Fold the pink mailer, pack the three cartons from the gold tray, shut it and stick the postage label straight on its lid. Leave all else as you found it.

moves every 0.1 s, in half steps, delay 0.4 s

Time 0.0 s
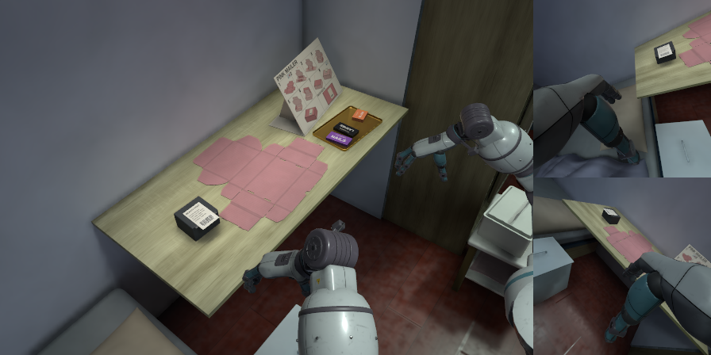C543 R618751519500600499405500530119t521486652i530630654m506630655e726773510 L498729397501600500595499470119t522514652i530370654m506370654e531717281

hold
R500498500 L500496500
R500490500e495498502 L500490500e496506507
R501482498e492492502 L503480499e493510512
R501472498e494482503 L503472499e493504512
R503468499500500500500e495474502 L501466498e496494512
R502458501e496466503 L500458500e498482512
R502452501e494460503 L502452501e501476514
R500448500e491458504 L502450501499500502500e501478516
R500446500e491456504 L500448500e501474514
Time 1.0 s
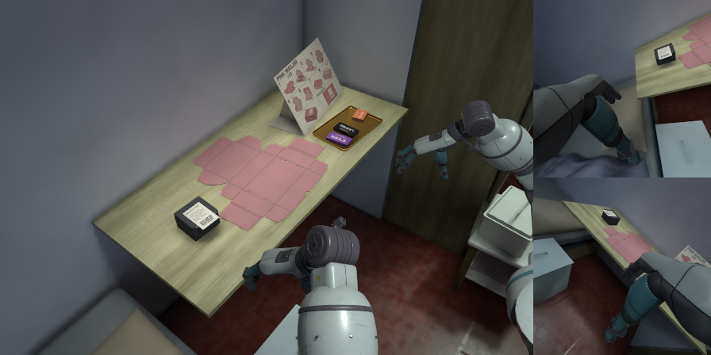C543 R618748518500600499405500530119t521486652i530630654m506630655e725772511 L498726397500600500595499470119t522514652i530370654m506370654e530718283

R500448500e496454503 L498448499e503468511
R500452500e499454502 L498452499e504466509
R500456500e500458500 L500456500e503468506
R500454500e499458502 L502456501e505466507
R500460500e499464502 L500458500e503470506
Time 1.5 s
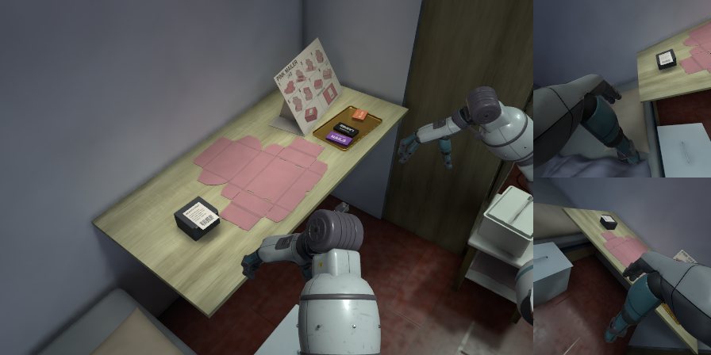C543 R618736519499600499405500530119t521486652i530630654m506630655e723762512 L498713397500600500595500470119t522514652i530370654m506370654e531712287

R500464500e500466500 L500464500e503474506
R500460500e500464500 L500462500e503470506
R498458499e500460500 L500458500e504466505
R500452500e497456501 L500452500e503464506
R500452500502500501500e499456502 L500450500e503462506
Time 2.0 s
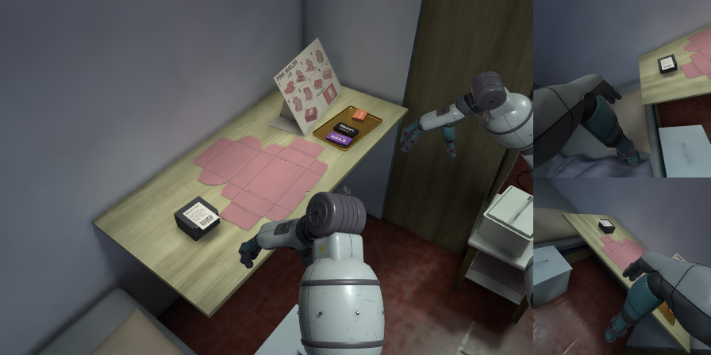C543 R619724518500600499405500530119t521486652i530630654m506630655e722751512 L498701397500600500595500470119t522514652i530370654m506370654e532704289

R500452500e497456501 L500450500e505462507
R500452500e497456501 L500454500e503464506
R500448500e497454501 L500450500e505460507
R500452500e500454500 L500452500e506460506
R500454500e503454499 L502452501e507460504
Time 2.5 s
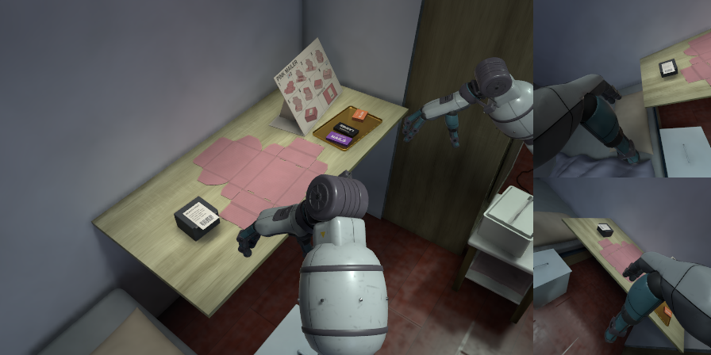C543 R618713518499600499405500530119t521486652i530630654m506630655e722740512 L498690397500600500595500470119t522514652i530370654m506370654e533695290

R502448501e502450501 L502446501e506456506
R503452499e503456499 L501450498e507460504
R503452499499500502500e501456498 L501450498e507460504
R500452500e504454497 L500454500502500501500e508458502
R500448500e503448499 L502448501e512454504
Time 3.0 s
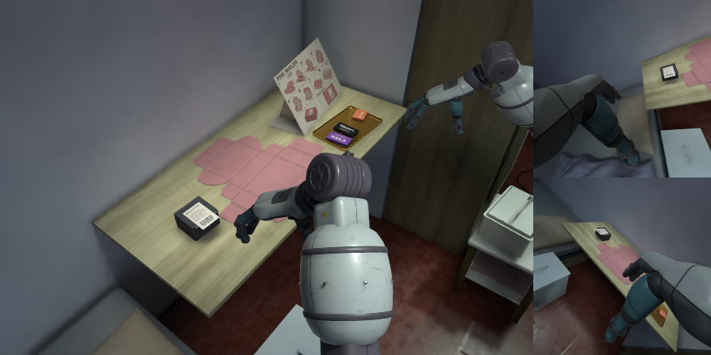C543 R618701519499600500405499530119t521486652i530630654m506630655e722729513 L498678397500600500595500470119t522514652i530370654m506370654e534686292

R500450500e503448499 L503450499e512456504
R502450501e505448498 L503448499499500502500e512456507
R502456501e506452497 L500456500e513458505
R501456498e508452498 L500456500e516458504
R501456498e508452498 L500456500e518460505
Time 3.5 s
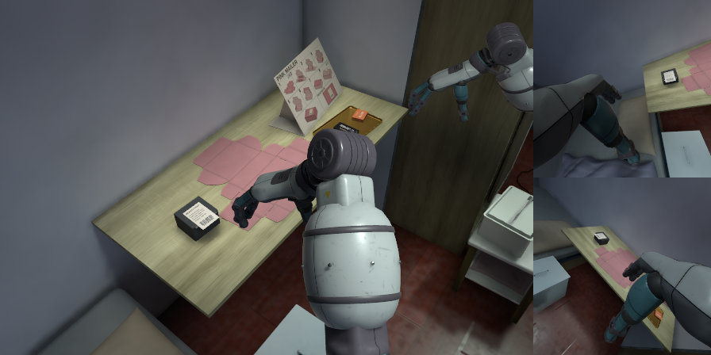C543 R619689518499600499405499530119t521486652i530630654m506630655e722716512 L499665397500600500595501470119t522514652i530370654m506370654e536675293

R500458500e509452496 L500458500e520462506
R500466500e512452495 L498466499e522466505
R497470501e514452494 L497474501e526468502
R497480501501500498500e512462495 L496486503501500498500e522480505
Re505478498 L496496503499500497500e514496512
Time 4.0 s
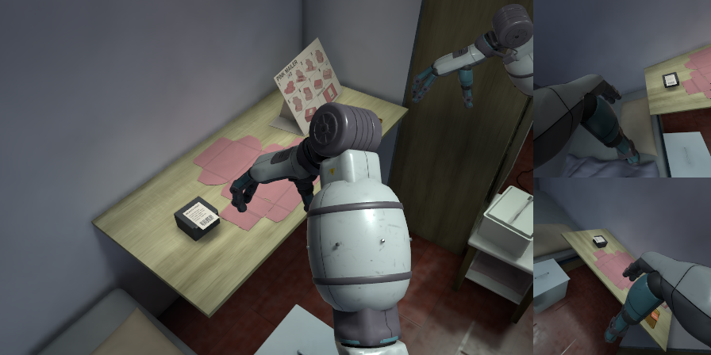C543 R619677518498600499405499530119t521486652i530630654m506630655e724703512 L499653397499600500595501470119t522514652i530370654m506370654e540664295

R496500503 L492508502e502512513
R495504502500500500500 L493508501e498512508
L497498501
hold
hold
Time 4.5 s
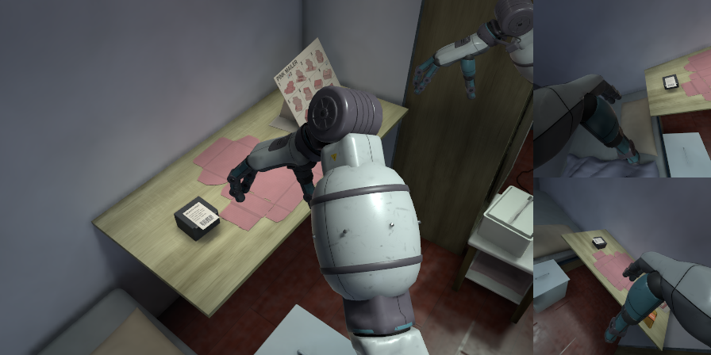C543 R619670518500600499405500530119t521486652i530630654m506630655e726693511 L499648397500600500595500470119t522514652i530370654m506370654e545658296

hold
R502496501
Li498500500m500512500
Li495500500m500541491
Li493500499m501565465
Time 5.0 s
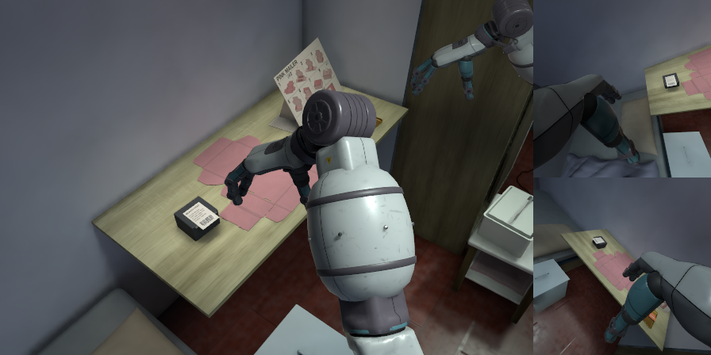C543 R618671519500600499405500530119t521486652i530630654m506630655e726693511 L498649397500600499595499470119t522514652i530370654m506370654e545660297

Li494500499m502556445
Lm499527456
Lm501509477
Lm501502492
Lm501502495
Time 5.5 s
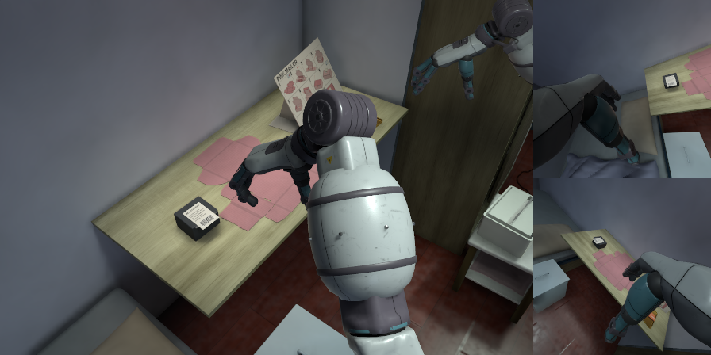C543 R618671519500600499405500530119t521486652i530630654m506630655e726693511 L497649397500600499595499470100t522514652i525371653m508416642e545660297

hold
hold
Ri498500500m500488500
Ri495500500m500458491
Ri493500499m501434464
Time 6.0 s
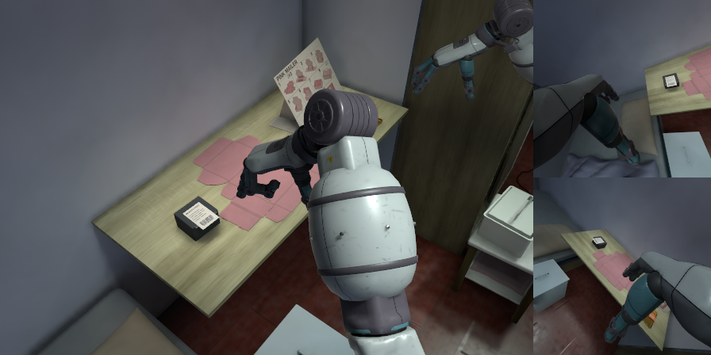C543 R618671519500600499405500530119t521486652i530630654m506630655e726693511 L498649397500600499595500470086t522514652i522371653m508445594e545660297

Ri494500499m503443446
Rm501471457
Rm501493480 L500498500
Rm501498492
Rm500500494
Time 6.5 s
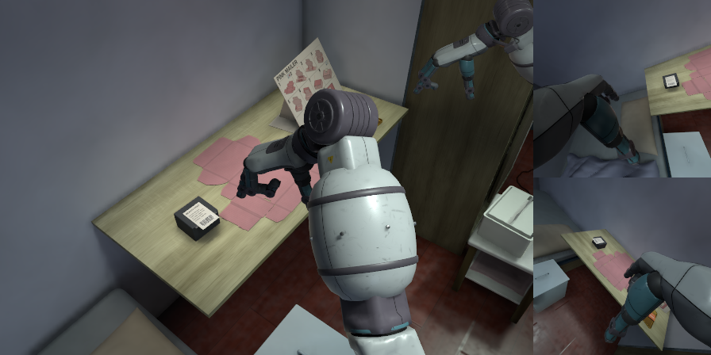C543 R618671519500600499405500530093t521486652i524629653m508570630e726693511 L498649397500600499595500470085t522514652i522371653m508446593e545660297

hold
Re493506501
Re486512501
Re481520501
Re477524501
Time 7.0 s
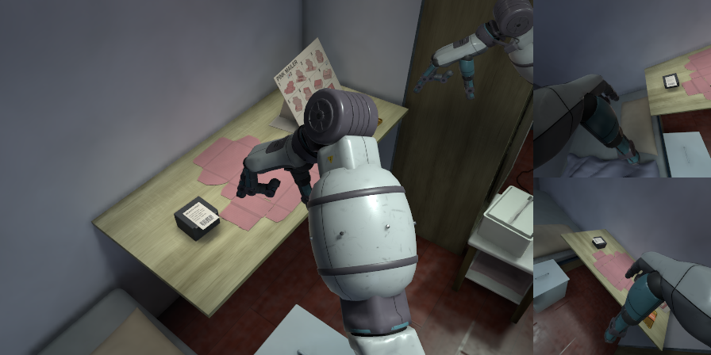C543 R618671519500600499405500530085t521486652i522629653m508555594e726693511 L498649397500600499595500470085t522514652i522371653m508446593e545660297

Re472524501
R502500501e468524501
Re468526501
R500500500500502500500e466526500
Re464526499
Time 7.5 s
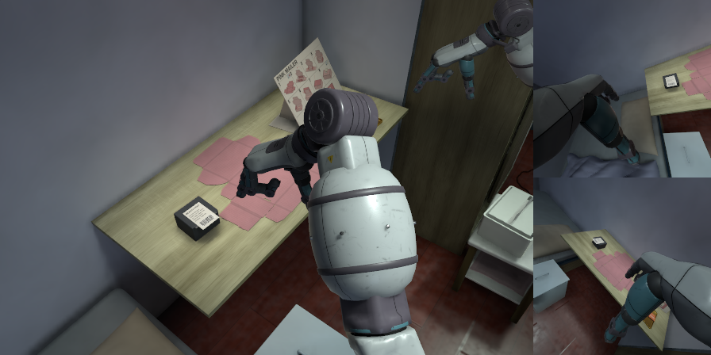C543 R618671519499600499404500530085t521486652i522629653m508555594e723697511 L498649397500600499595500470085t522514652i522371653m508446593e545660297

R500498500e460526499
Re458528498
Re456528497
Re467518498
hold
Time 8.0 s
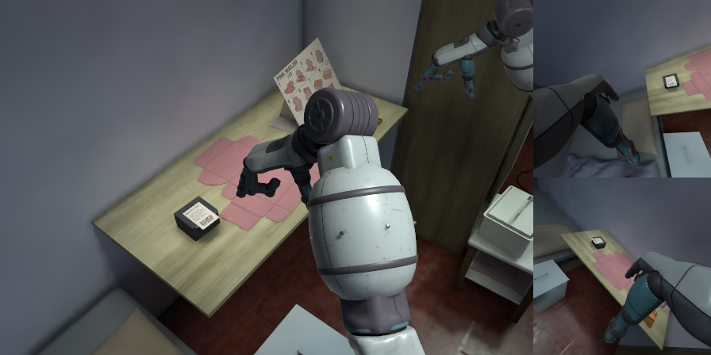C543 R618671519499600499405499530085t521486652i522629653m508555594e715704511 L498648397500600500595500470085t522514652i522371653m508446593e545659297

hold
hold
hold
hold
hold
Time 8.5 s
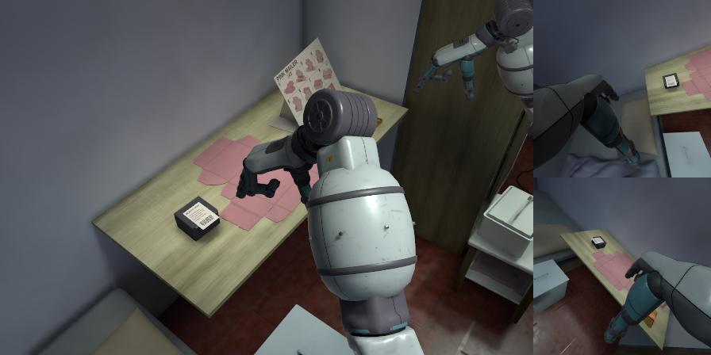C543 R618671519500600499405500530085t521486652i522629653m508555594e706710511 L498649397500600499595499470085t522514652i522371653m508446593e545660297

hold
hold
R468532488501496503500t500501500i500493502e524498497 L505548496501508503500t500499500i500507502e500514457
R436566475503492504500t500504501i500488502e549490497 L508596489502518505500t500496501i500512502e497546428
R416590467503490504500t500507501i500487501e558484497 L508630481503522506500t500493501i500513501e498580418
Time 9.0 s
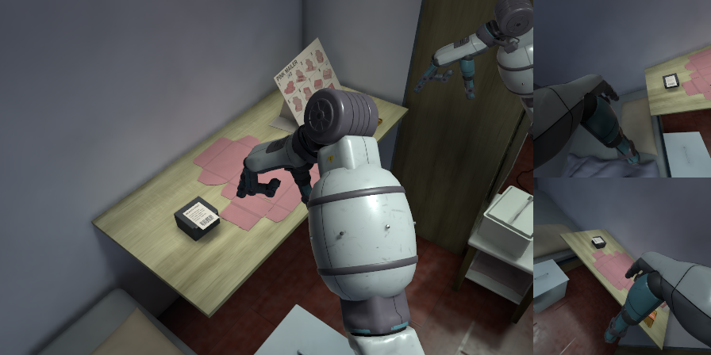C543 R618671519500600499405500530085t521486652i522629653m508555594e706709511 L498649397500600499595500470085t522514652i522371653m508446593e545660297

R414586466502490505500t500509501i500489500e533496497 L508626481504522505500t500491501i500511500
R417582469502490508500t500510500i500490500e506516494 L508620484504522505500t500490500i500510500
R422584472502490508500t500511500i500490500 L509620487503522506500t500490500i500510500e510600447
R421584474502490508500t500511500i500489494 L510618490503522506500t500489500i500511494
R418584470502490508500t500510500i500494496 L513622489503522506500t500489500i500506496
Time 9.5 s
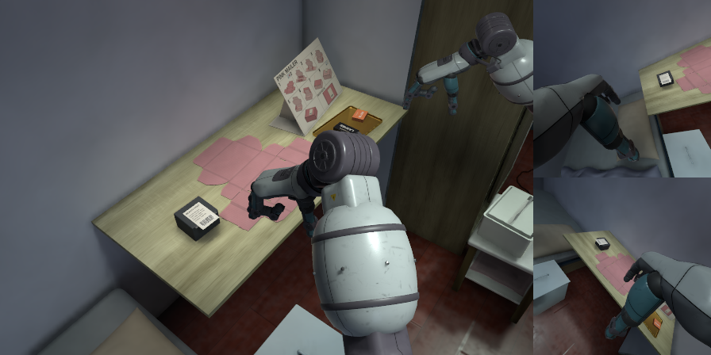C543 R606683514498600501403498526072t522492653i522615654m508555594e714707510 L499667395496600501591504459072t522508653i522385654m508446593e545668287

R416586467502490508500t500509498i501496492 L513624484503522506500t500490498i501505492
R416586467502490508500t501510491 L512626481503522506500t500490491
R416588467502490508500t501509497i500494498m500500499e451560481 L511626483503522506500t501492497i501506497m500500499e532570440
R417588469502490508500t499497503i500500499e446564478 L512626486503522506500t499503503i499499499m500500499e534564441
R416588471503490506500t499497501e445564475 L512624486503522506500t499503501i499498499m500500501e537560443
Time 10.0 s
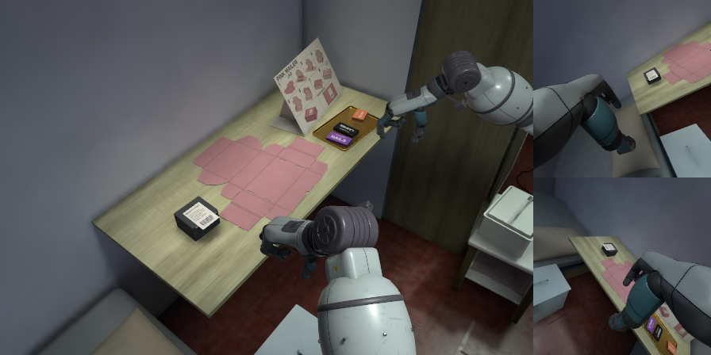C543 R586704508493600503402493518048t522509653i522600650m508555594e712711509 L502697392491599505581510443048t522491653i522400650m508446593e547691272

R417588469503490506500t500501493 L513626484503524506500t500499493m500500501
R415586468502490508500t501505492i500500499 L512624481503524506500
R416588467502490508500t500510500i501490498m500499498 L512626481503522506500t500490498i501509499m500500498
R417588469503490506500t500499501i500501500m500499500 L512624481503522506500t500500498i500501500m500500499
R417588469503490506500t500498498i500503501m500500501 L513624484503522506500t500501498i500498500e537542461
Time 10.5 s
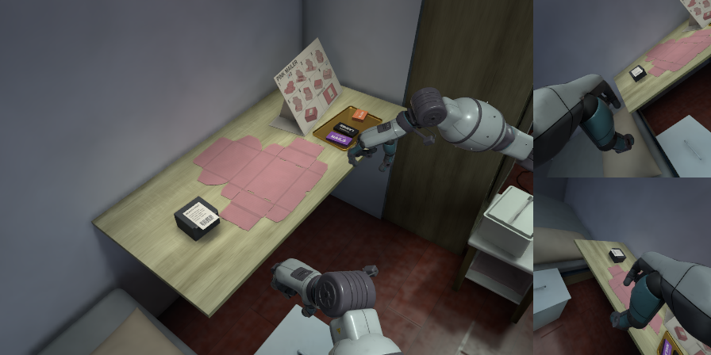C543 R565725500488599504401488509042t522514650i523598645m508555593e700724505 L505728388486599509568516429041t522486650i522402645m508446593e555709258

R417588469503490506500i499505501 L514624482503522506500m500500501e536534462
R417588469502490508500 L514622482503522506500e535532469
R417586469504490509500 L509586487504516505500e525524479
R418588468505490507500 L504540493
R418588468503490506500
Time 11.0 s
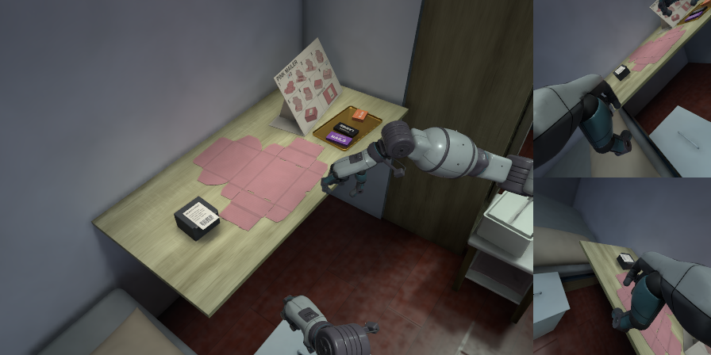C543 R544747492483598505401483500037t523519645i523597645m508554593e686738497 L508759384483597514552521417036t522481643i523403644m508446592e565722247

R420584471503492506500
R443562479502494505500
R474530489
hold
R503500499
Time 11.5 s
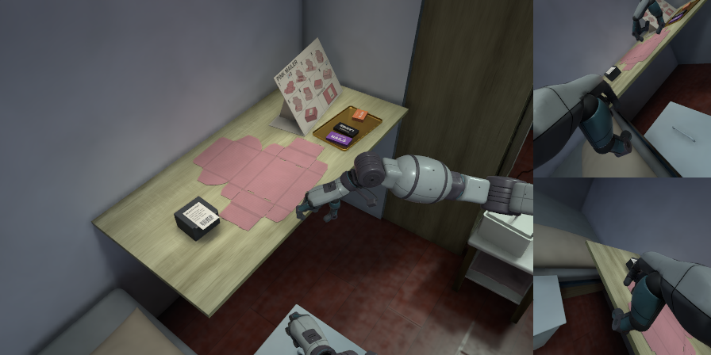C543 R523768485477597505403478491038t522518643i522598645m508555593e672749487 L509773382482597518543525413037t522482643i523402644m508446593e570727242

hold
R498502499
hold
R496502498
L499500502
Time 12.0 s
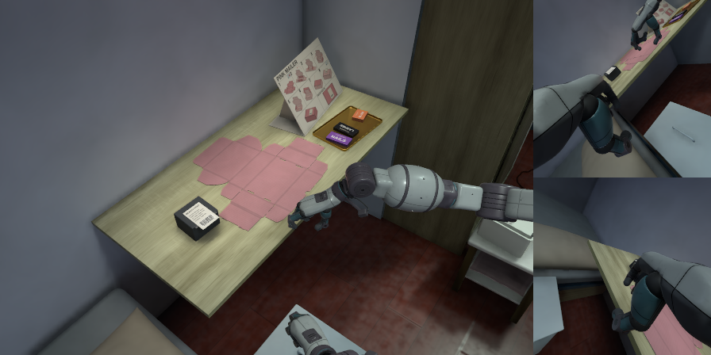C543 R518773483476597505403476489038t522518643i522598645m508555593e667752483 L510773382482597518543524413037t522482643i523402644m508446593e570727242

hold
R499500502
hold
hold
Le504508502
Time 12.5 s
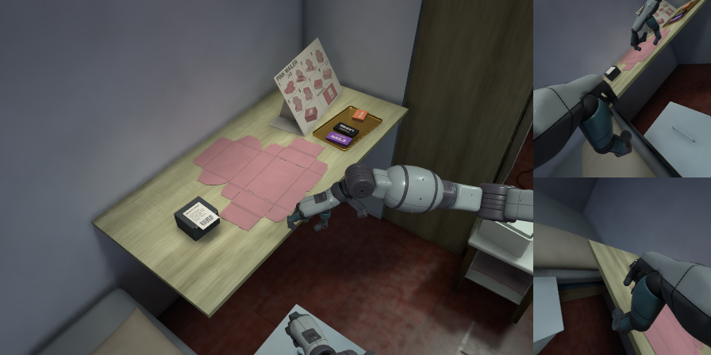C543 R517774483476597505403476489038t522518643i522598645m508555593e666752483 L509774382482597518543524413037t522482643i523402644m508446593e570727242

Le514532507
Le524554515
Le531564519
R500498500 L498500499499500502500e533566522
Le535566528
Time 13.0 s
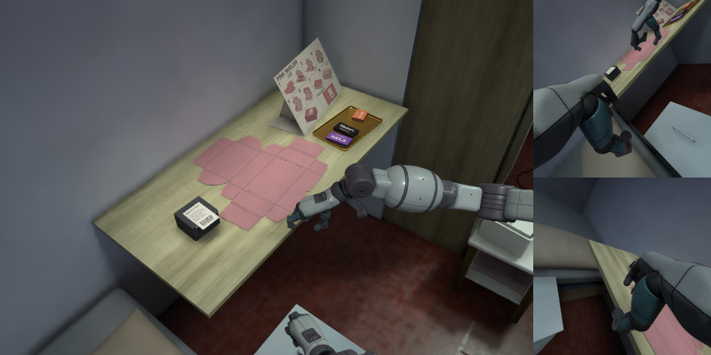C543 R517774483476597505403476489038t522518643i522598645m508555593e666752483 L509773382482597518543524413037t522482643i523402644m508446593e570727243

Le537568533
L500500500e538566536
Le538564540
Le539564546
Le541564551
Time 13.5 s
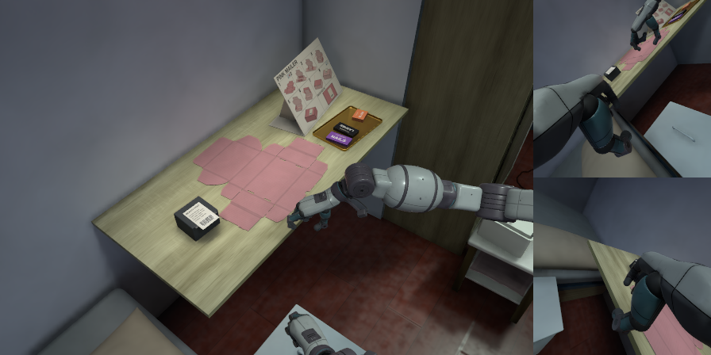C543 R517774483476597505403476489038t522518643i522598645m508555593e666752483 L509774382482597518543524413037t522482643i523402644m508446593e578742247

Le542562554
L500500500e536552551
Le523530533
hold
hold
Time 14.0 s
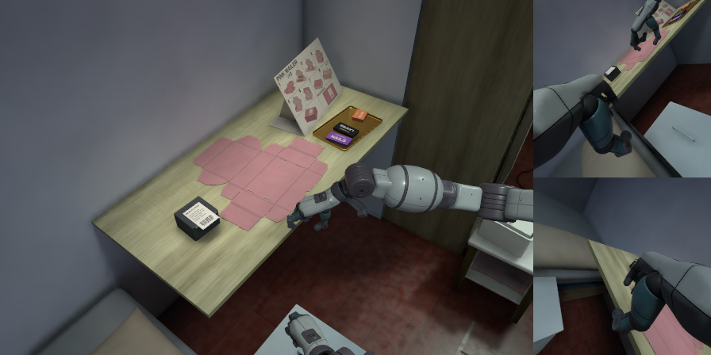C543 R517774483476597505403476489038t522518643i522598645m508555593e666752483 L509774382482597518543524413037t522482643i523402644m508446593e587758257

hold
hold
hold
B501499500
B503497499
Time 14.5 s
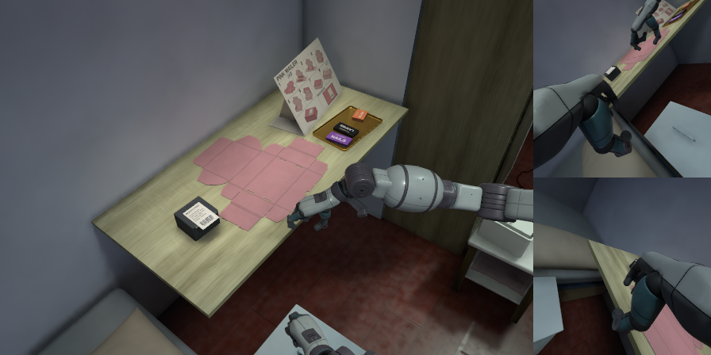C543 R517774483476597505403476489038t522518643i522598645m508555593e666752483 L509774382482597518543524413037t522482643i523402644m508446593e593765264

B505493499
B508489498
B511486498
B514482497
B516479497
B519476496
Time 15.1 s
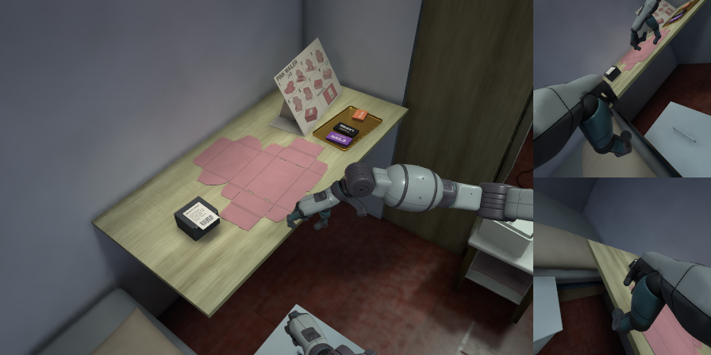C543 R517773484475597506403476489038t522518643i522598645m508555593e666752484 L509773384482597518543525413037t522482643i523402644m508446593e592765266

B521473496
B523470495
B525468495
B527466495
B528463495
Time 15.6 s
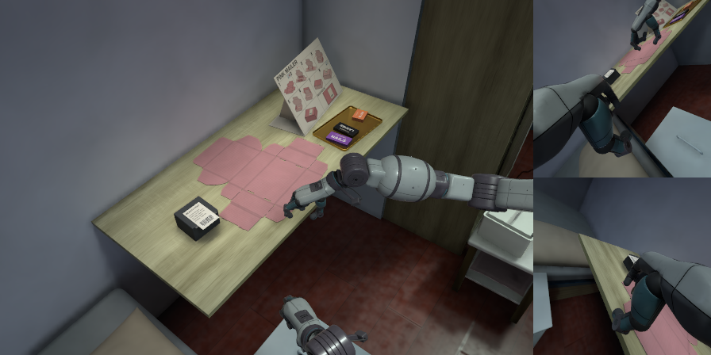C543 R514774497476597506403476490038t522518643i522598645m508555593e663752495 L505773396482597518542524413037t522482643i523402644m508446593e587765277

B529461494
B531460493
B532459493
B533458493
B533457494
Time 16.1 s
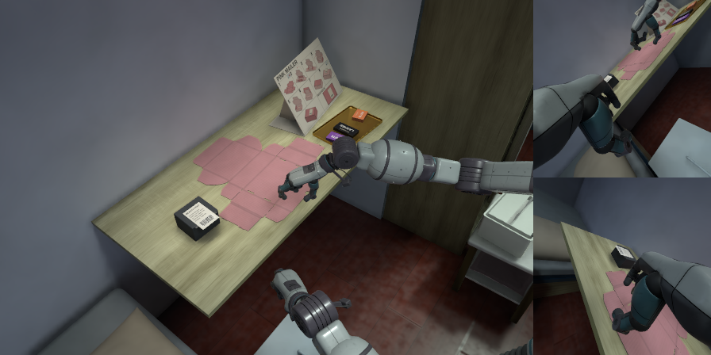C543 R510774519476597506403476492038t522518643i522598645m508555593e659752515 L499773419482597518541524412037t522482643i523402644m508446593e579765299

B533457494
B533457494
B532458493
B532459493
B531460493
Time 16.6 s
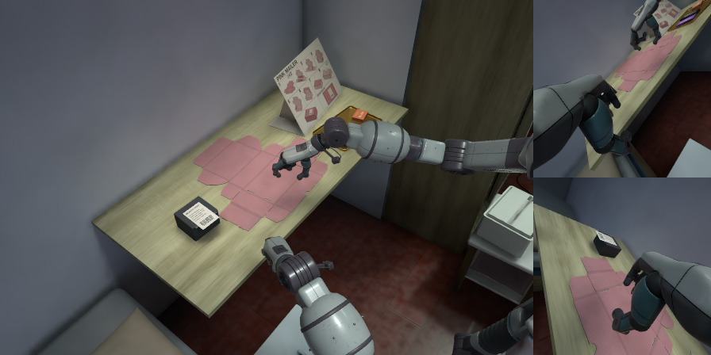C543 R505774548476597507403476494038t522518643i522598645m508555593e654752540 L492774448483597519539524411037t522482643i523402644m508446593e569765326

B531460494
B529462494
B528464494
B526466495
B524469495
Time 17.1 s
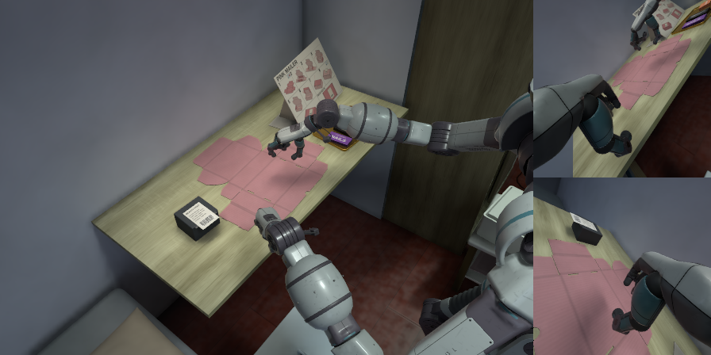C543 R501774577476597507403476497038t522518643i522598645m508555593e650752566 L486774478483597519537524410037t522482643i523402644m508446593e560765354

B522472496
B520474496
B518477497
B515480497
B512484497
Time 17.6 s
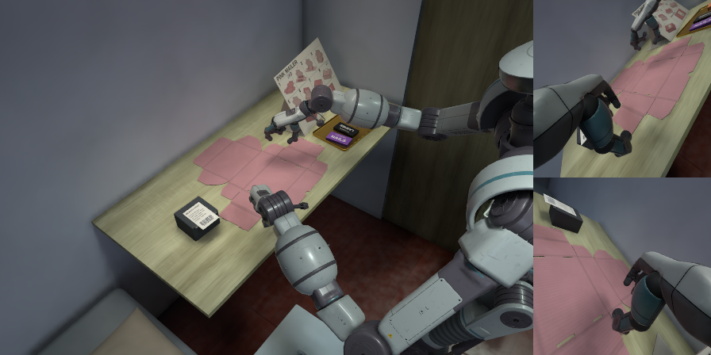C543 R498774602476597508403476498038t522518643i522598645m508555593e646752588 L481774503483597519535524409037t522482643i523402644m508446593e552765377

B510487498
B507491498
B504495499
hold
hold
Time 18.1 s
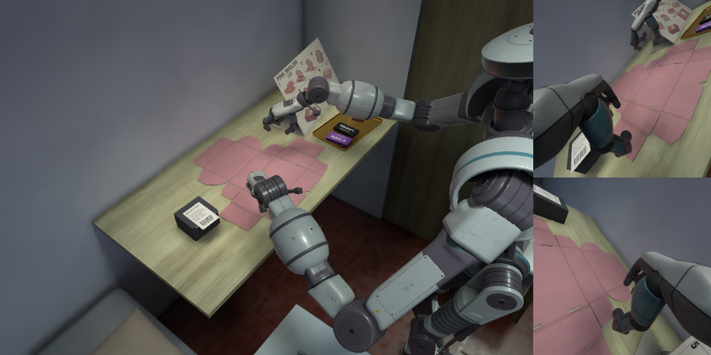C543 R496774618476597508403476500038t522518643i522598645m508555593e645752601 L478774519484597519534524409037t522482643i523402644m508446593e548765392

R496522507500500504500 L505524496504500502500
R491548520501500507500 L508552498507500504500
R490572527502500510500 L510574498510500503500
R489564526501500512500 L507568499510500503500
R492564519501500512500 L504564497510500503500
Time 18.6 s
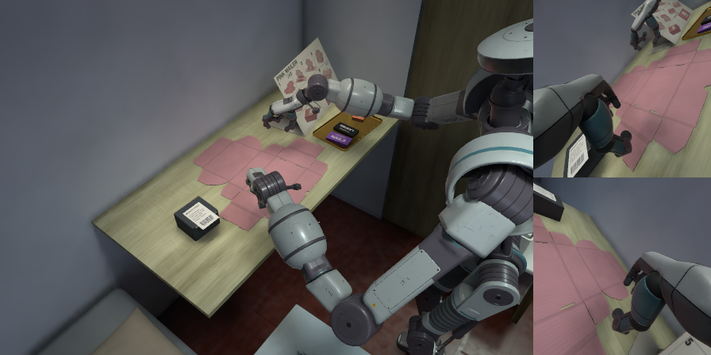C543 R496774621476597508403476500038t522518643i522598645m508555593e644752604 L477774522484597520533524409037t522482643i523402644m508446593e547765395

R497566510502500510500 L506568497509500505500
R498558504502500508500 L504556497
R499542502 L502542501
R498522499 L499520502
hold
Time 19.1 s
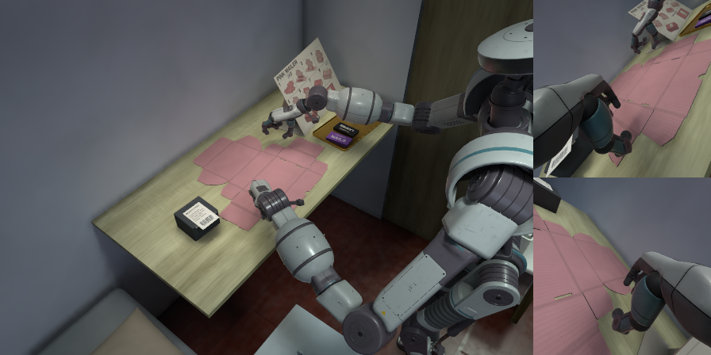C543 R493788626469595508405469500038t522518643i522598645m508555593e646756601 L479788522481595526533531411037t522482643i523402644m508446593e556770391

hold
hold
Rt500498501
Rt500497501
L498500504
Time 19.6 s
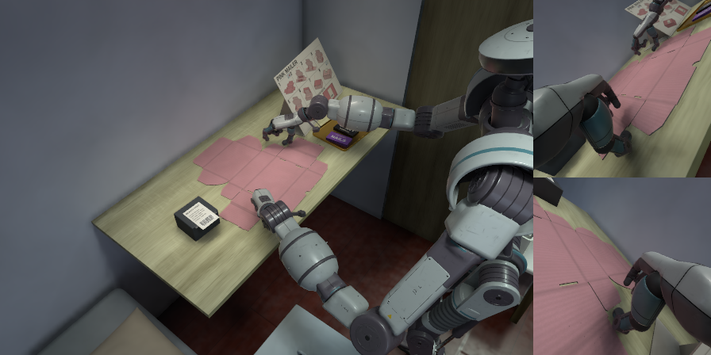C543 R493796626465593509406465500036t522519643i522598645m508555593e647759598 L480797522480594529532534412037t522482643i523402644m508446593e560773390

Lt501501501
Rt501496501
hold
Lt500502500
Rt501496502
hold
L499506502
R500510500 L497510501
Rt501495501 L497512501
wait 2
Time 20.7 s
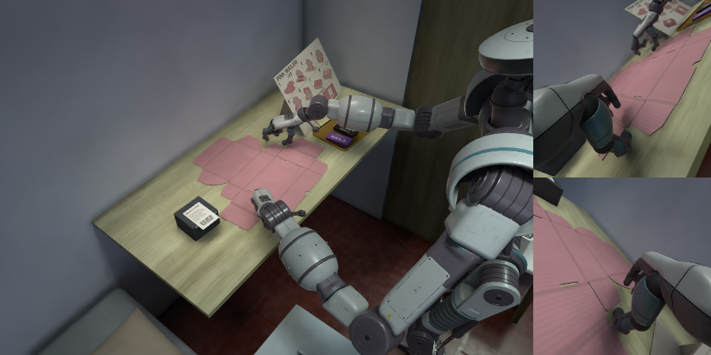C543 R493796626466594509406466500037t522519643i522598645m508555593e646759598 L480797522480594529532534412038t522482643i523402644m508446593e560773390

Rt501494501
Lt501504502
R498508495t501493502 L497508510
R496506486 L496506525t500504502
R496504482 L501506528
R495506484t503494501 L513508514
R498508487 L527508496
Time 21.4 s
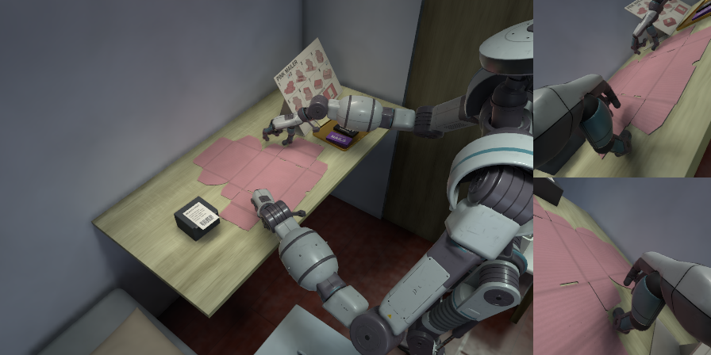C543 R493796626466593509406466499036t522519643i522598645m508555593e646759598 L480797521480594528532533412037t522481642i523402644m508446593e559773391

R498508483500498500500 L534508487
R497508480500494500500t504496501 L534508482t503503501
R493508478499490502500t505496500 L531508480t503504501
R491508475497488501500t505497500 L527508478
R488508471497486501500t505498500 L519508476t503505501
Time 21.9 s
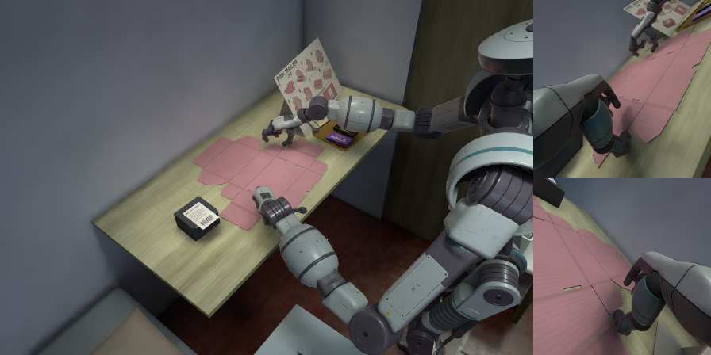C543 R493795624466594509406466499039t520516644i522598645m508555593e647759598 L482797525480594528532533411037t521481643i523402644m508446593e560774392

R485508465500484500500 L508508472t503506501
R484508462500482500500t505500501 L498508470
R479508462497482501500t505500501 L490508468
R480508465497482501500t505501501 L486508470e503494477
R481508481499488502500t504501500 L487498473t500506501e501494480
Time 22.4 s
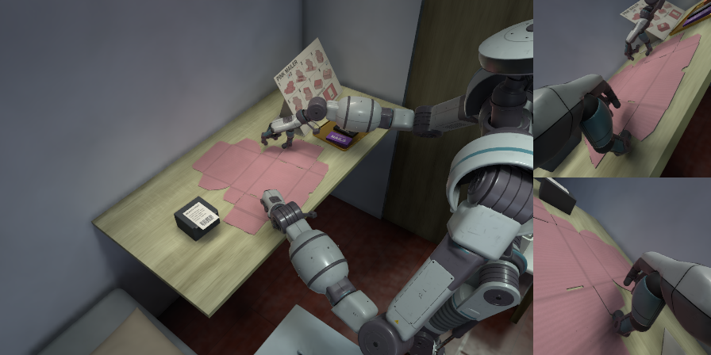C543 R491795619466594506406466491041t521515643i522598645m508555593e645758599 L489797519480594529532534412036t522480643i523402644m508446593e565775386

R481506506500494500500 L495480479t499506501
R483508520t502500500 L492470507496504498500t497508505i499497506
R490512515t499499500 L483474550489508494500t498503507i499494510
L472488583483510489500t498504508
R499512502t497499501 L470494595481512488500t497501505i500496504
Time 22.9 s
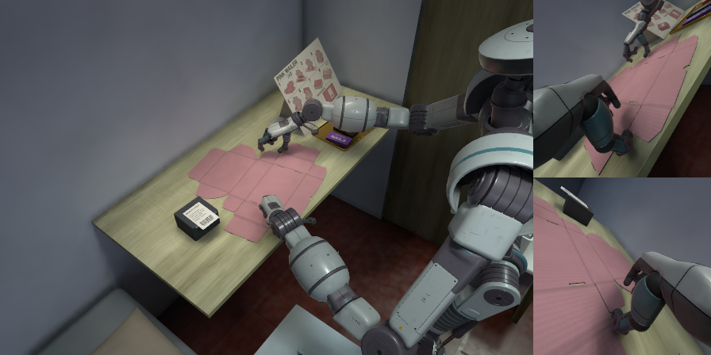C543 R487795611465594501409466478038t525517643i522598645m508555593e641756600 L487797512480594528532534412038t525482643i523402644m508446593e566773380

Rt497499501 L468494594481512490500t500500502i500497501
Rt496498501 L466492593481512490500t501500500
L466492593479512489500t501501500
Rt497497501 L468492594481512490500
R501510503t497497501 L472508587482512491500
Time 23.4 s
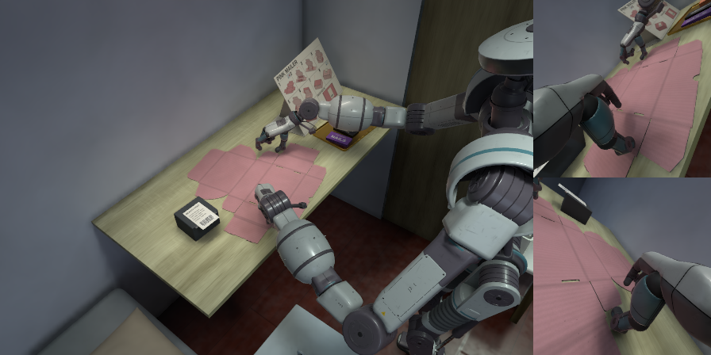C543 R485796613465594501409466477036t526519642i522598645m508555593e638755599 L483792524487597521528524407051t521491653i521395654m508446593e553769394

R501510503 L478532572484510492500
L484552548488506493500
Rt496496501 L492558523
Rt496495501 L497548505
Rt497495500 L500536496
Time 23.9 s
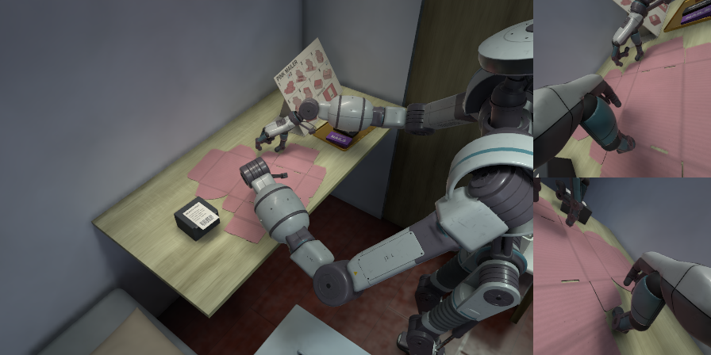C543 R485796613465594501409466477036t524520642i522598645m508555593e638755599 L476791546497600505519505402052t521491653i521393655m508446593e536758423

hold
Rt500495500 Li500498500
Lt501500500i500497500
R495506502t501495501 Lt501499500
R488504496
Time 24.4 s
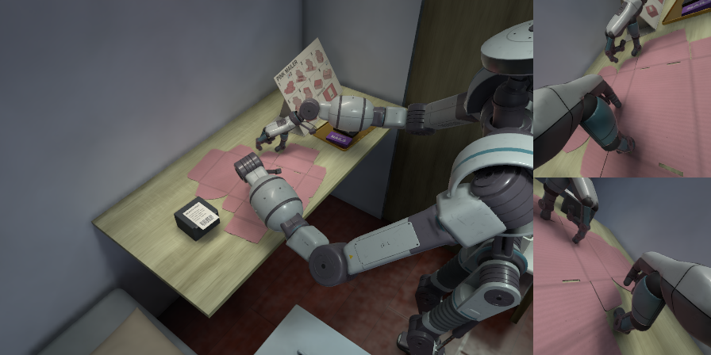C543 R485796613465594501409466477036t520520642i522598645m508555593e638755599 L474797552500600500516500401051t521491653i521394654m508446593e535755433

R481500488t502495501
R479502480 Li501496501
R480502478t503499501 Lt502499501
R485496485t504500500
R488486489 Li501495500
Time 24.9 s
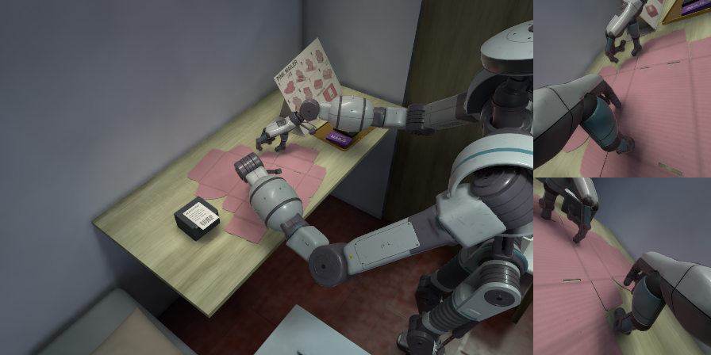C543 R485796613465594501409466477037t519519641i522598645m508555593e637755599 L474797552500600500516500401051t521491653i521394654m508446593e535755433

R485472490t508502499
R485460485 Li501494500
R483454477t509503499 Li501493500
R481458476497500501500t510503499 Li501493500
R486484501496494500500t512503499 Lt502498500i501492500
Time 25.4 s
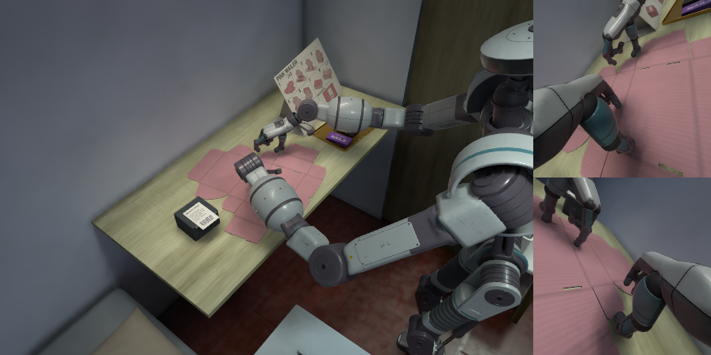C543 R483795610466594501409467477042t517513642i522598645m508555593e636756598 L474797553500600500516500401051t521492653i521395655m508446593e535756433

R497522532495488497500
R500556534496486495500t509502499 Li500493500
R496564516497484496500
R491550491498484495500t499501501 Lt501500501
R485524476498484495500t498502501
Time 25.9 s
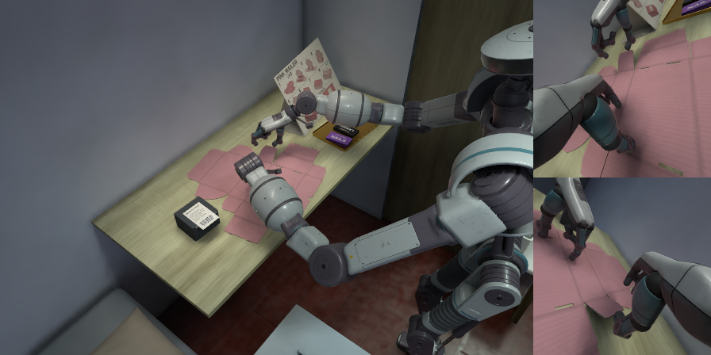C543 R481784608465594501409467474042t521514642i522598645m508555593e634753600 L474797552500600500516500401051t521491653i522394655m508446593e535755433

R482496470498484495500t497503501
R480478469498484495500t500505499 L501538498498500499500i500492499
R478464464498484495500 Lt500497500i501500500m500500499
R472458454497484494500t504507498 Lt500490500i501508500m500500497
R468462440496484495500t506507498 L502536496t501481499i502517500m500501496
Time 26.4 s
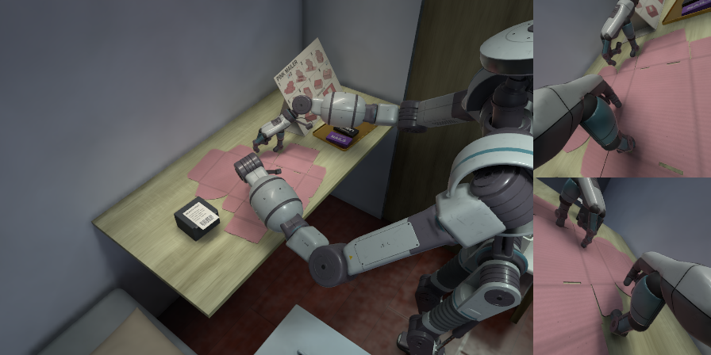C543 R482795610469595494412470463042t524514643i522598645m508555593e629752599 L474797552500600500516500401051t522491654i522394655m508446593e535756432

R462472430496484495500t508506498 Lt501478499i503518500m500500496
R460494422496484495500 Lt502482499i503514500m500500496
R458512421494484494500t510503500 Lt502492500i502506500m500500496
R461536425494484494500t508500501 Lt501498500i501502500m500500496
R462526439497484496500 Lt501501500i501500500m500500496
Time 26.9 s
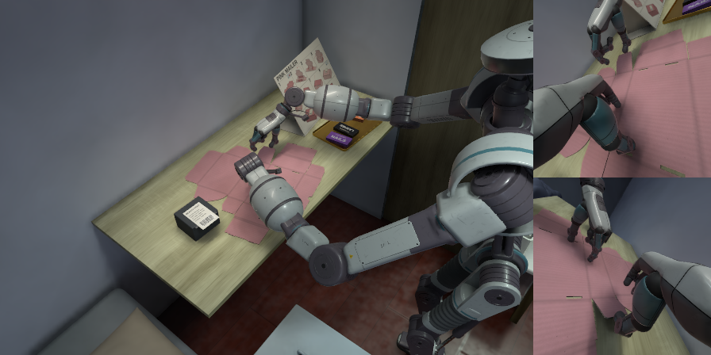C543 R479785602475596491418473450040t517516643i522598645m508555593e621746600 L474797553499600500516500401051t521492653i520395654m508446590e535755433

R471532453t501500500 Lt501503500i501498500m500500496
R478544461498496499500t499500500 Lt500504500i500497500m500499498
R485546476t498500500 Li500496501m500499501
R489538487t497500500 Lt500505501i500495501m500500504
R492524498 Lm500501504
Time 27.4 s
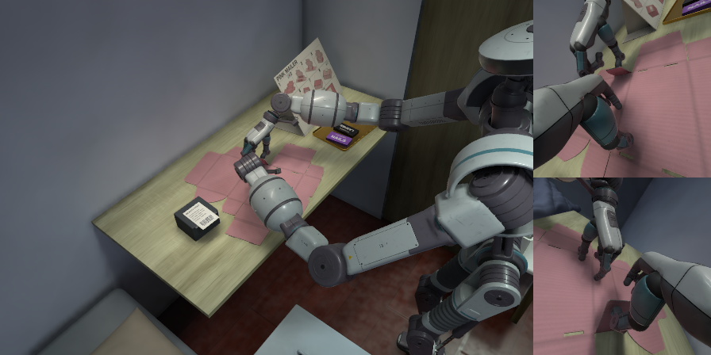C543 R470786584481597486425476439036t527519642i522598645m508555593e608746594 L473797553500600500516500401040t521484653i521400654m509446584e534755433

R499512502t497500500 Lt500506501m500501504
R519476515501508503500 Li500494500m500500503
R545444531500514504500 Lm500500503
R570434544500518504500t499499500 Lt500506500
R582448546500520504500t500499501 Lm500500502
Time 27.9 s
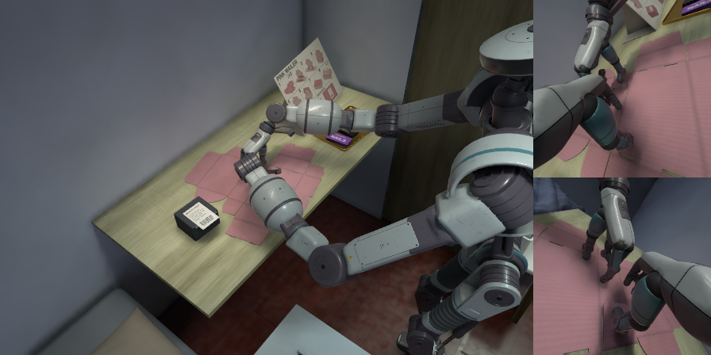C543 R468794578481597485426476437036t524519642i522598645m508555593e605748588 L474797553500600500516500401040t521484653i521400655m508446585e535755433

R591470546500520504500t500498501e620506552
R596488546499518506500t500499501
R597502552499518506500 Lm500500501
R596512558500518504500
R586518573500520504500
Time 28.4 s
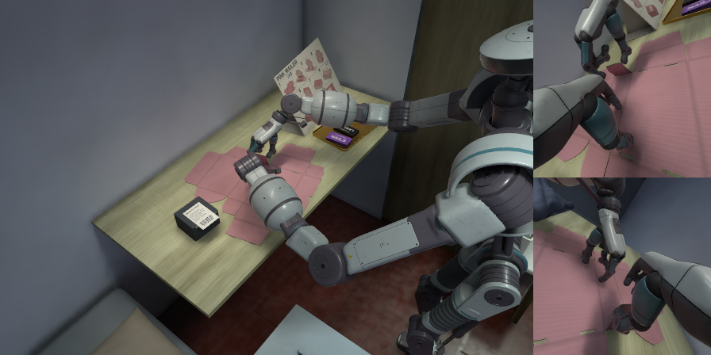C543 R480782585476596488420474446037t522519642i522598645m508555593e622750598 L474797553500600500516500401040t521484653i521401654m508446589e535755433

R574522582500520504500
R563530590500518504500
R558536592500518504500
R548554584500520504500
R537568567500518504500
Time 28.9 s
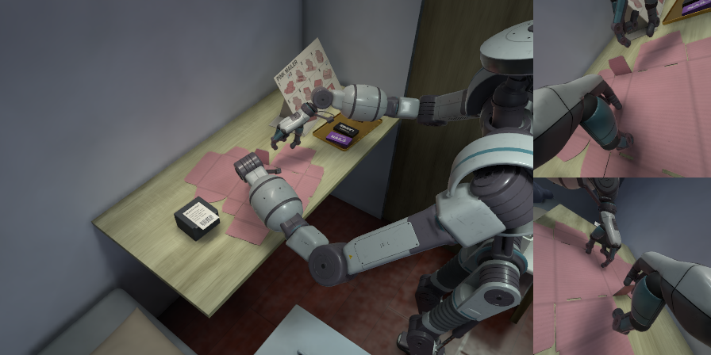C543 R504781599470595494413470460038t522518643i522598645m508555593e653750607 L474797553500600500516500401040t521484653i521400654m508446591e535755433

R518566539501512503500
R503550515
R495528502
hold
hold
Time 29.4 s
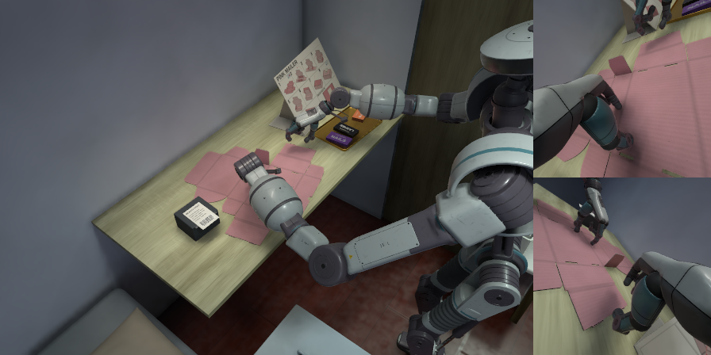C543 R518791620465594499409466475038t522518643i522598645m508555593e670750608 L474797553500600500516500401040t521484653i521400654m508446591e535755433

Rt500498501
hold
R483508493500496500500
R461506484500492500500t501497501
R451504476500490500500t501497501
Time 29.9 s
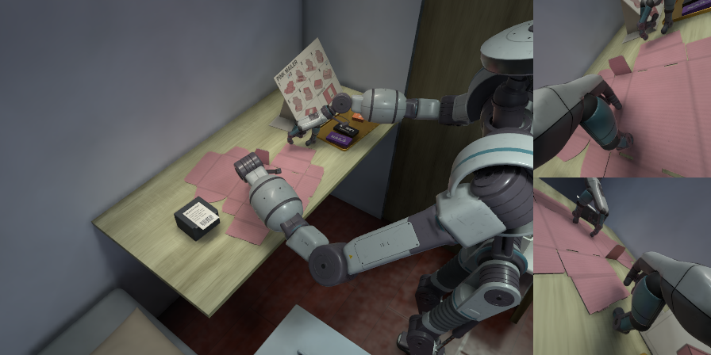C543 R519796622464593500409465477036t522520642i522598645m508555593e671752606 L474797553500600500516500401040t521484653i521400654m508446591e535755433

R461506475
R481502481
R488494485
R488482489497500501500t504502500
R486466488t505504499
R485458481t506505499
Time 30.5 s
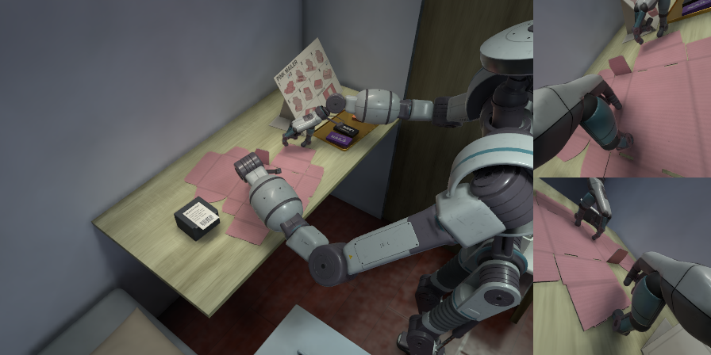C543 R513795618465594499410466472041t522515644i522598645m508555593e665752606 L474797553500600500516500401040t521484653i521400654m508446591e535755433

R482456475t507507498
R480462469
R477468463t507507497
R474476459t507506497
R474484459
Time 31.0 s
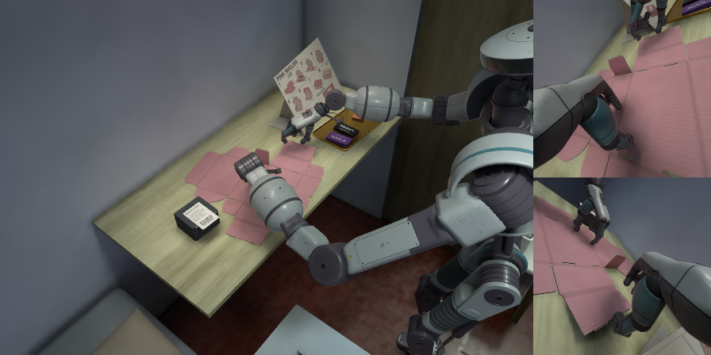C543 R512789616465594499410466472042t519513645i522598645m508555593e664751607 L474797553500600500516500401041t521484653i521401654m508446591e535755433

R483488480497500496500
R499488515496498486500
R527482521495502484500t501499501
R557482487496512491500
R570492440496520498500t499499501
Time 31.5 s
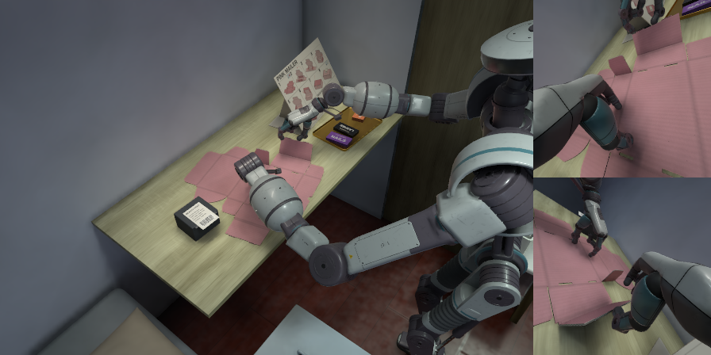C543 R509779609465594499410467472035t525521641i522598645m508555593e661750608 L474797553500600500516500401040t521484653i521400654m508446591e535755433

R560500412498522504500t497498501
R537510400498522504500t497498501
R513520394498522504500
R501524392496522503500t499499500
R496526392496522503500
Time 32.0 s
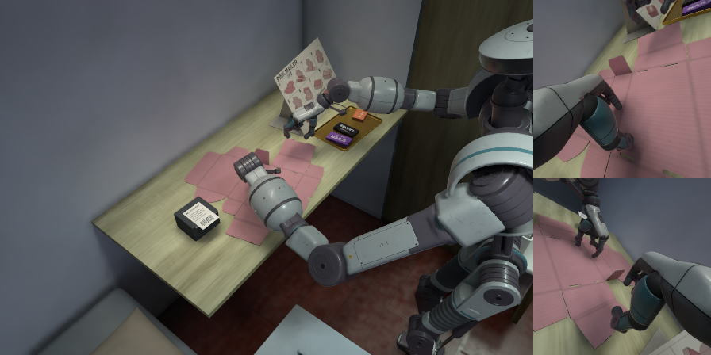C543 R518775605472596498406473479036t526520642i522598645m508555593e669746611 L474797553500600500516500401041t521484653i521401654m508446591e535755433

R498526393498522504500
R498526393498522504500
R498526393498522504500
R498528393498522504500
R500542402499522502500
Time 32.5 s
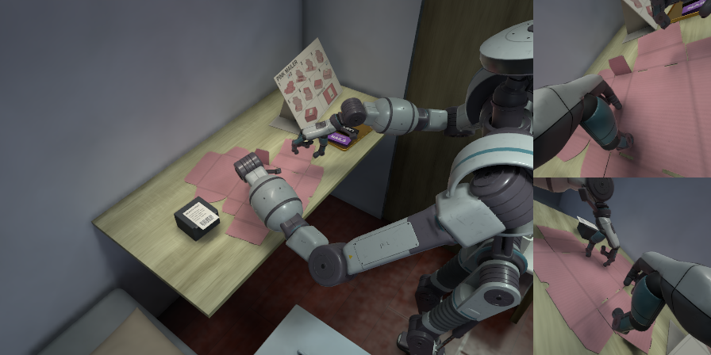C543 R524778579469595502405470498038t523518643i522598645m508555593e675762597 L474797553500600500516500401040t521484653i521400654m508446591e535755433

R501564421499522502500
R499572450501516503500
R499562477
R496538495500502500500
R495522504
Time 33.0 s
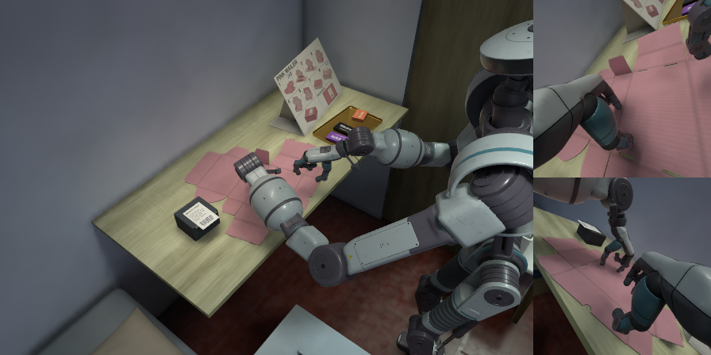C543 R524785553467594506407467517038t523518643i522598645m508555593e672782568 L474797553500600500516500401040t521484653i521400654m508446591e535755433

hold
hold
hold
R484506509
R473506517t499498501
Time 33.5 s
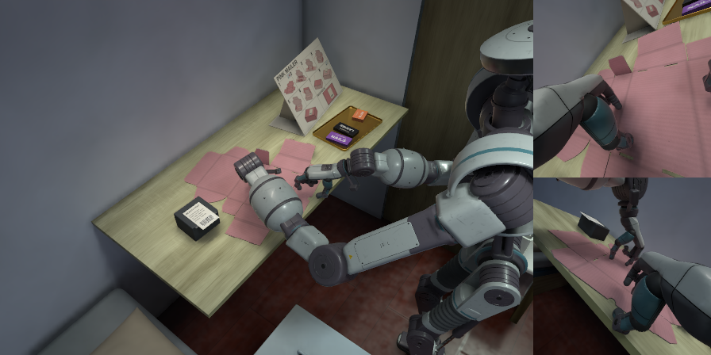C543 R524796546467594509409466524037t523518643i522598645m508555593e675787554 L474797553500600500516500401040t521484653i521400654m508446591e535755433

R465506520
R469504515
R478496511
R484490509
R486484509501500503500t499503500
R487480507t499505499
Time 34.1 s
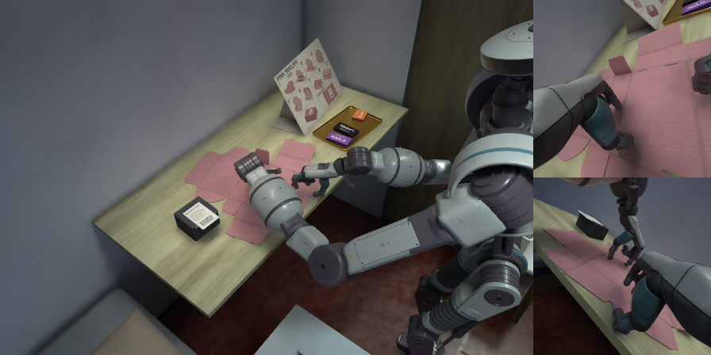C543 R521796548467594509409466524037t522518643i522598645m508555593e672787555 L474797553500600500516500401040t521484653i521400654m508446591e535755433

R487482507t499507498
R487482507t498508497
R487484507t498509497
R486486506t498510496
R485486508t499508497
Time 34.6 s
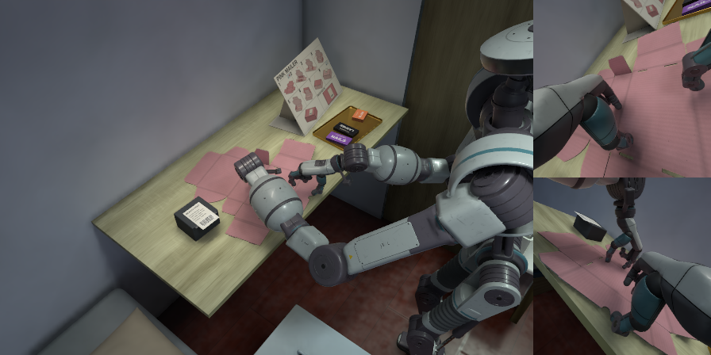C543 R519793549467594509409466525044t523512645i522598645m508555593e669787556 L474797553500600500516500401040t521484653i521400654m508446591e535755433

R487486507t501499500
R486482509t501497501
R485482508t501497501
R487490507
R492498502
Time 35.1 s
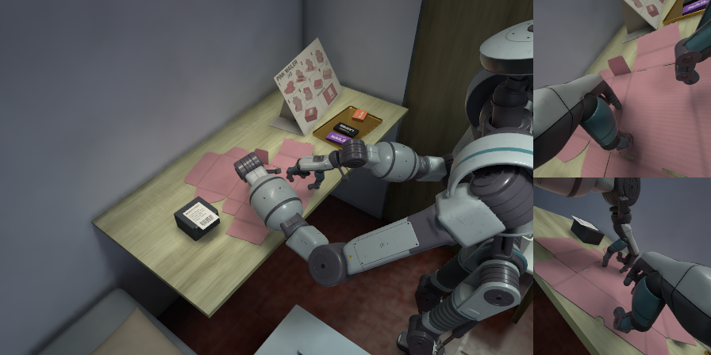C543 R517788549467594509409466524034t521522642i522598645m508555593e665786557 L473797553500600500516500401040t521484653i521400654m508446591e535755433

hold
hold
hold
hold
R496504503
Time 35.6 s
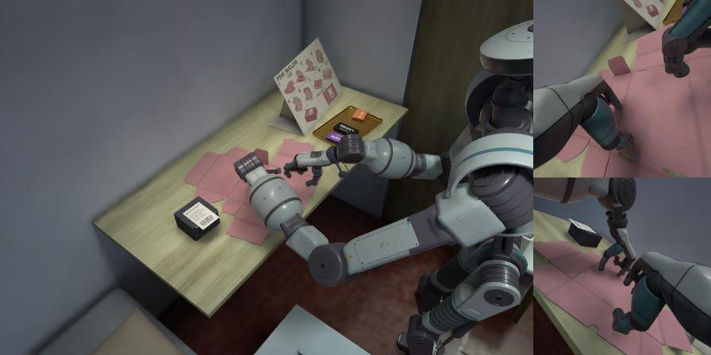C543 R515784551467594509409465524037t522518643i522598645m508555593e662786559 L473797553500600500516500401040t521484653i521399654m508446591e535755433

R494506506
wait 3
R518518491e525502500
R538532484
R544550480
R533552484
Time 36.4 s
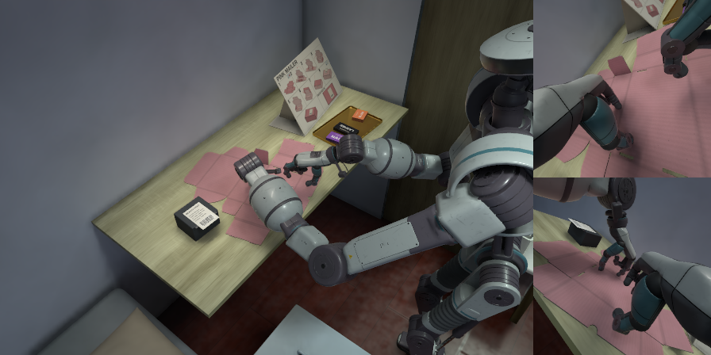C543 R515785551466594509409465524037t522518643i522598645m508555593e662786559 L473797553500600500516500401040t521484653i521399654m508446591e535755433

R516552491
R504542497
R496524503
hold
Rt500498501
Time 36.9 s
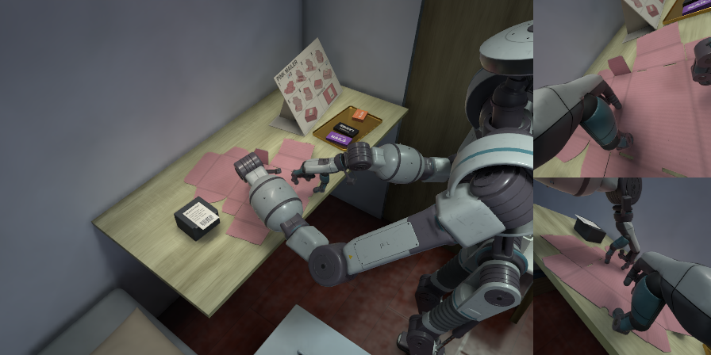C543 R522792548466594509409465524037t522518643i522598645m508555593e672787556 L474797553500600500516500401040t521483653i521399654m508446591e534755433

R495510502
Rt500497502
R490510506t500496502
R481508510
R472508515
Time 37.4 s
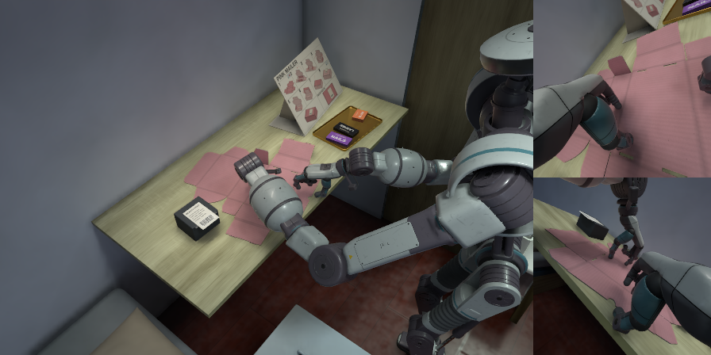C543 R524797547467594509409465524036t522520642i522598645m508555593e675787555 L474797553500600500516500401040t521483653i521399654m508446591e535755433

R469510515t501497501
R475510514t501497501
hold
R487512507
Rt500501500
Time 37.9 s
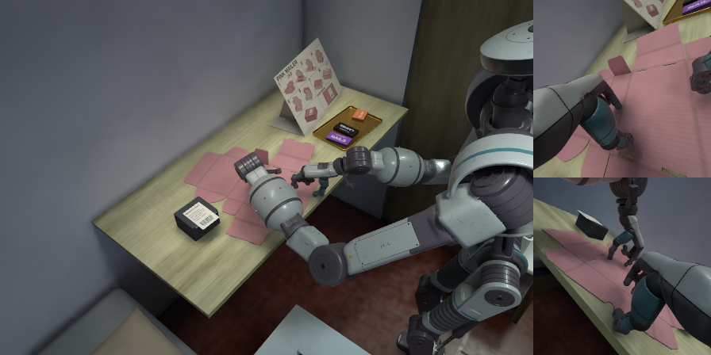C543 R521796548467594509409466524038t522518643i522598645m508555593e672787556 L474797553500600500516500401040t521483653i521399654m508446591e535755433

Rt500502500
R490512506
R490504506t499503500
R487496507t499504500
R487488507t499504499
R487486507t499506498
R489490508t499507497
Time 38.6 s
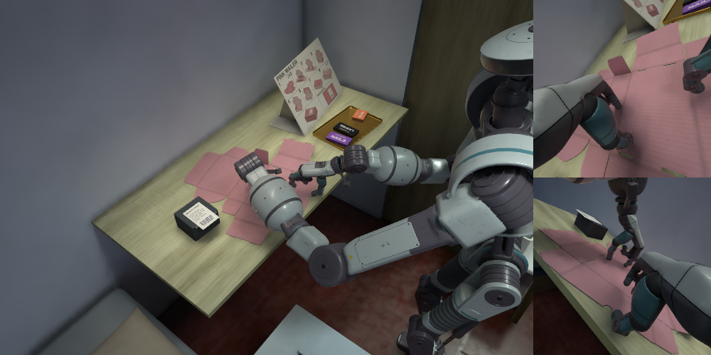C543 R519796549468594509409467524041t523515644i522598645m508555593e669787556 L474797553499600500516500401040t521483653i521399654m508446591e535755433

Rt499508497
Rt499509497
R489502503t499509497
Rt499509496
Rt499509496
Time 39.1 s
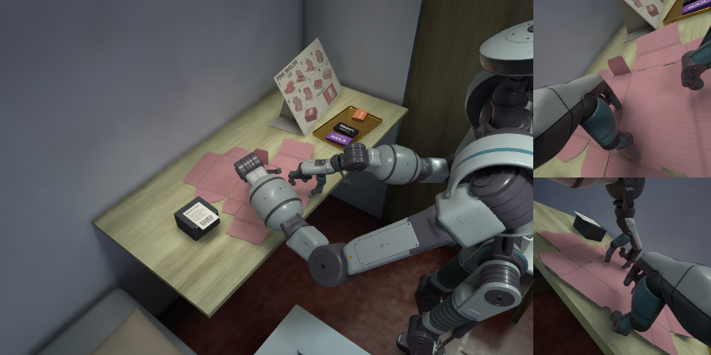C543 R519793549467594509409466524042t523514645i522598645m508555593e668787557 L473797553499600500516500401040t521483653i521399654m508446591e534756433

Rt499509496
Rt500509496
Rt500509496
R486500504
R484494505
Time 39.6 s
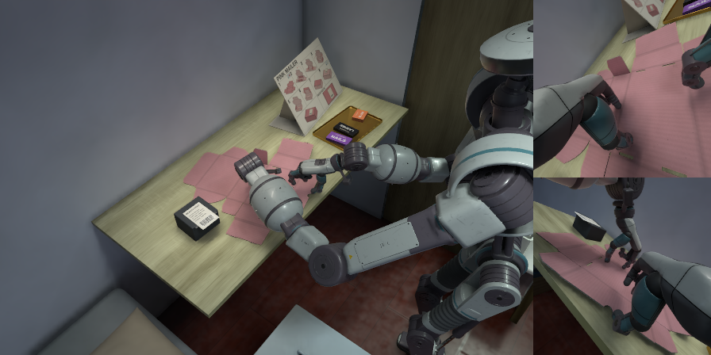C543 R519793549467594509409466524040t522516644i522598645m508555593e668787557 L473797553499600500516500401041t520483653i520398654m508446591e534755433

R484490505
R483488507t501508497
R483488507
R481488506
R480486508
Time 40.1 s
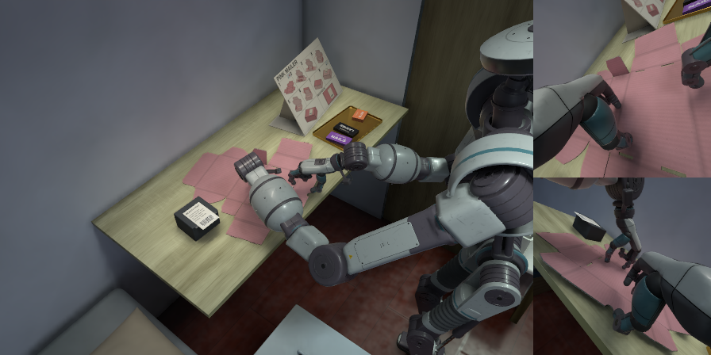C543 R519792549468594509409466524038t521518643i522598645m508555593e668787557 L473797553499600500516500401041t520483653i520397654m508446591e534755433

R478486507
R475486509t501507497
R475486509
R476492510t502507498
hold
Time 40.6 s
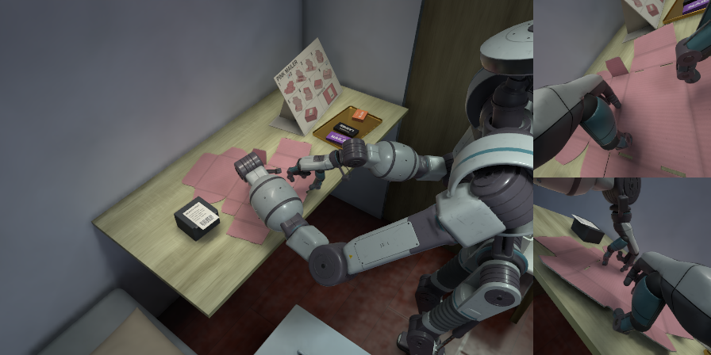C543 R518789550468594509409466524037t522518643i522598645m508555593e665786558 L473797553499600500516500401041t519483653i520396654m508446591e534755433

Rt502505499
hold
Rt502504500
hold
hold
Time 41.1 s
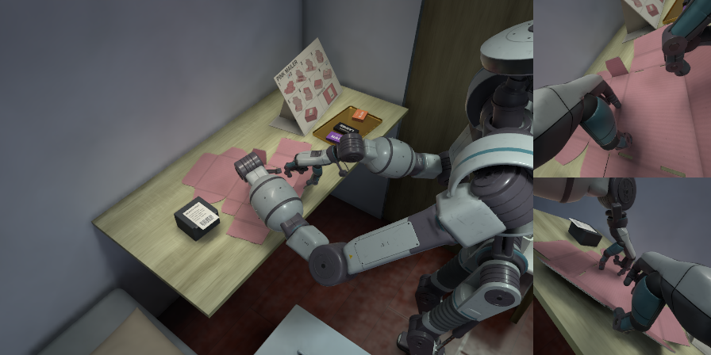C543 R515784551468594509409467524036t522520642i522598645m508555593e661786560 L473797553499600500516500401041t519482653i520396654m508446591e534755433

hold
Rt502506500
R491510504
R513524505499496497500e525492518
R536540510498492492500
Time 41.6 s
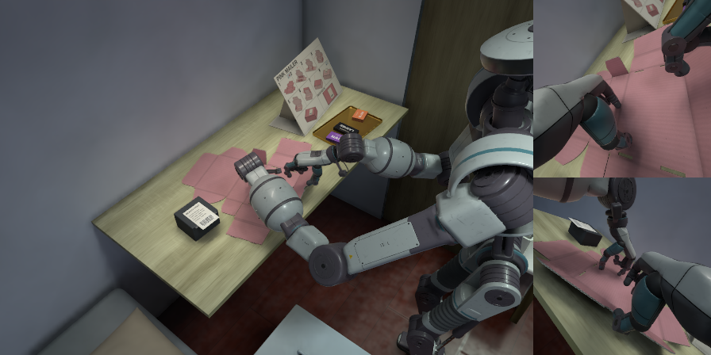C543 R515784551468594509409467524038t522518642i522598645m508555593e661786560 L473797553499600500516500401041t519482653i520395654m508446591e534755433

R539556525t500501500
R528560537499496497500t499496501
R506546544
R488520544t499497500
R477494535498500495500
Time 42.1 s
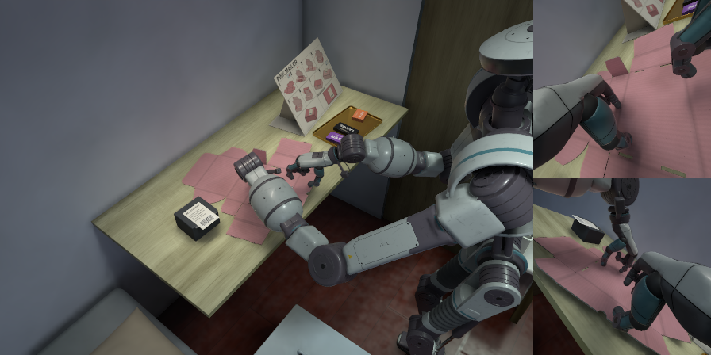C543 R519788552470595507407469522033t524522643i522598645m508555593e665784563 L473797553500600500516500401041t519483653i521396654m508446591e534755433

R475480525497500489500
R467460519498500490500
R458454519
R448454522
R439462526t498503499
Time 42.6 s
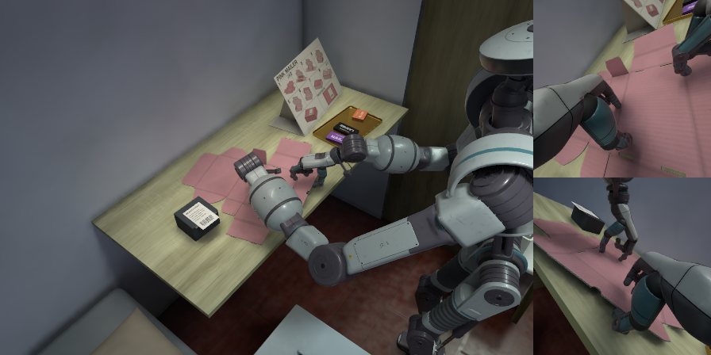C543 R521796561472596506406471521038t523517643i522598645m508555593e671782568 L473797553500600500516500401041t519483653i520396654m508446591e534755433

R433476528
R430490529
R432504530t498504499
R435516529
R444524525t498504499
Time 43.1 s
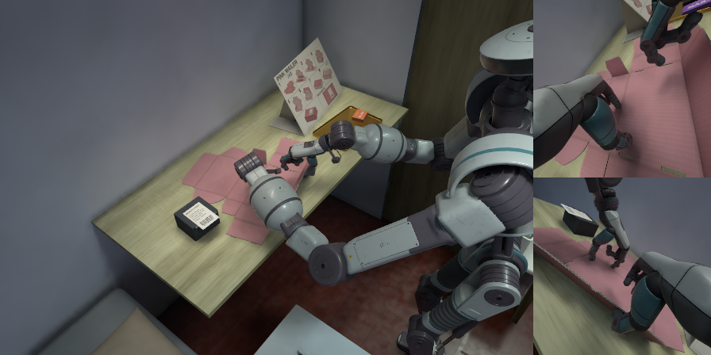C543 R511785565476597506405475521040t524516643i522598645m508555593e656779574 L473797553499600500516500401041t519483653i520396654m508446591e534755433

R453532520t498503499
R468534513
R480538508t499503499
R486542504
R486544504
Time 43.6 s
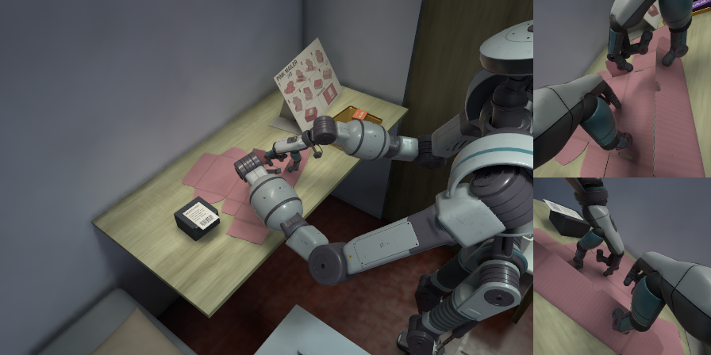C543 R497786572476597505405476521038t522518643i522598645m508555593e643776574 L473797553499600500516500401041t519483653i520396654m508446591e535755433

R486542506t501501501
Lt503506501
R486536506500500504500t502499502
Rt503499503
Rt503498503
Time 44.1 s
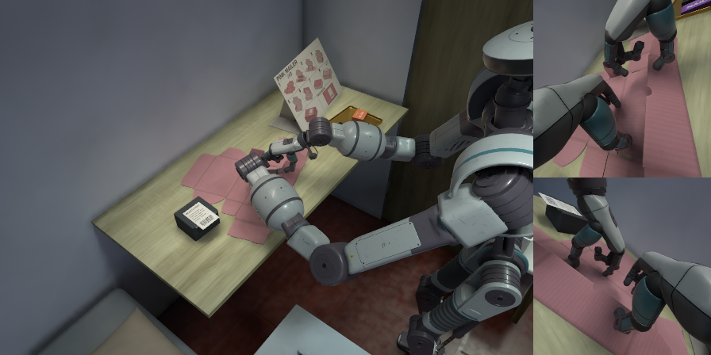C543 R494789573478597505405477521035t520520641i522598645m508555593e640776574 L474797552499600499516499401044t518484653i520393654m508446591e535755433

Rt503498504
Rt504498504
hold
hold
Rt505498504
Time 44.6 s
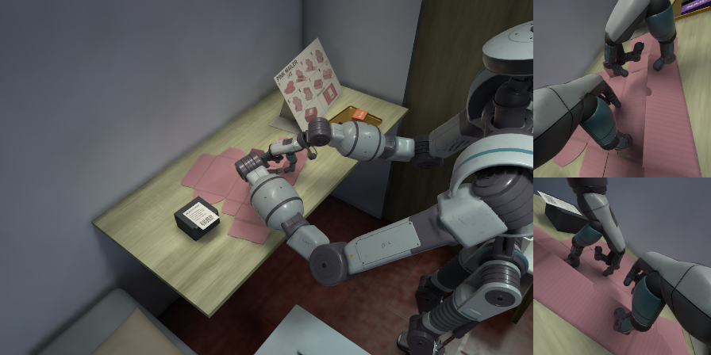C543 R494789573478597506405478521036t520519641i522598645m508555593e639776574 L474797553499600499516499401044t518484653i520393654m508446591e534755433

hold
Rt505499504
Rt505499503
Rt505500503
hold
Rt505500503
hold
hold
Rt506500503
Rt506500502
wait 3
Rt505500502
hold
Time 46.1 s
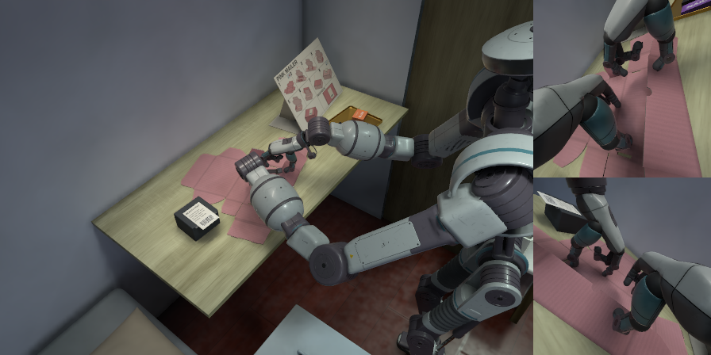C543 R494788573478597506405478521037t522519642i522598645m508555593e639775574 L474797553499600499516499401044t518484653i520393654m508446591e534755433

Rt505501502
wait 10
Rt505502502
hold
hold
hold
hold
hold
Rt505502501
hold
R488538501
R483530502500498504500
R482518504500496504500
R494504499499496506500
R512492490t503504501
R529484484t502505500
R542482481
R549486481t499502500
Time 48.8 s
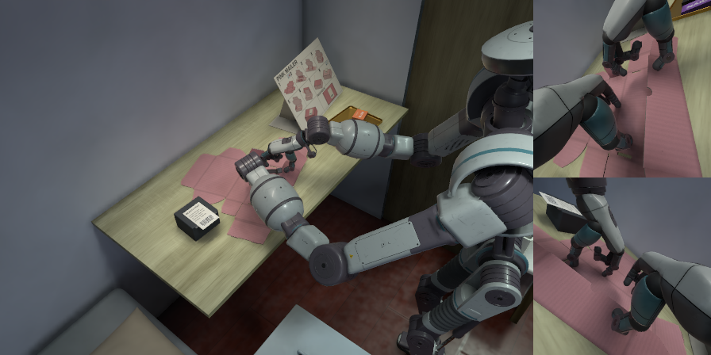C543 R493788574479598505404478519039t524517643i522598645m508555593e639775575 L474797553499600499516499401044t519485653i520394654m508446591e534755433

R550494479
R547494480t498500500
R544486485t498498500
R538458500t498497500
R533440515e511478535
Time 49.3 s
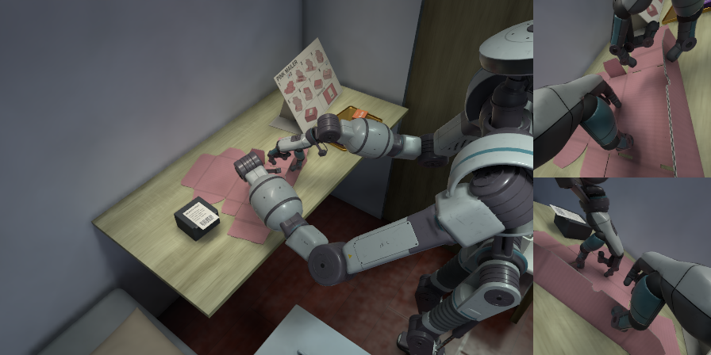C543 R502782570475597505405475519035t526521643i522598645m508555593e646776576 L474797553500600499516499401045t520486653i521395655m508446591e534755433

R518454517
R506486510t499499500
hold
hold
hold
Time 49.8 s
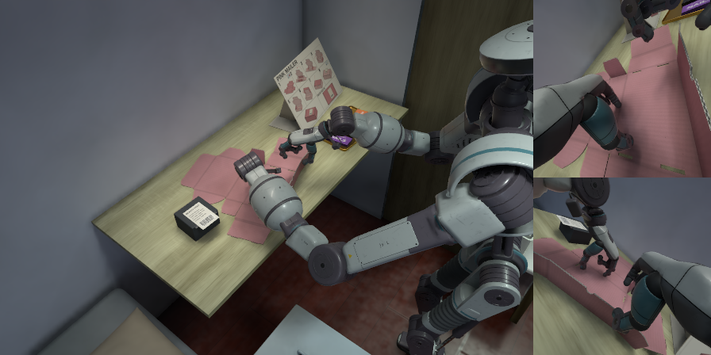C543 R513772569475597505405474519037t523518643i522598645m508555593e654775579 L474797553500600499516499401045t520486653i521395655m508446591e534755433

hold
hold
R496508500
hold
hold
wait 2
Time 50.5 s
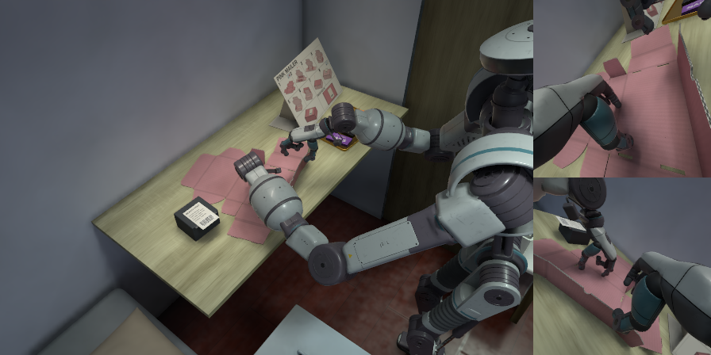C543 R514771569476597505405475519038t522518643i522598645m508555593e654774581 L474797553500600499516499401045t520486653i521395655m508446591e534755433

Rt500497503i500505504m500500505
Rt501488507i502515508m499502524
Rt500478509i504520509m498527550
Rt498477506i506520505m498566552
Rt498484502i506512502m499563532
Rt500491499i504508499m500540508
Rm500520500
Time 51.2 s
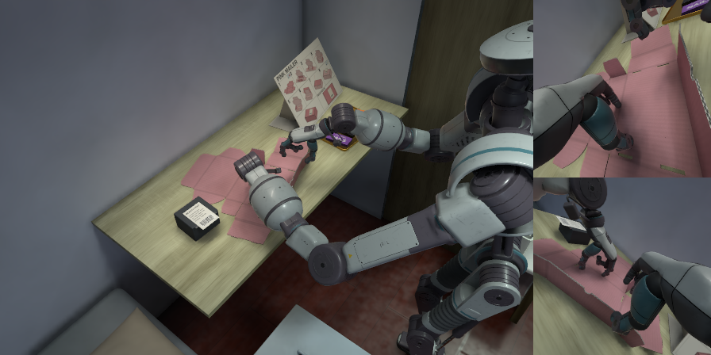C543 R513771569476597505405475519053t523509649i523610652m508555611e654774581 L474797553500600499516499401045t520486653i521395655m508446591e534755433

Rt500498499
hold
R502506505498502499500t500503501i500495501m500495500
R516506513493506501500t500507502i500492501m500491500
R527508521490510502500t500510501i500490500m500489499
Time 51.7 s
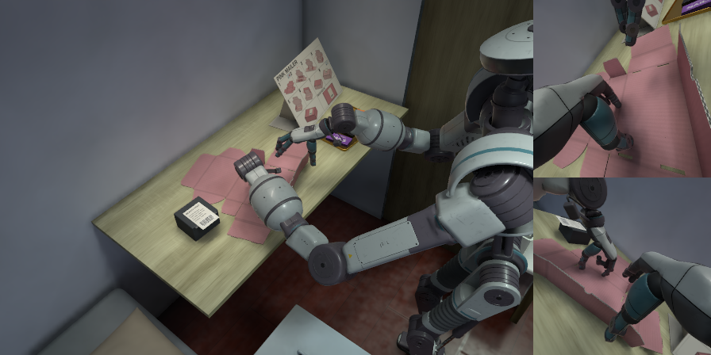C543 R513771569476597505405475519119t522487652i530629654m506627655e654774581 L474797553500600499516499401045t520486653i521395654m508446591e534755433

R533508524487512502500t500511501i500490500m500489500
R533508524487512502500t500510500i500490500m500489500
R533508524487512502500t500510499i500490500m500489500
R531508523487512502500t500509499i500490500m500490500
R532508521487512502500t500509500i500490500m500490500
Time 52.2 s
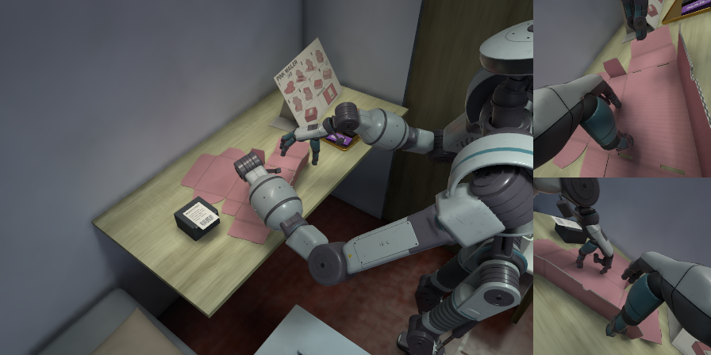C543 R518772572475597502406475524102t522496654i530618655m506619654e658775580 L474797553500600499516499401045t520486653i521395654m508446591e534755433

R531508523487512502500t500510500i500490500m500489500
R533508524487512502500t500511500i500489500m500489500
R531508523486512501500t500510500i500495500m500495500
R531508523487512502500t500503500i500495500m500496500
R531508523487512502500t500502500
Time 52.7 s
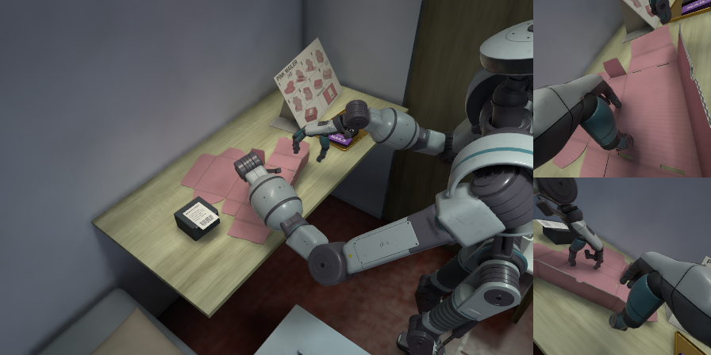C543 R526773577472596494410476537070t522511653i530602655m506602654e668776578 L474797553500600499516499401045t520486653i521395654m508446591e534755433

R531510523487512502500t500499500i500499500m499500500
R529512522487512502500t500504500i500497500m500499500
R525522520487512502500t500502500i500500499
R521532516488510501500t500503500i500498500
R512538511491508500500t500501500i500501500
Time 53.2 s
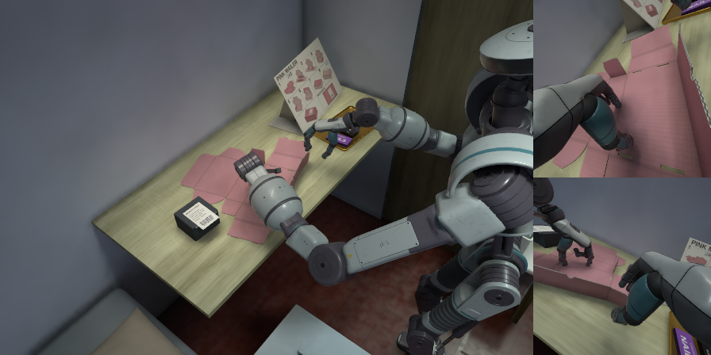C543 R535774582468594486415478548051t522521653i530592655m506593654e679777575 L474797553500600499516499401045t520486653i521395654m508446591e534755433

R503544506496504500500
R498548504497502501500
R497548501
R496544500
R497546501
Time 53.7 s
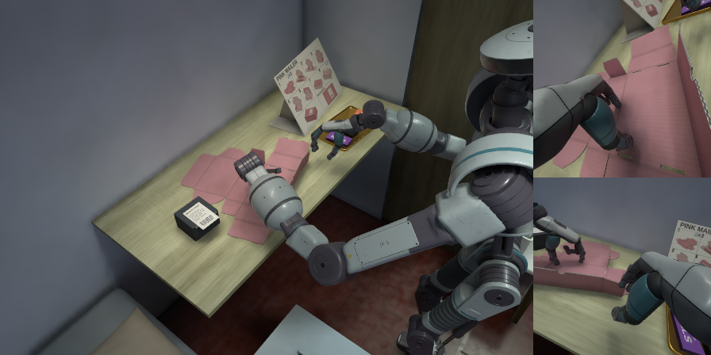C543 R541780585465591480420482557048t522524653i530591654m506592654e687779569 L474797553500600499516499401045t520486653i521395654m508446591e534755433

R496548503
R486542504
R464524513
R440508520
R430502526
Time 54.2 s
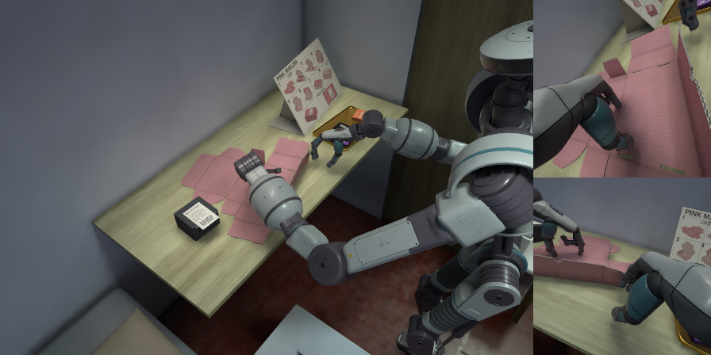C543 R541791585464591479420482558048t522524653i530592654m506592654e690780565 L474797553500600499516499401045t520486653i521395654m508446591e534755433

R429504519
R431504506i500501500
R430496490505496496500
R435484473514484482500
R445470459524474472500t500503500i500498500m500497500
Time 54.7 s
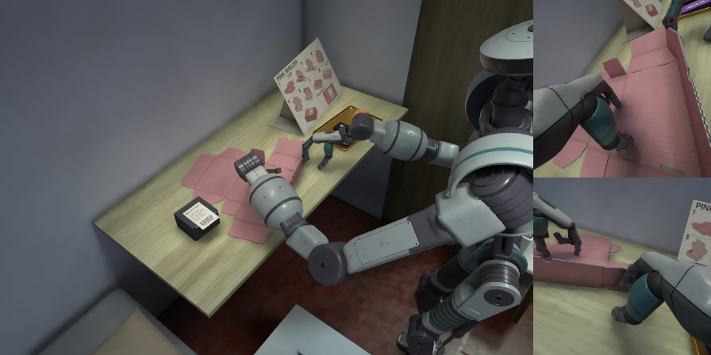C543 R530795589464591479420482558048t522524653i530591654m506592654e682782566 L474797553500600499516499401045t520486653i521395654m508446591e534755433

R460464447529468466500t500505500i500496500m500495500
R467470439530468469500
R461478436529474479500t500504500i500496500m500495500
R458488442522484489500t500504500i500496500m500495500
R465498450t500499500i500502500m500495500
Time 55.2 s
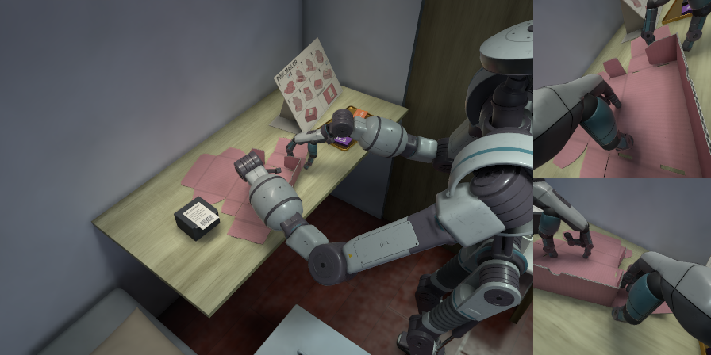C543 R516791584479597486412487546044t522525653i529589654m506591654e662780572 L474797553500600499516499401045t520486653i521395654m508446591e534755433

R477502463504498497500t500499500m500495500
R485504474m500495500
R491504482m500495500
R497504489t501504499m499500500
R499506493t501508499i500497500m500500499
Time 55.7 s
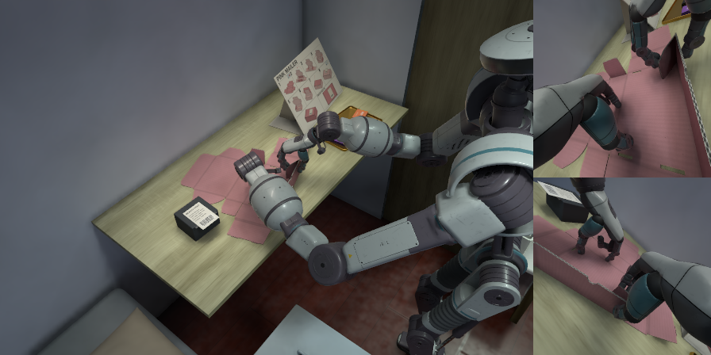C543 R509786570493600502405493530037t521527654i529587654m506582654e645775576 L474797553500600499516499401045t520486653i521395654m508446591e534755433

R501504498t501508499
R503504499i500497499m500498499
R503504499i500498499m500497499
R501504498i500498500
R501504498t501503499m500497499
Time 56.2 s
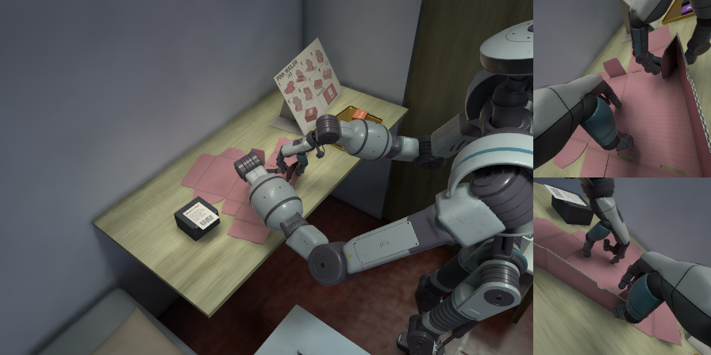C543 R509786566493600503405493529033t521530653i529587654m506579654e643776574 L474797553500600499516499401045t520486653i521395654m508446591e534755433

R502504501t500504499i500498500m500497500
R502504501
R502504501t500504500i500498500m500497500
R503504499t500505499i500497499m500497499
R503504499t500505499i500497499
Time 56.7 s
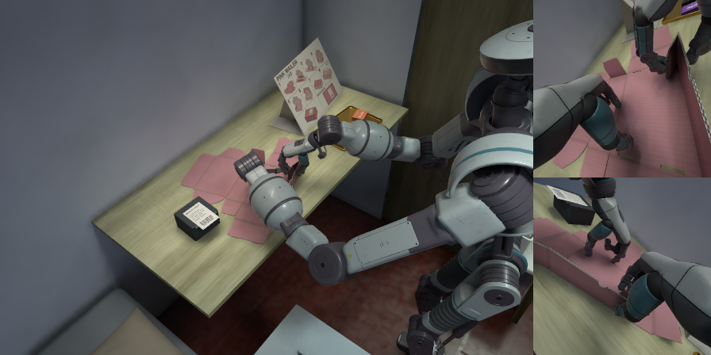C543 R510786566493600503405493529026t521534652i529584654m506577653e644777574 L474797553500600499516499401045t520486653i521395654m508446591e534755433

Rt500506499i500496499m500496499
R498504504i500497500
hold
Rt501504500i500497500m500498500
Rm500498500
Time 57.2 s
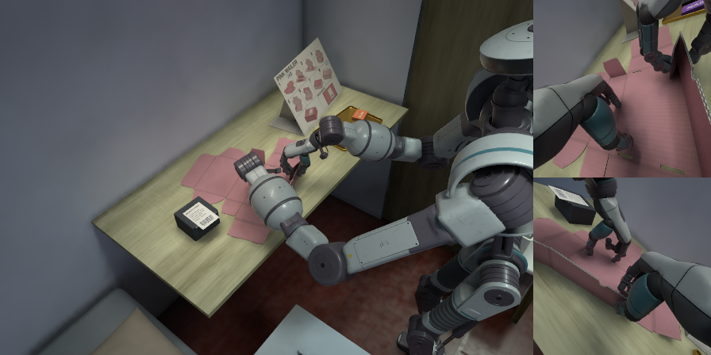C543 R511787565493600503405493529020t521537652i530581653m506575653e646777574 L474797553500600499516499401045t520486653i521395654m508446591e534755433

Rt500504500i500497500m500497500
Rt500505499i500496500
Rt500506499
Rt499502499i500499500m500498500
Rt499502500m500498500
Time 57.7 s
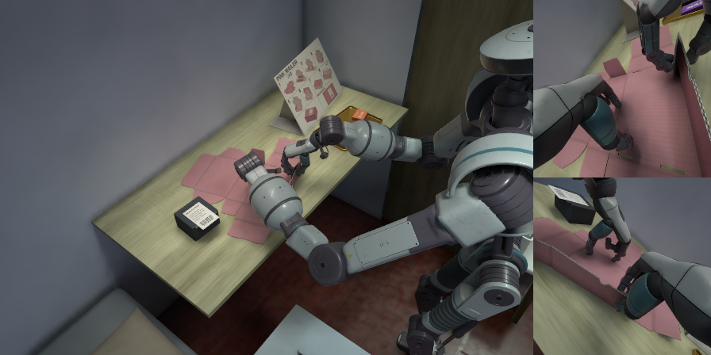C543 R512787565493600503405493529013t522541652i530578653m506571653e646777574 L474797553500600499516499401045t520486653i521395654m508446591e534755433

Rt499503499i500499499m500497499 L499532493i500499500
Rt500504499 L499510493t501505500i500498500m500500501
R498504499t500505499i500498500m500497499 L502488492500500500500t501506500i500497500m500500502
R506502494500502500500t500506499i500497500m500497499 L507482490500502500500t501506500i500497500
R516502486499504502500t500507498i500496499m501496499 L515484490500504500500
R528504477500506500500t500508498 L526500485500506500500
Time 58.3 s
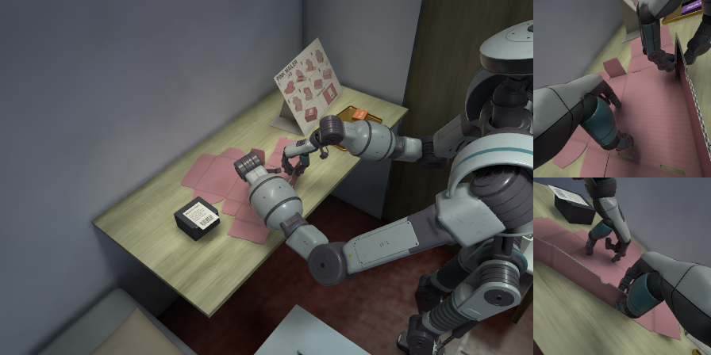C543 R512787565493600503405493529008t521543652i530575653m506569654e646777574 L474797553500600499516499401045t520486653i521395654m508446591e534755433

R534504470498508499500t500509498i500495499m501494498 L532506483500508500500
R536502467498510499500i500496499 L533506481500510500500
R538506466498510499500 L533506481501510498500
R537506468501510498500t500510497i500495499m500494498 L535508480499510497500
R535506469501508498500 L534508482499508497500
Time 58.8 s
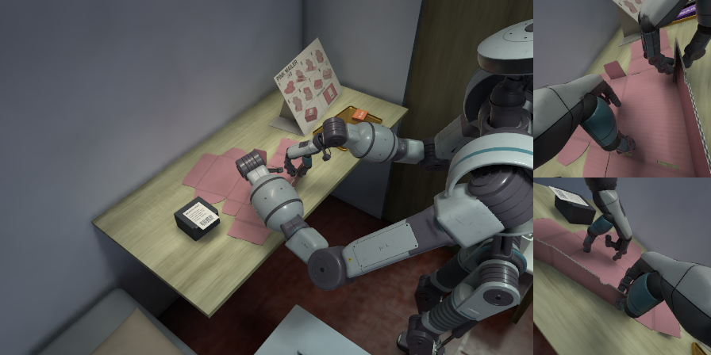C543 R515786562493600503406492532007t521543652i530574653m506568654e648778572 L477794550499600499512499401054t521493653i521391654m508446593e534756430

R529504475501508498500e516508486 L528506485498508499500
R525504479498506499500 L521508486
R513504489 L511522492500504500500
R506506494 L506538497
L502532501
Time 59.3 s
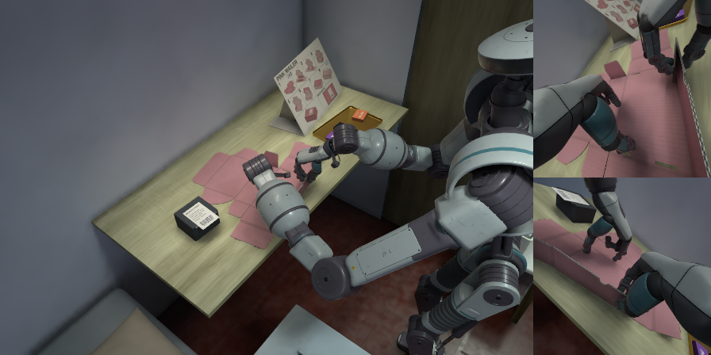C543 R524786554493600503409492540007t521543653i530573654m506568654e654782566 L485794546500600499505499400054t521493653i521391654m508446593e536758424

L500518500
Rt500512496i500495498m500494497
Li501498500
hold
R496502503503502506500t500506499i500497500m500497499 Li501498501
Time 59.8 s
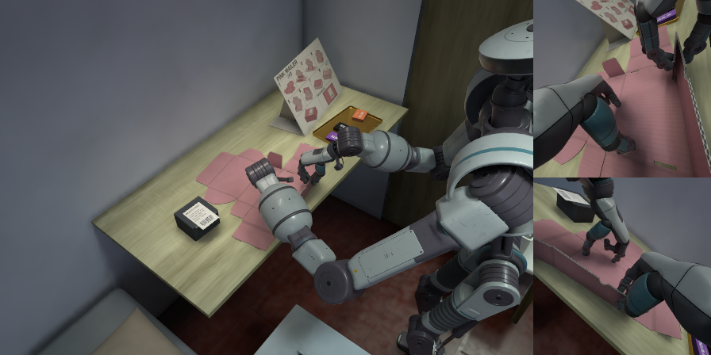C543 R526787552493600503409492542007t521543653i530573654m506568654e656783565 L487797545499600500502500400054t521494653i521392654m508446593e538760421

R493498505509502518500t500500501i500500501m501500500 Li501498501
R493494505515502528500t500499500i500501500m500501500
R493488505516500533500m500501500 Li501497500
R494482503517500536500t500500499i500501499m500501500 Li501497500
R494478503515500535500t500501499i500502500m500502500
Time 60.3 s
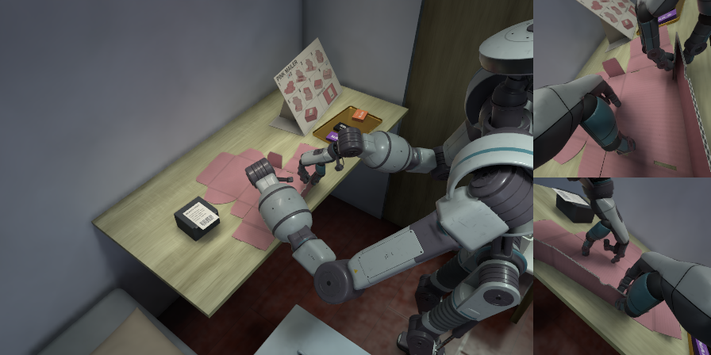C543 R526787552490599504410489542007t521542653i530573654m506567654e657783565 L487797545499600500502500400054t521494653i521392655m508446593e538760421

R495462502513500527500t500498499i500505500m500505500e532502495 L502504501t500503500i501493499
R496432503t500494499i500510501m500513499e494496511 L502476501i501492499
R480426508501492498500t500499500i500504501m500508500e452484540 L484452492502496501500t500496500i500503500
R451450515499478484500t500497500i500505500m500507500 L452442475512490504500t500492499i499511499
R432490521498466474500t500495500i500506500m500506500 L432464457515484506500t501489493i500514493
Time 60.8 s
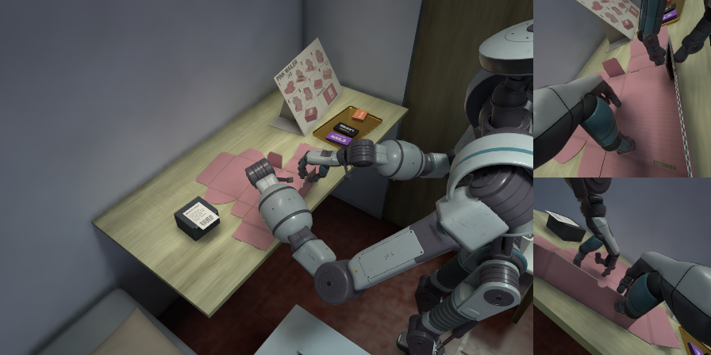C543 R524782554464592517417460540014t521538653i530575654m506571655e669785561 L487797544499600500502500400054t521493653i521392655m508446593e538760421

R424510523495460470500t500491500i500510500m500508500 L420478451519482508500t501492495i500506497
R438530519495460470500t500490500i500511500m500510500 L419486452520482509500t500494500i500504502m500500498
R461554513495460470500t500489500i500511500m500510500 L420502451520482509500t499503502i500501496m500499500
R484574505495460470500t500489500i500511500m500511500 L422510452520482509500t500501497i501503493m500500501
R494580503495460470500t501489500i500510500m500510500 L422516452520482509500t501500494
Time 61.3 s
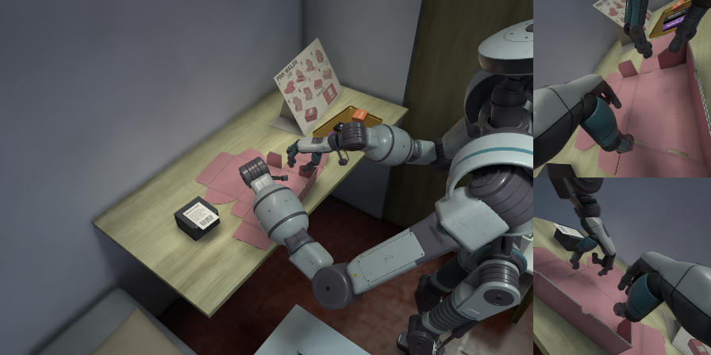C543 R514771556468594513409466525033t521532653i530586654m506584654e657779573 L478787539496600507510507401041t522485649i522400650m508446593e536758417

R496582500494462472500t501493500i500506500 L429528458519482510500t500498496i500499500
R496584500496466473500t500497500i500501500 L442550465519482510500t500494498i500504500m500500498
R497576501497476480500 L463558476514486507500t500499498i500500499m500499500
R499562502498488490500i500498500 L483550489509492505500
R502540501 L499530502m500500501
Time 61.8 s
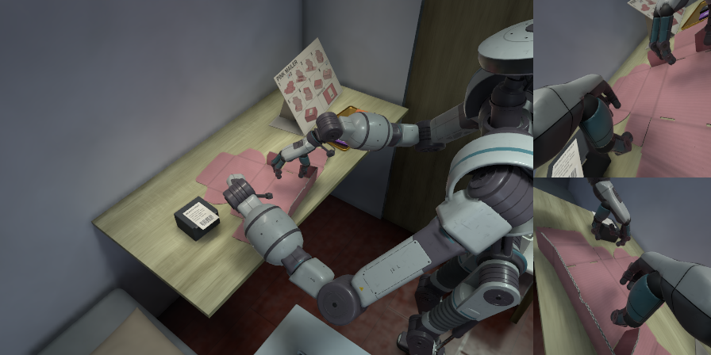C543 R507785558490599503401490492066t521515653i530603654m506600654e645768588 L457787528487596523524526406038t522483646i522402645m508446593e539760407

R506534501 L504520502
hold
Rt500500501i500499501
Lt501502500
Ri501498501m500500501 L498506508t501503500
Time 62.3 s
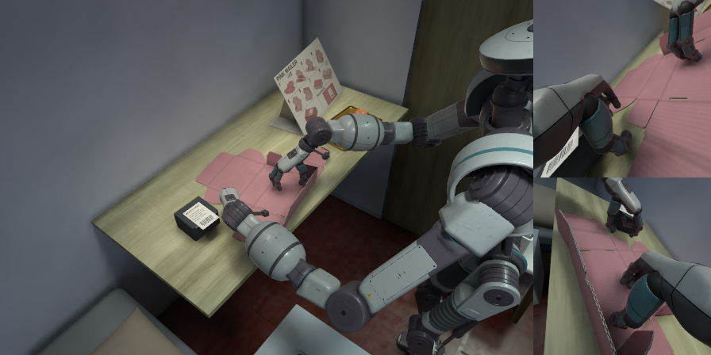C543 R507796558500600501402500478069t521513653i530603654m506602654e640764590 L451797524481593530530535411037t522481643i522402645m508445593e544765405

L502504522t501504501
R502534501 L508502536
Rt501500501 L512502541
Rm500501500 L512502533t502503501
L505494521
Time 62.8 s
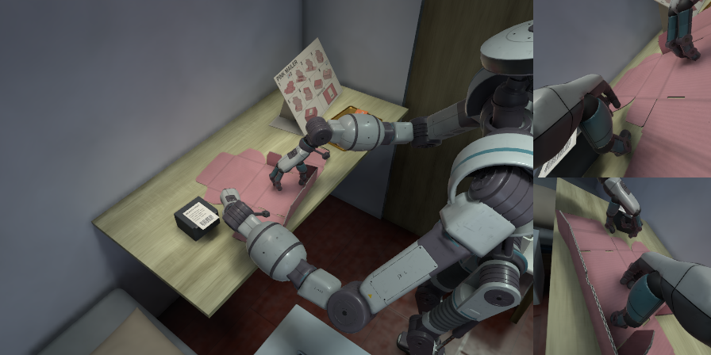C543 R507796558500600500402500479068t521514653i529603655m506602654e640764590 L451798524481594530530534411036t521481642i522402645m508446593e545765405

Rt501500500 L501486512t503502501
L501472512
L504458514t505499500
L509450521
Rt502501500i501499500 L510456524t505498500
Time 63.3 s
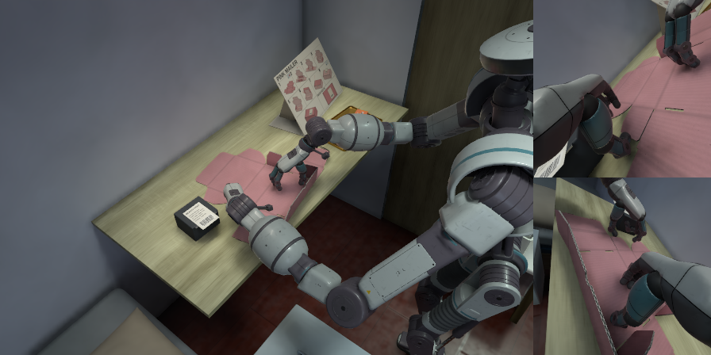C543 R507796558500600500402500479068t521514654i529602655m506602655e640764590 L453797530481594529529534411040t520484643i522402645m508446593e545766409

L491482504499506497500t506498500
L471516482497512496500t506497499
L469546477496516495500
Ri501498500 L487558491496516495500
L503544511497516496500t497500500
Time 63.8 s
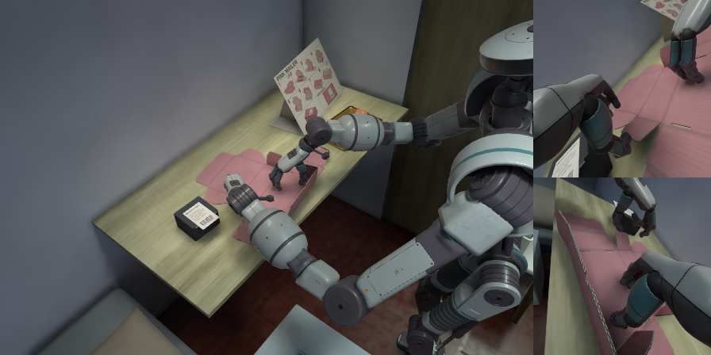C543 R507796558500600500402500479069t521513653i530602655m506602654e640764590 L455787533480593530529535411040t521484644i522402645m508446593e543764409

L514522525497516496500
L515494528496518495500t497501500
Rt501502501 L515478528496518495500
Ri501499501 L518462534496518495500t502498499
L526458545497516494500t503497499
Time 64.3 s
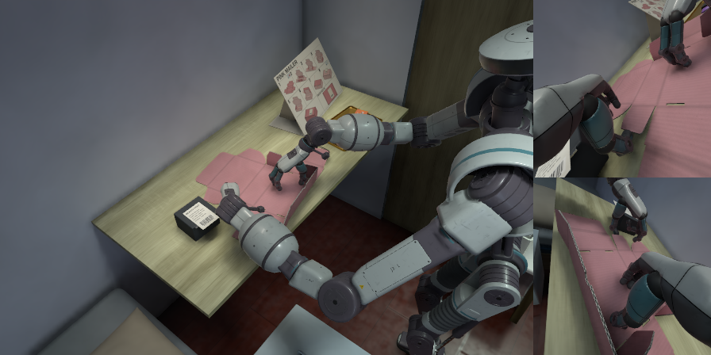C543 R507796558500600500402500479069t521513653i530602654m506602654e640765590 L452797531487595529517531407038t524482643i522402645m508446593e539761410

L532458555498516495500t505496499
Rt501503500 L538472565498516495500
Rt501501500m500499500 L537486567496516495500t504498500
Rt500504500i500497500m500498500 L535494566496518495500
Rt500507500i500495500m500497500 L534510563497518496500
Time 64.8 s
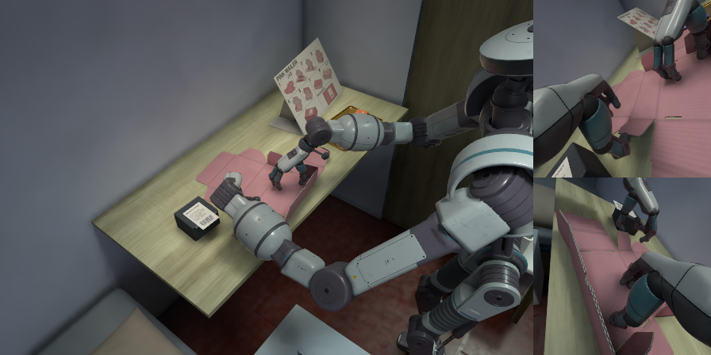C543 R507796558500600501402500479069t521512654i530601655m506603655e640764590 L457788537494596527504527404039t519484643i522402645m508446593e534756416

Rt500506500i500496500 L533524558497516496500
Rt500505500i500497500m500499500 L527536551
Rt500504500i500498500m500501500 L520546540
Rt500503500 L510546528t499500500
Rt500502500i500499500 L505538516
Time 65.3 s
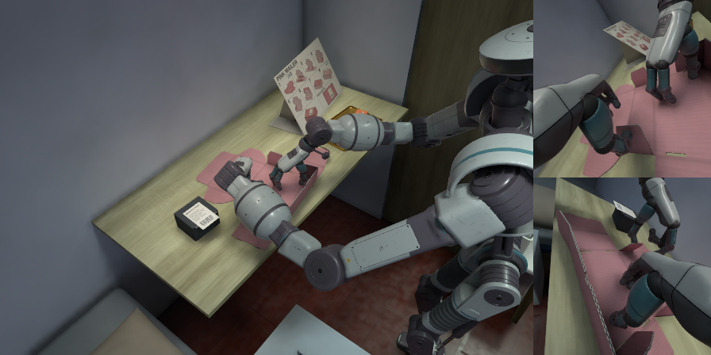C543 R507796558500600500402500479068t521513654i530602655m506601655e640764590 L467786553501597525490525404037t524481643i522402645m508446593e531752428

L500526509t499501500
L498512499
Rt500501500 L498476474502494501500
L499444443504486502500t499501501
L501432417505480503500
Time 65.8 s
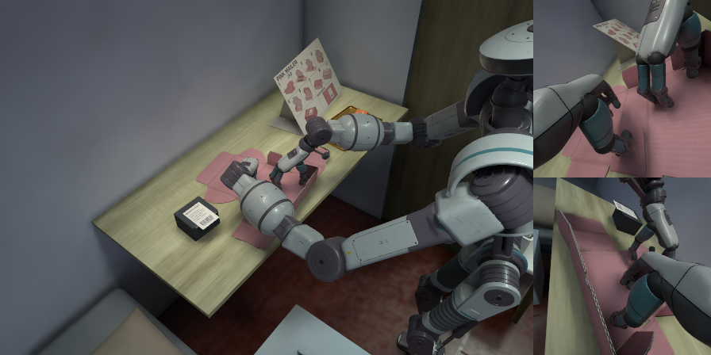C543 R507796558500600500402500479068t521513653i529602654m506600654e640765590 L472795560503597524488524404037t523481643i522402645m508446593e534754436

Rm500502500 L507444406504480502500
L510470399504480502500
Ri501500500 L511486395504482502500
L511504390504482502500
L503508388504482502500
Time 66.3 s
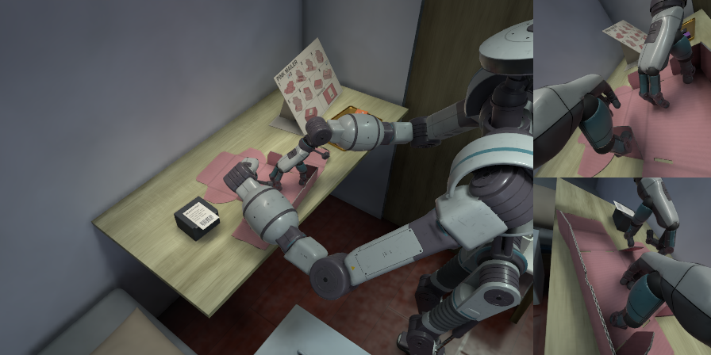C543 R507796558500600500402500479068t521513653i529602654m506600654e640764590 L472785548498596526497526404038t522483643i522402645m508446593e535757424

L488516390505480503500
L471524392505480503500
L460530397503480504500
L452534402503482504500
L456550416503482504500
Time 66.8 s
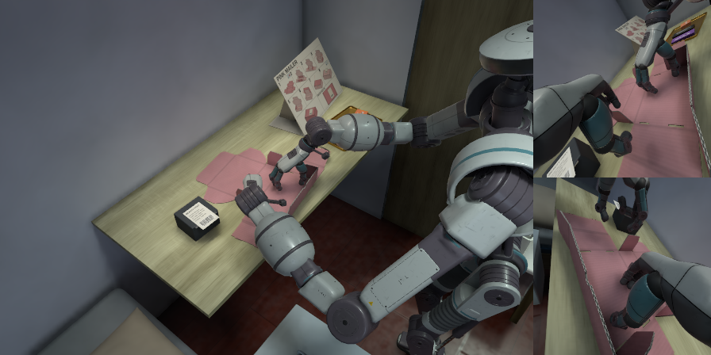C543 R507796558500600500402500479069t521513653i529602654m506602654e640764590 L474782521491595529512530405038t522483644i522402645m508446593e544762396

L463568433504482502500
L478566464502488501500
L490550488
L498526504
L498514504
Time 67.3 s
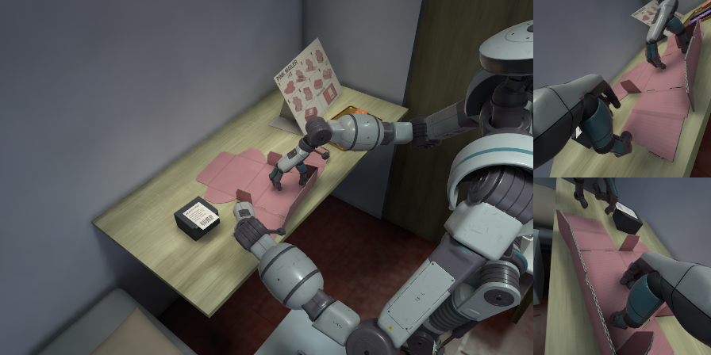C543 R507796558500600500402500479069t521513653i529602654m506602654e640764590 L465790496483594530526534410038t522483644i522402645m508446593e553763376

hold
Lt501501500
hold
L499510511t501502500
L503506524e506512519
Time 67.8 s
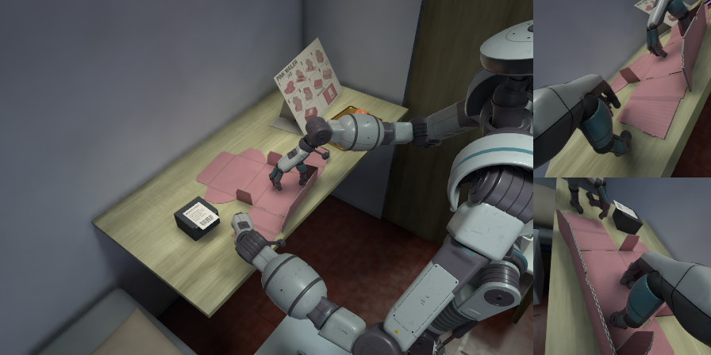C543 R507796558500600501402500479069t521513653i529602654m506602654e640764590 L463797493481594530530534411037t522481643i522402645m508446593e557765374

L507504533t501502501
L509504534
L507500524
L504492514
L503480511t503500500
L504464514t504499500
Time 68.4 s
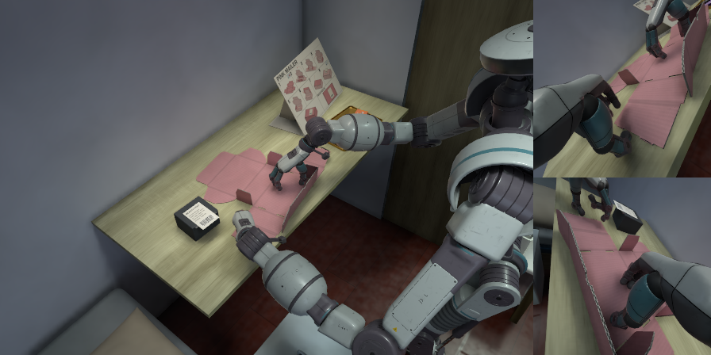C543 R507796558500600501402500479069t521513653i529602654m506602654e640764590 L464797497481594530530534411038t522482643i522402645m508446593e558767377

L509456518t504498500
L510456524t505498499
L514460530t506497499
L517466536t506497499
L520472540t506497499
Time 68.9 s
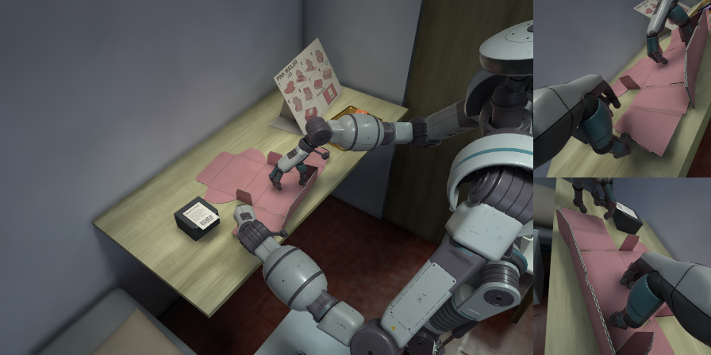C543 R507796558500600501402500479069t521512653i529602654m506602654e640764590 L465792499481594530529534411040t520485644i522402645m508446593e557766378

L520478540t506498499
L507482524497500496500t506498499
L490484493490500488500
L484472467483496482500t504500500
L497454458482488479500t502501500
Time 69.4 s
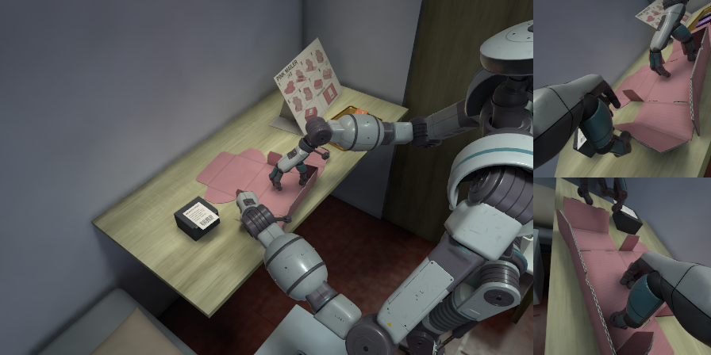C543 R507796558500600501402500479069t521513653i529602654m506602654e640764590 L469782505481594529529534411037t521482643i522402645m508446593e554765381

L511454470484486483500t499501501
L510474485492490489500t496501501
hold
hold
hold
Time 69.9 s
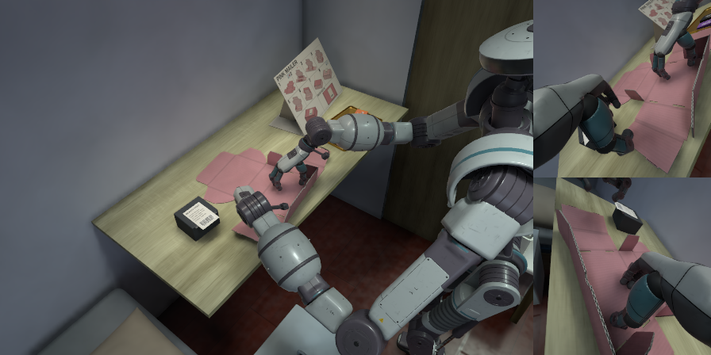C543 R507796558500600500402500479069t521512653i529602654m506602654e640764590 L469773500490598519536521409037t527481642i522402645m508446593e547760381

hold
hold
L496506503
L495508504
hold
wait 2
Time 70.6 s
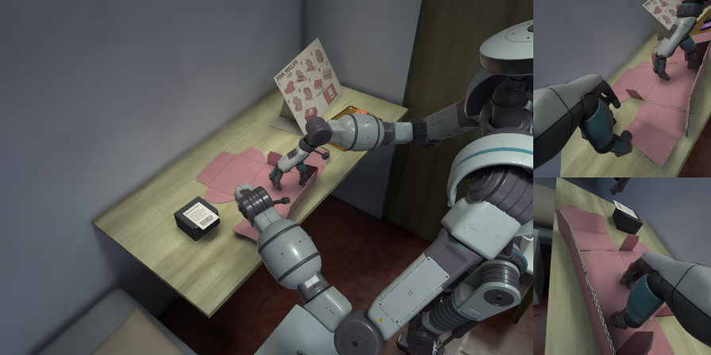C543 R507796558500600500402500479069t521513653i529602654m506602654e640764590 L471771499493598516539518410038t523482643i522402645m508446593e546759380

Lt500501501i500498502m500500501
Lt500506504i501491506m499499512
Lt502517509i503480510m498484540
Lt497521509i506476507m498447556
Lt493522504i506482502m498431544
Lt499513500i505492499m499444518
Lt502507499i502497499m500476502
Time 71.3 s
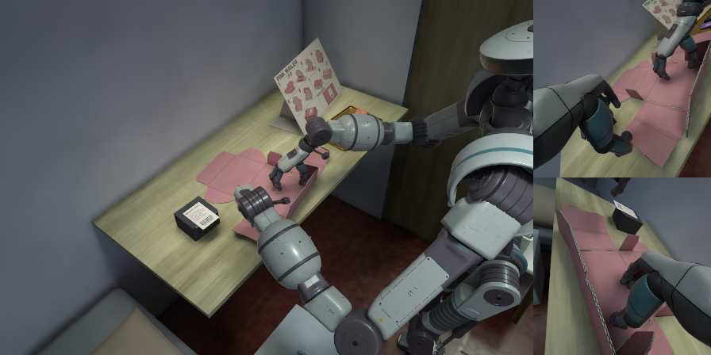C543 R507796558500600500402500479069t521513653i529602654m506602654e640764590 L470772499493598516539518410042t523484645i522398648m508446597e546759381

Lt503504499m500491499
hold
Li500496499
L497504501t500495501i500499499
L513504498502492496500t499491502i500503500m500504500
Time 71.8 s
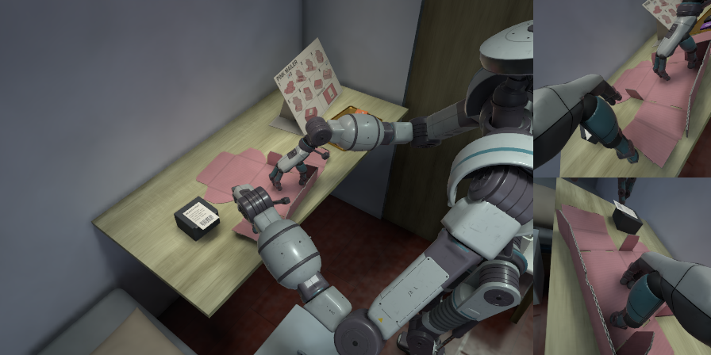C543 R507796558500600500402500479069t521513653i529602654m506602654e640764590 L470772499493598516539518410118t521512652i530374655m505374655e546759381

L532506495506482494500t499489501i500507500m500507499
L548510491509474491500t500489501i500509501m500510500
L552512491511472492500t500489500i500510500m500510500
L552510491509472491500t500489500i500510500m500511500
L551510493509474491500t500490500i500510500m500511500e562540494
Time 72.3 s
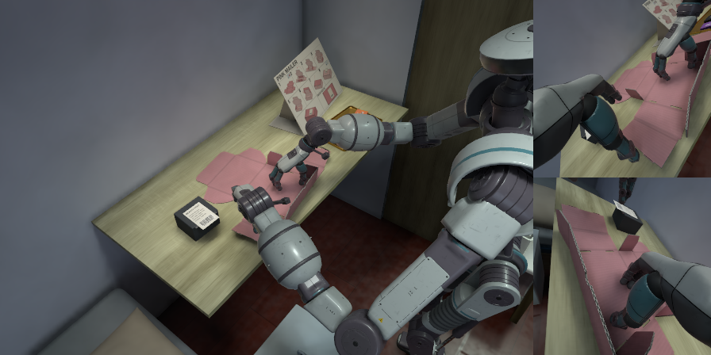C543 R507796558500600500402500479069t521513653i529602654m506602654e640764590 L471772499493598517541518411116t522509653i530374654m506371655e547759380

L548508494509472491500t500490500i500510500m500511500
L550510495509472491500t500490500i500510500m500510500
L550508495509472491500t500491500i500510500m500510500
L551510493509474491500t500492500i500511500m500511500
L550510495510474490500t500499500i500505500m500505500
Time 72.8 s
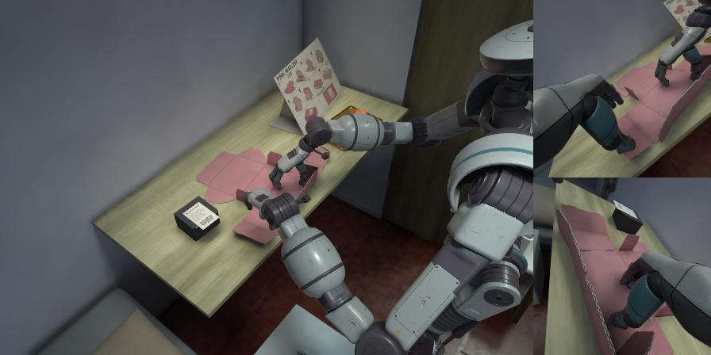C543 R507796558500600500402500479069t521513653i529602654m506602654e640764590 L484773496495597524562521424081t521491654i530390655m506388654e561768376

L550508495509472491500t500498500i500504500m500505500
L549508497509472491500t500502500i500501500m500501500
L550510495509472491500t500497500i500504500m500501500
L548512496509472491500t500498500i500501500m500502500
L545518497507472490500i500502500m500501500
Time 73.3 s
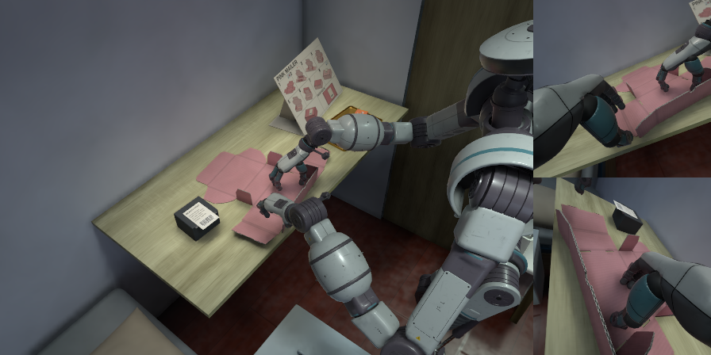C543 R507796558500600500402500479069t521513653i529602654m506602654e640764590 L498774495496595532579522443053t521479654i529406655m506404654e578778377

L537528499506478492500i500499500m500501500
L524538501506484494500t500499500m500501500
L511546501
L502550501501496498500
L497552501
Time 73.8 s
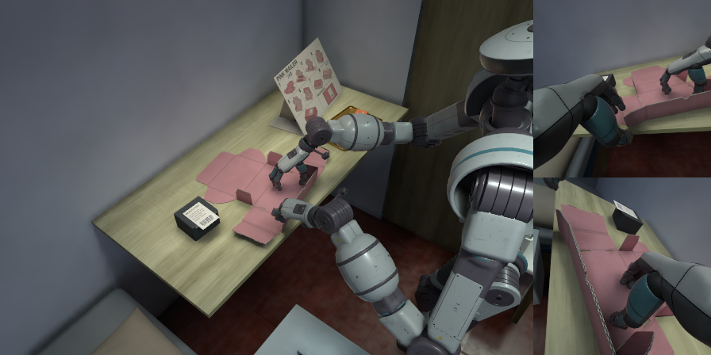C543 R507796558500600500402500479069t521513653i529602654m506602654e640764590 L510776493494592539592520467049t522478654i529409655m506407654e599786382

L496552503
L496550503
L496548503
L482536513
L459518526
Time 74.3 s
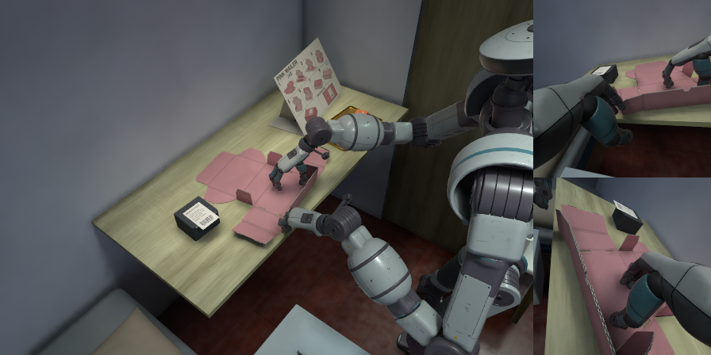C543 R507796558500600500402500479069t521513653i529602654m506602654e640764590 L514786493494591541595518475049t522477654i529408655m506408654e611788384

L440504536
L437502541
L444504545
L456502554
L472492562487508500500i501499500
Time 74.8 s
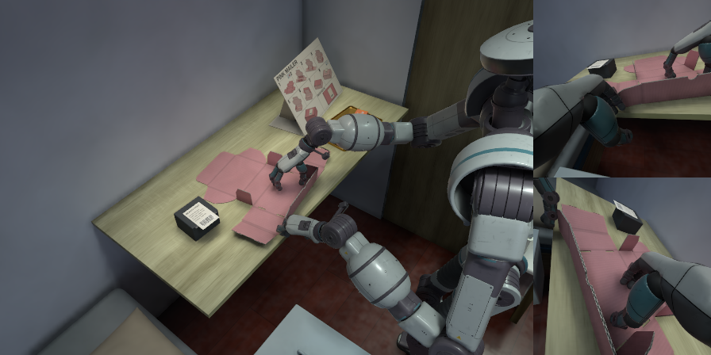C543 R507796558500600501402500479069t521513653i529602654m506602654e640764590 L511795495494591541595518475049t522477654i529408655m506408654e612789385

L487476568471522498500t500498500i501501500e396484547
L505464568459532501500t500495500i500504500m500504500
L523464564455534503500t500494500i500505500m500505500
L530472568460530506500t500494499i500505500m500505500
L522480573470522509500t500495499i500505500m500505500
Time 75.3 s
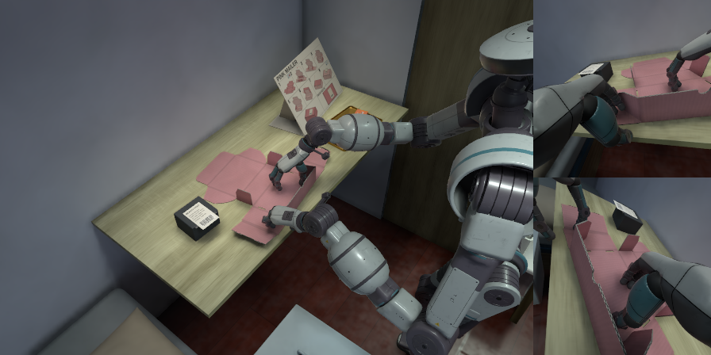C543 R507796558500600501402500479069t521513653i529602654m506602654e640764590 L500795507495592538595517473048t522477654i529409655m506408654e598790398

L517490566482512509500t501500500i500505500m500505500
L516498551i500499500m500505500
L515504535m500505500
L512506524m500505500
L508504515m500505500
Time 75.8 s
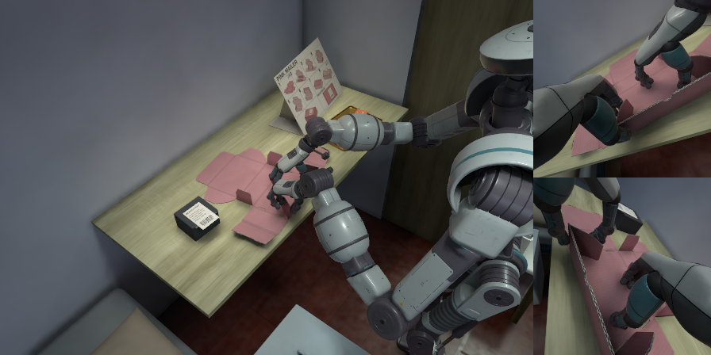C543 R507796558500600501402500479069t521512653i529602654m506602654e640764590 L504788522496600507584507446036t521471653i530415655m506414654e574784411

L505504507m500505500
L504504502m500505500
L503504499t500494499i500503500m500500499
L504504497t501492498i500504499m500499499
hold
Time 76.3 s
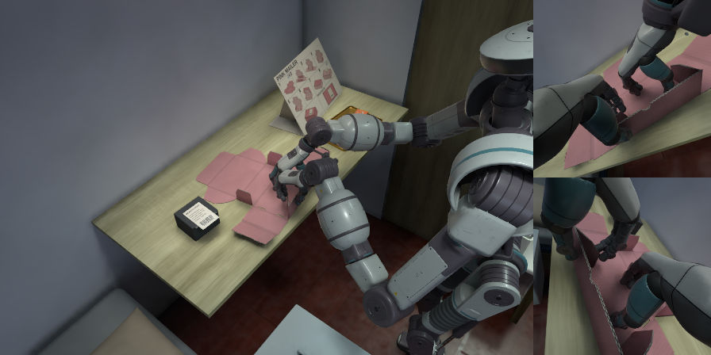C543 R507796558500600501402500479069t521513653i529602654m506602654e640764590 L508787530494600504583508445035t521473654i530414655m506422654e574784418

L501502498t500495499i500503499
L501502498t500497500
L502502496
L502502496
L502504496m500501500
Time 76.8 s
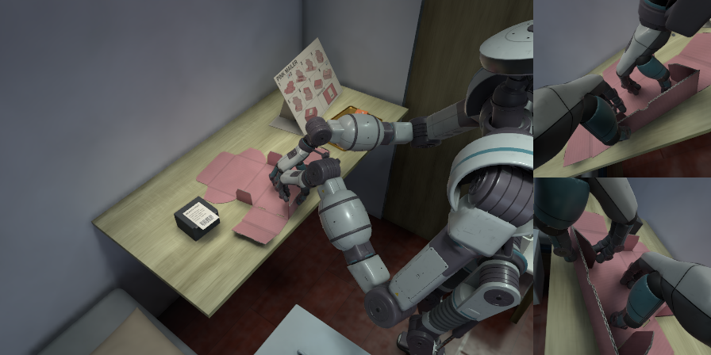C543 R507796558500600500402500479069t521513653i529602654m506602654e640764590 L510787530494600504583508444028t521468653i530416654m506424654e575785418

L501504498t500496499i500504499
L501504498t501495499i500505499
Lm500501500
L498502499503500506500t500499500i500501500
L496498498511500517500t500502500i500499500m500499500
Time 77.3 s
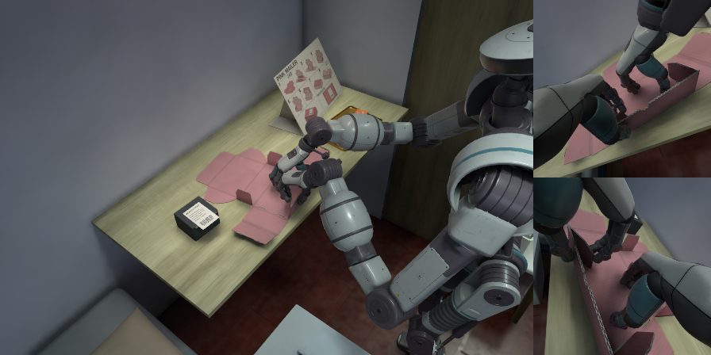C543 R507796558500600500402500479069t521513653i529602654m506602654e640764590 L511787529494600505583508444027t521467653i530416654m506424654e576785417

L496494498519500528500i500498500e532510452
L497488501522500532500t500501500m500498500
L496484503522500532500t500501500i500499500m500498500
L494480506520500531500t499501500i500498500m500497500
L495460504516500522500t500504500i500494500m500493500
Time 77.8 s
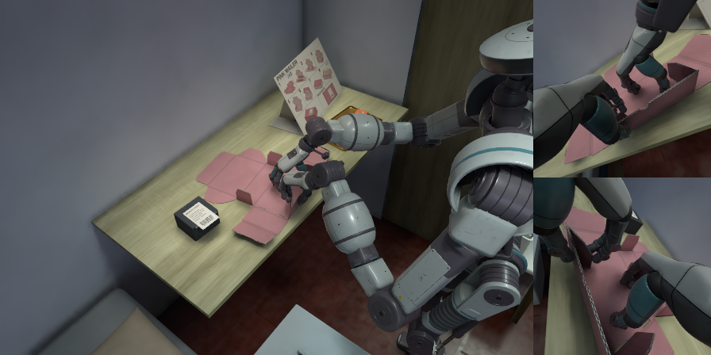C543 R507796558500600500402500479069t521513653i530602654m506602654e640764590 L511787529489599508582514445026t522467653i530416654m506425654e578786414

L496432503t499500500i499498500m500493500e486496501
L475432505495516504500t500502500i499498500m500493500
L447464510484538505500
L424490512478552507500t501500500m500497500
L417494512477558506500t500499500i500501500
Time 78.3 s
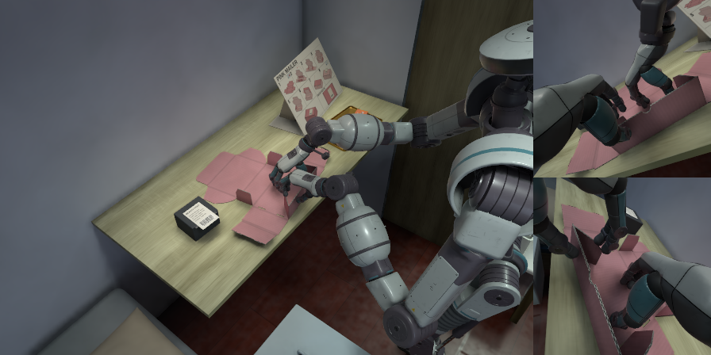C543 R507796558500600500402500479069t521513653i529602654m506602654e640764590 L510781530465591524575543450035t521472653i531413654m506420654e587788404

L418494513478560504500
L419494511478560504500
L419494511478558504500
L417492511478558504500
L418494513478558504500
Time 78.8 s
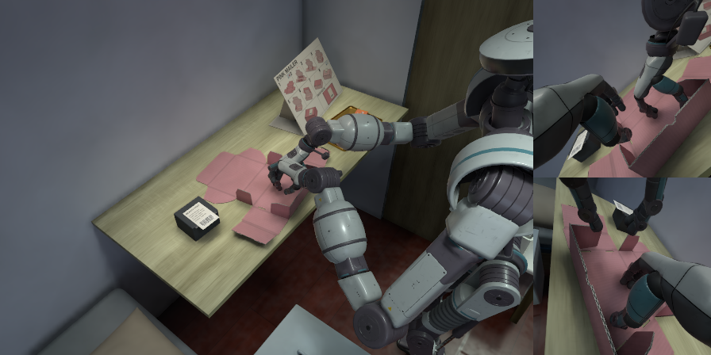C543 R507796558500600501402500479069t521512653i529602654m506602654e640764590 L498771532466591524553539425041t522473653i530411654m506412654e560775397

L418498513478558504500
L424510519479558505500
L431528520479558505500
L445550523477558506500
L457560522477556506500
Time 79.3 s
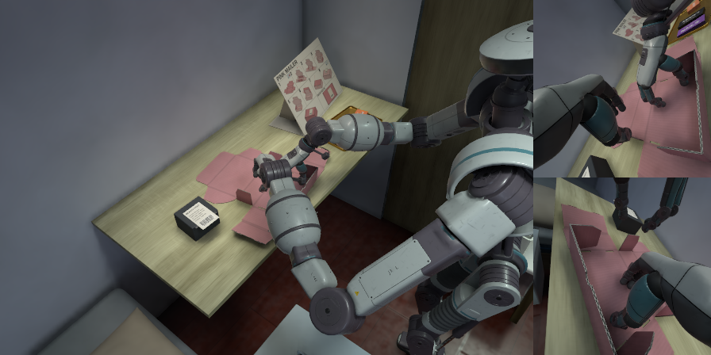C543 R507796558500600501402500479069t521512653i529602654m506602654e640764590 L480769534472594520507523403040t521472653i530412654m506412654e530748394

L475548518482542504500
hold
L495506502
hold
L496504503500500500500
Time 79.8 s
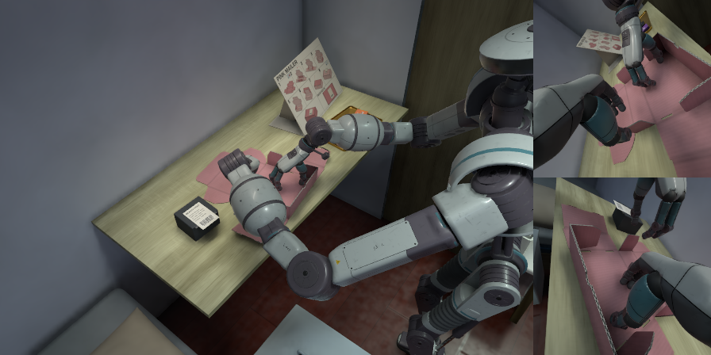C543 R507796558500600501402500479069t521513653i529602654m506602654e640764590 L465776539476596516458504409040t521472653i530412654m506412654e518734412

hold
hold
L493524505t500498500m500501500
L487546507t500496500i500503500m500504500
L484562509
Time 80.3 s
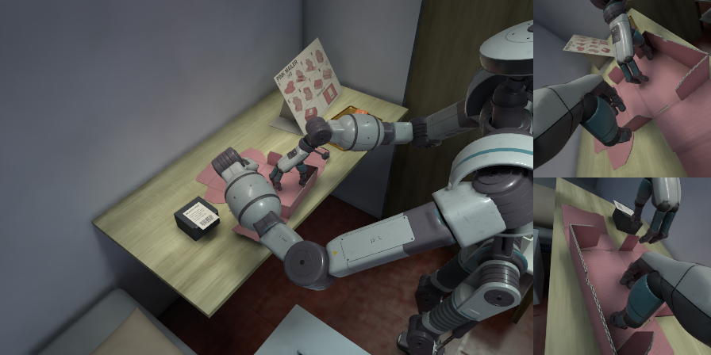C543 R507796558500600501402500479069t521513653i529602654m506602654e640764590 L464779539476596514450500413040t521472653i530412654m506412654e517733416

L482554509t500501500i500500501m500499500
L487534507t500495499i500502500m501500500
L494516503t500499500i500501500m500501500
Lt500498500i500502500m500500501
Lt501493499i500506499m500502500
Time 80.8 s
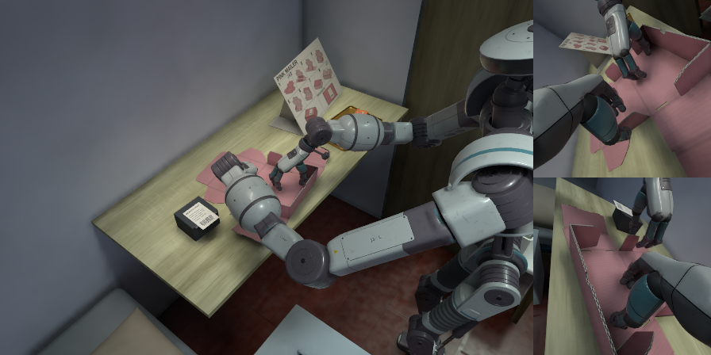C543 R507796558500600501402500479069t521513653i529602654m506602654e640764590 L462786540476596514450500413034t521469653i530414654m506415654e518735419

Lt500499500i500502500m500502500
Lt500498500i500504500m500505500
Lt499499501i500503501
Li500504500m500505500
Lt500497500i500505500m500505500
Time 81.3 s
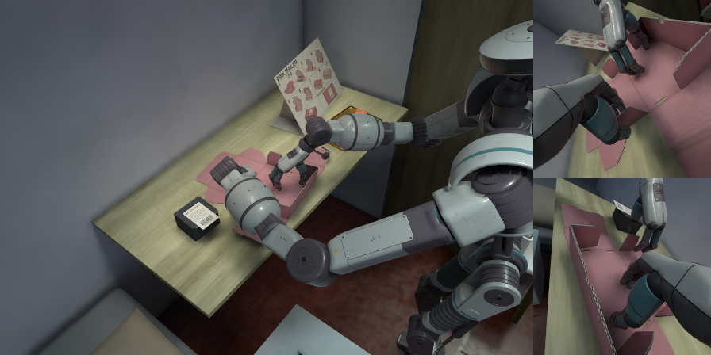C543 R507796558500600501402500479069t521513653i529602654m506602654e640764590 L461790541476596514450500413029t522466653i529417654m506415654e519736420

Lt500496500i500505500m500505500
Lt500496500i500505500m500505500
Lt500496500i500505500m500505500
Lt500496500i500505500m500505500
Lt500496500i500505500m500505500
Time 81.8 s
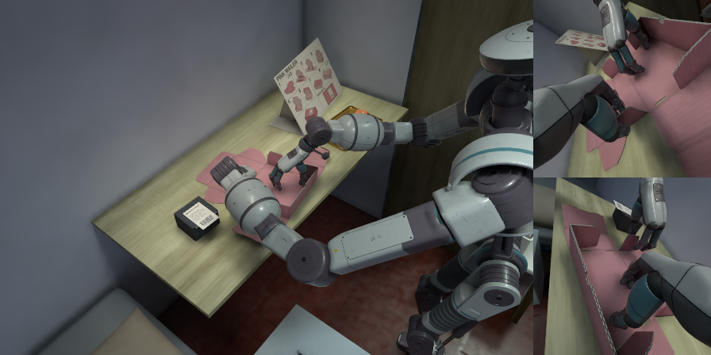C543 R507796558500600500402500479069t521513653i529602654m506602654e640764590 L461790541476596514450500413020t521462653i529423655m506422654e519736420

Lt500496500i500506500m500505500
Lt500496500i500505500m500505500
Lt500495500m500504500
Lt500495498i500505498m500501499
Lt501487495i500509496m500503498
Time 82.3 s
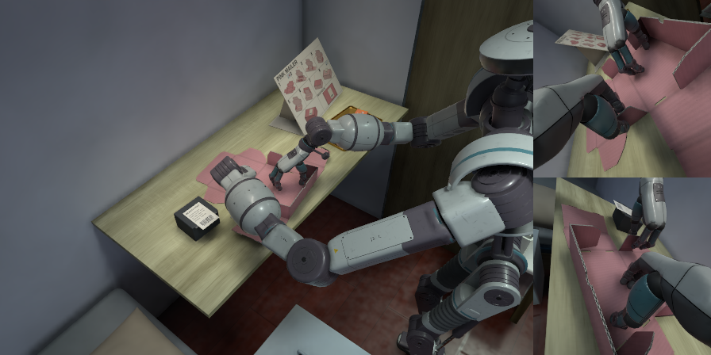C543 R507796558500600500402500479069t521513653i529602654m506602654e640764590 L461790541476596514450500413006t522456653i529431655m506430655e519736420

Lt502480492i500514494m500505496
hold
Lt502480493i499514494m500506497
hold
hold
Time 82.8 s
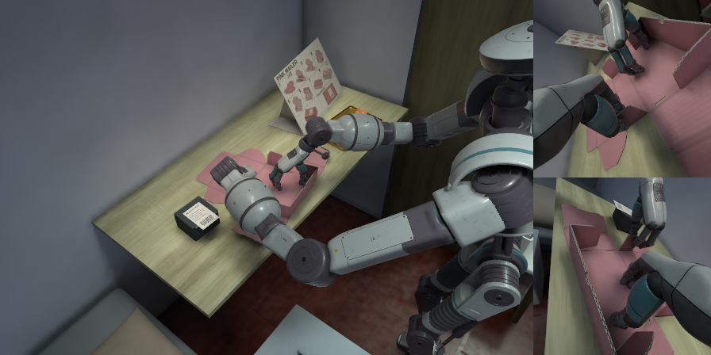C543 R507796558500600500402500479069t521513653i529602654m506602654e640764590 L461790541476596514450500413000t522454653i530435655m506434654e519736420

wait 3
L497502501
L501498498499500502500
L506492497501500503500
L516486491503500506500
L525482486504500509500
L533484481509500516500
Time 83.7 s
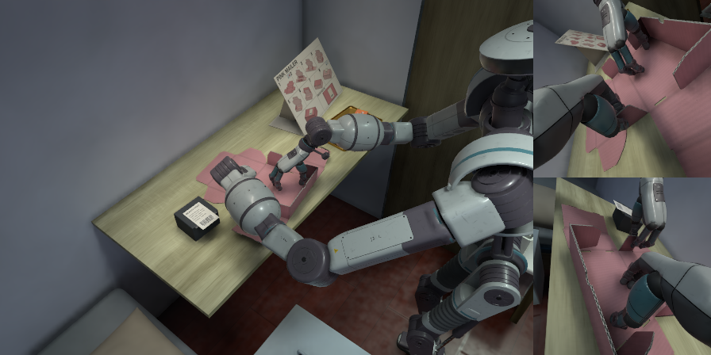C543 R507796558500600500402500479069t521513653i529602654m506602654e640764590 L461790541476596514450500413000t522452653i530435655m505434654e519736420

L537484481514500521500
L541490479515500526500
L543494478515500526500
L545502479515500526500
L546512477515502524500
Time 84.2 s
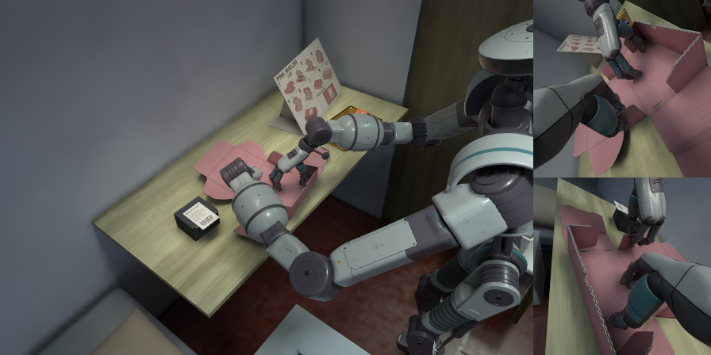C543 R507796557500600500402500478069t521512653i531601654m506602654e640764590 L466786538466592519450500413000t522453653i530435655m505435653e520738411

L548522478512502520500i499515494m501504499
L545530479509502514500
L543540480506500510500
L534546482504500509500
L522540489502500505500t507480493
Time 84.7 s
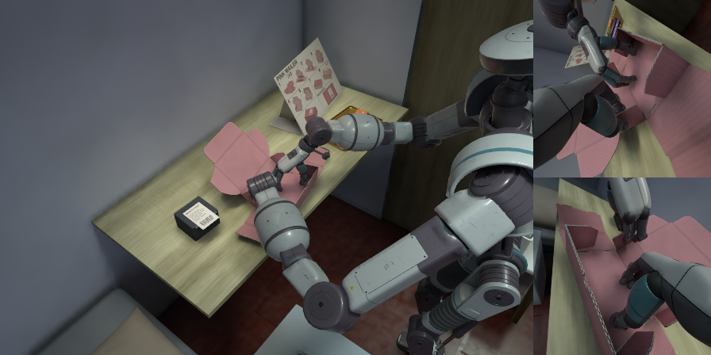C543 R507796557500600500403500477070t521511653i531601654m506602654e640764590 L475784533446578531450500413000t520453653i530435655m505435653e528745393

L506530497t505481493i499515494m500505498
hold
L494520506497502496500
Rt501502500
hold
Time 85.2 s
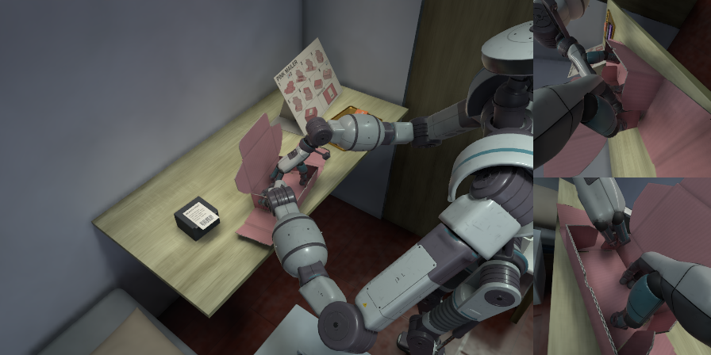C543 R507796557500600500403500478069t520512653i531602654m506603654e640764590 L483788528438570535451500413000t518452652i530434655m506435654e537750382

L494520503
L496524503501500503500
L503530499506500514500
R501518507 L505532498507500517500
R501490507t501501501i499502501m500501501
R500454504498506499500t501504500i499496500m500496500
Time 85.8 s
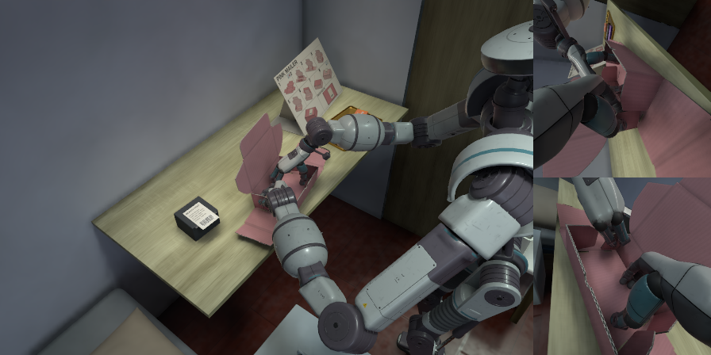C543 R507796557500600500403500478070t520512653i531602654m506603654e640764590 L483788528439570536450500413000t518452652i530434655m505435653e537750382

R503414499497514501500t501504500m500495500
R514404503496520500500t501508500i500495500m500498500 L495522502
R527410517496522500500t500501500i500499500m500499500
R538428538496522500500t500502500i500498500m500498500
R549452562496522500500t500499500i500501500m500499500
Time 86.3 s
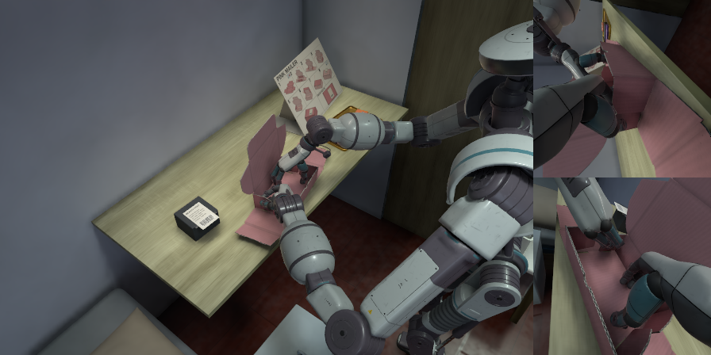C543 R508792558500600500402500479068t521514653i530602655m506602655e640764591 L484789528432562539451500413000t518452652i529434655m505435653e541754379

R555474576494522499500i500501500m500499500
R558486583495522497500t500499500i500501500
R555492584496522498500
R554496585496522500500
R552502586496522500500
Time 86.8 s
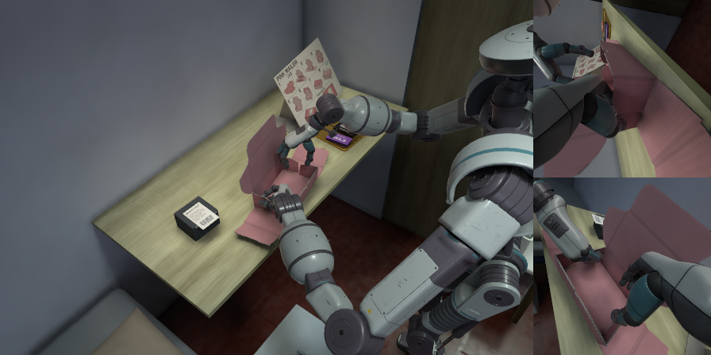C543 R515771564498600497400498497059t521519653i530597654m506598654e644760596 L484790528432562539450500413000t518452652i529434655m505435654e541754379

R548508589496522500500
R543516590496522500500
R540520591496522500500
R538526590496522498500
R535532589496522498500
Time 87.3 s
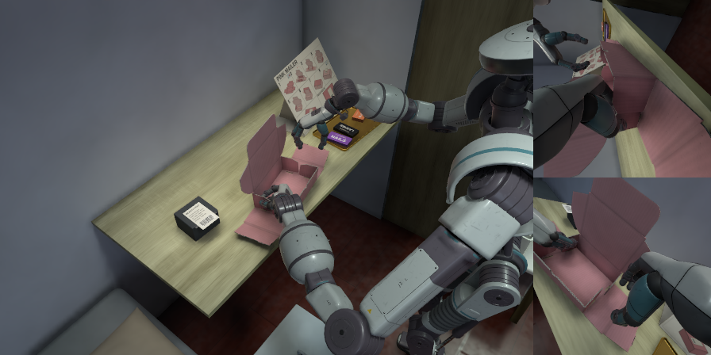C543 R530767585497600493401498516060t521518653i530598654m506598654e663756603 L484790528432562539450500413000t518452652i529434655m505435654e541754379

R521550579496522500500
R503572563497522501500
R484592543497516501500
R468600526500508500500
R468582513
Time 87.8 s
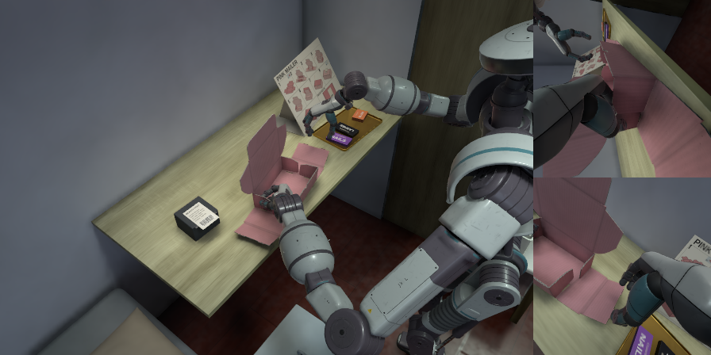C543 R540772607495599489406499535060t521518653i530598654m506598654e678752606 L484790528432562539450500413000t518452652i529434655m505435654e541754379

R480548503
hold
hold
hold
hold
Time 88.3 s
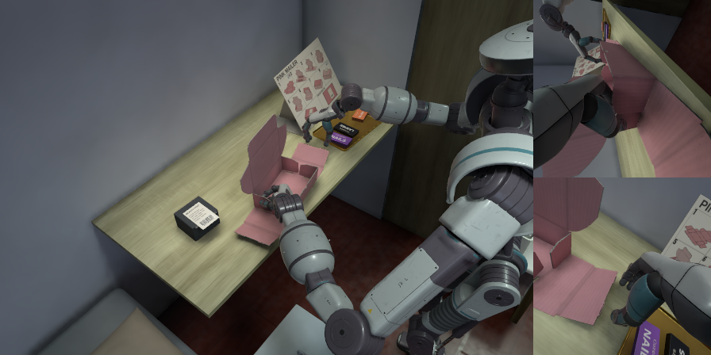C543 R538791617494599487411500545060t521518653i530598654m506598654e677758600 L484790528432562539450500413000t518452652i529434655m505435653e541754379

hold
R497502501
R497500501
hold
hold
hold
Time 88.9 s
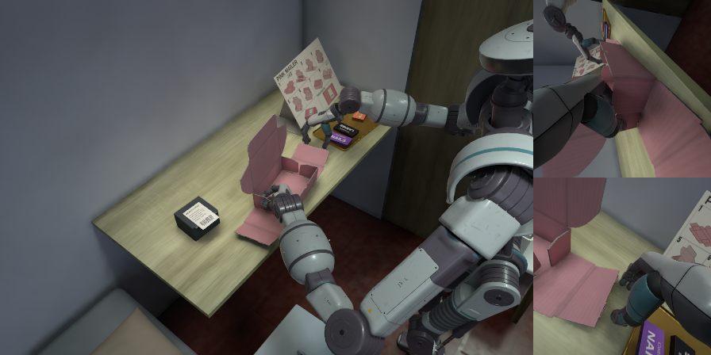C543 R537793617493599488411499545060t521518653i530598654m506598654e677758600 L484790528432562539450500413000t518452652i529434655m505435653e541754379

R492518485496502500500
R487528473491502504500
R485516469479502509500e501526473
R485484476470500518500
R485462472471492525500
R484454467480484533500
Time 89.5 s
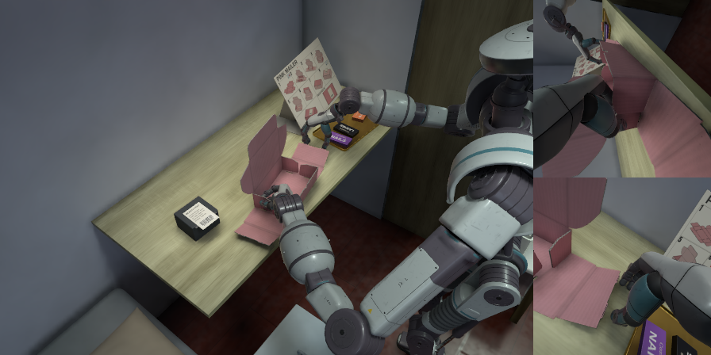C543 R536794615493599486411500546060t521518653i530598654m506598654e677759599 L484790528432562539450500413000t518452652i529434655m505435653e541754379

R479446459496470541500
R472444454510460549500i501499501
R465448447520456556500e520506488
R461464445525458559500e512504490
R461480450527462555500e505508491
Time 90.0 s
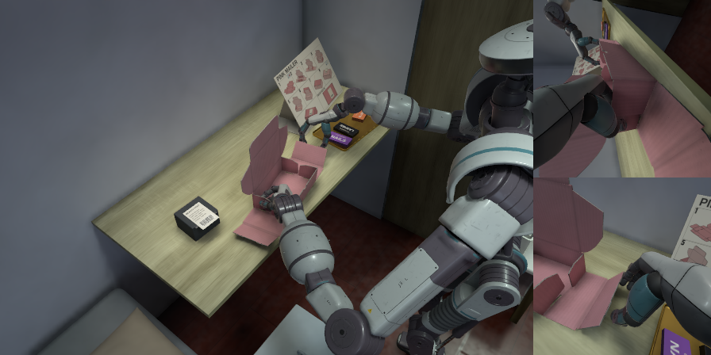C543 R532787607475591468410490541060t521518653i529599654m506598654e680763595 L484790528432562538451500413000t518452652i530433655m506435653e541754379

R465494459528468549500e492520480
R467504464528472545500e478544452
R465506463533476545500i501500499e463562428
R462508462537476545500t500501500i500498499m500499500e451568413
R460514456545478544500t500502500e446564410
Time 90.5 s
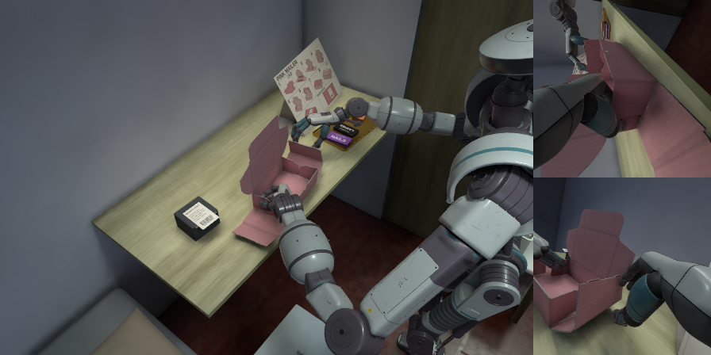C543 R523776595446579472417444503060t521518653i530598655m506598654e684763593 L484790528432562539451500413000t518452652i530433655m506435653e541754379

R456514454552482543500t500506500i500495500m500498500
R456518450562488533500t501515498i500489499m500495499
R460518447570494521500t502524496i500483498m500492498
R468518454572500509500t502525495i500482497m500490498
R476526456565504501500t501513497i500489498m500494499
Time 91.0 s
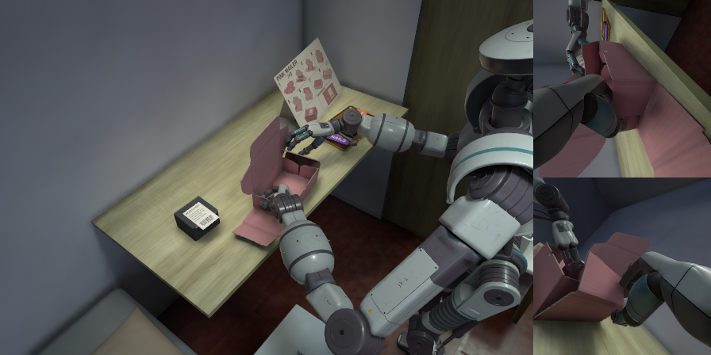C543 R513776586423561482447422466057t522519653i530597654m506597654e675777576 L484790528432562538451500413000t518452652i530433655m506435653e541754379

R483528464557504492500t501506499i500494499m500495500
R486530470551502484500t503500501i500500501m500499501
R489534483547498480500t507500501i500503501
R491540491542496477500i500504501m500501501
R494536499530498482500t510516496i500496499m500497499
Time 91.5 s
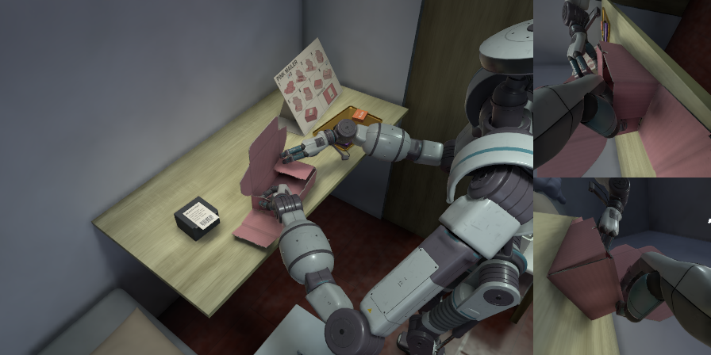C543 R505780576416552513457448426025t518538650i530580652m506586652e669781570 L483790528431562538451499413000t518453652i529433656m506436653e541754379

R496530503515500490500t509521495i500492498m500496499
R498524504503500495500t509523495i500490498m500493499
R498524504t510522495i500491498m500495499
R499524502t511521495i500491498m500495499
R498526504t507519495i500489497
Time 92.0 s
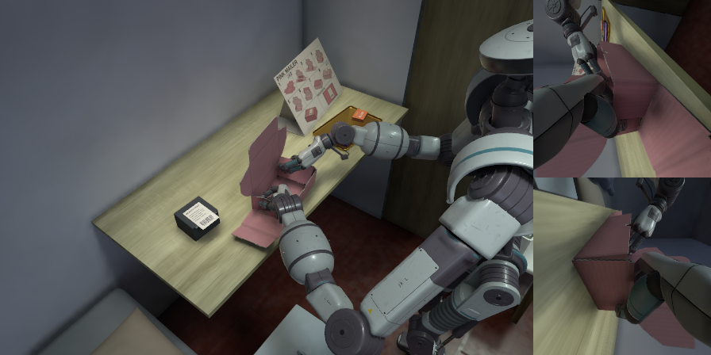C543 R505786575423555532452484414028t518534651i529580653m506584653e667777576 L483790528431562538451499413000t518452652i529433656m506436653e541754379

R500526504i500488497
R499526506t509521494i500485496m500496500
R499524506499498497500t510521494i500484495
R500524509t510521494i500483495m500496499
R500524509t511522493i501482494m500495498
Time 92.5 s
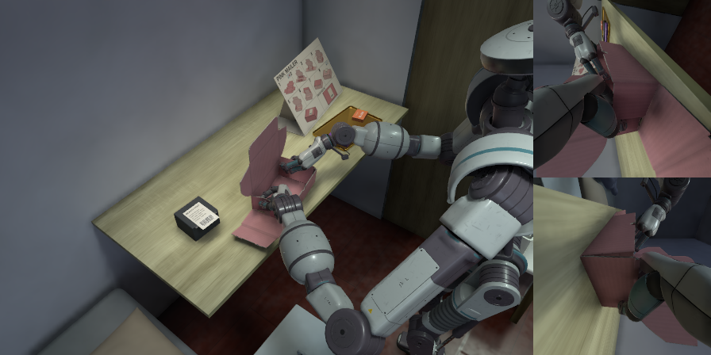C543 R505788576423556533452485414015t514541650i529578653m506577652e668777577 L483790528431562538451499413000t518452652i529433656m506436653e541754379

R501524512t511523493i501480494m500494498
R502526513
R501526514t512523492i500479493e503502499
R501526514
Rt512522491i499478492m501492497
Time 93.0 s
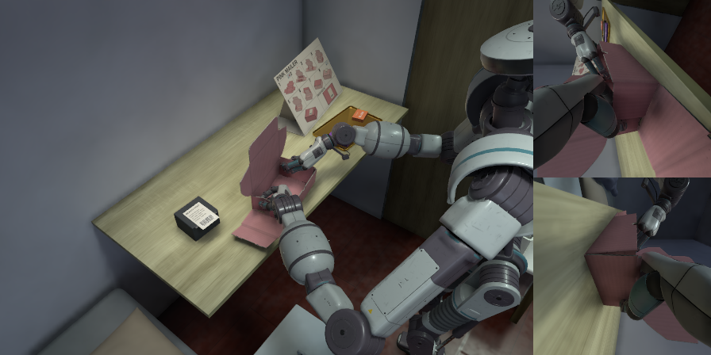C543 R506788577423555532453485413010t513546649i529578654m506575652e669776578 L483790528432562538451500413000t518452652i529433656m506436653e541754379

R501526512
Rt512523490i499477491m500491496
hold
hold
R498514508
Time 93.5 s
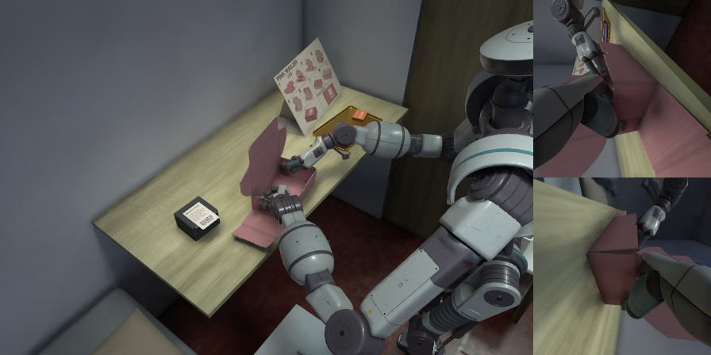C543 R506788578423555531453484413008t512549649i529578654m506577653e670776578 L483790527432562538451500413000t518452652i529433656m506436653e541754379

R498504508
R498502508500502496500 Lt504481493i500517493m501503499
hold
hold
hold
hold
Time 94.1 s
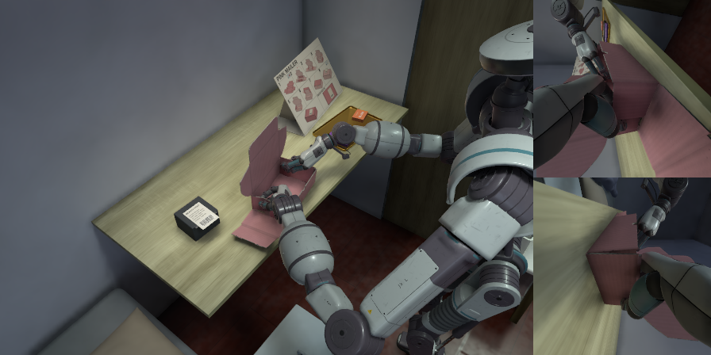C543 R507788578423556531453484413007t512549649i528578654m505577653e669776579 L483790528432562538451500413000t518452652i529433656m506436653e541754379

hold
L503512504t502486496i498512495m500502499
R499506502 L501508503t501496499i499503499m500501500
L501508503t500501500i501500500m500499500
Li501499500
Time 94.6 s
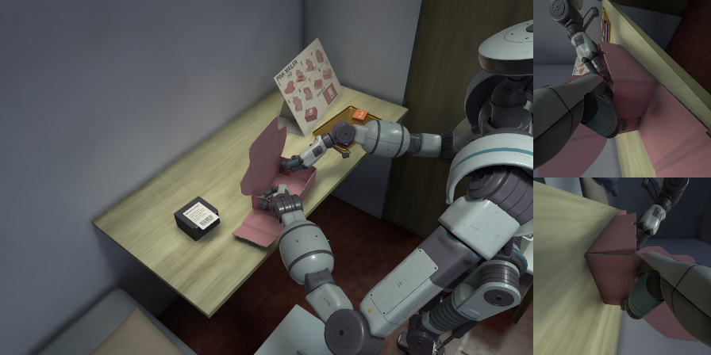C543 R506788578424556532453485413008t513549649i529577654m505576653e669776579 L483790528432562538451500413000t519452652i531433656m506436654e541754379

Lt500501500m500499500
L503504499t500499500i500501500m500501500
L512482495t501501500i500499500m500498500
L521458491t501500499
Rt511525490m501492498 L527434487t501504499i500495499m500495500
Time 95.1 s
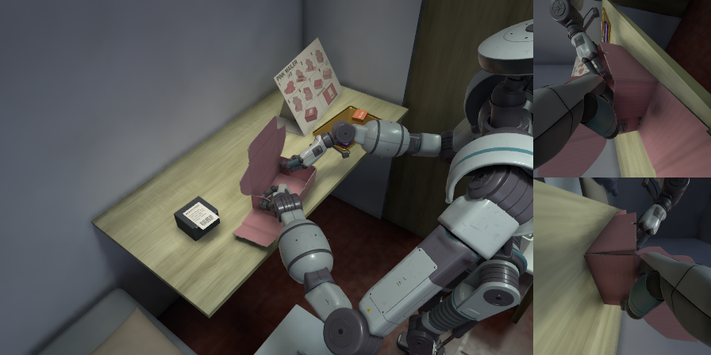C543 R506788579424557532452485413008t513548649i529577654m505576653e669776579 L483790528432563538451499413001t518455653i531431656m506434654e541754379

Rt511523491i500481493m501493498 L527428487502500496500t501501500i499498499m500497500
Rt510520493i501483494m501494498 L521442495508494477500t501504501i499494500m500495501
Rt510516494i501485495m500495498 L512468504514488456500t501507501i499493500m500492501
Rt510519493i500484494 L505484507518484444500t501510501i499491500m500489501
Rt510523491i499481493m500493497 L502486508519482442500t501511501i500490500m500488500
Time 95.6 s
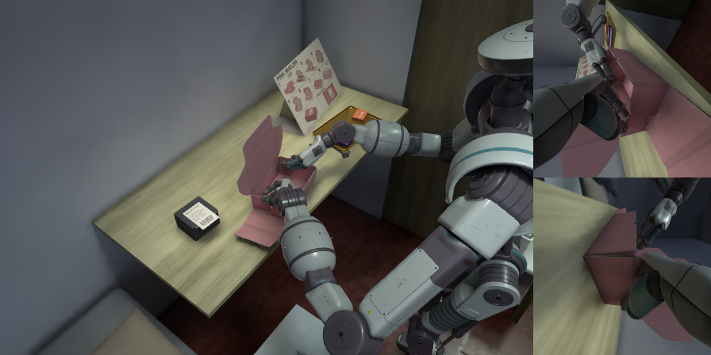C543 R506788579424556532453485413008t512548649i529576654m506576653e669776579 L487780526432563538450499413007t519457652i531429655m506431654e540752377

Rt510526489i499479492m500492497 L502486508519482442500t501511500i500490500m500489500
L504486509521482443500t501511500i500490500m499490500
Rt511528489i499477492m500490497 L501488507520482445500t500506500
L502490505520484445500t500502500m500497500
L500494504519484442500t500499500
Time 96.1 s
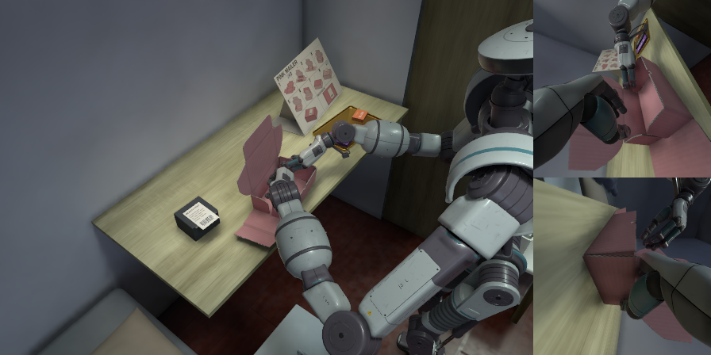C543 R506788579424556532452485413007t513548649i530576654m506576653e669776579 L491772527456580541467528410032t521469654i530417655m506417655e540751377

L500498504519482442500
L498500504518482444500
L499504502520482445500
L495506502520482445500
L496510500521482443500
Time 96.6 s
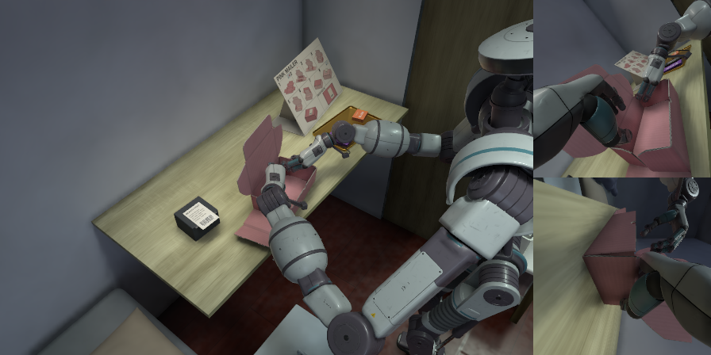C543 R506788579424556532452485413006t513548650i531574654m506575653e669776579 L493769529491586551500551414047t521476653i530409655m506409655e543755379

L494510499520482445500
L495514497518482444500
L495516497518482444500
L495518497521482443500
Rt512529488 L495520497521482443500
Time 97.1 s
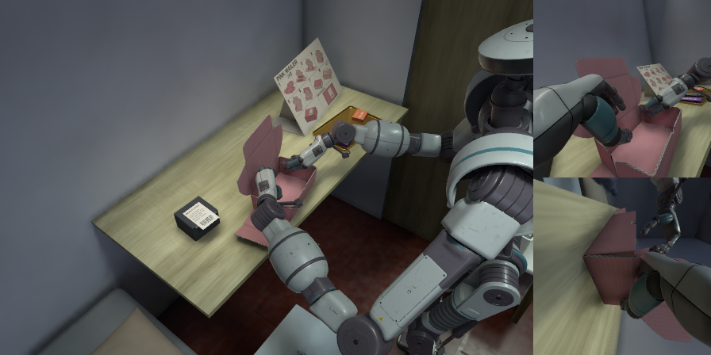C543 R506788579424556532452485413006t513548650i531574654m506575654e669776579 L494769530522572566540555427046t521475653i530408655m506409655e549762381

L495522497518484444500
L494522494518482444500
L497524496518484449500
L501520498512488464500
L504514502
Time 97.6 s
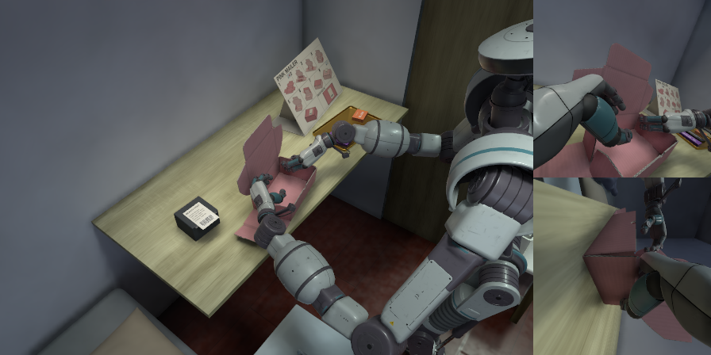C543 R506788579424556532452485413006t513548650i531574654m506575654e669776579 L493772530540544581574537443046t521475653i530408655m506409655e559770383

L505514503502498496500
L506514501
L504510500
hold
hold
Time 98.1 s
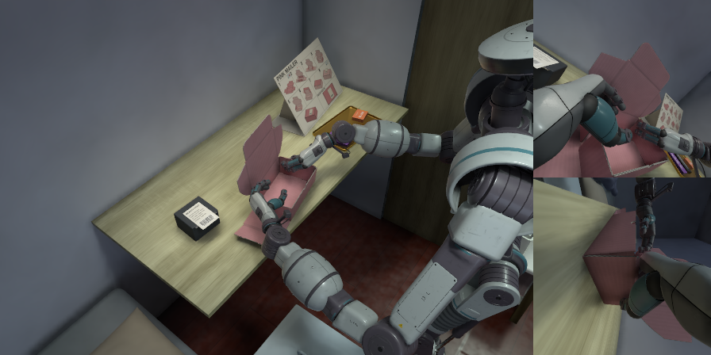C543 R506788579424556532452485413006t513548650i531574654m506575654e669776579 L493775529542522588587517454046t521475653i530408655m506409655e567775384

hold
hold
hold
L500500500
L501500498
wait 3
L503516504
L507528504
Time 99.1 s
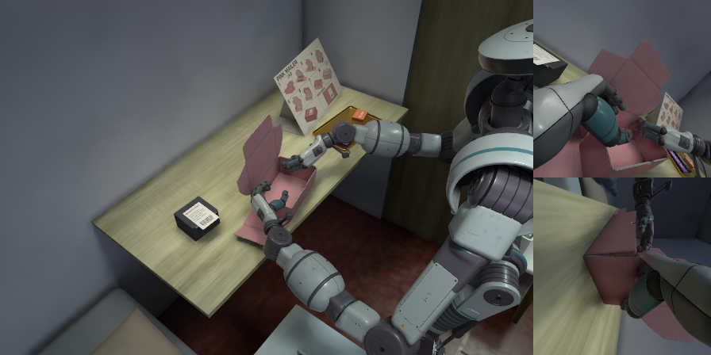C543 R506788579424556532452485413006t513548650i531574654m506575654e669776579 L494776529542522588587518454046t521475653i530408655m506409655e569776384

L507534504
Rt509522492i498484494m500492497 L504522502t500498500i500503500m500502500
R496504495501498498500t503508498i499494498m500497499 L499514502t500496499i500503499
R491502491501496498500t500499500i501500500m500501500 L499512502t499490498i500508498m500504499
R489498487i501501500 L499512502t499480496i500514497m500507498
R490498485t501501499 Lt499470491i499520495m500511496
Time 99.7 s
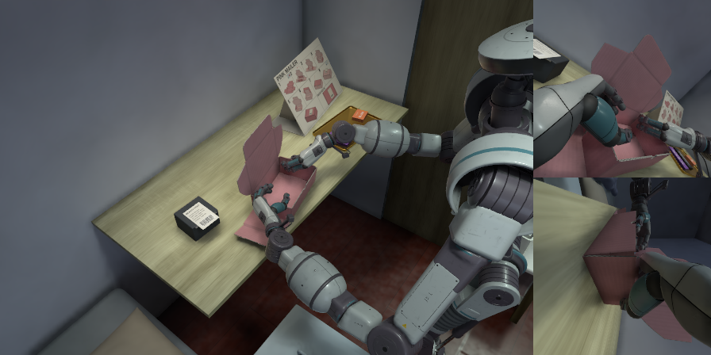C543 R506788579424556532452485413006t513548650i531574654m506575654e669776579 L496781530542522588587518454046t522475653i530408655m506409655e571778386

R492498489500498500500i500501500m500502500 L499510502t500469489i499520494m500512496
R495498493t502502499i500502500m500504500 L499510502i500515495m500511497
Rt504496500i500506499m500507500 Lt501487495i500511497m500509499
Rt508494501i499506499 L501510503t501487495i500512496m499507499
Rt510493502i498505500m500502501 L501510503i500513496m499506500
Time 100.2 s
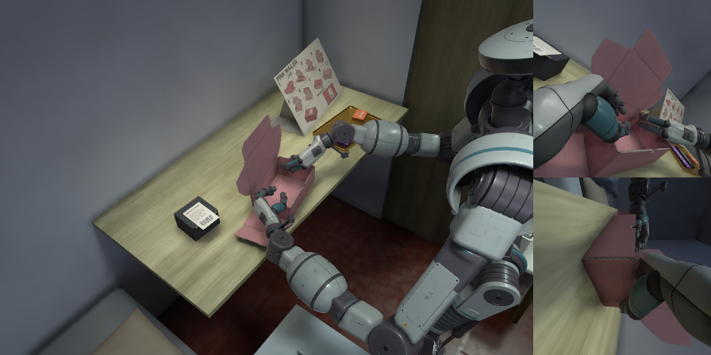C543 R505788577424557531454485413014t511542651i531577655m506576654e668776579 L496782530542523588587518454012t525454649i530425651m507417653e572778386

Rt510494502i498503500m500500501 L501510503t501490497i500512497
Rt505498501i499502500m500501500 Lt500496499i499508498m500501501
Rt500499501i500498500m500501500 Lt499502502i499504499m500498502
Rt498501500m499500500 Lt499506502i500501500m499497502
Rt498501500i501497500m500499500 Lt499508503i500499501m499496502
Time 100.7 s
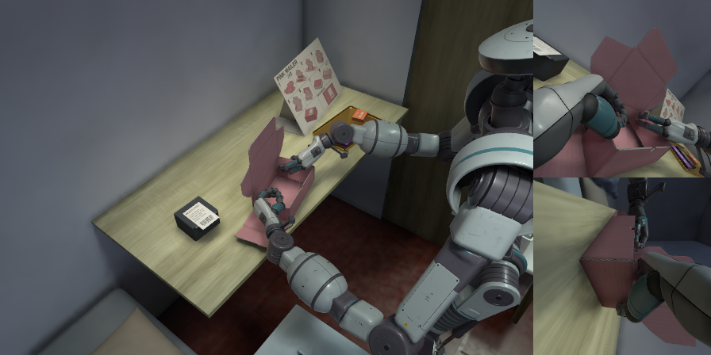C543 R505787576423556530454485412028t519535652i530584654m506583654e667776579 L496783530542523588587519454000t524443646i530430651m507430650e572779387

Ri501497500 Lt498509503i500497501m499497501
Ri500497500 Lt498508503i500497501m499497501
Ri500497500 Lt498506502i500497501
Ri500497500 Lt499505501i500498500
Lt499505500i500498500
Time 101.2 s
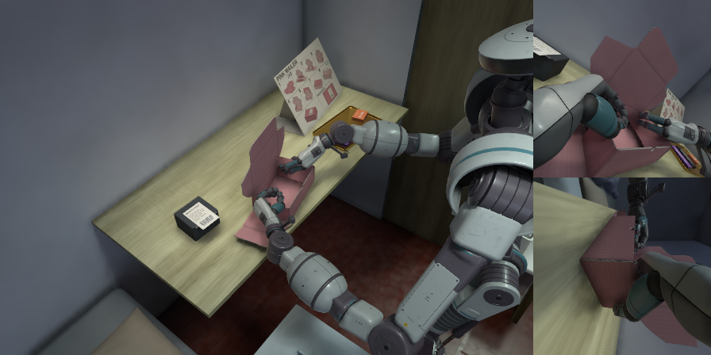C543 R505787576423556530454485412030t522533653i530584655m505583654e667776579 L496783530542523588587519454000t523448649i530430653m507427653e572779387

hold
Lt499504501
Ri500498499 L500512500i500499500m500499500
Rt499501500i500497499m500499500 Lt498504501
R496504498500498500500t499505500i500498499m500495500
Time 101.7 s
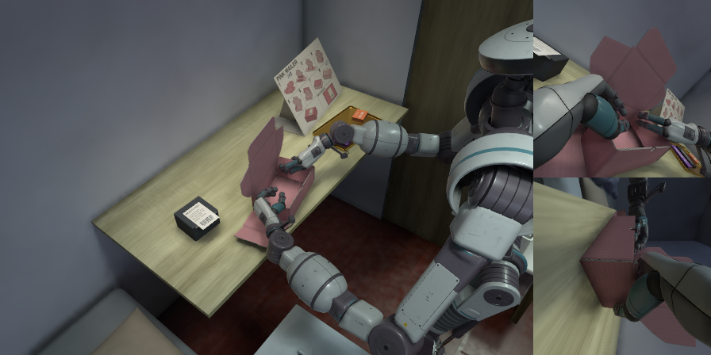C543 R505787576423556530454485412029t522533653i530583655m506583654e667776579 L496783530542523588587519454010t523455652i530426654m506424654e572779387

R495506493i500499500
R494508494t500499500m500495500
R496510498t501499500m500495500
R499510502m500495500
R500510504m500495500
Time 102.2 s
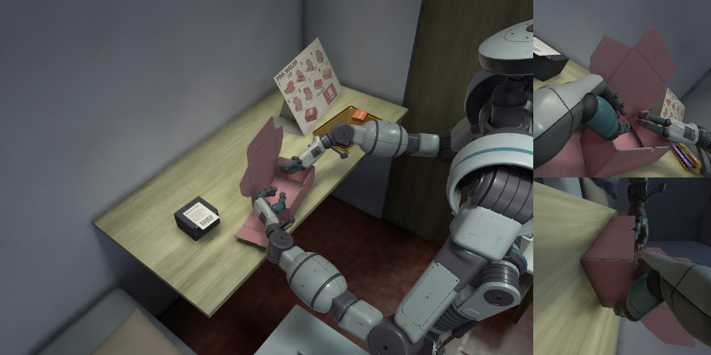C543 R505787576423556530455485412027t521535653i530582655m506581654e667776579 L496783530542523588587519454013t523457653i530424654m507423654e572779387

R502508505t501508498i500495499m500499499
R501510507t503523494i499486496m500495497
R501510507t504534488i499479493m501491495
R502508505t505534487i499481493m501488495
R501506503i500484494m501486495
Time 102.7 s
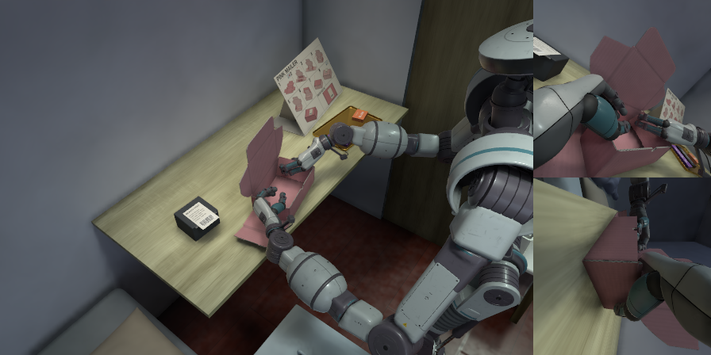C543 R504789575423556530455485412024t521533654i530582655m506574655e667776579 L496783530542523588587519454014t523458653i530424654m507422654e572778387

R501506503m500485494
Rt507529488i500484494
hold
Rm501485493
hold
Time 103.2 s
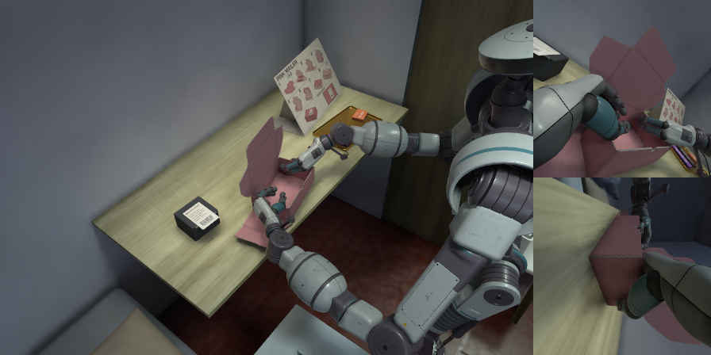C543 R505790577423556530455485412007t519545651i529571652m506572654e668775580 L496783530542524588587519454014t523458653i530424654m507422654e572778387

hold
R500512500504500502500
R500518500509500505500
R500524500512502507500
R501528498512502507500t507530487i500483493m501488495e512512481
R501532498516500508500e515512481
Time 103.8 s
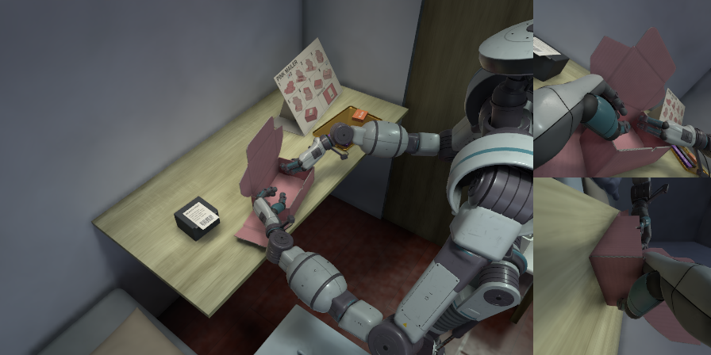C543 R505790577423556530455485412006t519545651i529571653m505572654e668775580 L496783530542523588587518454014t523458653i530424654m507422654e572778387

R500534496518498509500 Lm499501500
R500534496517498511500
hold
hold
R499534497
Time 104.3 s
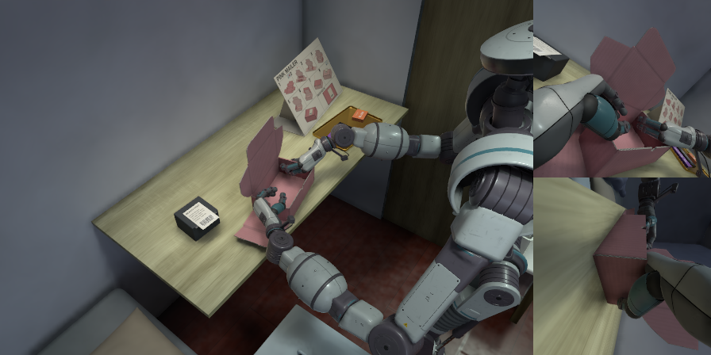C543 R505791578423553535454492411003t518547651i530569652m506572654e668776578 L496783530542523588587518454014t523458653i530424654m507422654e572778387

R499538497t506521492i499488495m501491496
Rt502507498i500496499m500497499
Rt501500500i501500500m499500500
Rt502499500i501500500m500501500
Ri500501500
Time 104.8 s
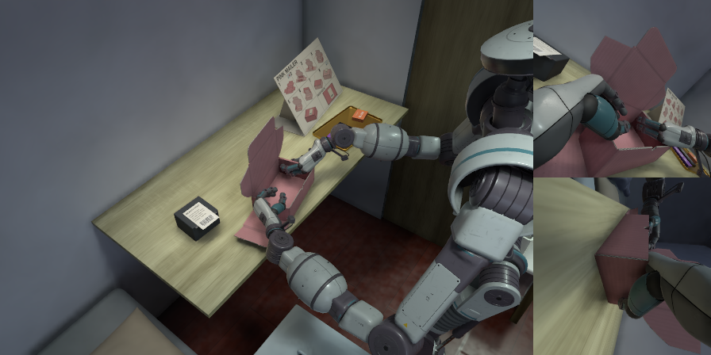C543 R505791578424553537454495411003t516547650i530570653m506572654e668777577 L496783530542524588587518454013t524457652i530424654m507423654e571778387

Rt502500500m501501500
Rt501498500i500503500m500503500
Rt503492501i500509500m500509499
Rt504486502i500514501m500511500
R495530497t504485502i500515501m500512500
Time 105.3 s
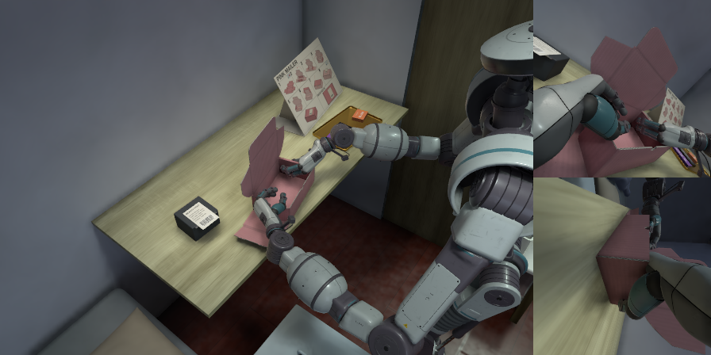C543 R506792577425556537453495412008t516545650i530572653m506574655e667777577 L496783530542524588587518454014t524458653i530424654m507423654e571778387

Rt502487501i500513501m500511500
Rt501491501
Rm500504500
Ri499500500
Rt501499500
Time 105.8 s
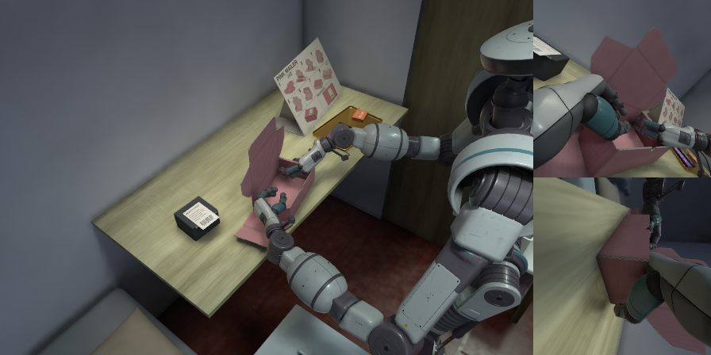C543 R506792577426556537453495412038t520530652i530588654m506587654e667777577 L496783530542523588587518454014t523458653i530424654m506423654e572778387

hold
R496528498510496519500
R491512500508496511500
R491490500504496502500
R500456496495500497500
R514432491486506493500
R516450491486506493500 L500512500502500496500
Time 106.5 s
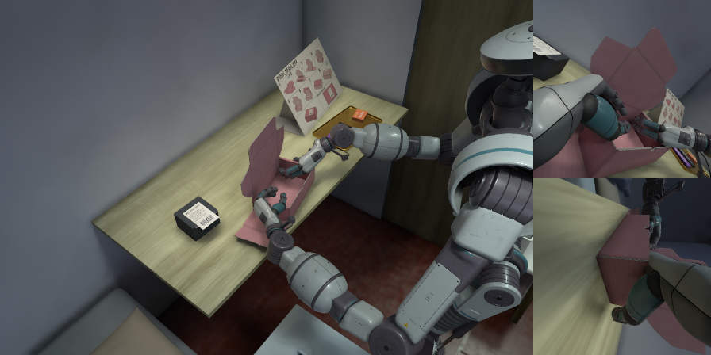C543 R506792577425556537453495412050t521523653i529593654m506593654e667777577 L496783530542523588587518454014t523458653i530424654m506423654e572778387

R509484496e499502493 Lt499499500
R502506501
hold
L500512500t499500500
hold
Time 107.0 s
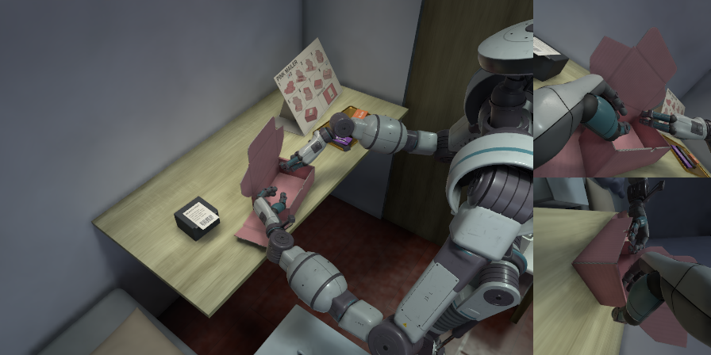C543 R508782576430564533451492413050t521523653i529593654m506593654e664775580 L496783530542523588587519454015t522460653i530424654m506424654e572779387

Lt499501500
R500510500
hold
hold
R501506498
hold
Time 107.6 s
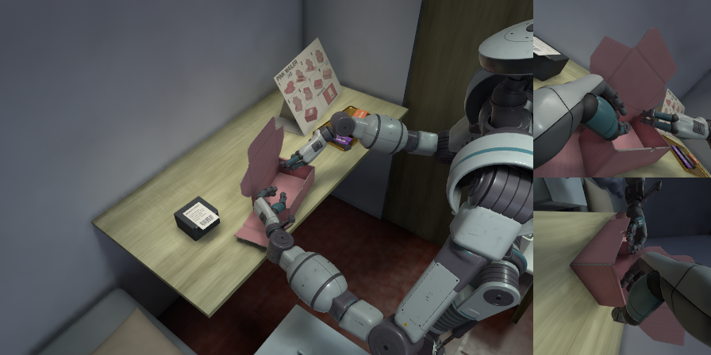C543 R508782576430564533451492413050t521523653i529593654m506593654e665776579 L496783530542523588587519454015t522459653i530424654m506424654e572779387

hold
R503476495490514490500t500498500i500503500m500503500 L500500500t499502500i500499500m499499500
R508448489477528479500 L500486500
R505430473470536475500t500498500 L498466495t499506501i500495501m500495501e482486479
R502444458468536474500 L495450488t500509501i500491501m500491501
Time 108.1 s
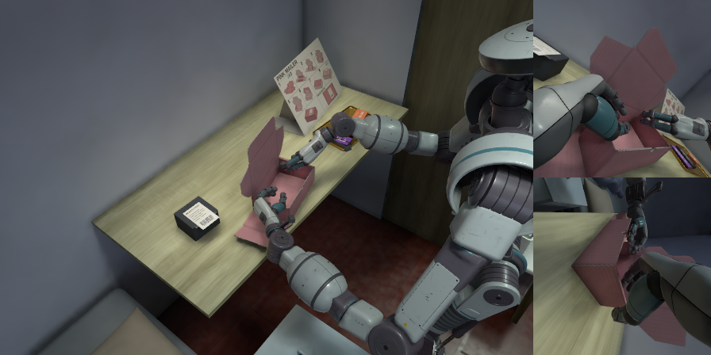C543 R508783576430564533451492413050t521523653i529593654m506593654e665776579 L496783530542523588587519454015t522459653i530424654m506424654e572779387

R496464444470536475500 L493446483t500512500i500488500m500489500
R490482438470536475500 L491450475497500501500t500500499i500501500m500501500
R485506438470536475500 L486464445480498508500t500499500i500501500m500501500e476456435
R482530448468536474500 L483476412461496513500t500502500i500498500m500498500e464426397
R483550468470534475500 L478480391450494517500t500508500i500492500m500492500e456406382
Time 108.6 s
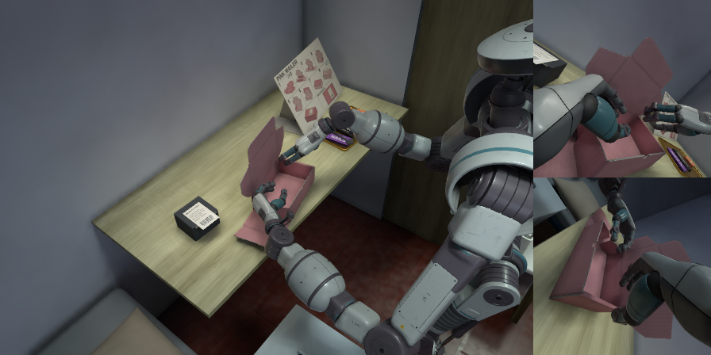C543 R510771570451581532431486430055t521521653i529596654m506596654e655779573 L495775529542522588587518454030t521467654i530417655m506416655e569776383

R486566488470534475500 L478486391448494518500t500510500i500490500m500490500
R487574502470534475500e480502483 L474494400448494518500t500510500i500490500m500490500
R488572510472534476500e485496499 L466496407448494518500t500507500
R492574511475530478500e493496505 L456506411446494517500
R494576506480524483500e504496514 L452518416445494518500
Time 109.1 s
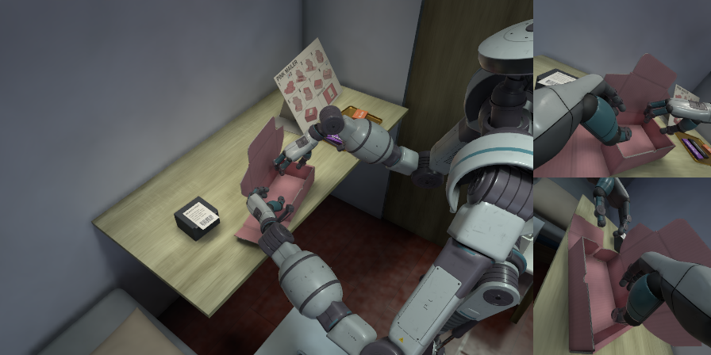C543 R508777557478596520410488458055t521521653i529596654m506596654e639784557 L491768510536548580587514453043t521473653i530411655m506410655e560761364

R496564503489514492500e513498518 L448526423447494519500
R499548502e516500508 L447534433447494519500
R503534499e513504498 L452558454448494518500
Re513508493 L456578477449494516500
L464600504459496512500
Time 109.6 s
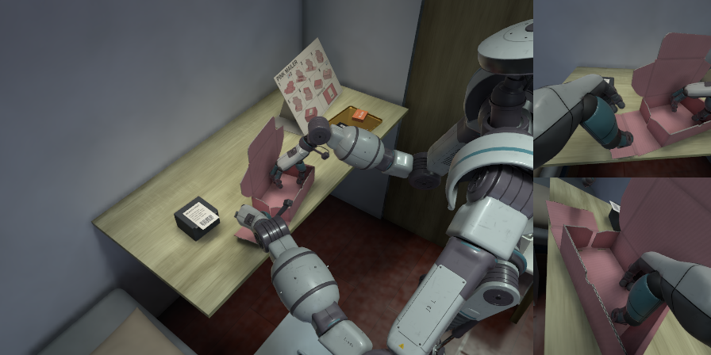C543 R506795558500600501401500483055t521521653i529596654m506596654e636783555 L480770486521583551588506454059t521482653i530402655m506402655e552743349

R502534501500498500500i501499501 L470596518475498509500
Rt502500501i501499501 L483566518488500505500
Ri501499501
hold
Ri501499500
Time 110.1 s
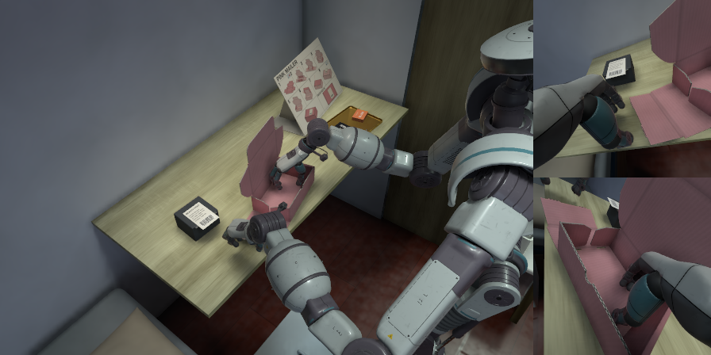C543 R506796558500600500401500485055t520520653i529596654m506596654e636783557 L469788477507598516590500457059t521482653i530402655m506402655e546741355

R503534499 L495502504
Rt502500501 Le505510507
Le518532517
Le529550527
Le535558532
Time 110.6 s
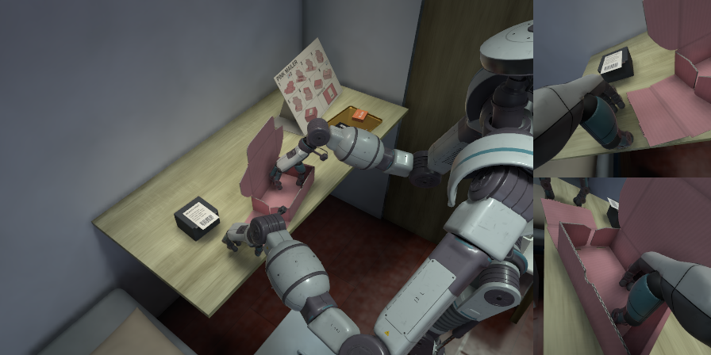C543 R506796558500600500401500485055t521520653i530596655m506596654e636783557 L468793478506599513590500456059t521482653i530402655m506402655e546745359

Ri501498501 Le537558538
Le537558542
Le531548539
Ri501498500
hold
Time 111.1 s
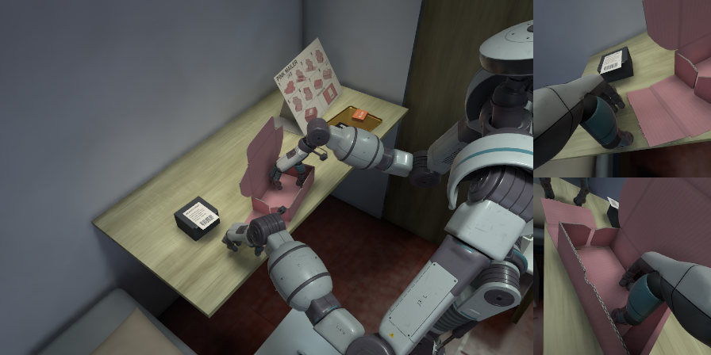C543 R506796558500600500401500485055t521521653i530596654m506596654e636783557 L468793478506599513590500456059t521482653i530402655m506402655e551754363

hold
L498506504
L505518516503500499500
L509526530507500495500
L512510533519500490500
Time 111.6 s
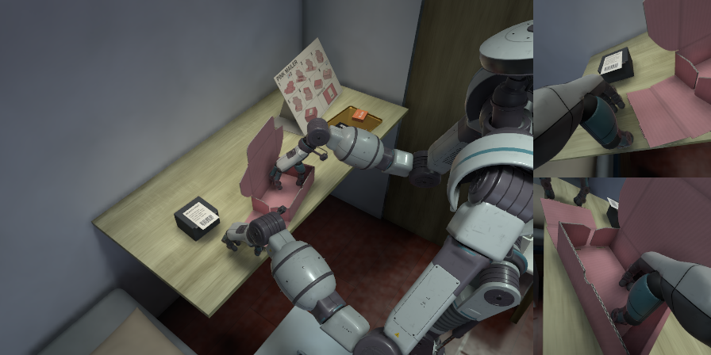C543 R506796558500600500401500485055t521520653i530596655m506596654e636783557 L468793478506599513590500456059t521482653i530402655m506402655e557762370

Rt501499500 L507480526532500487500
L510460528540508494500i501499500
L514452533540516505500
Ri501498499 L516444542536528521500
L518442551532538537500i501499500
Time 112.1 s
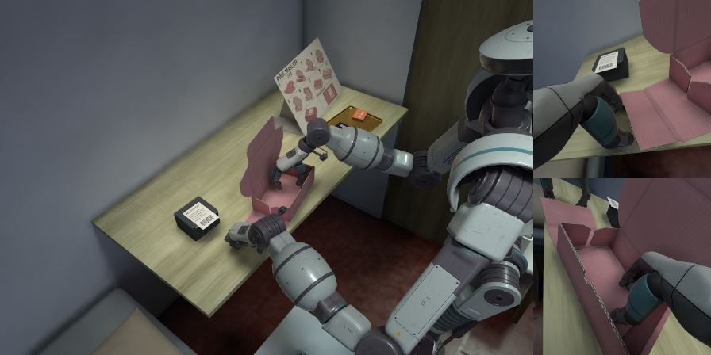C543 R506796558500600500401500485055t521520653i530596655m506596654e636783557 L470795483510597522590500457059t521482653i529403654m506402655e558765372

Rt502500501 L520448560532544551500
Ri500498500 L520462565531544557500
L517480559525536552500
Ri500498501 L510492546520528544500e482478483
L506500540516522538500e481480490
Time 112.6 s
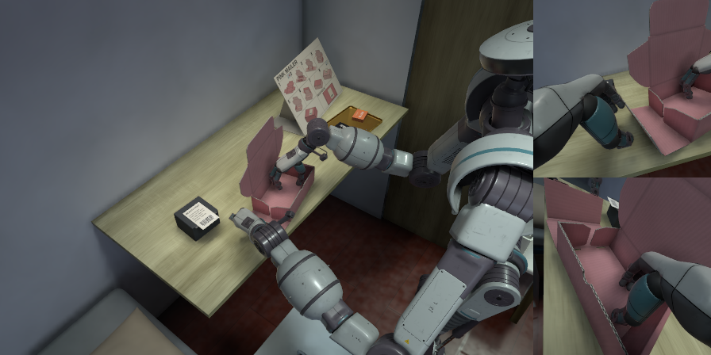C543 R506796558500600500401500485055t521520653i530596654m506596654e636783557 L474781493504588548577528442060t521482653i530401654m506402655e563765367

L503504538514520537500i501500501e489494503
L504506539512518541500i501500501e515530535
Ri500499500 L504510540510518541500e545568569
L506512544508516545500t500498500i500502500m500502500e567588596
L509512552505516555500t500496499i499504499e563580603
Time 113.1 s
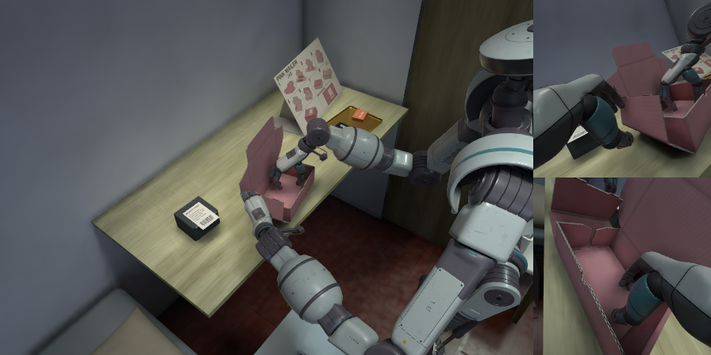C543 R506796558500600500401500484055t521520653i530595655m506596654e635783557 L477776506485575565541564435060t521482653i530402654m506402655e561761363

L511514560500514564500t501491499i499507499m500503499
L515518565486510569500t501482497i500513498m500506498
L517520561471504568500t501480497i500515498m500508498
L517522550462498559500t501478495i500517497m500510498
L516530538459494548500t501488498i500510499m500508500
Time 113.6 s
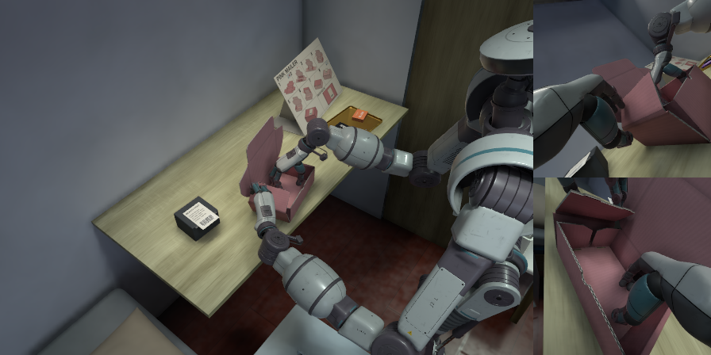C543 R506796558500600500401500484055t521520653i530595655m506596654e636783557 L479777517467559573501578437055t521479653i530403655m506404655e571776380

L514532533457496538500t502496500i500503500m500503501
Rt503500500 L509534530456500531500t505502502i500497501m500498501e483498520
Rt505500500i500500501 L503540524457502522500t506504502i501495501m500497501
Rt505500500 L498546517459502517500t507499501i501498500
L494534508472502510500t508482496i500507498m500504499
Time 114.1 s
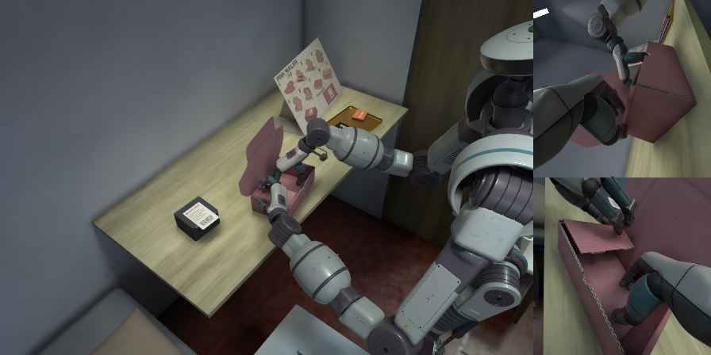C543 R506796558500600501401500484055t520520653i529595654m506596654e635783557 L482781527438552559466549420024t517462650i529420653m506416653e571778386

Rt505500501 L495528502485500503500t508468490i500516495m500509497
Rt505500501 L494526499t508466489i500516496m500509497
Rt506500501i500501500 L495524502t509467489i500517495m500509498
L498522504t511470490i500514496m500507499
L500522504i499514495m500506499
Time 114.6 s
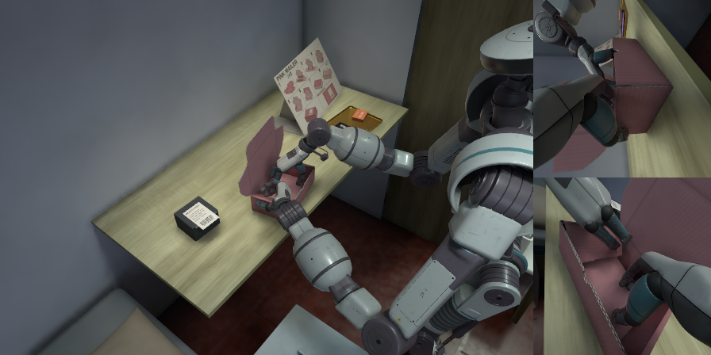C543 R506796558499600500401499484055t520520653i530595655m506596654e636783557 L482787529429555543459516410030t516467652i529419653m506416653e568777390

L498524504
Rt507500501 L497526501
L496526500t512474491
L494526499
Rt507499501 L493526496497502496500
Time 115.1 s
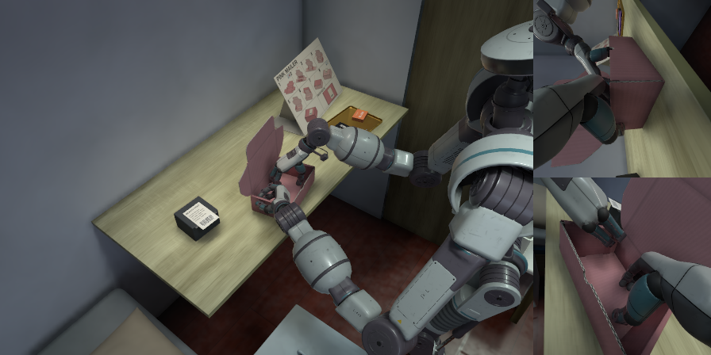C543 R506796558500600500401500484054t520521653i530596655m506596654e636783557 L481788527428555542459515410010t512457649i529426652m506427651e567777389

Rt507498501 L491528495
L490528493t513472490i501521493m501507498
Ri500499500 L490530493
hold
Rt507497500
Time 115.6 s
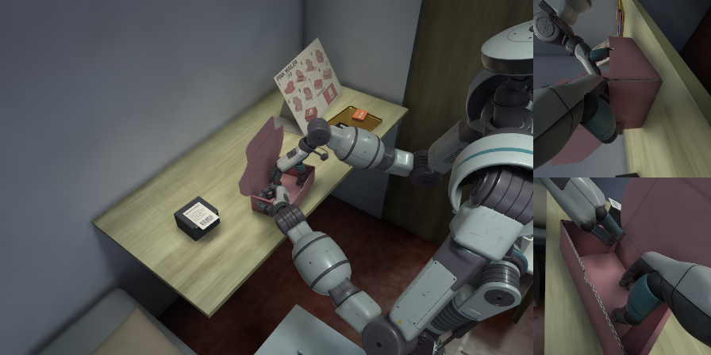C543 R506796558500600500401500484054t521522653i530597655m506596654e636783557 L481789526428555543459516410009t512454649i528424652m505425651e567776387

hold
Rt507496500
Rt507496501i499498500
L494524499t507487496i500512497m500505499
L501510503t500501500i500501500m500501500
L502504508i500499500m500499500
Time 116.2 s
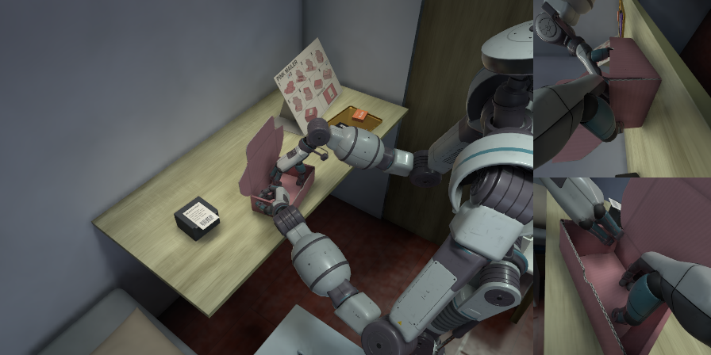C543 R506796558500600500401500484054t521521653i530596655m506596654e636783557 L481788525429555544458517411009t512453649i530422653m506424652e566775386

Rt508497501 L503504511
L502504510t502499500i500499500m500498500
Rt508498501i499500500 L501508507i500499500
L499512506t511504503i500498501m500500502
Ri499500500 L500516504t511504503m500501502
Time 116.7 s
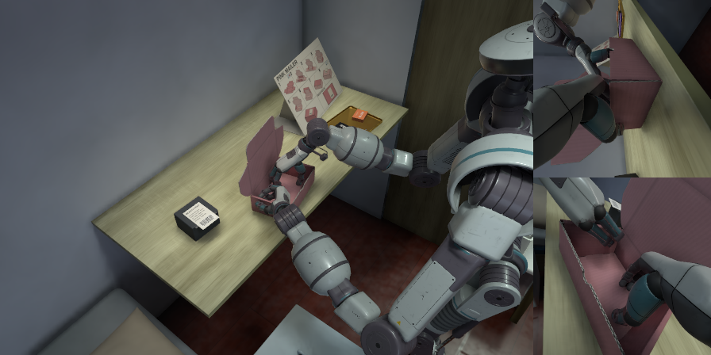C543 R506796558500600500401500483055t521519653i530595654m506596654e636783557 L481789526429556542458515410013t510456650i529421654m506424653e566776387

L498518504i500499500m500502501e509506505
Rt508498501i499501500 L497514501m500505500
L496512498m500505500
L496512495t502492498i500504499m500501499
Rt507498501i500500501 L496512495t503477493i500513496m500504497
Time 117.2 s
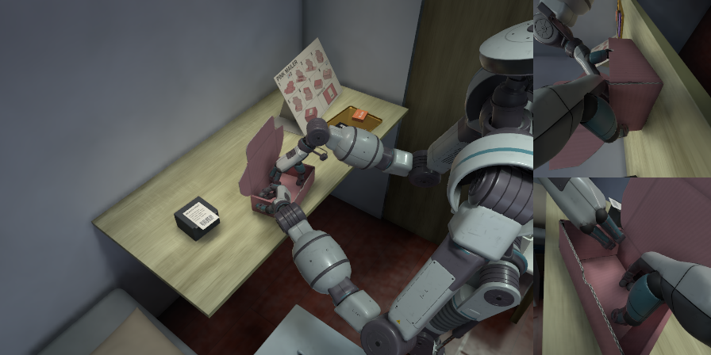C543 R506796558500600500401500483055t522520653i530595654m506596654e635783557 L482789527429556542458515410023t519464653i529417655m506423654e567776388

L495512493t505465487i500521493m501509495
Ri500501501 Lt506464485i500520493m501512495
Rt506499501 L498508495m501512495
L497510494t506468487m500513495
Ri500502500 L497510494i500519493m500513494
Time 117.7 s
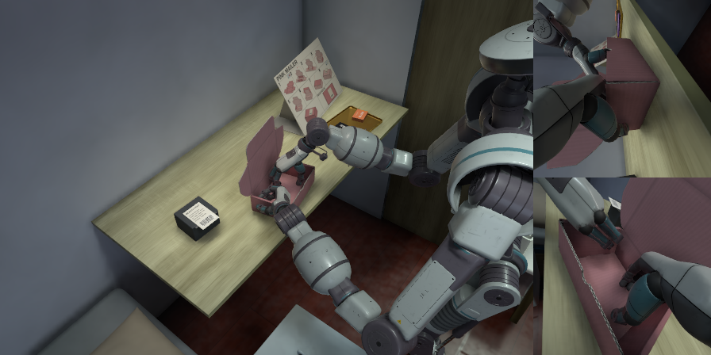C543 R506796558500600500401500483055t522520653i529595654m506596654e635782558 L481790526429556542458515410014t519459652i529423653m506425654e567777388

L495512493m500514494
hold
Rt505498500
hold
Rt505497500
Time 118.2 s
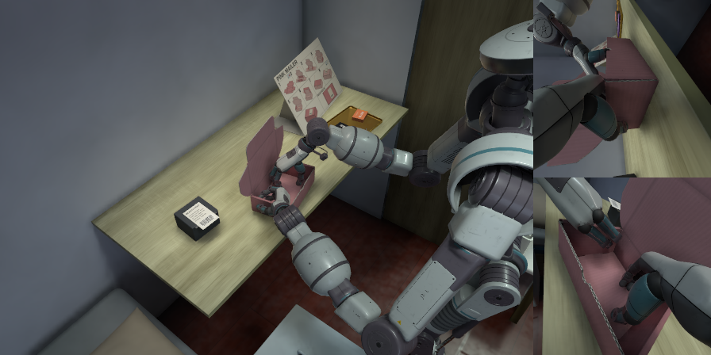C543 R506796558500600500401500484054t522521654i530595655m506596654e636783557 L481790526429556543458515410012t519456652i530422653m506425654e567776387

L497510494
Rt504498501 L497506494
Rt504498501 L497502494
L496498495
Ri500502501 L494494494
hold
L496494495
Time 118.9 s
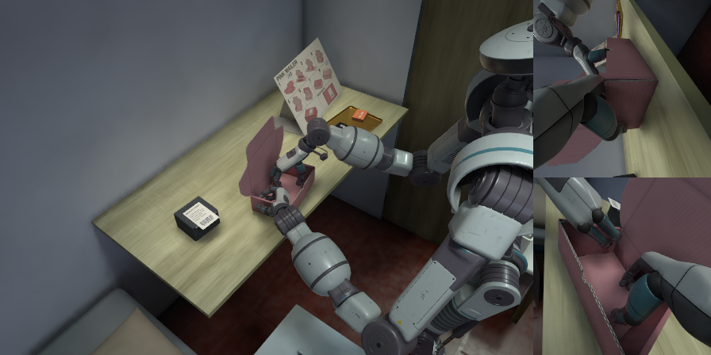C543 R506796558500600500401500484055t522520653i530595654m506596654e636783557 L481790526429556543458515411012t519456652i530422653m505425654e567776387

hold
hold
Rt504499501 L495496497
Ri500504500 Li499517494m501514493
Lt504469486i499517494m501516493
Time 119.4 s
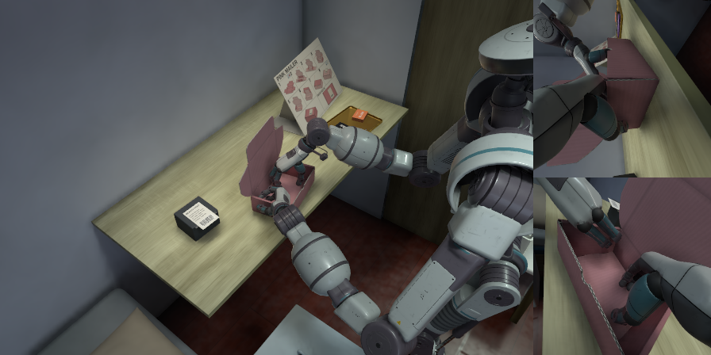C543 R506796558500600500401500484055t522520653i530595655m506596654e636783557 L481790525429557542458515410012t521456652i531423653m505425654e567776386

Rt503499500
Li499512496m501516494
L498506499501500503500
Ri499504501 L500516500500500509500
L500524500500500513500
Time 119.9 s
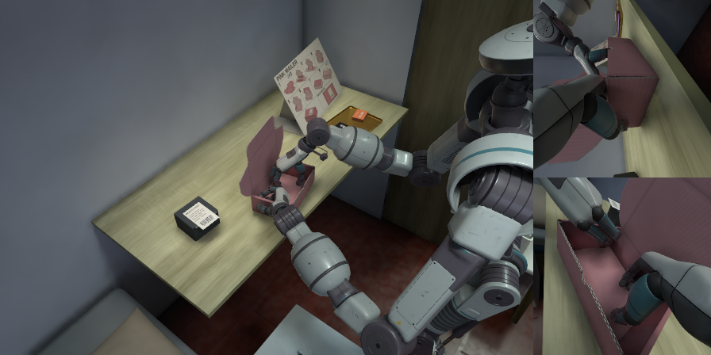C543 R506796558500600500401500484055t522520654i530595654m506596654e636783557 L481789525429557542458514410004t522453651i530430652m506427653e566776386

Ri499504501 L500528500497498514500
Rt503499501 L500534500495498513500
L499536502493498512500t504470487i500512495m501516492
Ri500504500 L499536502t505469486i500515494m501512495
L499534502495500504500
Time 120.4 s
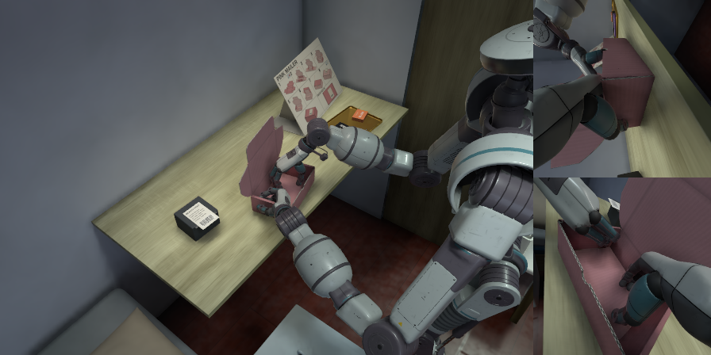C543 R506796558500600500401500484055t521520653i530595655m506596654e636783557 L481790525425551543457511411004t521453651i529430652m506428654e567776385

hold
Rt503496501i501502500
L497532501500500504500
Lt504481493i500509497m501507497
Rt503495501i501501501 Lt501497499i500502499m500501499
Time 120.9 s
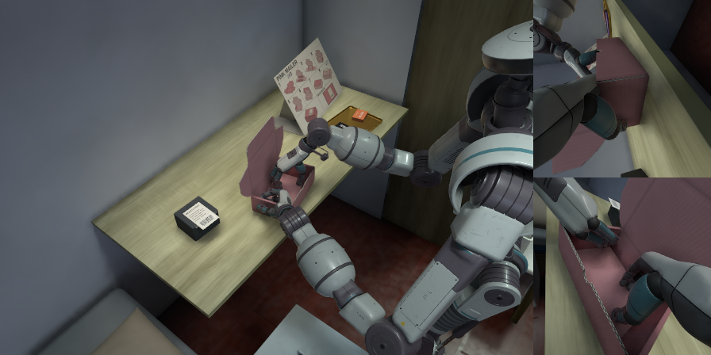C543 R506796558500600500401500484054t521522653i529597655m506596654e636782557 L481791525422548540457506410003t519452651i529430652m505427654e569777386

Lt500501500i500499500m500499500
hold
Rt503495501i500501501 Lt502500500
Lt501501500i500499500m500499500
Rt503495501i500501500 L496526503t501504500i500496500m500496500
Lt502511501i500489501m500490500
Rt504495501 Lt502514502i500485502m500489500
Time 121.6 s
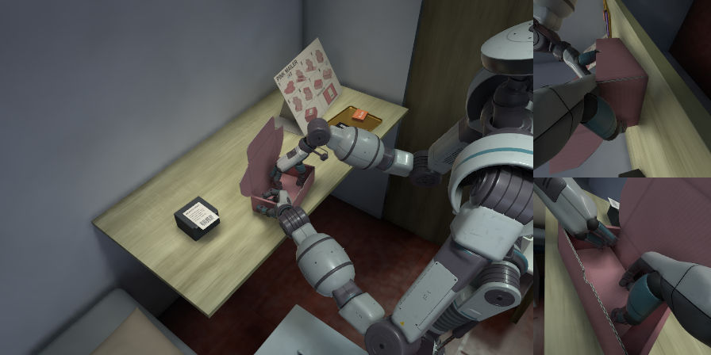C543 R506796558500600500401500484054t521521653i530596655m506596654e636783557 L481792525423551540457506410007t517454651i529427653m505426655e569777387

Lt502514502i500485502m500489500
Lt501513501i500487501m500490500
hold
Rt504494500 Li500497500
Li500501500
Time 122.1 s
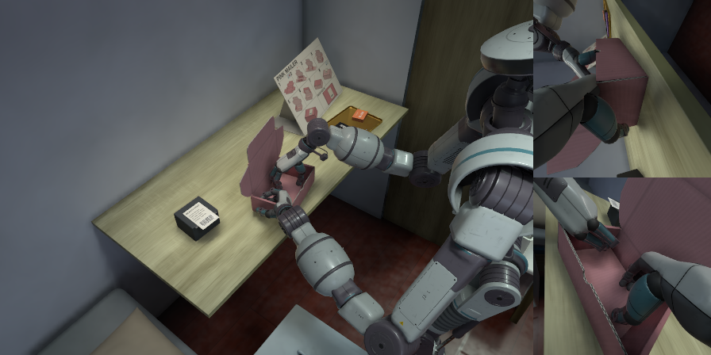C543 R506796558500600500401500484054t521521653i530596655m506596654e636783557 L481792524424552539457505410027t520464652i529416654m505417655e569777387

Lt501501500i500502500
Li500502500
Rt503495501
hold
L495522504501500507500
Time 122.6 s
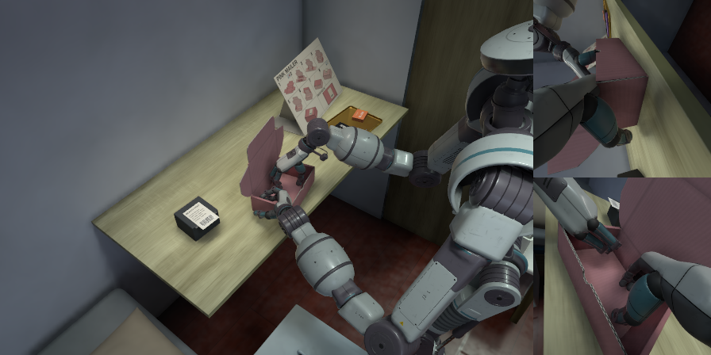C543 R506796558500600500401500484055t521520653i530595654m506596654e636783557 L481792524424551539457505410051t521477653i529405655m505407655e569777387

L492510507496500500500
Ri501502501 L494490506493498492500e498504521
Rt504495502 L506456501496492482500
L523436492500490475500t500503500i500498500m500497500
Rt503496501 L527440487t500504500i500496500m500496500
Ri500504500 L521456486500498491500
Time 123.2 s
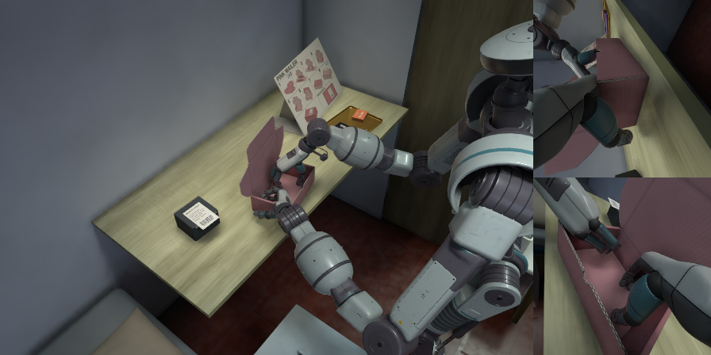C543 R506796558500600500401500484055t521520653i530595654m506596654e636783557 L481792525425555538457504410050t522477653i529406655m505407655e568777388

L517462484502496492500
L510458481512490481500
Rt502496500 L501452476524480463500e526516511
Ri499504500 L491450470535472446500e533524522
L483452464539468439500e537526529
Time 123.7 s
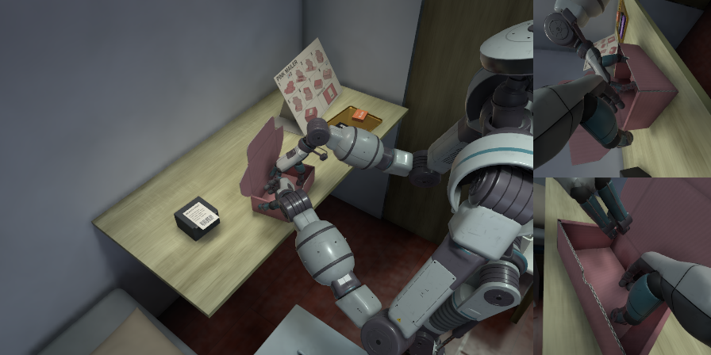C543 R506796558500600500401500484055t522520654i530595655m506596654e636783557 L486778522431564534463509408057t521481653i529403655m505403655e567777390

Rt502496501 L477456458539466439500
Ri500504501 L471460453539466439500
L464464454539466439500
L450472458539466439500e526518545
L440476468539466439500e517516561
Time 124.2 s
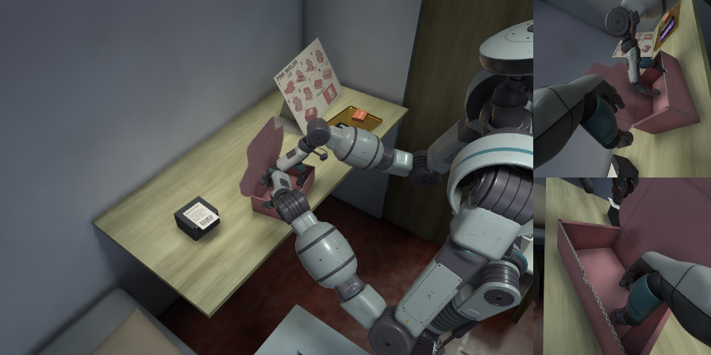C543 R506796558500600500401500484055t522520653i530595654m506596654e636783557 L487765514451578540492541409058t521481653i529403655m505403655e572780393

Rt502496501 L431482484541466440500e507512572
L429492497539466439500e493504544
L428502503539466439500e488500527
L430506504539466439500e485496510
Ri500505500 L435514507539464439500e490496506
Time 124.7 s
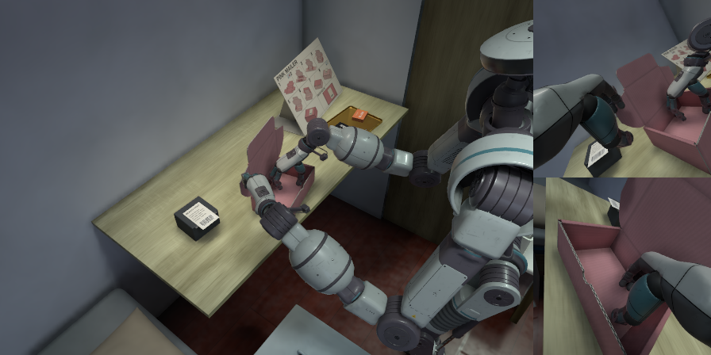C543 R506796558500600500401500484055t522520653i530595655m506596654e636783557 L477755505481579558544560433058t521481653i529403655m505403655e578785403

Rt502496500 L440518511539464439500e490496497
L443522513538464441500e493498501
Ri500505501 L449526516539466444500e497500510
L453528520535470446500e500502521
L457526525528476456500e491496518
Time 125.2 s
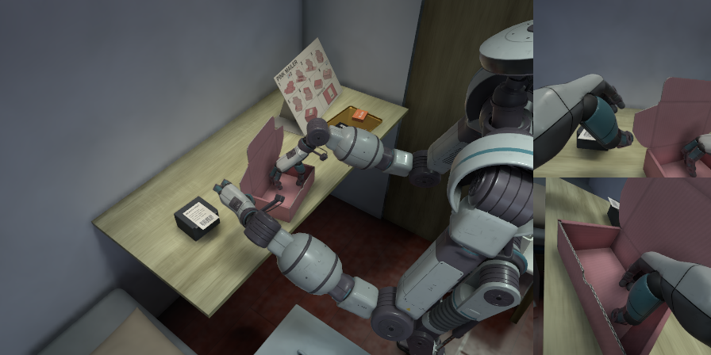C543 R506796558500600500401500484055t521520654i530595654m506596654e636783557 L462754506499560580587540471058t521481653i529403655m505403655e575784410

Rt502497501 L458516532515484476500e475490509
L463510530
L476506519
hold
L496504503
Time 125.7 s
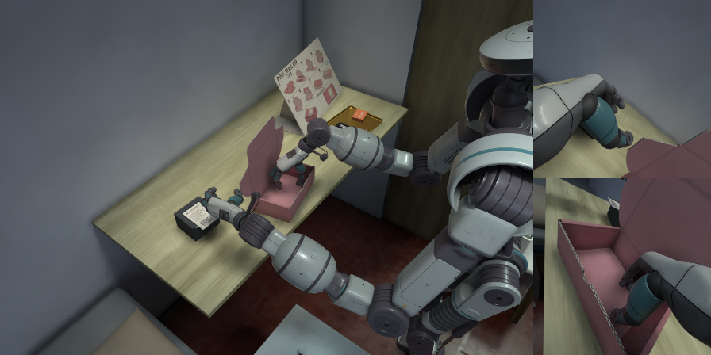C543 R506796558500600500401500484055t521520653i530595655m506596654e636783557 L451758510499534594600501500058t521481653i529403655m505403655e573784412

hold
hold
hold
L495506504
L493508505
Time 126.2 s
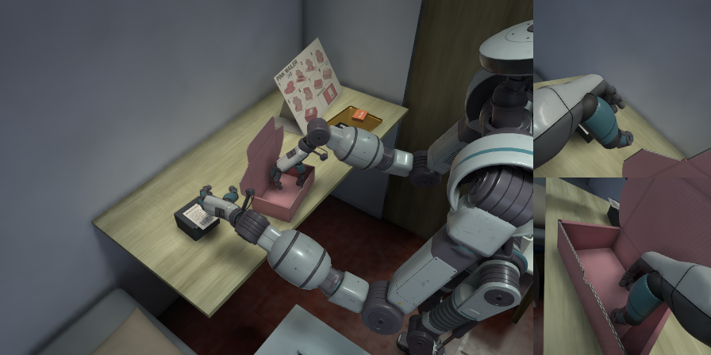C543 R506796558500600500401500484055t521520653i530595655m506596654e636783557 L447758513498534594600500502058t521481653i529403655m505403655e569782413

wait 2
L496506503
Ri500506500
hold
L500504509500502500500
Ri500505501 L512504524500506500500
L523504528501508498500
L535502514
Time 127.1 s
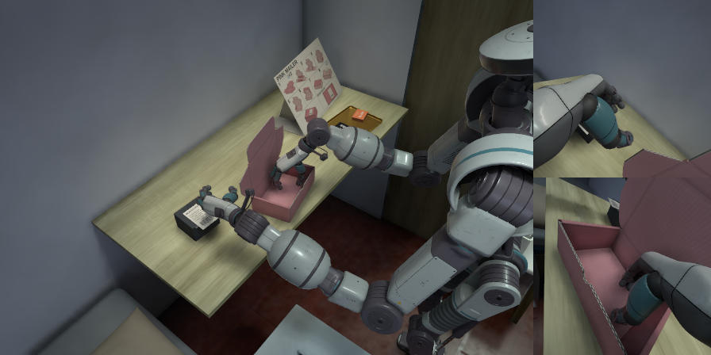C543 R506796558500600500401500484055t521520653i530596655m506596654e636783557 L447759514498534594600501502058t521481653i529403655m505403655e569782413

L539504498t500502500i500498500m500498500
Rt501497500 L544504494
L545504501t500503500e533512484
L545502508t500504500e527508471
L547502518498502499500t501504500e519504469
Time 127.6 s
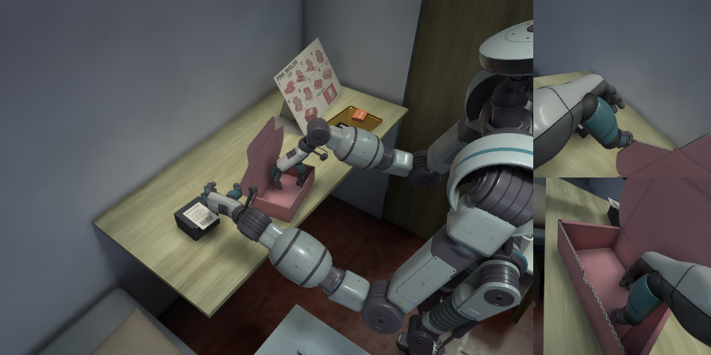C543 R506796558500600500401500484055t522520653i530595655m506596654e636783557 L451758517501534594600500499058t521481653i529403655m505403655e571783414

Ri501506501 L549504526498506499500t502504500e516504479
Rt502498501 L544504537500512500500e504502488
L537504549500520500500t503504500
L528504558500530500500t502501501i500501500m500501500
Rm500501501 L520504565498538499500t502496500i500503499m501502499
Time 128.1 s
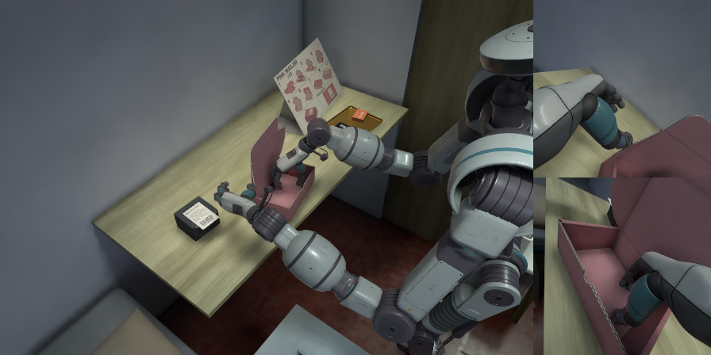C543 R506796558499600500401499484055t521520653i529595655m506595654e636783557 L463758517502534594600500498061t520483653i529401655m505401655e578785408

L513508561499542497500t501489499i500507499m501504499
L508508557499542497500t501481498i500512499m500506499
L505506546500534500500t501483497i500511499m500507499
Ri500506500 L505506534500518500500t501490498
L504506522t501497500i500504500m500505500
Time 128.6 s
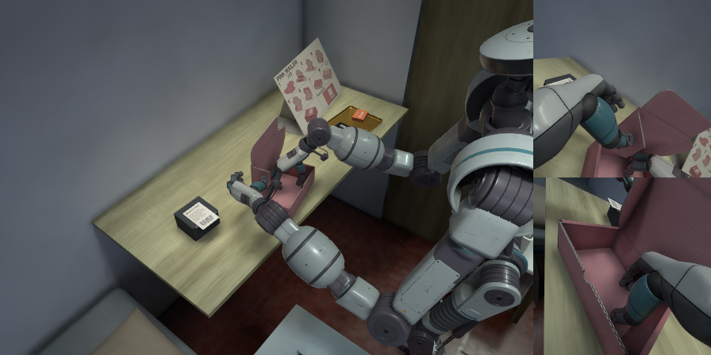C543 R506796558499600500401499484055t521521653i530596655m506596655e636783557 L474758528520534592598501478059t521481653i529402655m506402654e571782405

L505506516t500504502i500499501m500503501
Rm500500499 L503506511t500505502
L502506510t500502501i501500500m500502500
L499506506i500502500m500503500
Ri500505500 L498504504t500498500
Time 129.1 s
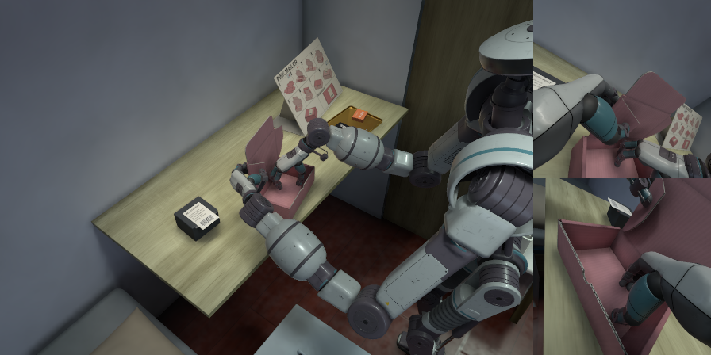C543 R506796558500600500401500484055t521520653i530596655m506596655e636783557 L478758538541534585590500456029t522462650i529415653m506410653e560776407

L499506502i500502500
Ri500504501 L502506501t500497500i500502500m500501500
Lt500496500i500503500m500502500
Rm500500501 L499504502t500496499i500504499
L499504502t500495499i500505499m500503500
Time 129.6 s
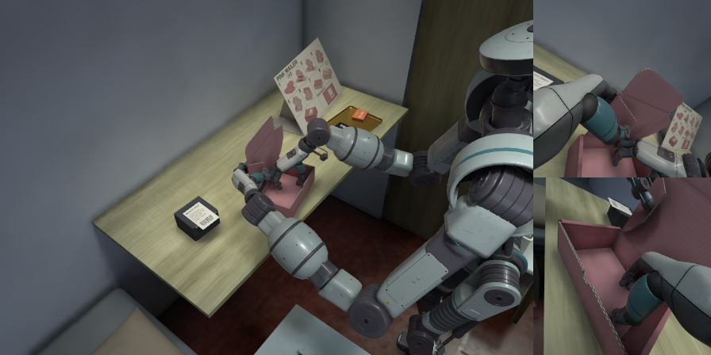C543 R506796558500600500401500484055t521521653i530596654m506596654e636783557 L479759539541534585590500457030t522466652i530415654m506414654e560777408

L500506500t501494499i500506499m500503500
Lt501493498m500503499
L496504503t501492498i500505499m500503499
Lt501492498i500506499m500503499
Rm500499499 Lm500503500
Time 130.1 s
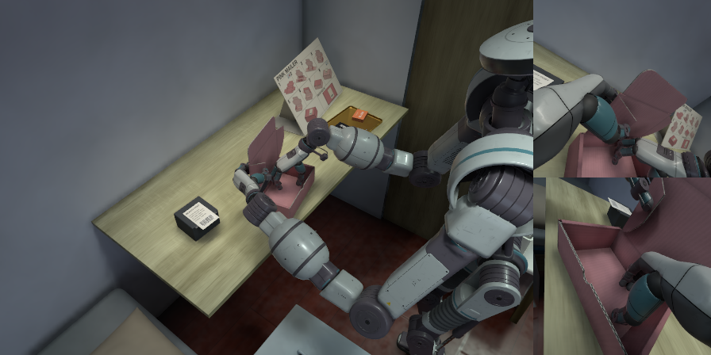C543 R506796558500600500401500484055t521520653i530596655m506596655e636783557 L480759539540534585590500457026t521463652i530418654m506417654e561777407

Ri501504500 Lt500493498i500506498m500504499
Lt500493498i500507498m500504499
Lt500492498m500504499
Rm500501500 Li499506498
Ri500503501 Lt500493498i499506498m500504499
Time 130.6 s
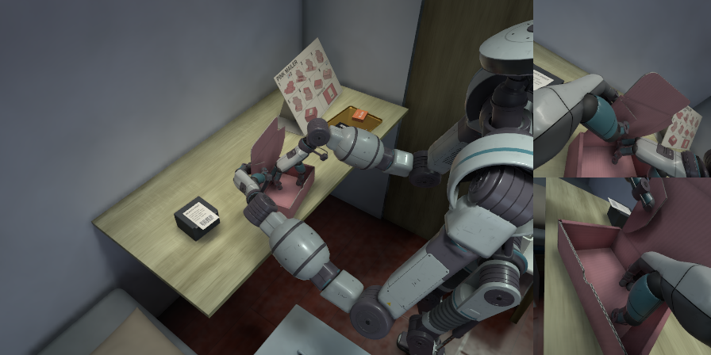C543 R506796558500600500401500484055t521520653i530596655m506596655e636783557 L480759539540534585590500457015t522457651i530422654m506420653e561777407

Rm500501501 Lt501493498i500507498m500504499
Lt501495499i500505499m500503499
Ri500503501m499501501 Lt500499500i500501500m500501500
Lt500501500i500499500m500499500
Rt502498501 Li500499500m500498500
Ri500503500 Lt500501500i500499500
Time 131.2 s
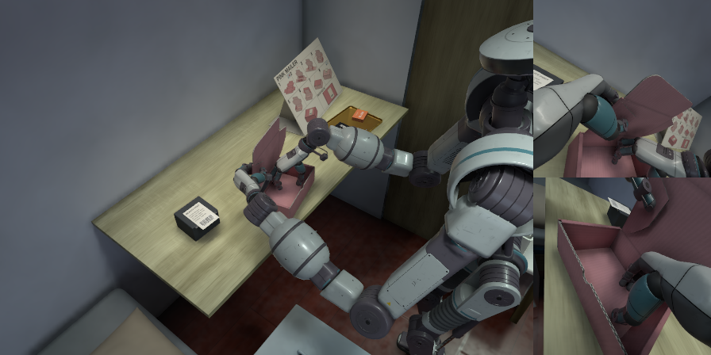C543 R506796558500600500401500484055t522520653i530596655m506595654e636783557 L480759539540534585590500457006t522452650i530427652m506425653e561777407

Rm500501499 Li500499500m500499500
Lt500503500i500497500m500497500
Lt500512501i500491500m500491500
Lt500520501i500484500m500486500
Lt500526501i500480500m500487501
Lt500526500i500485501m500489501
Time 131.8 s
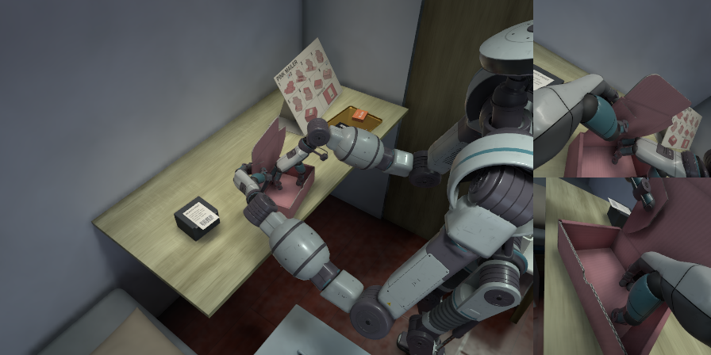C543 R506796558500600500401500484055t521521653i530596655m505596655e636783557 L480759539540534585590501457012t522455651i530423653m506422653e561777407

Ri500502501 Lt501524499i500490501m500490501
Rm501502501 Lt501519499i500494501m500492500
Lt500501501i500498500
Ri501502500 Lt499492502
Rm500499500 Lt499489501m500499500
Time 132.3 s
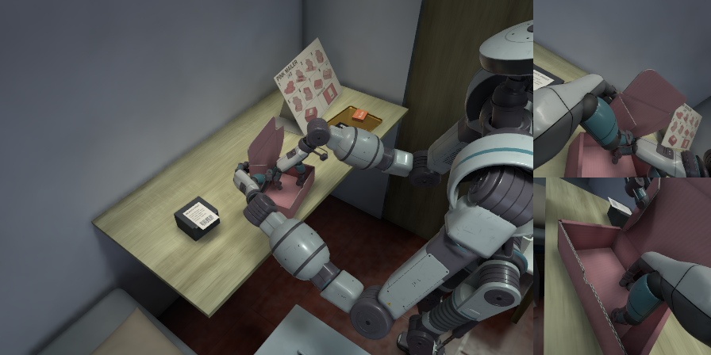C543 R506796558500600500401500484055t521521653i530596655m505596654e636783557 L480759538540534585590500457060t521483652i530401654m506405654e561777407

Lt499491500
Lt499493500
Rt502497500
Rm499498499 L497504501
L497504496
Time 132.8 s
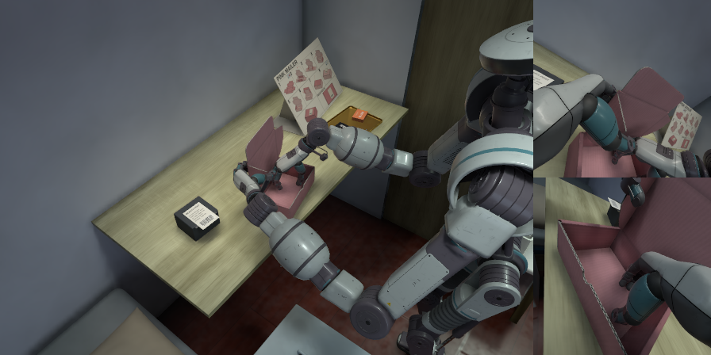C543 R506796558500600500401500484056t522520653i530596655m506597655e636783557 L480759539540534585590500457074t522491653i530397654m506397654e561777407

Ri500502501 L498504492
Rt501498501 L496506486
Rm500501501 L494506481t499500500
L491504475t500502500
Rt501499501i500502500 L486504467
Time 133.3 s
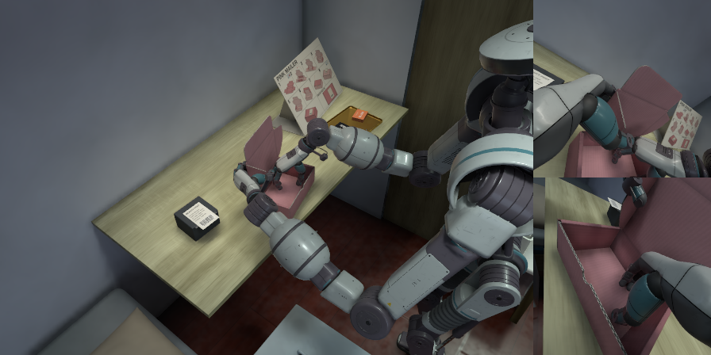C543 R506796558500600500401500484055t522520653i530596654m506595654e636783557 L480759538540534585590500457068t521485653i530397654m506397654e562777407

R503528499t501496501i500504500m500502500 L480504460t501502500
R503502499t501495501i500506500 L473504452
R503468499t502494500m501503499 L466502441
R505420496t501495500i500505500m501502500 L459500424500502500500
R510380498t499500500i500499500m500501500 L459498415
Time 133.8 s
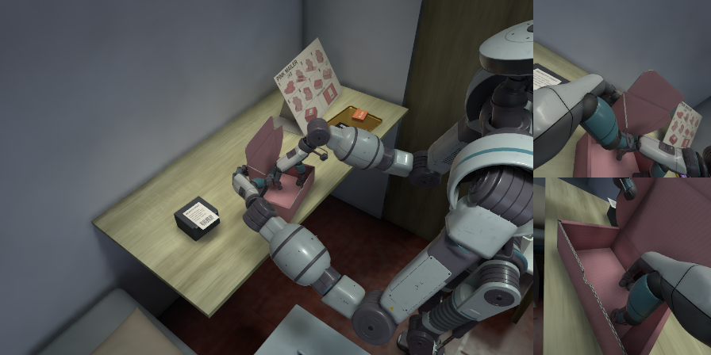C543 R506796558500600500401500484055t521520653i530596655m505596655e636783557 L479759532540534585590501457069t521486653i530397654m506397654e562777402

R528382515500500500500t499502500 L474504439
R545404540499504497500i500497500e494480533
R562446576499514497500e526492532
R572482599499524497500e553502528
R580508610499532497500e571510524
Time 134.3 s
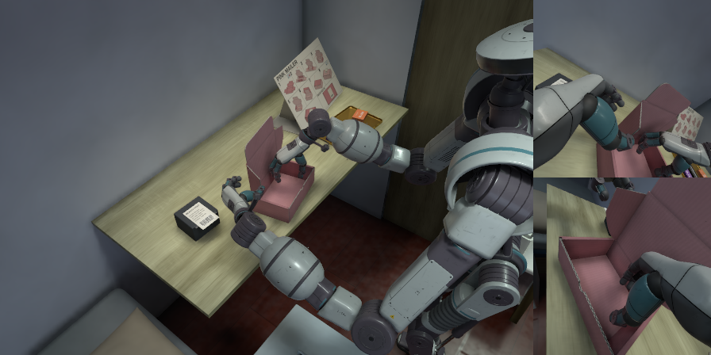C543 R507782558499600501401499484065t523515654i530601655m506599654e632781560 L471758516541534585590501456070t522487653i530397654m506397654e560774393

R578506609501536498500t499498500i500503500m500502500e572508518
R578508609503538499500t499494500i500506500m500506500e571506515
R578510609503538499500t500491500i500509500m500509500e568504513 L501506498
R580514610504538497500t500489500i500510500m500510500e564504511
R579510607504538497500t500489500i500511500m500511500
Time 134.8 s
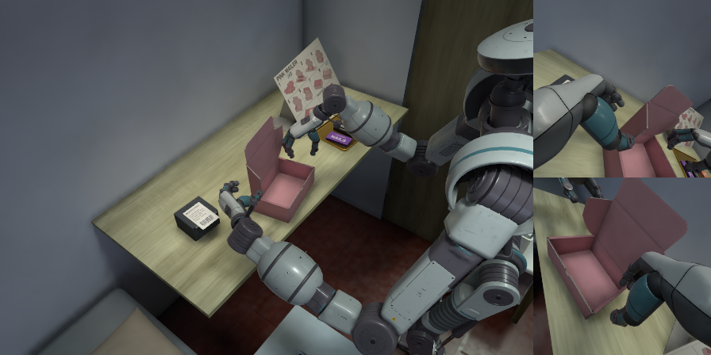C543 R521769576500600500400500498062t522517654i530599655m506599654e639779568 L470759513541534585590500456070t522487653i530397654m506397654e560774392

R580510606504538497500t500489500i500511500m500511500
R583510605503538499500t500489500i500511500m500511500
R582510607503538499500t500490499i500508500m500510500
R583512605503538499500t500492499i500507500m500508500 L500504500
R583512608504538497500
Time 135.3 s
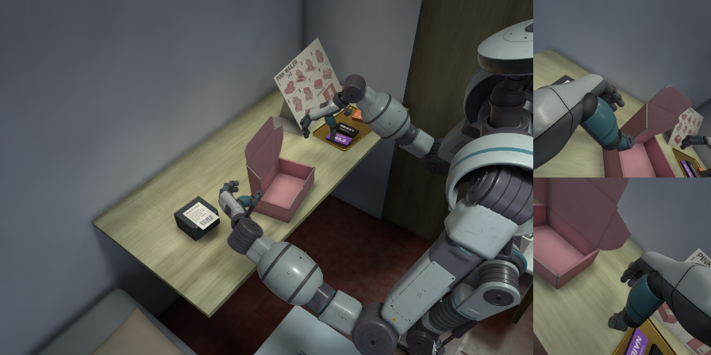C543 R541770603500600501405500531087t521504654i530612655m506612655e655780571 L470759513541534585590501456070t522487653i530397654m506397654e560773391

R580518601502536496500e535498498
R570540589502522496500i500501500e540500494
R556560570
R535550541
hold
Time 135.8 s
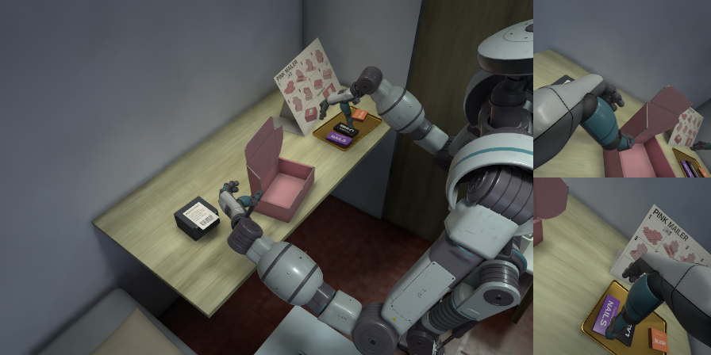C543 R561772629501600502420499560117t521489653i530626655m505627655e668780572 L470759513541534585590500456070t522487653i530397654m506397654e560774391

R499502502502500501500
hold
hold
hold
hold
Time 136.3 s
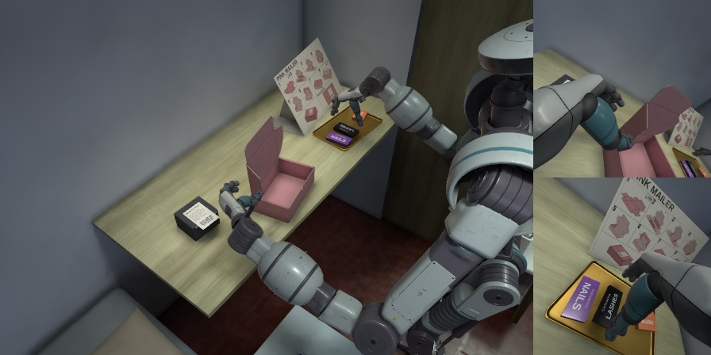C543 R573781644502600502426500567118t521488652i530627654m505627655e675780571 L470759513541534585590500456070t522487653i530397654m506397654e560773391

R500500500
R500496500 L503500499
L504498497
R502496501
hold
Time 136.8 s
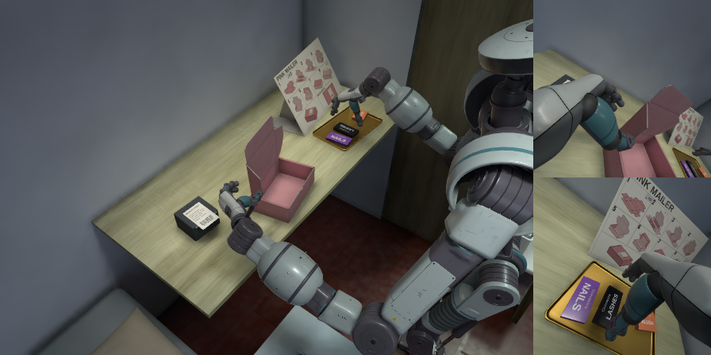C543 R573781644502600503426500567118t521488652i530627654m505627655e676780571 L470759513541534585590500456070t522487653i530397654m506397654e560773391

L502502501
hold
R498506499
R499528497
R497554496
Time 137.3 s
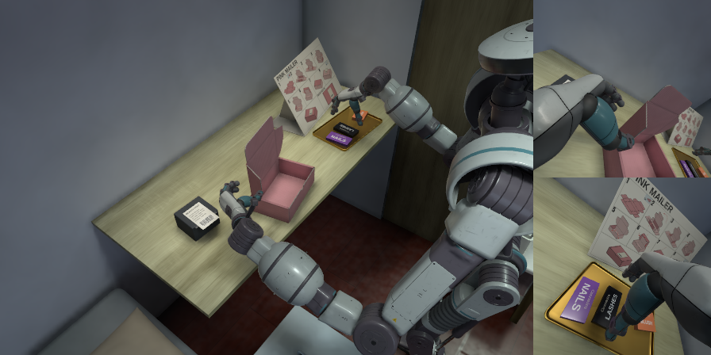C543 R573780644502600503426500567118t521488652i530627654m505627655e675780571 L470759513541534585590500456070t522487653i530397654m506397654e560773391

R497572496
R496568498501502498500
R500550500
R500526500
hold
hold
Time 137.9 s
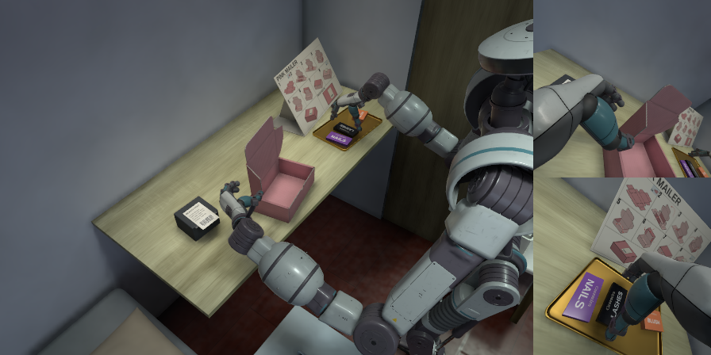C543 R572789644502600502426500567118t521488653i530627654m505627655e677781568 L470759513541534585590500456070t522487653i530397654m506397654e561773391

hold
Rt500505501i500497500m500497500
Rt500509501i500494500m500493500
Rt500511500i500492500m500491500
Rt500511500i500491500m500490500
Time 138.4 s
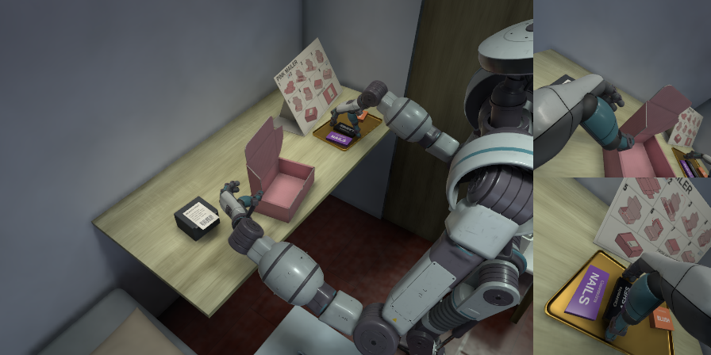C543 R572796643503600503427500568118t521488652i530627654m505627655e678782565 L470759513541534585590500456070t522487653i530397654m506397654e561773391

Rt500499500i500498500m501500500
Rt500502501m500501500
Rt500507502i500498501m500499500
Rt500511501i500495501m500497500
Rt500509501
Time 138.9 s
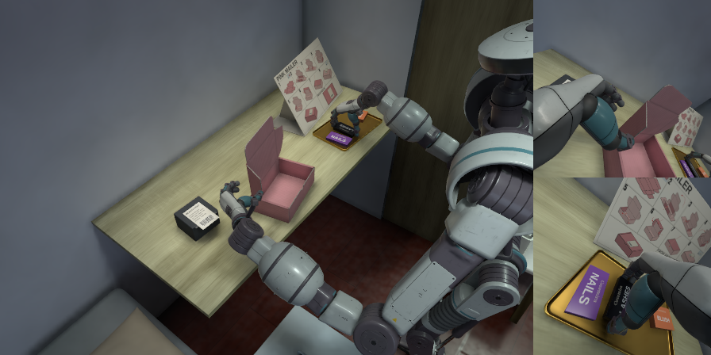C543 R572796643503600503427500568101t522497653i530618654m506619655e678782565 L470759513541534585590500456070t522487653i530397654m506397654e561773391

Ri500494501m500496500
hold
hold
hold
hold
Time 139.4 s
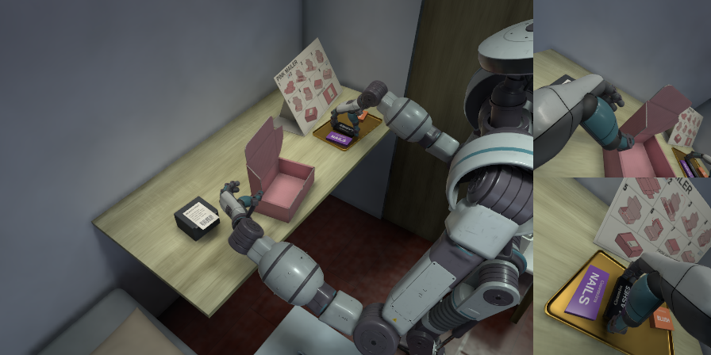C543 R572796643503600503427500568100t521499654i530619655m506620654e678782565 L470759513541534585590500456070t522487653i530397654m506397654e561773391

R496452495500498500500
R490408485500494500500
R468392463500476500500
R449420434498456499500
R432448414498444499500e474484536
R426466404498440499500e467488528
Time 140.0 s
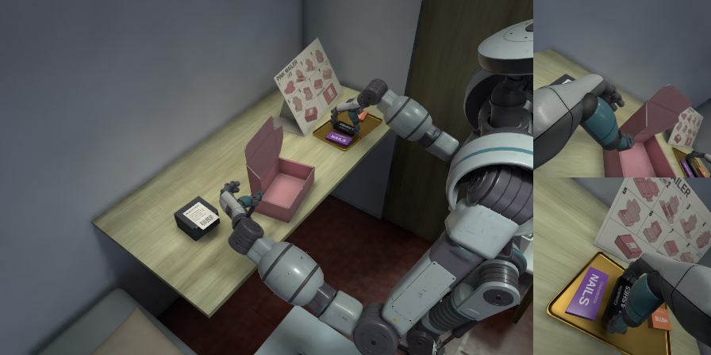C543 R572790643503600503426500568100t522499654i530619655m506620654e678782566 L470759513541534585590500456070t522487653i530397654m506397654e561774391

R422478400498440499500
R420480399497440501500
R420480399497440501500
R423482398497440501500e438486519
R423486398497440501500e430488513
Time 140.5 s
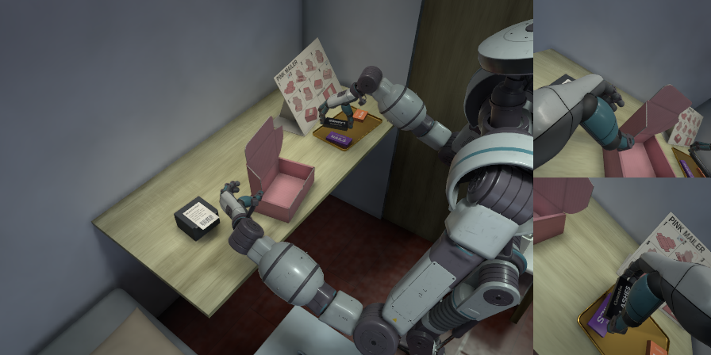C543 R558774625502600504406501533100t521499654i530619655m506620654e671777576 L470759513541534585590500456070t522487653i530397654m506397654e561774391

R424490396497440501500e426488508
R426492393498440499500e422486506
R428494392498440499500e418486502
R428496392497440501500e413486497
R427496394496440500500e407484492
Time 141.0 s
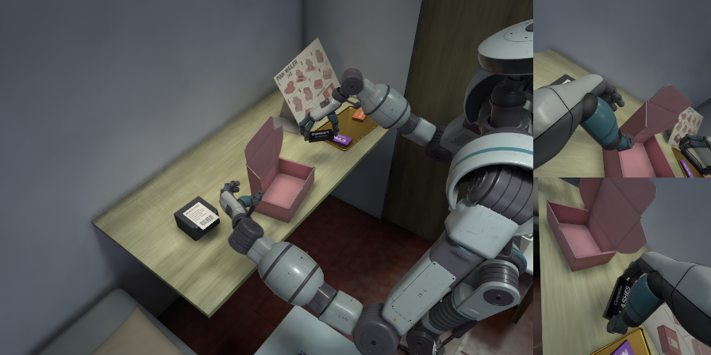C543 R538770600500600505402501483100t521499654i530619655m506620654e658774582 L470759513541534585590500456070t522487653i530397654m506397654e560774391

R427494394497440501500e401480486
R427496394498442499500e399478481
R430508393498450499500e407482471
R433524401498462499500e420490462
R448556427499478502500
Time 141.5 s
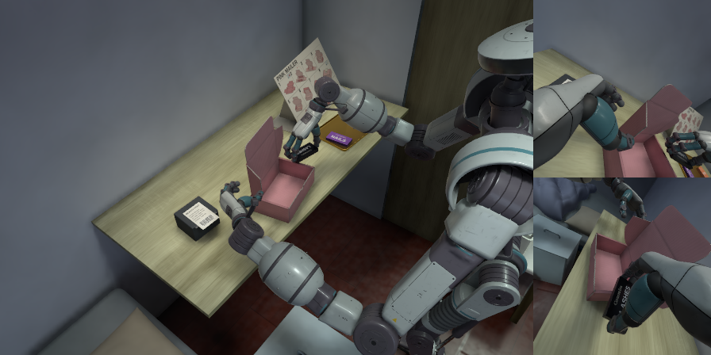C543 R521768573498600503423501436100t521499654i530619655m506620654e638770582 L470759513541534585590500456070t522487653i530397654m506397654e561774391

R466594457
R485620485
R494620499
R498586504
R501550503t500506501i499496501m500497501
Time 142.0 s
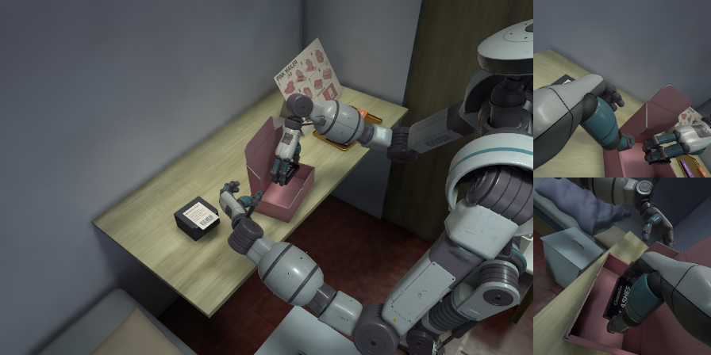C543 R505775551498600503449501414100t521499654i530619655m506620654e617767575 L470759513541534585590500456070t522487653i530397654m506397654e560773391

R501516503t500502500i500499500m500499500
Rt500501500i500501500m500501500
Rt500499500
Ri500501500m500502500
Ri500501500
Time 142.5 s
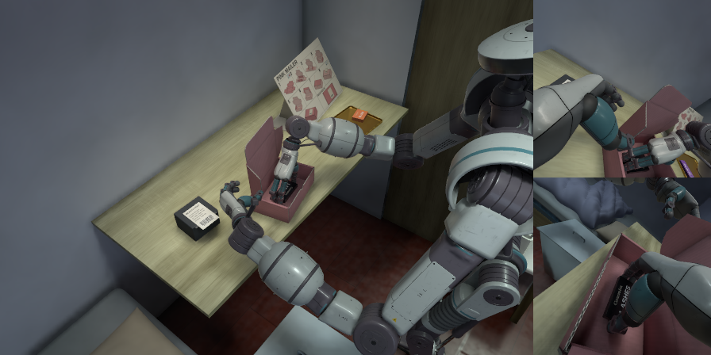C543 R503795550497600502448500414100t521498654i530619655m506619655e622772571 L470759513541534585590500456070t522487653i530397654m506397654e560774391

Rt500498501i500503500m500504501
R500508500t500496500i500505500m500506501
Rm500507501
Rt501497499i500501500m500508500
R500510500i500499500m500508500
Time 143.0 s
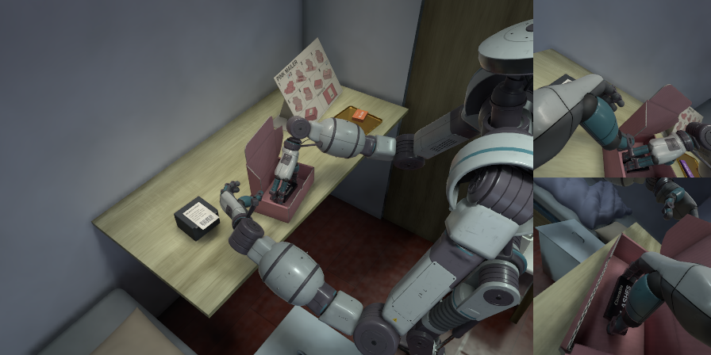C543 R503796550496600501448499415104t521496654i530621655m505620654e622772570 L470759513541534585590500456070t522487653i530397654m506397654e561774391

R500518500
R500526500i500499500m500506501
R502526501
R502526501t500501500
R502526501
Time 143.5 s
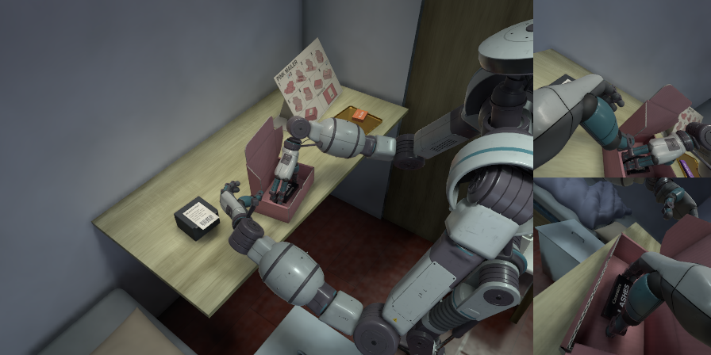C543 R503796550496600501448498415112t522492653i530625655m506625654e622772570 L470759513541534585590500456070t522487653i530397654m506397654e561774391

Rt500502501
Rm501502501
Rt501503501m501501502 L494496515t500496500i500504500m500503500
L490492540500502500500i500503500m500501500
Rt501503501m501500502 L491492561t500486499i500509500m500504500
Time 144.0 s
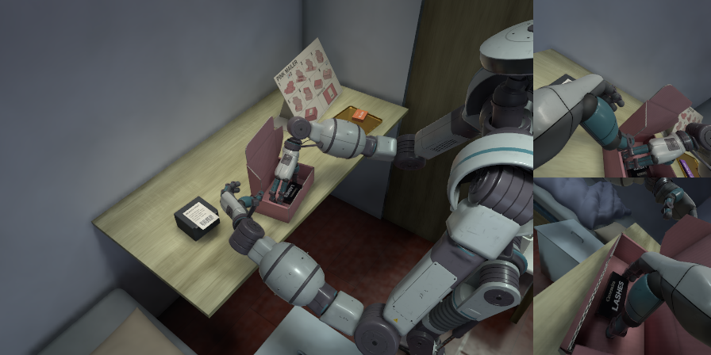C543 R503796549495600501448498415115t521491653i530624655m505628654e623772570 L471759513541534585590500456070t522487653i530397654m506397654e561774391

L497494566500502500500t500499500i500501500m500502500
Rm501499501 L510500562t500499500i500502500
Rt501503500 L518500559t499502500m500503500
Rt501504501m501498501 L522502557t499500500i500503500
L521502554i500500501m500501500
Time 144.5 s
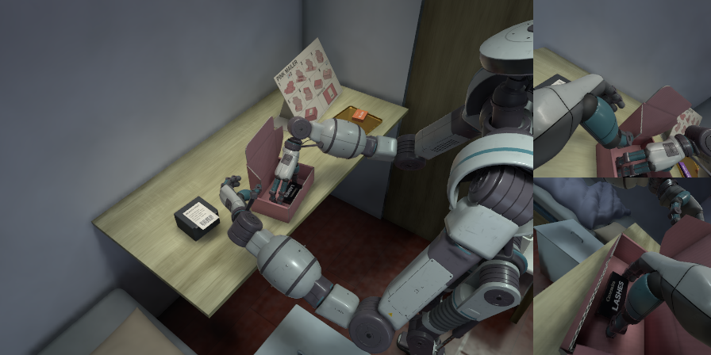C543 R503796550494600500448497415114t521492654i530624655m506628654e623772570 L470758521542534584589500455057t522479653i530403654m506400654e558773396

Rm501497502 L517502545t501493500i500504500m500501500
Rt501505501 L510502532t501492500m500501500
Rt501505501m500496502 L507502522m500502500
Rt501506501 L505502512t500496500i500503500m500503500
Rm501495502 L504502509t500497500i500504500m500503500
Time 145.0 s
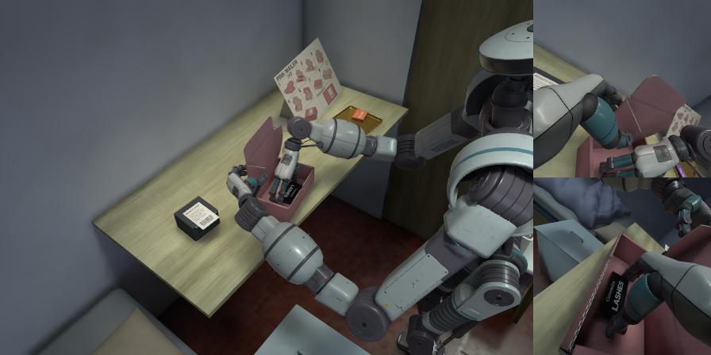C543 R503796549494600501448498415114t521492653i530624655m506628654e623772570 L475758534542534584589500455058t521482653i530404655m506403654e558775404

L502504505t501497500m500503500
Rt501507502m501494502 L500504504t501496500i500503500m500503500
L501504503i500503500m500503500
Rt501508502 L502504501t500496500i500503500m500503500
Rm501493502 Lt500496499i500503499m500503499
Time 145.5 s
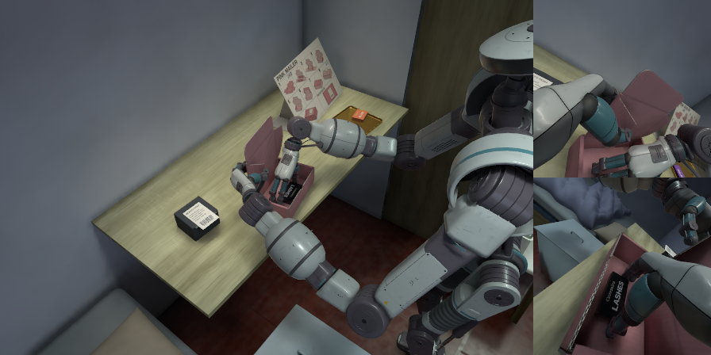C543 R503796549494600501448497415114t521491653i530624655m506628654e623772570 L478758538542534584589500455044t521473653i530410654m506406654e559775407

L500504500t500496499i500504499m500503499
Rm501492502 L500504500t500495499i500505499m500503500
Rt500508502 L501504498
Rm501491502 L501504498t501494499i500505499m500502500
Lt501494499i500505500m500503500
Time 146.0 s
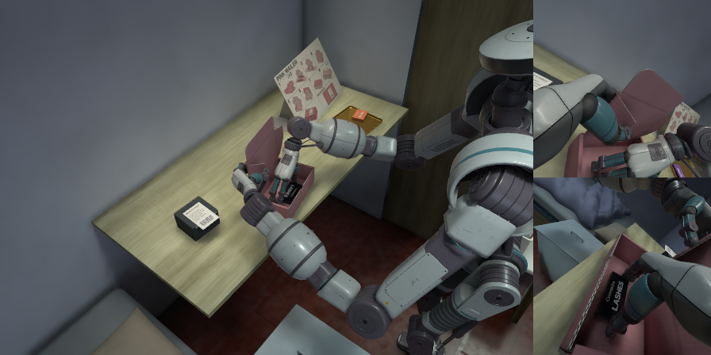C543 R503796549494600500448497415113t522492654i530624655m506628654e623772570 L479758539542534584589500455036t522469653i530414654m506411654e559776407

Rt500508502 Lt501493499i500506500
Rm501490502 L495502502t500493499i500506499m500503500
Lt500492498i499507498m500504499
Lt500492498i499508498m500504499
Rt500509502m500489501 Lt501493498i500508498m500504499
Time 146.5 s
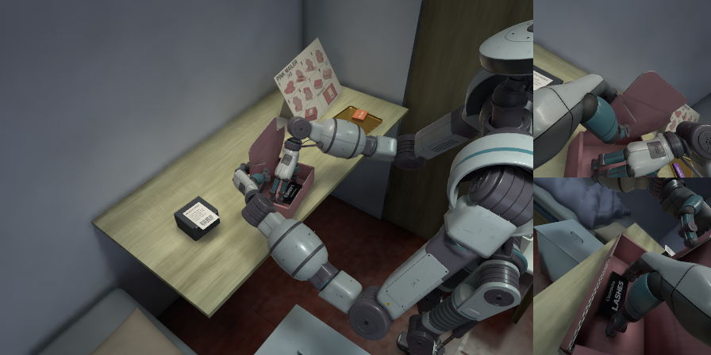C543 R503796549494600500448497415113t521493654i530624655m506627654e623772570 L480759538542534584589500455027t522464652i530418654m506415654e560776406

Lt501493499i500508499
Lt501493499i500507499m500503500
Rm501488502 Lt500492498i500508498m500503500
Lt500491497i500509497m500504499
Rt501510502 Lt500491497i499509497m500504499
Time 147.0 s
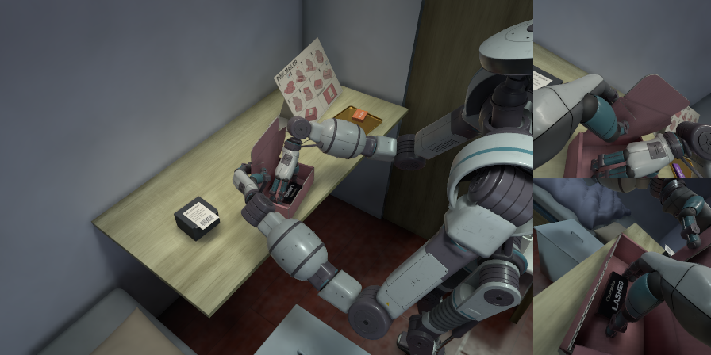C543 R503796549494600500448497415113t521493654i530624655m505627654e623772570 L480759538542534584589500455014t522456651i530424653m506421653e560776406

Rm501487502 Lt500494499i499507498
Lt500498499i500502499m500500501
L499502497t500501500i501499500m500498500
Rm501486502 L502502496i501499500
Rt501511502 L503502495t500501500i500499500m500498500
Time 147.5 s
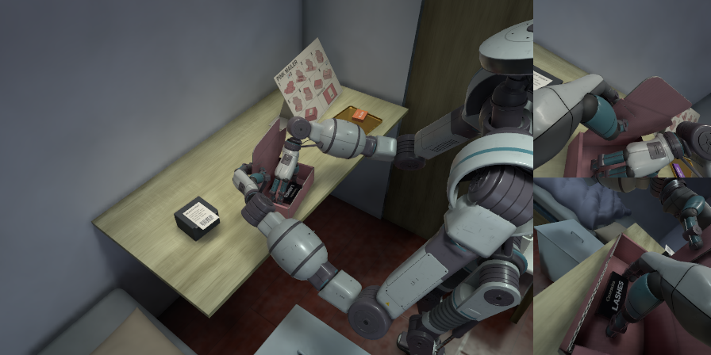C543 R503796549494600501448498415113t521492654i530624655m505627654e623772570 L480759538542534584589500455006t522452650i530427653m506424653e560776406

L502502492t500501500m500499500
L502502488t501503500i500498500m500497500
Rm501485502 L500502482t501510501i500493500m500493500
Rt500512502 L498504478t500518501i500488500m500488500
L493504474t500523501i499484500m500485500
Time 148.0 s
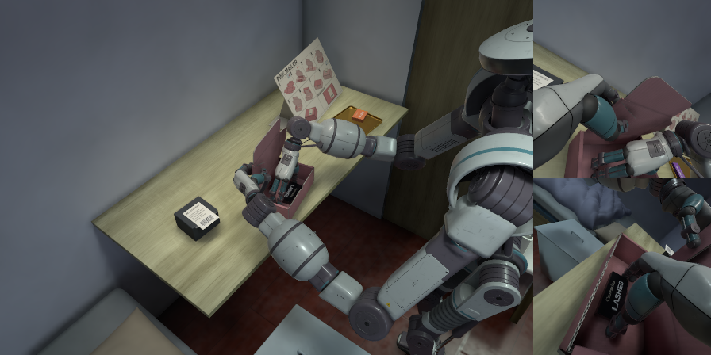C543 R503796549494600501448498415113t522492653i530624655m505627654e623772570 L481759537542534584589500455012t522455651i530423654m506421653e560776406

R503522504m501485502 L491504470t500524500i499482499m500485500
R503500504m501485502e493498496 L487502466t500517500i499484499
R503468504t500506501i500499500m501491501 L482502461t500508500i500491500m500492500
R504422502t500501499i500495500m500498500 L476500451t500505501i500494501m500492501
R510384507t500493499i500499500m500501499 L471500439t500506501i500494501m500491501
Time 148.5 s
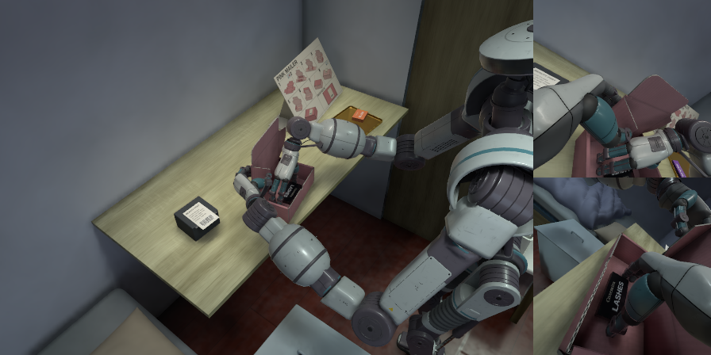C543 R503796549495600501448498415111t521493654i530624655m505626654e623772570 L481759532542534584589500455052t522477652i530406654m506404654e562777402

R532388526t500494499i500501500m499497499 L466504428t500506500i500495500m500493500
R553414553m500493499 L466506428t500504500m500497500
R570452585t500498500m500491500e547492548 L476506451
R582484602500502500500m500490500e570498546 L491504482
R587504609500504500500t500499500m500489500e584500547
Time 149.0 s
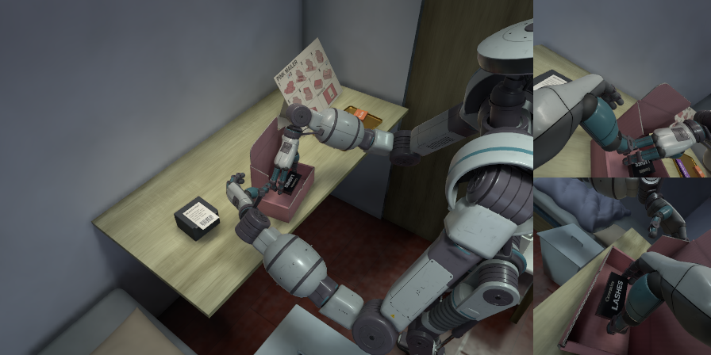C543 R504779550496600502448500414104t521495654i530623655m506616655e619769573 L475758520542534584589501455083t522493653i529390655m506389655e561775395

R589504610502504501500t500503501i500497501m500502500e588494547
R587504609t500499500i500498500m500499500e588490544
R586504607502504501500t500502500i500496500m500496500e587488541
R584504606t500505500i500494500m500495500e586486539
R588508603502504501500t500509500i500491500m500497500e584486533
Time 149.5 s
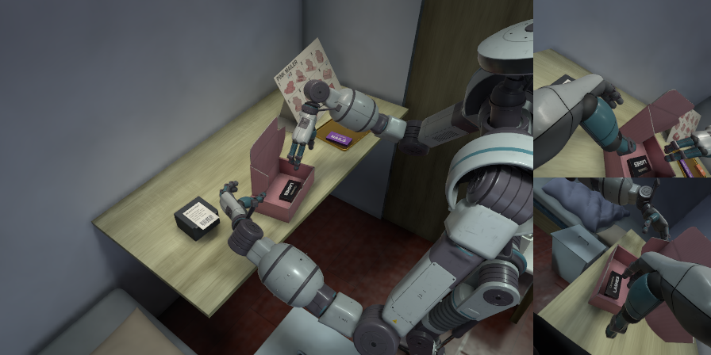C543 R522769573495600503447500415100t521492654i530624655m506602655e632766584 L471758512542534584589501455088t522496653i529388654m506388655e560773390

R591508602t500508499i500490500e584484529
R592512599503504499500t500508499i500490500e586484525
R592512599504504500500t500508500i500490500e585482523
R591518593t500509500i500491500e582482516
R582540584t500510500i500496500e571488506
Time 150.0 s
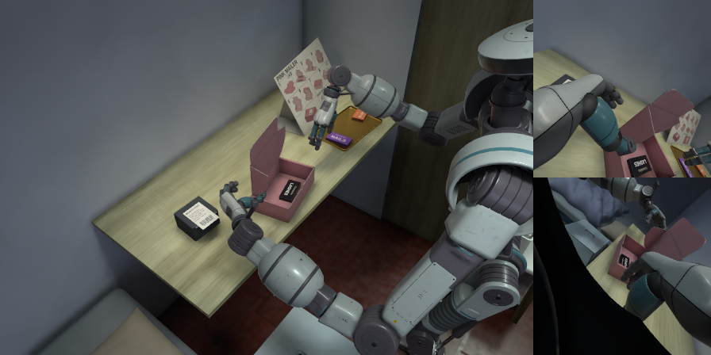C543 R544770599493600504444499417086t521501654i530613655m506600655e653764594 L471759512542534584589500455088t522496653i529388654m506388655e560773390

R566560567t500503500i500497500
R540552539t500503500
R514522516t500501500m500499500
Rt500505499i500497499m500498499
Rt500502500i500499500m500500499
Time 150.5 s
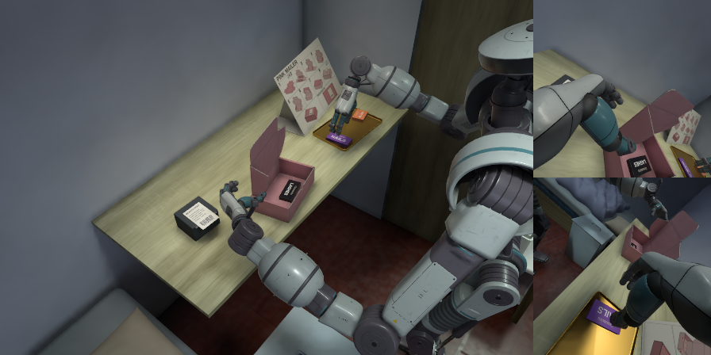C543 R566776622491599506443500418066t521514653i530601655m506600655e674760599 L471758512542534584589501455088t522496653i529388654m506388655e560773390

R499500497i500501500m500501500
hold
R500506500
R499528497
R498550495499500502500
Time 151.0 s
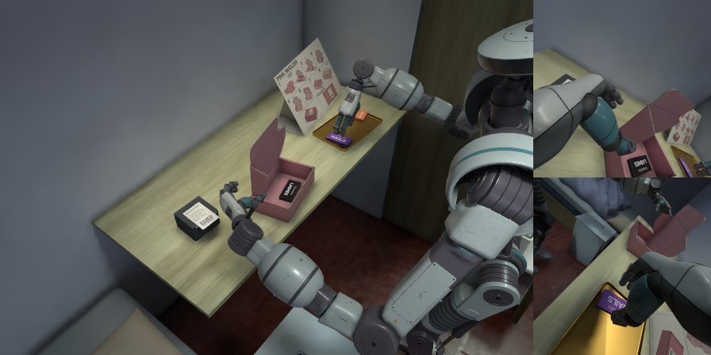C543 R569781626492599506443500418061t521517653i530598655m506599654e678760598 L471759512542534584589500455088t522496653i529388654m506388655e560773390

R498564495
R498562499
R501548503
R503530504
R503512504502500501500
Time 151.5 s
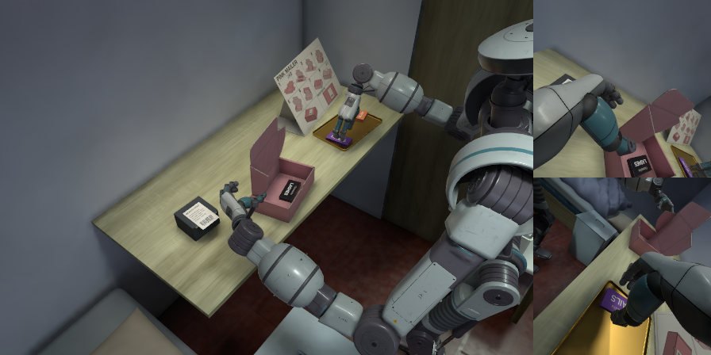C543 R569787625491599506443500418062t521517653i530599655m506600654e679761597 L471759512542534584589500455088t522496653i529388654m506388655e560773390

hold
Ri500499500
Rt500502500i500498500m500498500
Rt500505500i500495500m500495500
Rt500508500i500491500m500492500
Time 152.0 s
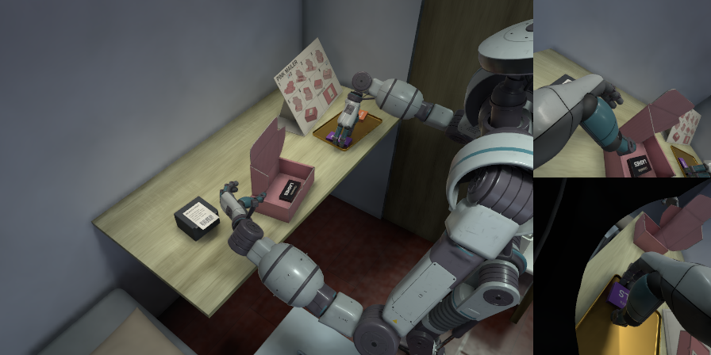C543 R569795625491599506443499418062t521517653i530600655m506600654e680763594 L471759512542534584589500455088t522496653i529388654m506388655e560773390

Rt500510500i500489500m500490500
Rt500510500i500489500m500490500
Rt500502499i500501500m500501500
Rt500506498i500500499m500502499
Rt501510498i500498499m500501499
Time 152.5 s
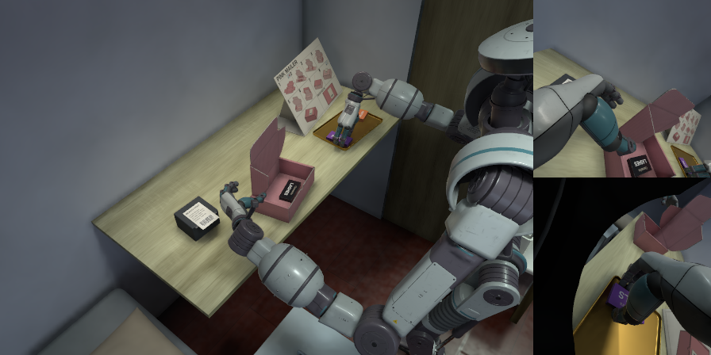C543 R569795625491599506443499418051t521522654i530594655m506593654e680763594 L471759512542534584589500455088t522496653i529388654m506388655e561773390

Rt500508499m500499499
Rt500509499i500494499m500496499
hold
hold
hold
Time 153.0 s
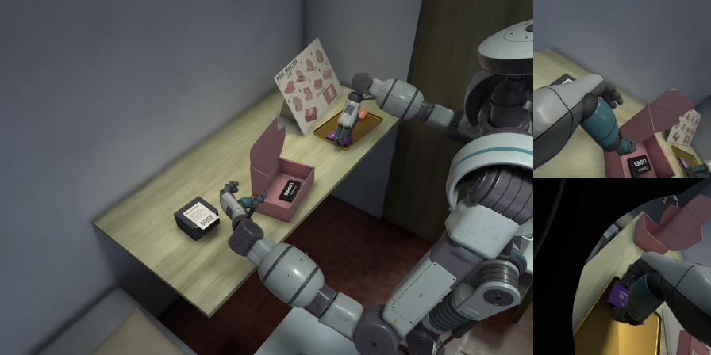C543 R569795625491599506443499418048t522524653i529593654m506593654e680763594 L471759512542534584589500455088t522496653i529388654m506388655e560773390

hold
R495454493501506498500e494496506
R486406484501512498500e487492511
R460386456502528501500
R439412427500544500500
R419442401499556502500
R409456395499558502500e442546451
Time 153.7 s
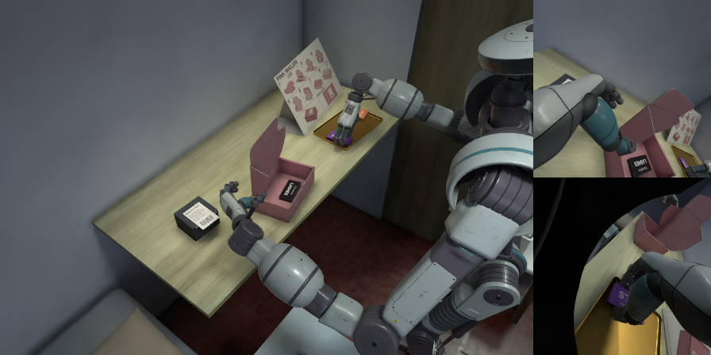C543 R569793625491599506442500419048t521524653i529592654m506592654e680763594 L471759512542534584589500455088t522496653i529388654m506388655e560773390

R406468391499558502500e429548442
R406474391499556502500e420546437
R406480391500556504500e416544433 Le502502505
R407486390500556504500e409542424
R410492389501556503500e402540416
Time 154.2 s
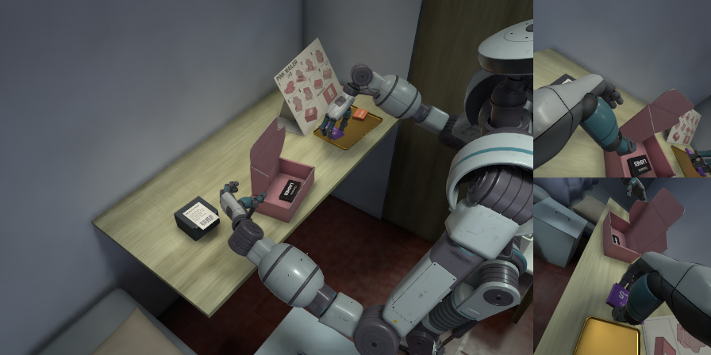C543 R554772607495599509416501446048t521524653i529592654m506592654e671768590 L471759512542534584589500455088t522496653i529388654m506388655e560773390

R410492389501556503500
R410496389501558503500
R409496390501558503500e393512407
R409496390502556501500e397488450
R410506396500552500500e406464502
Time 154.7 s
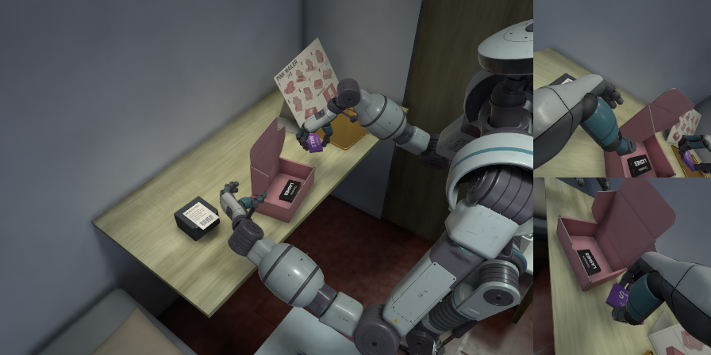C543 R531768581499599510400500492048t521524653i529592654m506592654e648778573 L471759512542534584589500455088t522496653i529388654m506388655e561774390

R424538412502534501500e439468517
R443576433e476486510
R467610460e517510498
R485618485e539518496
R496592498
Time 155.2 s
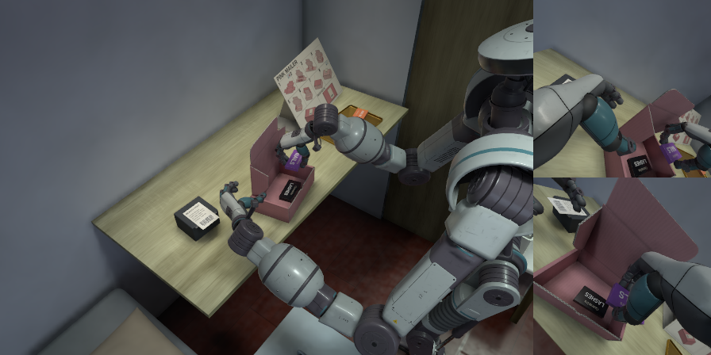C543 R508767554504599509408500540048t521524653i529592654m506592654e622778558 L471759511542534584589500455088t522496653i529388654m506388655e561773390

R501552503
R502520501
R502510501
hold
hold
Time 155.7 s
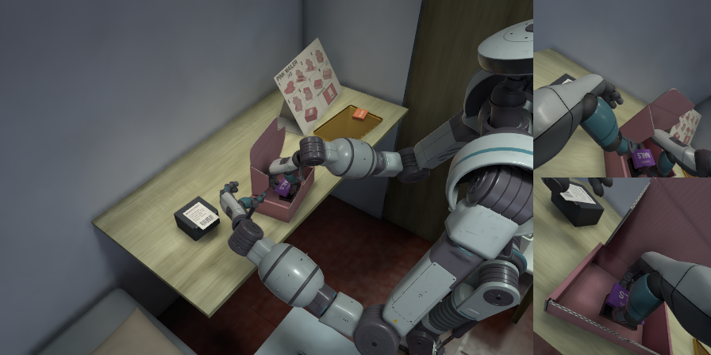C543 R500789545505599510411500546048t521524653i529592654m506592654e623778558 L471759512542534584589500455088t522496653i529388654m506388655e561773390

hold
R500502500t500504500i500497500m500498500
Rt499500500i500499500m500499500
Rt500499500i500501500m500501500
R500498500
R500484500i500501500m500501500
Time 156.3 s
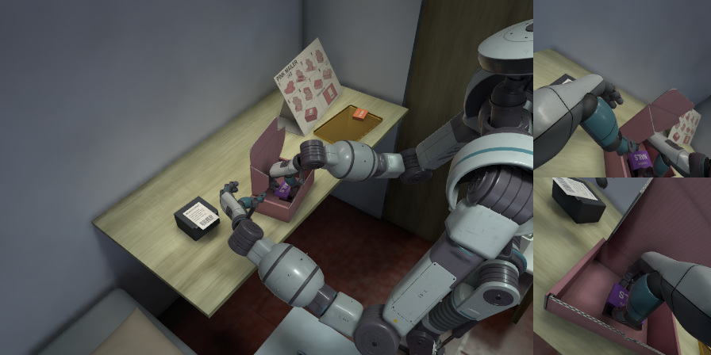C543 R500791545504599510411499546048t521524653i529592654m506592654e625779558 L471759512542534584589500455088t522496653i529388654m506388655e561773390

R502460501t500499500i500501500m500502500
R510422503t500495500i500505500m500505500
R522396514t500493500i500506500m500505500
R542406545t500495500m500504500e499482540
R561438577i500501500e533486558
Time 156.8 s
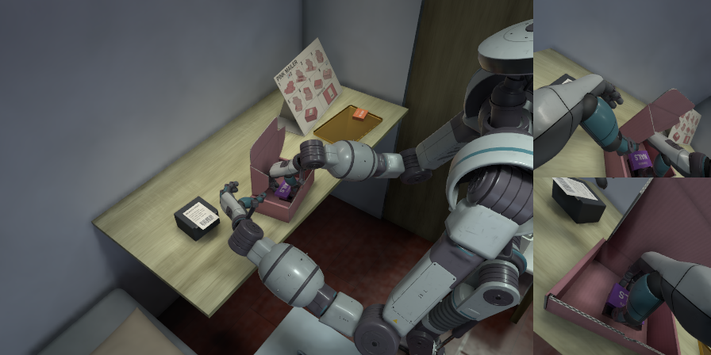C543 R500791545505599510411500546051t521522653i529594654m506594654e625779558 L471759512542534584589500455088t522496653i529388654m506388655e561773390

R574474605e564492568
R573490614e579494565 L501498503
R572500615e585492561
R572498613498502499500t500499500i500502500m500502500e587488558
R573500611t500496500i500505500m500504500
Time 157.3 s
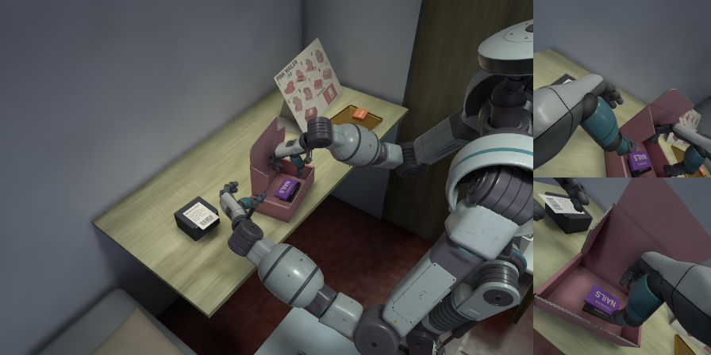C543 R507771552504599510411499545063t521516653i530600654m506600654e624775565 L471759511542534584589500455088t522496653i529388654m506388655e561773390

R573500611m500504500
R573502614
R574502612
R577502611
R579502607
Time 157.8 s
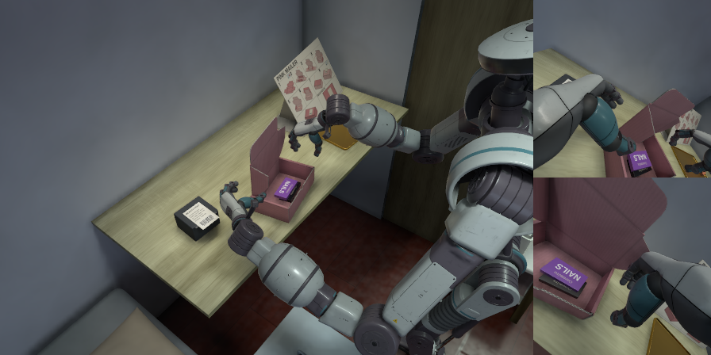C543 R526770580504600509411499546066t521515653i530602654m506602654e645773580 L471759512542534584589500455088t522496653i529388654m506388655e561773390

R580504606497502501500
R580504606
R580506606
R582504607
R582506607
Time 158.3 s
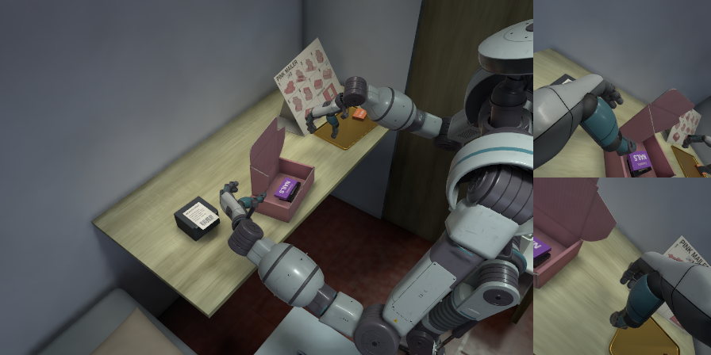C543 R545770608504600509411500546071t521512653i530604654m506604654e669767591 L471759512542534584589500455088t522496653i529388654m506388655e561773390

R582506607e566474508
R580506606e557478503
R580506606500502500500
R580504606
R581512604
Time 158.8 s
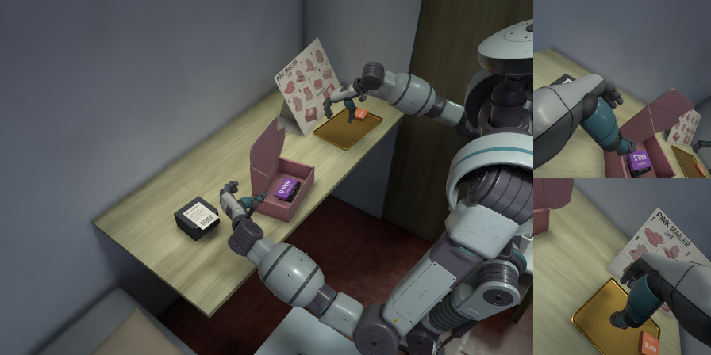C543 R565771635503600507412500547071t521512653i530604654m506604654e690759596 L471759512542534584589500455088t522496653i529388654m506388655e561773390

R571534592
R557554576
R534546543
R514520516501500498500
hold
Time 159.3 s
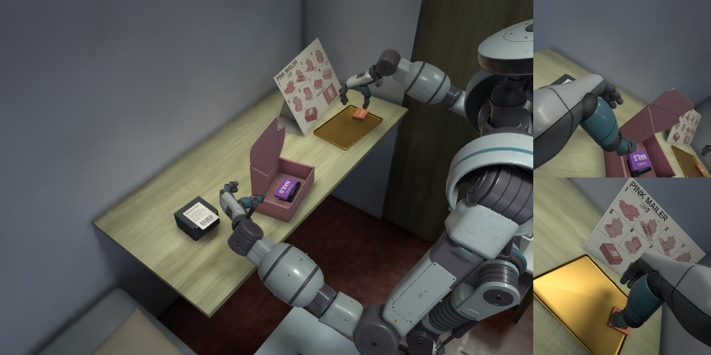C543 R585773661503600506412499547071t521512653i530604654m506604654e703753597 L471759512542534584589500455088t522496653i529388654m506388655e561773390

hold
R498500499
hold
hold
R498498499
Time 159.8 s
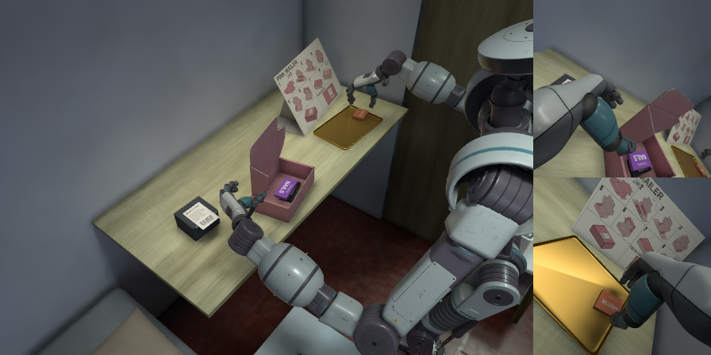C543 R593781672503600506412500547071t521512653i530604654m506604654e707752596 L471759512542534584589500455088t522496653i529388654m506388655e561773390

R498498499
hold
hold
R502526501
R502552501
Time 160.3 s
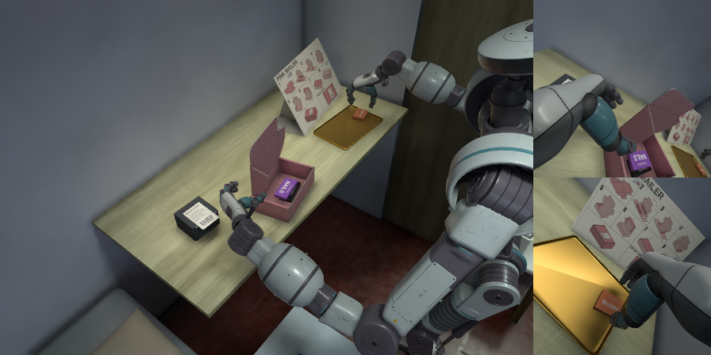C543 R593781672503600506412500547071t521512653i530604654m506604654e707752596 L471759512542534584589500455088t522496653i529388654m506388655e561773390

R502572501e494526477
R499564502e493524478
R500546500e494516486
R501524498e499508493
R500508500500500500500e499504497
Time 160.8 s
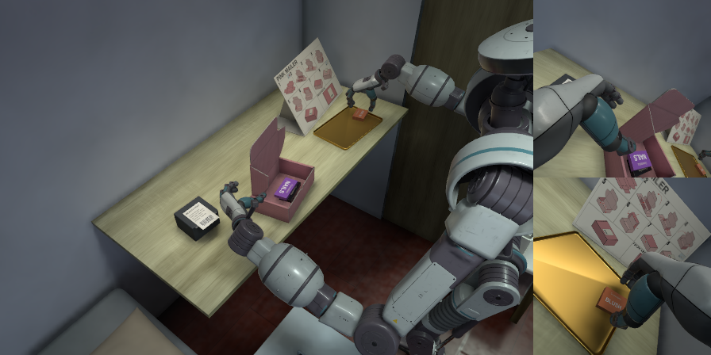C543 R593787672503600506412500547071t521512653i530604654m506604654e706754595 L471759512542534584589500455088t522496653i529388654m506388655e561773390

hold
hold
Rt500503500i500498500m500498500
Rt500506500i500494500m500495500
Rt500509500i500491500m500492500
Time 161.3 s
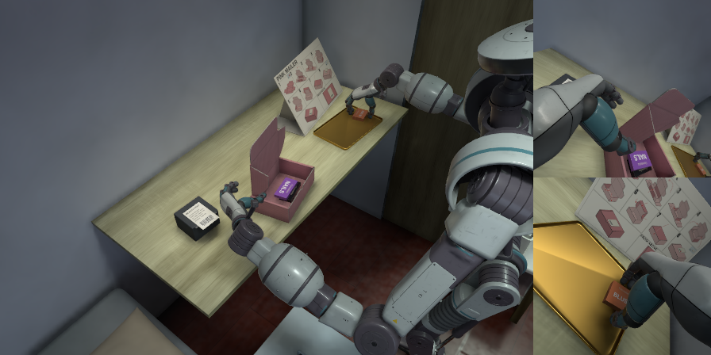C543 R593795672503600506412500547071t521512653i530604654m506604654e706757591 L471759512542534584589500455088t522496653i529388654m506388655e561774390

Rt500511500i500490500m500490500
Rt500510500i500489500m500489500
Rt500509500i500489500m500489500
Rt500500499i500501500m500501500
Rt501505499i500500499m500502499
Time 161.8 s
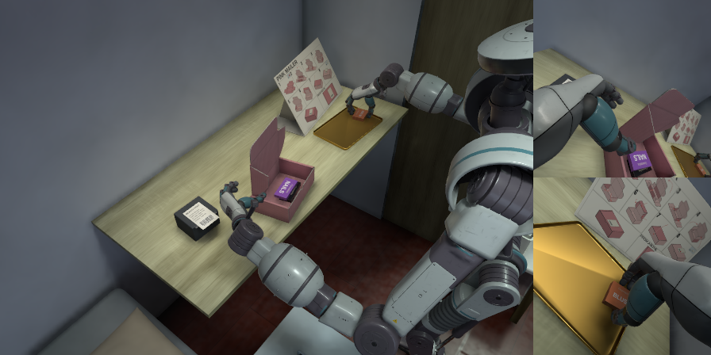C543 R593795672503600506412500547057t521519653i530597654m506598654e705757591 L471759512542534584589500455088t522496653i529388654m506388655e561774390

Rt501510498i500498499m500501499
Rm500498499
Rt500509499i500493499m500496499
Rm500495499
hold
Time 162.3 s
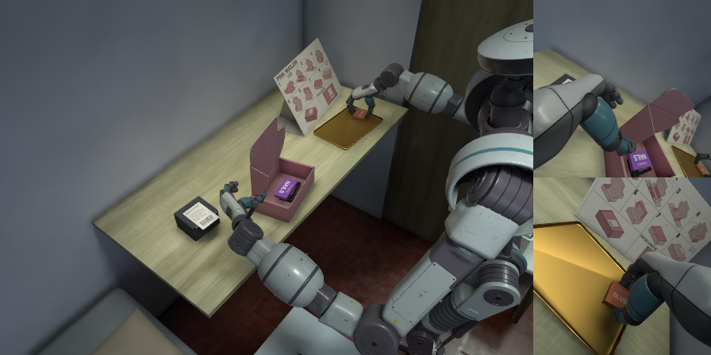C543 R593795672503600506412500547051t521522653i530593654m506594654e705757591 L471759512542534584589500455088t522496653i529388654m506388655e561774390

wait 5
R501500498
hold
hold
R500498500
hold
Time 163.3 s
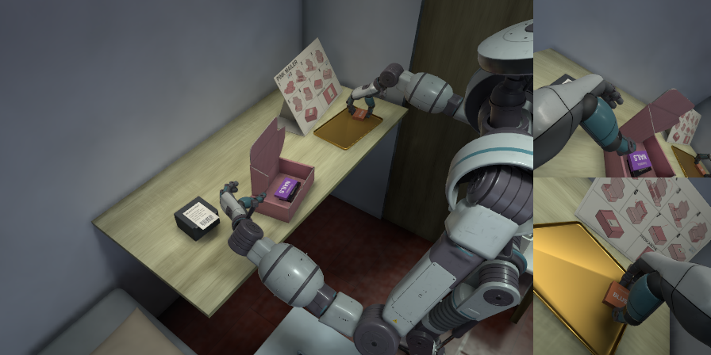C543 R593795672503600506412500547049t521523653i530592654m506593654e705757591 L471759512542534584589500455088t522496653i529388654m506388655e561774390

hold
R496452495
R490406485
R467392460
R447426429
R431458409
R424474403
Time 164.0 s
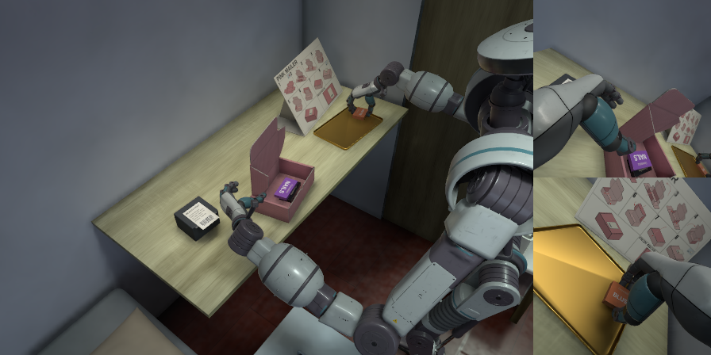C543 R593790671503600506412500547049t521523653i530592654m506593654e706757592 L471759512542534584589500455088t522496653i529388654m506388655e561774390

R423486398499498502500
R423488398499498502500
R423488398e441528491
R423488398
R423486398
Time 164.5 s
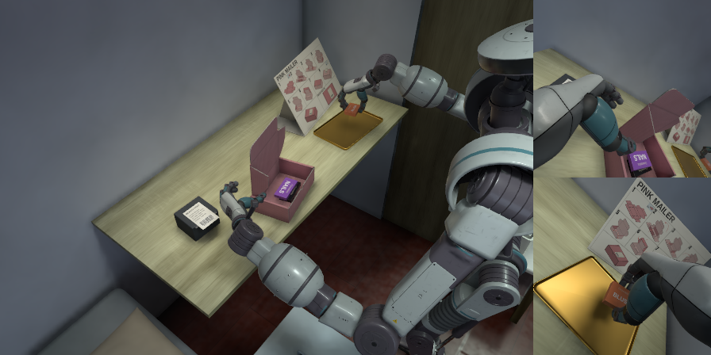C543 R578775652504600507412500547049t521523653i530592654m505593654e701755596 L471759512542534584589500455088t522496653i529388654m506388655e561774390

R423488398
R422486400497498501500
R422488400
R425488399
R426490397
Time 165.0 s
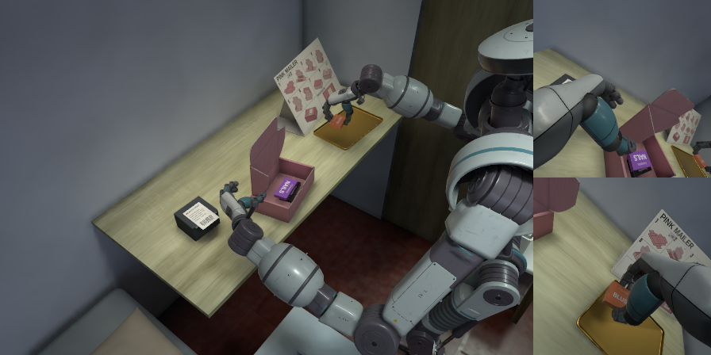C543 R559772626503600507412500547049t521523653i530592654m505593654e686762594 L471759512542534584589500455088t522496653i529388654m506388655e561773390

R426488395
R426490395
R429494395
R430496393499498502500
R430496393
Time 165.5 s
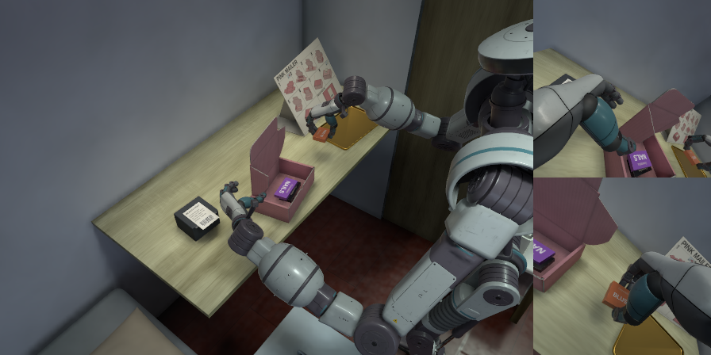C543 R540769601503600506411500546049t521523653i530592654m505593654e665768590 L471759512542534584589500455088t522496653i529388654m506388655e561773390

R430494393
R430494393
R432500394
R434522402
R442552417
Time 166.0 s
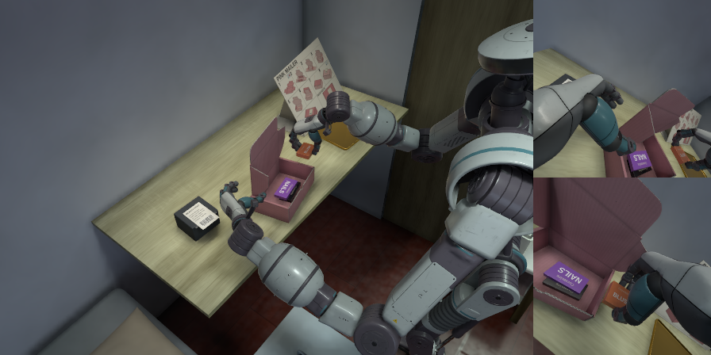C543 R522767574503600506411500545049t521523653i530592654m505593654e642773580 L471759512542534584589500455088t522496653i529388654m506388655e561773390

R459586449
R479604480
R496586500e535516494
R501550503
R502516505
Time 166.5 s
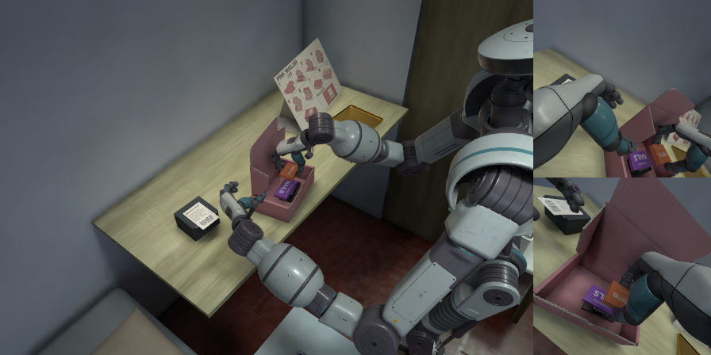C543 R506773550503600506411500545049t521523653i530592654m505593654e624775565 L471759512542534584589500455088t522496653i529388654m506388655e561773390

R502508501
hold
hold
hold
hold
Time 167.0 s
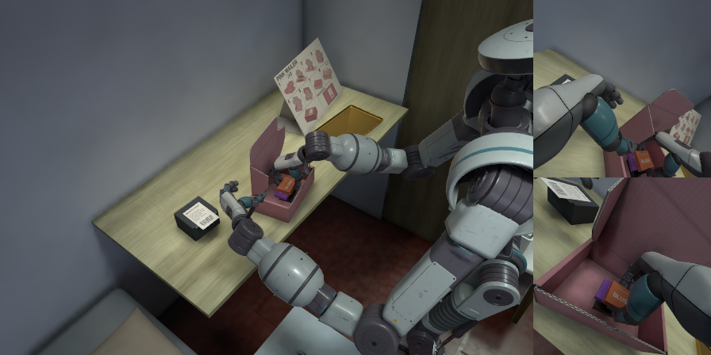C543 R504788549503600506411500545049t521523653i530592654m505593654e629779562 L471759512542534584589500455088t522496653i529388654m506388655e561773390

Rt500507500i500496500m501498500
Rt500502500i500499500m500499500
Rt500499500i500501500m499500500
Rm500501500
Rt500499500i500501500
Rt500499500i500501500m500501500
Rt500497500i500503500m500503500
Rt500495500i500505500m500506500
hold
Ri500503500
Rt501499500
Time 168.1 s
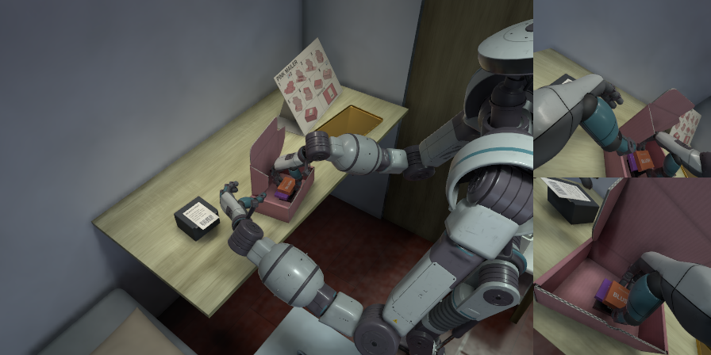C543 R504788549503600506411500545053t521521653i530594654m506594655e629779562 L471759512542534584589500455088t522496653i529388654m506388655e561773390

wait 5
R500498500 L505500498496500503500t500497500i500503500m500502499
R500484500 L532496487481502510500t500493500i500507500m500505499
R502462501t500502500i500498500m500498500 L562492476464504517500t500490500i500510500m500508500
R509432500t500503500i500499500m500499500 L582488469454506523500t500489500i500511500m500510500
R523416503t500506500i500497500m500498500 L588490467451506524500t500489500i500510500m500511500
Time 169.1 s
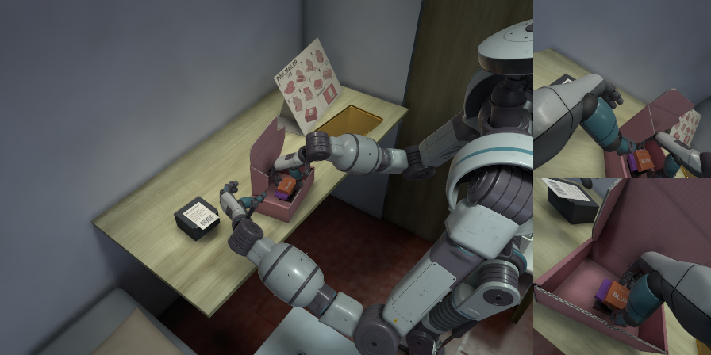C543 R504788549503600506411500545063t521516653i530599654m506600655e629779562 L471759512542534584589500455088t522496653i529388654m506388655e561773390

R535414528491504509500t500501500i500499500m500499500 L587492472451506524500t500490500i500510500m500511500
R543426559479510518500t500503500i500497500m500498500 L587494481452506522500t500492500i500505500m500505500
R550446585466514525500t500499500i500500501m500499500 L582504507452506522500t500498500i500504500m500504500
R553460601461516531500i500501500 L576512536450508521500t500498500m500504500
R551472609459516535500i500501500 L562522562449508523500t499500500i500501500m500501500
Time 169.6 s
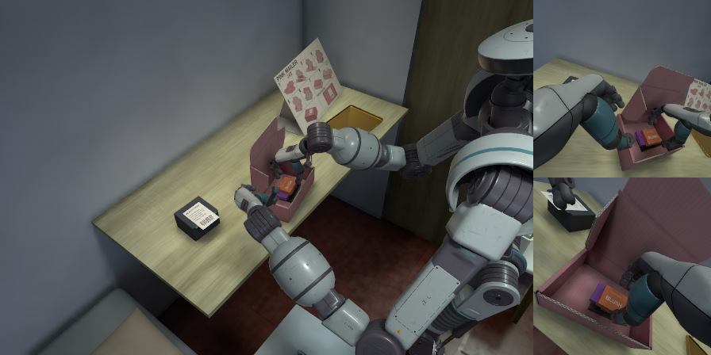C543 R506776549502600506411500545059t522519653i530598654m506599655e626777563 L485758505537562569588500453061t522483653i529402654m506400654e559767375

R546478610458518537500 L549528578449506523500t500495500i500503500m500501500
R540482612458518537500 L541534585451506524500t500499500i501500500m500501500
R536486612458518537500 L538540581454506523500t500498500i500501500
R524490612458518537500 L529554561464504517500t500501500i500499500
R506494608458518537500 L519572537476502510500
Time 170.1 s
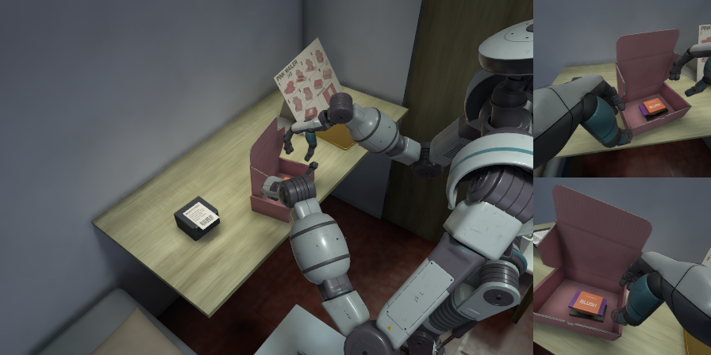C543 R517762568479596480417494556057t522519653i530597655m506597655e643781566 L504762507524590535586497449047t522476653i529409654m506408654e551761377

R474498592458518537500 L509586514
R442502571458518537500 L503590504497502501500
R420508553458518537500e444508464 L498590499
R410510541462518534500e450502476 L496588498
R406510532472514523500e439494491 L500574500
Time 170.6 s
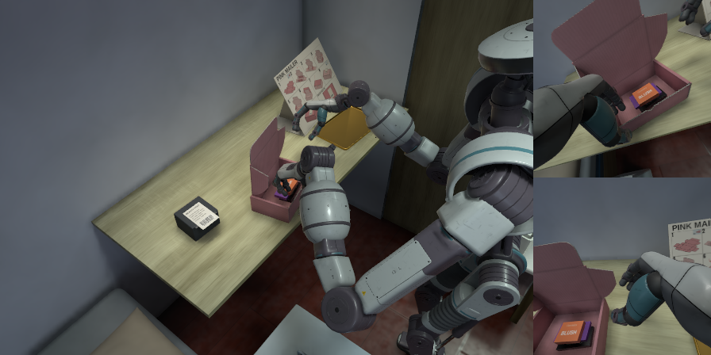C543 R523758595448572454429493570058t522519653i530597655m506597655e657785561 L512774523509600502585493448045t521474653i530410654m506409654e542762401

R406502523486508513500e439484513 L502554501
R435500511e461484518 L500528500
R470504502e487494511 Lm500498502
Li500497501m500497502
hold
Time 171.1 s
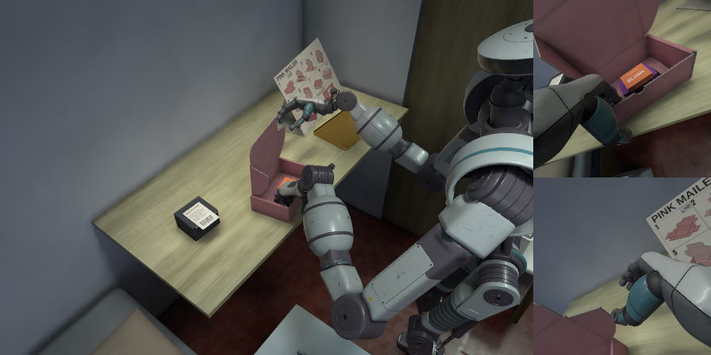C543 R504757608426536444440500580058t522519653i530597655m506597655e645786555 L512796523509600500585492447045t521475653i530409654m506409654e549767398

Li500497502m500496503
Li501496502m500496503
Lm500495503
R495500502
R492500502 Li500495501m500494503
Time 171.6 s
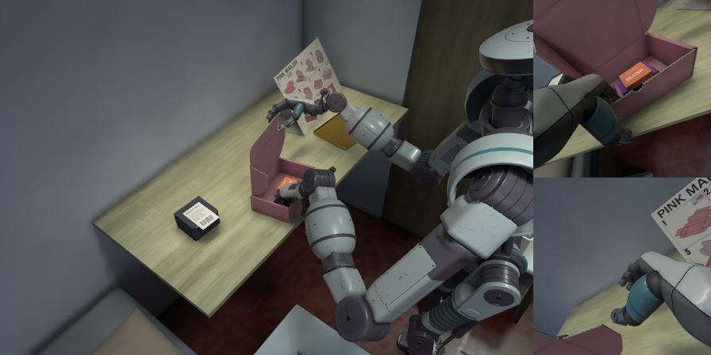C543 R496757609424534445441500581058t522519653i530597655m506597655e640784558 L512797523506600502585496447043t521475653i530411654m506411653e550768397

hold
Li501494501m500494503
Lm500493503
hold
R494500494500498500500 Li500493501m500492504
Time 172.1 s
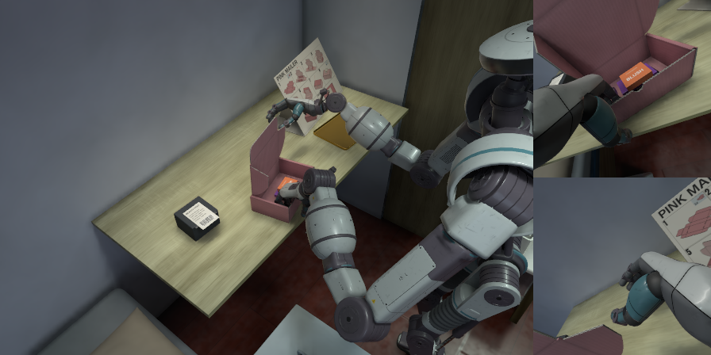C543 R495757609424534445441500581058t522519653i530597655m506597655e640784558 L512797523506600502585496447043t521475653i530411655m506411654e550768396

R487500477500494500500
R491502466500494500500
R507502465500496500500 Lm500492504
R526504468t500498500i500502500m500502500 Li500493501m500491504
R531502467t500496500
R525502461
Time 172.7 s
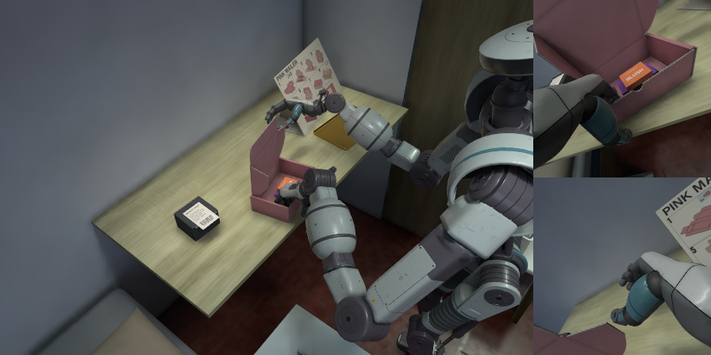C543 R494757606425534443439500579058t522519653i530597655m506597655e640784558 L512797523506600502585496447044t521475653i530410655m506410654e550768397

R519502456t501495500e543508491 Li501493500
R516502449500498500500e548504503 Lm500490503
R510502447500494500500t501496500e538504502 Lm500490504
R500504444498488499500
R486502441498480499500t502496500 Li500498500m500489504
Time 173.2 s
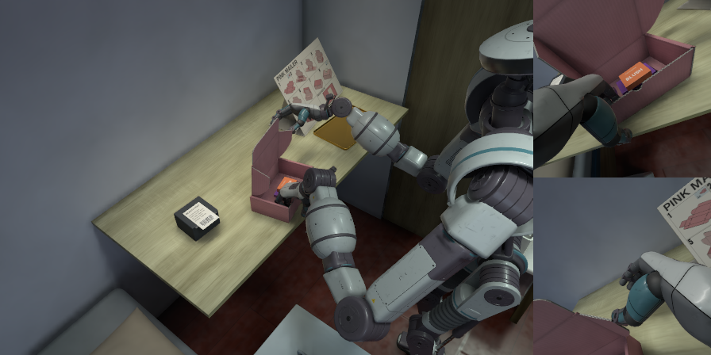C543 R501757598426534442438500579060t520519653i530599655m506599655e646787553 L512796523506600502585496447045t521475653i530409655m506410654e550768397

R472502442498470499500t501499500
R461504445498462499500t501504500i500497500m500498500 Li500499501
R459504453500458500500t501513499i500492499m500496499 Li499500501m500488504
R461506459500458500500t502524496i500485498m500492498 Li499501500
R468506467500466500500t502524496i500485498m500491499 Li499502500
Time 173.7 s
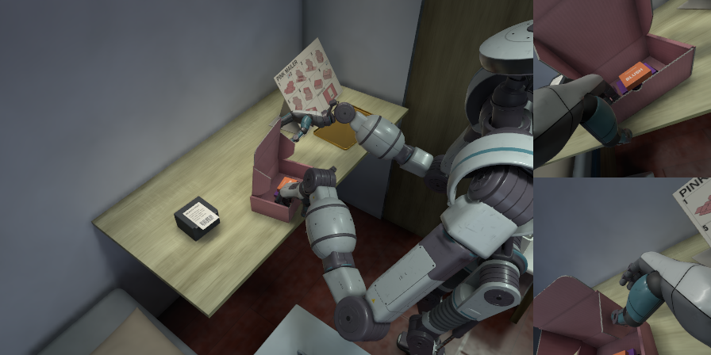C543 R502757584432534435431500572062t521517653i530599655m506599655e652787554 L512797523506600502585496447046t521475653i530406655m506410654e550768397

R475504475498482499500t501518496i500488498m500492499 Lm500488504
R483502484t500508499i500493499 Li500503500
R490502488500500500500t500504499i500495499 Li500503500m500487504
R493502492t501510498i500489498m500492499 Li500504500m500486504
R493502492t502511497i500488498m500491499
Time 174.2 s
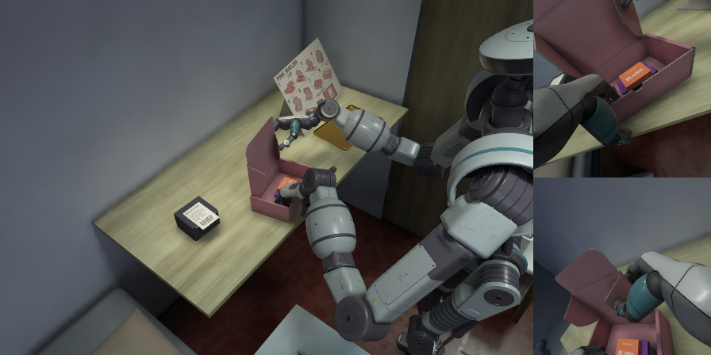C543 R495758572456534417411499546027t523539650i530585653m506590653e643781566 L512797523506600502585496448046t521475653i530406655m506410654e550768397

Rt502511497i500489498m500492499 Li500505500
Rt502511497i500491498m500493500 Lm500485504
Rt502513496i500490497m500494499 Li500506499
R499502497t502515495i500488496m501494499 Lm501485504
R500502496t502517494i499486496m501493498 Li499505499m501485504
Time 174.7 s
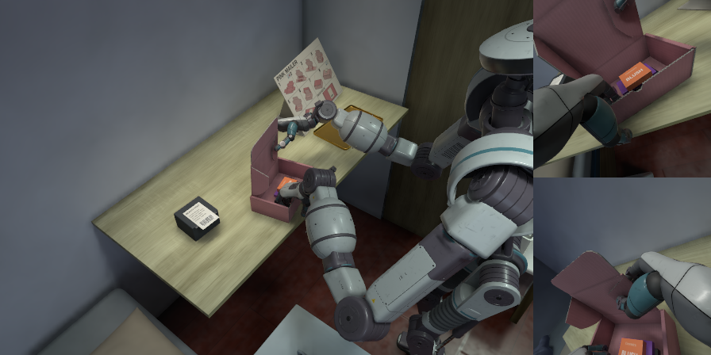C543 R493758569457534416411500546007t522549649i530574652m506579652e641781565 L512796523506600502585496448046t521475653i530406655m506411654e550768397

Rt503518493i499485495m500492498 Li500499500
R499500497t503519492i499484494m500491497 Li500497500
Rt504521491i500483494m500490496
Rt504522491m501489496 Lm500485504
hold
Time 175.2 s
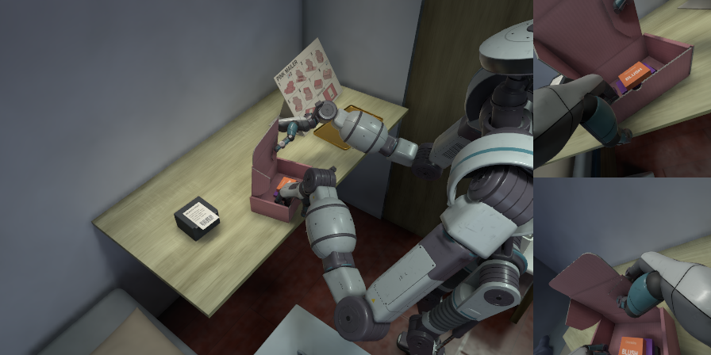C543 R494758569457534416411500546004t522550650i530573652m506576653e641781565 L512797523506600501585496448043t521475653i529412654m506409654e550768397

R496504498 L503510499t500503500i500497500m500482504
R496506500 L503482499i500496500m500481504
R496506498 L499444502t500503500m500481503
R498506499 L495400504t500505500i500495500e462472521
L494372511503500504500t500508500i500493500m500503497e453464529
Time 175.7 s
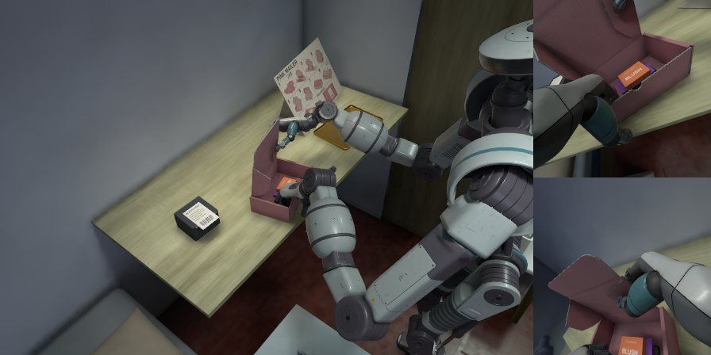C543 R494758569457534416411499546004t522550650i530572653m506576653e642781565 L512797523506600501585496448045t521475653i530409654m506409654e550768397

L492366523508500515500t500509500i500492500m500506497e455466533
L487370538514502525500m500505498e463472539
L478376554519502533500e467476546
L478378563522500536500m500501500e469476549
L487378563521500538500m500501500e472476553
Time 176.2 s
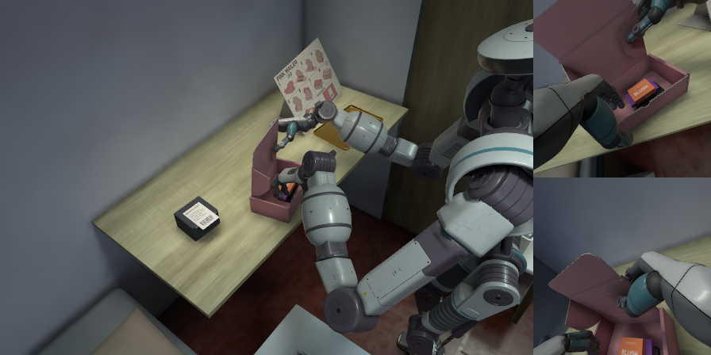C543 R493758569457534416411499545004t522550650i530572653m507575653e642781565 L511776524505600503585497448066t521483653i530401654m506393656e543763401

Rt504523491m500489495 L497374557521502541500e473474551
L504374552522502539500e476476549
L501378550522500539500e476474549
L492380554522500539500e476470549
L469404558521502538500e479474534
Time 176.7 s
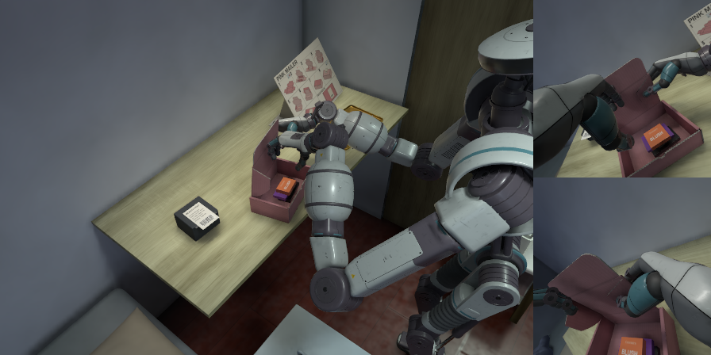C543 R493758569457534416411499545004t522549650i530572653m507575653e642781565 L506743539476595519581530449070t521487653i530397654m506396655e535756412

L439438560521502538500e488486514
L414472556522502539500e497498496
L399494553524500540500e504508488
L412504542519502533500
L449508523510502519500
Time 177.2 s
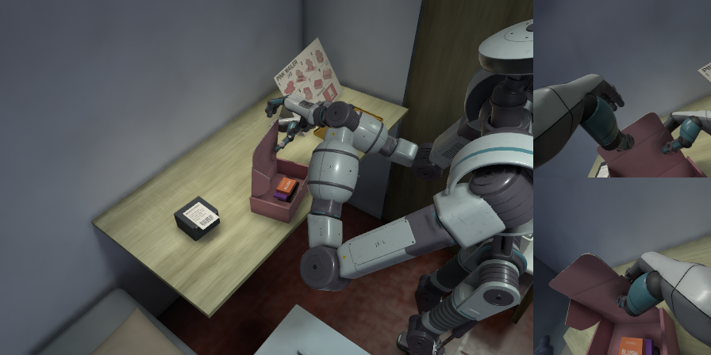C543 R494758569457533416411499545004t523550651i530572653m506575653e642781565 L501714553447577535564563457070t521487653i530397654m506396655e528749424

Rt504522490m500488494
hold
hold
hold
hold
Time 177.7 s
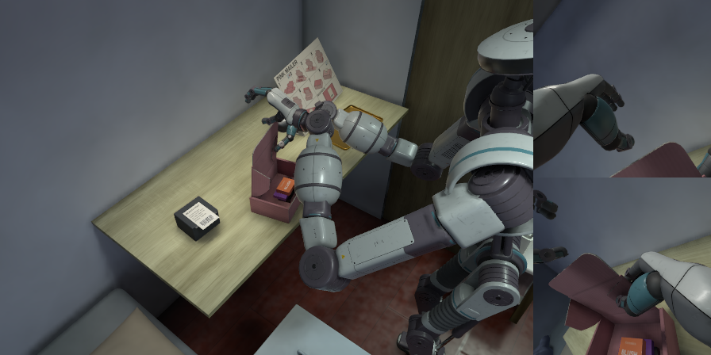C543 R493758569457533416411499545004t523550651i530572653m506575653e642781565 L483710564431557545546582467070t521487653i530397654m506396655e528749424

L497504501
L496504500
hold
hold
hold
L497520496
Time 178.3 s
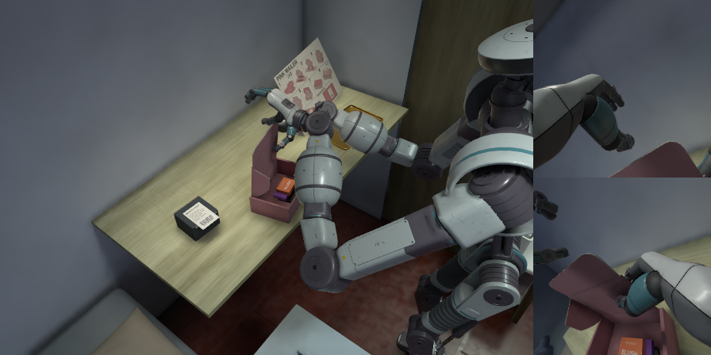C543 R493758569457533416411499545003t523550650i530572653m506575653e642781565 L483711563431556545546583467070t521487653i530397654m506396655e529750424

L498538492
L510538485
L530520482e515516481
L548518478e517518480
Rt505522491m501487494 L556528475e524526476
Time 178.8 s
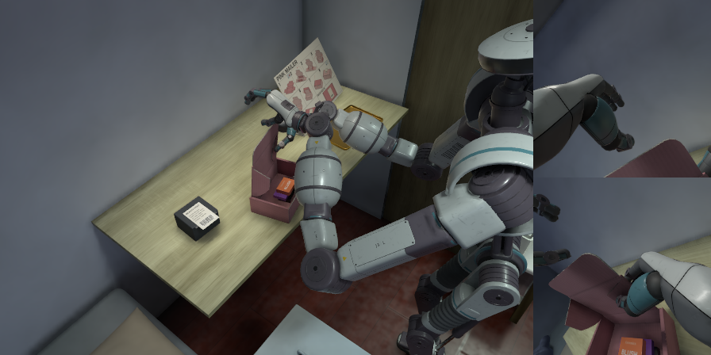C543 R493758569457533416411499545003t523550650i530572653m506575653e642781565 L482713563431557545546582467070t521487653i530397654m506396655e529750423

L556544475e530532473
Rt505524490i499486495 L548554478t501506500e533534472
L538562484t501508500e535534473
L526564489497498496500t501509500e532530478
L512560495489496478500t500509500e513512505
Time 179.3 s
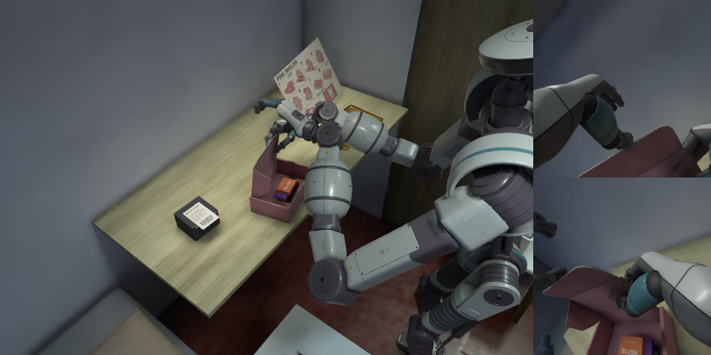C543 R494758568457533416411499545004t522548651i530571653m507575653e642781565 L492719557431556545546583467065t521482653i530397654m506396655e534755418

L497554501480492457500e493494535
L485546508472494442500t500509500e475478555
L477546513468498436500t500509500e469468563
L473538513469500434500t500508500e467462566
L473536513469500434500e470462570
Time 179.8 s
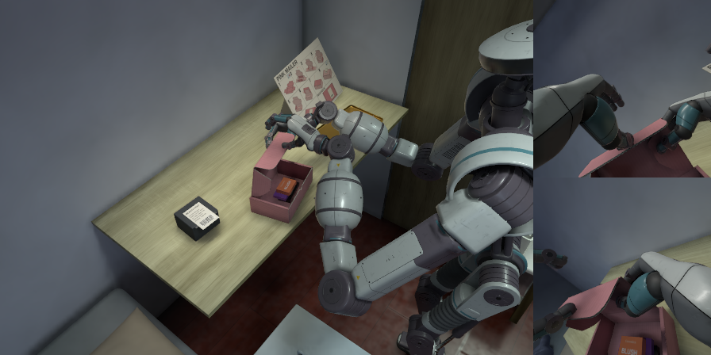C543 R494758569457533416411499545004t522548651i530571653m507574653e642781565 L499733554435564541553577465067t522484653i530397654m506397655e540762413

L476534512471500435500t500503500e472462574
Rt506524490m500487493 L478536511470500437500e473458572
L482534509471500439500t500500501e461440556
L485532508473500440500e452426543
L486528504476500447500t500497500e451422528
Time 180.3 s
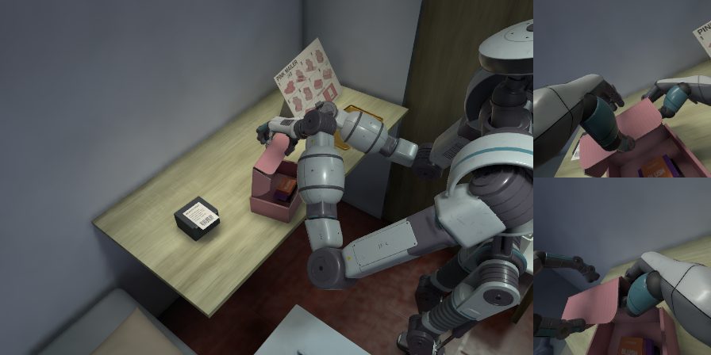C543 R494758569457533416411499545004t522548651i530571653m507574653e642781565 L496745555480596519583527452074t522492653i530397654m506397655e534755428

L491526504480500453500t500496500e457430520
L495514502487500473500t500495500e472454510
Lt500495500
Lt500494500i500505500m500502500
L498504499
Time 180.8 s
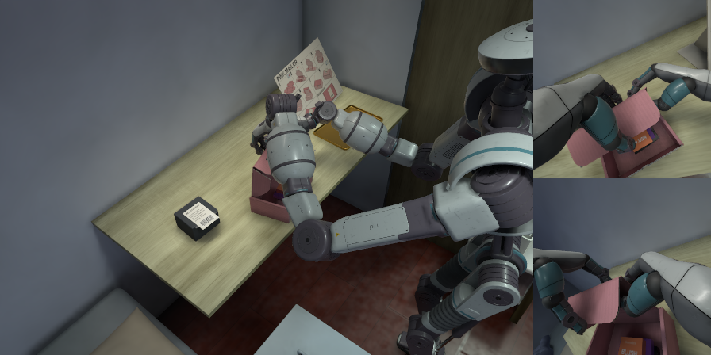C543 R494758569457533416411499545004t523548651i530571653m507574653e642781565 L495753556530595495583471452075t521492654i530397654m506397655e524740442

Li500506500m500503500
L498496499e494492494
L501484498i500504500e483474489
L497476501e479464489
L491478504i500505500
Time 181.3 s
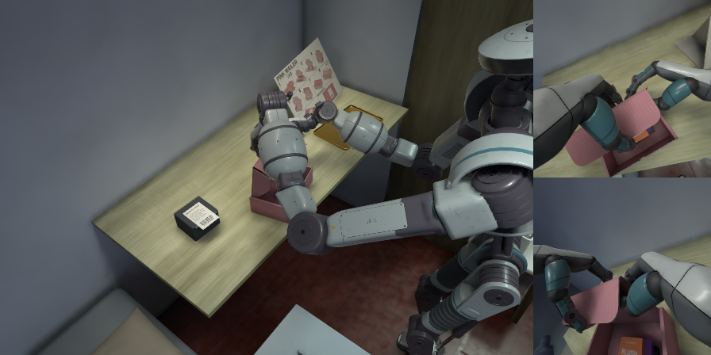C543 R494758569457533416411499545004t523549651i530571653m507574653e642781565 L495753556538592492580463453074t522491653i530397654m506397655e520734443

L485490508501500498500t500494500i500505500m500503499
L478500511t500494500i500504500
L479500509t500498500i500495500m500497500
Rt506523490m500486492 Lt500498499
hold
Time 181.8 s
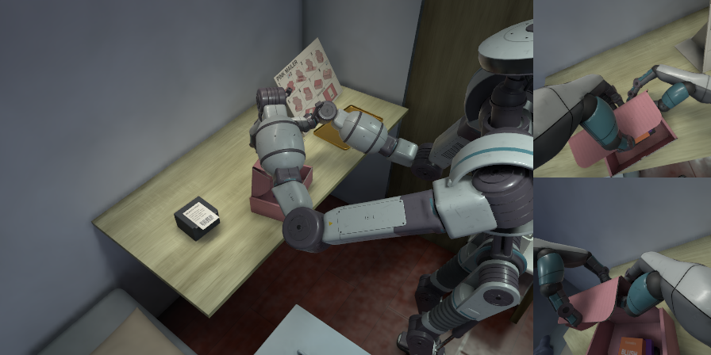C543 R494758569457533416411499545004t523549651i530571653m507574653e642781565 L494749556538592492580463453069t522490653i530401654m506399655e517728442

Lt499495500
Lt499494500
Rt505521491i499487494 L497504501499500497500t499496500i500502500m500502500e497492501
Rt505519493i499488495m500487493 L494510499490500476500t499497500i500506500m500505500e484460514
Rt505517494i500489496 L493516496481500458500i500509500m500508500e476430528
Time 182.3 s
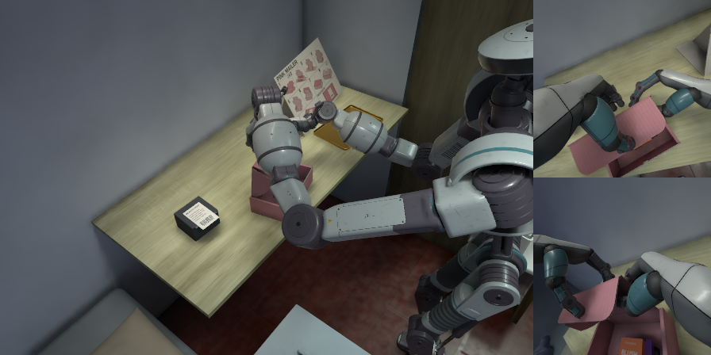C543 R493758569457533416411499545004t523549651i530571653m507574653e642781565 L491749558538592492580462453074t522491653i530397654m506397654e517727444

Rm500488493 L492512498484500467500t500498500i500510500m500510500e482444522
Rt505516494i500490496m500489494 L494506499495500488500i500510500m500511500
L499504497503500504500m500511500
Ri499491497m500490495 L503504495504500509500t499489501i500501500m500500499
Rt503515495 L502504496504500509500t499489500
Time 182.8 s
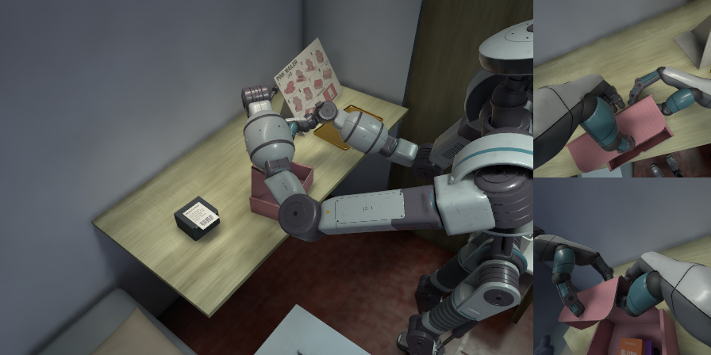C543 R494758569457533416411499545004t523549651i530572653m506574653e642781565 L491751557554583485572445457066t522490653i530404654m506403654e515720446

L501506498504500509500
L498506499502500508500t499491499i500503499m500502500
L498506499502500508500i500504499
L498504499503500506500
Rt503511496i500493497m501492496 L498504499t499494500
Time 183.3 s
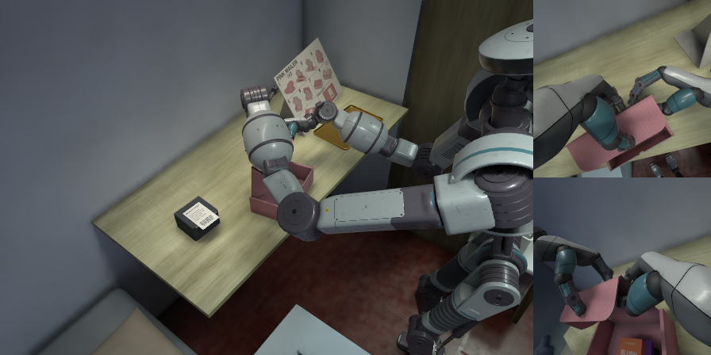C543 R494758569457533416411499545004t523549651i530572653m505574652e642781565 L491751557551585486573448456059t523488653i530408655m506407654e513718445

R500504500t501504499i500498499m500497499 L498504499501500503500
Rt500499500i500501500m499500500
R500508500m500501500
R500516500t500499500
R503524499501500498500t500499500i500501500m500501500
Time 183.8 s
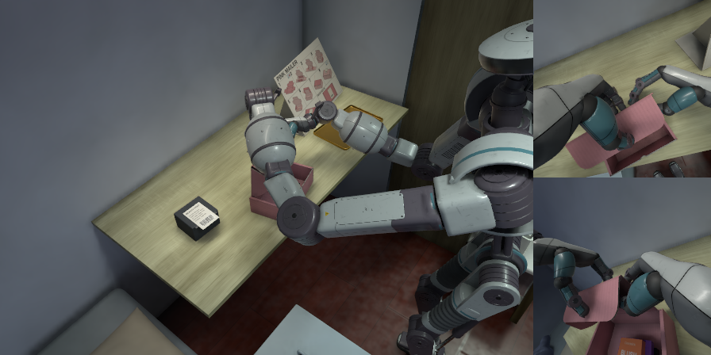C543 R494758569457533416411499545004t523548651i530572653m506574653e642781565 L491752557547588488576453455055t522485653i530410654m506409654e513720443

R506530501t500497500i500503500m500502500
R512534504t499490501i500507500m500507500 L498502499
R516536508t498483501i499512500m500512500 Lt499492500i500503500m500502500
R519530515t498478501i499516500m500516500e518508491
R519524519t498477500i499517500m500517500
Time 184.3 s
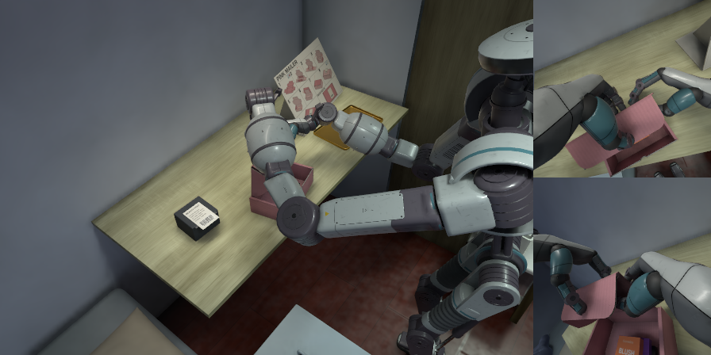C543 R494760569457534416411499545011t524546652i530576654m505578653e642781565 L491752557546588488576454455055t522485653i530411654m506409654e513720443

R521516525i500511500m500511500 Lt499494499
R524512531t500492500i500507501m500507501
R530504545t501495501i500507501m500506501
R536500560t501494500i500508500m500509500
R542492579t500492500i500509500m500510500
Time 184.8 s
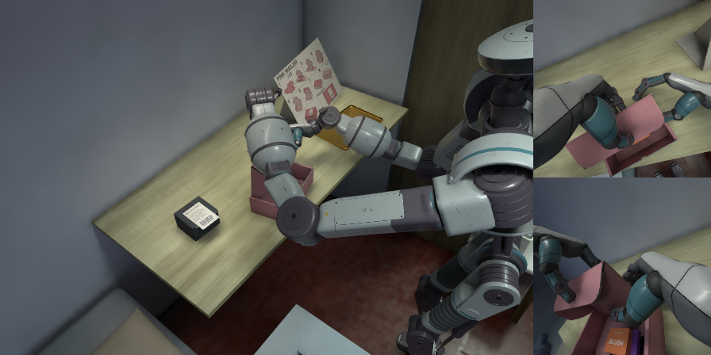C543 R498767572457534416411500545059t521518653i529597654m505599654e646783563 L491752557546588488576454455053t522484654i530411654m506410654e513720442

R544486587m500506500
R531488562m500502500
R512496524m501499500
R500502500
Rm500499500
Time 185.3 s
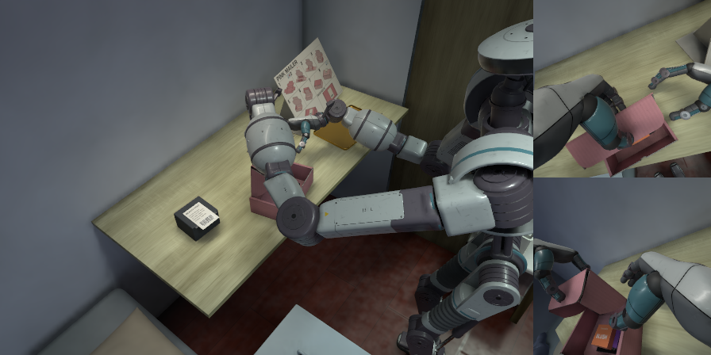C543 R507767586457534416411499546083t521507653i530609655m505612654e652781569 L491752557546588488576454455052t522483653i530411654m506410654e513720442

R498500499
hold
hold
R503502499
hold
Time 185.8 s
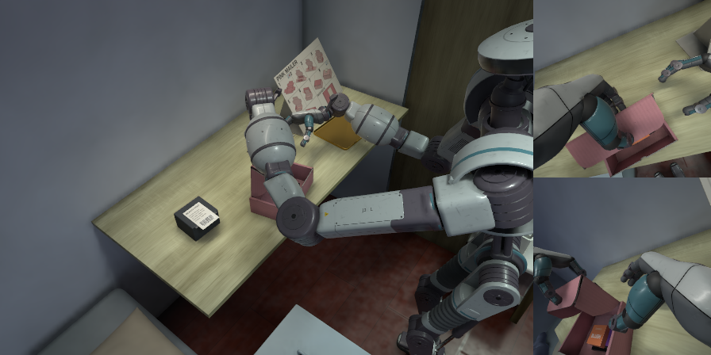C543 R510766592457534416411499545086t521505653i530611655m506612654e654779573 L491752557546588488576454455052t522484653i530411654m506410654e513720442

hold
hold
L508504493503502506500
L518506487507504513500
L531510480510502524500
L539514478514500530500
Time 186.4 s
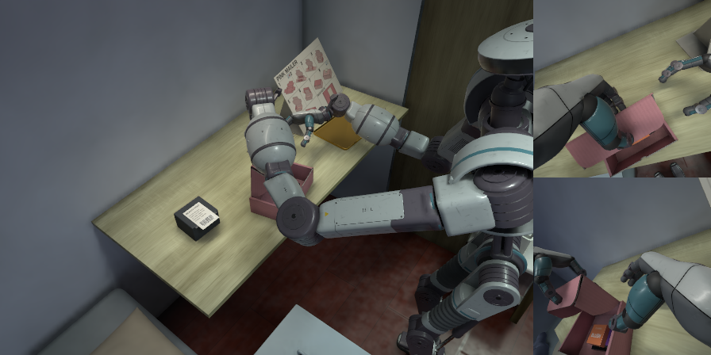C543 R510766591457534416411500545086t521505653i530611655m506612654e654779573 L491752557546588488576454455052t522484653i530411654m506410654e513720442

L547522475518500539500
L550528474520502543500e513538421
L553534474521502545500e516540423
L549538476520500543500e521544430
L543544478520500540500e526548439
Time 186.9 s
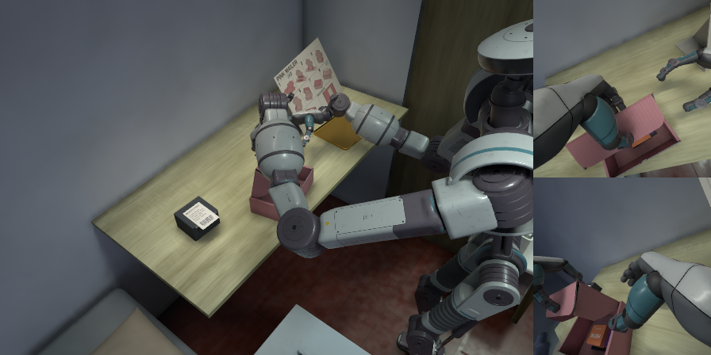C543 R510766592457534416411500545086t521505653i530611655m506612654e654779573 L495753554533594494582469452052t522483653i530411654m506410654e514724434

L536538483518500534500e524542450
L522528489511502522500t501495500i499502500m500501500
L509516496
hold
L499506502498500499500
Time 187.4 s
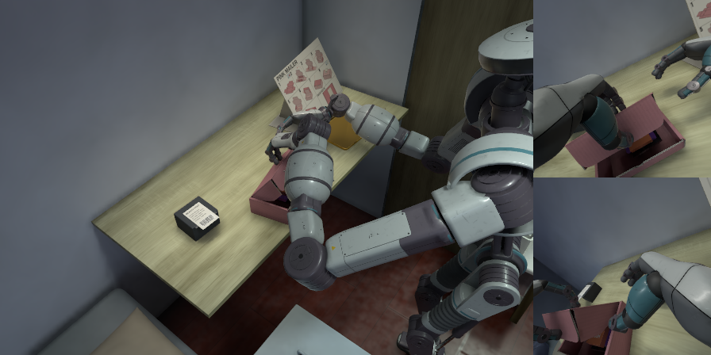C543 R510766591457534416411500545086t521505653i530611655m506612654e654779572 L505760549496599512586510450051t522483653i530412654m506411654e518734416

hold
hold
L509520496507500513500
L521536491513500527500
L528550485515500535500t500493500i500504500m500503500
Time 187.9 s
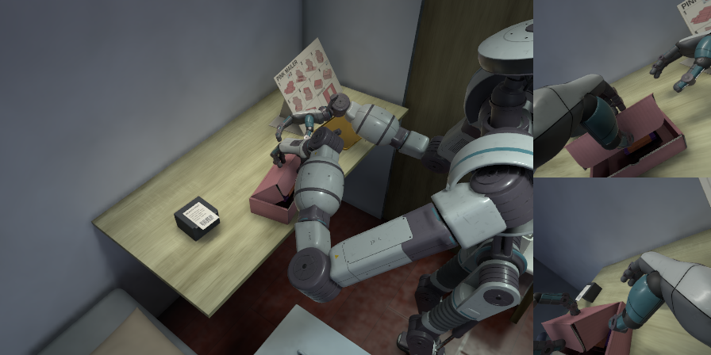C543 R510766591457534416411499545086t521505653i530611655m506612654e654779573 L508763548486598517584521450051t522483653i530412654m506411654e520737412

L524546488517500536500e536544467
L518544491514500533500e534536470
L514538494513500527500e528530477
L506524497508500515500
hold
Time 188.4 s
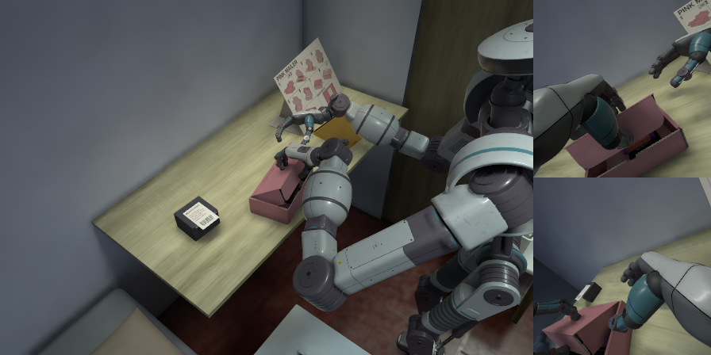C543 R510766591457534416411500545086t521505653i530611655m506612654e654779573 L510768547472593523580536452051t522482653i530412654m506411654e524743408

hold
hold
hold
R500502496515486497500t500504500i500498499m500496500 L502506501489500494500t500498500i500502500m500502500
R501502489531474496500t500508500i500495499m500493500 L505506503480500487500t500501500i500501500m500501500
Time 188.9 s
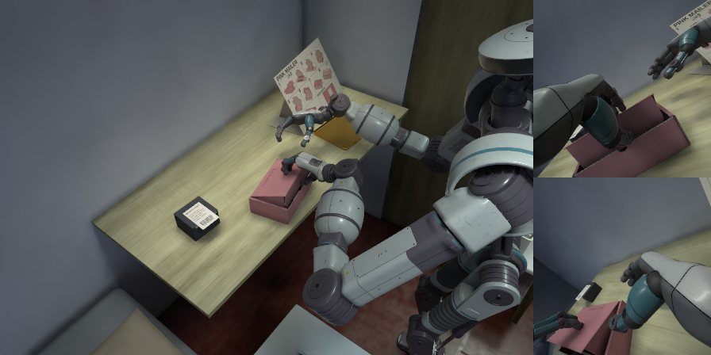C543 R510766591457534416411500545086t521505653i530611655m506612654e654779573 L513773546455584532571555456047t522480653i530412655m506412655e529749403

R499498488542466497500t500511500i500492500m500490500 L506504501477500479500i500499500m500499500
R502504488542464497500t500511500i500491500m500490500 L510504498481500472500
R503500486540464496500t500511500i500490500m500490500 L512506495485502469500t500503500i500499500m500499500
R501498485541466495500t500510500i500489500m500490500 L513506493486502470500e485484512
R499498484543466496500t500502500i500495500m500495500 L514508491488500476500t500505500i500495500m500496499e488486510
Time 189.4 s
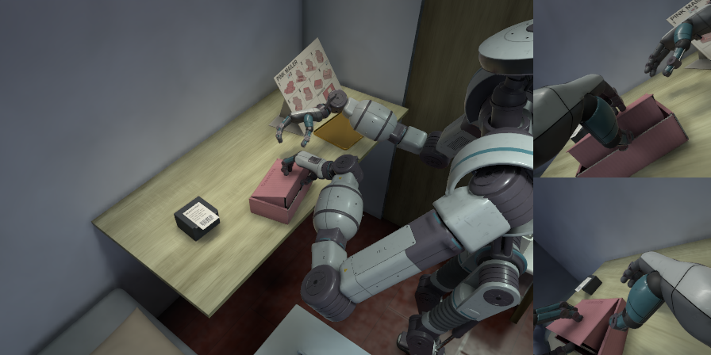C543 R511766590467546418406495535076t521510653i530607654m506606654e653776577 L513774545459588525574548452048t523479653i530411655m506411655e528748405

R499498484542466497500t500502500i500496500m500496500 L513514493491500484500t499507500i500489500m500490499
R500496482540464496500t500498500i501500500m500499500 L510520494494500490500t499509500i500487500m500487499
R502498483540466496500t501506499i500496499m500498499 L507526495i500490500m501487499
R500496479542466497500t500501500i500499500m500499500 L504530497t500503500m501490499
R500498479542466497500t500501500 L503532499t500499500m500496500
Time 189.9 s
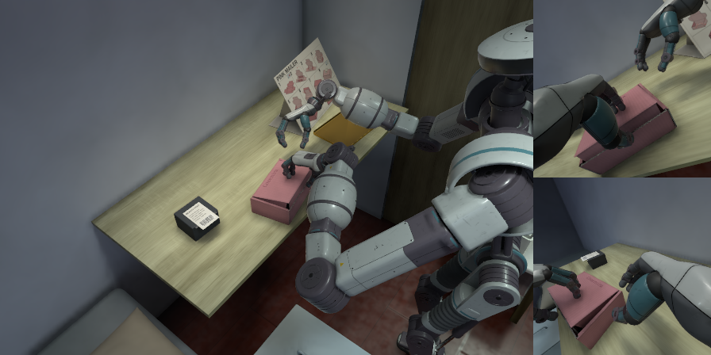C543 R512768587492574434400491502050t521523653i529593654m506593654e646767590 L517776544480597514582524447058t522484653i530407655m506404655e525745409

R498496478540466496500t500509499i500495500m500497500 L503530499m500503501
R498498478540466496500t500501500i500499500m500501500 L499520497t500497500i500501500m500502501
R499500477540466496500m500501500 L487486482498500499500t500495500i501505500m500505501e489484483
R498500478540466496500 L473446465499500497500t500492500i500509500m500509501e477464467
R496496478540466496500 L447422447505500503500t500490500i500511500m499511500e475452437
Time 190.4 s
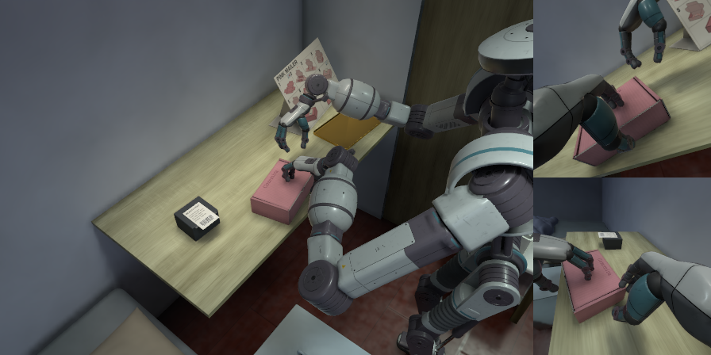C543 R513768583509593465404498471045t522525653i530591654m506590654e639757598 L519781543483598512582521447078t522490653i529395655m506389654e527747408

R498494474540468496500t500499500 L430430436510502510500t500490500i500510500m500511500e486452411
R503500481526478498500 L418462425513504514500t500498500i500505500m500511500e501460392
R502498492 L411476425515504515500t500498500i500503500m500505500e510464388
L406486425515502515500t500498500m500504500e518466389
L405488427515502515500t500495499i500505499m500502499e523466397
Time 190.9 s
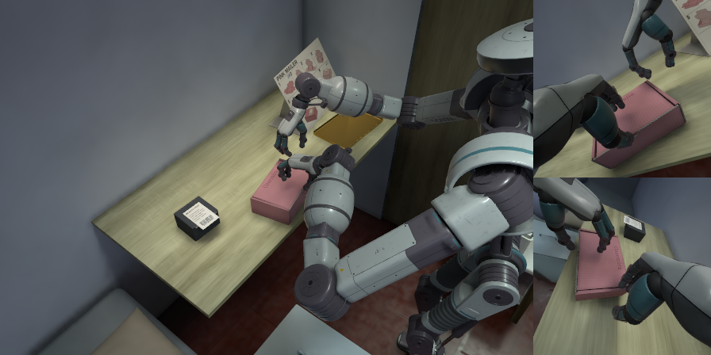C543 R513768580516599503417515446044t521526653i530590654m506591654e630749602 L512771535480597515581525447058t522480653i530404655m506400655e524742401

L405490427514502516500t499500500i500501500m500502500e526466403
L406492425514502516500t500499500i500501500m500501500e529468411
L406490425517502516500i500498500e530472418
L406490425517502516500e530476426
L406492425515502515500
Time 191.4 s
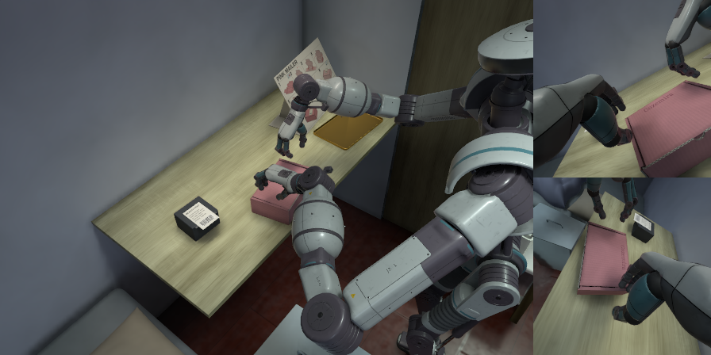C543 R513768578516598512421520442045t521526653i530590654m506591654e628747603 L489766518469591527576541449044t522475653i530411654m506409654e526732375

L404492429514502516500
L400500436514502516500
L400516449515502515500
L406544482510502510500e509540521
L421564512e497550548
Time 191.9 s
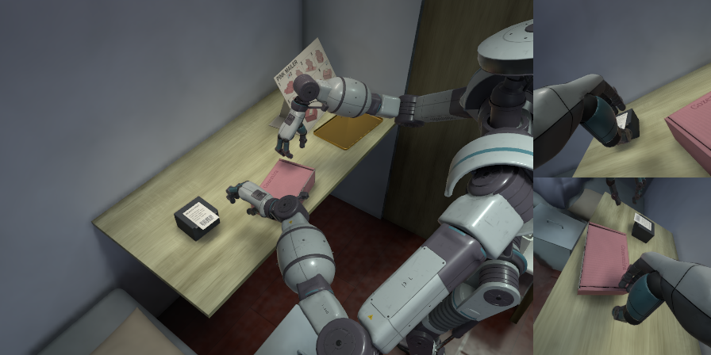C543 R513768578516598512421520442045t521526653i530590654m506591654e628747603 L464763499458582539568557454045t522475653i530409654m506409654e533725355

L453550525e494540545
L482522513e499522522
Le502506505
L504498500
hold
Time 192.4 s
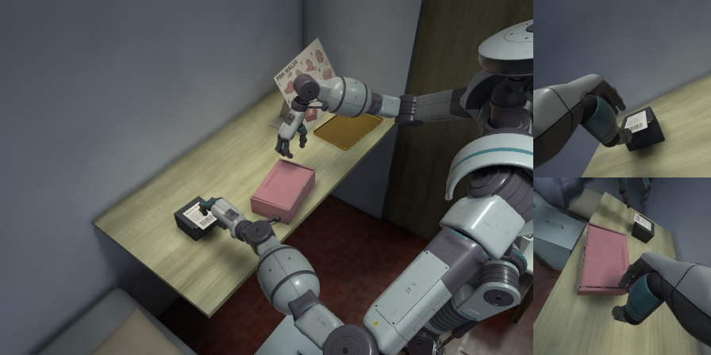C543 R513768578516598512421520442045t521526653i530590654m506591654e628747603 L442771493452575546562566458045t522475653i530409654m506409654e537731355

hold
hold
R499502502 L500500504
L501498503
hold
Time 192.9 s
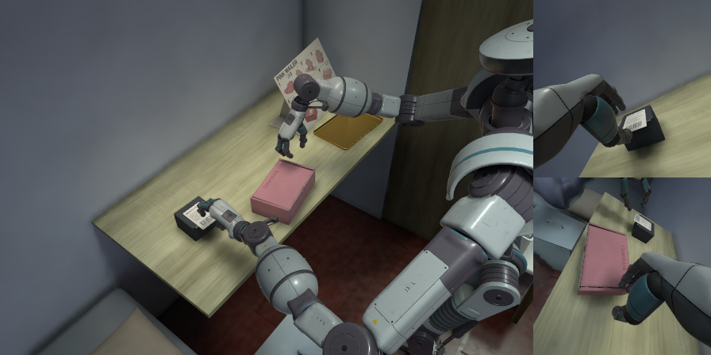C543 R513768578516598512421520442045t521526653i530590654m506591654e628747603 L441772494452575546562566458045t522475653i530409654m506409654e537733358

hold
hold
L490528515
L479552527500498500500t500498500i500501500m500502500e500540543
L478556529t499500500i500500501m499500500e499542545
L481534519t500496500i500502500m500501500e500526530
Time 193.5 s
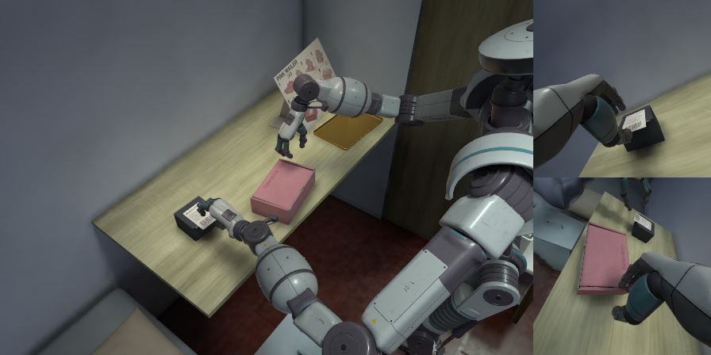C543 R513768578516598512421520442045t521526653i530590654m506591654e628747603 L441772495452575546562566458045t522475653i530409654m506409654e537733358

L491514509t500499500i500501500m500501500e499512515
Li500502500m500501500e502504505
Lt500496499i500504499m500502499
Lt500499500i500501500m500501500
Lt500497500i500504500m500504500
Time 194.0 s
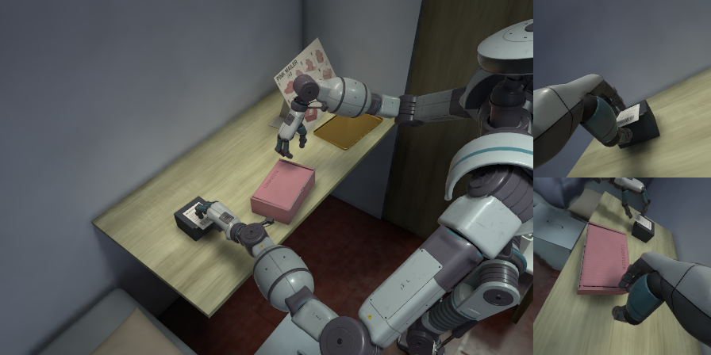C543 R513769578516598512421520442045t521526653i530590654m506591654e628747603 L437781500451575545563566459043t521473653i530410655m506410654e537740365

Lt500497500
Li500505500m500504500
Lt500497500i500505500m500504500
Lt500497500i500505500m500504500
Li500505500m500504500
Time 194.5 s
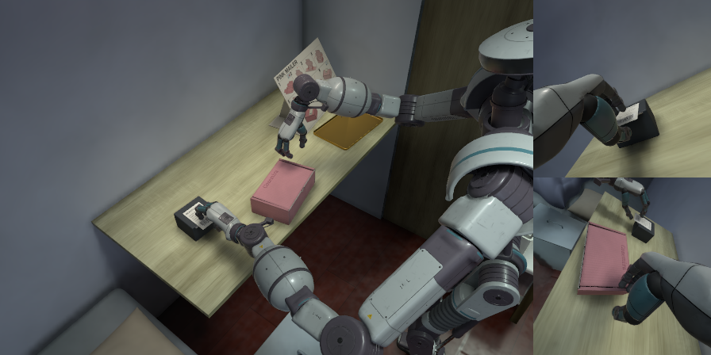C543 R513768578516598512421520442045t521526653i530590654m506591654e628747603 L437781500451575545563566459037t522470653i530413655m506413654e537741366

Lt500497500i500505500m500504500
Lt499497500i500505500m500504500
Lt499497500i500505500m500505500
Lt500497500i500505500m500505500
Lt500496500i500505500m500505500
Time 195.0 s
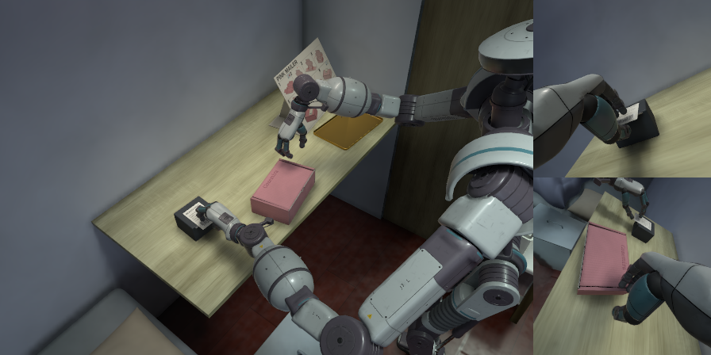C543 R513768578516598512421520442045t521526653i530590654m506591654e628747603 L437781500451575545563566459025t522466653i530421655m506419654e537741366

Lt500496500i500505500m500505500
Lt500496500i500506500m500505500
Lt500496500i500505500m500502500
Lt500495500m500500499
Lt500497499i500502499m500502499
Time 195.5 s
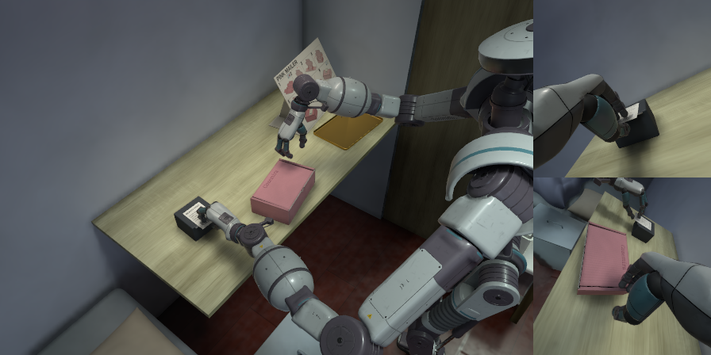C543 R513768578516598512421520442045t521526653i530590654m506591654e628747603 L437781500451575545563566459013t521461653i530429655m506427654e537741366

Lt501494498i500505498m500504499
hold
hold
L499504502500500500500
hold
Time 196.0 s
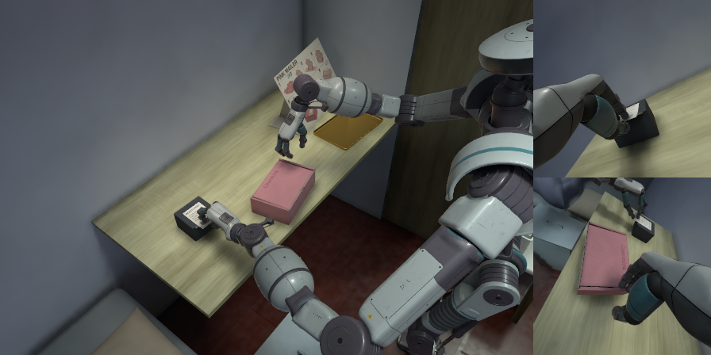C543 R513768578516598512421520442045t521526653i530590654m506591654e628747603 L437781500451574545562566459007t521459654i530434655m506429654e537741366

hold
Lt501494499
Lt501493498i500504498
Lt501492498i500505498
Lt501491497m500504498
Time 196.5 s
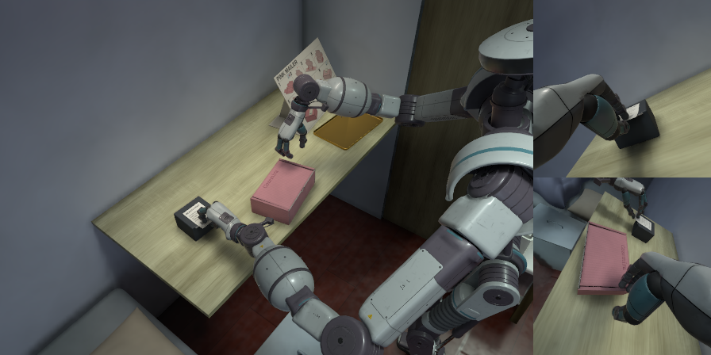C543 R513768578516598512421520442045t521526653i530590654m506591654e628747603 L437781500451574545562567459005t521458653i530436654m506430655e537741366

Lt501491497i499506498
Lt501490497
Lm501505498
hold
hold
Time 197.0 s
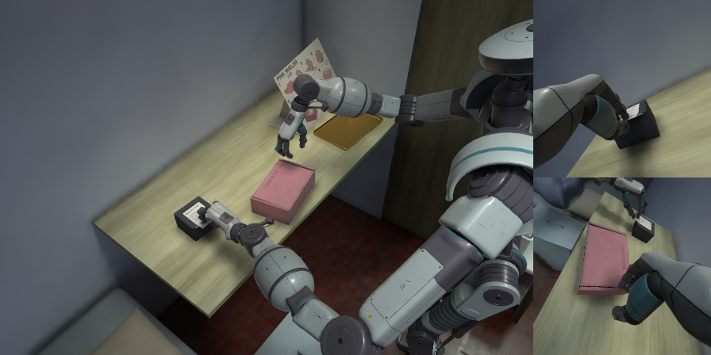C543 R513768578516598512421520442045t521526653i530590654m506591654e628747603 L437781500450574545562567459004t521457653i530436654m506430655e537741366

Lt501495499i500503499m500502499
Lt500501500i500501500m499500500
Li500499500m499499500
L498504499
Lt500500499i500498500m500498500
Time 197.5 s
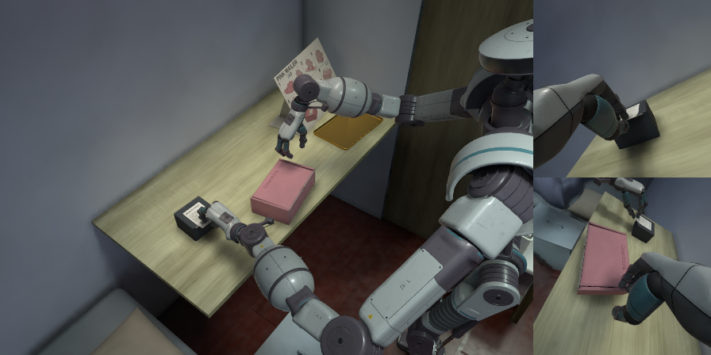C543 R513768578516598512421520442045t521526653i530590654m506591654e628747603 L437781500450574546562567459003t521457652i529436654m506430654e537741366

Li500498500m500498500
Lt500505500i500493500m500494500
Lt500510500i500483500m500491500
Lt500515501i500480500m501490500
Lt500515501i500488500
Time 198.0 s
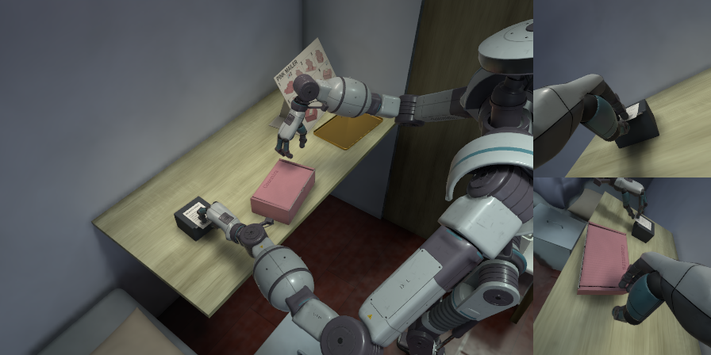C543 R513768578516598512421520442045t521526653i530590654m506591654e628747603 L437781500451574546562567459007t521459652i529435654m505428654e537741366

Lt500514501i500497501
Lt500508501
L500498500t500497500
L496500503500502500500t500493500
L493502505t500493500
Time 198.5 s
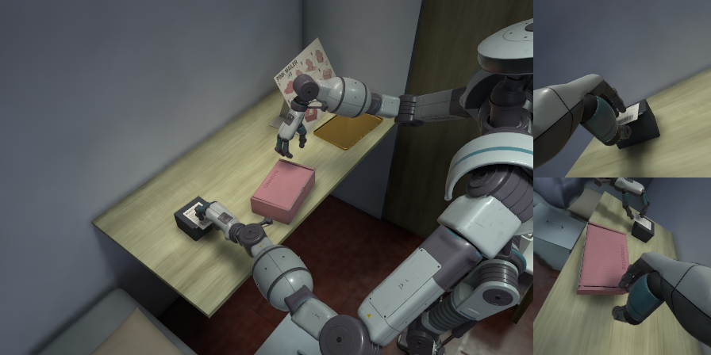C543 R513768578516598512421520442045t521526653i530590654m506591654e628747603 L436781500451574545562566459035t522472653i529415654m506417654e537741367

L489502508t500495500
L491502509
hold
hold
hold
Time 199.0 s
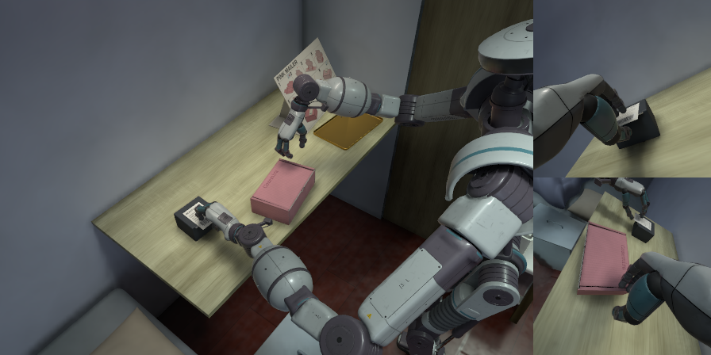C543 R513768578516598512421520442045t521526653i530590654m506591654e628747603 L436781500451574546562566458032t522469653i529417655m506417654e537741366

Lt499497500i501505500m500503500
Lt499496500i501506500m500505500
Lt500496500i500506500
Lt500496500i500506500m500505500
Lt500496500i500506500m500505500
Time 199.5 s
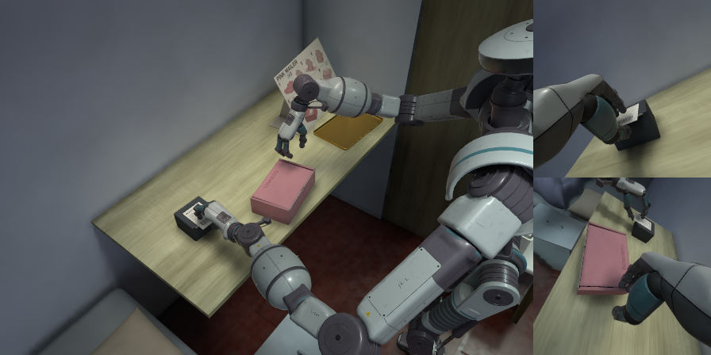C543 R513768578516598512421520442045t521526653i530590654m506591654e628747603 L435781501451574546562567458030t522467653i529417655m506417654e536741368

Lt500496500i500507499m500505500
Lt500496500i500507499m500505500
Lt500496500i500506500m500505500
Lt500496500i500504500m500505500
Lt500499500i500501500m500501500
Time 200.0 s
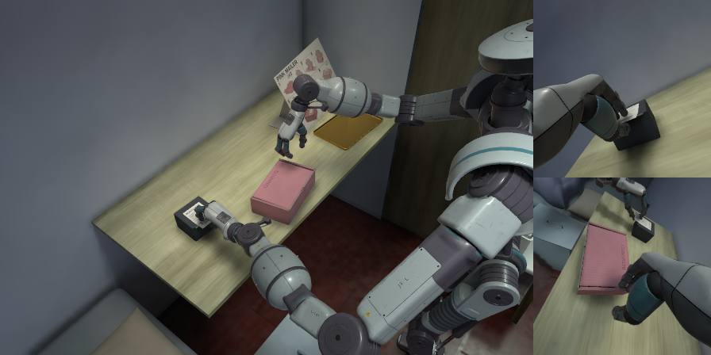C543 R513768578516598512421520442045t521526653i530590654m506591654e628747603 L435781501451574546562566458014t521461653i530427655m506425654e536741368

Lt500496499i500503499m500501499
Lt501492497i499506497m500503497
Lt501489497i499508497m500504498
Lt501492497m500504498
Li500509497m500505498
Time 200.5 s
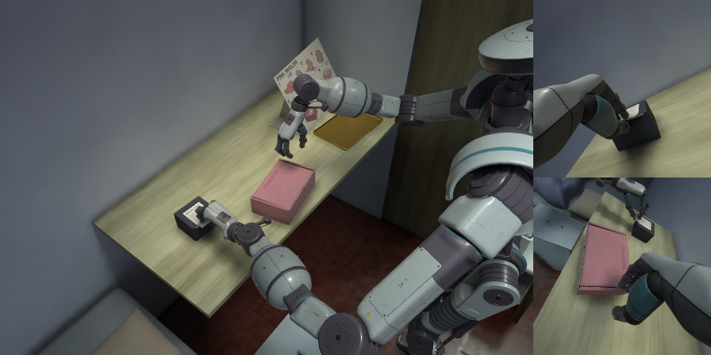C543 R513768578516598512421520442045t521526653i530590654m506591654e628747603 L435781501451574546562567458006t521457653i530433655m506428655e536741368

hold
hold
Lt500494499
hold
hold
hold
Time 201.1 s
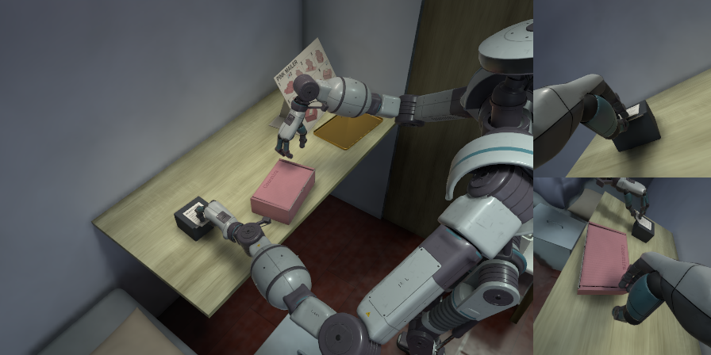C543 R513768578516598512421520442045t521526653i530590654m506591654e628747603 L435781501451574546562567458001t522453651i530434655m506429654e536741368

hold
L509460491t500495498
L518418483e479434455
L528382477t501494498i499507497m500503499e475412441
L534384479i500503498e480418449
L548402503501498498500t501493498i500504499m500502500e486442470
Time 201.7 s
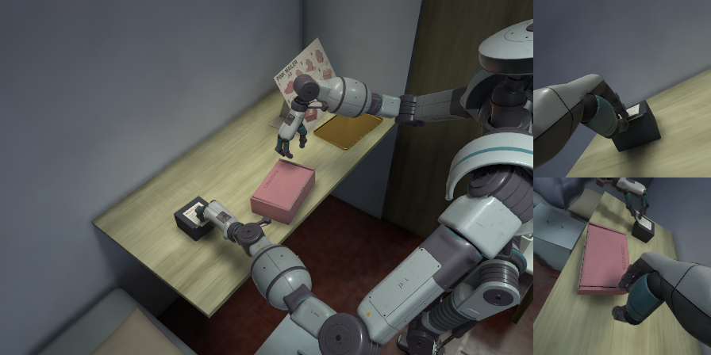C543 R513768578516598512421520442045t521526653i530590654m506591654e628747603 L435781501451574546562567458001t522452652i530433655m506429654e536741368

L564420529500494500500e489468492
L578452557500492500500i500506498
L583478574498490499500
L588492583500488500500e487548563
L588490583500486500500e487550575
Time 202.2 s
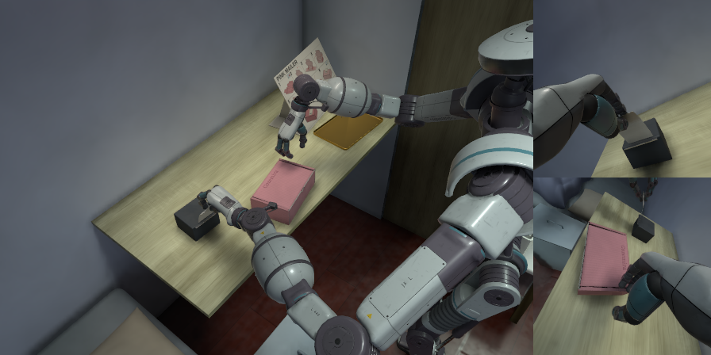C543 R513768578516598512421520442045t521526653i530590654m506591654e628747603 L442757497451574546562567459000t522451651i530435654m506431654e532725357

L588498581500486500500e490554583
L586496582500486500500e494556592
R500502500 L588498583500486500500t501493498m500503499e497558600
L588496583500486500500e499556608
L588498581498486499500e504554613
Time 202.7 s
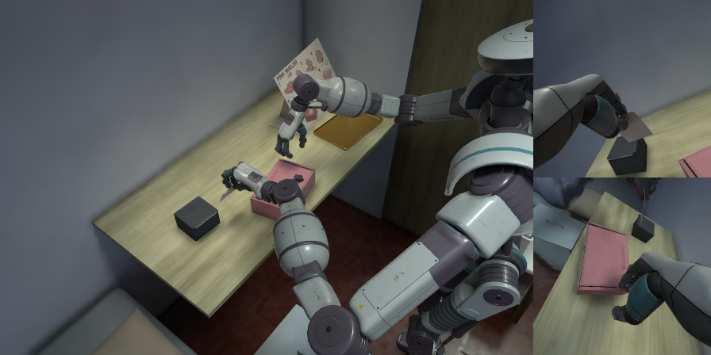C543 R513768578516598512421520442045t521526653i530590654m506591654e628747603 L462750514447574541566567465000t522451652i530436654m506432654e529732368

L586498582498486499500e510550618
L586502582500490500500e515546617
L581514577500492500500e521542606
L564548559e529542574
L546572538e532538537
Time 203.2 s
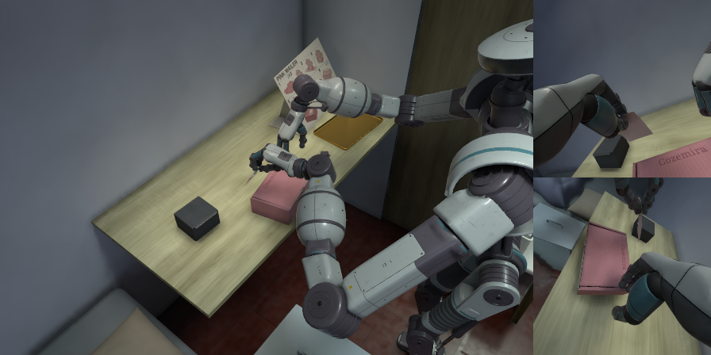C543 R513769578516598512421520442045t521526653i530590654m506591654e628747603 L484749534442574534570566473000t522451652i530436654m506432654e529746393

L538578509e532534503
L541562488e528528485
L539548478t501492498i499506498e526524477
L536550478e526522477
L530550486500500500500m501503498e523518483
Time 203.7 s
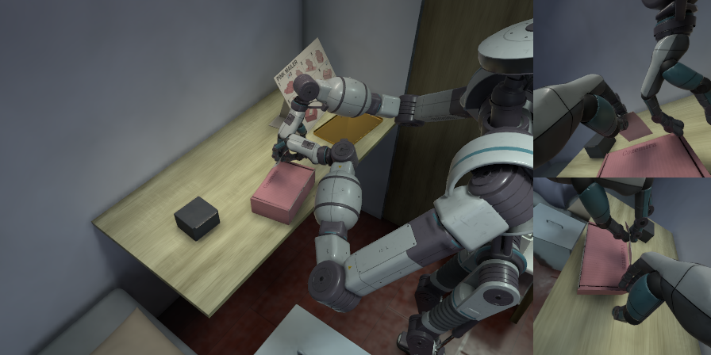C543 R513768579516598512421520442045t521526653i530590654m506591654e628747603 L502756551441574531571566477000t522451652i530436654m506432654e535756415

L518544491
L508536498i500507498m500504499
L500528500t501492497
L497514501
hold
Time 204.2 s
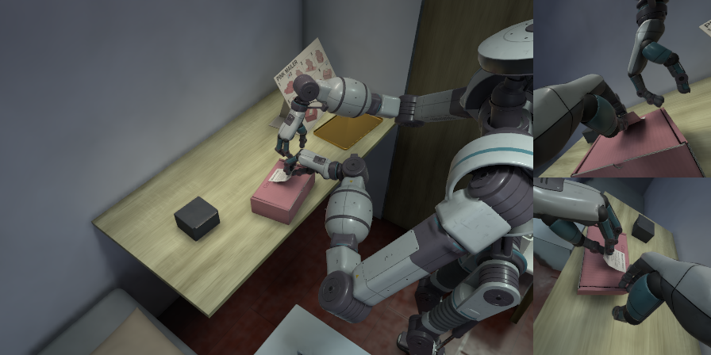C543 R513768578516598512421520442045t521526653i530590654m506591654e628747603 L511770547440574531571567477000t522451652i530435654m506432654e541763410

Lt501490497
hold
hold
hold
hold
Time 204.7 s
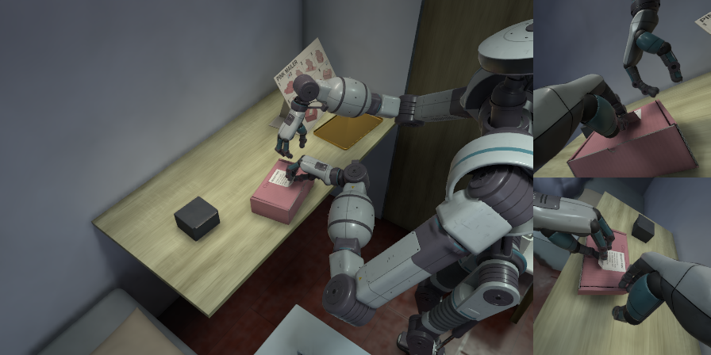C543 R513768578516598512421520442045t521526653i530590654m506591654e628747603 L512776546440574531571567477000t522452652i530436655m506433654e543764409

L499498497
hold
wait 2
R488502471
R475502441
R466502419
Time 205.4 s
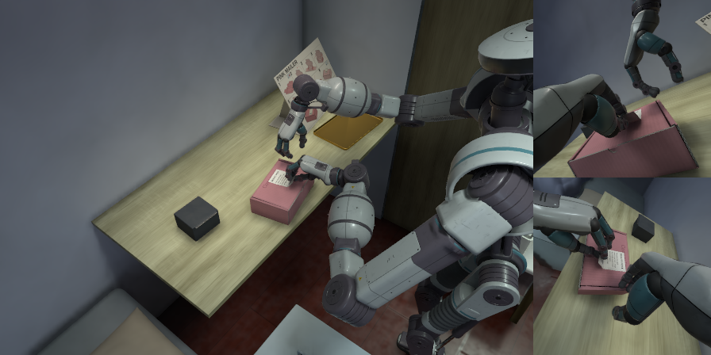C543 R513768578516598512421520442045t521526653i530590654m506591654e628747603 L512775546440574531571567477000t522452652i530436655m506433654e543764409

R467504421
R472518433
R478536448
R488548471
R497546489 Lt501493498i499505498
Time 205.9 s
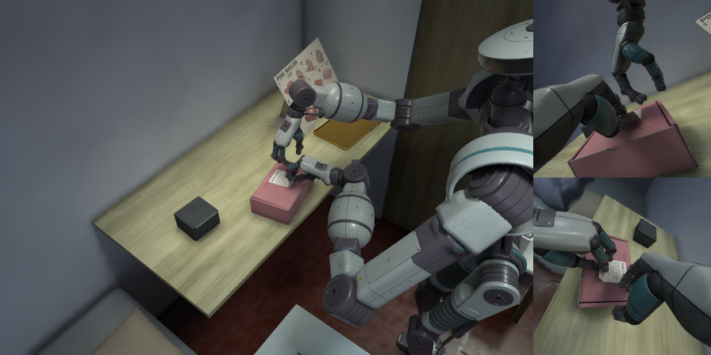C543 R508769567517598512421520442045t521526653i530590654m506591654e623749599 L512775546440574531571567477000t522452652i530436655m506433654e543764409

R500530500 Lt500497499i500502499m500501499
R504528502i500504501 Lt500500499i500499500m500499500
Ri500506502m500502501 Lt500500499
Ri500507503m500503502 Lt500500499i500498500m500499500
Ri500508503m500504502 Lm500498500
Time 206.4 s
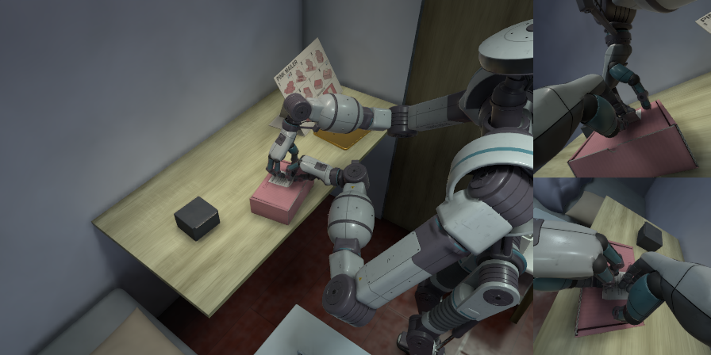C543 R504775557515598511421519442042t521526653i530587653m506590654e618752593 L512776546440574531571567477000t522452653i530436654m506433654e543764409

Ri500510503 Lt500502500i500496500m500496500
Ri500511502m500505501 Lt500506500i500491500m500492500
Ri500512502 Lt500511500i500487500m500490500
Ri500513502m500505501 Lt501515500i500486500m500489500
Ri500513502m500505502 Lt501517500i500488500m500490500
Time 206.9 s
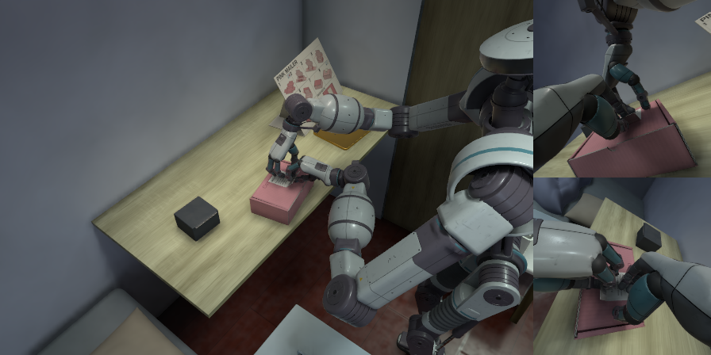C543 R504775557514598510420517442041t521526653i530585654m506589654e619753593 L512776546441574531571566477002t521455652i530434654m505431654e543764409

Ri501514502 Lt501517501m500494501
Ri501515502m500505502 Lt500517501
Ri501516502 Lt500516501
Ri501517502m500505502 Lt500517502
Ri500518502 L504502502t500517502
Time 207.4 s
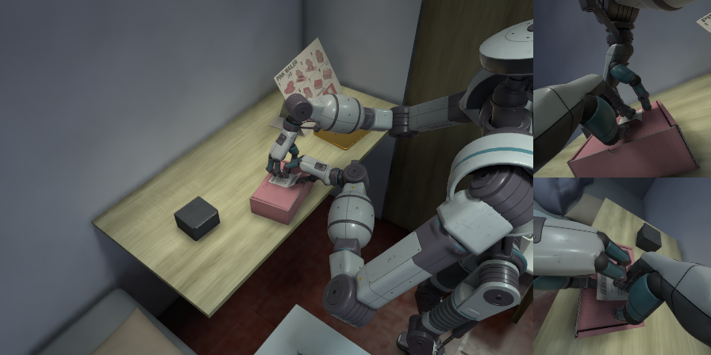C543 R504775557514598510420517442042t521526653i530586654m506590654e619753593 L511775546440574531571567478029t522466652i530416654m505416654e543764409

Rm500505502 L499500502t500517502
Ri500519502 L495498504
L491496504t501516502
Ri501520502m500505502 L488496505
L487496507
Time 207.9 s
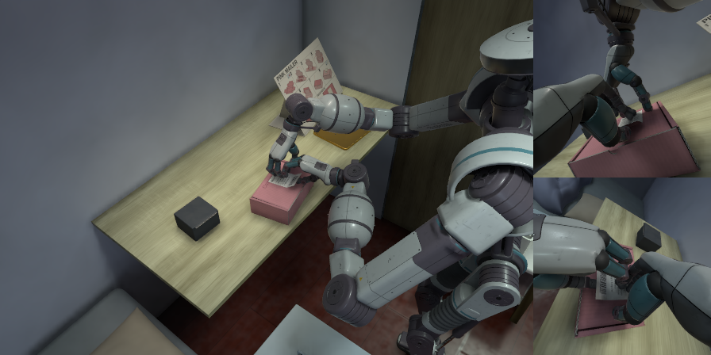C543 R504775558514598510420517442043t521526653i530587654m506591654e619753593 L512775546440574531571567478035t521470652i530414654m505415655e543764409

Ri501520502m500504503 L488498505t501508501
Ri501521502 L490502506t501504501
Rm500503502 L491504504t501501501
Lt501498501
Lt501497500
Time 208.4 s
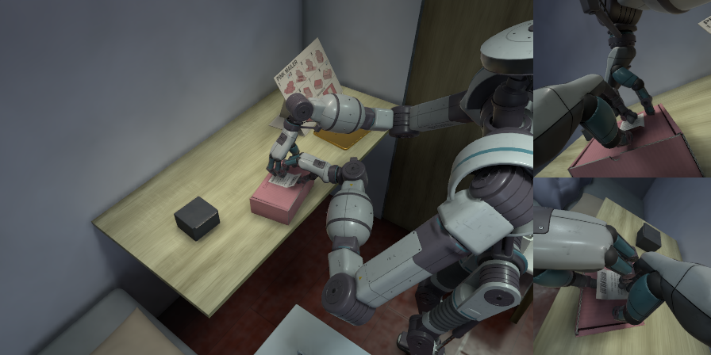C543 R505775558514598510420517442044t521526653i530589654m506592654e619753593 L510772547440574531571567478045t521481654i530414654m505415655e542763409

Rm500502501 Lt501495500m501498500
Ri501520500 Lt500494499
L498504499t500493499e494496499
L506502497t499494499m500498500
Rm500502501 L514502494t499495500
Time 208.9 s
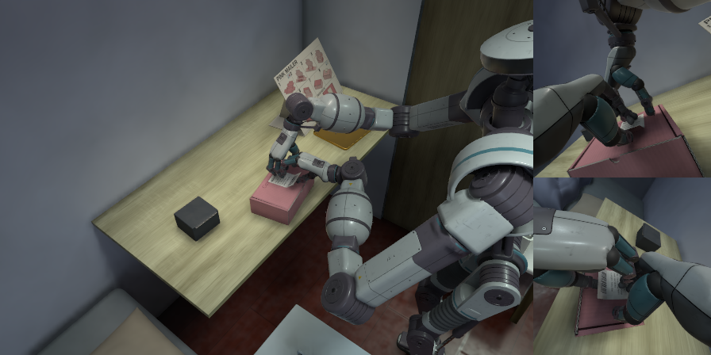C543 R504775558514598510420517442045t521526653i530590655m506592655e619753593 L510772547440574531571567477044t522479654i530414654m506416655e542763410

Rm500501501 L522504489t500497500
Ri500519501 L524502485m500501500
L524494485
Ri500518501 L514486491499500497500t500496499i500502500m500503500e498496499
L500476500497500494500t500494500i500506500m500505500e488490510
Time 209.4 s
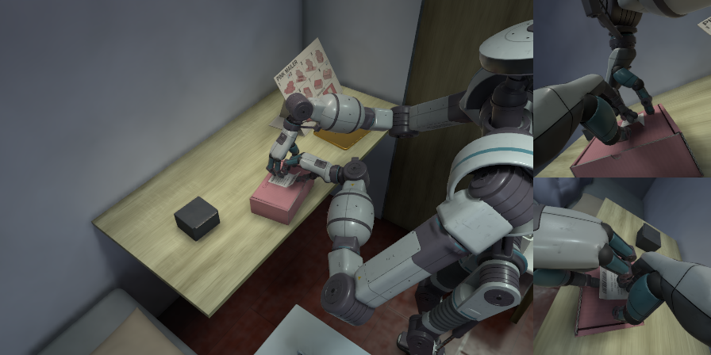C543 R504775558514598510420517442046t521526653i530591654m506592655e619753593 L512772546440574531571567478036t521470654i530414654m506414654e542763409

L479476509494500490500t500495500i500509500m500505500e482484517
L466486518493500487500t500496500i500504500m500505500e482486522
Rm500501500 L457502520493500487500t500496500i500504500m500505500e482486522
Rm499500500 L461522518493500487500t500497499i500501500m500501500e489492517
Rm500499500 L474538511493500487500t499500500i499500500m500501500e498498508
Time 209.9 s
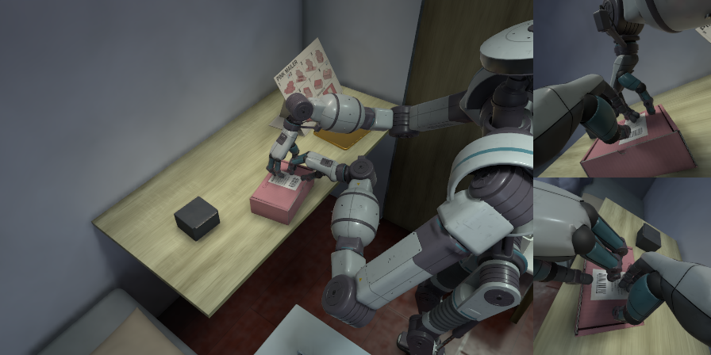C543 R504775558514598511420517442046t521526653i530591654m506592655e619753593 L516768543442576530572565477027t522465653i530418654m506418654e542763408

L488544505495500488500t499500500e505504503
L496544503496500491500t500496499i500503499m500502499e508508498
Ri501517502 L497542501t500499500i500501500m500501500e509510496
L497528501t500499500e507506495
L498518499t500498500i500502500m500501500
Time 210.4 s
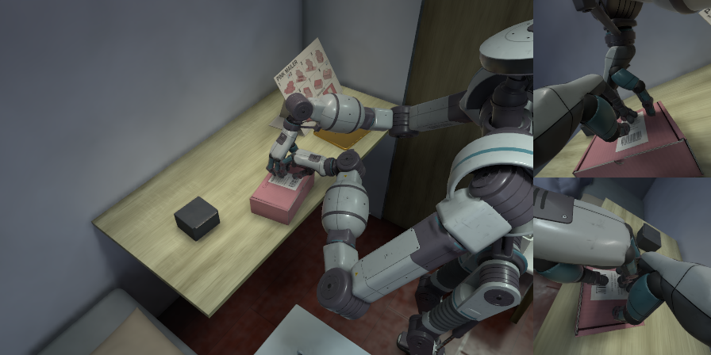C543 R504775558514598510420517442045t521526653i530591654m505591655e619753593 L509772547450583525579555473019t521462653i530423654m506423654e539761412

L496506500t501495499i500506499m500503499
R500530500 L498490499t501495499i500506498m500503499
R504520497 L499466486t500499500i500502499m500501500
R508504493i501517501e496504495 L504446463t499510502i500492501m500493501e485484472
R517496480 L500438444t499520502i500483502m500485501e480476456
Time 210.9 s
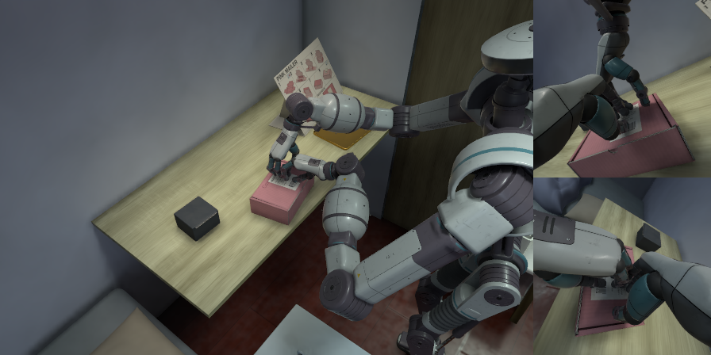C543 R505775558514599510420517442045t521526653i530591655m506591655e619753593 L510777547453585524580553472008t522453651i529425654m506424654e541762412

R526500464 L498434436t499521502i500482502m500485501e480472449
R525512466i501504500 L492432434t500514501e482470448
R517526482i500495500 L491434436i500495500e482468448
R507532495i500491499 L491452452e486474459
Ri501490499 L495480475
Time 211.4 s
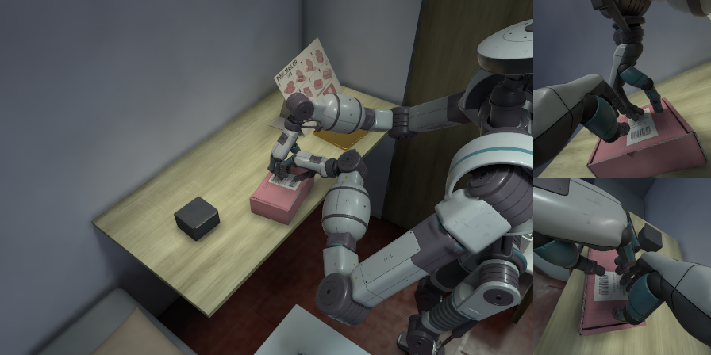C543 R507774556515598511421519442052t521526653i530605656m506591655e619754593 L511767539453585524580553472028t521465653i529417654m506415654e539760407

Ri501488499
Ri501487499
Ri501487499
Ri501488500
Ri500492500
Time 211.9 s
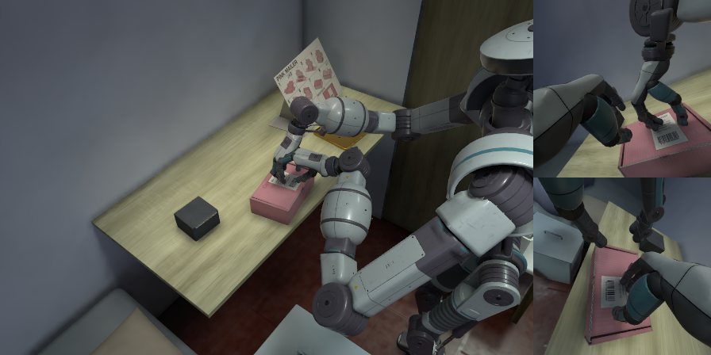C543 R508775551513599510420517442050t521525653i529601655m506591655e621755592 L509754527453585524580553472045t521474653i530409655m506409655e535753396

R506520506 L498502504
L497504505
Ri500500501m500501501
Ri500501501
Ri500502501m500502501
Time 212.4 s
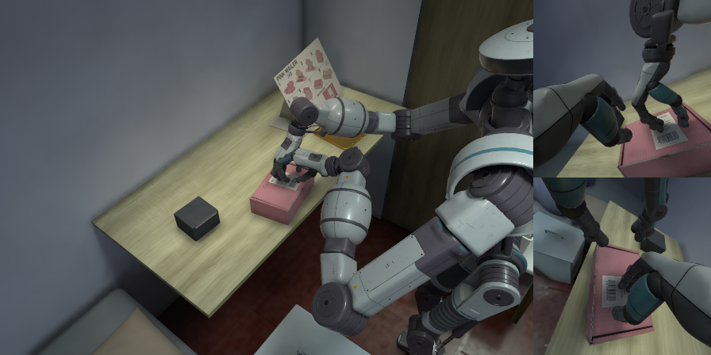C543 R508776551514598511420518442042t521525653i530586654m506590654e622756592 L509754527453585524580553472045t521474653i530409655m506409655e535754396

Ri500503500
R504518505i499504500
R507506504i499504501
R513488505i499505501
R528464515i500504501m501501501
R544442523m500499500
R552434534i500499500
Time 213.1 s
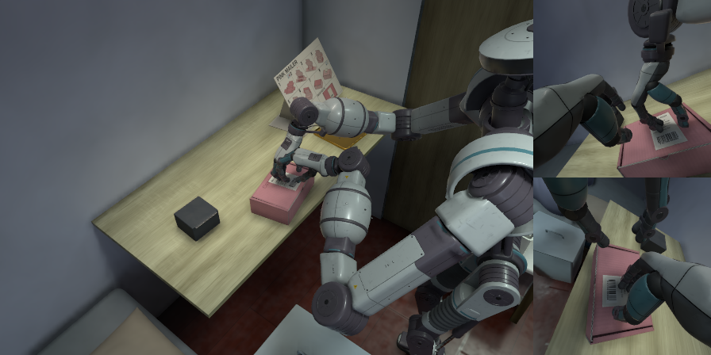C543 R509776552515598511421518442043t521526653i530587654m506591654e622756592 L509755528453585524580553472045t521474653i530409655m506409655e535754397

R553438542i500499500
R547438548
R540440544
R525462529
R511486513
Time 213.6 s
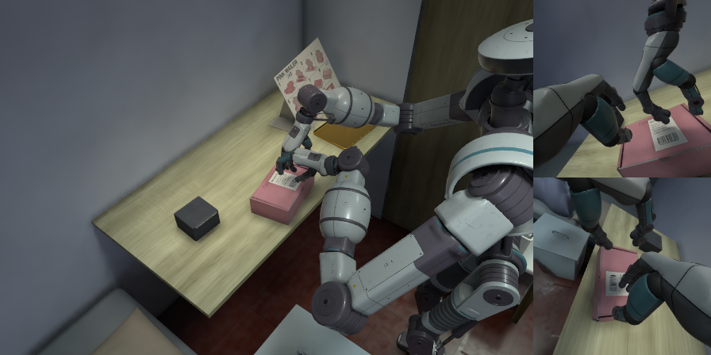C543 R518764557515598512421520442045t521526653i529591655m506591655e625752597 L509754528453585524580553472045t521474653i530409655m506409655e535754397

hold
hold
hold
hold
hold
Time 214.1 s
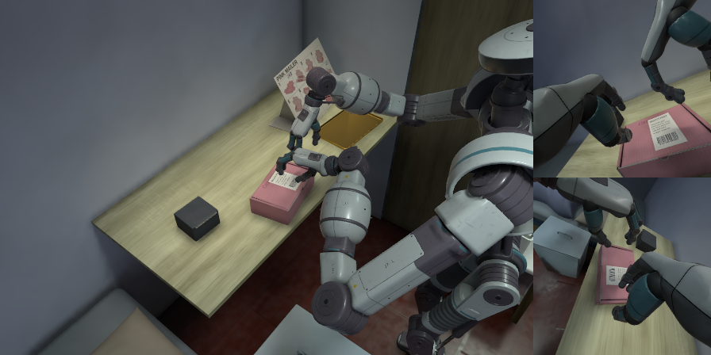C543 R525754564516598512421520442045t521526653i529591655m506591655e630747604 L509755528453585524580553472045t521474653i530409655m506409655e535754397

hold
hold
hold
hold
hold
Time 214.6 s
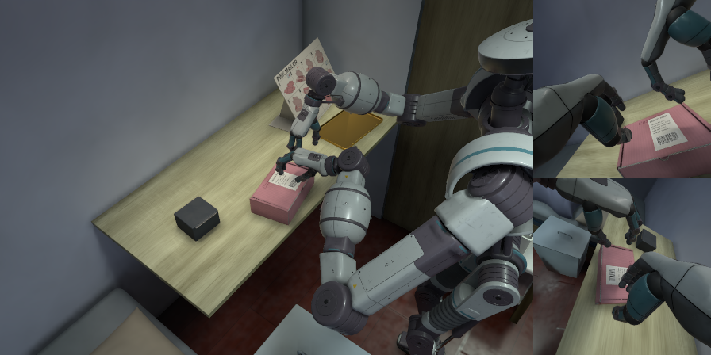C543 R525754564516598512421520442045t521526653i529591655m506591655e630747604 L509755528453585524580553472045t521474653i530409655m506409655e535754397

hold
hold
hold
hold
hold
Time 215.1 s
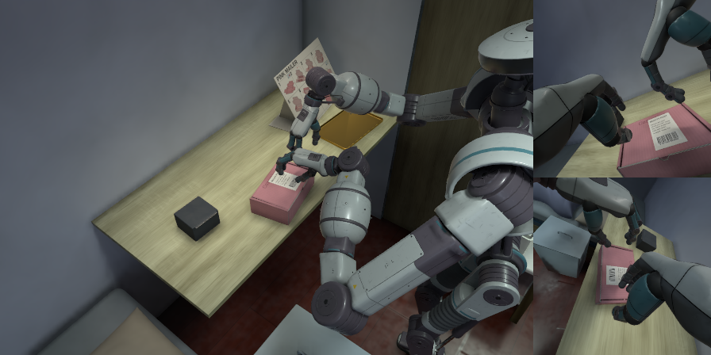C543 R525754564516598512421520442045t521526653i529591655m506591655e630747604 L509755528453585524580553472045t521474653i530409655m506409655e535754397

done
